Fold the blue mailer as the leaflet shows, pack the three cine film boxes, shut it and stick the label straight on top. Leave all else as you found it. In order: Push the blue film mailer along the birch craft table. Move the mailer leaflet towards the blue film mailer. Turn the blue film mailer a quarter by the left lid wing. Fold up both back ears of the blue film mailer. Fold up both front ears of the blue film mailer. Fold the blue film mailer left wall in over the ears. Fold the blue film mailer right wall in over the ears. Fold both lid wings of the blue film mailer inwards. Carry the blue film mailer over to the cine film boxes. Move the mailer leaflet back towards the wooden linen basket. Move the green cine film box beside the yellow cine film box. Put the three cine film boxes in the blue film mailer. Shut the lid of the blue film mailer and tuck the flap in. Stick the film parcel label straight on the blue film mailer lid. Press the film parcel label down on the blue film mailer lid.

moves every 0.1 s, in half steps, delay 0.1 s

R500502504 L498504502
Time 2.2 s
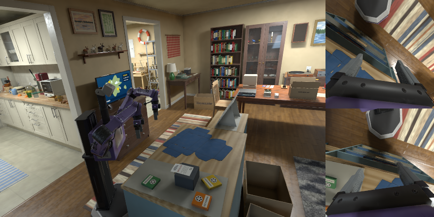C520 R444656536500600500503500600094e407611466 L472655610500600500505500600094e415611675

R502498502 L500500504
R502492502e486510471 L500492504e508474473
R502482502e486500471 L500482504e510464473
R500470502e486486471 L500470504e510452473
R500458502e486476471 L500460502e510442473
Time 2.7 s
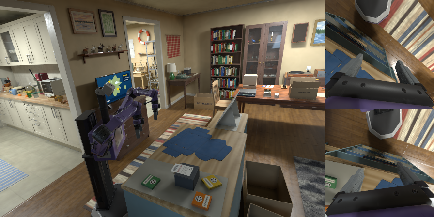C520 R444654536500600500503500600094e407609466 L472653610500600500504500600094e414609675

R500448502e484468471 L500450504e508432471
R502438502e484462473 L500440502e506426468
R502434504e482460473 L500436504e506424468
R502438504e484462473 L500442504e508426471
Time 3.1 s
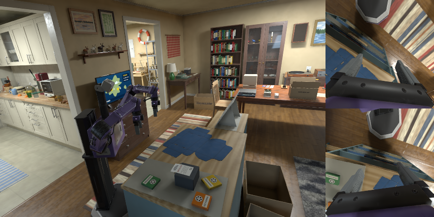C520 R444645535500600500503500600094e407600466 L472644610500600500504500600094e414600675

R502444504e486464471 L500446504e510428471
R502448502e486466469 L502450504e510430473
R502448502e484466469 L502448504e510428471
R500446502e484464469 L500446504e508428471
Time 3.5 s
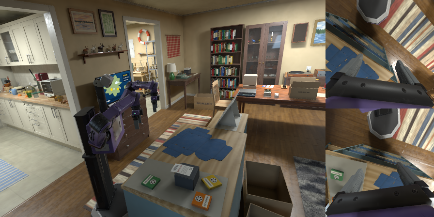C520 R444636536500600500503500600094e407590467 L472634610500600500504500600094e414591675

R500446502e484464469 L500448504e508428471
R500444504e484464469 L500448504e510428471
R502446504e486466469 L500450504e510430471
R502446504e484466469 L500448504e510430471
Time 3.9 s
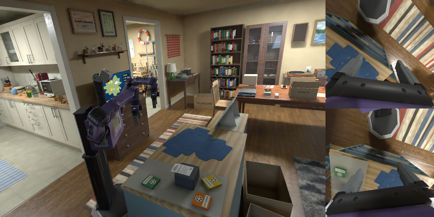C520 R443626536500600500503500600094e407581467 L472625610500600500504500600094e414582675

R502448502e484468467 L500450504e510430471
R502446502e484466467 L500446504e510428469
R502448502e484468467 L500450504e510428471
R502446502e484466467 L500448504e510428469
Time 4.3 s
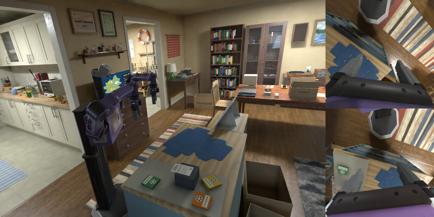C520 R444617536500600500503500600094e407572467 L472616610500600500505500600094e414573675

R502446502e484466467 L500450504e510428469
R502446502e484466467 L502448504e510428469
R502448504e484468467 L500448504e510428469
R502448504e484468467 L500448504e510428469
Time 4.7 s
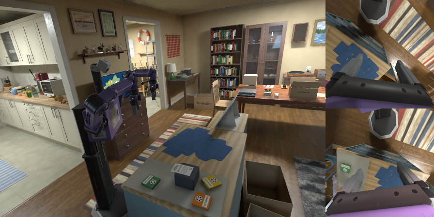C520 R444608535500600500503500600094e407563467 L472607610500600500505500600094e414564675

R502448504e484468467 L500448504e510428469
R502446502e483468465 L500448504e510428469
R500446502e483468465 L502448504e510428469
R500448502e483468465 L500450504e512428469
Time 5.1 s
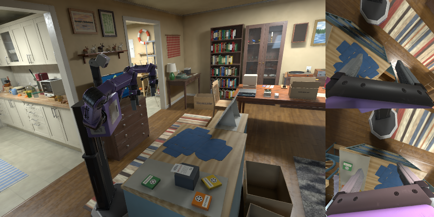C520 R444600536500600500503500600094e407554467 L472598610500600500504500600094e414555675

R500452504e485470463 L500454504e512430471
R502462504e487474463 L500464504e514434473
R502472504e487488463 L500474504e514446471
R504484502
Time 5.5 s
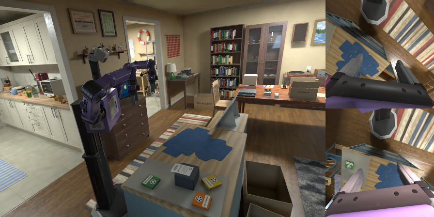C520 R443592536500600501503499600094e408546467 L472590610500600500505500600094e414547676

hold
hold
L502500504
hold
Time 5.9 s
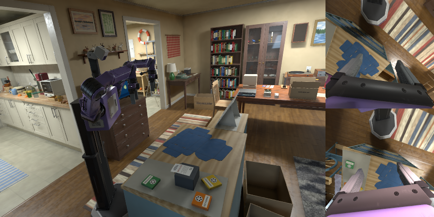C520 R444591535500600501503499600094e408545467 L472589610500600500505500600094e414546676

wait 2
B500500503
B500500509
B500500517
B500500525
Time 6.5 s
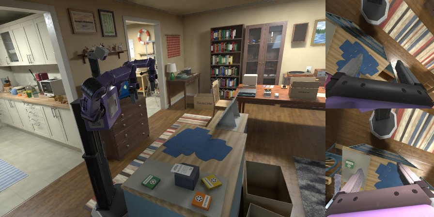C520 R444591536500600501502499600094e410545468 L472589611500600500503500600094e412546677

R502500506 B500500533
L499502508 B500500540
R502500506 B500500547
B500500553
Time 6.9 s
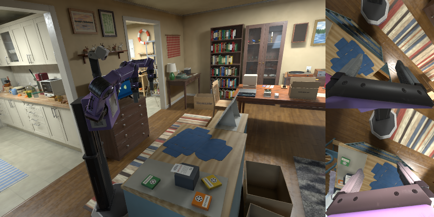C520 R447591545500600500492499600094e421545474 L467589622500600500493500600094e400546682

B500500559
B500500565
L498500506 B500500570
B500500575
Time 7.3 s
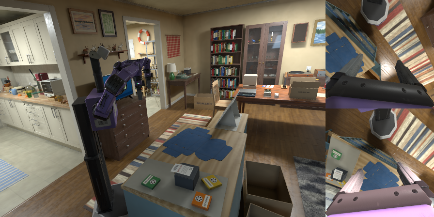C520 R451591560500600500475499597094e438545486 L457589639500600500476500597094e380546687

B500500579
L498502506 B500500582
B500500584
R500500504 B500500587
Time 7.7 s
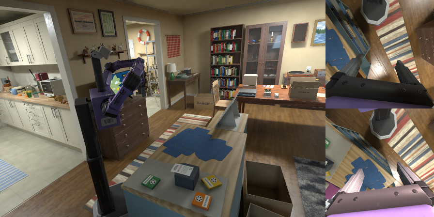C520 R451591580500600500454500589094e456545506 L439589659500600500455500589094e353546688

B500500588
L496502504 B500500589
R502502504 B499500591
B499500590
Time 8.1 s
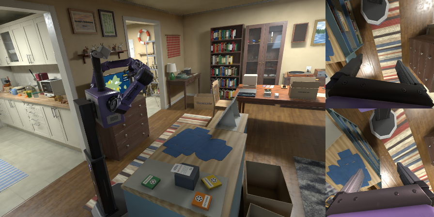C520 R444590603500600500433500574094e471547530 L412589676501600500434501575094e327545681

B500500587
B501500584
B501500581
B500500578
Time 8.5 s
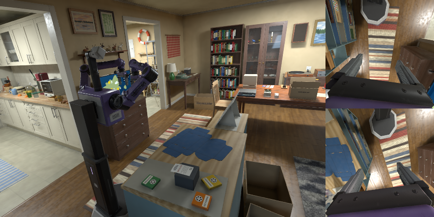C520 R437591621499600500417499556094e479549556 L389589684500600500418500557094e305544669

B500500574
B500500569
B500500564
B500500557
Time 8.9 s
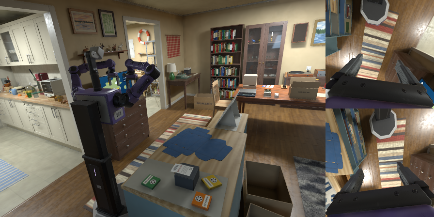C520 R422590637500600500407500537094e480548580 L361589689501600500408501538094e286544656

R512504499 L514500499 B500500551
B500500544
B500500538
B500500530
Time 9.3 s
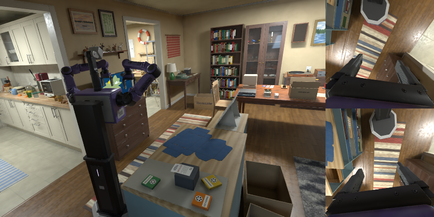C520 R414590644500600500403500524094e478548595 L347589687500600500403500525094e276544645

R500502502 L502502504 B500500523
R506502500 B500500515
L510502503
L506502504 B502500500
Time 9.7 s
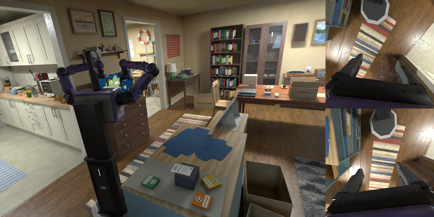C520 R410590647500600500402500518094e477548601 L340589686500600500402500519094e273544641

B507500495
B513499491
B521499489
B527499487
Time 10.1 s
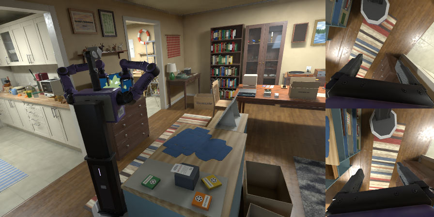C520 R411590649500600500402500520094e479548601 L343589689501600500402501521094e276544647

B533499484
B537499478
R511502491 B542499473
L502500494 B546498469
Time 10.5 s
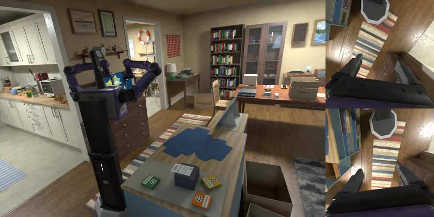C520 R419590661500600500403500525094e484548608 L353589705500600500403500526094e282544666

B551498466
B556498466
B561498465
B565498461
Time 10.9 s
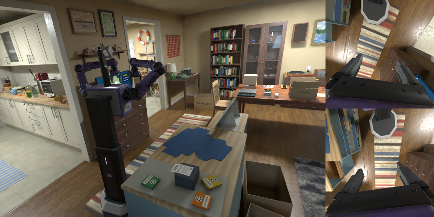C520 R432590675500600500406500534094e492548617 L370589725501600500406501535094e297544695

R508504501 B569497458
B571497456
B573497454
B574497454
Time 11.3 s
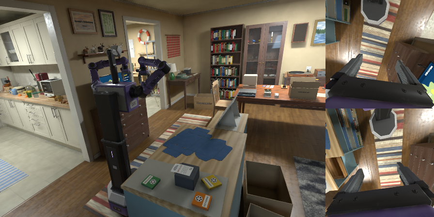C520 R452590694500600500411500546094e504548629 L397589751500600500412500547094e320544731

L500502500 B576496451
B577496451
B578496452
B578496453
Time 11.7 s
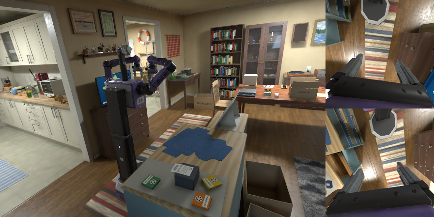C520 R475590711500600500418500558094e518548639 L429589776500600500419500559094e351544766

B577496452
B576496453
B575496454
B573497455
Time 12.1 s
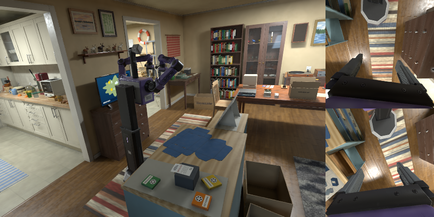C520 R502590725500600500427500569094e534548648 L465589795500600500428500569094e386544797

B570497457
B567497459
B564497460
B560497463
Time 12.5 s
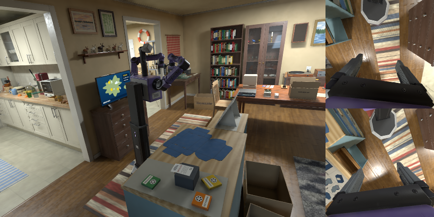C520 R527591734499600500437500577094e549548653 L500589809500600500437500578094e420544819

B556498466
B552498470
B547498473
L461498515 B541499476
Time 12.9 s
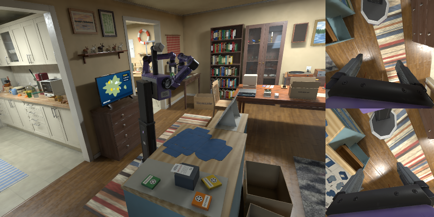C520 R552592737498600501445499583094e559545659 L532590814499600500446499584094e444546836

B535499481
B530499484
B525499486
R508502495 L504502494 B519499492
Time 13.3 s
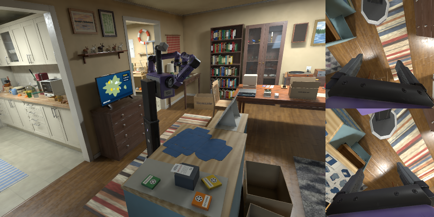C520 R560590741500600500450500587094e566545660 L545589819501600499451501587094e462546844

B513500495
B507500497
B505500495
B510499486
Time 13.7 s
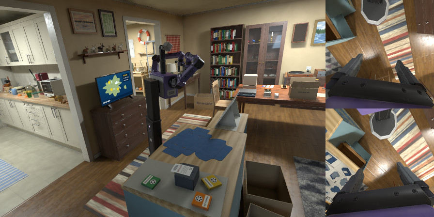C520 R567591741499600500451499587094e569545662 L553589819500600500452500588094e465546846

B521499472
L510504499 B533498460
R527510494 B544498453
B553497444
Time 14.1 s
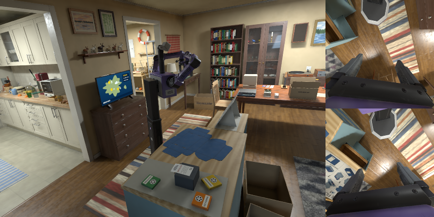C520 R570589739501600500460501592094e572547654 L564588818502600499461501592094e494544849

L533508484 B559497435
B564496427
L494498494 B567496424
B567495422
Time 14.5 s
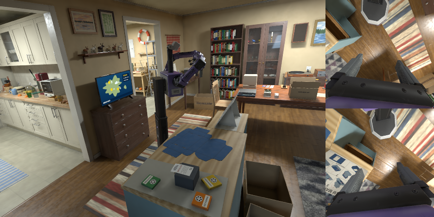C520 R601592727498600500479499598094e578548644 L611591806499600500480500598094e542543852

B565495423
B562496427
B558496434
B551497441
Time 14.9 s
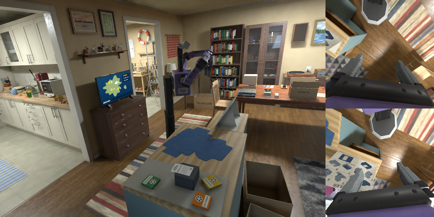C520 R617590711500600500500500600094e580548635 L644589786500600500502500600094e590543846

B543497451
B532498465
L480494504 B521499478
B509499492
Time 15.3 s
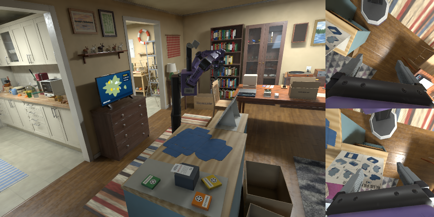C520 R631591698499600501515500599094e581548629 L668590769499600500516500599094e616543838

R491498507 L489498509
hold
hold
hold
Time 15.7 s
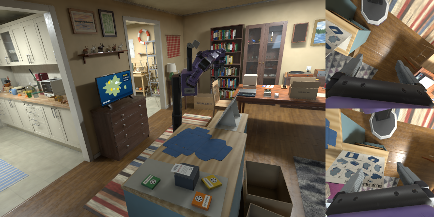C520 R631590699500600500515500599094e582548630 L667589770500600500516500599094e616543838

hold
hold
hold
hold
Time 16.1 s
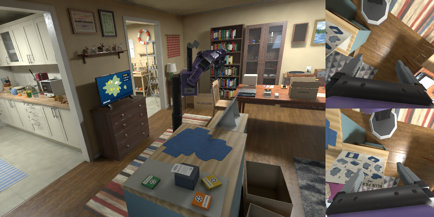C520 R631591698500600500515500599094e582548629 L668589768500600500516500599094e616543838

hold
hold
hold
hold
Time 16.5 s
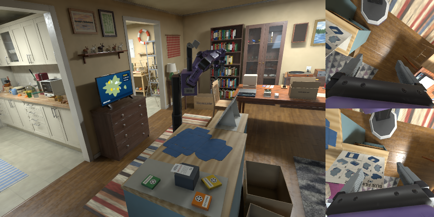C520 R631591698500600500515500599094e582548629 L668589769500600500516500599094e616543838

R497530460500506500486 L496502502 B500500500
R496558419500510500500
R497580383500514500500e468588425
R496586371500516500500e462602425
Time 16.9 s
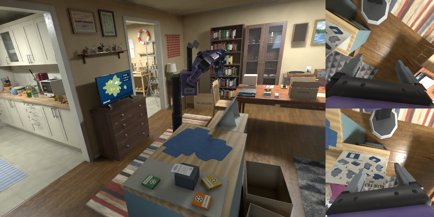C520 R631596691500600500519500598080e577555622 L668589769500600499516501599094e616543838

R494588369500516500500
R490590373498516500500
R483588376498516500500
R475588378498516500500
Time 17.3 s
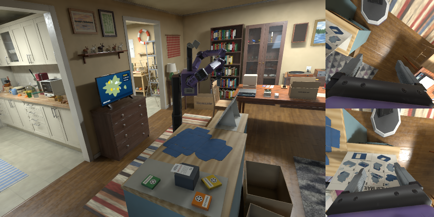C520 R630610669500600501527499596080e567575611 L668589768500600500516500599094e616543838

R465588377498516500500
R455588376498516500500
R447588380498514500500
R443588381498514502500e414624522
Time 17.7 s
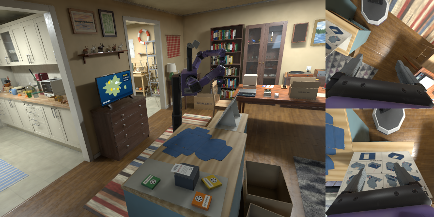C520 R626625649500600501536498593080e552601608 L668589769500600500516500599094e616543838

R438586385496514502500e413600534
R434586387496516502500e410576543
R426582388496516502500e408554547
R420578388498514502500e410540551
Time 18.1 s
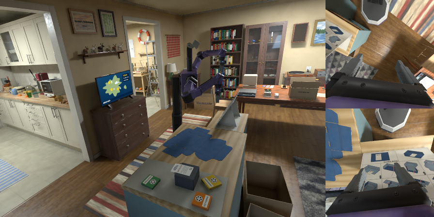C520 R617639630500600501543499590080e535618616 L668589769500600500516500599094e616543838

R412572387498514502500e422532552
R406568391498514500500e430526555
R402564392498514500500e438516551
R398562396498512500500e444508548
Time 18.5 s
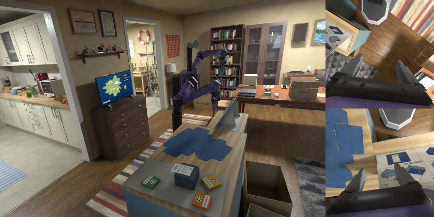C520 R603651612500600501551499586080e520624628 L668589768500600500516500599094e616543838

R393560398498512502500e451500542
R389560401498512502500e459494537
R385556405498512500500e464486531
R378552411498512500500e466480528
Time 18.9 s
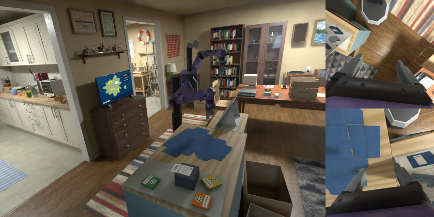C520 R586661596500600501557499582080e511625637 L668589769500600500516500599094e616543838

R374548416498512500500e464466523
R367546424498512500500e463444517
R365542428498512500500e463424509
R363540431496510502500e470416502
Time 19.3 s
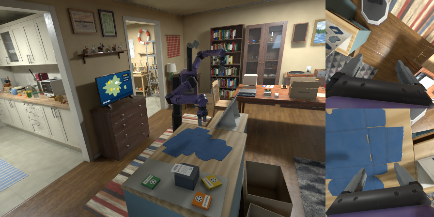C520 R566670582500600502562499578080e503618643 L668589768500600500516500599094e616543838

R363538433496510502500e478412494
R366536438496510502500e489414487
R387530449498508500500e500428480
R418520466498506500500e505450480
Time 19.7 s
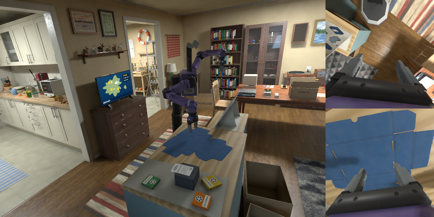C520 R543676571500600501567499574080e499604643 L667589768500600500516500599094e617544838

R455508483e509472481
R482500497
hold
hold
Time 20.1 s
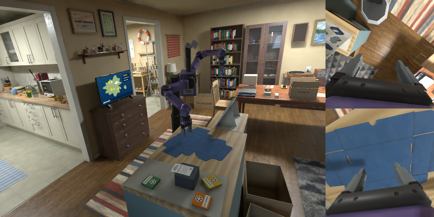C520 R534679566501600501568499573080e499599643 L666588767500600500516500599094e617545840

hold
hold
hold
R496504502
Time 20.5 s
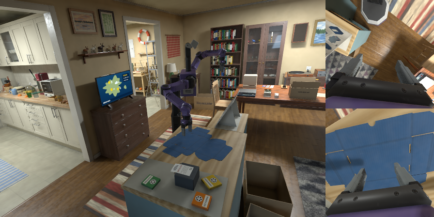C520 R536678568500600500568500573080e499599644 L668590769499600499516501599094e617546840

R492508501
hold
hold
hold
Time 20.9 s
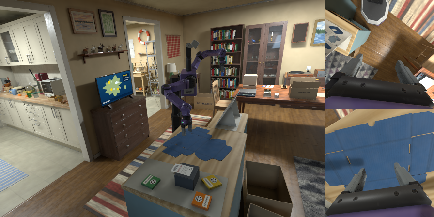C520 R535678568500600500568500573080e499600643 L668589769500600500516500599094e617545840

hold
hold
hold
R501514508e516504475
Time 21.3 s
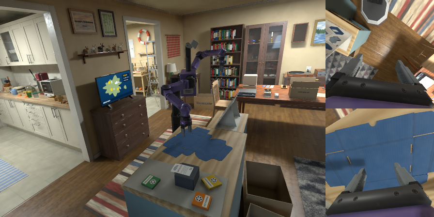C520 R534679567500600500568500573080e499599644 L667589767500600500516500599094e617545840

R503530510e521500467
R503546510e527498456
R501552508e530500454
R500554504e532498454
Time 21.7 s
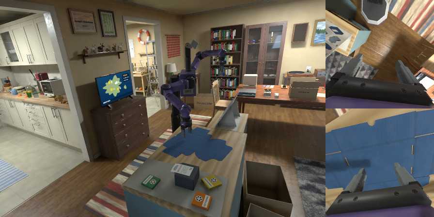C520 R535684568500600500568500573080e500597641 L668589769500600500516501599094e617546840

R498552504e531500456
R498544504e529508460
R498534506
hold
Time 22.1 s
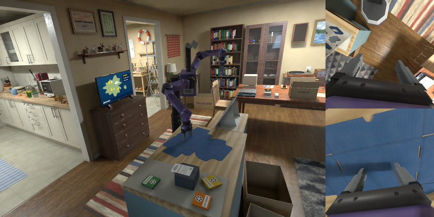C520 R535692568500600500568500573080e502595638 L668589768500600500516500599094e617546840

hold
hold
hold
hold
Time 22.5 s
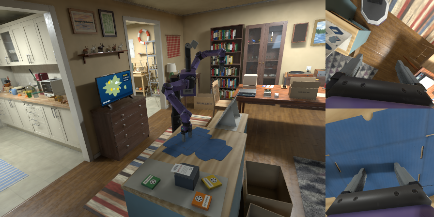C520 R535692568500600500568500573080e503595638 L668589769500600500516500599094e617546840

hold
R508506503500506500500
R518504501500512500500
R532504498500520500500
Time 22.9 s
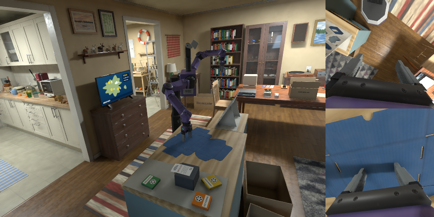C520 R535692568500600500569500572080e503595637 L668589769500600500516500599094e617546840

R546504495498526500500
R561504491498534500500
R573504489498540500500e548512443
R581504490500544500500e555516442
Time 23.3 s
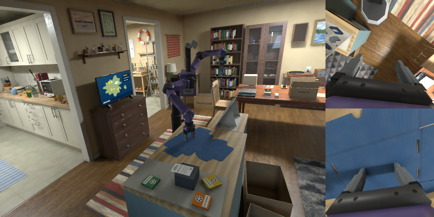C520 R543692566500600500579500561079e507593632 L667589768500600500516500599094e617546840

R585504488500546500500e559516442
R587504489500546500500e563516441
R498502502500500500500 L496502504
hold
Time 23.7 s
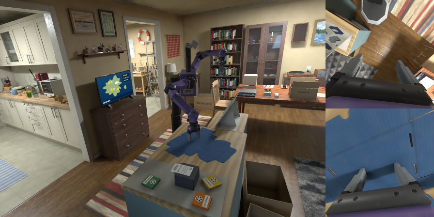C520 R549692565500600500585500552080e509593630 L668589768500600500516500599094e617546840

hold
hold
hold
R500502506
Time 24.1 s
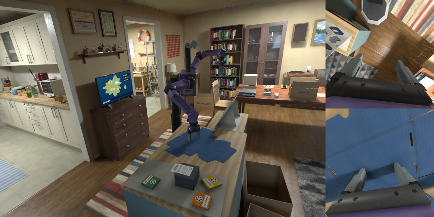C520 R549692565500600500585500552080e509593630 L667589768500600500516500599094e617546840

R500504506
R504504504500504500500 L500502504
R508504503500506500500
R514504499500510500500
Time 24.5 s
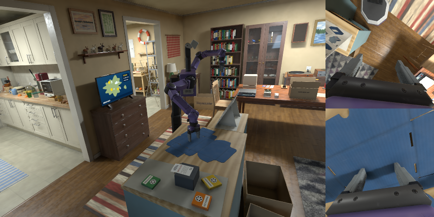C520 R549692565500600500586500552080e509593630 L667589768500600500516500599094e617546840

R518504497500512500500
R524504496500516500500
R531504494500518500500
R533504494500520500500
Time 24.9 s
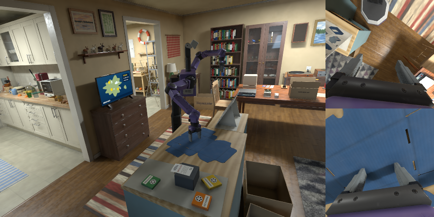C520 R552692564500600500589500545080e512593627 L667589768500600500516500599094e617546840

R535504495500522500500
R535504495500522500500
R535504495500522500500
R535504495500522500500
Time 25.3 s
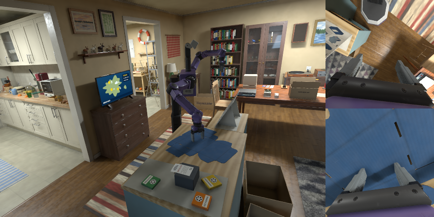C520 R558692562500600500594500534080e515593624 L667589768500600500516500599094e617546840

R537504495500522500500
R537504495500522500500
R537504495500522500500
R537504495500522500500
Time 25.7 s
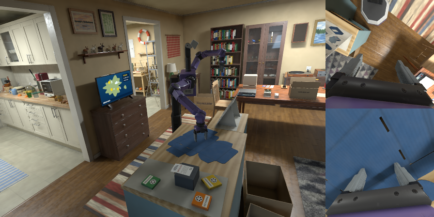C520 R564692561500600500597500523080e519593621 L667589768500600500516500599094e617546840

R534504497500522500500
R530504498500518500500
R520504500500512500500
R512502503
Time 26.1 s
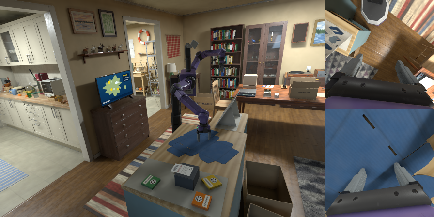C520 R569692559500600500599500511080e523593619 L667589768500600500516500599094e617546840

R506502504500504500500
hold
hold
hold
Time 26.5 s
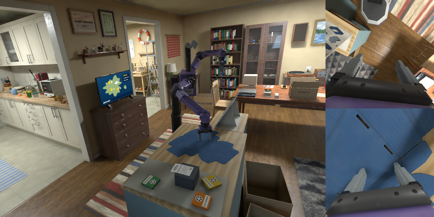C520 R571692559500600500600500509080e524593618 L667589768500600500516500599094e617546840

R477482512500494500514
R452464520500486500500e470502520
R421462532500478500500e449504534
R403476543500472500500
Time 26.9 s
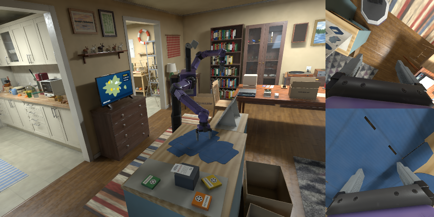C520 R565688560500600500599500515094e518592622 L667589768500600500516500599094e617546840

R390492546500470500500
R386500546500468500500
R386502544502468500500e452516551
R386504546502468500500e460504547
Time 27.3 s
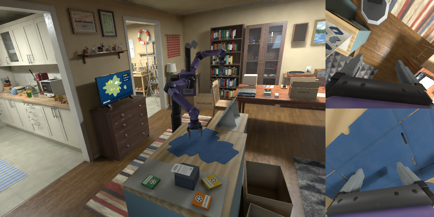C520 R546687567500600499595500533094e506590634 L667589768500600500516500599094e617546840

R386504546502468500500e473488536
R384502545500468500500e488468521
R384500545500468502500e497456516
R384500545500468502500e501460510
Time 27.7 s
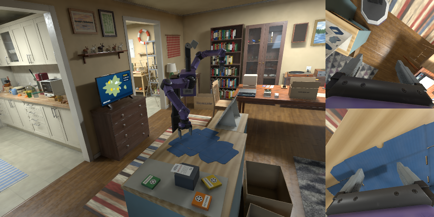C520 R527687574500600500587500550094e501583642 L667589768500600500516500599094e617546840

R386502544500468502500e504472504
R391508540500468500500e504484500
R420520528500476500500e511502481
R455530515e519514463
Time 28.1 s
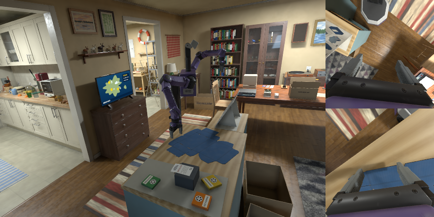C520 R510688580500600500577500564094e500575646 L667589768500600500516500599094e617546840

R486530503e524522452
R502524498e524524452
hold
hold
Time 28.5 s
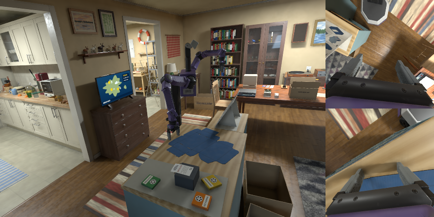C520 R508693579500600500575500566094e503575642 L667589768500600500516500599094e617546840

hold
hold
R509500493500498500500e515526467
R517502481500496500500e526526454
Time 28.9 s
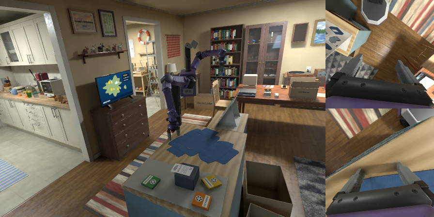C520 R509693579500600500575500566094e503575642 L667589768500600500516500599094e617546840

R524502472500494500500e530530446
R524502470500492500500
R526500470500492500500
R524500470500492500500
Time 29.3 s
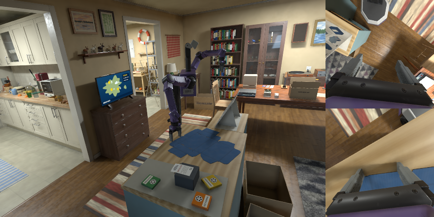C520 R513693574500600500572500569094e507575636 L667589768500600500516500599094e617546840

R524500470500492500500
R524500470500490500500
R526500470498490500500
R528500472500490500500
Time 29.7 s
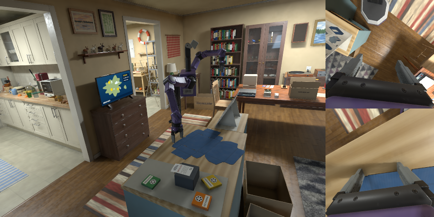C520 R517693568500600500569500573094e509578633 L667589768500600500516500599094e617546840

R528500474500492500500
R528500476500492500500
R522500480
R517502487500496500500
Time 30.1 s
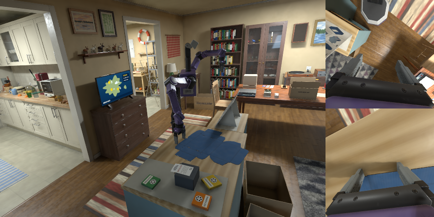C520 R521693563500600500565500576094e512580629 L667589768500600500516500599094e617546840

R508500495
R504500502500498500500
hold
hold
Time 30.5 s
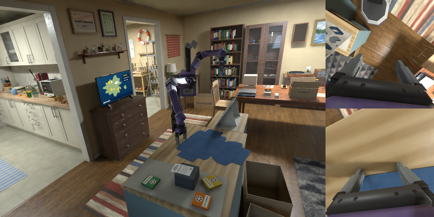C520 R522693561500600500564500577094e513580628 L667589768500600500516500599094e617546840

R510502497500498500500
R521502486500494500500
R532502476500492500500
R534500474500492500500
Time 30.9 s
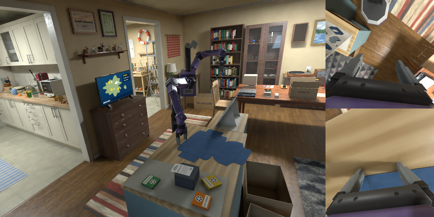C520 R525693558500600500562500579094e514582627 L667589768500600500516500599094e617546840

R536500475500492500500
R536500477500490500500
R536500477500490500500
R538500479500490500500
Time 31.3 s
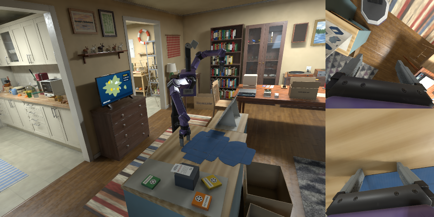C520 R531693553500600500557500582094e518584623 L667589768500600500516500599094e617546840

R538502479500492500500
R538502481500492500500
R538502481500492500500
R537500483500492498500
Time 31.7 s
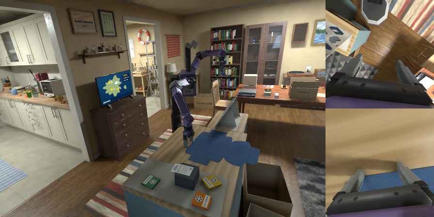C520 R537693548500600500553500585094e522587619 L667589768500600500516500599094e617546840

R537500483500490498500
R539500485500490500500
R539500487500490500500
R539500489502492500500
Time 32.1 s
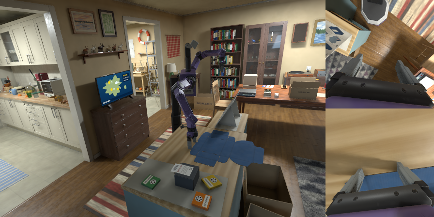C520 R544693543500600500548500588094e527590616 L667589768500600500516500599094e617546840

R539500489502492500500
R539500491502492500500
R541500493502492500500
R540500497502492500500
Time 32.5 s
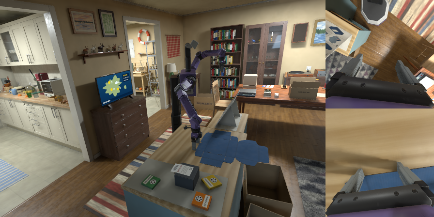C520 R550693538500600501543499590094e533593613 L667589768500600500516500599094e617546840

R534500503502492500500
R525500510
R513498515
hold
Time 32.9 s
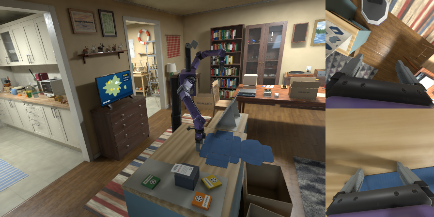C520 R556693536500600501540499592094e537596612 L667589768500600500516500599094e617546840

hold
hold
R498500526
R498500526502500500500e523528494
Re516532497
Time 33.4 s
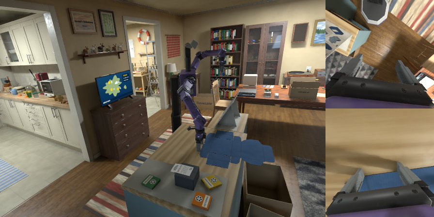C520 R556693535500600500540500592094e537596612 L667589768500600500516500599094e617546840

Re514536497
Re512540499
Re512542499
Re512546499
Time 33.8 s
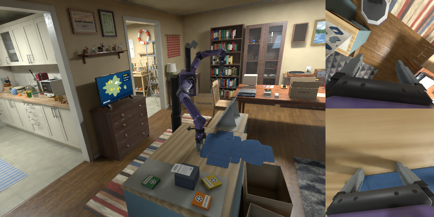C520 R555693535500600500540500592094e534601613 L667589768500600500516500599094e617546840

Re514542501
R500500524e518546499
Re520550500
R500502520e524552504
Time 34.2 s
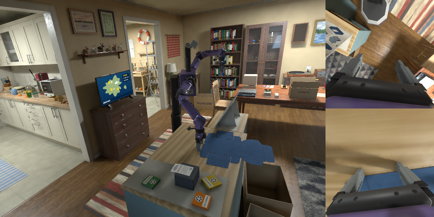C520 R555693535500600501540500592094e532606615 L667589768500600500516500599094e617546840

R500502520500500500500e524554500
Re526552500
Re528554502
R503500518e536554501
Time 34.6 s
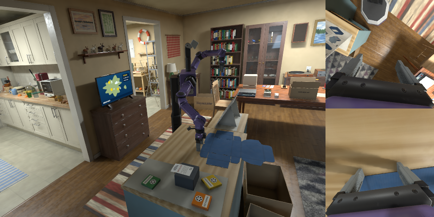C520 R555693536500600500540500592094e530614617 L667589768500600500516500599094e617546840

Re542554499
R505500516500500498466e542548497
R522478526498504500500e522528500
R545450542496508502500
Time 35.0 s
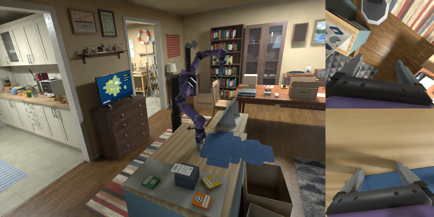C520 R556692536500600500540500592065e531621620 L667589768500600500516500599094e617546840

R576436558492516503500
R603442570490520505500
R623456575490524505500e515486487
R633462576490524505500e530484476
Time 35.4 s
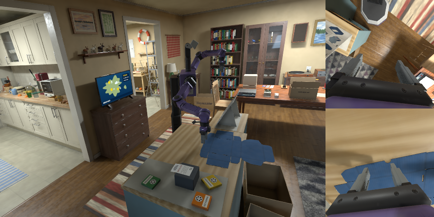C520 R571682545497600494549507587060e525620622 L667589768500600500516500599094e617546840

R631460572490526505500e540478469
R627450570490528505500e549466462
R617430565488530505500e553456460
R606410560488530505500e559450458
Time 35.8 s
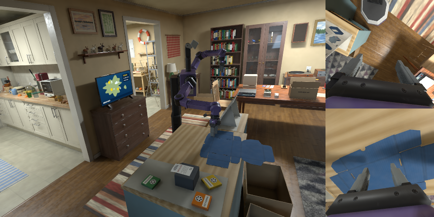C520 R592674555492599487562515577060e530616618 L667589768500600500516500599094e617546840

R590388551488530505500e561448460
R575372540488530505500e561450464
R562362533487530507500
R552356528487530507500
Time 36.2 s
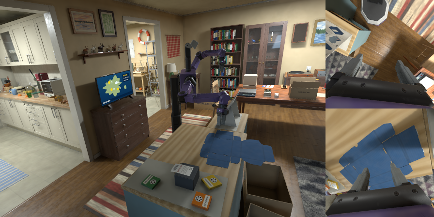C520 R605654562486597481573523564060e538608612 L667589768500600500516500599094e617546840

R550356530487530507500
R548360534485532507500
R538390531488526505500
R522432524492518503500
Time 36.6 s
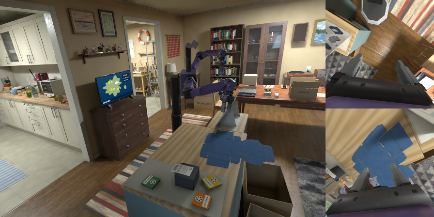C520 R615631567479595476582531549060e548599609 L668590769500600500516500599094e617545840

R509466517496510502500
R499482510498506502500
R496488506498506502500
R494490504500506500500
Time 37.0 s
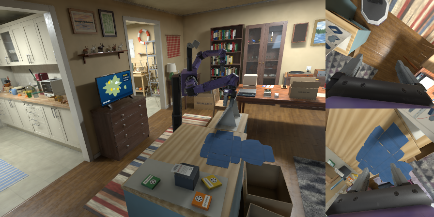C520 R618626570476594475583533544060e550597608 L669590770499600499516501599094e617544838

R494490504498506500500
R499488508498506500500
R505484514
R511482519498504502500
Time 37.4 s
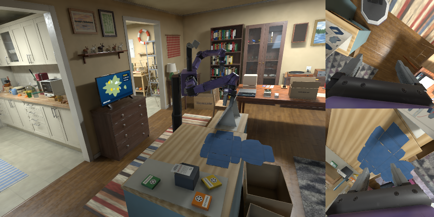C520 R617625569475594475585533541060e551597608 L667589767500600500516500599094e616543838

R512480521496504502500
R512480521496506500500
R512482521
R512486521498504498500
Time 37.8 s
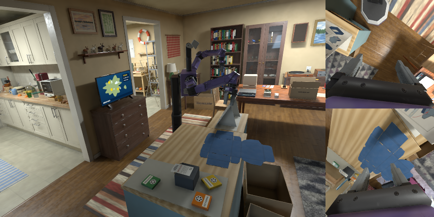C520 R620623571475593474586534538060e554595608 L667589768500600500516500599094e617544839

R513488519498504500500
R509476519498508502500e526474500 Le512496479
R515466539493518508500
R537448565487532511500
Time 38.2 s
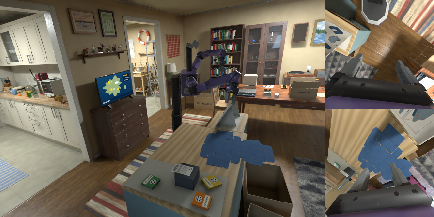C520 R624621574474593474587535536060e557593608 L668590769500600499516501599094e617544839

R557440591479544512500
R564438605475552514500e612308555
R571460618477550510500e627328578
R579478626479544508500e641356597
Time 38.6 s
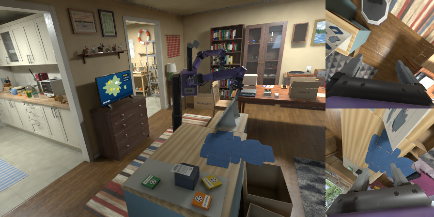C520 R635612589459587471589545509060e570568614 L667589768500600500516500599094e617543838

R586496631481540507500e650394608
R588508633481536507500e655422622
R588518633483534507500e658448634
R586522635484534505500e658474644
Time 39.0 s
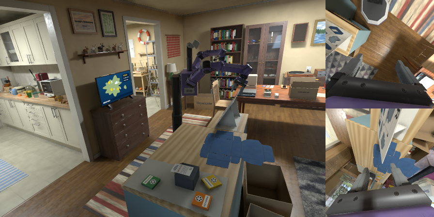C520 R649611609449581472586549483060e591551631 L668589768500600500516500599094e617544838

R584524637486534505500e655500656
R584524635486534505500e650528668
R573522618488528505500e629548652
R557518593490520503500e601558618
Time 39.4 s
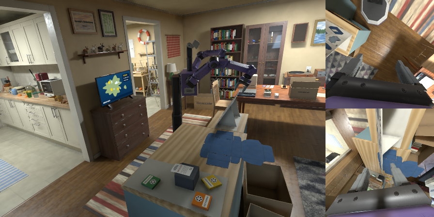C520 R663614630440576476578549462060e612549657 L668589768500600500516500599094e617544838

R532514559e567552571
R510510527498506500500
hold
hold
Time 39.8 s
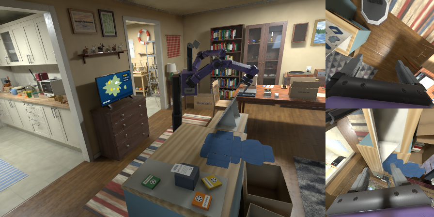C520 R668615637439575476576549457060e618553666 L668589769500600500516500599094e617544838

hold
hold
hold
hold
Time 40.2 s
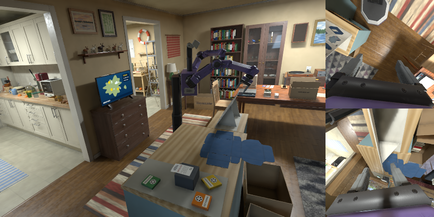C520 R668616637439575477576549457060e618553666 L668589769500600500516500599094e617544838

R490500501
R488500501
R488500501
hold
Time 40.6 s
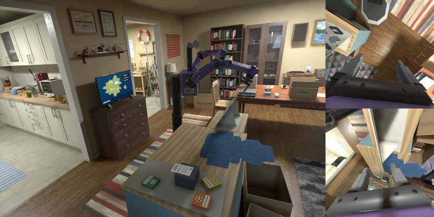C520 R668615637439575477576549457060e618552666 L668589768500600500516500599094e617544838

hold
hold
hold
R480530504
R465556509
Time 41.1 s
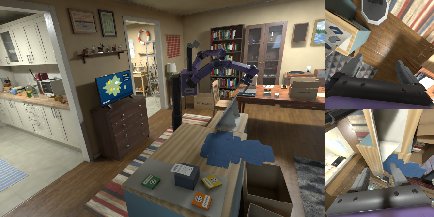C520 R668615637439575477576549457060e618552666 L668589768500600500516500599094e617544838

R455580515
R453582516500500498500
R461570517e509516491
R471550514
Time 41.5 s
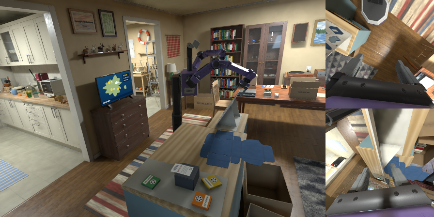C520 R662628639439575477576549457060e616550665 L668589768500600500516500599094e617544838

R481528509
hold
hold
R494502502500500500460
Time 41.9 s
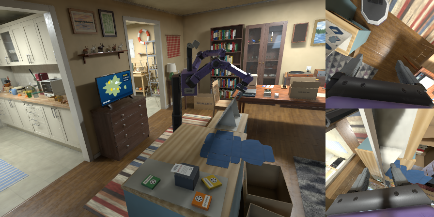C520 R659632640439576477576548457060e616550664 L668589768500600500516500599094e617544838

R496502502500500500460
R496502502500500500460
R496500502500500500480
hold
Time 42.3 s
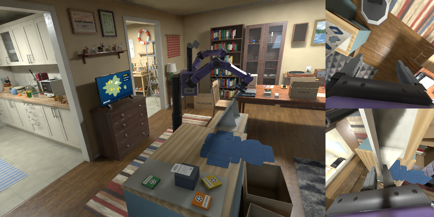C520 R659633640439576477576548457007e616550664 L668589768500600500516500599094e617544838

hold
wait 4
R498498500
hold
hold
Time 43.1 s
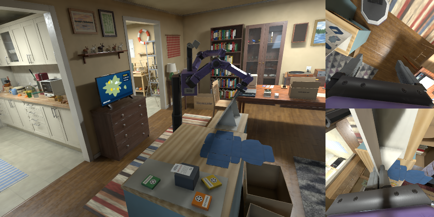C520 R659632640439576477576548457007e616550664 L668589768500600500516500599094e617544838

hold
hold
R483468487
R466442469
R442438443e464470471
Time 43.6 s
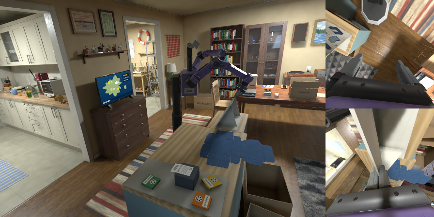C520 R659630639439576477576548457007e613548663 L668590768500600500516500599094e616544838

R420456424e457474455
R407478407e456482445
R405492401e454488442
R405496401e456494443
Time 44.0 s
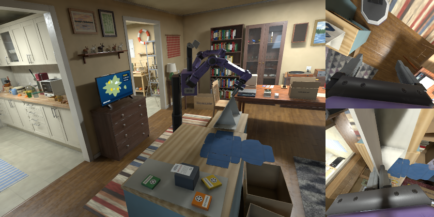C520 R647623626440576477577548457007e602541655 L667589769500600500516500599094e617544838

R405498403e456498445
R405496403e454502446
R403496402e454506446
R403496402e454508448
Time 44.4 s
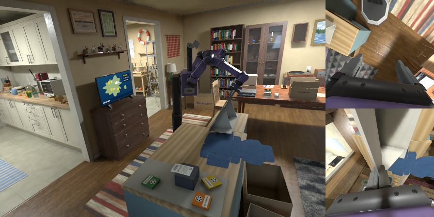C520 R632623610439576477577548457007e591539646 L668589768500600500516500599094e617544838

R403496400e456512451
R405496401e457514453
R405496401
R403496406e476508476
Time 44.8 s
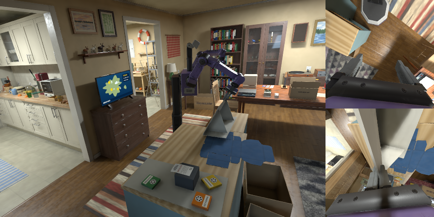C520 R617623593439576477577548457007e579539638 L668589768500600500516500599094e617544838

R396496412e492498499
R387496427e504486520
R378496447e509478535
R370496470e512472547
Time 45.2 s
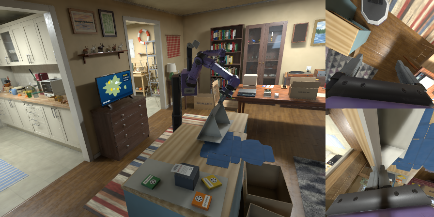C520 R600623579440576478577548458007e574537640 L668589768500600500516500599094e617544838

R364498490498502502500e518470556
R361498502e524472560
R361498508e530478556
R361498510e536484551
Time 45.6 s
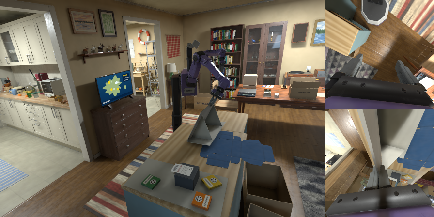C520 R578624577440576477577548457007e574531649 L668589768500600500516500599094e617544838

R361500510e541490543
R361500510e546498534
R361500512e549504522
R361500512e547510512
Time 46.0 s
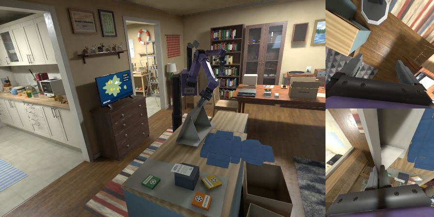C520 R555625578439576477576548457007e578529656 L668589768500600500516500599094e617544838

R369502510e546514497
R405510507e545520487
R448520504e546522481
R482530503e550528480
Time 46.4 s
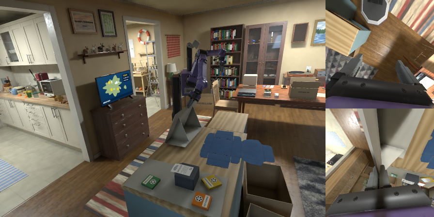C520 R536626579439576477576548457007e583531655 L667589768500600500516500599094e617544838

R496534502e544526479
R498530502e535522483
R498522502
hold
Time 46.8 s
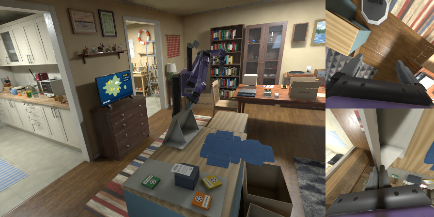C520 R535631579438575477576549456007e588534652 L668589768500600500516500599094e617544838

hold
hold
hold
hold
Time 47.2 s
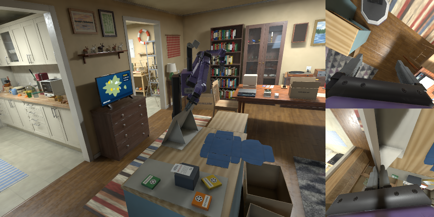C520 R535632579438575477576549456007e588535651 L668589768500600500516500599094e617544838

R496504502500500498540
R496504502500500498540
R496504502500500498532
hold
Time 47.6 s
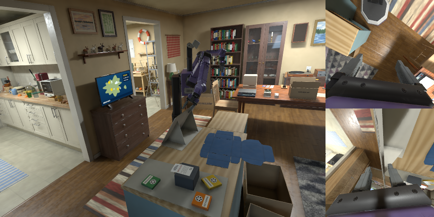C520 R535632579439576477576549456050e588535651 L668589768500600500516500599094e617544838

R508472495
R527422484e507484543
R554380474500496498510e515480567
R578366474500488496500e528486578
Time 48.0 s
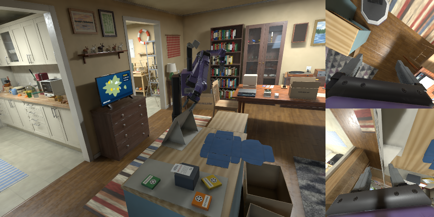C520 R539623577439576477576548457060e587532656 L668589768500600500516500599094e617543838

R608386476501474492500e528490576
R640418476501458488500e529494568
R664448476501448486500e524498558
R676466477501442484500e521502546
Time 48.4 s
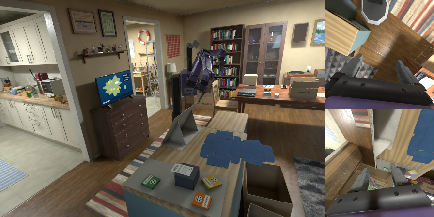C520 R560606572449579466586544473060e590529668 L668589769500600500516500599094e617543838

R679474487503442484500e517504539
R680480506505442484500e507500537
R678484530505442484500
R677490551507444484500
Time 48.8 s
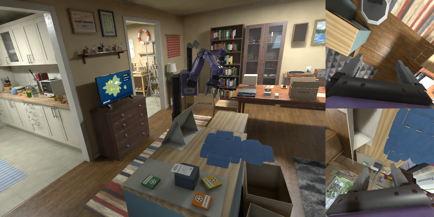C520 R590602572469583455593537503060e590529676 L668589768500600500516500599094e617544838

R674492565507444484500
R671496571509446485500
R669500579509444485500
R664506589511444485500
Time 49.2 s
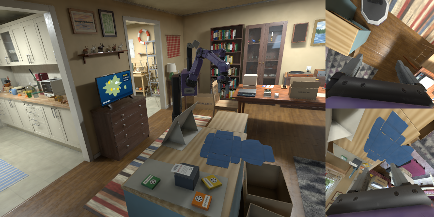C520 R619601583490587452590529533060e586527682 L668589769500600500516500599094e617544838

R655514602513442487500
R648520613513442489500
R641526623515440489500
R637528629515440489500
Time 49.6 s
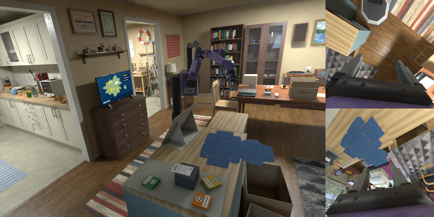C520 R644603600510590458575521562060e582526683 L668589768500600500516500599094e617544838

R624534636517438489500
R607542646519434491500
R588550657521430494500
R574556666522428496500
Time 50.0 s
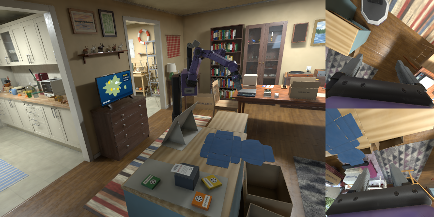C520 R664609623527593474548511587060e580525679 L668589768500600500516500599094e617544838

R559552655520436498500
R543542626516448497500
R526530584512466497500
R511518545
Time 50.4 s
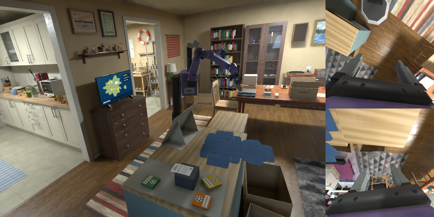C520 R672617644533594492519502598060e580526673 L668589769500600500516500599094e617544838

R502508520504492498500
hold
hold
hold
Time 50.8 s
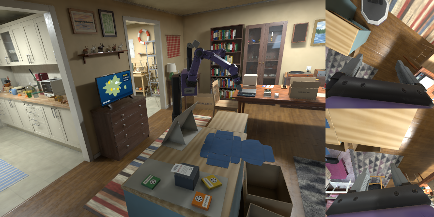C520 R673617647534594495516500599060e580526672 L668589768500600500516500599094e617544838

hold
hold
R498502500
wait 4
B500500504
B500500511
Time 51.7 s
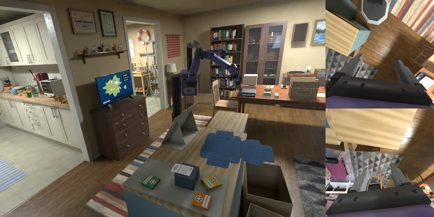C520 R673618646534594495516500599060e580526671 L668589768500600500516500599094e616544838

B500500520
R498500504 B500500528
R500500506 B500500536
L496502506 B500500543
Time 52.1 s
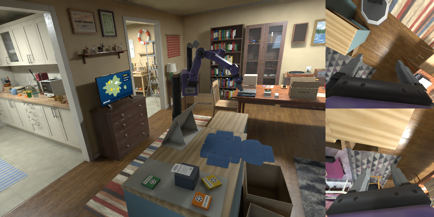C520 R679618654534594497510500600060e585526674 L666589775500600500510500599094e609544842

B500500550
R496500504 B500500556
L496500504 B500500563
R496500504 B500500568
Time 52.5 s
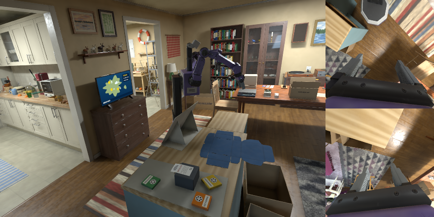C520 R691618674534594502495500600060e596526680 L660590791500600500495500600094e593544850

B500500573
B499500580
B498500585
L492500503 B499500587
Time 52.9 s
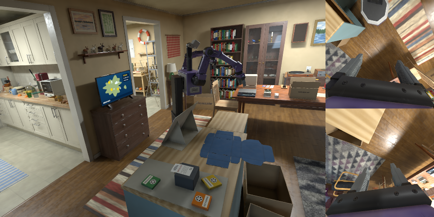C520 R703618704533594509474500597060e609526690 L648590813500600500475500597094e569544856

R492498501 B500500587
B501500588
B501500588
B501500588
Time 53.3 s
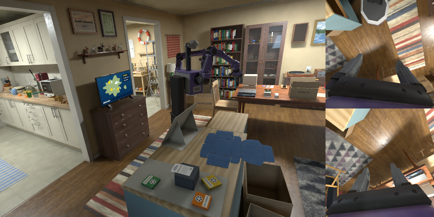C520 R708618743530594517451500587060e621526706 L627589834500600500451500587094e540544856

B500500587
B500500586
B500500583
B500500580
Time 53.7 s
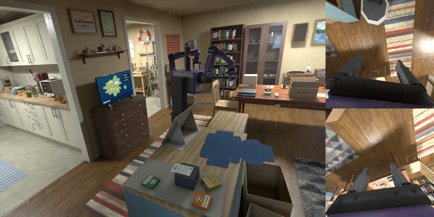C520 R704618781524594524431500572060e628526724 L603589850500600500431500573094e513544850

B500500575
B500500571
B500500565
B500500560
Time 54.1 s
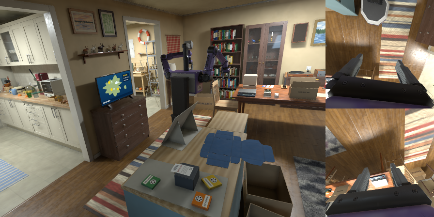C520 R691617810519594529417500556060e632527741 L577589856501600500418500557094e494544840

R511510511 L513508513 B500500553
B500500547
B500500539
R497492490 B500500532
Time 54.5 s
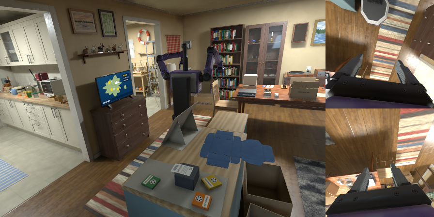C520 R681619832514594530410500543060e632527753 L562590861500600499410500544094e482544831

L499496492 B500500524
B500500516
R506504500 L508502505
B502500499
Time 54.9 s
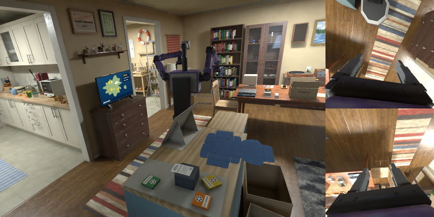C520 R675618839513594532407500537060e631527756 L554589860500600500407500538094e478544827

B505500493
B509500487
B513500481
B517500475
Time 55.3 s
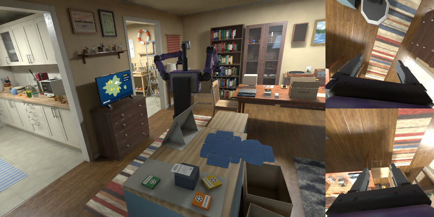C520 R678617837514594532408500539060e633527757 L558589862500600500408500540094e482544833

B521500469
R504502502 L504500502 B525499463
B529499457
R502500498 B532499453
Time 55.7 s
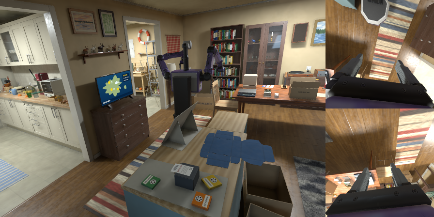C520 R690618834516594530412500548060e638527758 L573590870500600500412500548094e495544848

L504500500 B536499449
B539498443
R502502500 B543498438
B546497434
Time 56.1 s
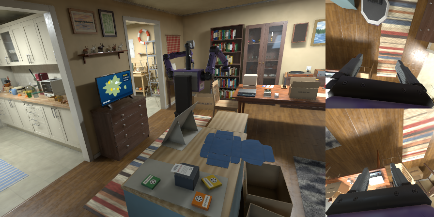C520 R708618826521594527420500560060e646527759 L598589879500600500421501561094e519544870

B549497430
B551496425
R493496489 B553496423
B555496420
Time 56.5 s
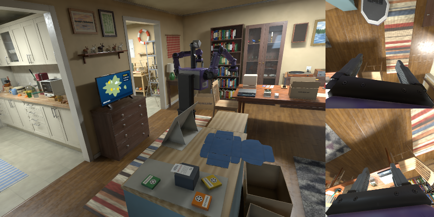C520 R733618813525594522434500575060e655526756 L636590887500600499434500575094e554544893

B557495419
B559495416
L506504502 B561495415
R510506505 B562495414
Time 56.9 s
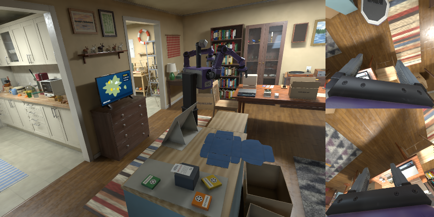C520 R752617788531594516454500589060e668526753 L675589882501600500454500589094e603544910

B563494412
B564494411
L502500494500502500500 B564494412
B564494412
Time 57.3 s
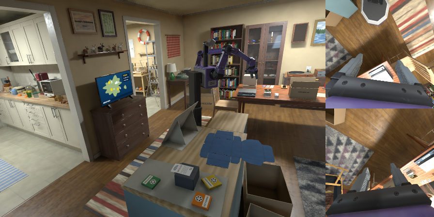C520 R772618759533594507478500597060e680527747 L722590871500600499478501598094e658544914

B563494411
B563494413
B562494414
B561495415
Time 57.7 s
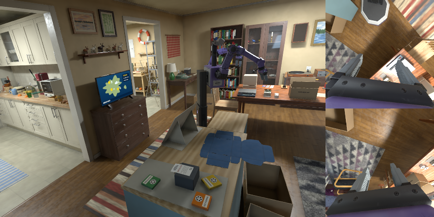C520 R780618725534594499504500600060e689527737 L761590845500600499505501600094e711544905

B560495417
B559495418
B557495419
L496498498 B554495424
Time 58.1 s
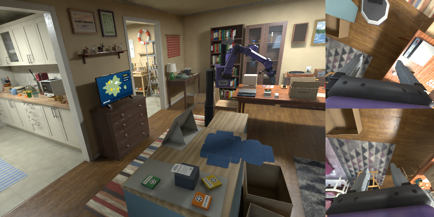C520 R781618692533594491528500596060e696527726 L792590814500600499529501596094e757544884

B552495428
B550496432
B548496436
R498500502 B544497441
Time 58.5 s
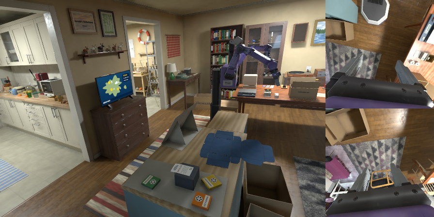C520 R775618664530594484548500588060e698527715 L811590780499600500549501587094e791544857

B541497445
B538497451
R498498502 L498498504 B535498455
B531498462
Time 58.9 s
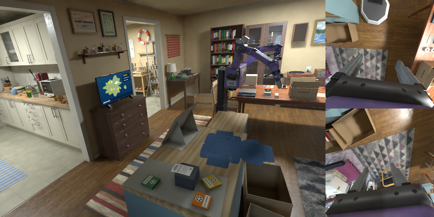C520 R765618643527594479562500578060e699527707 L821590751499600500563501577094e814544832

B527498467
L498498504 B523499472
B519499479
R500498504 L498498506500498500500 B515499482
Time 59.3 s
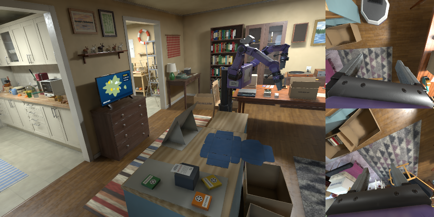C520 R758618630525594476570500571060e699527702 L825590732499600500571501570094e825544815

R502498504 B512499486
B508499491
B504499496
R500498502 B500499495
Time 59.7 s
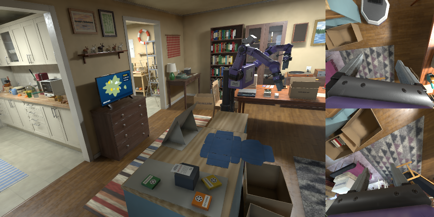C520 R756618626524594475573500569060e700527700 L826590726499600500573500568094e829544809

B499499490
B499499481
B500499473
R496502496 B500499467
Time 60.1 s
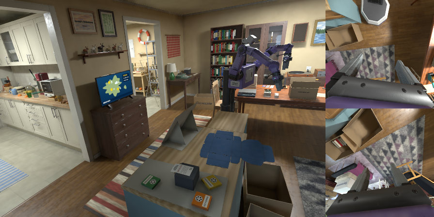C520 R752617626523594474575500567060e697527701 L825589724499600500575501566094e830544805

B500499461
L498500498 B500499455
L498500500 B500499449
B500499443
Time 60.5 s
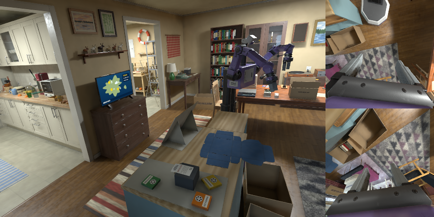C520 R734618622520594472582500557060e688527704 L818590711499600500582501557094e833544791

B500499437
R498500500 B499499432
B499499428
R498500502 B499499423
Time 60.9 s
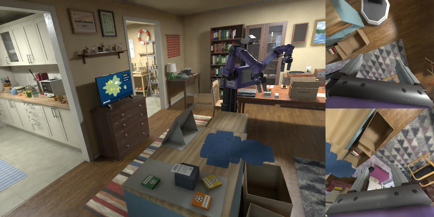C520 R706618622514594469591500542060e675527712 L804590694499600500591501541094e834544770

L498498502 B500499419
B499499417
R498500500 B499499415
B499499413
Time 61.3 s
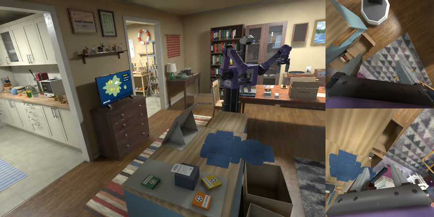C520 R671618630507594466598500520060e661527725 L783590677499600500598501519094e829544743

B499499411
B498499411
B498499411
B499499411
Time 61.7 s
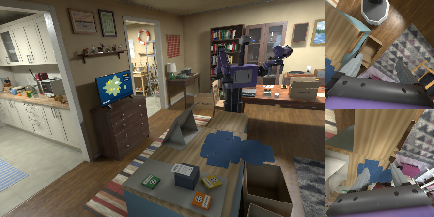C520 R636618647498594466600500494060e650527741 L757590664500600501600501494094e817544717

B499499412
B498499415
R500500500 B498498418
B498498420
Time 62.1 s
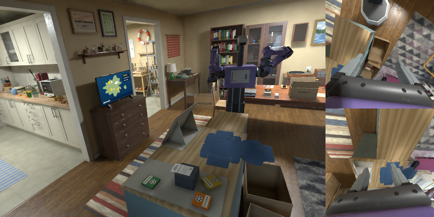C520 R607618672490594467595500470060e644527760 L728590659500600501595500469094e800544695

B499498424
B498498429
B499498434
R502500498 B498498439
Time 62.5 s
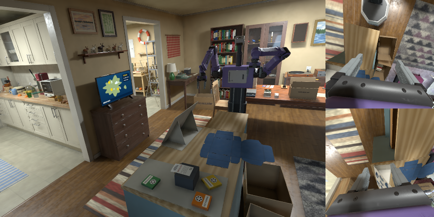C520 R587618699483594470587500450060e642527776 L703590660500600501586500450094e782544680

B499498445
B499498451
B499498457
R500500498 L502500498 B499498464
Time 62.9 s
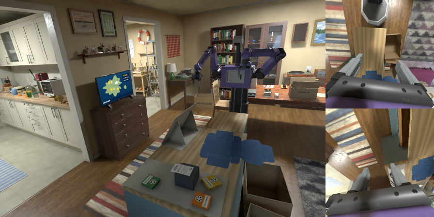C520 R577618721479594473578500437060e643527787 L686589665500600501577500437094e767544672

B499498471
B500498478
R502500498 B500498487
R502500496 L504500498 B500498494
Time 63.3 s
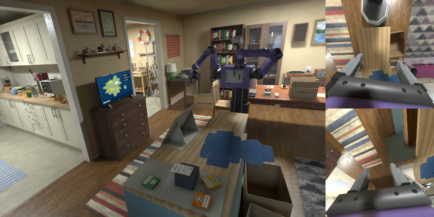C520 R574618732477594475573500431060e644527793 L677589668500600501572500431094e760544669

L502500498
hold
hold
L500500502
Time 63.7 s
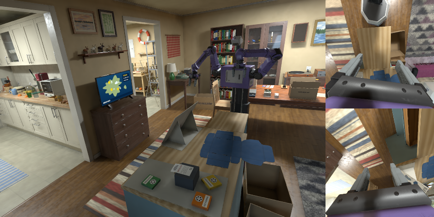C520 R574618732476594475572500431060e644527792 L677590667500600501572501431094e761544669

hold
hold
hold
hold
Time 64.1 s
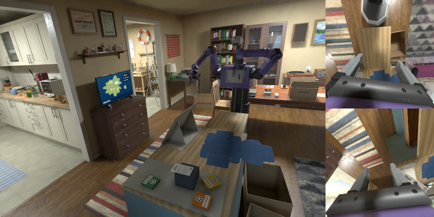C520 R574618732476594475572500431060e645527792 L677590668500600501572501431094e761544669

B500500500
R500506500e500508500 L500506500e500508500
R500518500e500518500 L500518500e500518500
R500530500e500530500 L500530500e500530500
R500542500e500542500 L500542500e500542500
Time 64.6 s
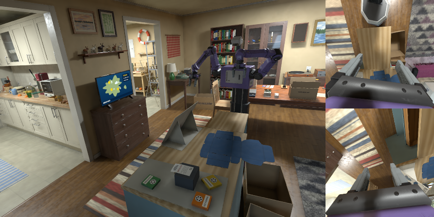C520 R574620732476594475572500431060e644529792 L677592668500600501572501431094e761546669

R500554500e500550500 L500552500e500550500
R500564500e496556498 L500564500e500558498
R500566500e496558498 L500566500e500558498
R500562500e498556498 L500564500e500558498
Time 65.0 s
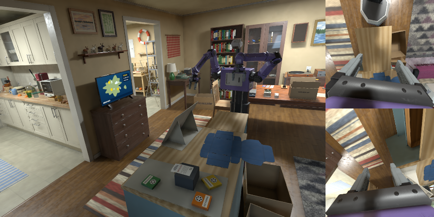C520 R574630732476594475572500431060e644538792 L677602668500600501572501431094e761555669

R500556500e500556500 L500558500e500556500
R500554500e500556500 L500554500e500556500
R500554500e500556500 L500554500e500556500
R500556500e500556500 L500554500e500556500
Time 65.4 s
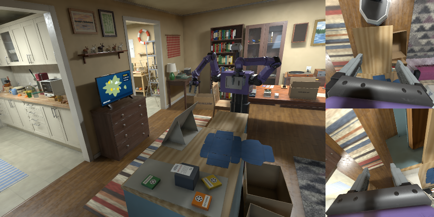C520 R574640732476594475572500431060e644547792 L677611668500600501572501431094e761564669

R500558500e500556500 L500558500e500556500
R500554500e500556500 L500556500e500556500
R500554500e500554500 L500556500e500556500
R500552500e502554502 L500552500e500554500
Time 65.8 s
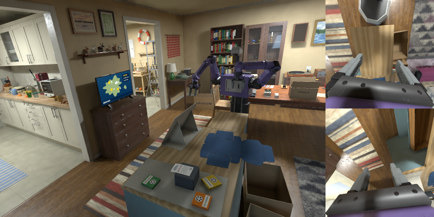C520 R574649732476594475572500431060e644557792 L677621668500600501572501431094e761573669

R500554500e500554500 L500552500e500554500
R500554502e500554500 L500554500e500554500
R500554500e500554500 L500554502e500554500
R500554500e502554500 L500554502e500554500
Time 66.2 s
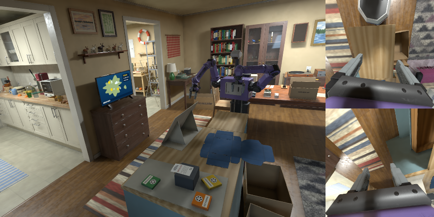C520 R574658732476594475572500431060e644565792 L677630668500600501572501431094e761582669

R502554500e500554500 L502554500e500554500
R502552500e502554500 L502550500e500554500
R500552500e502554502 L500552500e500554500
R500552500e500554500 L500552500e500554500
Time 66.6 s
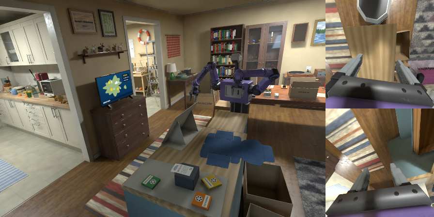C520 R574667732476594475572500431060e644574792 L677638668500600501572501431094e761591669

R500552500e500554500 L500554500e500554500
R500548500e502552502 L500550500e500552502
R500540500e504550504 L500540500e500548504
R500526500e504538504 L500526500e500536504
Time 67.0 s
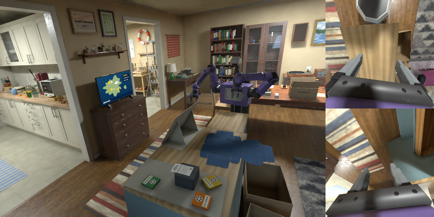C520 R574675732476594475572500431060e644583792 L677647668500600501572501431094e761600669

R500514502
hold
hold
L500502500
hold
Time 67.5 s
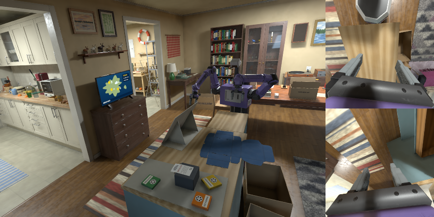C520 R574677732476594475572500431060e644586793 L677648668500600501572501431094e761603670

hold
hold
R511492485488496477480 L495516454497488510466
R523482468475490456500 L489532405497478518500
R531472456467488437500 L484546362494468526500e525552458
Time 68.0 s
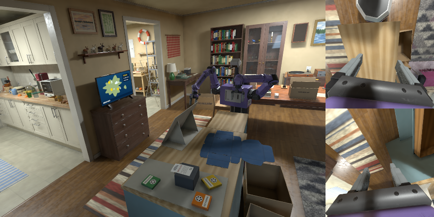C520 R575676731486594470573489433040e640587796 L677650662496600500575503434065e762605668

R534468452465486431500 L481552350494466528500e521558455
R534464452465486429500 L482552346492466529500e519558459
R536460455465484427500 L484550346492464529500e515552465
R535458457467484427500 L484548346492462531500e512550469
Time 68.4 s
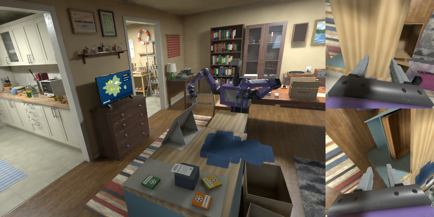C520 R581670722525584453566449444040e622596806 L673658637481598494585514450060e765614661

R531458460469486427500 L486548344491460533500e512550471
R524464468474488440500 L488548343489454539500e516550473
R518472475481492454500 L494548341489448543500e522550478
R511482487488494473500 L498546341486440549500e525548482
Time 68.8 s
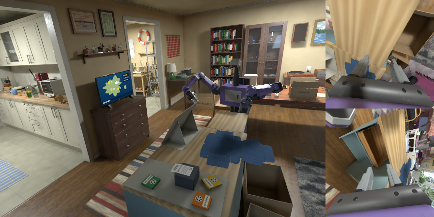C520 R585664717555562444546421458040e610607807 L671666612464592483591530471060e767622656

L504544342486434553500e525546484
L504542346484430557500
L503540352484430559500
L502536366484428559500
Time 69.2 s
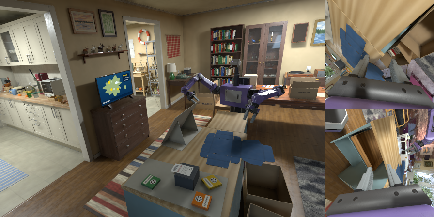C520 R586663716560557444542418461040e608609806 L671674586450576459583556502060e769628654

L501530384484430559500e483510493
L497526406486432559500e477516490
L494522421486436557500e475532484
L492516441488446547500e477538484
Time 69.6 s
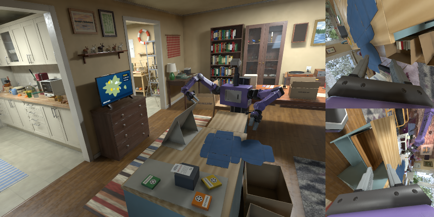C520 R586663716560557444542418461040e608609806 L672679568450555434556579524060e766631652

L493510457489458537500
L494506469492470529500e487540487
L496506476492474523500e493556485
L494508477494476522500e497582484
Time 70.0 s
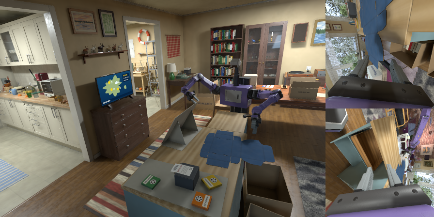C520 R586663716560557444542418461040e608609806 L670680562456543421534589530060e763638650

L496510476495476520500e501608486
Re500500498 L500508474495476520500e495624490
L508506473495476520500e490626497
R500500500 L512506477497480516500e488594501
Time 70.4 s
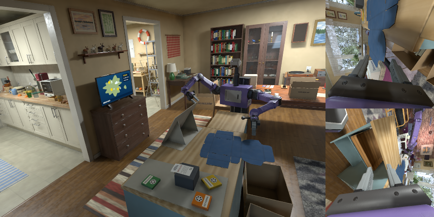C520 R586663716560557444542418461040e608609806 L669682558462536415520593531060e762656648

Le494554504
hold
hold
hold
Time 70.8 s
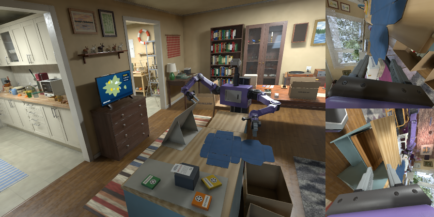C520 R586663716560557444542418461040e608609806 L671682556466534413514594531060e761663648

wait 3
R500498498
hold
hold
R500500500
hold
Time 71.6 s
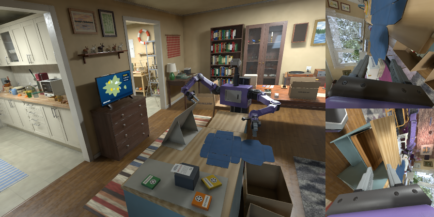C520 R586663716560557444542418461040e608609806 L671682556466534413514594531060e761663648

hold
L493522481
L485540461498500498500
L475548438
L467536427
L469518435
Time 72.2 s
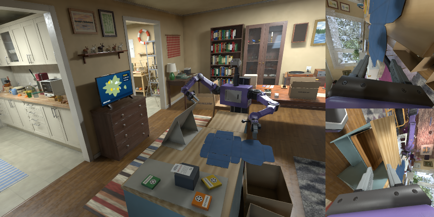C520 R586663716560557444542418461040e608609806 L668688550466534412515594531060e752665648

L476506452
L486498473
hold
hold
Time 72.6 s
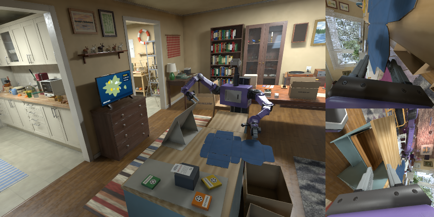C520 R586663716560557444542418461040e608609806 L664690542466534412515594531060e743664649

L500500498500500500460
L500500500500500500460
L500500500500500500460
L500498500500500500480
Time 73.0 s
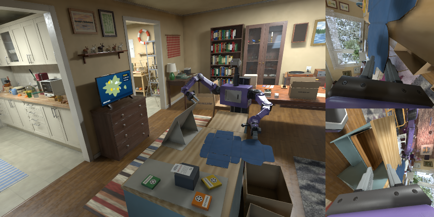C520 R586663716560557444542418461040e608609806 L664690541466534412515594531008e742664649

hold
hold
hold
hold
L530500528504502498500
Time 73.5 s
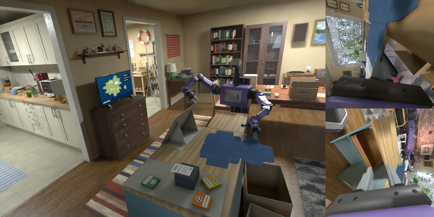C520 R586663716560557444542418461040e608609806 L664690541466534412515594530002e742664649

L558500559506502496500
L584498585510506497500
L591498593510508495500
L591498595510512495500
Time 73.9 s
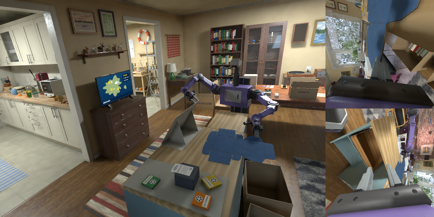C520 R586663716560557444542418461040e608609806 L675689552464537414517593533002e763663648

L587500597511514493500e636484532
L587500599513518493500
L585498599513522493500
L585496601513528493500
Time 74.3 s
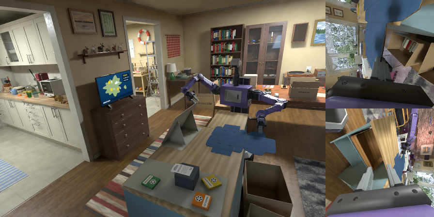C520 R586663716560557444541418461040e608609806 L689689568457543421523590537002e785660654

L581496602513534491500
L577498602511538491500
L571498598509542491500
L561500589506546494500
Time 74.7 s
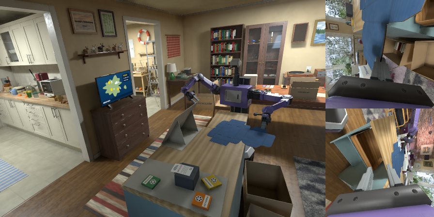C520 R586663716560557444542418461040e608609806 L702688585444550434535587535002e803655667

L554500578504548496500
L542502561502548498500
L533500547500546498500
L520500532500546498500
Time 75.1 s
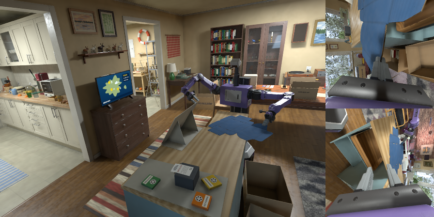C520 R586663716560557444542418461040e608609806 L710688596429551452544586526002e812652677

L510500521500546498500
L499500514500548500500
L487500507498548500500
L478500504498548500500
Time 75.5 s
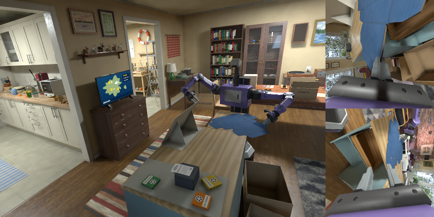C520 R586663716560557444542418461040e608609806 L711688599418551474550586513002e812654676

L466500503498548500500
L454500505498546500500
L441502506498546502500
L427502507498546504500
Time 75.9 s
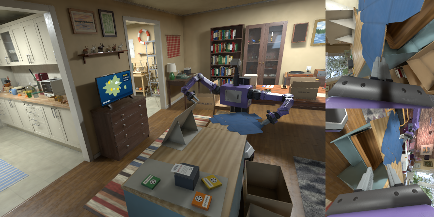C520 R586663716560557444542418461040e608609806 L704688600414550497550586499002e804655667

L415502508500546504500
L401502511500546504500
L390502518500544504500e388510437
L383502529500542504500e386516445
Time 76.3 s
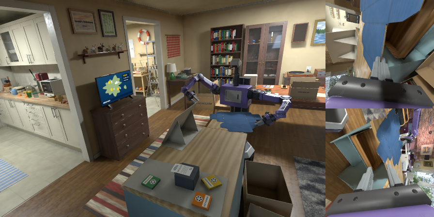C520 R586663716559557444542418461040e608609806 L689688602415548522546588486002e788656656

L385502537500536502500e393514456
L405502537500528502500
L429500531498518500500
L460500519498510500500
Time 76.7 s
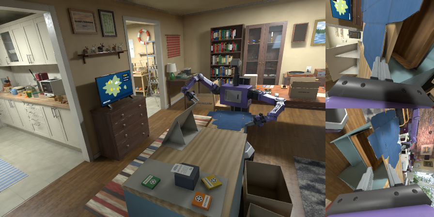C520 R586663716560557444542418461040e608609806 L672688608420546538541589478002e772658650

hold
hold
hold
L500500500498500500514
hold
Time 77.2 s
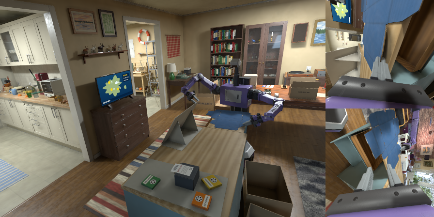C520 R586663716560557444542418461040e608609806 L670688609420546539541589477002e770657649

hold
hold
L504498498
L519488491
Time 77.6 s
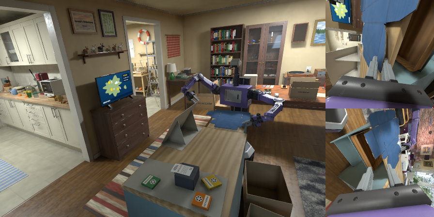C520 R586663716560557444542418461040e608609806 L670688609420547539541588477016e770657649

L535478483500498502500
L538468477500492506500
L526468478501484512500
L497478490501482514500
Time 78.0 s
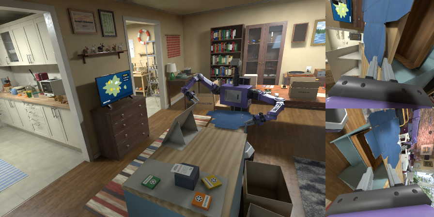C520 R586663716560557444542418461040e608609806 L675684606418545535539589478016e774656650

L474492504501486512500
R498500500 L469516510500492506500
L479534508
L492534503
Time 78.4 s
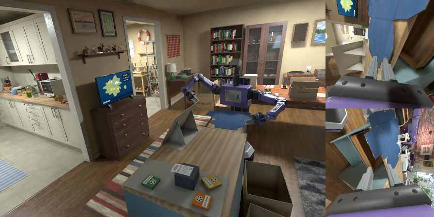C520 R586663716560557444542418461040e608609806 L671685606414540530536591481016e776657651

L500518500
L506486496
L513460493
L513440493
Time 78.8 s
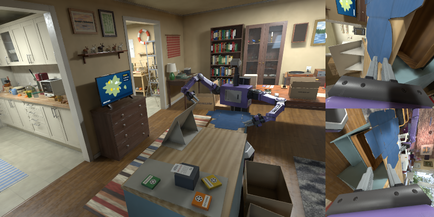C520 R586663716560557444542418461040e608609806 L672685606414540530536591481016e776657651

L510436497
L504446498
L500460500
hold
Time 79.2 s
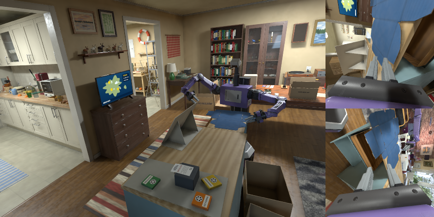C520 R586663716560557444542418461040e608609806 L673676606414540530536591480016e777654651

L500490500
hold
hold
hold
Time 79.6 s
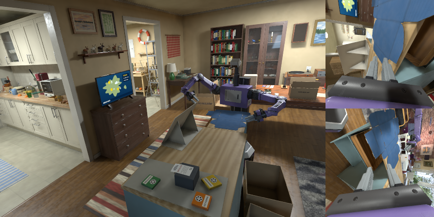C520 R586663716560557444542418461040e608609806 L673675605414540530536591481016e777654651

hold
B500500505
B500500518
R502500498 B500500538
L504500498 B500500554
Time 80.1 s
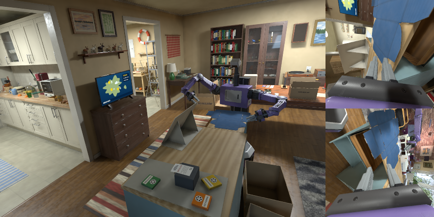C520 R588663710562557446543418463040e607609801 L681675604412541526537591482016e783654654

L506502496 B500500562
R504498496 L506500498 B500500561
L502500500500498500500 B500500551
R498500502 L498498502 B500500534
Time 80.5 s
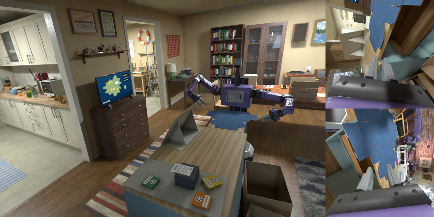C520 R602663687570557458549418471040e604609780 L711675599409540510539591489016e803654666

L496498502500500500500 B500500514
R494500506 L492498501
R496500504
L496500502
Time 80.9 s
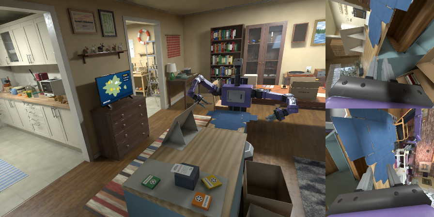C520 R604663685571557460550418472040e604609778 L715675599409540508540591490016e805654668

R502500500
hold
hold
hold
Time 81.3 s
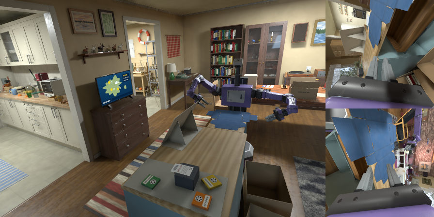C520 R604663685571557459550418472040e604609778 L715675599409540508539591490016e805654668

R493514483500498500500 L485488541501516490524
R488526469500496500500 L470476582499534482500
R487532463500494500500 L457466617500548474500
R488526471 L455468621500550470500
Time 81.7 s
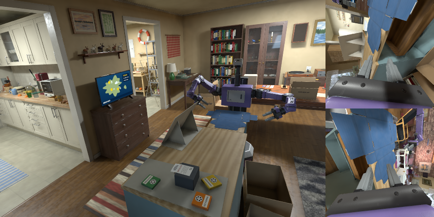C520 R603666681572557461550418473040e603612773 L711672609414547521544588484040e804652668

R493514481500498500500 L464472604500542474500
L474478578500532480500
L487486545501520490500
L494494522
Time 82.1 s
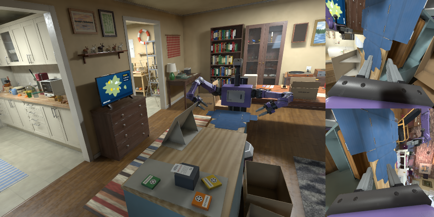C520 R602668679573557462551418473040e603614770 L706668623427557537551582474040e801648666

hold
L500500502
hold
hold
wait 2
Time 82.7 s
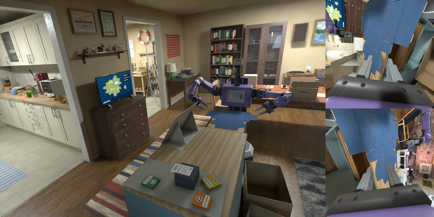C520 R602668679572557462551418473040e603614770 L706668624427557538551582474040e800647666

R498500500
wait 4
Re485516513
Re470532524
Re459546533
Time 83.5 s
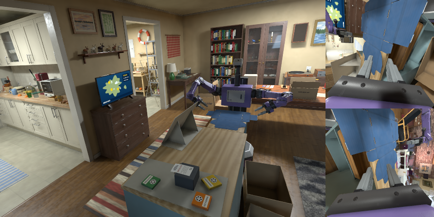C520 R602668679572557462551418473040e601616771 L706668624427557538551582474040e800648666

Re459552533
Re462556529
Re466558526
Re470558522
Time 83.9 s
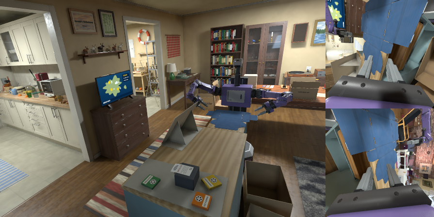C520 R602668679572557462551418473040e595625776 L706668624427557538551582474040e800647666

Re473560516
Re477560514
Re479560510
Re483556509
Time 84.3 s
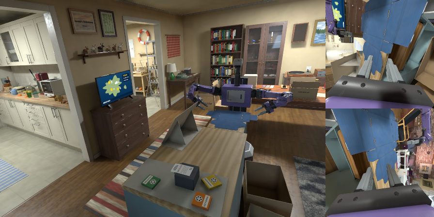C520 R602668679572557462551418473040e590634779 L706668624427557538551582474040e800648666

Re486554503
Re488554499
hold
hold
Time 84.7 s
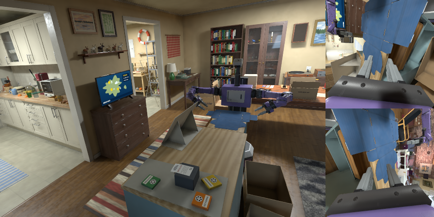C520 R602668679572558462551418473040e588643779 L706668624427557538551582474040e800648666

hold
hold
R502504500498500498496 L500504502500500502496
R508526501489500483500 L494528506509500517500
R516554501480500466500 L489554511518500533500
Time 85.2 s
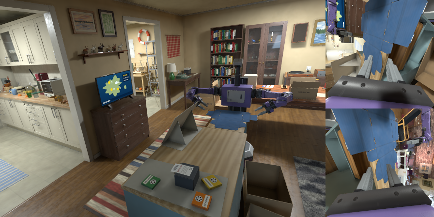C520 R602668679573557461550418473036e588644780 L705668624427557538550582474036e801648666

R520576502476500452500 L485576515527500546500
R522584502472502448500e495580516 L483584515528500552500e510540503
R520584502472502446500e499584508 L485586515528502554500e494574500
R522582502472502448500 L483582515526500552500
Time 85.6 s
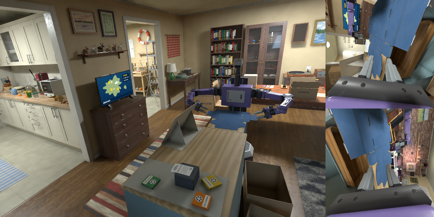C520 R605680679584531455527405486036e587656782 L703680627416531545527595486036e802656666

R537570493475502454500 L468572524523500544500
R554554480481500464500 L452554530519500536500
R558532474488500479500 L447532534
R550516478495500490464 L454516529505500510464
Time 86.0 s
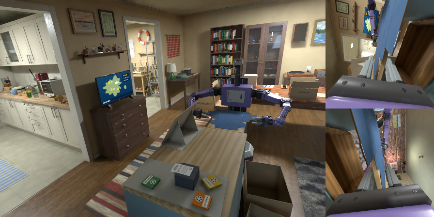C520 R612691677588503453503400499036e588666779 L697691631412503548503600498036e798668665

R531504484 L471504518
hold
L496500504
hold
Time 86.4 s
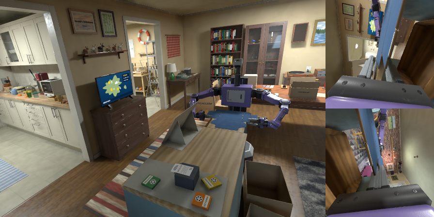C520 R617692675588500453500400500002e589667778 L692692633412500548500600499032e797668665

hold
hold
hold
R500488502462500519500 L500488502464500521500
R502476504427500539500 L502478504429500541500
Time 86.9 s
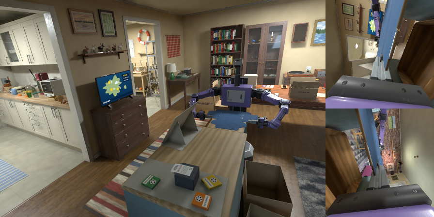C520 R617692675588500453500400500002e589667778 L692692634412500548500600499002e797668665

R500470504406500551500 L500472502406500551500
R500472504406502551500 L500474502408500549500
R500476502410502549500 L498476500410500547500
R500480502410502547500e501514514 L500482500410500547500e506512504
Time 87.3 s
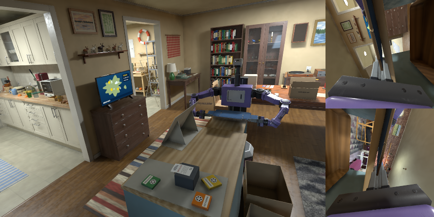C520 R617688675588500453525415547002e588667781 L692688634412500548474585453002e798669666

R502482504408502549500 L500484504410500549500
R503486508408502549500 L502486506410500549500
R503488510406502549500 L503490508408500549500
R503492510406502549500 L503494508408500549500
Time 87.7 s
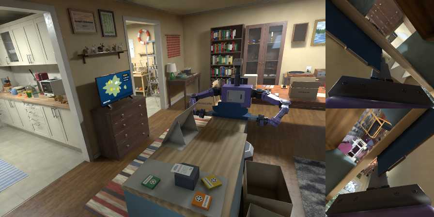C520 R617685676588501452544459580002e588669783 L692685635412500548456541420002e799670667

R503496510408500549500 L503498510410500549500
R503500510408500549500 L503500508410500549500
R503502508410494549500e504518502 L502504506410506547500e496520504
R502502506414488552500e505518486 L500504502410512543500
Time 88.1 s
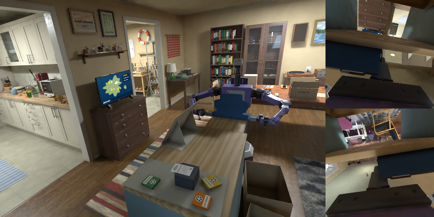C520 R618685678587500452548517586002e588671785 L693685636413500548452483414002e800672668

R498500496426474555500 L494502496415526532500
R495494488439462560500 L489496489418540518500
R496486480457452569500 L483488487420550498500
R498480476472446576500 L477480486421556484500
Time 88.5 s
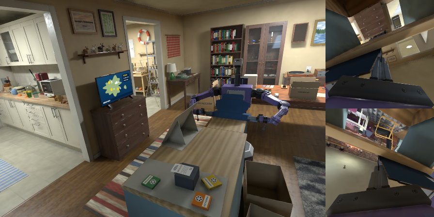C520 R617684678592511464522562575002e590671776 L692684636420511560448438442002e791672663

R508476477484444581500 L474476494424556470500
R516472477494446586500 L472472502425554460500
R523472482500450586500 L471472510427550452500
R529474484503454589500 L469472516430544451500
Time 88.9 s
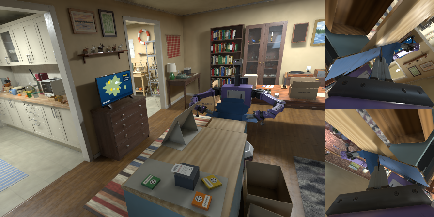C520 R618681674586551490469567568002e594658758 L688681634447551568426433492002e773660657

R533480488504462583500e539428435 L470476520433536453500e426426494
R533484490502468574500 L474480522439528457500e440442501
R526490496500478558500 L483486519452520470500e466460503
R518496499497486538500 L489492513467510483500
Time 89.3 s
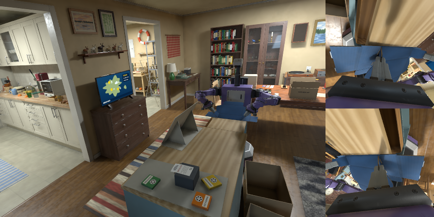C520 R623677672554584507430541558002e600647749 L684678638479584550414460531002e762649657

R504504502498498506500 L498498502494498502500
R490510501498508474500 L505504490523488516500
R474518500498520442500 L510510477550476532500
R462522501496530421500 L515518467567466543500
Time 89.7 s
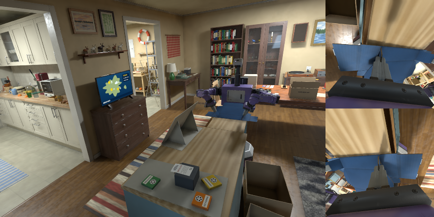C520 R623677672553585507429540558002e599648751 L684677638479584549414460531002e764650657

R460528501495542407500e468590550 L517522465576456552500
R462532503495550403500e467600566 L518528469580448552500
R469532506501558402500e468602582 L516528475585440547500
R475530506511562407500e474594600 L513528481587438539500
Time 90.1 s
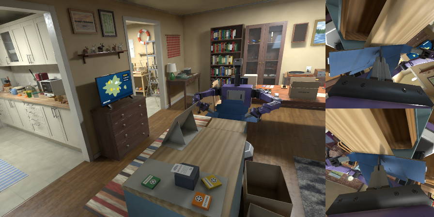C520 R617681672587548488472567569002e593663760 L687681633445548568427432488002e775664658

R482524503525562414500 L507522486587438521500
R486518497538558423500 L501516488588444505500
R487510489555548432500 L495508486587456485500e550532524
R487504483569536439500 L490504479586468470500
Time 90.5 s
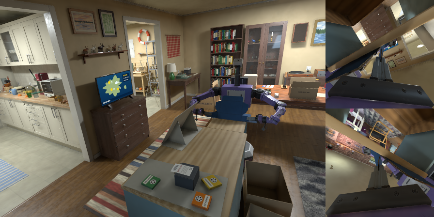C520 R614684673592508461529556578002e591673775 L689685630419507558449445435002e788674663

R486500477574520447500 L484500477581482462500
R486498475569510457500 L482498475573492461500
R490498479548504472500 L485498481550498474500
R495498488 L491498489
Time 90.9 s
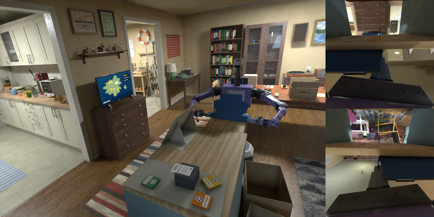C520 R611685669587500451549510587002e590672774 L686685626413500550451490414002e787673662

hold
hold
L498498502500500500500
hold
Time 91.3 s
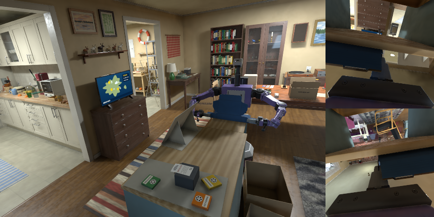C520 R611684668587500450550502587002e590671774 L686685625413500549451498413002e786673662

hold
hold
R502500500500500500528 L498498502500500500528
hold
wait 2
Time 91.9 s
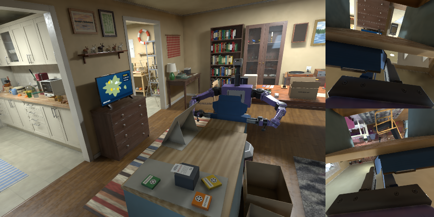C520 R611684668587500450550502587030e590671774 L685685625413500549451499413030e786673662

R502500500505500510500 L500498502493502489500
R504498496518498529500 L496496504484502471500
R506494496529498546500 L494494504474502452500
R506492496536500557500 L494492504468500441500
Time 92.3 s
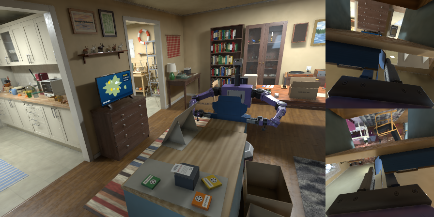C520 R611684668587510451549501587030e589667774 L685684625414510550450499413030e787669661

R504492498538502561500e492430493 L496492502467500437500
R502492498538502561500e497434484 L498492500467498435500
R500492498534500555500 L498492498470498442500
R498492498529500544500 L500494498475498454500
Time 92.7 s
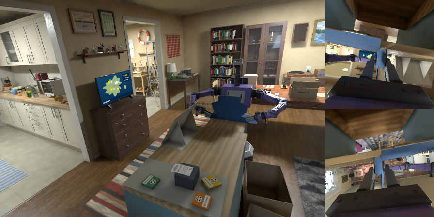C520 R612683667577548457549499587030e589656772 L684683626424548544450501413030e786657659

R498494500520500530470 L502496498484500471470
L502498500491500483500
R500500500504500506500
hold
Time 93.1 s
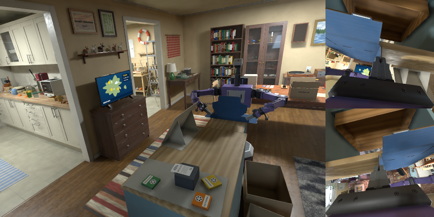C520 R612682667567564463549498587002e589651770 L684682626434564539451502413002e784653659

R504502504500514500500 L500502506500486500500e526508506
R511502513500542502500 L505502516498460498500
R520504524502570502500 L508502529498432498500
R530504528502588502500e485490621 L509502541498412496500
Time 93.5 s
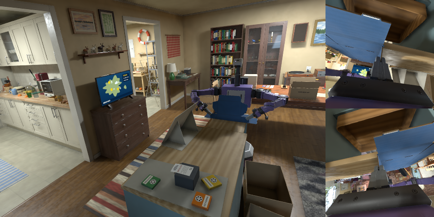C520 R612682668561565455560499580002e588650779 L685682627430564530462502408002e793653662

R536504527502594500500 L505502544498406498500
R537504521500590500500 L499502542498410498500
R537504515500584498500e505460546 L493502538498416500500
R537506509500580498500 L487502535500422498500
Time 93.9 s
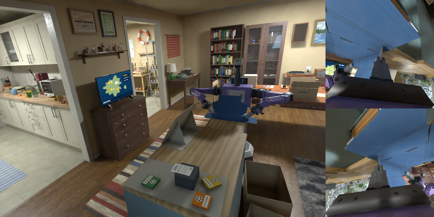C520 R618682673529566431592500539002e587646794 L686682634425565490514501401002e806648669

R538506505500578498500 L483502533500422498500
R538506499500582500500 L480502531500420498500
R539506493500586500500 L474502530500414498500
R539504487500592500500 L468502526500410498500
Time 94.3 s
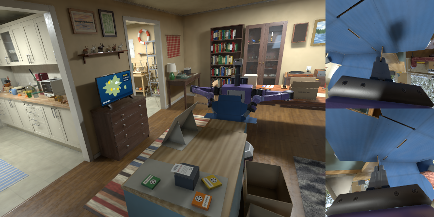C520 R624682674495566425600500493002e589638787 L684682640438566457557500418002e799643666

R538504481500592500500e556426346 L464500521498408498500
R534504478500586502500e572428347 L463500517498414498500
R528504480500572502500e576442369 L467500512496428498500
R521504484500554502500 L473500508498446498500
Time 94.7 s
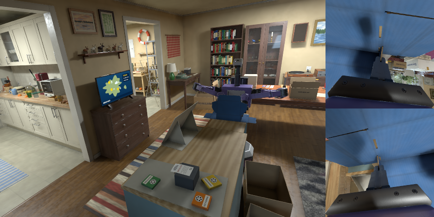C520 R630682672458566438583500444002e599626763 L679682644468566432591500458002e773631661

R513502489500534500500 L484500505498468498500
R504502496500508500500 L494498502500492498500
R492502505500476498500 L508500497500524498500
R481502515500446498500 L521500490500556498500
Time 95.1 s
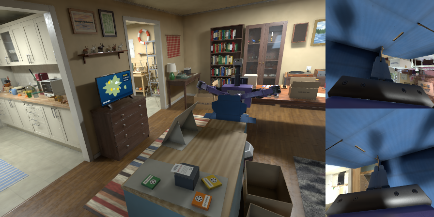C520 R632682670447565446572500430002e603623757 L676682645480566427597500474002e767628662

R470504520500420498500e409580642 L531500482502582500500
R464504519500406498500e420592662 L536502477502594500500
R461504515500400498500e442590660 L534502471502596500500
R463502509498410500500 L528502470500586502500
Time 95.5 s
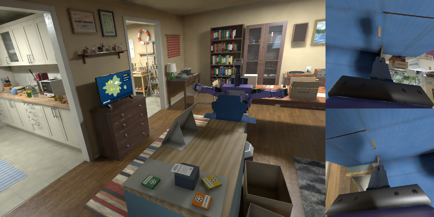C520 R627682673476566429595499468003e589636781 L681682642450566444575500434002e795640664

R474500504498440500500 L518500475500556502500
hold
hold
hold
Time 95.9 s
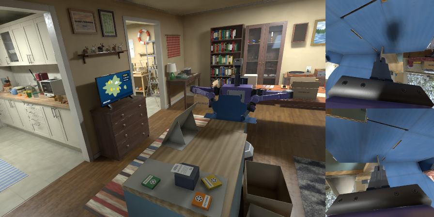C520 R623682674501566425600499500002e588641791 L684682639435566462550500414002e803644668

hold
hold
hold
R500500500498500500538 L500500500502500502538
hold
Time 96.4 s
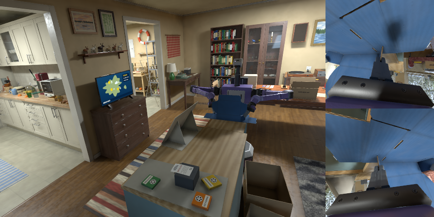C520 R623682674501566425600499500009e588641791 L684682639435566462550500414006e803644668

hold
L500498500
R495490510500494500500 L510490501500506500500
R485466537502478500500 L540464507500522500500
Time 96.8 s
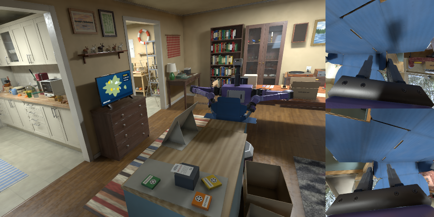C520 R623682674501565424600499501040e588641792 L684682639434566463550501413040e804644668

R473440560500458500500 L566442509500540500500
R467432566498438502500 L574432506498562500500
R466438556494424506500 L564438499492576503500
R475456544483420517500 L550456500477582506500
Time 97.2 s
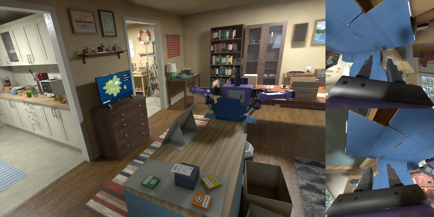C520 R619673684522566428596501530040e589645805 L695673640427566482523499403040e814646675

R485472539472420528500 L540472507461580511500
R497482542461424537500 L537484521449576514500
R505488546457428541500 L538488529443574518500
R507492547455430543500 L538492531441572518500
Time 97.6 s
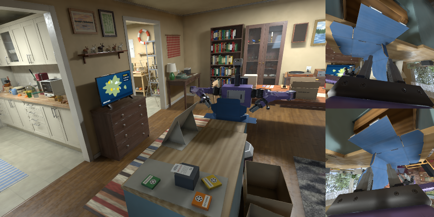C520 R617669691542559431572525565040e590649811 L702669642419558501480475405040e819650680

R507496547455430543500 L536494529441570518500
R507496547455430545500 L536496529439570517500
R506496549455430545500 L538496529439570517500
R506496549455430545500 L540496529438570519500
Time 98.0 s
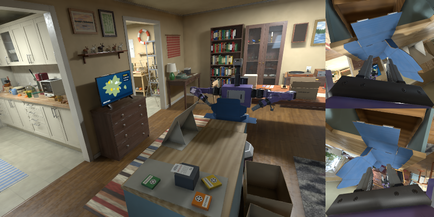C520 R618668698555553436533557575040e591651817 L708668647417553515452443434040e823652684

R506496549455430543500 L540496529440570520500
R504498548455428543500 L540496529441570518500
R504498548455428543500 L540498529439572517500
R504498550453430545500 L540498529439572517500
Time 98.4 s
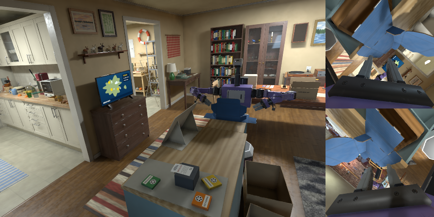C520 R619668707566553447487578561040e592652818 L715667651420552530441422480040e824652685

R504498548455434543500 L540500529443568518500
R503500540463444535500 L532500523453556514500
R502500528474458524500 L525500516465540509500
R501500516487476513500 L513500509480522504500
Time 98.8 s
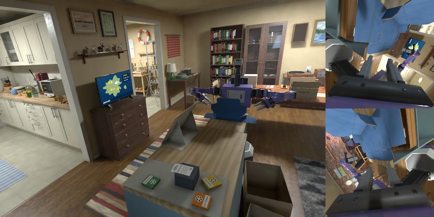C520 R619667714570557457454582533040e592652819 L720667655427556540449417523040e824652685

L506500504492510501500
hold
hold
hold
R503526492493500481500 L492526505513498515500
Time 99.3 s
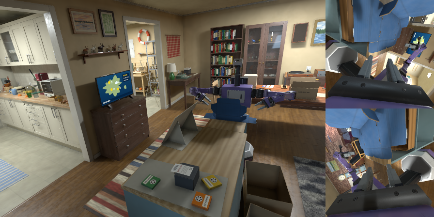C520 R619667715571558459450582528040e592652818 L721667656429557541451418529040e824652685

R507554486489500463500 L485554511526496530500
R507578483486500447500 L481576515537492541500
R505582480484502441500 L481582515541490545500
R503582482482502441500 L481582515541490545500
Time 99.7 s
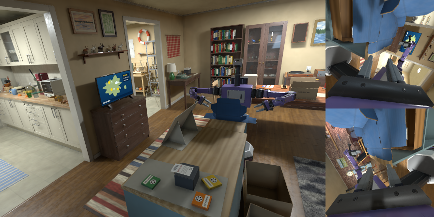C520 R621676712581540457468592523040e592654818 L719676658420539546464408515040e826655688

R503578482484502443500 L483578513539490543500
R507560484489502457500 L481560511530492532500
R513538485494502471500 L479538510521494520500
R517520487499502484500 L479520510513496511500
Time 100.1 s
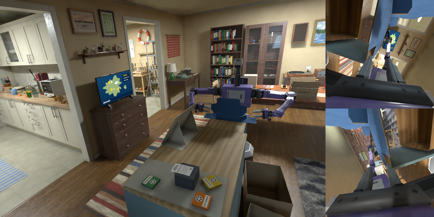C520 R621688709588510454497599516040e590656812 L715688660412510547486401494040e824657686

R519512489501502488500e497510484 L479512512510498507500e489508489
R519510487501500490500e497510486 L479510514510500505500e489510489
R519510487501500490500 L477510512510500505500
R521510486501500490500 L477508512510498503500
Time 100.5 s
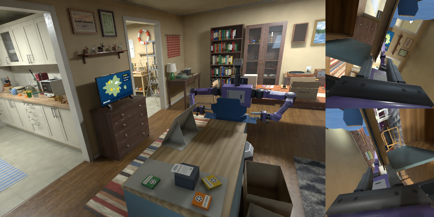C520 R625690707589503454505599516040e589657809 L712690662412503547490401488040e822658683

R527506484505500492500 L473506514510498501500
R531500484511500491500 L471500516512498497500
R523492486525500486500 L475494510527500490500e492510495
R511488491538500481460 L486488505537500483460e498512502
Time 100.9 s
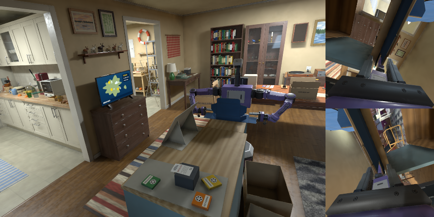C520 R629691705589500454510598519040e588657807 L707691664411500546490402481040e821660682

R502490496531500484500 L494490502533500484500e502516506
R500494500519500489500 Le502514506
hold
L498498504502500498500
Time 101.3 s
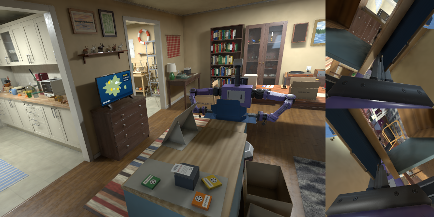C520 R630689704589500454518592534002e588657806 L707689664411500546483408466002e821662683

hold
R500500502500500500500
hold
hold
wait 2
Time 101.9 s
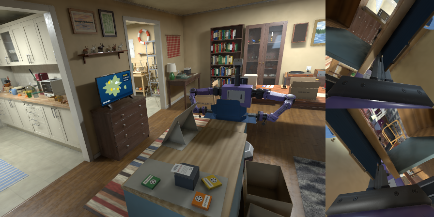C520 R630689704589500454518592534002e588656806 L707689664411500546482408465002e821662683

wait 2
R498494500525500488500 L494494500525500486500
R496488496550500474500 L492488495550500474500
R493482491573500461500 L491482491573500461500
R491482487584500456500e501498490 L489482487584500454500
R491484481590500453500 L489484483590500451500
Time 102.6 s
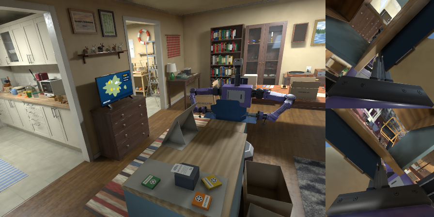C520 R629687703589500454530576558002e588656806 L706687663411499546471424442002e821662682

R492486479592500453500 L490486479592500451500
R490488477594500453500 L488490479594500451500
R490492477592500453500 L488494477594500451500e489510489
R490496475592500453500 L488498477592500451500e489510489
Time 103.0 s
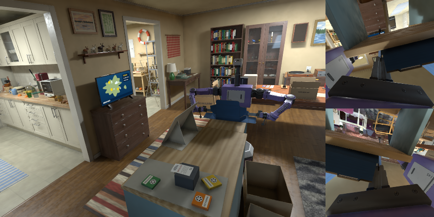C520 R627685700589500454544527585002e587654803 L704685660411500546456472415002e819663680

R490500475592502453500 L488502477592498451500e487512489
R490502477592506455500 L488504479590494451500
R493504481591514459500 L489506483586486448500
R499500490586526470500 L493500491574474443500
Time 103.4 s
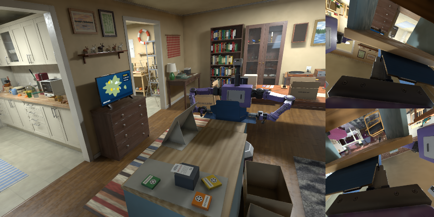C520 R625685696588501453545469584002e587653800 L702685656411500545457530415002e817664679

R504496498583538484500 L496496502561462438500
R512488503576544502500 L495488510541454433500
R516482505571548515500 L495484516527452432500
R518478501562546525500 L491480515517456433500
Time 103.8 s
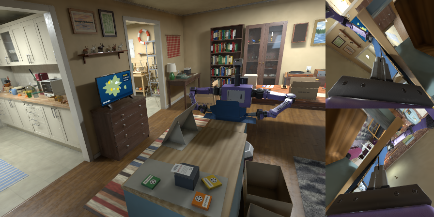C520 R626684696577519439555433549002e590651811 L701684656406519528492567426002e824657685

R518478495556542530500 L487480515509460436500
R521476492552538532500 L483478513505462438500
R523478488551536536500 L479480512501464434500
R525476486555536542500 L473480510497464430500
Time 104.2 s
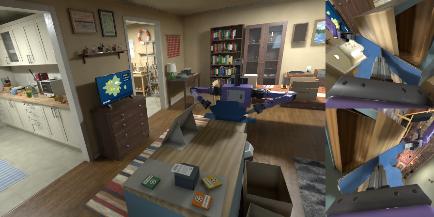C520 R628681696555552435574434510002e591648814 L700681659415552507534566434002e824655685

R525478482555534544500 L471480508495466427500e396502396
R524482478557530544500 L468482504495468427500
R520488479549524536500e536362392 L472486500497474438500
R515492481540516525500e537398411 L476492498500484452500
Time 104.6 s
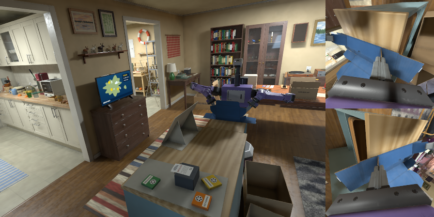C520 R632678693526581448587457475002e593625799 L696678660442581492570544444002e805653668

R507498492519506507500 L488498497502494480500
R498502504493494491500 L502504498499504510500
R489508515466484475500 L518512497501516542500
R482514521447472460500 L528518498503526566500
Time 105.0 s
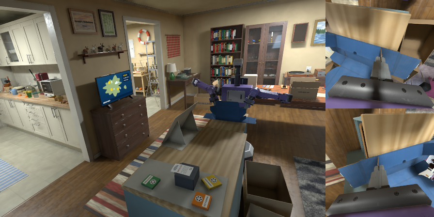C520 R633677692520586454588463470002e593625798 L694677660450586491575537445002e804654667

R478518522439466453500 L532520496502534576500
R479518518439464455500 L529518492500536574500
R479518512443466460500 L523520488499534570500
R479520506445464464500 L517520485497534566500
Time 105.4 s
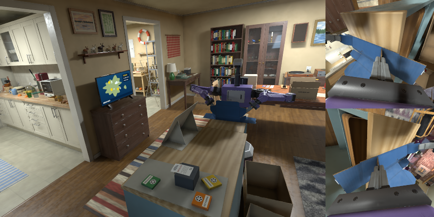C520 R630680695549560437578438502003e591648814 L699680660420560504543562435002e823655684

R482520501444462468500 L513522483495538564500
R484520499442458470500 L509520483491540566500
R488518497438456475500 L507518484483542567500
R490514495427452486500 L503516486471546568500
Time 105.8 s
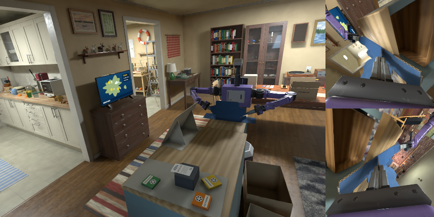C520 R626683696572528437561431539002e590652812 L701683657407528523503569428002e824657685

R494510496420454500500 L503510492455544569500
R502502500413460515500 L502504500437538563500
R508498507412470527500 L505498508427528559500
R513496513417482534500 L507496515424516550500
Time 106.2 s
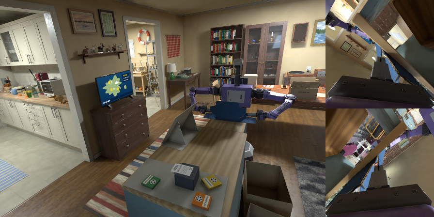C520 R625685696586504449547458578002e587652800 L702685656409504542463542417002e818663679

R513494515429490533500 L507494517435508541500
R509496511454496521500 L503496512458502527500
hold
L500498502494500506500
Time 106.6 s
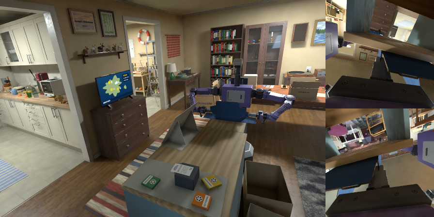C520 R626685698589501453547496588002e587653801 L703685658411501546454504411002e818663679

hold
hold
R504498498500498500522 L498498502500500502522
R504498498
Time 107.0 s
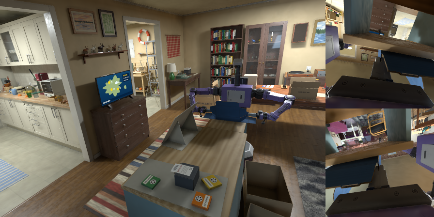C520 R626685698589501454546498589002e587653801 L703685658411501546454502411004e818663679

hold
L500500500
L500500500500500498500
R504500500509500519500 L498500502489500481500
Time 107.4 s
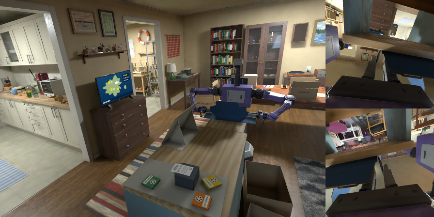C520 R626685698589501454546498589024e587653800 L703685658411500546454501411024e818663679

R508500499521500544500 L496500506477500456500
R508498497529500566500 L493498508465500437500
R508496499534500577500 L496496506459500429500
R504496498536502579500 L496496502455500426500e481482481
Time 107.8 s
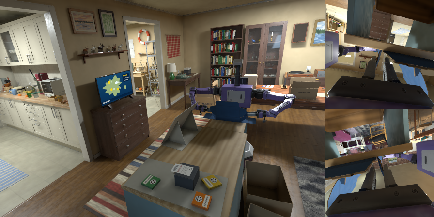C520 R628685698586527456545499589024e588648803 L702685659415527545454501411024e819659679

R500496498536502579500 L498496498456500424500
R498496498536500579500 L498498496456500424500
R498498498536500579500 L500498494456498424500
R498500498536498579500e523404434 L500502496456500424500e416476438
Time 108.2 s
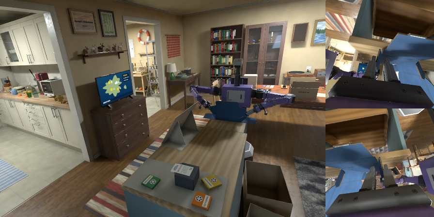C520 R628684698564569467545501589024e589636798 L702684660436569534453499412024e812656673

R498502498536498579500 L500504496456500424500
R496502498536496579500 L498504496458502425500
R496502498536496579500 L498500494458502425500
R496500498536496579500 L500498494456504424500
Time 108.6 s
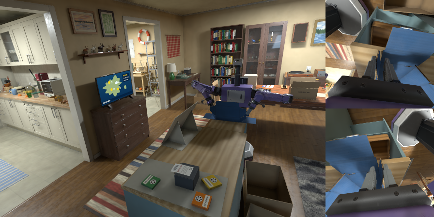C520 R628684697526595485543502590024e596618785 L701685659472595513451498413024e795650663

R498496498536496577500 L500496494456504424500e374418472
R498494498531498567500 L500494496463504435500
R498494498524498550476 L500494496472502450476
R498496500514498531500 L502494498482500471500
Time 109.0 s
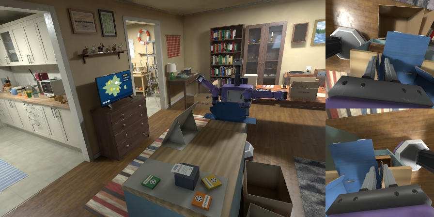C520 R627684697485599505540502591024e612604769 L701684658512599491448498414024e776637659

hold
L500498502
L498500502500502500500
R501500490500478500500e486514499 L492502493500524500500
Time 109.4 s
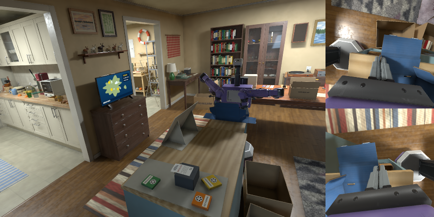C520 R627683697475596509540502592006e615602767 L702683658521597485448498414006e773634660

R498500478500452500500e474524498 L485502485500550498500
R497500464500422500500e462536499 L474500478502578498500
R499500456500404500500e458542499 L464500475502596498500
R506500452500394500500e456548501 L457500479502606500500
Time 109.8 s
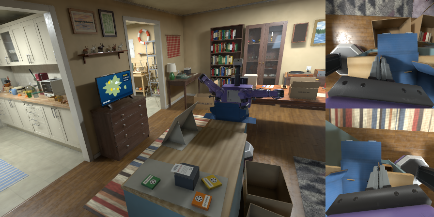C520 R626683693473596502513501599006e610607767 L699683655517596479426498433006e773640658

R512500451500390500500e456552501 L453500482500610500500
R520500453500390500500e458554499 L453500490500610500500e487582491
R525500456500390500500e460554499 L450500496500610500500e482584495
R531500460500390500500e464554499 L450500502500610500500
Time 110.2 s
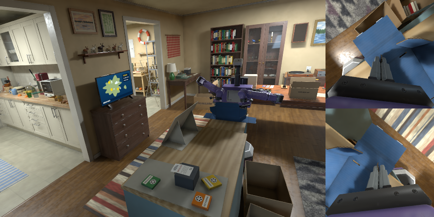C520 R628683686476596487453500588006e603615766 L692683652503596473401499488006e771653657

R537500467500390500500e468552500 L451500508500608500500e486564501
R538500473500394500500e472550500 L457500515500606500500e486556505
R540500479500398500500e474548498 L460500521498602500500e488544503
R539500487500408502500e478542498 L466500526500594500500e492534503
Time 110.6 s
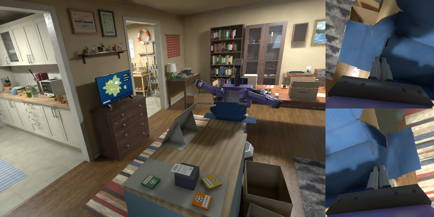C520 R634683680488596475410500544006e599623766 L684683654487596476412500548006e768663657

R537500491500418502500 L472500524500582500500e494528504
R528500496500438500500 L480500521500562500500e492522503
R516500499500462500500 L489500513500536500500
R498500500500504498500 L502500500500498500500
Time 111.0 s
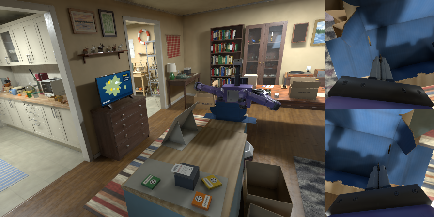C520 R639683679499596473400499501006e596628765 L680683657478596484442501581006e767667658

R482500503500542498500 L513500485500458500500
R465500507500582498500 L528498474500418500500e514454495
R455500515500608500500e522454504 L540498471500392502500e520438496
R450500524498622500500e528448504 L548498476500378502500e520428498
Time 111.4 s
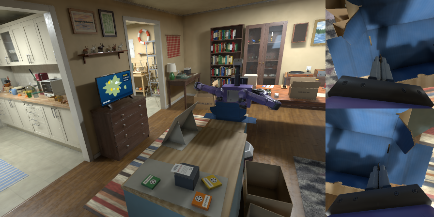C520 R636683679493596474403500526006e598623766 L682683655483596479423500564006e769661657

R454500531498622500500e530448502 L552500480500378502500e520424500
R468498526498592500500 L541498489500408500500
R483498517500554500500 L525498494500446500500
hold
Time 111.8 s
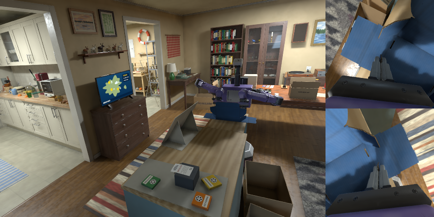C520 R629683683479596481436501577006e602616767 L689683652497596472400499507006e772651657

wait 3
R500500500
hold
R500502498
hold
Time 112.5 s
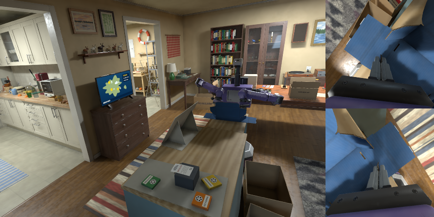C520 R629683684478596483441501580006e602616766 L690683652499596472400499502006e772650657

hold
hold
R502500500500500500530
hold
hold
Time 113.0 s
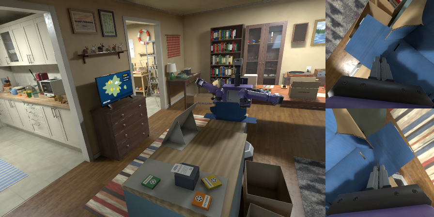C520 R629683684478596483440501580026e602616766 L690683652499596472400499503006e772650657

L500500500
R498496500
R496468504500514498500
R491432509500530496500
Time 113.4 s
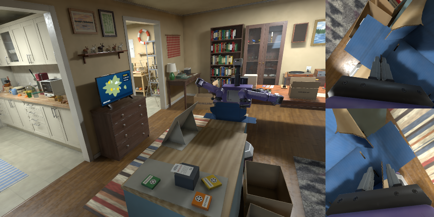C520 R629683684478596483441501580036e603615766 L690683652499596472400499502006e772650657

R487430507499552484500
R484452499498568472500e511482511
R481482489497578462500e500500504
R479496482497582458500e494508502
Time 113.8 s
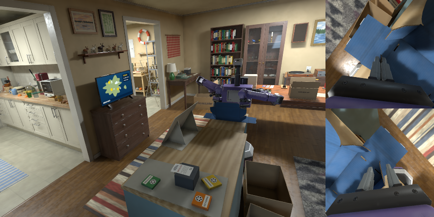C520 R627674684484598488467506594036e605611769 L690683652499596472400499502006e772650657

R479500480495584456500e492510503
R481500481495586456500e489510507
R481498481495584458500e487510511
R481498481495584458500e487510513
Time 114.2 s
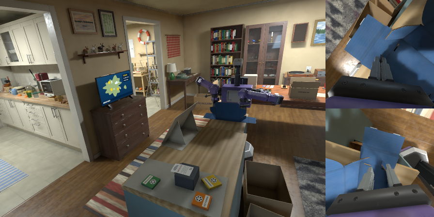C520 R624673681503599489517511598036e604613769 L690683652499596472400499502006e772650657

R480498478495584456500e485512517
R480498476495584456500e485514519
R478496476495584456500
R478496474495584458500
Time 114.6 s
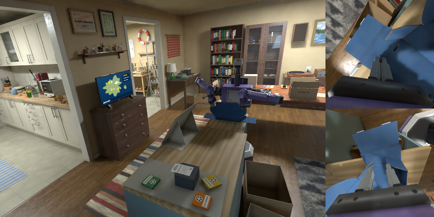C520 R620673678521596480563503578036e601615772 L690683652499596472400499502006e772650657

R476494474495584458500
R476494474495584458500
R480506470495576460500
R489522465495568463500
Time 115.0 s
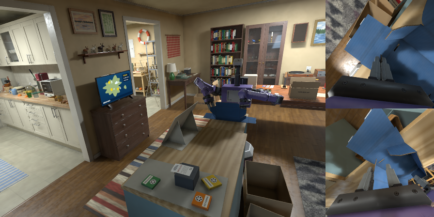C520 R616673673530589465590485540036e599616776 L690683652499596472400499502006e772650657

R499534466496548474500
R508540469499526486464e495514484
R509532481
hold
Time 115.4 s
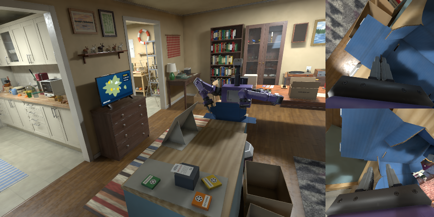C520 R616678668532584455595472516019e599618774 L690683652499596472400499502006e772650657

hold
R502506500498500502500
R506510506483500511500
R509514515462500521500 L500502500500500500524
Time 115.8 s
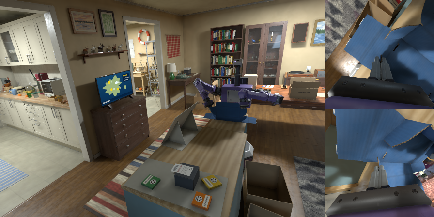C520 R617679667532583454595472515002e598618775 L690683652499596472400499502006e772650657

R512520523446500530500
R514522527441498534500 L500498500500498500540
R516518523454496527500 L504468498502488500540
L510432495504474502534
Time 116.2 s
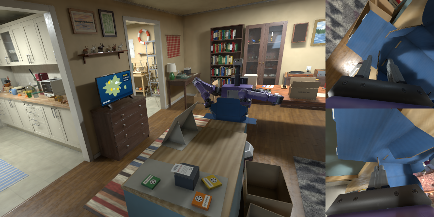C520 R618682670519570431598493520002e598615787 L690683652499596472400499502061e772649657

L517426487508452505500e503434508
L522448478513432509500
L526478470519418509500
L527494462521414512500
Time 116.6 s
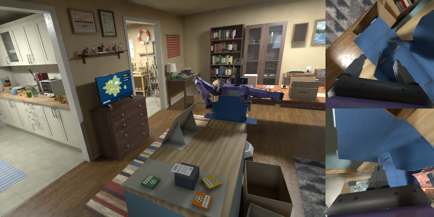C520 R619682672517566426598499521002e599614788 L693673650503597478403497474082e773640658

L527498462521412514500e523480508
L525498462521412514500e524490506
L523508466519416513500e524500504
L521524467519422511500e524508502
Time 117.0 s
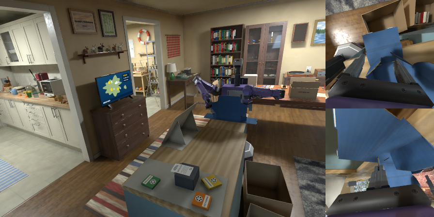C520 R619683671517566426598499521002e599614788 L697673644503600492429497430082e777637660

L516556475514444507500e522528498
L507586486508468505500
L502594496
L496578502500498500492
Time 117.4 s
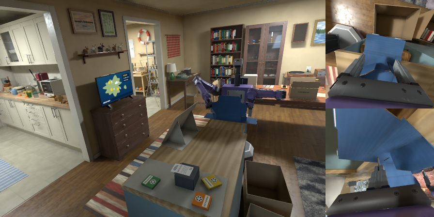C520 R619683671517566426598499521002e599614788 L699682640500600500453500411082e780643659

L479548512
L454522525
L441508532e448502492
L441500532500500500490
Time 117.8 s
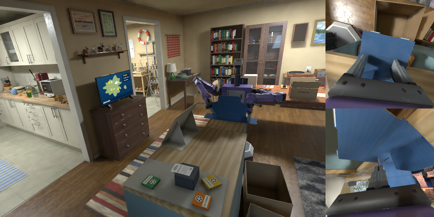C520 R619682671517566426598499521002e599614788 L695691642500600500454500411074e775644658

L448500528
L452500524500500502491
L452500524
L452500522500500502495
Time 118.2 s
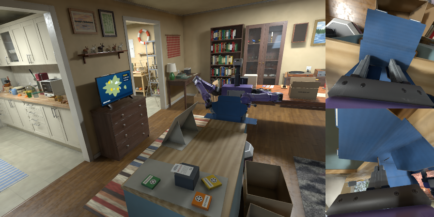C520 R619683671517566426598499521002e599613788 L686691646500600500454500411055e768644657

L454500523
L458498521500500500503
L464498519e464502501
L469498516500500500516e470504502
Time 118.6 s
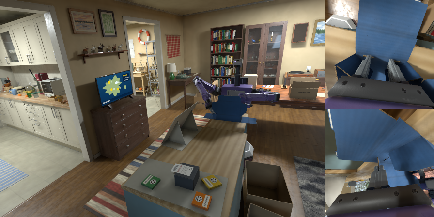C520 R619683671517566426598499521002e599613788 L679691650500600500454500411052e761643658

L475500514
L479500510500500500517
L483500509
L485500507500500500511
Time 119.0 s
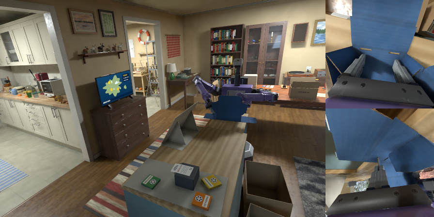C520 R619683671517566426598499521002e599614788 L675691652500600500454500411083e758643658

L486500501
L484500495
L486500493
hold
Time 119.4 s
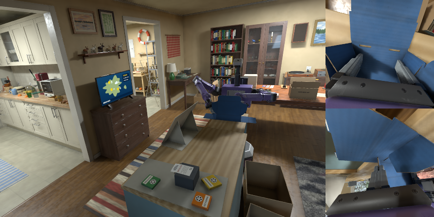C520 R619682671517566426598499521002e599613788 L672691652500600500454500411094e755643658

L501500508
L510500521
L512498521
hold
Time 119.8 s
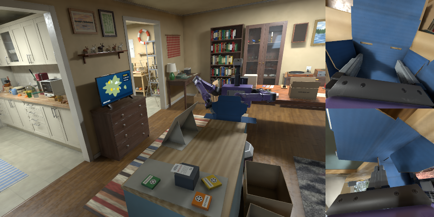C520 R619683671517566427598499522002e599614788 L672691654500600500454500411094e756642658

L517486491
L532470472500500500490
L547450461500500500476e540484499
L553436466500500500473e544478501
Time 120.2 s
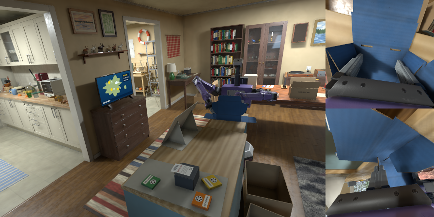C520 R619683671517566426598499522002e599614788 L676688652500600500454500411071e760640658

L546426481e536470505
L534422501e527458510
L521438510e515466509
hold
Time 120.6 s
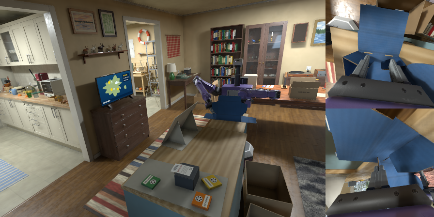C520 R619683671517566426598499521002e599614788 L683676649500600500454500411056e765635659

hold
hold
hold
hold
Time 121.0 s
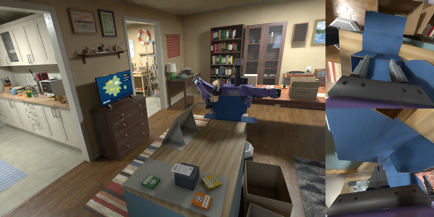C520 R619683671517566427598499522002e599614789 L684673650500600500454500411056e766634660

hold
hold
L494490498500500500514
L490480495
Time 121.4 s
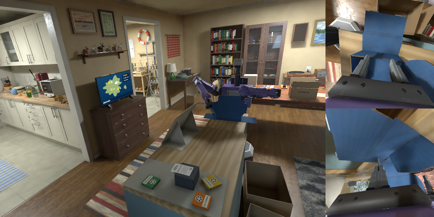C520 R619683671517566427598499521002e599614788 L684673650500600500454500411056e765634660

L490480495
hold
hold
hold
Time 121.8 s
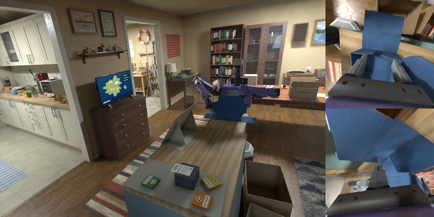C520 R619683671517566426598499521002e599614788 L683671649500600500454500411070e764633660

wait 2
L506512504500496500522
L512524507500494500500
L512532507500494500500
L508532503
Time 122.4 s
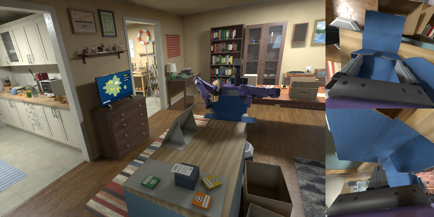C520 R619683671517566426598499522002e599614788 L683673650500600500456500410092e766634660

L504528500
L500524498500500500482
L500520498
R500500500500500500534 L498518498500500500476
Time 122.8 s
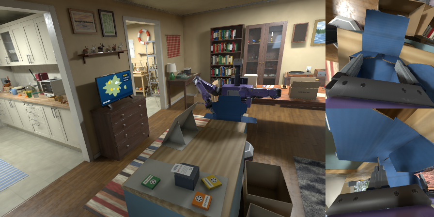C520 R619683672517566426598499521002e599614788 L684677650500600500456500410074e766635659

L498512498
R500494504 L498508496500500500494
R494468522 L498510496
R489442539504496502540
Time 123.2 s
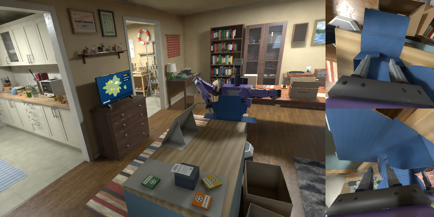C520 R619682672517566426598499522036e599614790 L684678650500600500456500410053e766636659

R487442543517480513540
R489460535532462526513
R492482523543446535500
R493494516549440538500
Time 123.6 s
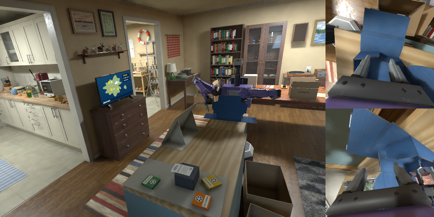C520 R617674679519574436594505533078e598616794 L684678650500600500456500410053e766636659

R493498514551438538500
R491500513551438540500
R491500513551438540500
R489502513549438540500
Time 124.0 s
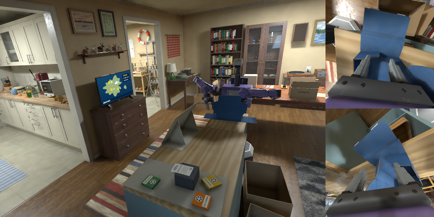C520 R616673681517593467575510566078e602611781 L684678650500600500456500410053e766636659

R487512511547442538500e537484413
R487530509542448533500
R490562505530466524500
R496588502
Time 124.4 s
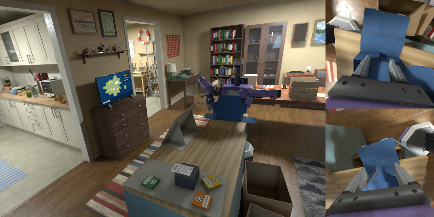C520 R614676683503600496548502588078e607609767 L684678650500600500456500410053e766636659

R498590500
R504572496500498500492
R525544486
R550520474
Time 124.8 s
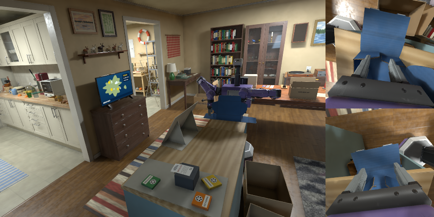C520 R614689683500600500544500590070e607613763 L684678650500600500456500410053e766636659

R561506468
R558500470500502500490e523496468
R550500474 Le500510498
R548502476500500500492
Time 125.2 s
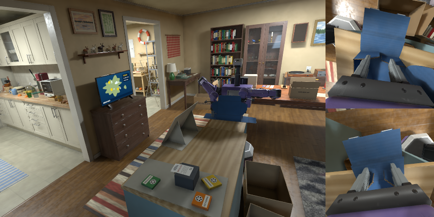C520 R623690679500600500544500590060e610612757 L684678650500600500456500410053e766636659

R548502476
R548500476500500500496
R546500477
R542500479500500500504
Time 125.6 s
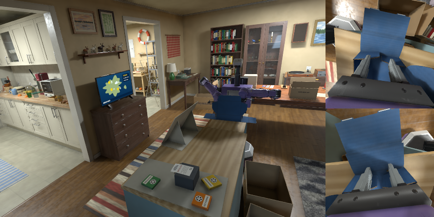C520 R631690675500600500544500590048e615611753 L684678650500600500456500410053e766637659

R536502481
R531502482500500500518
R525502486
R521500490500500500516
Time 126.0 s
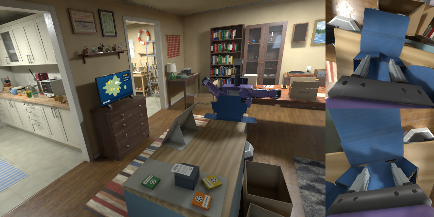C520 R637691672500600500544500590066e618611749 L684678650500600500456500410053e766637659

R515500491
R513500491500500500512
R507502486
R505502482
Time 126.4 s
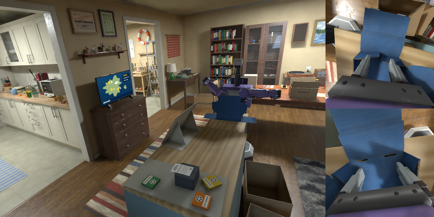C520 R640690671500600500544500590093e619611748 L684678650500600500456500410053e766637659

hold
hold
R506500506
R509500519
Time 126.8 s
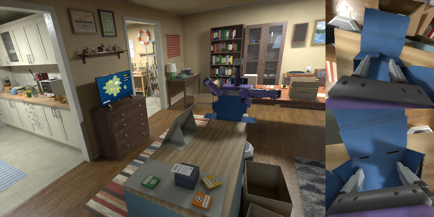C520 R640691669500600500544500590093e620612747 L684678650500600500456500410053e766637659

R508500521
R501498514
R479484508
R455466509500500500477e476498524
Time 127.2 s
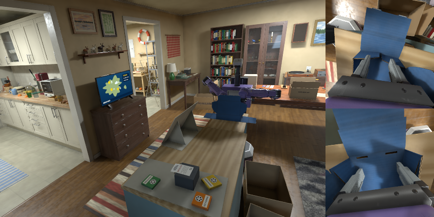C520 R641690672500600500544500590093e619610749 L684678650500600500456500410053e766637659

R441446514
R442436520500500500490
R460426525500500500486
R482424527500500500484
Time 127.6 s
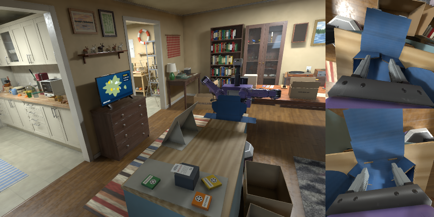C520 R633682675500600500544500590056e616608756 L684678649500600500456500410053e766636659

R498434528
R502452524500496502490
R502474520499474510500
R501490514495448518500 L500508500500500500500
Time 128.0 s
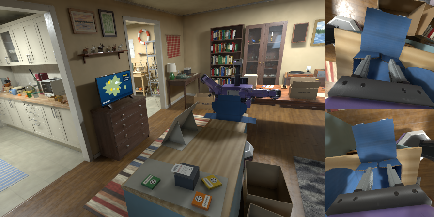C520 R632671679499600499543501590040e616604761 L684678649500600500456500410053e766637659

R503498508492426525500e485504519
R504500506490418529500e478508520
R504500504490416531500
R504500504490418531500
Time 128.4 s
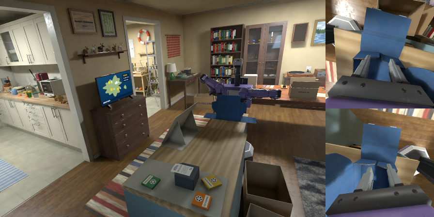C520 R632671681487599492504509600040e613605765 L684678649500600500456500410053e766637659

R506500502490418529500
R506498502490418529500
R508498503490418529500e464526529
R508498505490418529500e460532531
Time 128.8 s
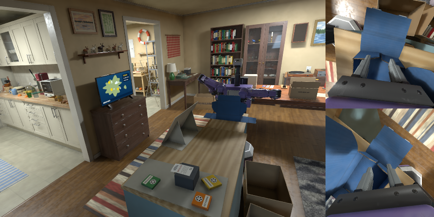C520 R633670682477595477456511589040e608607770 L684678649500600500456500410053e766637659

R510498505490418529500e460536531
R510498503490420529500e461536533
R510500503492432525500e468532528
R508500501495450518500e476526520
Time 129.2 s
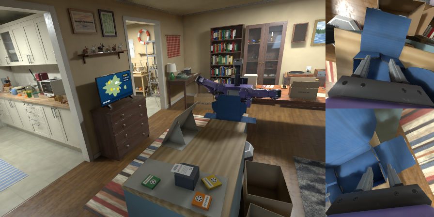C520 R634670683476589460419504559040e602613775 L684678649500600500456500410053e766637659

R504500500497472510500
hold
R500500500500496502500
hold
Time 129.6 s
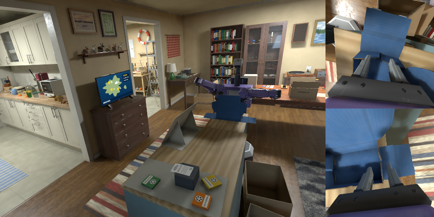C520 R635670683478586455410500544040e600615776 L684678649500600500456500410053e766637659

hold
R489532481 L500504500500500500509
R479564462500502498500 L500502500
R470592448500504498500
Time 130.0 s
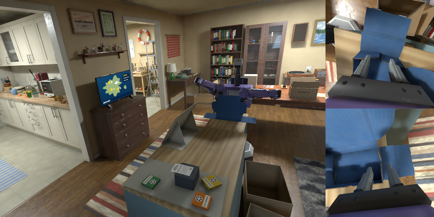C520 R635672682478586455410500544040e600616774 L684677650499600500456499410061e766636659

R466596445e492540449
R473580456500504500500e493536457
R478560466
R487534481
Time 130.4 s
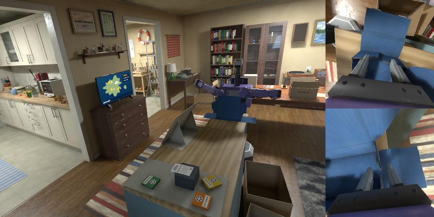C520 R630686674477587456411500546040e599622767 L684677650500600500456499410061e766636659

R495516490
hold
hold
hold
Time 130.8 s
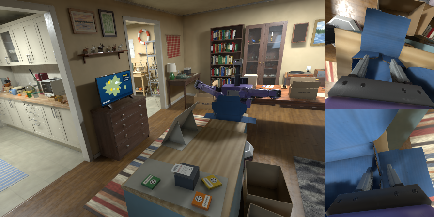C520 R629689672477587456411500546040e599623766 L684677650500600500456499410061e766636659

R498502500500500500460
hold
hold
hold
R500500498
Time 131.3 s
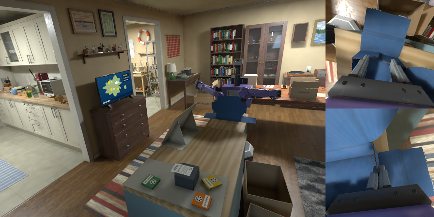C520 R629689672477587456411500546007e599623766 L684677650500600500456499410061e766636659

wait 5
R498500498
hold
hold
hold
L502504498
L515486493
L531474486500502498500
L540488477500504500500
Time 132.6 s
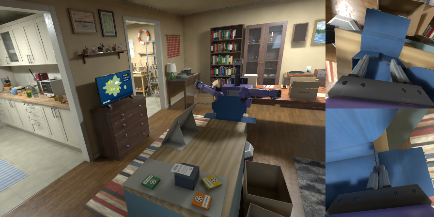C520 R628689672477587456411500546007e599623766 L685677649500600500456500410062e768635659

L540520475500504500500e536522497
L528562480e529542492
L513584489e517554489
L502580496
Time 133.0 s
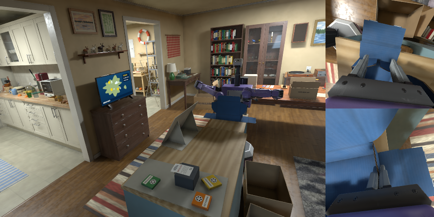C520 R628689672477587456411500546007e599623766 L691681645500600500455500411062e773640658

L496562504
L479534512
L458516523500502500491
L448504528
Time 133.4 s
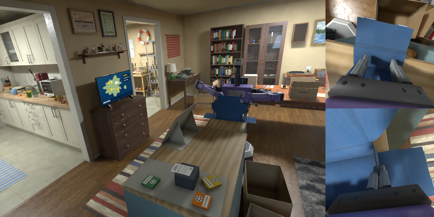C520 R629689672477587456411500546007e599623766 L689690646500600500455500411062e771644658

L448500528500500500495
L454500525
L458500521500500500504e462502501
L465500517
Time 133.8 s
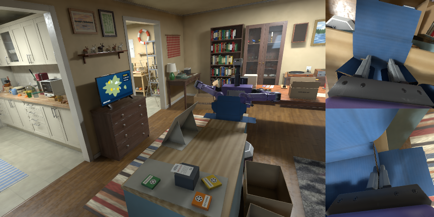C520 R628689672477587456411500546007e599623766 L681691650500600500454500411048e763643658

L469500516500500500517
L475498512
L481500511500500502516
L485500509
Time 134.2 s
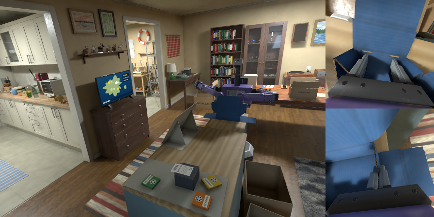C520 R628689672477587456411500546007e599623766 L676691653500600500454500411079e759643658

L487500507500500502512
L484500501500500500500
L482500495
hold
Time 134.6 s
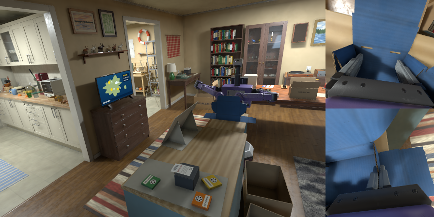C520 R628689672477587456411500546007e599623766 L673691654500600500454500411094e757642658

L494500498
L505500510
L510500521
L510500521
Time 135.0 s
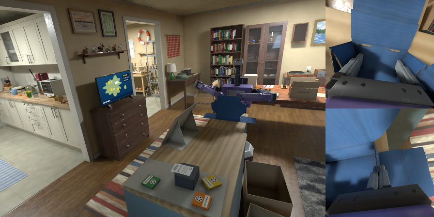C520 R628689672477587456411500546007e599623766 L673691654500600500454500411094e757642658

L509496511
L521482488e518502497
L536466469500500500490e532494498
L549448462500500500490e542486499
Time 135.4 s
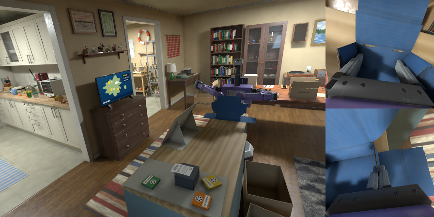C520 R628689672477587456411500546007e599623766 L675689655500600500454500411094e759642658

L553434468500500500470
L543424485
L532422500500500500477
L524434496
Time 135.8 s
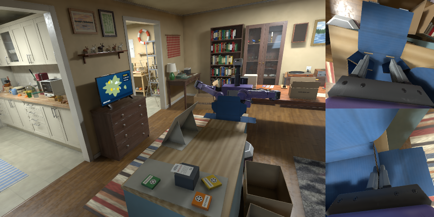C520 R628689671477587456411500546007e599623766 L683679650500600500454500411050e766636659

L521452482
L516474477
L509488485
hold
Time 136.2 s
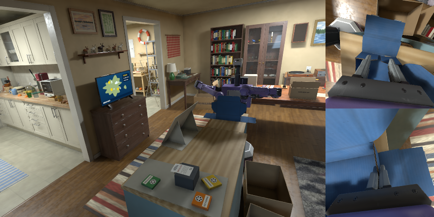C520 R628689672477587456411500546007e599623766 L686671648500600500454500411050e768633660

hold
hold
L521502484493520510470e533528494
L540506469487542519500
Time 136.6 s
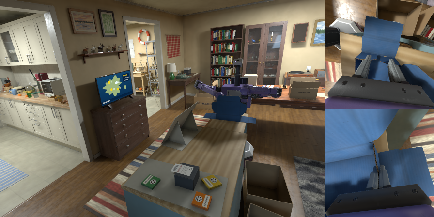C520 R628689672477587456411500546007e599623766 L686671648500600500454500411049e769633660

L551512456480564531500
L548514453475574536500
L538516455473580538500e601584512
L533516456471582540500e595584519
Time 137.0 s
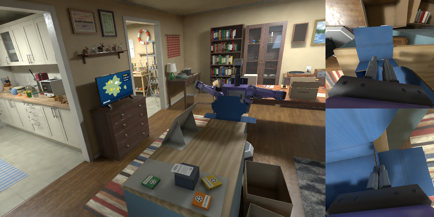C520 R629689672477587456411500546007e599623766 L694672641481598492428481433020e785646660

L533516458471584540500
L535514459471584540500
L537514461471584540500
L537514463471584540500
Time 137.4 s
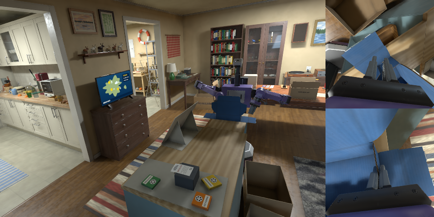C520 R628689672477587456411500546007e599623766 L699675634455589492414455477020e800657665

L537514465471584540500
L537516465473582542500e548514532
L541524465478578547500e534512525
L545540465488568549500e523516518
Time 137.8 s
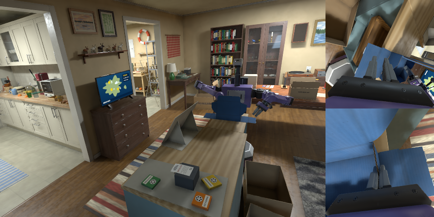C520 R628689672477587456411500546007e599623766 L706678628435576506427436525020e808660670

L549568468508548551500e515528515
L546596475522530548500e503540508
L523616488523516536500e496548506
L496618502516506521500e488546501
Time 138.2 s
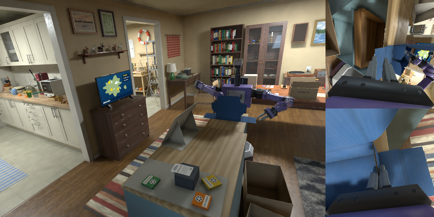C520 R628689672477587456411500546007e599623766 L713689623421555528457418537020e810666672

L469584516e486532497
L458542523502500502500e488520497
L464496519
L479468512
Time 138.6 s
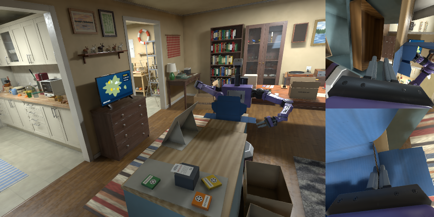C520 R628689672477587456411500546007e599623766 L709702625418548532463414534020e807671672

L490448505
L492440505
L483436509
L473436514498500498504
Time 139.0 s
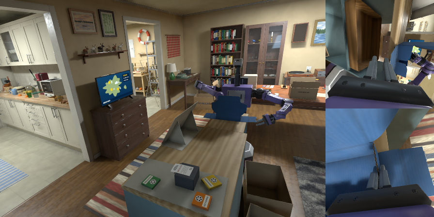C520 R628689672477587456411500546007e599623766 L707694626418548532462414534020e808668671

L460442519494500500500
L450452522492500501512
L440462526488500505500
L434470529485500507508
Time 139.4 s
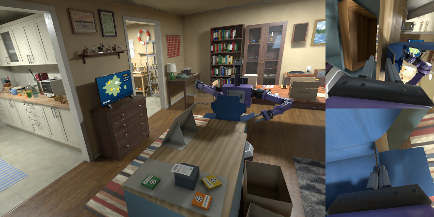C520 R628689672477587456411500546007e598623766 L701685629418549530462415537034e806666670

L431474531481500507500
L431474531479500506503e479508488
L436470527476498504500
L442468526474496502504
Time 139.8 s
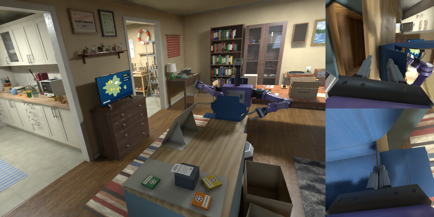C520 R628689672477587456411500546007e599623766 L689680634417549525465418545045e803667668

L446464522472494498500
L450466522470492494505
L454470521465488487500
L458478519461482479503
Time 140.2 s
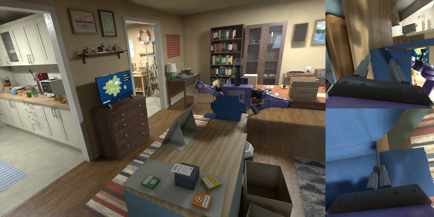C520 R628689672478587455411501546007e598623766 L680675638417554514462427557053e799664665

L464488521458476469500
L468496522459468461500e448460474
L476504520459462455500
L483510515459458453500
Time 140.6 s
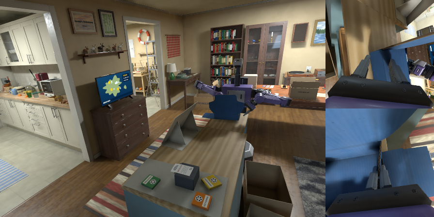C520 R628689672476587456412500547008e599623766 L675673641428568489443449565055e793658662

L491514509462458451500
L499520508464458449500
L504528506470460452500e403448485
L506534504475464456500e413460489
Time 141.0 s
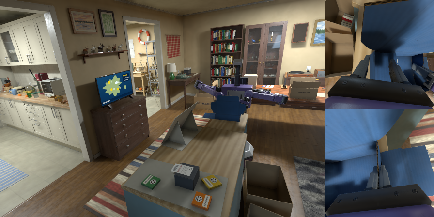C520 R628689672477587456411500546007e599623766 L674675643454579460419481556056e779648658

L506544500482474469500
L506550498489484481494
L508554497495492490500
L510550495499494492495
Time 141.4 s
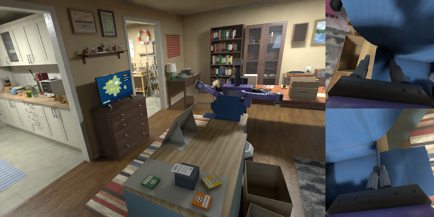C520 R628689672477587456411500546007e599623766 L674681644474580446410500545050e770646657

L515534493499494492500
L515518493499494492489
L515506491497494492500
L515498491496496494490
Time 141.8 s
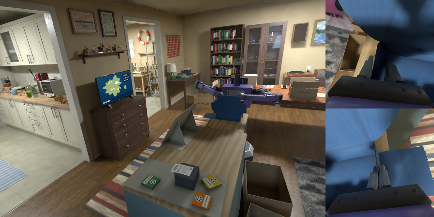C520 R629689672477587456411500546007e599623766 L676687643479581445409504542036e770646657

L513496493496496496490
L513494493494498500492e506504500
L510488497484498505500
L508484501475498510500
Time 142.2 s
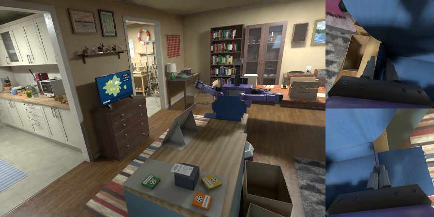C520 R628689672477587455411500546007e599623766 L678686642479580443409506541026e772647657

L504484504475498508495
L502490504
hold
L498500500496500500492
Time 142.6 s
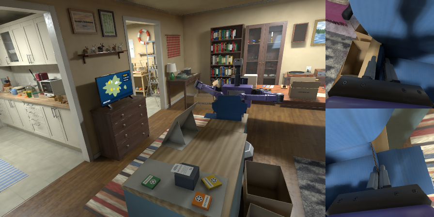C520 R629689672477586455411501546007e598623766 L679684643477572435408506539024e773646657

hold
L500504498
L500508498
L500512498496498498500
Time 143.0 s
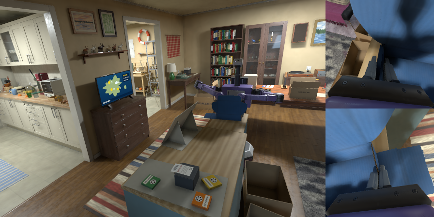C520 R629689672477587455411500546007e599623766 L679684643476572435408505540022e773647657

L500512498
L500508498496498498490
hold
hold
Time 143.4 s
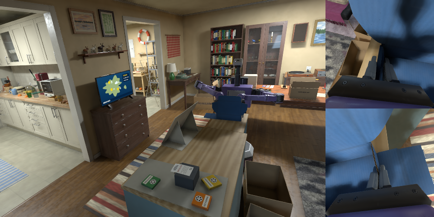C520 R629689672478587456411500546007e599623766 L679685643475573436409504540021e774647657

hold
hold
hold
L498500500496500498510
L500498500500500498507
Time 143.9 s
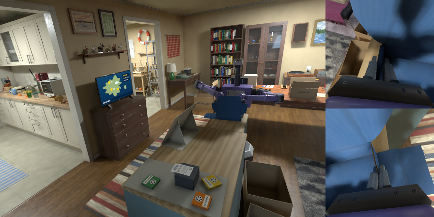C520 R629689672478587456411500546007e599623766 L679685643475573436408504540021e774647657

L500500500506496494500
L502506500511492489500
L504510500513492487500e480496498
L504512500515494489500
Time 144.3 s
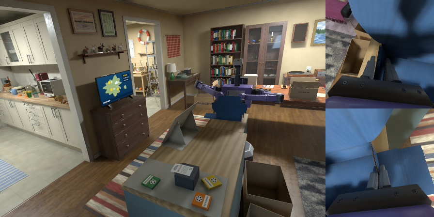C520 R629689672477587456411500546007e599623766 L679685643479576439408506538028e772646657

L502510500511498493497
hold
L500506498502500498500
L500504498
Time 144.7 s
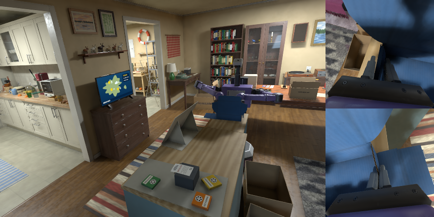C520 R628689672477587456411500546007e599623766 L679686643483580443408507538027e771646657

hold
L500504498500500498490
L500504498500500498490
L500504498500498498490
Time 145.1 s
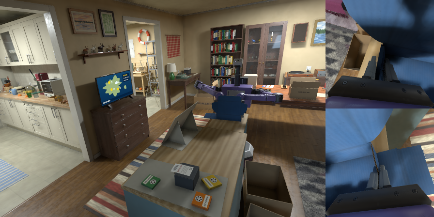C520 R629689672477587456411500546007e599623766 L679686643482580443408506538021e771646657

L500504498500498498490
L500504498498498498491
L500504498498498496500
hold
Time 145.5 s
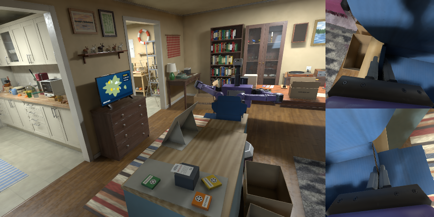C520 R629689672477587456411500546007e599623766 L679686643482580443408506538015e772646657

hold
hold
L500502500500498498510
L500500500498496500503
L502494502486498505500
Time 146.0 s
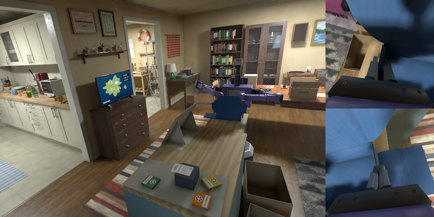C520 R629689672477587456411500546007e599623766 L679686643482581443408506538025e771646657

L504486504473498510500
L504488504473498510500
hold
L500498502
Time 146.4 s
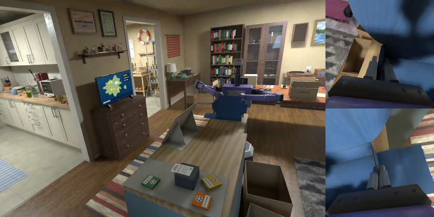C520 R629689672478587455411501546007e598623766 L680685643479573435407506537019e772645657

hold
L500502500498500500500
L500502502498500500491
L500502502498500500491
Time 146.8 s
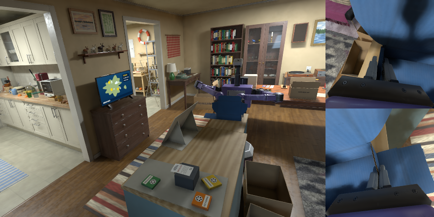C520 R629689672478587456411501546007e598623766 L680684643479572434407506536019e772645657

L500502502498500500491
hold
L498502500
hold
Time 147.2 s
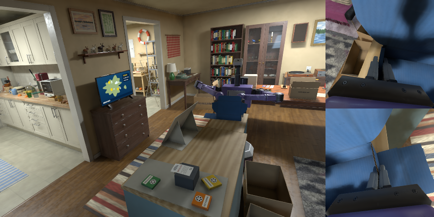C520 R629689672478587456411501546007e598623766 L680684644479572434407506536014e772645657

hold
L498510500
L498518500e496514498
L498520500
R498500498500502502533 L498520500498500500508
L498520500
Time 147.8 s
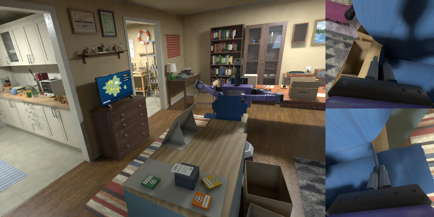C520 R629689672478587456411500546011e598623766 L680685644479572434407506537016e772646657

R500498500 L498518500
R505480512500498500500 L498518500
R512458525 L498518500496500500510
R515440535500496500500
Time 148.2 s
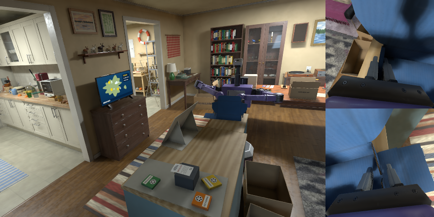C520 R629687673477587455411500546040e599621768 L680686644479573435407506537025e772646657

R519432540500496500500
R519432542500494500500e501480542 L498518498
R519434540e499484540 L498520498
R516446533502496500500 L498522498
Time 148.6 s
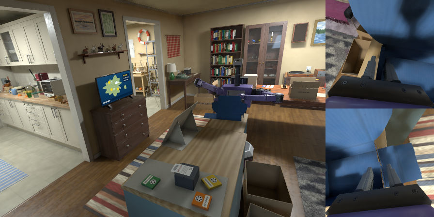C520 R633675680478586454410500543040e599617775 L680686644479574436407506537025e772647657

R510460523 L498524498
R505478512
hold
L498510498
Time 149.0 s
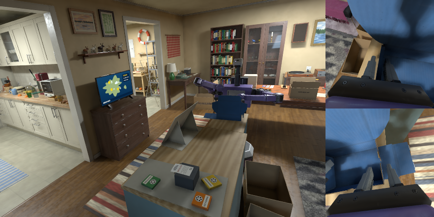C520 R634670684479587455409500542040e599616778 L680686644479575437407506537025e772647657

L498498498490498503510
L498486496
L498478498
L498480498
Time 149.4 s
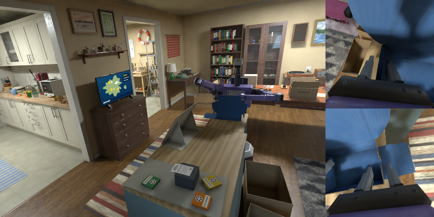C520 R634670683479587455409500542040e599616778 L680685644479573435407506537035e772645657

hold
hold
hold
hold
hold
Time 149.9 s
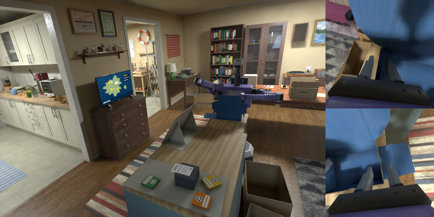C520 R634670684479587455409500542040e599616778 L680683644479571433407506536035e772645658

hold
R500500502
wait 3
R490502497503528490520 L515498537508502503500e516498501
R480504496508556479500 L529496570514504505500e526494504
R472506494510580471500 L534496581516504505500e530490504
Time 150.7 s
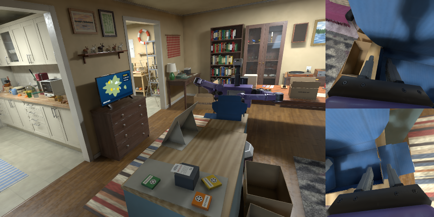C520 R633670683478588457412502548058e600614777 L681683646478573435407505537035e774644658

R472506496512586469500 L529496566514504505475e522490506
R472506494512588469500 L517498539e514494503
R472506494512588469500
R474506494512588469500
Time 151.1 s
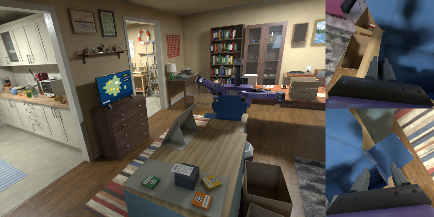C520 R629671683478594474447510584060e605610771 L685682656475576440408500539014e777643658

R474506494512588469500
R477504492512588469500 L500500502500500500496
R477506492512588469500e516498469
R479514492512584471500
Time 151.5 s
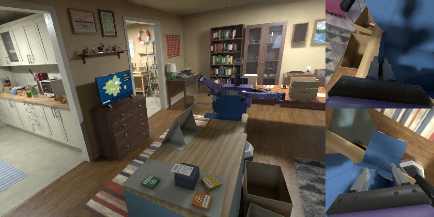C520 R624672682487599491497509600060e610607766 L685682657475576440408500539014e777643658

R481532493510576473500 L500500500
R488564493507552481500
R496592496503528490500
R500594498
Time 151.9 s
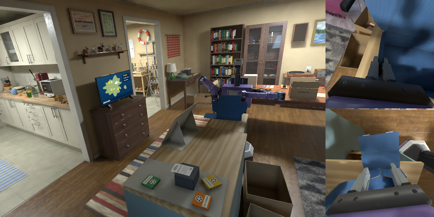C520 R622678680499600500536501593060e610610762 L685682657475576440408500539014e777643658

R504576498500502500500
R525544492e500516480
R543520483500500500492
R556506478
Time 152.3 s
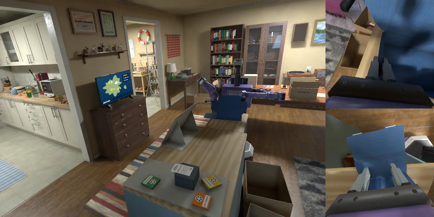C520 R623690679500600500539500592060e609613758 L685682657475576440408500539014e777643658

R554500478500500500495
R548498480
R543498483500500500504
R537500485
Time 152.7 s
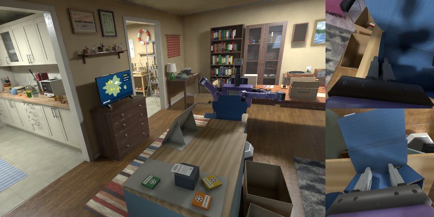C520 R632691676500600500539500592048e614612753 L685682657475576440408500539014e777643658

R533500486498500500517
R527500488
R521500492500500500516
R517500493
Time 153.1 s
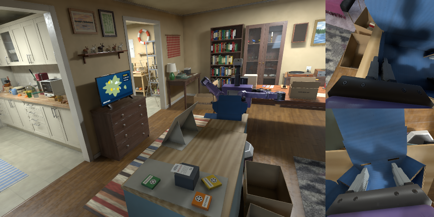C520 R637691674499600500539501592079e616611751 L685682657475576440408500539014e777643658

R512500495500500500512
R509500489
R505500484
R503500486
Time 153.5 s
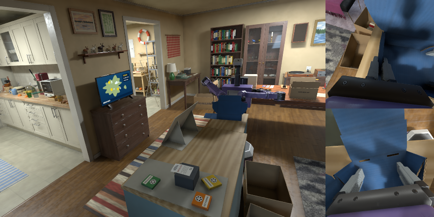C520 R639691672499600500539500592094e618611749 L685682657475576440408500539014e777643658

R502500494
R505500510
R510498523
R508498523
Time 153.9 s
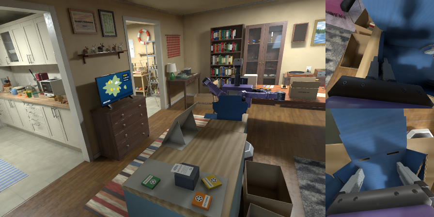C520 R640691672499600500539500592094e618611750 L685682657475576440408500539014e777643658

R501496514
R477484506
R453466507500498500490e478502522
R439448511500500500490
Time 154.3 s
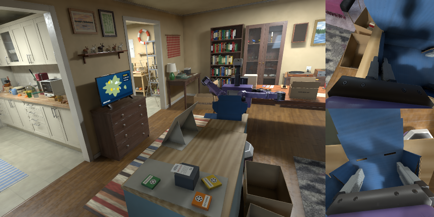C520 R639689674499600500539501592094e616610752 L685682657475576441408500539014e777643658

R442434520500500498463
R462424525
R480422527500500500477
R481434517
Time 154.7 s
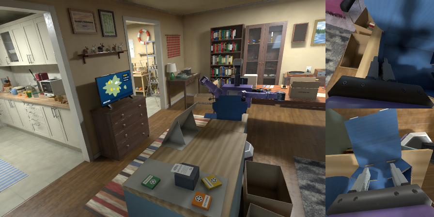C520 R631679677500600499539501592050e614608759 L685682657475576440408500539014e777643658

R474452504
R472474496
hold
hold
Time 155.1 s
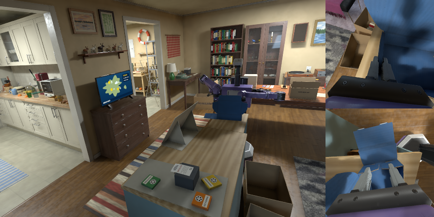C520 R627671678500600499539501592050e614606761 L685682657475576440408500539014e777643658

hold
hold
R473500506492480499470
R449502510480460498500
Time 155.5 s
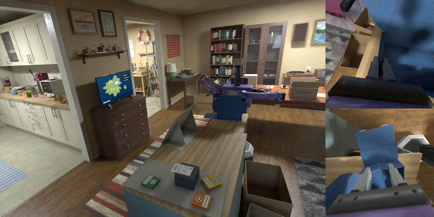C520 R626671678500600499537501593039e613607761 L685682657475576441408500539014e777643658

R435506509468440496500e420550570
R438512503462432495500e416566576
R444514498458428495500
R448514496456426497500
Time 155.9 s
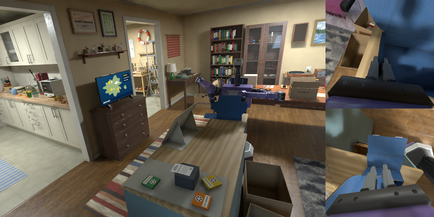C520 R616672679506598480502519598020e600616773 L685682657475576440408500539014e777643658

R452514496454424497500
R452514498454424497500
R452514500456424495500
R452512500456424495500
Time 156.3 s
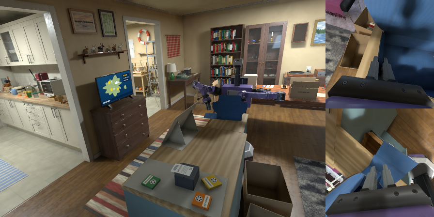C520 R608675679522590462463543582020e591629783 L685682657475576441408500539014e777643658

R452512502456424495500
R454512503454424497500
R454512505454424497500
R453516507454426493500
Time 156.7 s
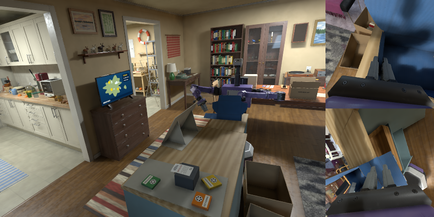C520 R600677679543578455436561546020e588639787 L685682657475576441408500539014e777643658

R451532510459436481500
R449552514466448467500
R451578514477464458500
R461596513485478455500
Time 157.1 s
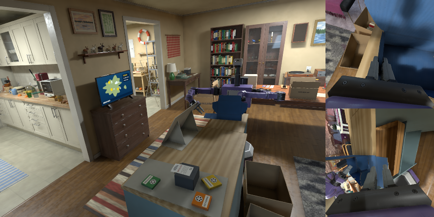C520 R591684681568561459437577511020e587648781 L685682657475576440408500539014e777643658

R486608505493490465500
R512606495496496480500
R535574487
R543536483e500520498
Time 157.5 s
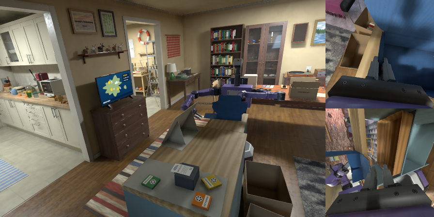C520 R591701681578548460450586505020e588657775 L685682657475576441408500539014e777643658

R535494487
R521472494
R508470499
hold
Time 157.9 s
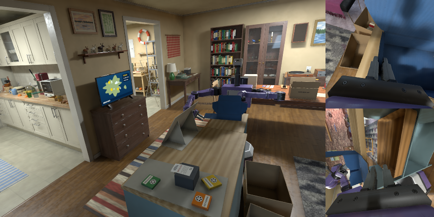C520 R596699680578548460449586505020e588657776 L685682657475576440408500539014e777643658

hold
hold
hold
R502478498
R506456496
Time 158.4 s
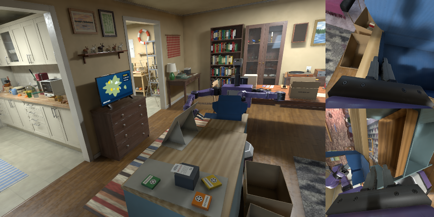C520 R596698680578548460449586505020e588656777 L685682657475576440408500539014e777643658

R517440493502500502500
R529438488502500502504
R541442483498500504500
R550450478494500506510
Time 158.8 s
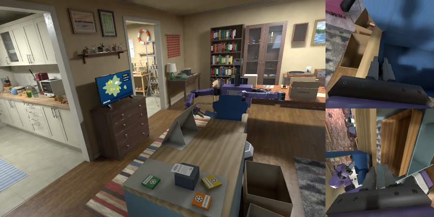C520 R599688678577549460448586506024e588652778 L685682657475576440408500539014e777643658

R558460474488500505500
R567468469485500507509
R571474467481500509500
R569474467481502513503
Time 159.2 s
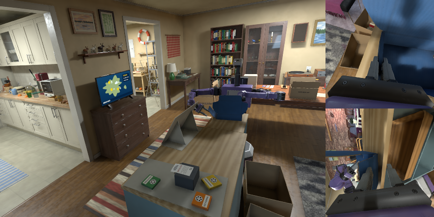C520 R609682673575549456445584500042e588650779 L685682657475576440408500539014e777643658

R562472471481502515500
R556466474481504517504
R552464476482504521500
R550464478484508527505
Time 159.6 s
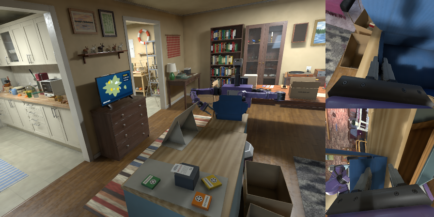C520 R619677669570551450438578492048e588648780 L685682657475576441408500539014e777643658

R546470479487512535500
R543478483491518543503
R541488487496526552500
R541498491502532558500e518426495
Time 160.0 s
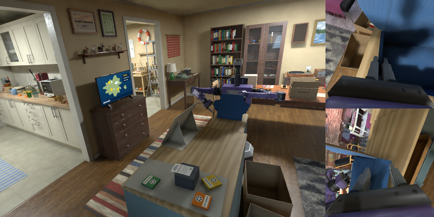C520 R626673666552562441421561494055e588640781 L685682657475576440408500539014e777643658

R533504494507536561500e527414486
R522508500509538561500e536406475
R514514503513540561500e547400461
R508520507514542559500
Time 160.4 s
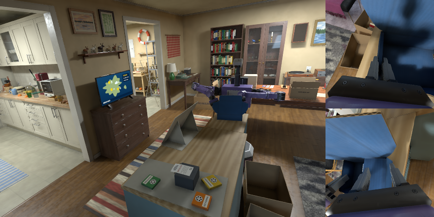C520 R631673665515576437406531514056e593626778 L685682657475576440408500539014e777643658

R501530508516542553500
R497536508514538547500
R496544506512526533500
R494548504508516521494
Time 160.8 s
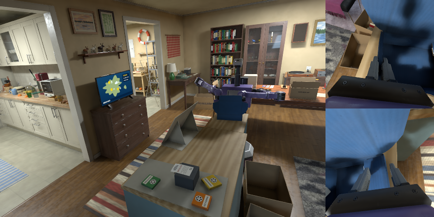C520 R631679666481580444407503536056e604613769 L685682657475576440408500539014e777643658

R492550503505508510500
R490548505504506506490
R488534505504506506500
R485518507503506508489
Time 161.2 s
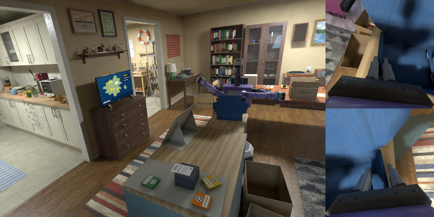C520 R630686667474580446408497540046e606612765 L685682657475576440408500539014e777643658

R485506507503506508500e502500496
R483498507504504506490
R486496505500502504488
R484496505498502506500
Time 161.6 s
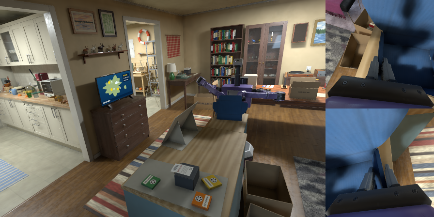C520 R628686668472580448409495541029e606612765 L685682657475576440408500539014e777643658

R488490505487502511500
R492482505477504514490
R496484506479502512500
R496490504485502509500
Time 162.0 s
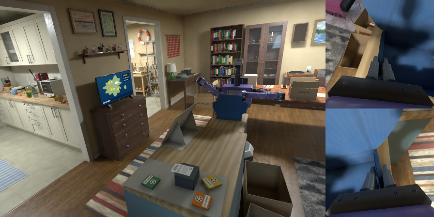C520 R627684669468574441409494542021e605611768 L685682657474576440408500539014e777643658

hold
R498502498498502504496
R498506498
R498510498
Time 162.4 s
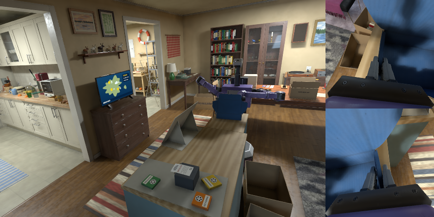C520 R627684669467572439410494542020e605611768 L685682657475576440408500539014e777643658

R496510498
R496506498
R496502498
R496496500
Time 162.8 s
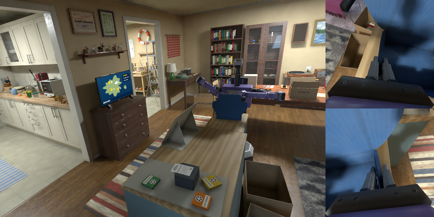C520 R628685669467573440410494542021e605611768 L685682657475576440408500539014e777643658

hold
R496496498498502504490
hold
R496498498
hold
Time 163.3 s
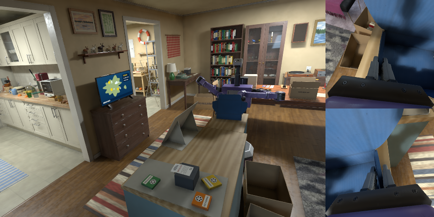C520 R628684669467572439410494542020e606611768 L685682657475576440408500539014e777643658

hold
hold
R498500498500500504491
R498500498
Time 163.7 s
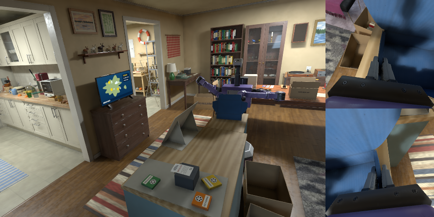C520 R627684669467572439410495542016e605611768 L685682657475576440408500539014e777643658

hold
hold
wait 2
R500508500
R500516500
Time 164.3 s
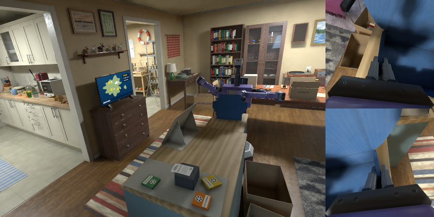C520 R627684669467572439409494542015e605611768 L685682657475576440408500539014e777643658

R500518500
R500518500498504502507
hold
R498516500
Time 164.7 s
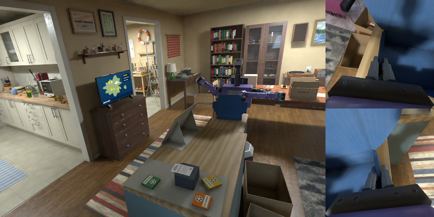C520 R627685669467573440410494542016e606611768 L685682657475576441408500539014e777643658

hold
R498514500496502504510
hold
hold
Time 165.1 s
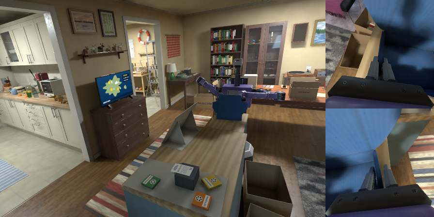C520 R627686669467573440409494542026e606611767 L685682657475576440408500539014e777643658

hold
hold
R500512500496502504490
hold
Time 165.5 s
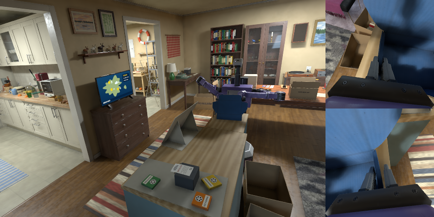C520 R627686669467573440409493542017e606611767 L685682657475576440408500539014e777643658

hold
R498512500494502502507
R498514500
R498518500
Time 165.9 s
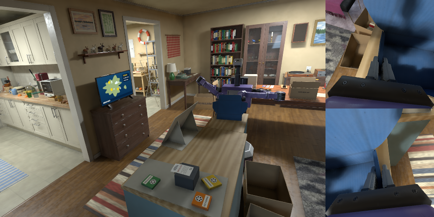C520 R627686669468574441409494542024e606611767 L685682657475576440408500539014e777643658

R498520500
R498522500
R498522500
R498520500
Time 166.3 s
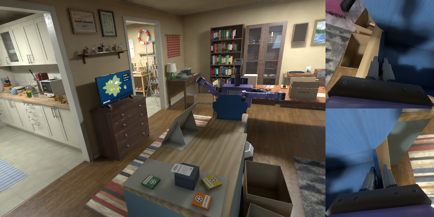C520 R627686669468574441409494542024e606611767 L685682657475576440408500539014e777643658

R498508500
R498496498e498502500
R498484498e498500506
R498474498492502505511
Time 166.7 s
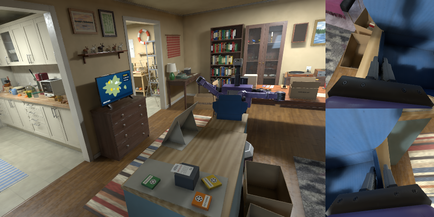C520 R627686669468574441409494542024e605611768 L685682657475576441408500539014e777643658

R496470496494502504500
R496472494498502502500
R496482494
hold
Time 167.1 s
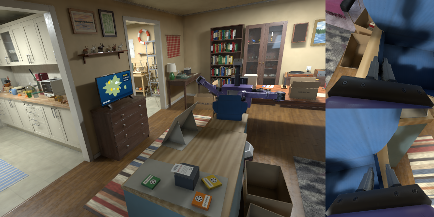C520 R627681668466572440410493543035e606610769 L685682657475576440408500539014e777643658

R500498498500500500500
hold
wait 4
R506462527507502492525
R510426549515504485500e496482558
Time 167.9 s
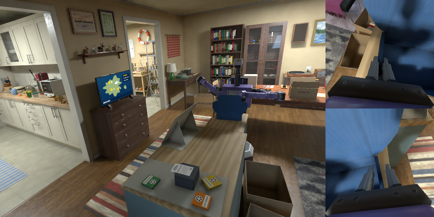C520 R627680669466573441410494543039e606610769 L685682657475576441408500539014e777643658

R508410551523510464500
R501422538526516446500
R495440518529520432500
R491450507530522426500
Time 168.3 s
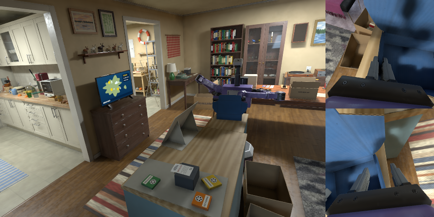C520 R627667676483587453414510550060e604609778 L685682657475576440408500539014e777643658

R492452503530524424500
R492448503528524424500
R492448501528524424500
R490446501528524424500
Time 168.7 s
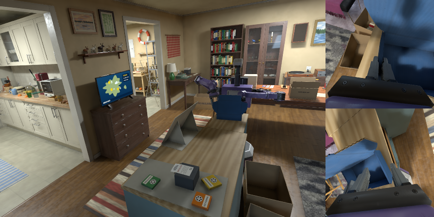C520 R626659676517593468432534565060e602612776 L685682657475576440408500539014e777643658

R490446499530524424500
R490444499530524424500
R490442499530524424500
R490440499528526424500
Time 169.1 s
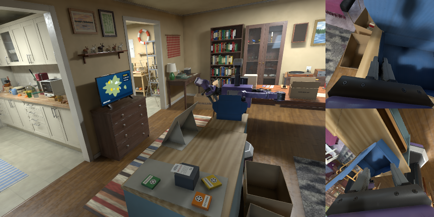C520 R624650676552583479460546580060e601616771 L685682657475576440408500539014e777643658

R488438497528526424500
R488436495528526424500
R489440491528524424500
R489446483530524424500
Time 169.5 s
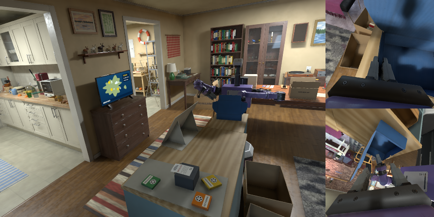C520 R622639676580557480493542590060e599621767 L685682657475576440408500539014e777643658

R494460469530524424500
R497470454530524424500
R500480444528524424500
R503484436528524424500
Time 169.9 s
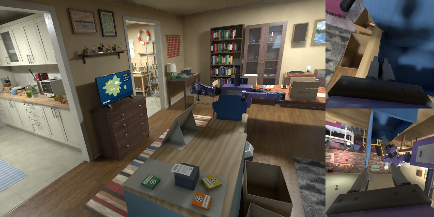C520 R621633669594523474520524595060e597629762 L685682657475576440408500539014e777643658

R517484433528524428500
R533484432525522436500
R548486443517516457500
R551490460
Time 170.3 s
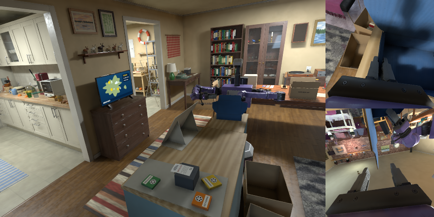C520 R625631659593492464536500593060e597635759 L685682657475576440408500539014e777643658

R540496479
hold
R506500498
hold
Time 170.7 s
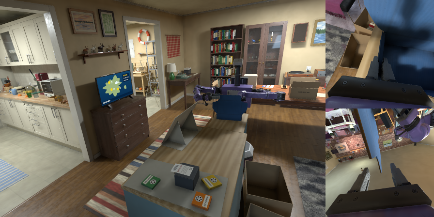C520 R630630656592490462538497593060e597634758 L685682657475576440408500539014e777643658

L500500500
hold
R502500502
R504500504
R504498504500498500460
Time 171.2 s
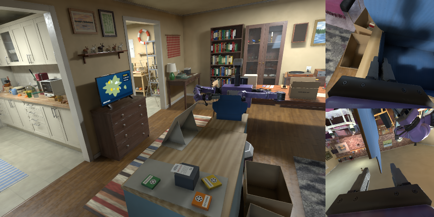C520 R630630656592490462538497593060e597634759 L685682657475576440408500539014e777643658

R502498504500498500460
R502498502500500500460
R500500500500500500480
R500500500
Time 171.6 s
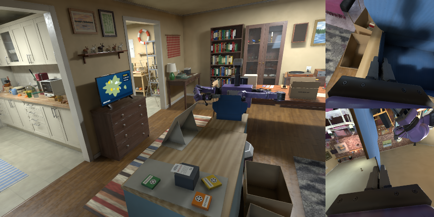C520 R630630656592490463537497593002e597634759 L685682657475576440408500539014e777643658

hold
R502500504488500503500
R505500512467500512500
R508504523442502522500
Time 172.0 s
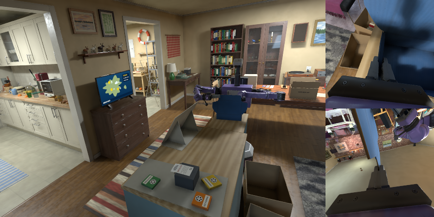C520 R630630657592490463537504593002e597634759 L685682657475576440408500539014e777643658

R512508531421502532500 L500500498502502500500
R515514535403504539500 L500500496500504500500
R515522537390506546500 L500500494500506500500
R515530537380506551500 L502500494500506500500
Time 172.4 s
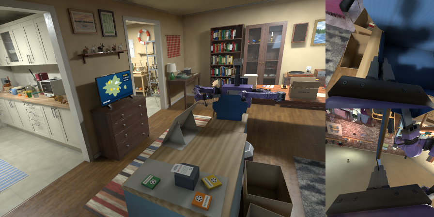C520 R633632662594491466533554577002e594636764 L685682656474576441409500541014e778644658

R514536533378506555500 L502500494500506500500
R510542527375506557500 L502500494500506500500
R507546519377506559500 L502500494500508500500
R503542512388506554500 L502500494
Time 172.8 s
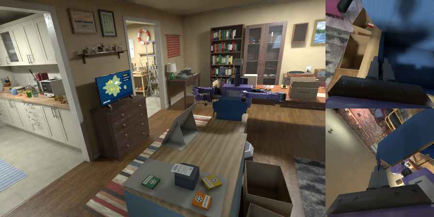C520 R635638667595497468510597521002e592640768 L685682655472576442410500544014e780645659

R502534506410506545500 L502500496500506500500
R500526502429506535500e489532511 L502500496
R500522498442504530500e489562509 L502500498500504500500
R498520496444504528500e490606499 L502500496500504500500e506502502
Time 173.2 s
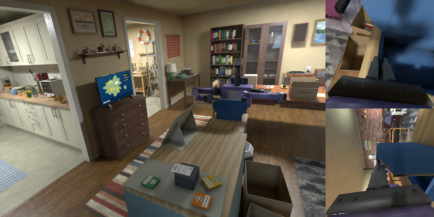C520 R636643668594503465488596476002e590645771 L685682655470576443411500546014e781645659

R496520496444506528500e498632494 L500500496500506500500e510512501
R492516495448508526500e509632491 L500500494500506500500e508510503
R492512497456508521500e515612493 L500500496500506500500
R494502502483508507500e512574499 L500500496500506500500
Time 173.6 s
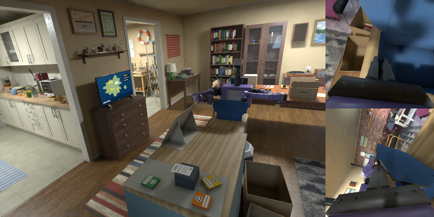C520 R636647667592507462473582450002e591665769 L685682654469576444413500549014e782647659

R501490510521508488500 L502500496500506500500
R505474512559506466500 L502500496
R507462515588504450500 L502500496500504500500
R505456510603502442500
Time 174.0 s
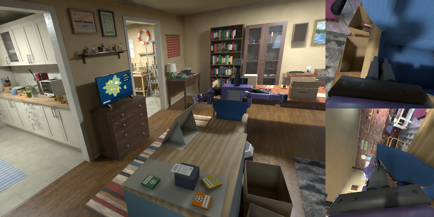C520 R636644669591503459484594471002e590668771 L686682653467576444414500551014e784648659

R502456504603500442500
R498460500592500447500
R496468496576500456500
R496478496555500468500e498488500
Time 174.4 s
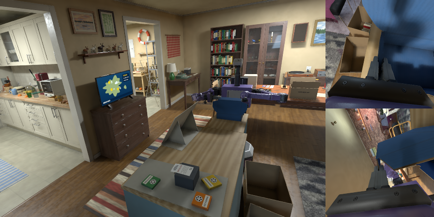C520 R636638669591497459514596525002e589662772 L686682653467576445414500552014e784648659

Re500498496
R498494500
hold
hold
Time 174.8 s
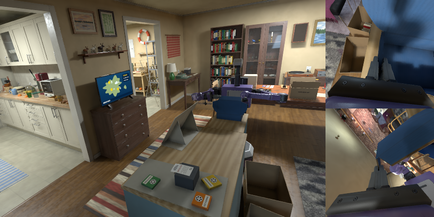C520 R636636669591496458521590537002e589662772 L686682653467576445414500552014e784648659

hold
L503500512502494500521
L506492521502488500516
L507454519506486500500
L505414508516488503500e498454506
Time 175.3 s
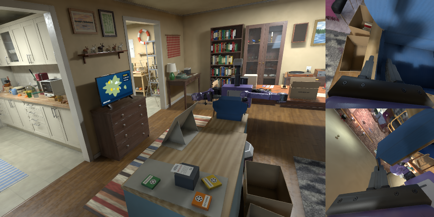C520 R636636669591496458521590537002e589662772 L686681655469577444412499547030e782645659

L508414495537484511500e515466509
L511444487559480518500e529490510
L513476481572474524500e537510509
L514488479578472524500e538522507
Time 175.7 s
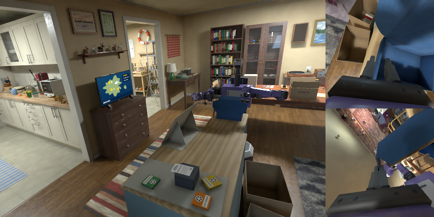C520 R636636669591496458521590537002e589662772 L688670654468587463408481535030e786642661

L512490479580472524500
L512490479580472524500
L512488479580470524500
L512486477580470526500
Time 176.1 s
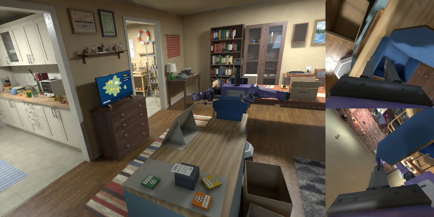C520 R636636669591496458521590537002e589661772 L690668650458591499409458505030e791645662

L510482477580470526500
L510482477580472526500
L508480477582472524500
L508478475582472524500e516532505
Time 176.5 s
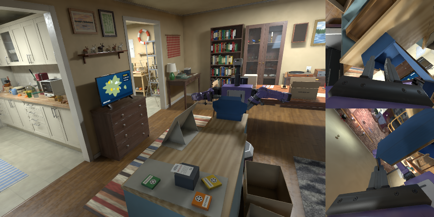C520 R636636669591496458521590537002e589661772 L691665647443576531418452469030e795649663

L508476473580472524500e514534505
L510476471580472524500e518536505
L510474469580470524500e517532507
L511474467580470524500e519532509
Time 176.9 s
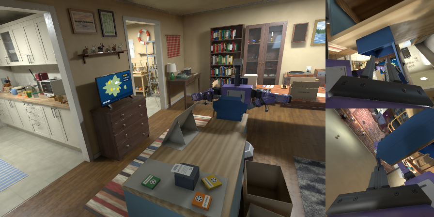C520 R636636669591496459521590537002e589662772 L693661642428548550432464436030e798655664

L511472465580470524500
L509474459578472526500
L496476442572474524500
L478482426561478521500
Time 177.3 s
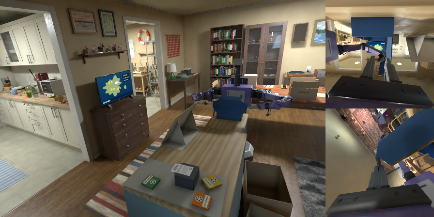C520 R636636669591496459521590537002e589662772 L694657635415514551448490415030e801659665

L444488420541486513500
L417496430
L413500463
L428500501
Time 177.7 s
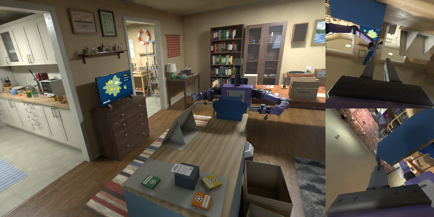C520 R636636668591496458521590537002e589662772 L684656623412499547453503412030e788662660

L465500533
L498498550
L520498558
L524498558e556506522
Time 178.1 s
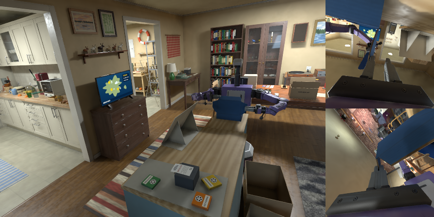C520 R636636669591495459521590537002e589662772 L680655629411500546454503411029e790662661

L516498551
L503498544500500500516
L487498533
L476498526500502500515
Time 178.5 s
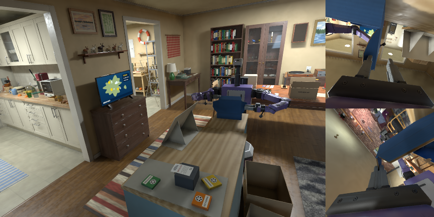C520 R636636669591496459521590537003e589661772 L682655637411500546454503411045e796662664

L464500521
L458500519
L453500516
L453498516
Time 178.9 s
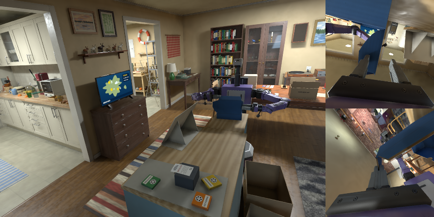C520 R635636669591496458521590537002e589661772 L676655640412500547453503412058e793663662

L453500514
L455500515500502500496
L463500511500504500500
L471500508500506500485
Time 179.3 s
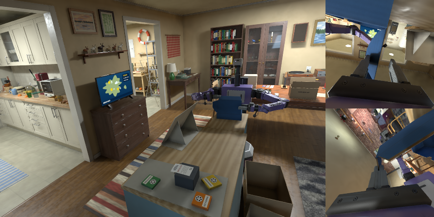C520 R636636669591496458521590537002e589661772 L669655642412500548452503412054e788663661

L484500503
L492500499500504500482
L496500496500504500500
L498498496500506500490
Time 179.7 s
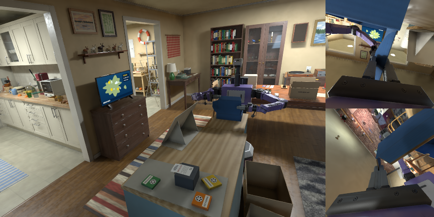C520 R636636669591496458521590537002e589661772 L668655642414500551449502414023e785663660

L498498496500504500490
L498500498500502500493
L500500500500500500493
L500500500
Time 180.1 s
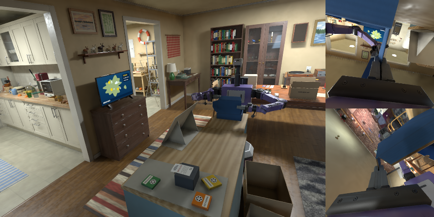C520 R636636669591496458521590537002e589661772 L667655642415500553447502415008e784663659

hold
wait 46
R500498500500500498528
hold
hold
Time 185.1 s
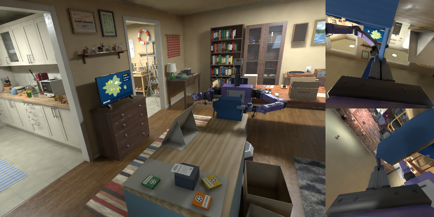C520 R636636669591496458522590537030e589661772 L667655642415500552448502415008e784663659

hold
R479502508500498500500
R442504522
R405506535502496500500
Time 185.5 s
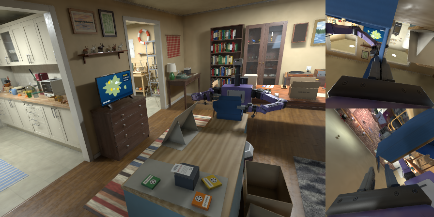C520 R633636670591495459522590538030e589661773 L667655642415500552448502415008e784663659

R383508539506496498500
R390516528521496492500
R415530504542498481500
R443540484562502473500
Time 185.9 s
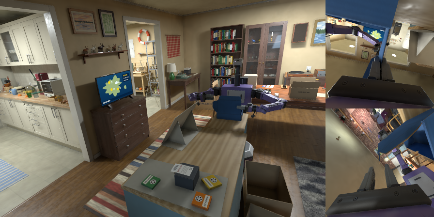C520 R615639675591496460525585546030e588660775 L667655642415500552448502415008e784663659

R462546469573504467500
R469546466577504466500e506502474
R471546464577504466500e508504471
R469548464577504466500
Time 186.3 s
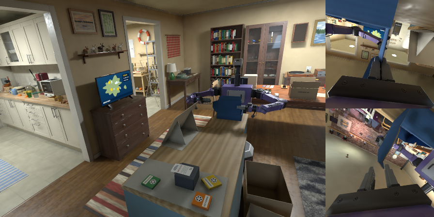C520 R609646669590496456539552576030e589660771 L667655642415500552448502415008e784663659

R471548464577504466500
R487544463573504469500
R515538457562504475500
R540526455546502481500
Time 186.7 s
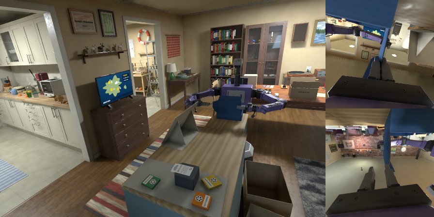C520 R606654663588498453547510588030e591660765 L667655642415500552448502415008e784663659

R551516462
R549506488
R543500521
R538498549500502500500
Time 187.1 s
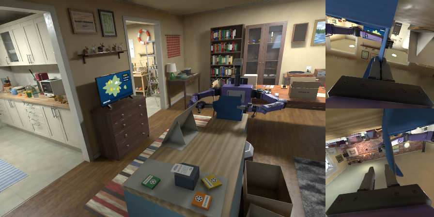C520 R614656659588500453547498588030e591660765 L667655642415500552448503415008e784663659

R538498559
R536498551
R535498535
R533500517500498500515 L500500498500498500495
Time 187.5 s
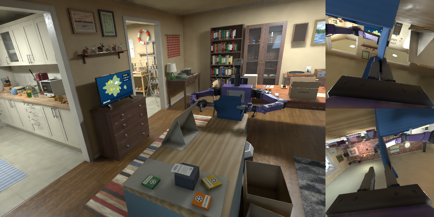C520 R620655668588499452548498588030e588660776 L668655642415500553447502415010e783663659

R534500501
R535500489500498500514
R540498479
R540498473
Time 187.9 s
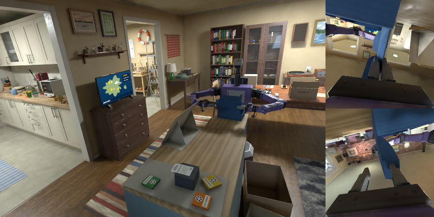C520 R625655667588499453547497588057e588660776 L668655642416500554446502416009e783663659

R540498471e506504472
R540500471e508510475
R536500471500498500500e508506469
R534500474500496500496e509502465 L496498500
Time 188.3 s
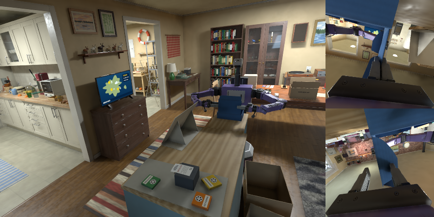C520 R632655663588500453547497588058e589660772 L668655642415500553447502415008e784663659

R526500478500494500500e508498469
R517498485500494500486e508500477
R507498490500494500500
R500498494500496500482
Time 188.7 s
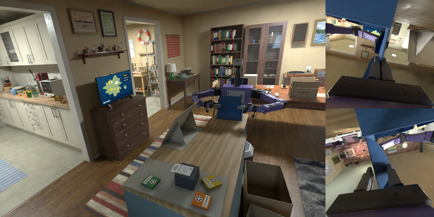C520 R635655660590499456544497590040e590660767 L667655641415500552448502415008e784663659

R498500496500496500500
R496500496500496500477
hold
hold
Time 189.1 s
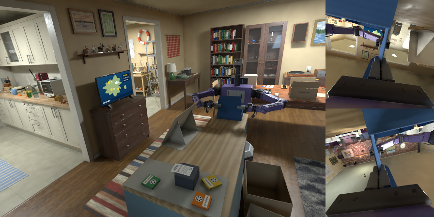C520 R634655659591500459541497591007e591660765 L667655642415500553447502415008e784663659

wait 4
R500500500
hold
hold
R500500498500502500510 L498500500500500500510
R500500498500504500505 L494500498500498500505
R502500500500508500500 L496500502500494500500
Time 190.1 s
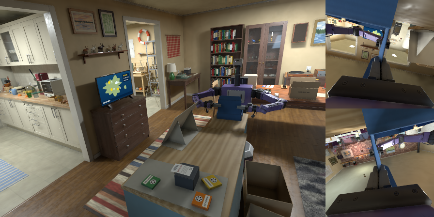C520 R634655659591499459541497591017e591660765 L667655642415500552448502415018e783663659

R502500506500510500509 L500500504500492500504
R503500510500510500500 L505500510500490498500
R503498516500508500519 L511498511500492498511
R499498518 L515498509
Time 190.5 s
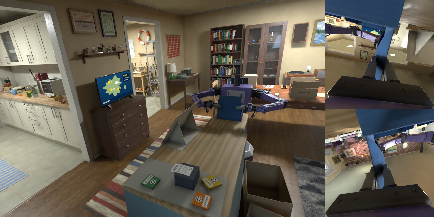C520 R635655660589499454546497589033e590660769 L667655642413500549451502413033e787662660

R495498518500504500508 L520500504500498500508
R485500519 L522500498
R479500518500500500505 L527500492500500500505
R475500518 L529500490
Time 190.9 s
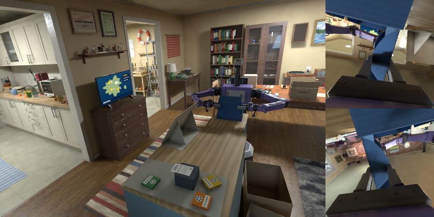C520 R633655663588499452548497588046e589660773 L670655643412500547453503412046e790662661

R475500518 L529500490
R475500516 L527500488
R473500514500500500504 L527498484500500500504
R467500516 L532500480
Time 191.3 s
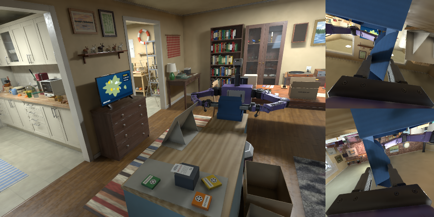C520 R629655666588499453547497588050e588660776 L675655641412500547453503412050e793662662

R460500521500500500538 L540500477500500500538
R451498536 L558500478
R446498550 L572498481
R459498543 L559498490
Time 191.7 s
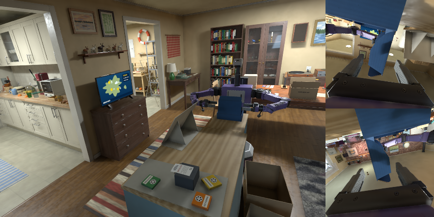C520 R622655670588499452548497588088e587660780 L682655637412501547453503412088e797661664

R478498526 L534498497
hold
hold
hold
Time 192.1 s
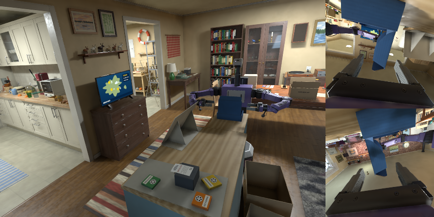C520 R618655674588499452548497588088e587659783 L688655636412501547453503412088e800661665

hold
hold
R509506513492490529460 L545502491497496492506e533496519
R518512525484480557460 L589504487491490481500e565484539
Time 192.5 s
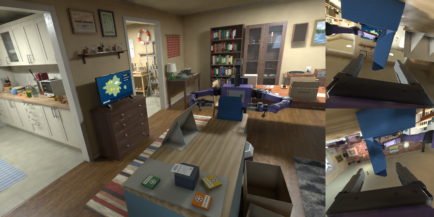C520 R618655674588500453547498588088e587659782 L688655636412501547453503412088e801661666

R526514534476472580460 L631506496485480463500e599468566
R529514538473470586490 L645508515478474448500
R525514538473470588500 L646510531475470438500
R519514538473470588500e502462504 L646512537475470434500
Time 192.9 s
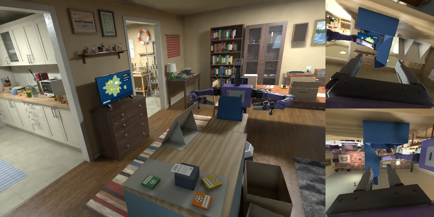C520 R623658679587532464528526592041e587652781 L709656636410523536464503407094e818655678

R517514535475470588500e502466504 L648512537479470432500
R516514533475470588500 L652512536483468431500
R516510531475470586500 L654510536485468429500
R514510531473470586500 L656510538489468427500
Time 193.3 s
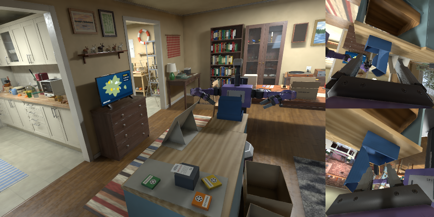C520 R625660685567567470494546589041e587647782 L733658642421559516482503402094e830652695

R514512525473470586500 L657506540491470427500
R517516517473470588500 L659506540495468427500
R524520504473470588500e505480486 L661504542499468428500e519478562
R531524494473470588500 L657502542501470428500
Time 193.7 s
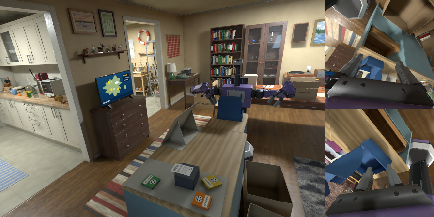C520 R628662689533588467455546577041e588642783 L758659649449586500502501400094e835651707

R533524488473470586500 L630500536503476440500
R535524485473470586500 L596498525503482454500
R535524485473470586500 L555500514502488472500
R534530480476470584500e514488445 L528500506
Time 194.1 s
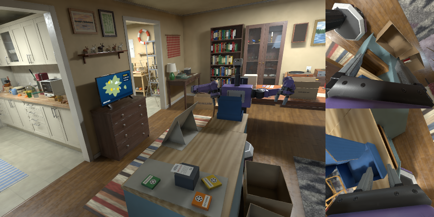C520 R633666688494589455425525561041e590639777 L779659655479598496516500401094e837646715

R522558476481476565500e510514449
R506590468487484543500e503538458
R494598471e498548476
R492582477e497542486
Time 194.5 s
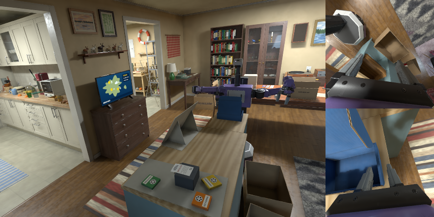C520 R637677683470578444413501549041e591642769 L781660655483598496518499402094e837645715

R493548487498500502500
R496522496500500502470
hold
R500502500500500500500
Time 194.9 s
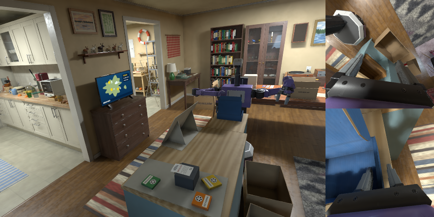C520 R636685681469576443412500548016e591645768 L781660655483598496518499402094e837645715

hold
hold
R500500500500500500496
R500500500500500500505
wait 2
R494470506
R485442515
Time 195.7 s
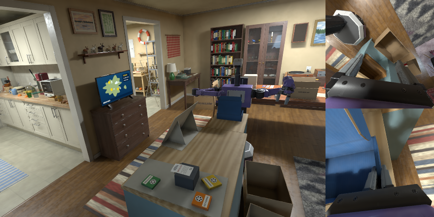C520 R636685681469576443412500548014e590645769 L781660655483598496518499402094e837645715

R463436533
R446454552e484500579 L500500502
R429476565e480520603
R422486570
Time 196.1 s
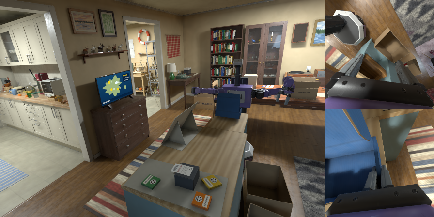C520 R630676687469576443412500548014e588644780 L781660655483598496518500402094e837645715

R422492572
R426494571
R439494560
R453496543
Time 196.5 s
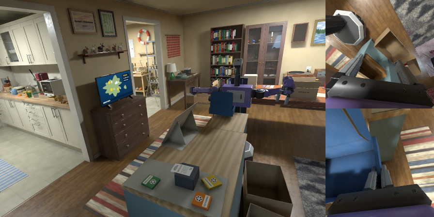C520 R617675699469576443412500548014e587648800 L781660655483598496518500402094e837645715

R472496524
hold
hold
hold
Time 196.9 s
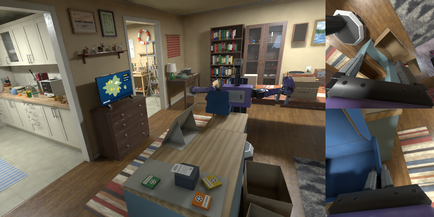C520 R612674703469576443412500548014e588648805 L781660655483598496518500402094e837645715

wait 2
R500496500 L500494500
R500486500e500488500 L500486500e500484500
R500474500e500476500 L500474500e500472500
R500460500e500460500 L500460500e500458502
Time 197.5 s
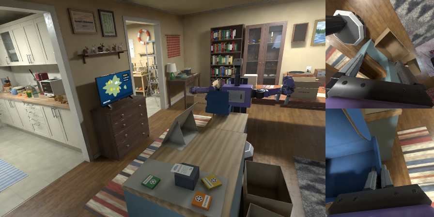C520 R612673703469576444412500548014e588647805 L781658655483598496518500402094e837643715

R502450500e500454500 L500450502e500452500
R502438500e500446498 L500440500e498446496
R500436500e500444498 L500436500e498442496
R500440500e500444500 L500440500e498442498
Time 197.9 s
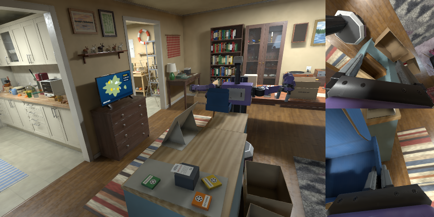C520 R612664703469576444412500548014e588639805 L781650655483598496518499402094e837635715

R500444500e500446500 L500444500e500446498
R500446502e500446502 L500446500e500446500
R500440502e500444500 L500442500e500442498
R500440500e500442502 L500440500e500440500
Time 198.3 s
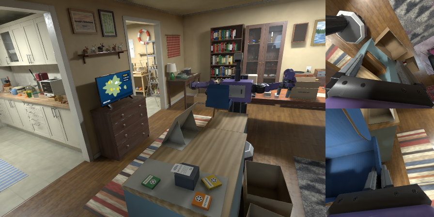C520 R612655703469576444412500548014e588629805 L781640655483598496518500402094e837626714

R500440500e500440500 L500440502e500440500
R500442500e500440500 L500442500e500442500
R500442500e500440502 L500442500e500442500
R500442500e500440502 L500442500e500440500
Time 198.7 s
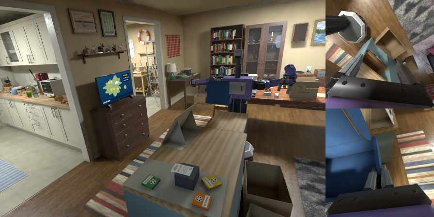C520 R612645703469576444412500548014e588620805 L781630655483598496518500402094e837616714

R500442500e500440500 L500442500e500440500
R500440500e500440500 L500440500e500440500
R500438500e500440500 L500438500e500440500
R500440500e500442500 L500440500e500440500
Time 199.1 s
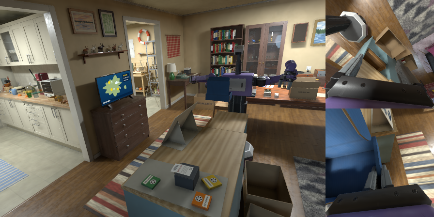C520 R612635703469576444412500548014e588610805 L781621655483598496518500402094e837606714

R500438500e500440500 L500440500e500440500
R500440500e500440500 L500440502e500440500
R500440500e500440502 L500440502e500440500
R500442502e500440502 L500442502e500440502
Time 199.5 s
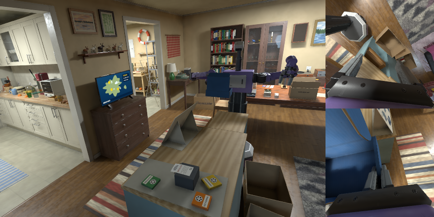C520 R612625703469576444412500548014e588600805 L781611655483598496518500402094e837596714

R500446502e500442502 L502448500e500442502
R500454502e500446504 L502456500e502448504
R502466500e500460502 L500468500e502464504
R502480500e500476500 L500480500e500476502
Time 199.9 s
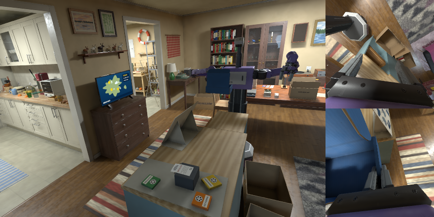C520 R612617703469576444412500548014e588591805 L781602655483598496518500402094e837587715

hold
hold
hold
R500498500
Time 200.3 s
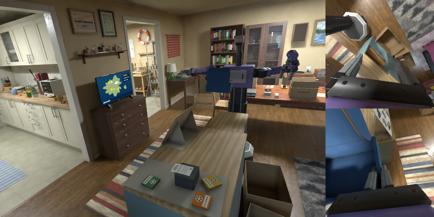C520 R612615703469576444412500548014e588590805 L781600655483598496518499402094e837586715

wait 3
B500500497
B500500491
B500500484
B500500477
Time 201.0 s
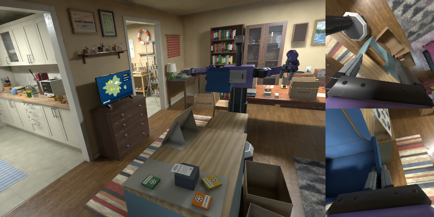C520 R611615704468576444413500549014e589590808 L780601654483598497516500401094e836586713

L498498500 B500500471
R498500502 B500500465
L498500500 B500500460
L498500500 B500500454
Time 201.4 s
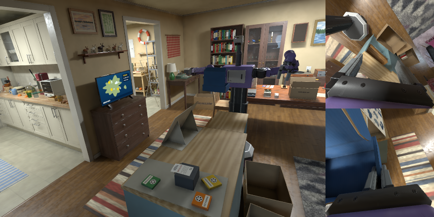C520 R606615714463576447418500557014e593590821 L769600650482598498508500400094e829586702

R500498502 B500500449
L498498500500502500500 B500500443
B500500439
B500500434
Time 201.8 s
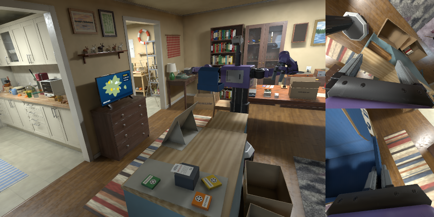C520 R598615733456576453427500568014e602590841 L749600644482598501492500400094e816586685

R500500502498502500500 L500500502 B500500430
L500500502 B500500426
B500500422
B500500419
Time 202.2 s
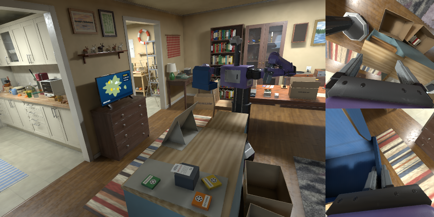C520 R592615759447576463443500582014e618590864 L722600641483598505472500404094e795586668

B500500417
B500500415
L500500500 B500500413
B500500411
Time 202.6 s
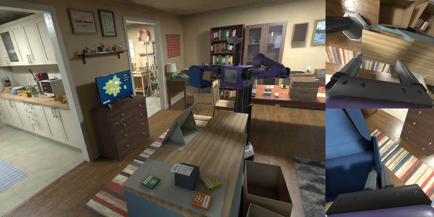C520 R591615790439576477464500593014e643590887 L690600645485598509450500414094e767586653

B500500410
B500500409
B500500409
B500500409
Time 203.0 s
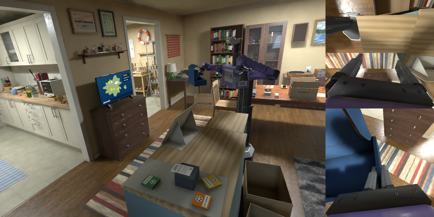C520 R600615823436576493490500599014e674590903 L657601657487598512429500429094e734586645

B500500411
B500500412
B500500414
B500500416
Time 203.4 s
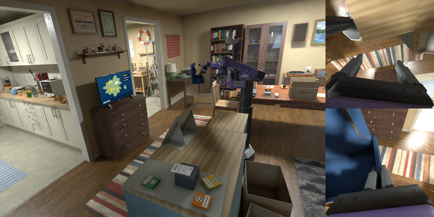C520 R616615852436576510515500599014e707590911 L630600677491598515414500450094e701586646

B500500419
B500500422
B500500425
B500500429
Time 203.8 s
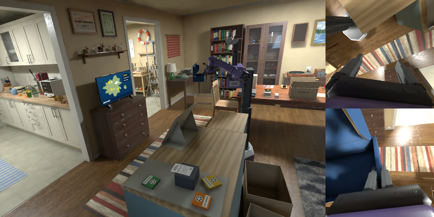C520 R636615875440576524537500593014e738590911 L610600701495598517404500471094e673586654

B500500434
B500500438
B500500443
B500500448
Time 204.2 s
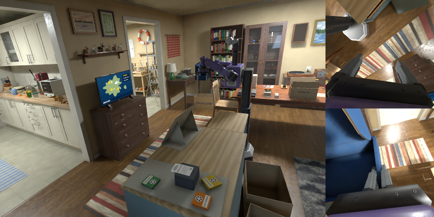C520 R656615889445576535554500584014e763590905 L598600723498598517401500489094e651586665

B500500454
R498498498 B500500459
L500500498 B500500465
B500500471
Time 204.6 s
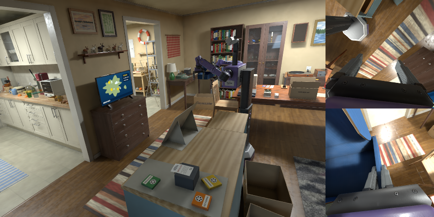C520 R672615896450576542564500576014e778590899 L592600740500598518400500502094e639586674

L500500496 B500500478
B500500484
R498500498500498500500 B500500490
hold
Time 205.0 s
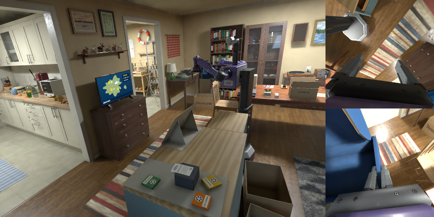C520 R679615899453576545569500572014e784590896 L590600747501598518400500508094e634586679

B503500503
B507500510
L500500500 B512500517
B517500523
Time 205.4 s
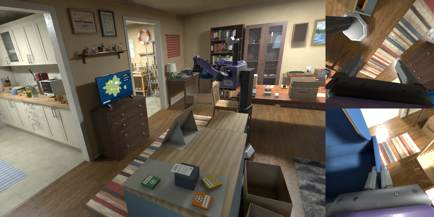C520 R676615899452576544567500574014e780590900 L590600747501598518400499507094e634586678

R496500502 L498500500500498498500 B522501529
B527501535
B531501540
L498502500500500500500 B536501545
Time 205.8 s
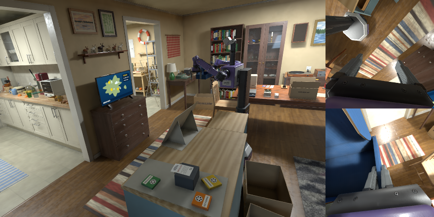C520 R658615901449576539561500579014e760590912 L586600742500598518400500498094e636586678

B540502552
R496500500 B544502558
B547503562
L498500498 B551503566
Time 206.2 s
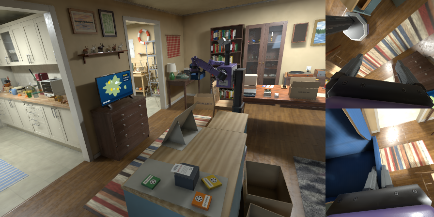C520 R627615901443576531548500588014e723589927 L580600732497598518402500483094e640586677

B555504570
B558504573
L498502498 B560504577
B562505580
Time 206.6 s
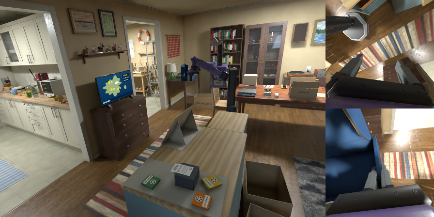C520 R585615893438576519529500596014e673589939 L574600718493598516407500463094e644586676

B564505583
R498498496 B566506585
B567506586
B568506588
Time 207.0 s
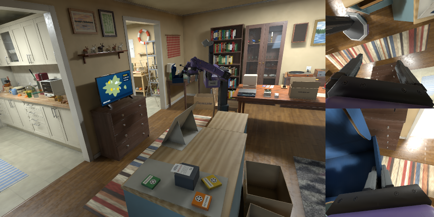C520 R539615873435576503505500600014e612589939 L571600701489598514419500441094e650586677

B569506587
B570506588
B570506589
B569506588
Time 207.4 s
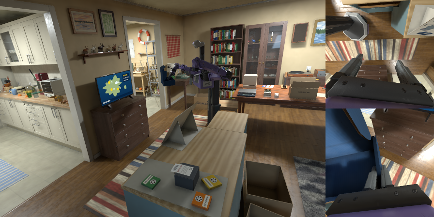C520 R497615840437576487479500598014e551589922 L572600682486598511437500423094e654586679

B568506588
B567506586
B565506584
B564506580
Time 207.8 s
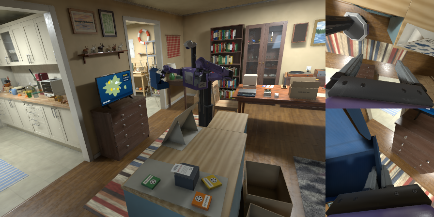C520 R467614798442576471455500589014e498590893 L579600663484598507458500409094e658586682

B563506580
B560505574
B556505569
B552504566
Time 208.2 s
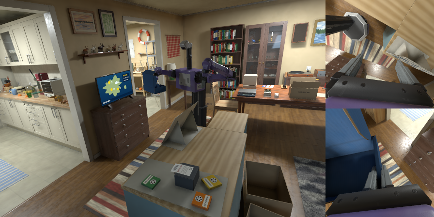C520 R447615752450577459436499577014e460591858 L587602647483598504480501402094e660585685

R507498513 B548504562
L504500498 B545504556
B542503551
L490500493 B538503543
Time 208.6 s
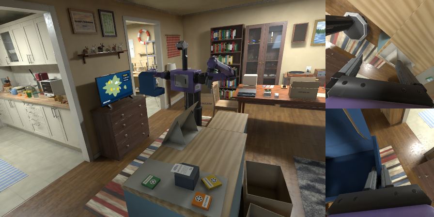C520 R441614717459576450422500563014e434591823 L599600641482598500499500400094e663585689

R492506503 B534502538
R495502512 B530502532
B525501525
R497502508 L498496504 B520501519
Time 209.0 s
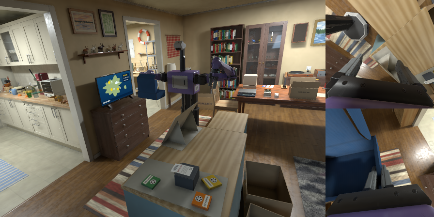C520 R439615691465576445415500553014e421591798 L605601635482598498512500401094e663585690

B515501514
R494504504 L494498498 B510501510
B505501505
B502501507
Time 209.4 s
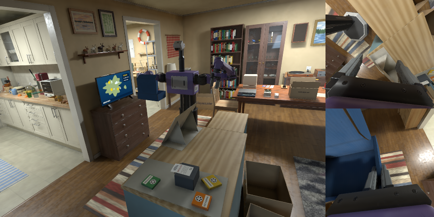C520 R439615682468576444413499550014e417591790 L607601631482598497516500401094e663585689

L498496506 B500501520
R498502502 B499501540
R500504496 L500498500 B499501556
L504500500 B500501562
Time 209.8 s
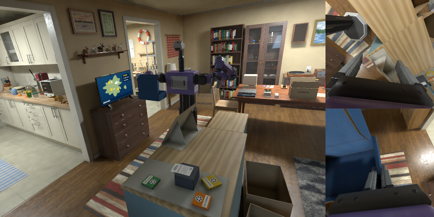C520 R443615675472576442410500544014e415591778 L614600636483598496522500403094e668585700

B500501555
B500501539
B500501519
hold
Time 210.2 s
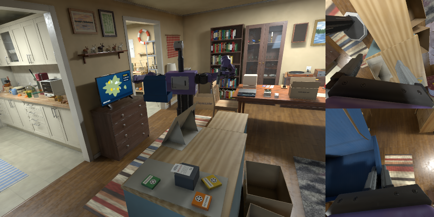C520 R455615660480577439405500531014e412590759 L629600646484598494536500407094e674586718

R505496508 L506502504
R504498506
hold
hold
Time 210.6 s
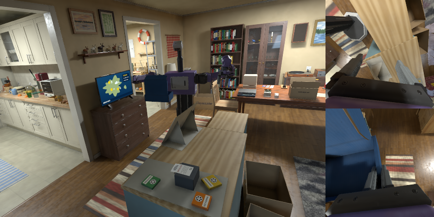C520 R455615660480576438405500530014e412590759 L630600646483598494536500407094e673586719

hold
hold
hold
hold
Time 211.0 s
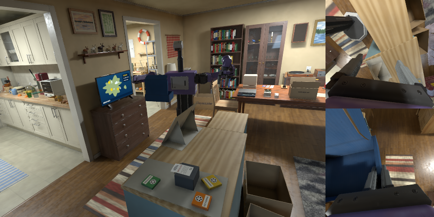C520 R456615660480576438405500530014e412590759 L631600646483598494536500407094e674586719

R498502504 L458508471504490506466 B500500500
L420516440509482513500e494520373
L386522411513474519500e485538332
L375524400512472521500
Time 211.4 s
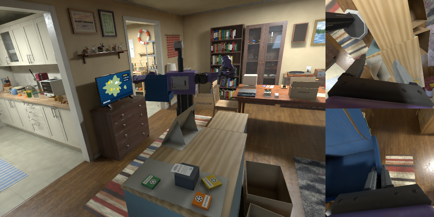C520 R456615661480576438405500530014e412590759 L624601641479598495541504409060e673588706

L371522398510472521500
L369520402510472521500
L369520404508472523500
L371520402508470525500
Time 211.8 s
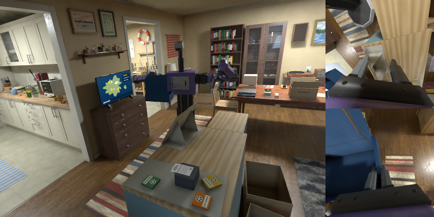C520 R456615660480576439405499530014e412590759 L604605623469595499554517418060e666592683

L373522398506470525500
L379522399506470525500
L383522399504470524500
L383520401502470526500e407526409
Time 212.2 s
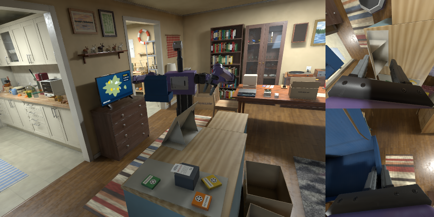C520 R455615660480576439405500531014e412590758 L582609606457590497564529428060e655594667

L379520401500470526500
L375520398500470526500
L373520396500470526500
L379520399500470524500e389520435
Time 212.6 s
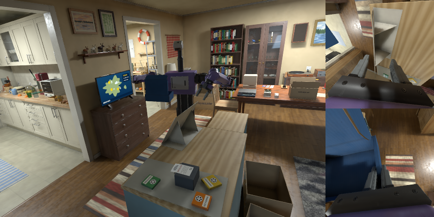C520 R456615660480576438405500530014e412589759 L563612589445583491570540440060e641598655

L402516416498474520500e400518448
L428512440499480516500
L460506467
L481502487498494506500
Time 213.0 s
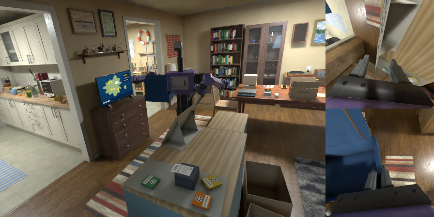C520 R455615660480576439405500530014e412589759 L547615575438577484572548450060e630600649

hold
hold
hold
L493520510
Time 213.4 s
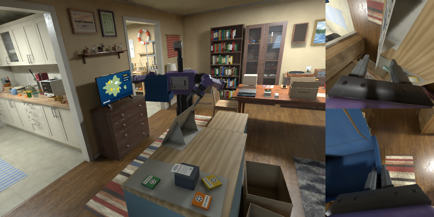C520 R456615660480576438405500530014e412589759 L546615573437576483573548451060e629600649

L485540517
L478556522498500500500
L474560524498500502500e488532499
L474560524e486534499
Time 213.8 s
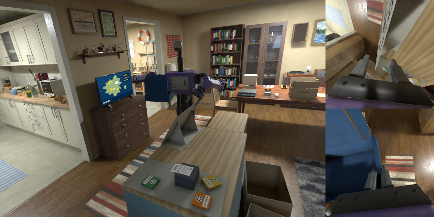C520 R456615660480576439405500530014e412589759 L543621575437576482573548451060e631603650

L474560522e482530497
L478548520e480524495
L485536515
L491522511
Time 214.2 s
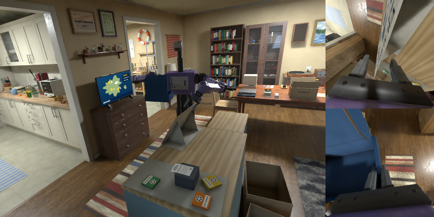C520 R456615660480576439405500530014e412590759 L539630578437576482572548451060e631607651

hold
hold
L502500504500500500460
L502500504500500500460
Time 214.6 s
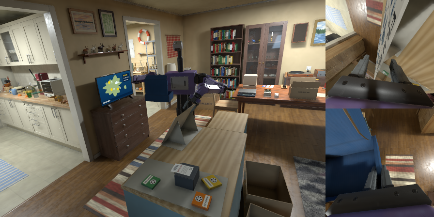C520 R456615660480576438405500530014e412590759 L538632579437575482572548451060e631608651

L502500504500500500460
L500500504500500500478
hold
hold
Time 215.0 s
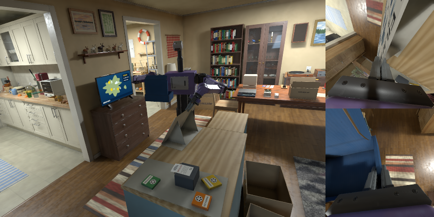C520 R456615660480576439405500530014e412590759 L538632579437575482572549451007e631608651

hold
hold
hold
hold
L499500508
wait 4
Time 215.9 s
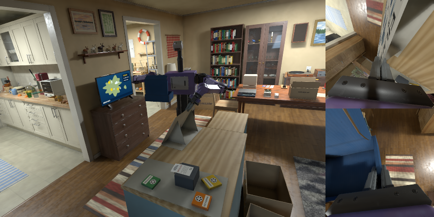C520 R456615660480576439405500530014e412590759 L538632579437575482572549451007e631608651

L522468504
L548440502
L588434499498498500500e525478508
L618454499e543488521
L639478496500496502500e552496530
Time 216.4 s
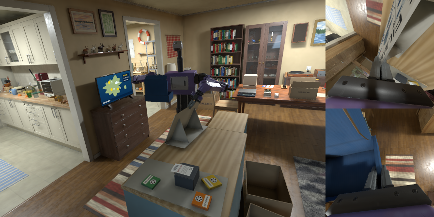C520 R455615660480576439405500530014e412590759 L547624579438576481573548451007e638604654

L645490495e552498534
L647496495e548488532
L645496495500498500500e544480531
L645496495e536482529
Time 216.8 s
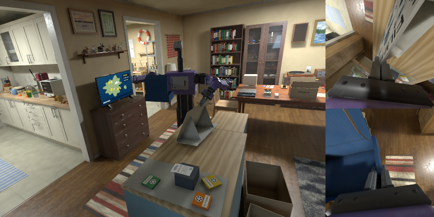C520 R456615660480576439405500530014e412590759 L570623577437575481573548452007e649602662

L644494499500496500500
L644496511
L640498527
L630500552500496500500
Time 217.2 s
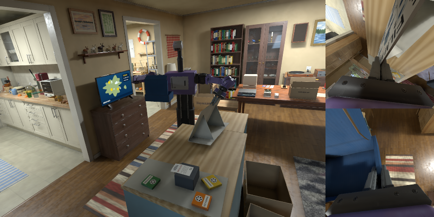C520 R456615660480576439405500530014e412590759 L594622577438576480574548453007e657599670

L619500575
L609502596
L602502608
L598502612502498502500
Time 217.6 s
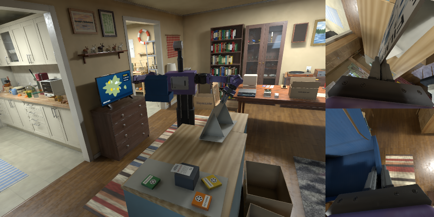C520 R456615660480576439405500530014e412590759 L614622588438576478575548454007e668593687

L596504612e531460601
L596504612e521458596
L596504612e513462595
L596504612502498500500e505468589
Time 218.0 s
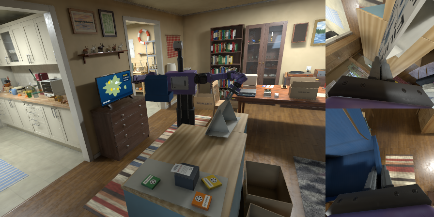C520 R456615660480576439405500530014e412589759 L631623606438575478575548455007e673586707

L596504612e500474584
L596504612
L594502611
L592504611500500500500
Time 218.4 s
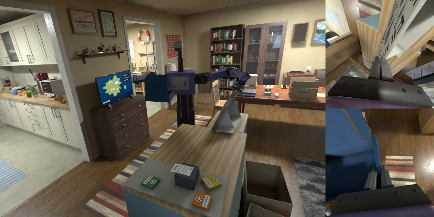C520 R456615660480576439405500530014e412590759 L647624623438575477575548456007e672581725

L586506605500498500500
L558514577
L527522542
L499530514
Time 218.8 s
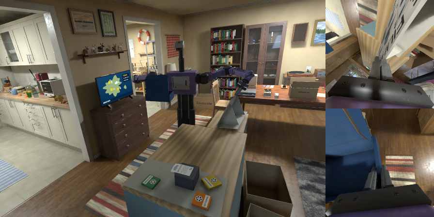C520 R458614661480576438405499530014e412590760 L662626639438575476576548456007e670580735

L486532501
L480528498
L482520501
hold
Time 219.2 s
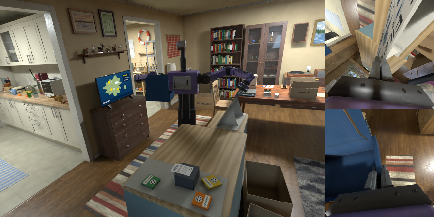C520 R456615660480576439405499531014e412591762 L662631639438575477576549456007e670581735

hold
hold
hold
L504504506500500500540
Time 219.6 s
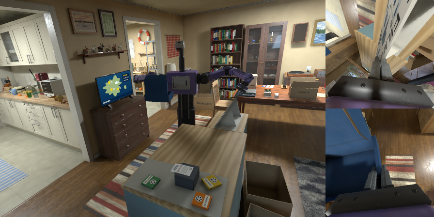C520 R455615660480576439405500531014e412591761 L661632639438575477576549456007e670582735

L502504506500500500540
L500502506500500500526
hold
L506476496
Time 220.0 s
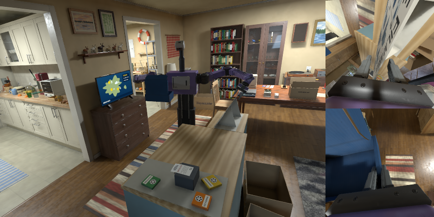C520 R457615661480576438405499530014e412591761 L662632639438575477576549456050e670582735

L523432486
L526388480500504496540
L513366485501510490540
L480380498499522482515
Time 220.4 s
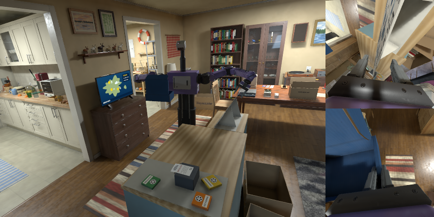C520 R457614661480576438405499531014e412591762 L666621637439576478576548456090e671578731

L447414514498536472500
L422446524497550464500
L412464525495556458500
L414464518491558457500
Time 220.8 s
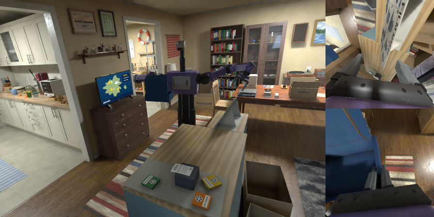C520 R456615661480576438405500531014e412591762 L658607639449585489572535440094e670574728

L421458504487558457500
L417460506485558459500
L402474523483556461500
L401488539482548467500
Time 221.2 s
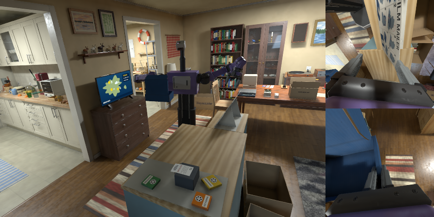C520 R456615661480576438405499531014e412591762 L645601640469595496554514417094e670572723

L414500544486538475500
L441502534489524485500
L470502520
hold
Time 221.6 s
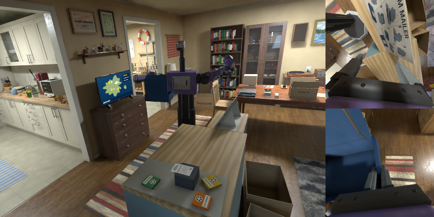C520 R455615661480576438405500531014e412591761 L631600646483598494536500407094e670573724

hold
hold
hold
L511502509
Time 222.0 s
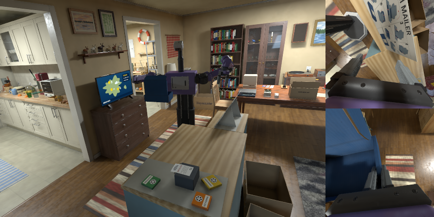C520 R454616660480577439405500531014e412590759 L629600646483598494536500407094e670574726

hold
L512504507
L510502507
L506502506
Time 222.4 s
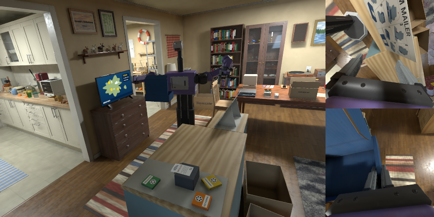C520 R457615660480576438405499530014e412590758 L632600646482598493536500407094e670574727

L503502508
hold
hold
hold
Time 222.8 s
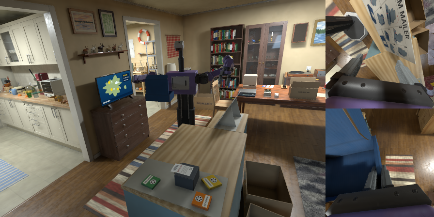C520 R457615661480576438405499530014e412590760 L633601647482598493536500407094e670574727

hold
B500500498
B500500491
B500500481
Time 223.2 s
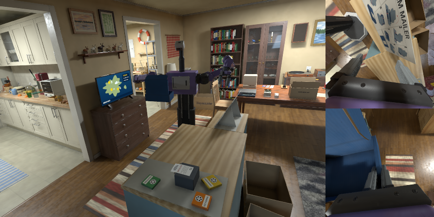C520 R456615661480576439405499531014e412590762 L633601647482598493536500407094e670574725

L494498502 B500500469
R492502505 B500500459
L492498501 B500500449
B500500440
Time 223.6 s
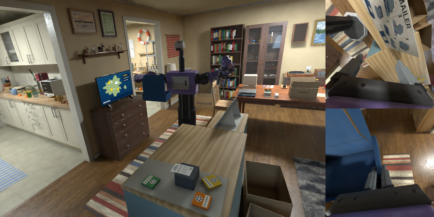C520 R448615670474576441408499540014e414591777 L623601639482598495527500404094e666573711

B500500432
L490498503500502500500 B500500427
R492506505 B500500422
B500500418
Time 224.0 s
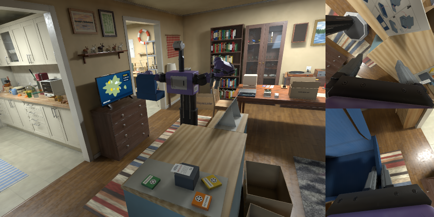C520 R434614692463576447418499557014e423591805 L599601628481598499507500400094e655573687

L492498501 B500500416
B500500416
B500500417
B500500419
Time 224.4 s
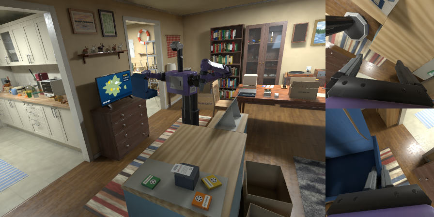C520 R422615721451576457434500575014e439591834 L567601619481598504483500402094e636573664

B500500423
B501500429
R496504504 B501500436
B500500444
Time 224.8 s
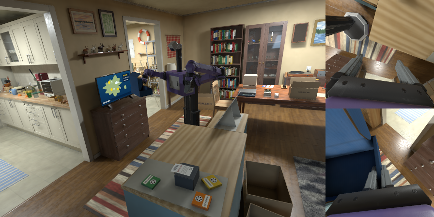C520 R419615749443576469451500587014e458591855 L538601618483598507462500408094e616573648

L498498502 B499500453
R498502502 B500500463
L502498502 B500500474
B500500485
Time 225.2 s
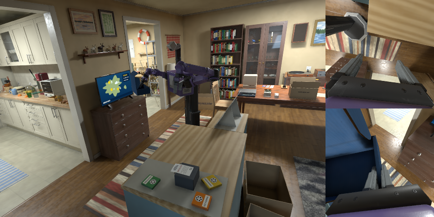C520 R419614766440576476463500593014e470591865 L521601621484598509450500413094e604573641

R496506500 L498500500500498500500
B503500501
B508500504
B512500507
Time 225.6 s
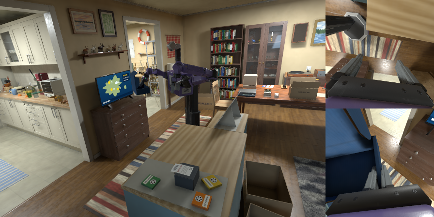C520 R419614767439576477464500593014e470591864 L519601621484598510450500414094e602573640

B516500509
B521500511
R496504504 B526500513
B529501515
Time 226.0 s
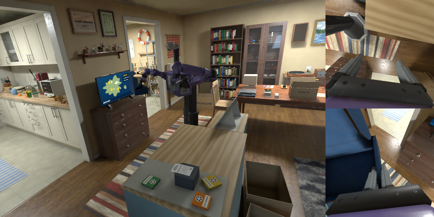C520 R412615761440576475462500592014e459591859 L516601618483598509452500412094e598573639

B533501517
B537501518
B542501519
R494506502 L494500502 B545501523
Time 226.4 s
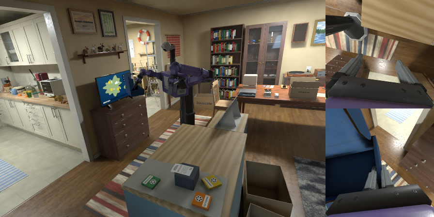C520 R398614749441576472457500590014e439591849 L510601611483598508457500410094e590573636

B549501525
L496500502 B552501527
B556502528
R496504502 B559502530
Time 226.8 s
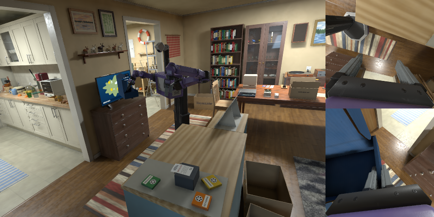C520 R380615730443576468451500587014e412591832 L501601601482598507463500407094e579573632

B562502531
B564502530
B567502531
B570502535
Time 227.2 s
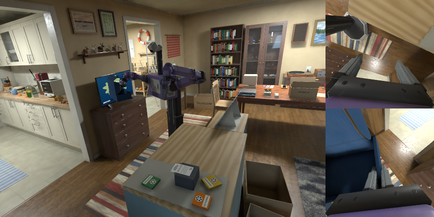C520 R361614707446576463443500582014e380591807 L494600589481598505472499404094e565573623

B572502538
B573503539
B575503540
B576503540
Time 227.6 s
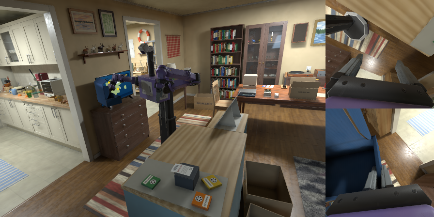C520 R337615673451576458434499575014e347591776 L482601570481598504483500402094e551573614

B577503539
B578503540
B580503540
B580503540
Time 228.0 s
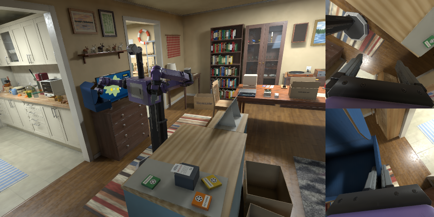C520 R317615637457576452426500567014e315590739 L472600552481598501494500400094e538574604

R510498497 B580503541
B580503541
L512504499 B579504541
B579504540
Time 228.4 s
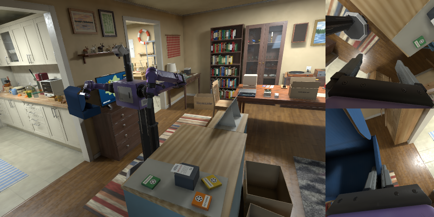C520 R303615597462576447418500558014e287590696 L467600531481598499506500400094e526575592

B578503538
B577503536
B576503538
B575503538
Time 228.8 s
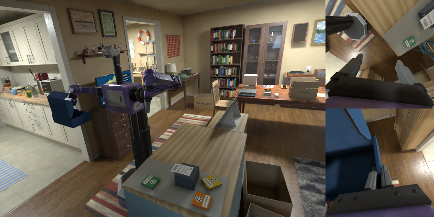C520 R293615557469576443412500548014e266590654 L464600510482598497518500402094e515575578

B573503536
B570503536
B568503534
B565503532
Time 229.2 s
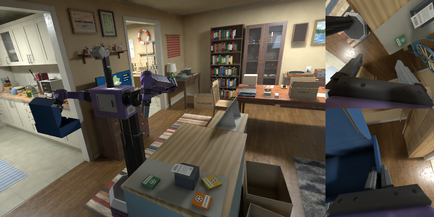C520 R288615518475576440408500538014e251590613 L463600491482598495528500404094e507575564

B563502530
B560502528
B557502526
B554502526
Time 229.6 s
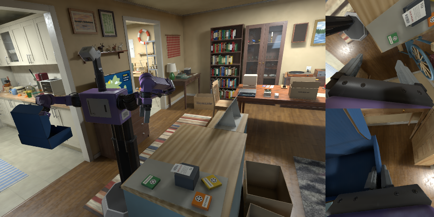C520 R288616483481577439404499529014e242590578 L465602472482598494537501407094e500574554

B551501523
B547501520
B543501519
B539501518
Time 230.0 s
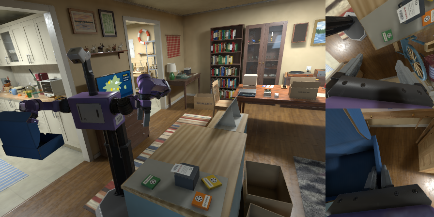C520 R288615460486576437402500522014e236590550 L465600462483598492544500410094e496575545

R498502500 L498502498 B535501515
B531500513
L497498510 B527500510
B522500508
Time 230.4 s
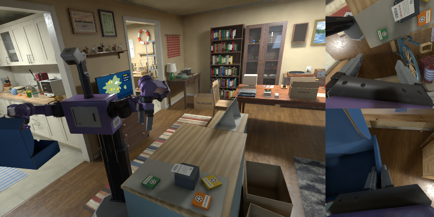C520 R290615441489577437402500517014e234590531 L467600451483598491548500412094e493574537

R504498506 B518500509
B514500507
B510500506
B506500503
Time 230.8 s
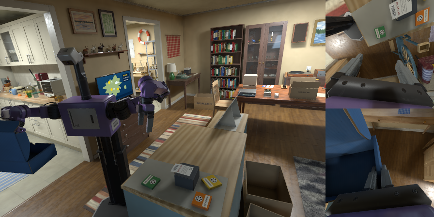C520 R291615432490576436401500515014e233590522 L468601446483598491550500413094e492575533

B502500506
B500500518
B499500536
R506498502 L506502506 B500500552
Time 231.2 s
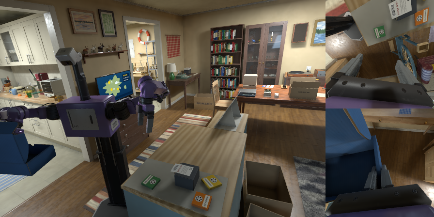C520 R294615430492576436401500512014e234590516 L470600449484598490552500415094e492574538

B500500563
R506500500 B500500570
L502502506 B500500571
B500500567
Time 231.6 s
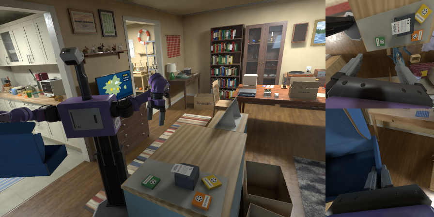C520 R315615417503576436400500494014e241589490 L485600468486598488567500426094e490575562

B500500558
B500500546
B500500530
R496500502 L498502500
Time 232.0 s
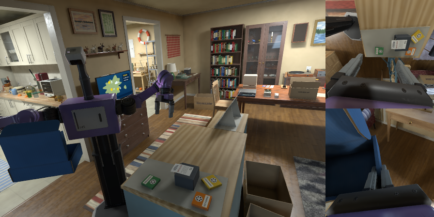C520 R335615411513576437402500479014e248589473 L494600488488598485578500437094e485575578

R494500504
hold
hold
hold
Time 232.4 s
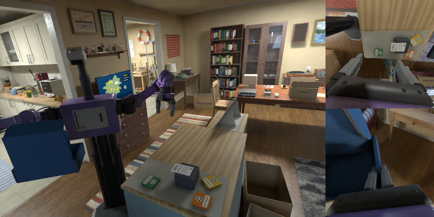C520 R335615410514576437402500478014e248590473 L494600489488598485578500438094e485575578

hold
L500504504 B502500500
B510500500
B522500500
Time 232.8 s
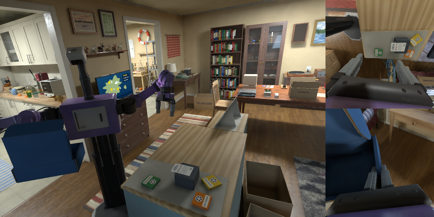C520 R335615410514576437403500478014e249590471 L494601489488598485578500438094e485575577

B530500499
B525500497
hold
hold
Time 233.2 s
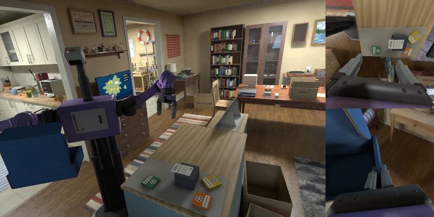C520 R338616398514577438403500478014e250590463 L497601476488598486578501438094e488575568

hold
hold
hold
hold
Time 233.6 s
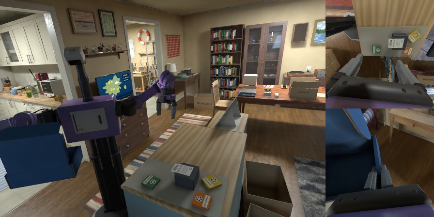C520 R336614402514576436402500478014e250590464 L496600480488598485578500438094e487575568

hold
hold
hold
R497498510
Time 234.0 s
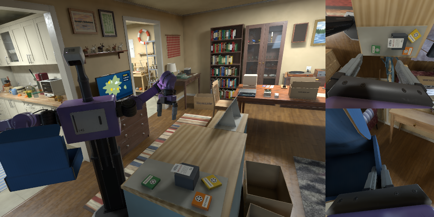C520 R337615400514576437402500478014e250590463 L496601478488598486578500438094e487575568

hold
hold
hold
L485542483502470498500
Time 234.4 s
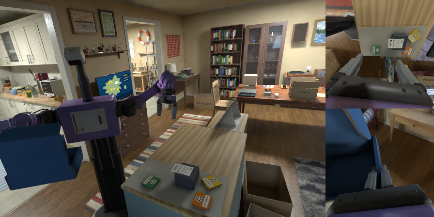C520 R337615400514576437402500478014e250590463 L496601478488598485578500438094e487575568

L471582464506442496500
L462618441508418497500e551518442
L461626427510412497500e575546415
L464630419508408497500e587570386
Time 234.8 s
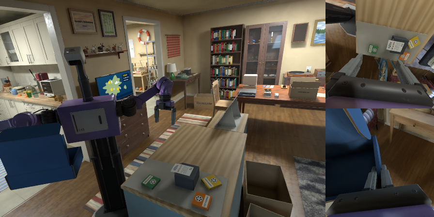C520 R337615401514576437402500478014e250590463 L492613472494599486594501465094e492577564

L464628415510408497500e588576370
L458630425508410499500e572572367
L447634436508412501500e556562368
L436638449508414501500
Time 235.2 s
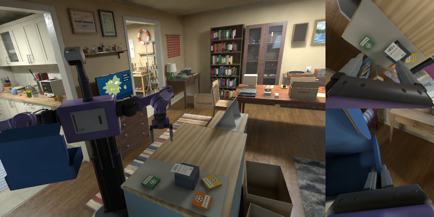C520 R337615400514576437402500478014e250590463 L486634458501600491599501517094e503587546

L429638459508414503500
L422638470508412505500
L421632480506412504500
L430612491506426504500
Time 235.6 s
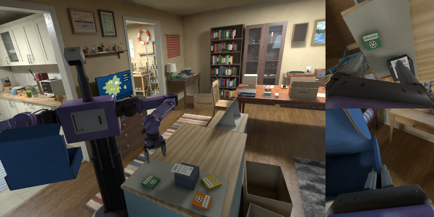C520 R337615400514576437402500478014e250590463 L475657451502600497579500562094e507596530

L446582496504444504500
L468548502502468502500
L484522503
hold
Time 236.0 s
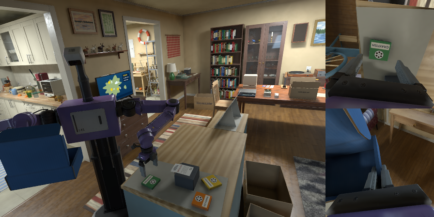C520 R337615400514576437402500478014e250590463 L467670449500600500556499583094e507601524

hold
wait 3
L500502502
L498500498
L496500496
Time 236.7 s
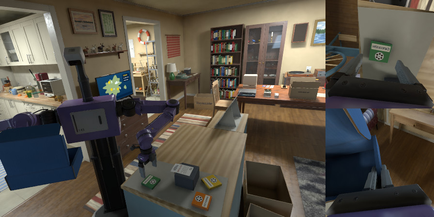C520 R337615400514576437402500478014e250590463 L466670449500600500556500583094e507601524

L496500494
hold
L498500500
hold
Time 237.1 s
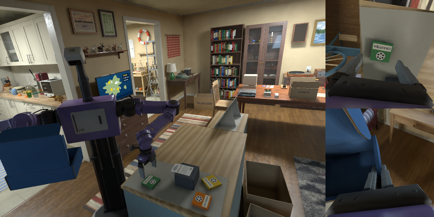C520 R337615400514576437402500478014e250590463 L466670448500600500556500583094e507602523

hold
hold
L497524508
L493548512
L493566516
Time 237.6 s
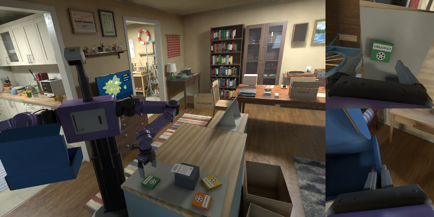C520 R337615400514576437402500478014e250590463 L465671448500600500556500583094e507603522

L491570515
L495572516
L495570512498500502500
L497558508e495532486
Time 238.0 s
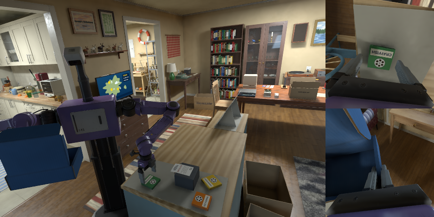C520 R337615400514576437402500478014e250590463 L464683450500600500556499583094e507605521

L498542506
L500526504
L500512504500500498484
L500504502
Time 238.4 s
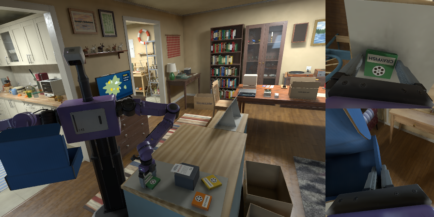C520 R337615400514576437402500478014e250590463 L464690451499600500556500583094e506608521

L500502502500500500500
hold
hold
L500500504498500500496
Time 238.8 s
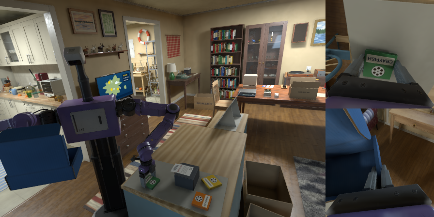C520 R337615400514576437402500478014e250590463 L464690451500600500556500583081e506608521

hold
hold
hold
L500454502
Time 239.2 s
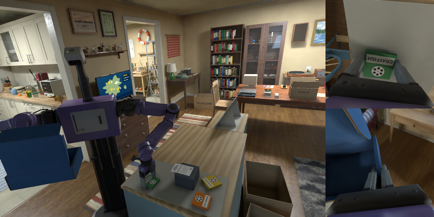C520 R337615400514576437402500478014e250590463 L464690451500600499556501583081e506608521

L500406502
L504366500
L514362501502502500500
L550388496502510500500
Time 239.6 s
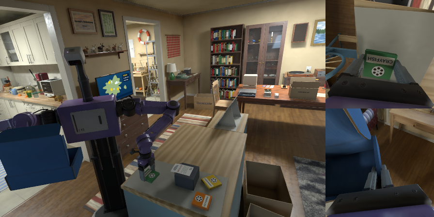C520 R337615400514576437402500478014e250590463 L464672450500600499556501583081e507601524

L591426489502518500500
L626462481500524500500
L642486479500528500500
L648498479500528500500
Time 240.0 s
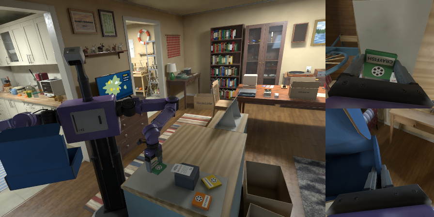C520 R337615400514576437402500478014e250590463 L482662447499600500565501576081e507596530

L648502479500530498500
L648502479498528498500
L646500479498530498500
L648502479498530498500
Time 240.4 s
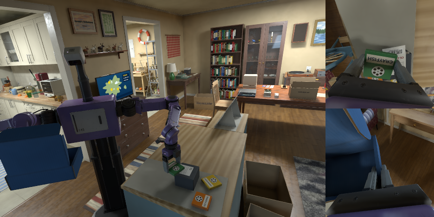C520 R337615400514576437402500478014e250590463 L506662443499600500577501564081e507596530

L648502479500530498500e501532440
L648502479500528498500e499540430
L646504479500528498500
L646504477498528498500
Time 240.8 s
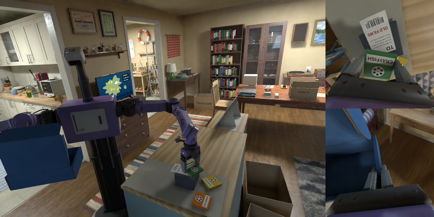C520 R337615400514576437402500478014e250590463 L531662439499600500587501550081e507600523

L640512478498528498500
L615542485500524498500
L583576492500518498500
L546588497e472548420
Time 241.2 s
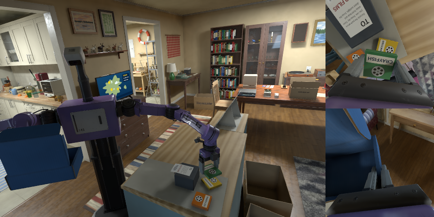C520 R337615400514576437402500478014e250590463 L552667436498600500593502537081e505606509

L520578502500506496500
L502550504
hold
hold
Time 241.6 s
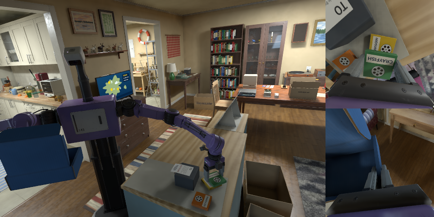C520 R337615400514576437402500478014e250590463 L555677436500600500594500535081e504610505

hold
hold
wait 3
L494500504
hold
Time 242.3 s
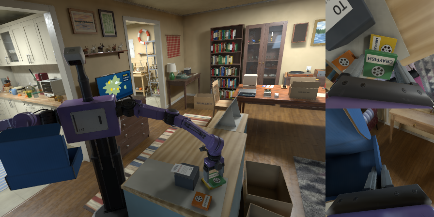C520 R337615400514576437402500478014e250590463 L554677436500600500594500535081e504610505

hold
hold
L497524512
L497546516
L497554516498498500500
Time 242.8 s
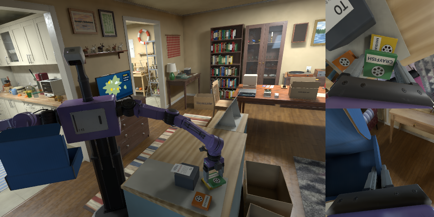C520 R337615400514576437402500478014e250590463 L554679436500600500594500535081e504611505

L497544510
L497524508
L498512506500500500513
hold
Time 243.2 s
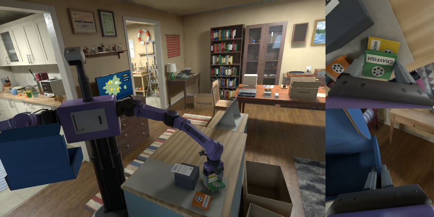C520 R337615400514576437402500478014e250590463 L554686437500600500593500536081e503612505

L496500506
hold
L495502508
L493508516
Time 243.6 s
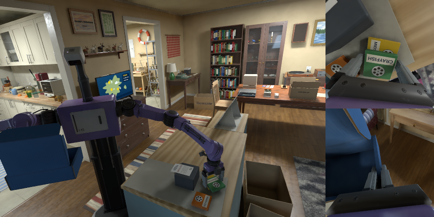C520 R337615400514576437402500478014e250590463 L554686437500600500593500536094e503613505

L490516525
L490518527
L490516523498500500484
L493510516
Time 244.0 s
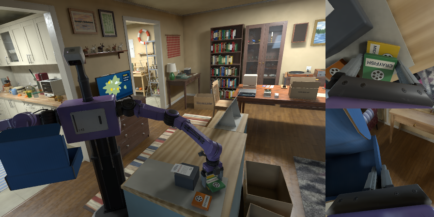C520 R337615400514576437402500478014e250590463 L553688440500600500593500536090e504612509

hold
hold
L496506506500500500496
hold
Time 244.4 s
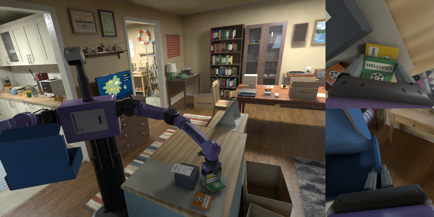C520 R337615400514576437402500478014e250590463 L553689441500600499593500536082e504612510

hold
hold
L494466500500496500500
L489434489500490500500
L477426460500472500500e493494457
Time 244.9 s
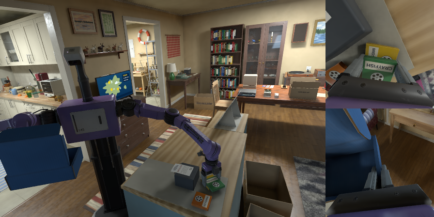C520 R337615400514576437402500478014e250590463 L552687440500600499593500536081e505610511

L461448433500452500500e481512426
L449476408500438500500
L446492398500432500500
L446498398500430500500
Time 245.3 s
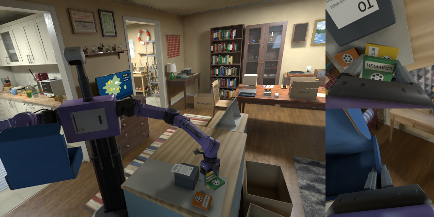C520 R337615401514576437402500478014e250590463 L547678429500600500580500560081e503611501

L445500402500430500500
L452498422500442500500
L462498445498458498500
L476498472498476498500
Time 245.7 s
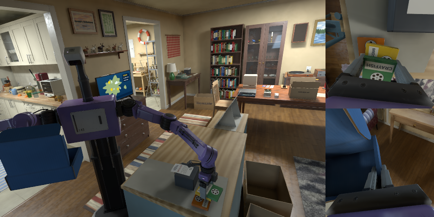C520 R337615400514576437402500478014e250590463 L539679413499600500553500585081e496611486

hold
hold
hold
hold
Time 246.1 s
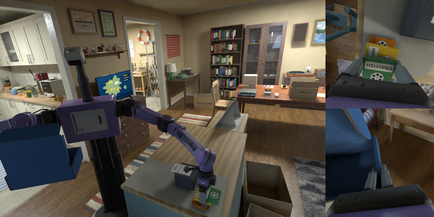C520 R337615400514576437402500478014e250590463 L537679409500600500547500588081e495611484

hold
L479516512
L469532518500498500500
L468540520
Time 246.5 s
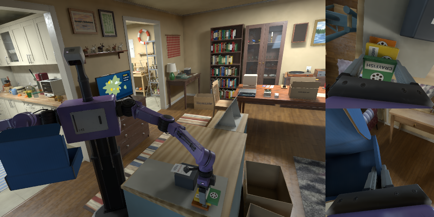C520 R337615400514576437402500478014e250590463 L535681410500600500547500588081e496612486

L481534515
L489520509
L494512506500500500513
L496504506
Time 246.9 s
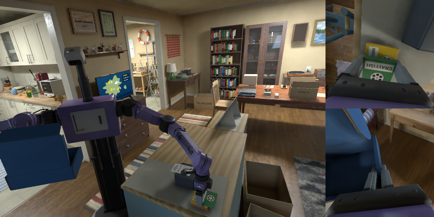C520 R337615400514576437402500478014e250590463 L534685411500600500546500589089e496614488

hold
hold
R500500504 L495500508
L485506511e487514489
L475512518
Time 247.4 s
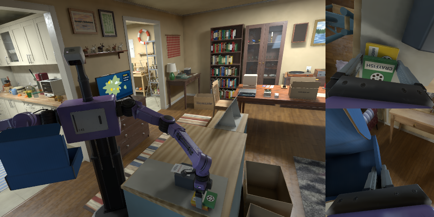C520 R337615400514576437402500478014e250590463 L533686411500600500546500589094e496614488

L466518522
L466520524
L470518520
L479512514498500500484
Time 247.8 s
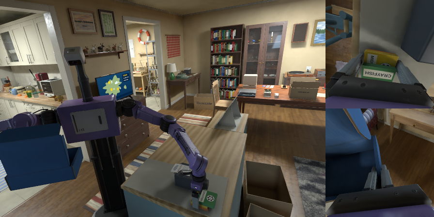C520 R337615400514576437402500478014e250590463 L529688414500600500546500589094e498616494

L485506509
hold
hold
hold
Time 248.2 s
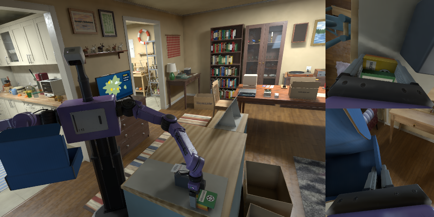C520 R337615400514576437402500478014e250590463 L527689415501600500546500589081e499616495

L496500504500500502496
hold
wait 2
R543516519500484500500 L498464504
R586532535500468500500 L498426504
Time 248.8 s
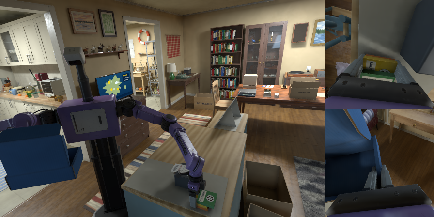C520 R337615400514576437403500478014e250590463 L527689415500600500546500589081e499616495

R623548547500454500500 L500392504e504472494
R632550552500452498500 L500384506
R636552554500450498500e567514415 L493382510
R636552554500450498500e573518415 L487382513
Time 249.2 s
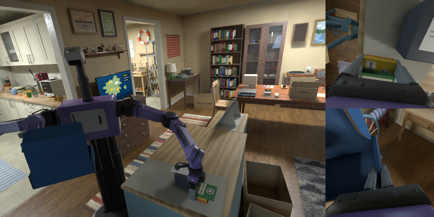C520 R356622407528577442410499456014e258589451 L526673415500600500546500589081e502610498

R634552554500448498500e584528418 L475386518
R634552556500448498500e586528424 L464388521
R634550556500450498500e594536427 L458390527
R634552558500450498500 L454392529
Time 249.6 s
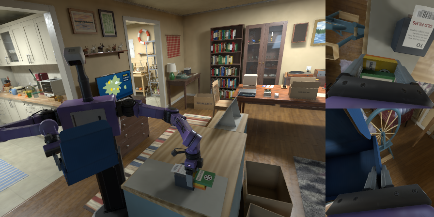C520 R378631415543577453427499432014e272593438 L522654417500600499546501589081e504604503

R632554556500454498500 L454392529
R628558554500458498500e606542450 L454394527
R624566552500468498500e611552458 L454394527
R621572549500476498500e615554467 L454398527
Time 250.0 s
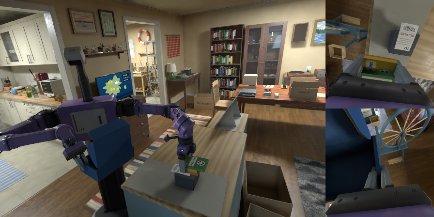C520 R400640423553577465447499415014e290599429 L515637421500600499546501589081e506598506

R615580547e614556477 L462412523
R611586544e615558487 L472434520
R609588542e614564499 L483462513
R609590540e614564509
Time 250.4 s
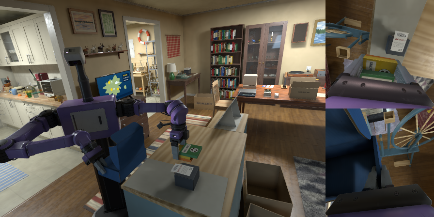C520 R419653430556577470453499412014e310607426 L509623424500600500546500589081e506594507

R607592540e611562518
R605594538e606558526
R598598527e598556533
R589600517e583554538
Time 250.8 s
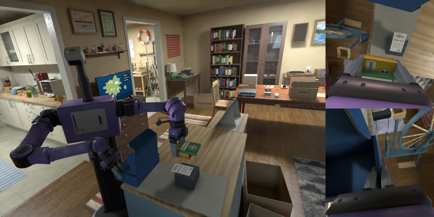C520 R437668436556577470453499412014e329617429 L508622424500600500546500589081e506594507

R560582507e556540530
R530562504e529530520
R508538501
R498524502 L498498504
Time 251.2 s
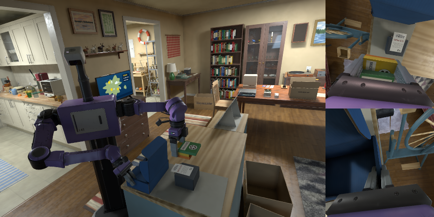C520 R447681437557577470453499411014e336623434 L509622424499600500546500589081e506594507

L498498504500500498500
R498506502500500500500
hold
hold
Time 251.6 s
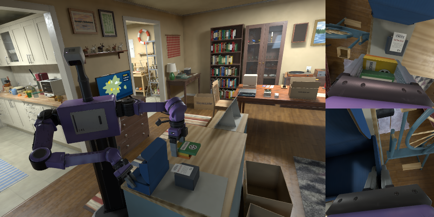C520 R447683437557576470453500412014e336624434 L508622424500600500546500589081e506594507

hold
R498504502500500502526 L461500507498506500500
R498496502 L425500510498512500500
R492450499502502500500e493476487 L393500514500516500500
R478400498506504500500e478454476 L383500515500518500500
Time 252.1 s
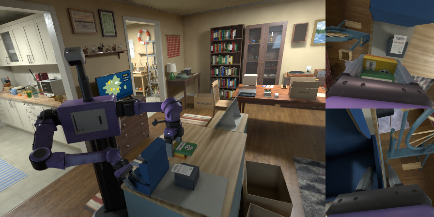C520 R447681437557577470453500412040e336623433 L500622425500600500551500586081e506594508

R439382487514514503500e446444466 L381500515500518500500e492504467
R399396476524526506500e415446463 L381500515500518500500e491506463
R368426464536540505500e388460469 L383502515500518500500e489506457
R355450459546552501500e369468478 L381500515500518502500e490502451
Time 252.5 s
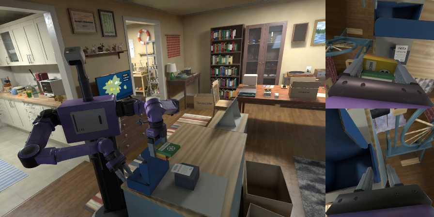C520 R434664433552581472443509418040e324614428 L480622427501600500559500581081e506594506

R357470459552562498500e368482492 L381500515500518502500
R363482462557568494500e371490504 L381500515500518500500
R368488464559570494500e373494514 L383500515500518500500
R370490464559572492500e378490523 L385502515500518500500
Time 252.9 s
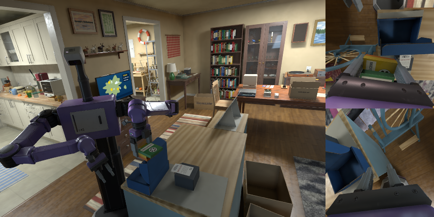C520 R411659426546587481419532450040e302611427 L461622429501600500567500574081e504593499

R372490462559572492500e381488531 L385502515500518500500
R372490462559572492500e385486539 L385502515500518500500
R372490464559572494500e392486546 L385500515500518500500
R374490464559572492500e398484552 L383500515500518502500
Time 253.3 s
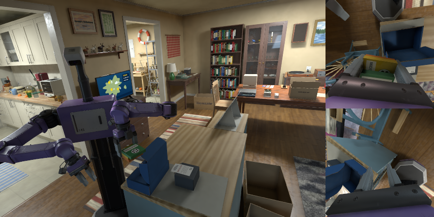C520 R391657420544589492410544498040e282609434 L442623431501600500574499567081e499592489

R374490464559572492500e405482557 L383500515500518502500
R376488463559572492500e413482560 L385500515500518502500
R376488463559572492500e421482562 L385500513500518500500
R376486463557572492500e433482561 L385500513498518500500
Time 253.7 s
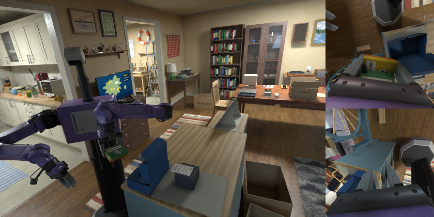C520 R370655413547588503422540548040e265605445 L423623433500600500581500559081e491590477

R376488463557572492500 L385502515498518500500
R378486463557570492500 L383502515498518502500
R378486463557570492500 L385502515500518502500
R382486463557568492500 L389500514500518502500
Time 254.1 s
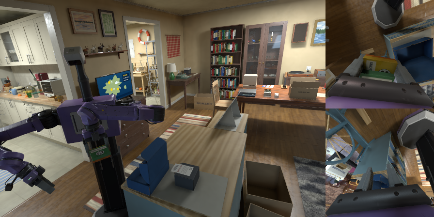C520 R350653407554583510452521585040e254601457 L403623435500600500587500550081e479587465

R402488469547556493500 L407500513500516500500
R428492476535542495500 L431500511498512500500
R459496489520524498500 L461500507
L484500505
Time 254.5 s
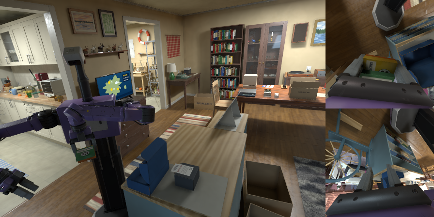C520 R336651402561579513478501598040e250599463 L390623436501600500590499543081e469584459

L498500504500500502500
hold
hold
hold
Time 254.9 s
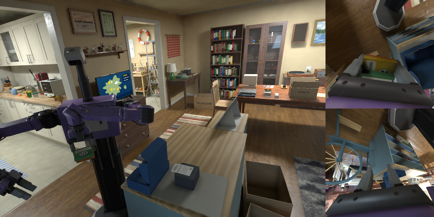C520 R336651402560579513480500598040e250599463 L390623436500600500590500543081e469584459

hold
L500500502
R502502506
hold
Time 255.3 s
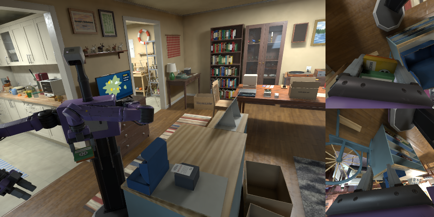C520 R336651402560579513479500598040e250599463 L390623436500600500590500543081e469584459

R500502506
hold
hold
hold
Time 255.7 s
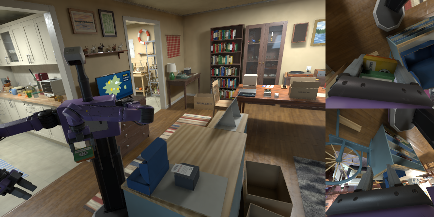C520 R336651402560579513479500598040e250599463 L390623436500600500590500543081e469584459

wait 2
B500500503
B500500506
B500500509
B500500511
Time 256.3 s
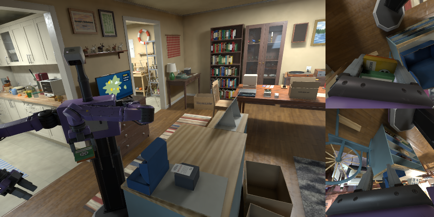C520 R337651402560579514478500598040e251599462 L391623436500600500590500544081e470584460

B500500513
B500500515
B500500516
B500500517
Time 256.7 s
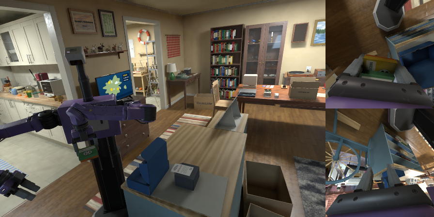C520 R343651400560579516474500597040e253599457 L394623437500600500588500548081e472584464

B500500517
B500500518
B500500517
B500500516
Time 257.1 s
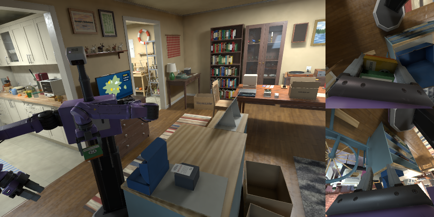C520 R349651399559579519469500595040e257599451 L399623438500600500585500552081e475584470

B500500515
B500500513
B500500511
B500500508
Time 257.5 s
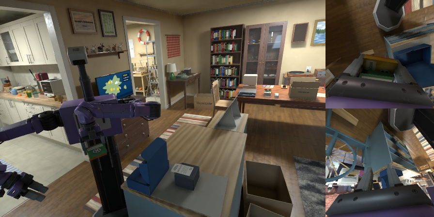C520 R354651398558579521466500594040e260599447 L402623440500600500583500555081e477584474

B500500506
hold
B500500502
B500500503
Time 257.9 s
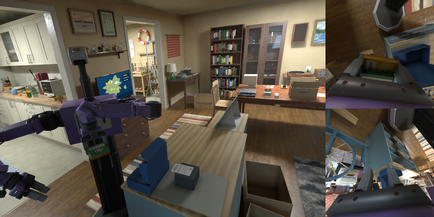C520 R355651398558579522465500594040e261599446 L403623440500600500583500556081e478584475

B500500506
B500500508
B500500511
B500500513
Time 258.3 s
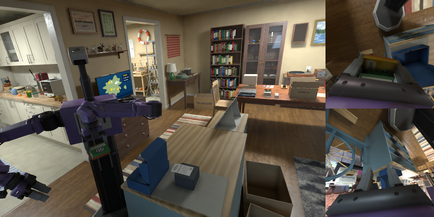C520 R358651398557579523463500593040e263599443 L405623441500600500581500558081e479584477

B500500515
B500500516
B500500517
B500500518
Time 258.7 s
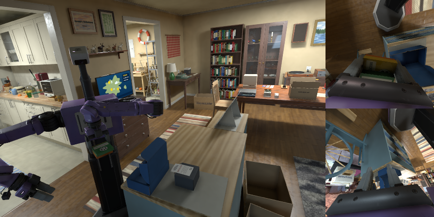C520 R364651397556579526458500591040e267599438 L409623442500600500579500562081e481584482

B500500518
B500500517
B500500516
B500500515
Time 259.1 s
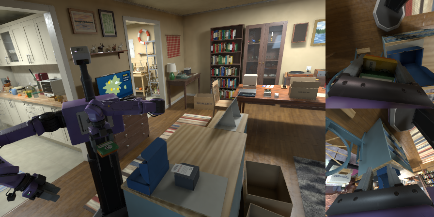C520 R370651397555579529454500589040e271599433 L413623444500600500575500566081e483584488

B500500513
B500500510
B500500508
B500500506
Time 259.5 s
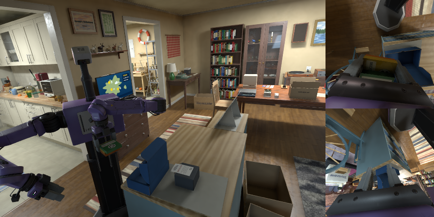C520 R375651397554579530451500587040e274599430 L416623446500600500573500568081e485584491

hold
B500500501
B500500503
B500500506
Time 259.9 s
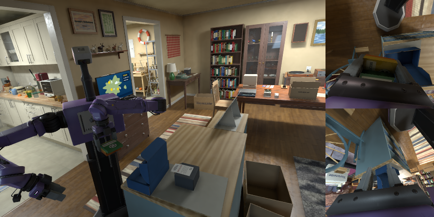C520 R375651397554579531451500587040e275599430 L416623446500600500573500569081e485584492

B500500509
B500500511
B500500513
B500500515
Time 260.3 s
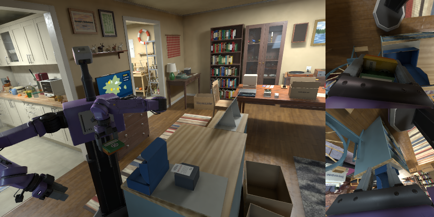C520 R379651397553579532448500585040e278599427 L419623447500600500571500571081e486584496

B500500517
B500500518
B500500518
B500500517
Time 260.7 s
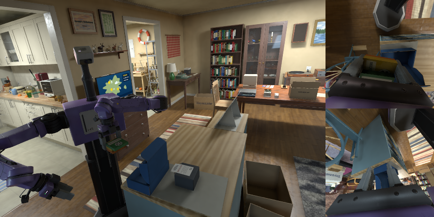C520 R386651398551579535444500583040e283599422 L423623450500600500567500574081e487584501

B500500517
B500500516
B500500515
B500500512
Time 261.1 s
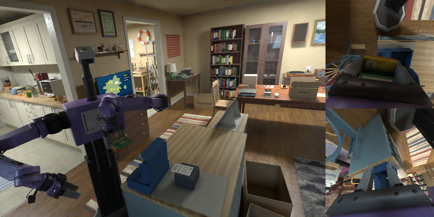C520 R392651399549579537440500580040e288599418 L426623452500600500564500577081e488584507

B500500510
B500500507
B500500505
hold
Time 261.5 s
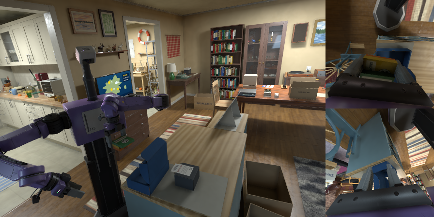C520 R395651399548579538438500579040e291599416 L428623454500600500562500579081e489584509

B500500502
B500500504
B500500507
B500500509
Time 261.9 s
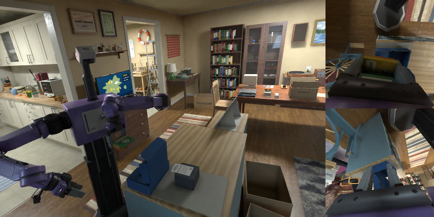C520 R396651400548579539437500578040e292599415 L428623454500600500561500579081e489584511

B500500511
B500500514
B500500516
B500500517
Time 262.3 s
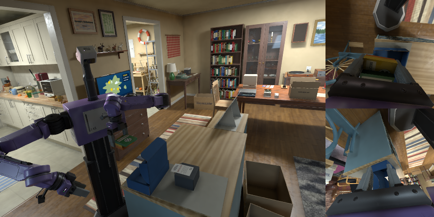C520 R401651401547579541435500576040e296599413 L431623456500600500558500581081e489584515

B500500518
B499500519
B499500520
B499500519
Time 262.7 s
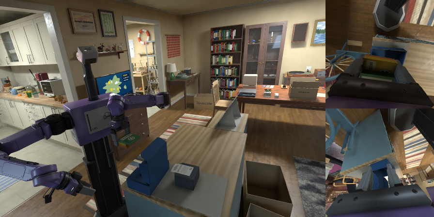C520 R407651402545579543431500572040e302599409 L435623459500600500554500584081e490584520

B499500518
B499500515
B499500513
B500500509
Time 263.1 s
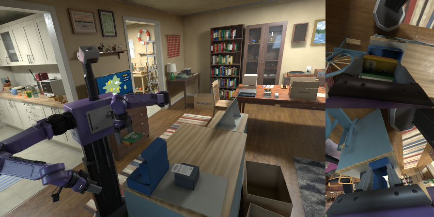C520 R412651404543579545428500569040e307599406 L437623463500600500550500587081e490584526

B501500506
B501500503
B501500502
B500500504
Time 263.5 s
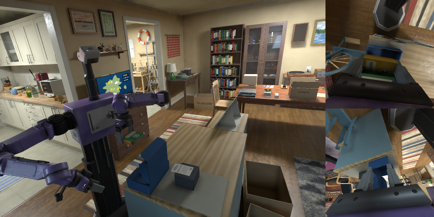C520 R414651405542579545427500568040e309599405 L438623463500600500549500587081e490584528

B500500508
B500500511
B501500511
B501500507
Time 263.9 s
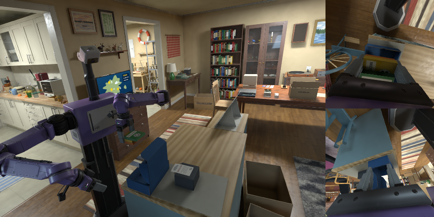C520 R417651406541579547425500566040e312599404 L440623465500600500546500589081e490584531

hold
hold
hold
hold
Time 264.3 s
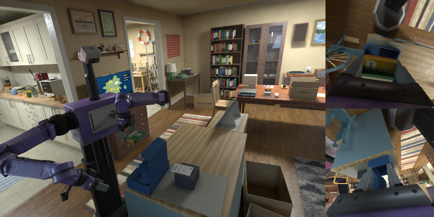C520 R418651406540579547425500566040e313599403 L441623465500600500546500589081e490584532

hold
hold
hold
hold
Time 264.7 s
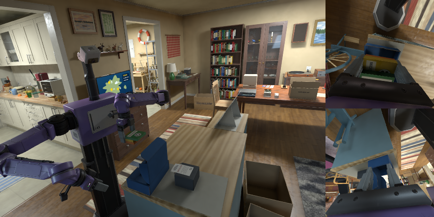C520 R418651406541579547425500566040e313599403 L440623465500600500546500589081e490584532

L504538500
L504576496e504566494
Re521504492 L506610494500502500500e506594496
L508622495e502604500
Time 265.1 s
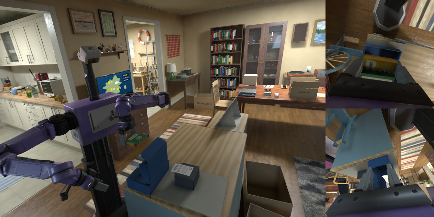C520 R418651406540579547425500566040e313599403 L441633465500600500546500589081e491591531

L517624493e501600510
L529620488e497598514
L539616483e493592516
L546614479e489588515
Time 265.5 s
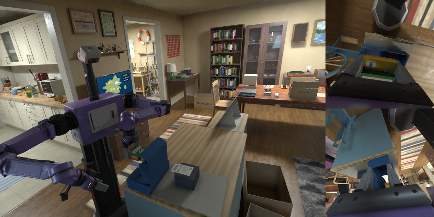C520 R418651406540579547425500566040e313599403 L445653462499600501547500588081e490607533

L539616483e485584515
L529620488e481582515
L514624495e477580514
L506620500e473572510
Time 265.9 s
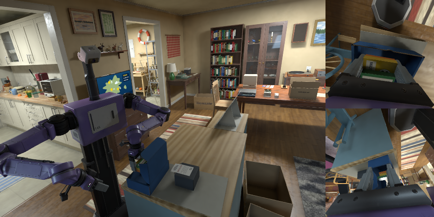C520 R418651406540579547425500566040e313599403 L451672459499600501547500588081e488620535

L500596502e477556506
L500566502
L500540502
L502530502
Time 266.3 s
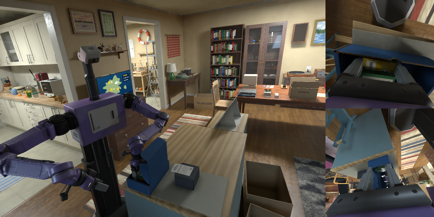C520 R418651406540579547425500566040e313599403 L451686459500600500547500588081e485627537

L500522502
L500518502
hold
hold
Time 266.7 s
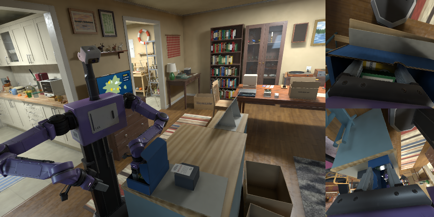C520 R418651406540579547425500566040e313599403 L451689459500600500547500588081e485629537

hold
R537490509502496498460 L500504502500500500513
R579478514506490496500 L500496502
R613468519508486495500 L500460502e504486494
R625468519509484493500 L502418502e515464491
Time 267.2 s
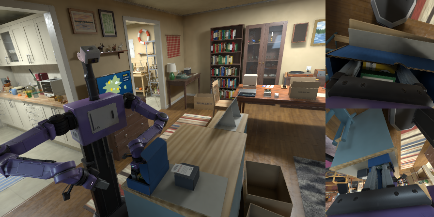C520 R425649407540577550423499563000e322600400 L451689459500600500547500588094e485628537

R627466522509486493500 L502388506e521446488
R627466524509486493500 L495378512e523434486
R625464523509486493500 L472392532e521438492
R621464521509486493500 L444412552500500500500e518446499
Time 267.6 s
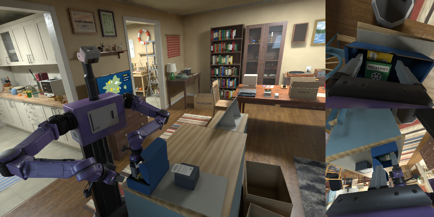C520 R446643410538573557417499556000e343601397 L451671460500600500547500588094e489618536

R616466525509486493500 L420434572e514458503
R614470537507488492500 L414448580e512466505
R604482560507490492500 L426462571e508472501
R590498585 L446474554e504480498
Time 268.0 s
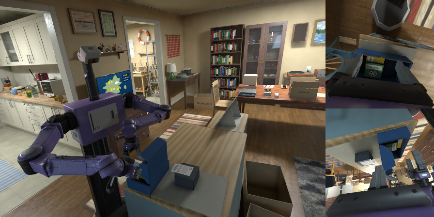C520 R466638413535569564413499549000e365601400 L439660470500600499547501588094e491611537

R570512604502496496500e580518532 L467486534e502492500
R554520610e562518529 Le498500498
R535520597e548516524
R522516574e539510519
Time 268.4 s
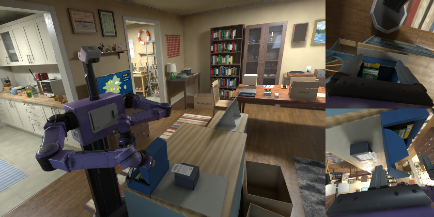C520 R478640429534567566411500546000e374603404 L434657476500600500547500588094e491609536

R513508543e529510516
hold
R499502508
hold
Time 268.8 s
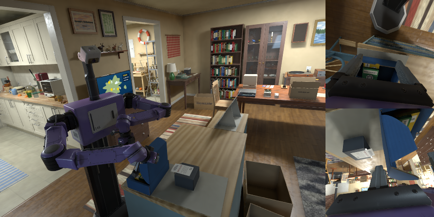C520 R481641437535567566411500546000e375604404 L434657476500600500547500588094e491609536

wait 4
L500500504
hold
hold
hold
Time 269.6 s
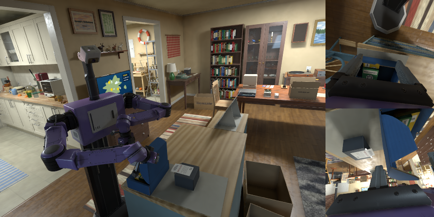C520 R481641436535567566411500547000e375604404 L434657476500600500547500588094e491609537

R473506516 L500502500504498506500
R450514528 L502504496507498513500
R435524535 L506506496511498519500
R437532533500498500500 L506504500510500521500
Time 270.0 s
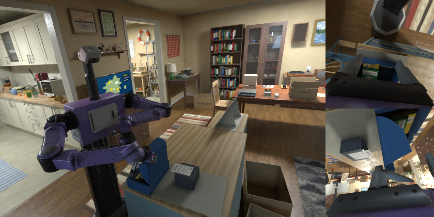C520 R475643440535567566412500547000e369605402 L435657475494600503546500589094e492610537

R446544530 L506504502510500521500
R456552525500498502500 L508504505510500521500
R468562520e490534503 L510506505510500521500e499522514
R477568514e499538508 L510504505510500523500e499522512
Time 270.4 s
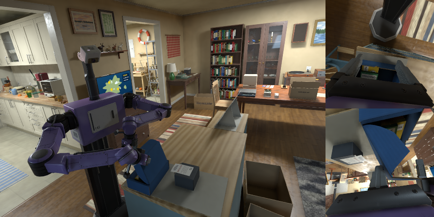C520 R467650443534567566411500546000e363607400 L436658475482598509546500589094e492612540

R489574507 L508504505510500523500e497522510
R500572502 L508504503510500521500
R504556498 L514508499
R506536500 L523512494
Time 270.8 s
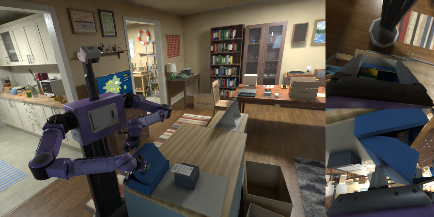C520 R467660444534567566411500546000e363613401 L438658475471594515546500589094e492615542

R502518500 L525518492500500498500
R500510502 L521526492497500492500
R498508504 L519530491493500487500e494514496
R498508504 L519530491491500485500e494516498
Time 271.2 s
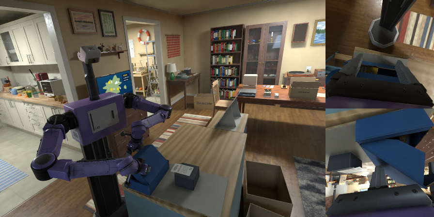C520 R467662444534567566411500546000e363613402 L441662474473595514546500589094e492616543

L521528492491500483500e494516498
R496510504 L523526490491498483500e494514496
L525522490493498483500e494512496
R494512504 L525516488493500485500
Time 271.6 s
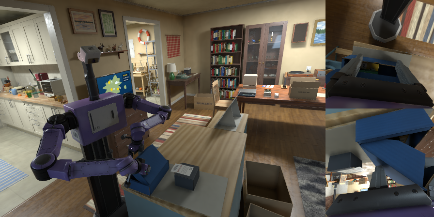C520 R467662444535567566411500546000e363613402 L445666472482598509546500589094e491618543

R494514506 L525512488493500487500
L523508490493500487500
R491518507 L515512493495498490500
R491520507 L506516498495498492500
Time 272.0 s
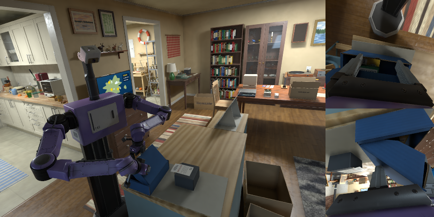C520 R467662444535567566411500546000e363613401 L448668470489599506547500588094e491618543

R489522507 L500516502495498490500
R489526507 L498514502493498487500
R489526507 L498512502491498485500
R492528505 L498512502491500485500
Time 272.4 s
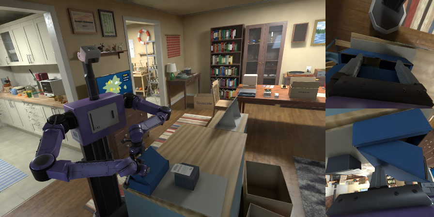C520 R465665445534567566411500546000e362614401 L448670470495600503546500589094e491619543

R492526505 L498508504493500489500e496510498
R492524505 L496504504e496510498
R492520505 L494500506
R492520505 L492498505
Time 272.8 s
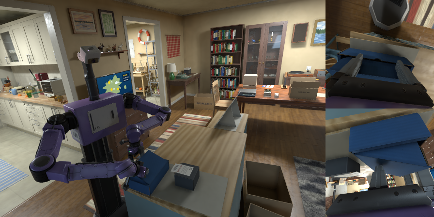C520 R464668445534567566411500546000e361615402 L447671471500600500546500589094e491620543

hold
hold
hold
L500502502
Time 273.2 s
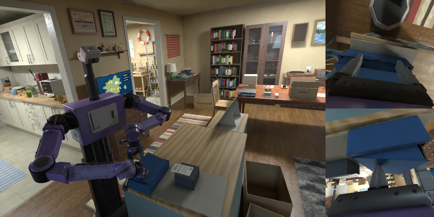C520 R463669446534567566411500546000e360616402 L446671471500600500546500589094e491620543

hold
hold
R496512504 L494498506
R494520506 L485492511
R492524505 L474474524
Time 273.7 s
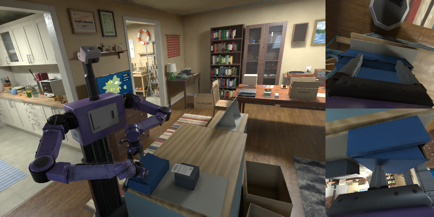C520 R463670446534567566411500546000e360616402 L446670472500600500546500589094e491619543

R492522505 L467456536e508476501
R494518504 L464442545e510468503
R494510502 L464440547e512464505
R488484499 L469450542e508468501
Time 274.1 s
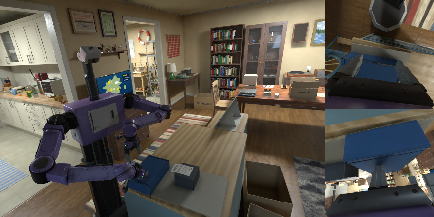C520 R462672446534567566411500546000e360617402 L440662478500600499546500589094e493614543

R478456494 L478464530
R471430492e479476488 L487480519
R467422491
R470434494
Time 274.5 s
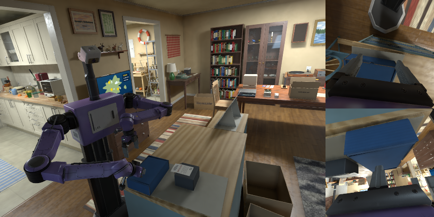C520 R458663445534567566411500546000e355613400 L438657481500600500546500589094e494610543

R478452496
R488474499
hold
hold
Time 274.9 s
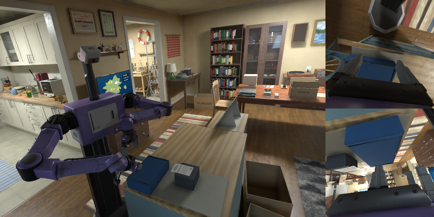C520 R455657444534567566411500546000e352610398 L437657482500600500546500589094e494610543

R498500504
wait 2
R476496468500500500540 L522482496509516493460
R453490432 L549468488515536487460
R433484403e444492496 L576468478524556480460e497460466
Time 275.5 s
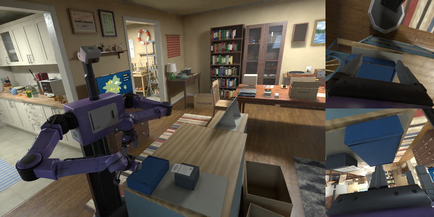C520 R454657442534567566411500546015e349609398 L439656481502600502550497587074e494607542

R427482398500500498500e444494498 L590484473528568474471e493476465
R438486415 L599498469528574468500e492490469
R455490438 L607504470527576466500e492490473
R476494466 L609504468523576464500e494482477
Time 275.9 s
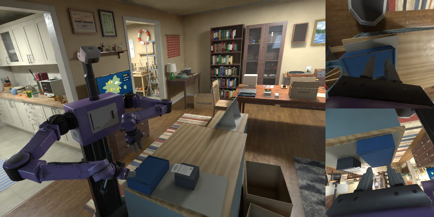C520 R443654426535567566411500546040e338607398 L454653476519597513576477561030e493603537

R489498487 L611504466519574461500e495478484
L609502462513576457500e498494496
L607502460509576457500e503530516
L605502458503576456500e503568534
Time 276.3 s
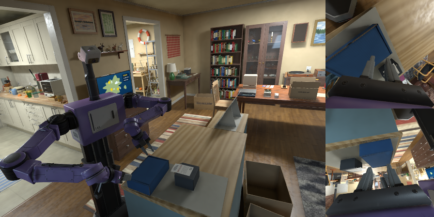C520 R441653422534567566411500546040e337607398 L472653470545589509586454521030e493600537

L603502458499576456500
L604502456495576456500
L599500457491574457500
L581498462491562463500
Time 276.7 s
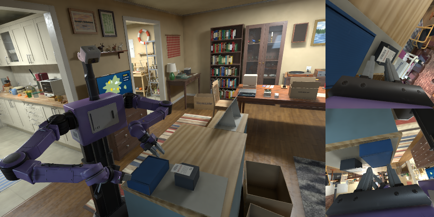C520 R441653422534567566411500546040e337607398 L490654462564576486575435486030e494611547

L558496470490548471500e508510557
L529498482493530481500
L511500493
hold
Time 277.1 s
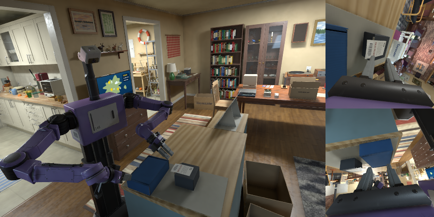C520 R441653423534567566411500546040e337607398 L500653457568565466558424471030e495612554

hold
hold
L500528504498500502510
L502554504
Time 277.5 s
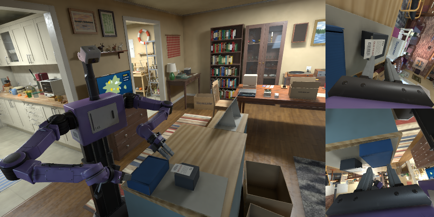C520 R441653422534567566411500546040e337607398 L500654457568564465557423471037e495612555

L504576506
L504580504500500500500e491530491
L512576501e491528489
L520566496e491524487
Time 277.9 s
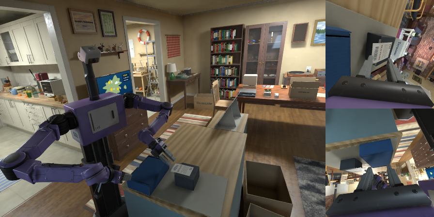C520 R441653423534567566411500546040e337607398 L501666457568564465558423471040e494616555

L527542492
L525518492
hold
L506498498
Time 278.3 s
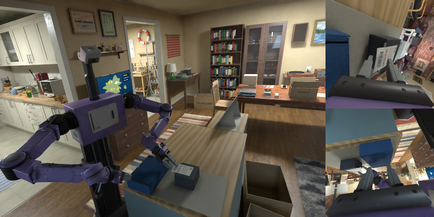C520 R441653422534567566411500546040e337607398 L505672455568564465557423471040e494617554

hold
hold
hold
L498500502500500500460
hold
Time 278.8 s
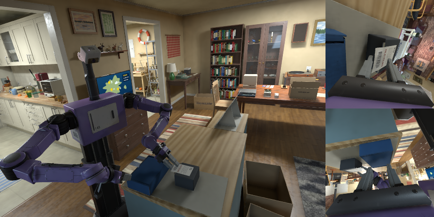C520 R441653422534567566411500546040e337607398 L505671455568564465557423471040e494617554

hold
L500502502
hold
hold
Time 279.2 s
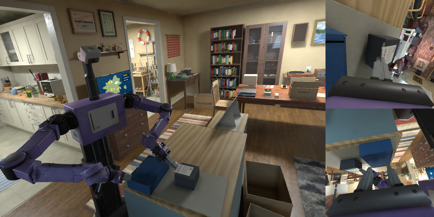C520 R441653423534567566411500546040e337607398 L505671455568564465557423471000e494617554

L508484499500500502500
L519464493502500502500
L527446490502500504500
L533442486502500504500e505476488
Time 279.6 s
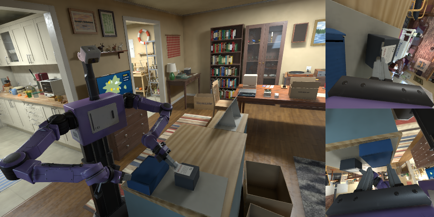C520 R441653423534567566411500546040e337607398 L506667455567565465558424471000e494614554

L529442488502500504500e505478490
L527440488502500504500e503480486
L527440488
L525438488502500504500
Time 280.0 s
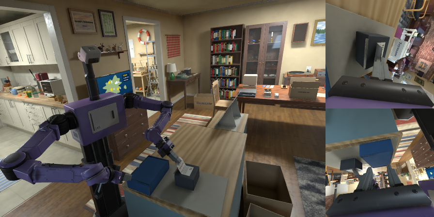C520 R441653422534567566411500546040e337607398 L512658452565568466560426470000e495611553

L527442488
L527444488
L523454492502500502500
L514466495
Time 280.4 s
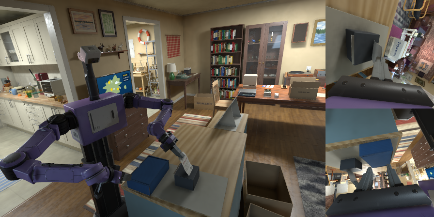C520 R441653422534567566411500546040e337607398 L517649450564569467561428469000e496606552

L500480498e497500482
L486490503
L463496505500500502500
L445496508
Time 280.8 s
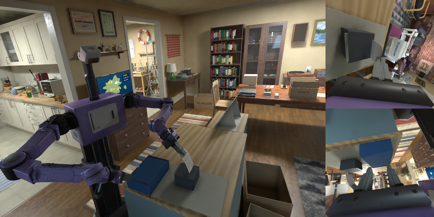C520 R441653422534567566411500546040e337607398 L517645449564570467562428468000e496605551

L423496508
L407494511502500502500e494504469
L393494512502500504500e493508465
L385494511504500504500
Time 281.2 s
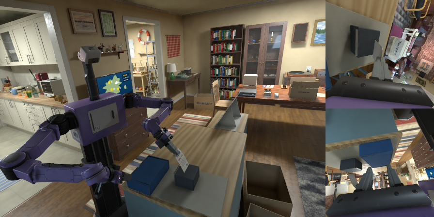C520 R441653423534567566411500546040e337607398 L504644450563570467563429468000e496605549

L379494513502500504500
L377496513504500504500e488496447
L383502513e484502445
L391510512502500504500
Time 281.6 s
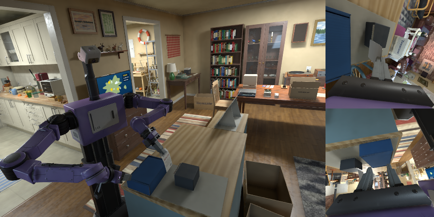C520 R441653422534567566411500546040e337607398 L485643452561572468564431467000e494604541

L405516511502500504500
L421520510502500504500
L441516508
L459514507
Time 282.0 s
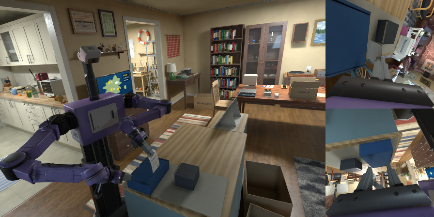C520 R441653422534567566411500546040e337607398 L470645453560574469566433466000e491603534

hold
L488504503
L496500504
hold
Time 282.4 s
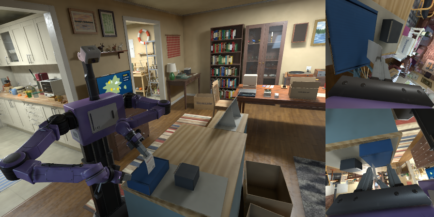C520 R441653422534567566411500546040e337607398 L466647453559574469566433466000e491603532

hold
hold
L502506500e498520502
L506514496502500500500
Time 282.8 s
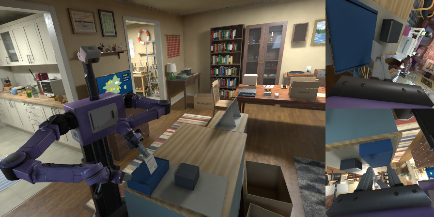C520 R441653422534567566411500546040e337607398 L466647453559574469566433466000e491603532

L508522495
L506524496
L502522500
L496520504
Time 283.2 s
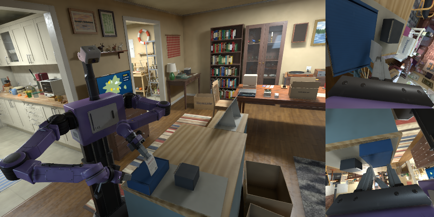C520 R441653422534567566411500546040e337607398 L468650452559575470566433466000e490606532

L487518511
L477516514e496518498
L466518520
L460524523
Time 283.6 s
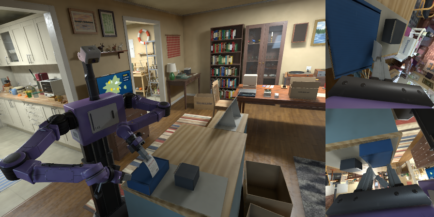C520 R441653422534567566411500546040e337607398 L466653453559575469566433466000e490607531

L454534525
L452542526e489524487
L454552527e487532489
L458558523e487538491
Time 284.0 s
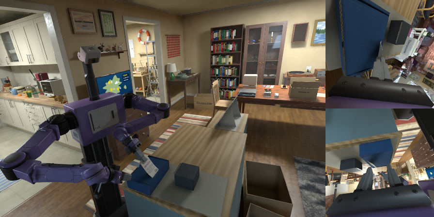C520 R441653422534567566411500546040e337607398 L459658456559575469566433466000e488610529

L466560520e486540495
L475558516500500500500
L483546513
L489534509
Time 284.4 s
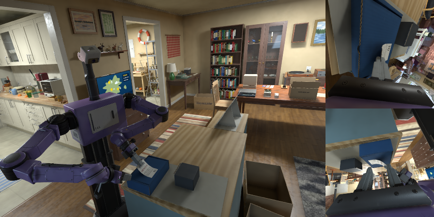C520 R441653422534567566411500546040e337607398 L454668459559574469566433466000e486615528

hold
L496508506500500500512
L491500507
L485496511
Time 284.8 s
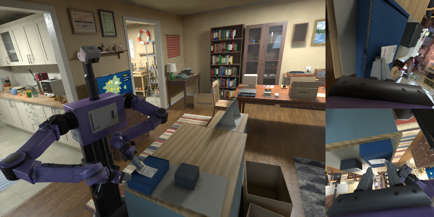C520 R441653422534567566411500546040e337607398 L453671460559574469566433466012e485616527

L473490516
L460486523e493500487
L454478525
L454474525e492478475
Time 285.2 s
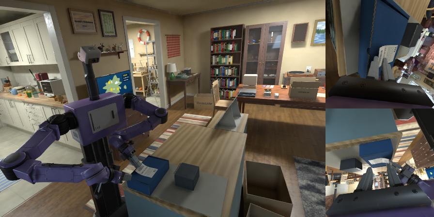C520 R441653422534567566411500546040e337607398 L449669462559574469566433466012e484616525

L469478518e496474480
hold
hold
hold
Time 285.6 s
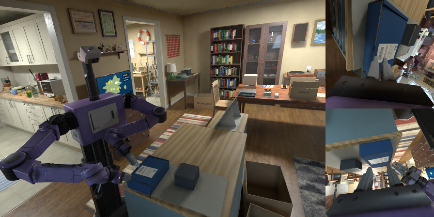C520 R441653422534567566411500546040e337607398 L444666464559574469566433465012e483612521

L498500504
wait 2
L496500504
hold
L496500506
hold
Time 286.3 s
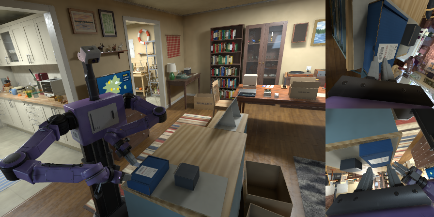C520 R441653422534567566411500546040e337607398 L444666464559574469566433465012e483611521

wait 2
L515498493500500500488
L531500484
L546514479e517526539
L546532479e513534539
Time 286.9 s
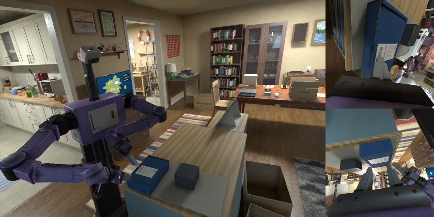C520 R441653422534567566411500546040e337607398 L447666462559574469566433465000e484612524

L533546486e506536531
L519546493e501528518
L504534498
L498516502
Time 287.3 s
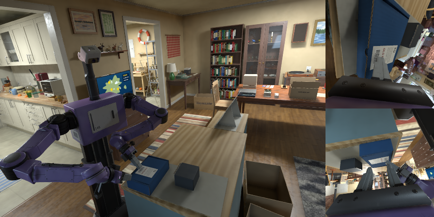C520 R441653423534567566411500546040e337607398 L453673460559575469566433465000e485617527

L500490502
L506476498
L537474483e515484517
L565486469e516490525
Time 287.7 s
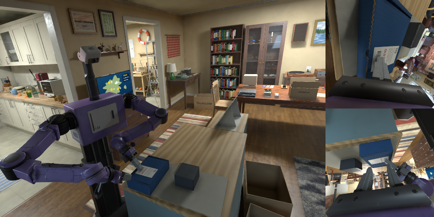C520 R441653422534567566411500546040e337607398 L454672459559574469566433465000e486615528

L564508471
L542526481
L515526493
L502514500
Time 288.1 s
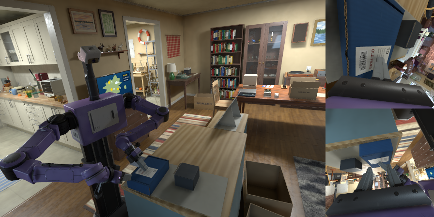C520 R441653423534567566411500546040e337607398 L463673454559575469566433465000e487616531

L498492502
L504480498
L535478483e507488509
L565486469e511488515
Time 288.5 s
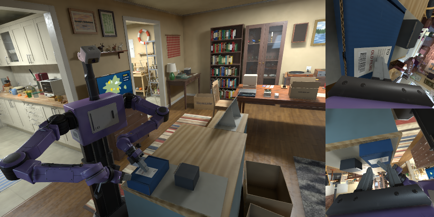C520 R441653422534567566411500546040e337607398 L464671454559574469566433465000e488614531

L564508471
L541524483
L514526495
hold
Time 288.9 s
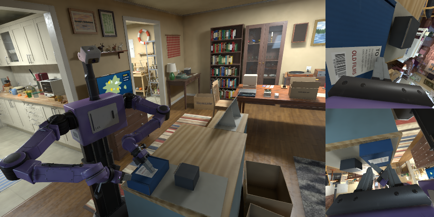C520 R441653423534567566411500546040e337607398 L473673449559575469566433465000e489614533

L498508502
hold
hold
L494470504
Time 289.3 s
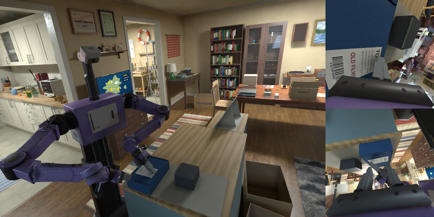C520 R441653423534567566411500546040e337607398 L473673449560574469566433466000e489614533

L487432507500500502540e506476500
L475400514500500500500e508458497
L460392523e507454492
L448394530e503450486
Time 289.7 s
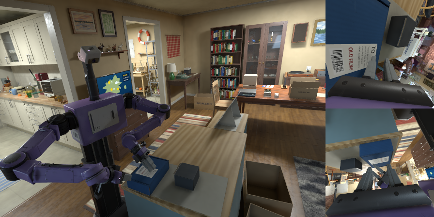C520 R441653422534567566411500546040e337607398 L471662450559575469566433465040e490608533

L443398532e499448482
L452418526
L464440521
L477466514
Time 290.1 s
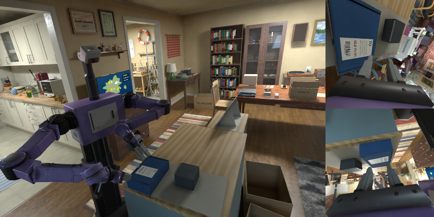C520 R441653422534567566411500546040e337607398 L463647454559574469566433465040e490599530

hold
hold
hold
L498500502
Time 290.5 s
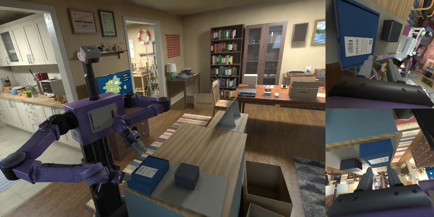C520 R441653423534567566411500546040e337607398 L461644455559574469566433465040e490597529

hold
hold
hold
L498500504
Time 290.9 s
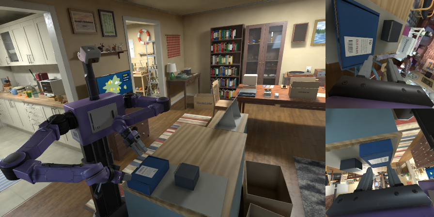C520 R441653422534567566411500546040e337607398 L461643455559574469566433465040e490597529

hold
hold
hold
hold
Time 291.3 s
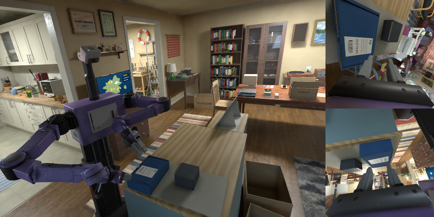C520 R441653422534567566411500546040e337607398 L461643455559574469566433465040e490597529

done
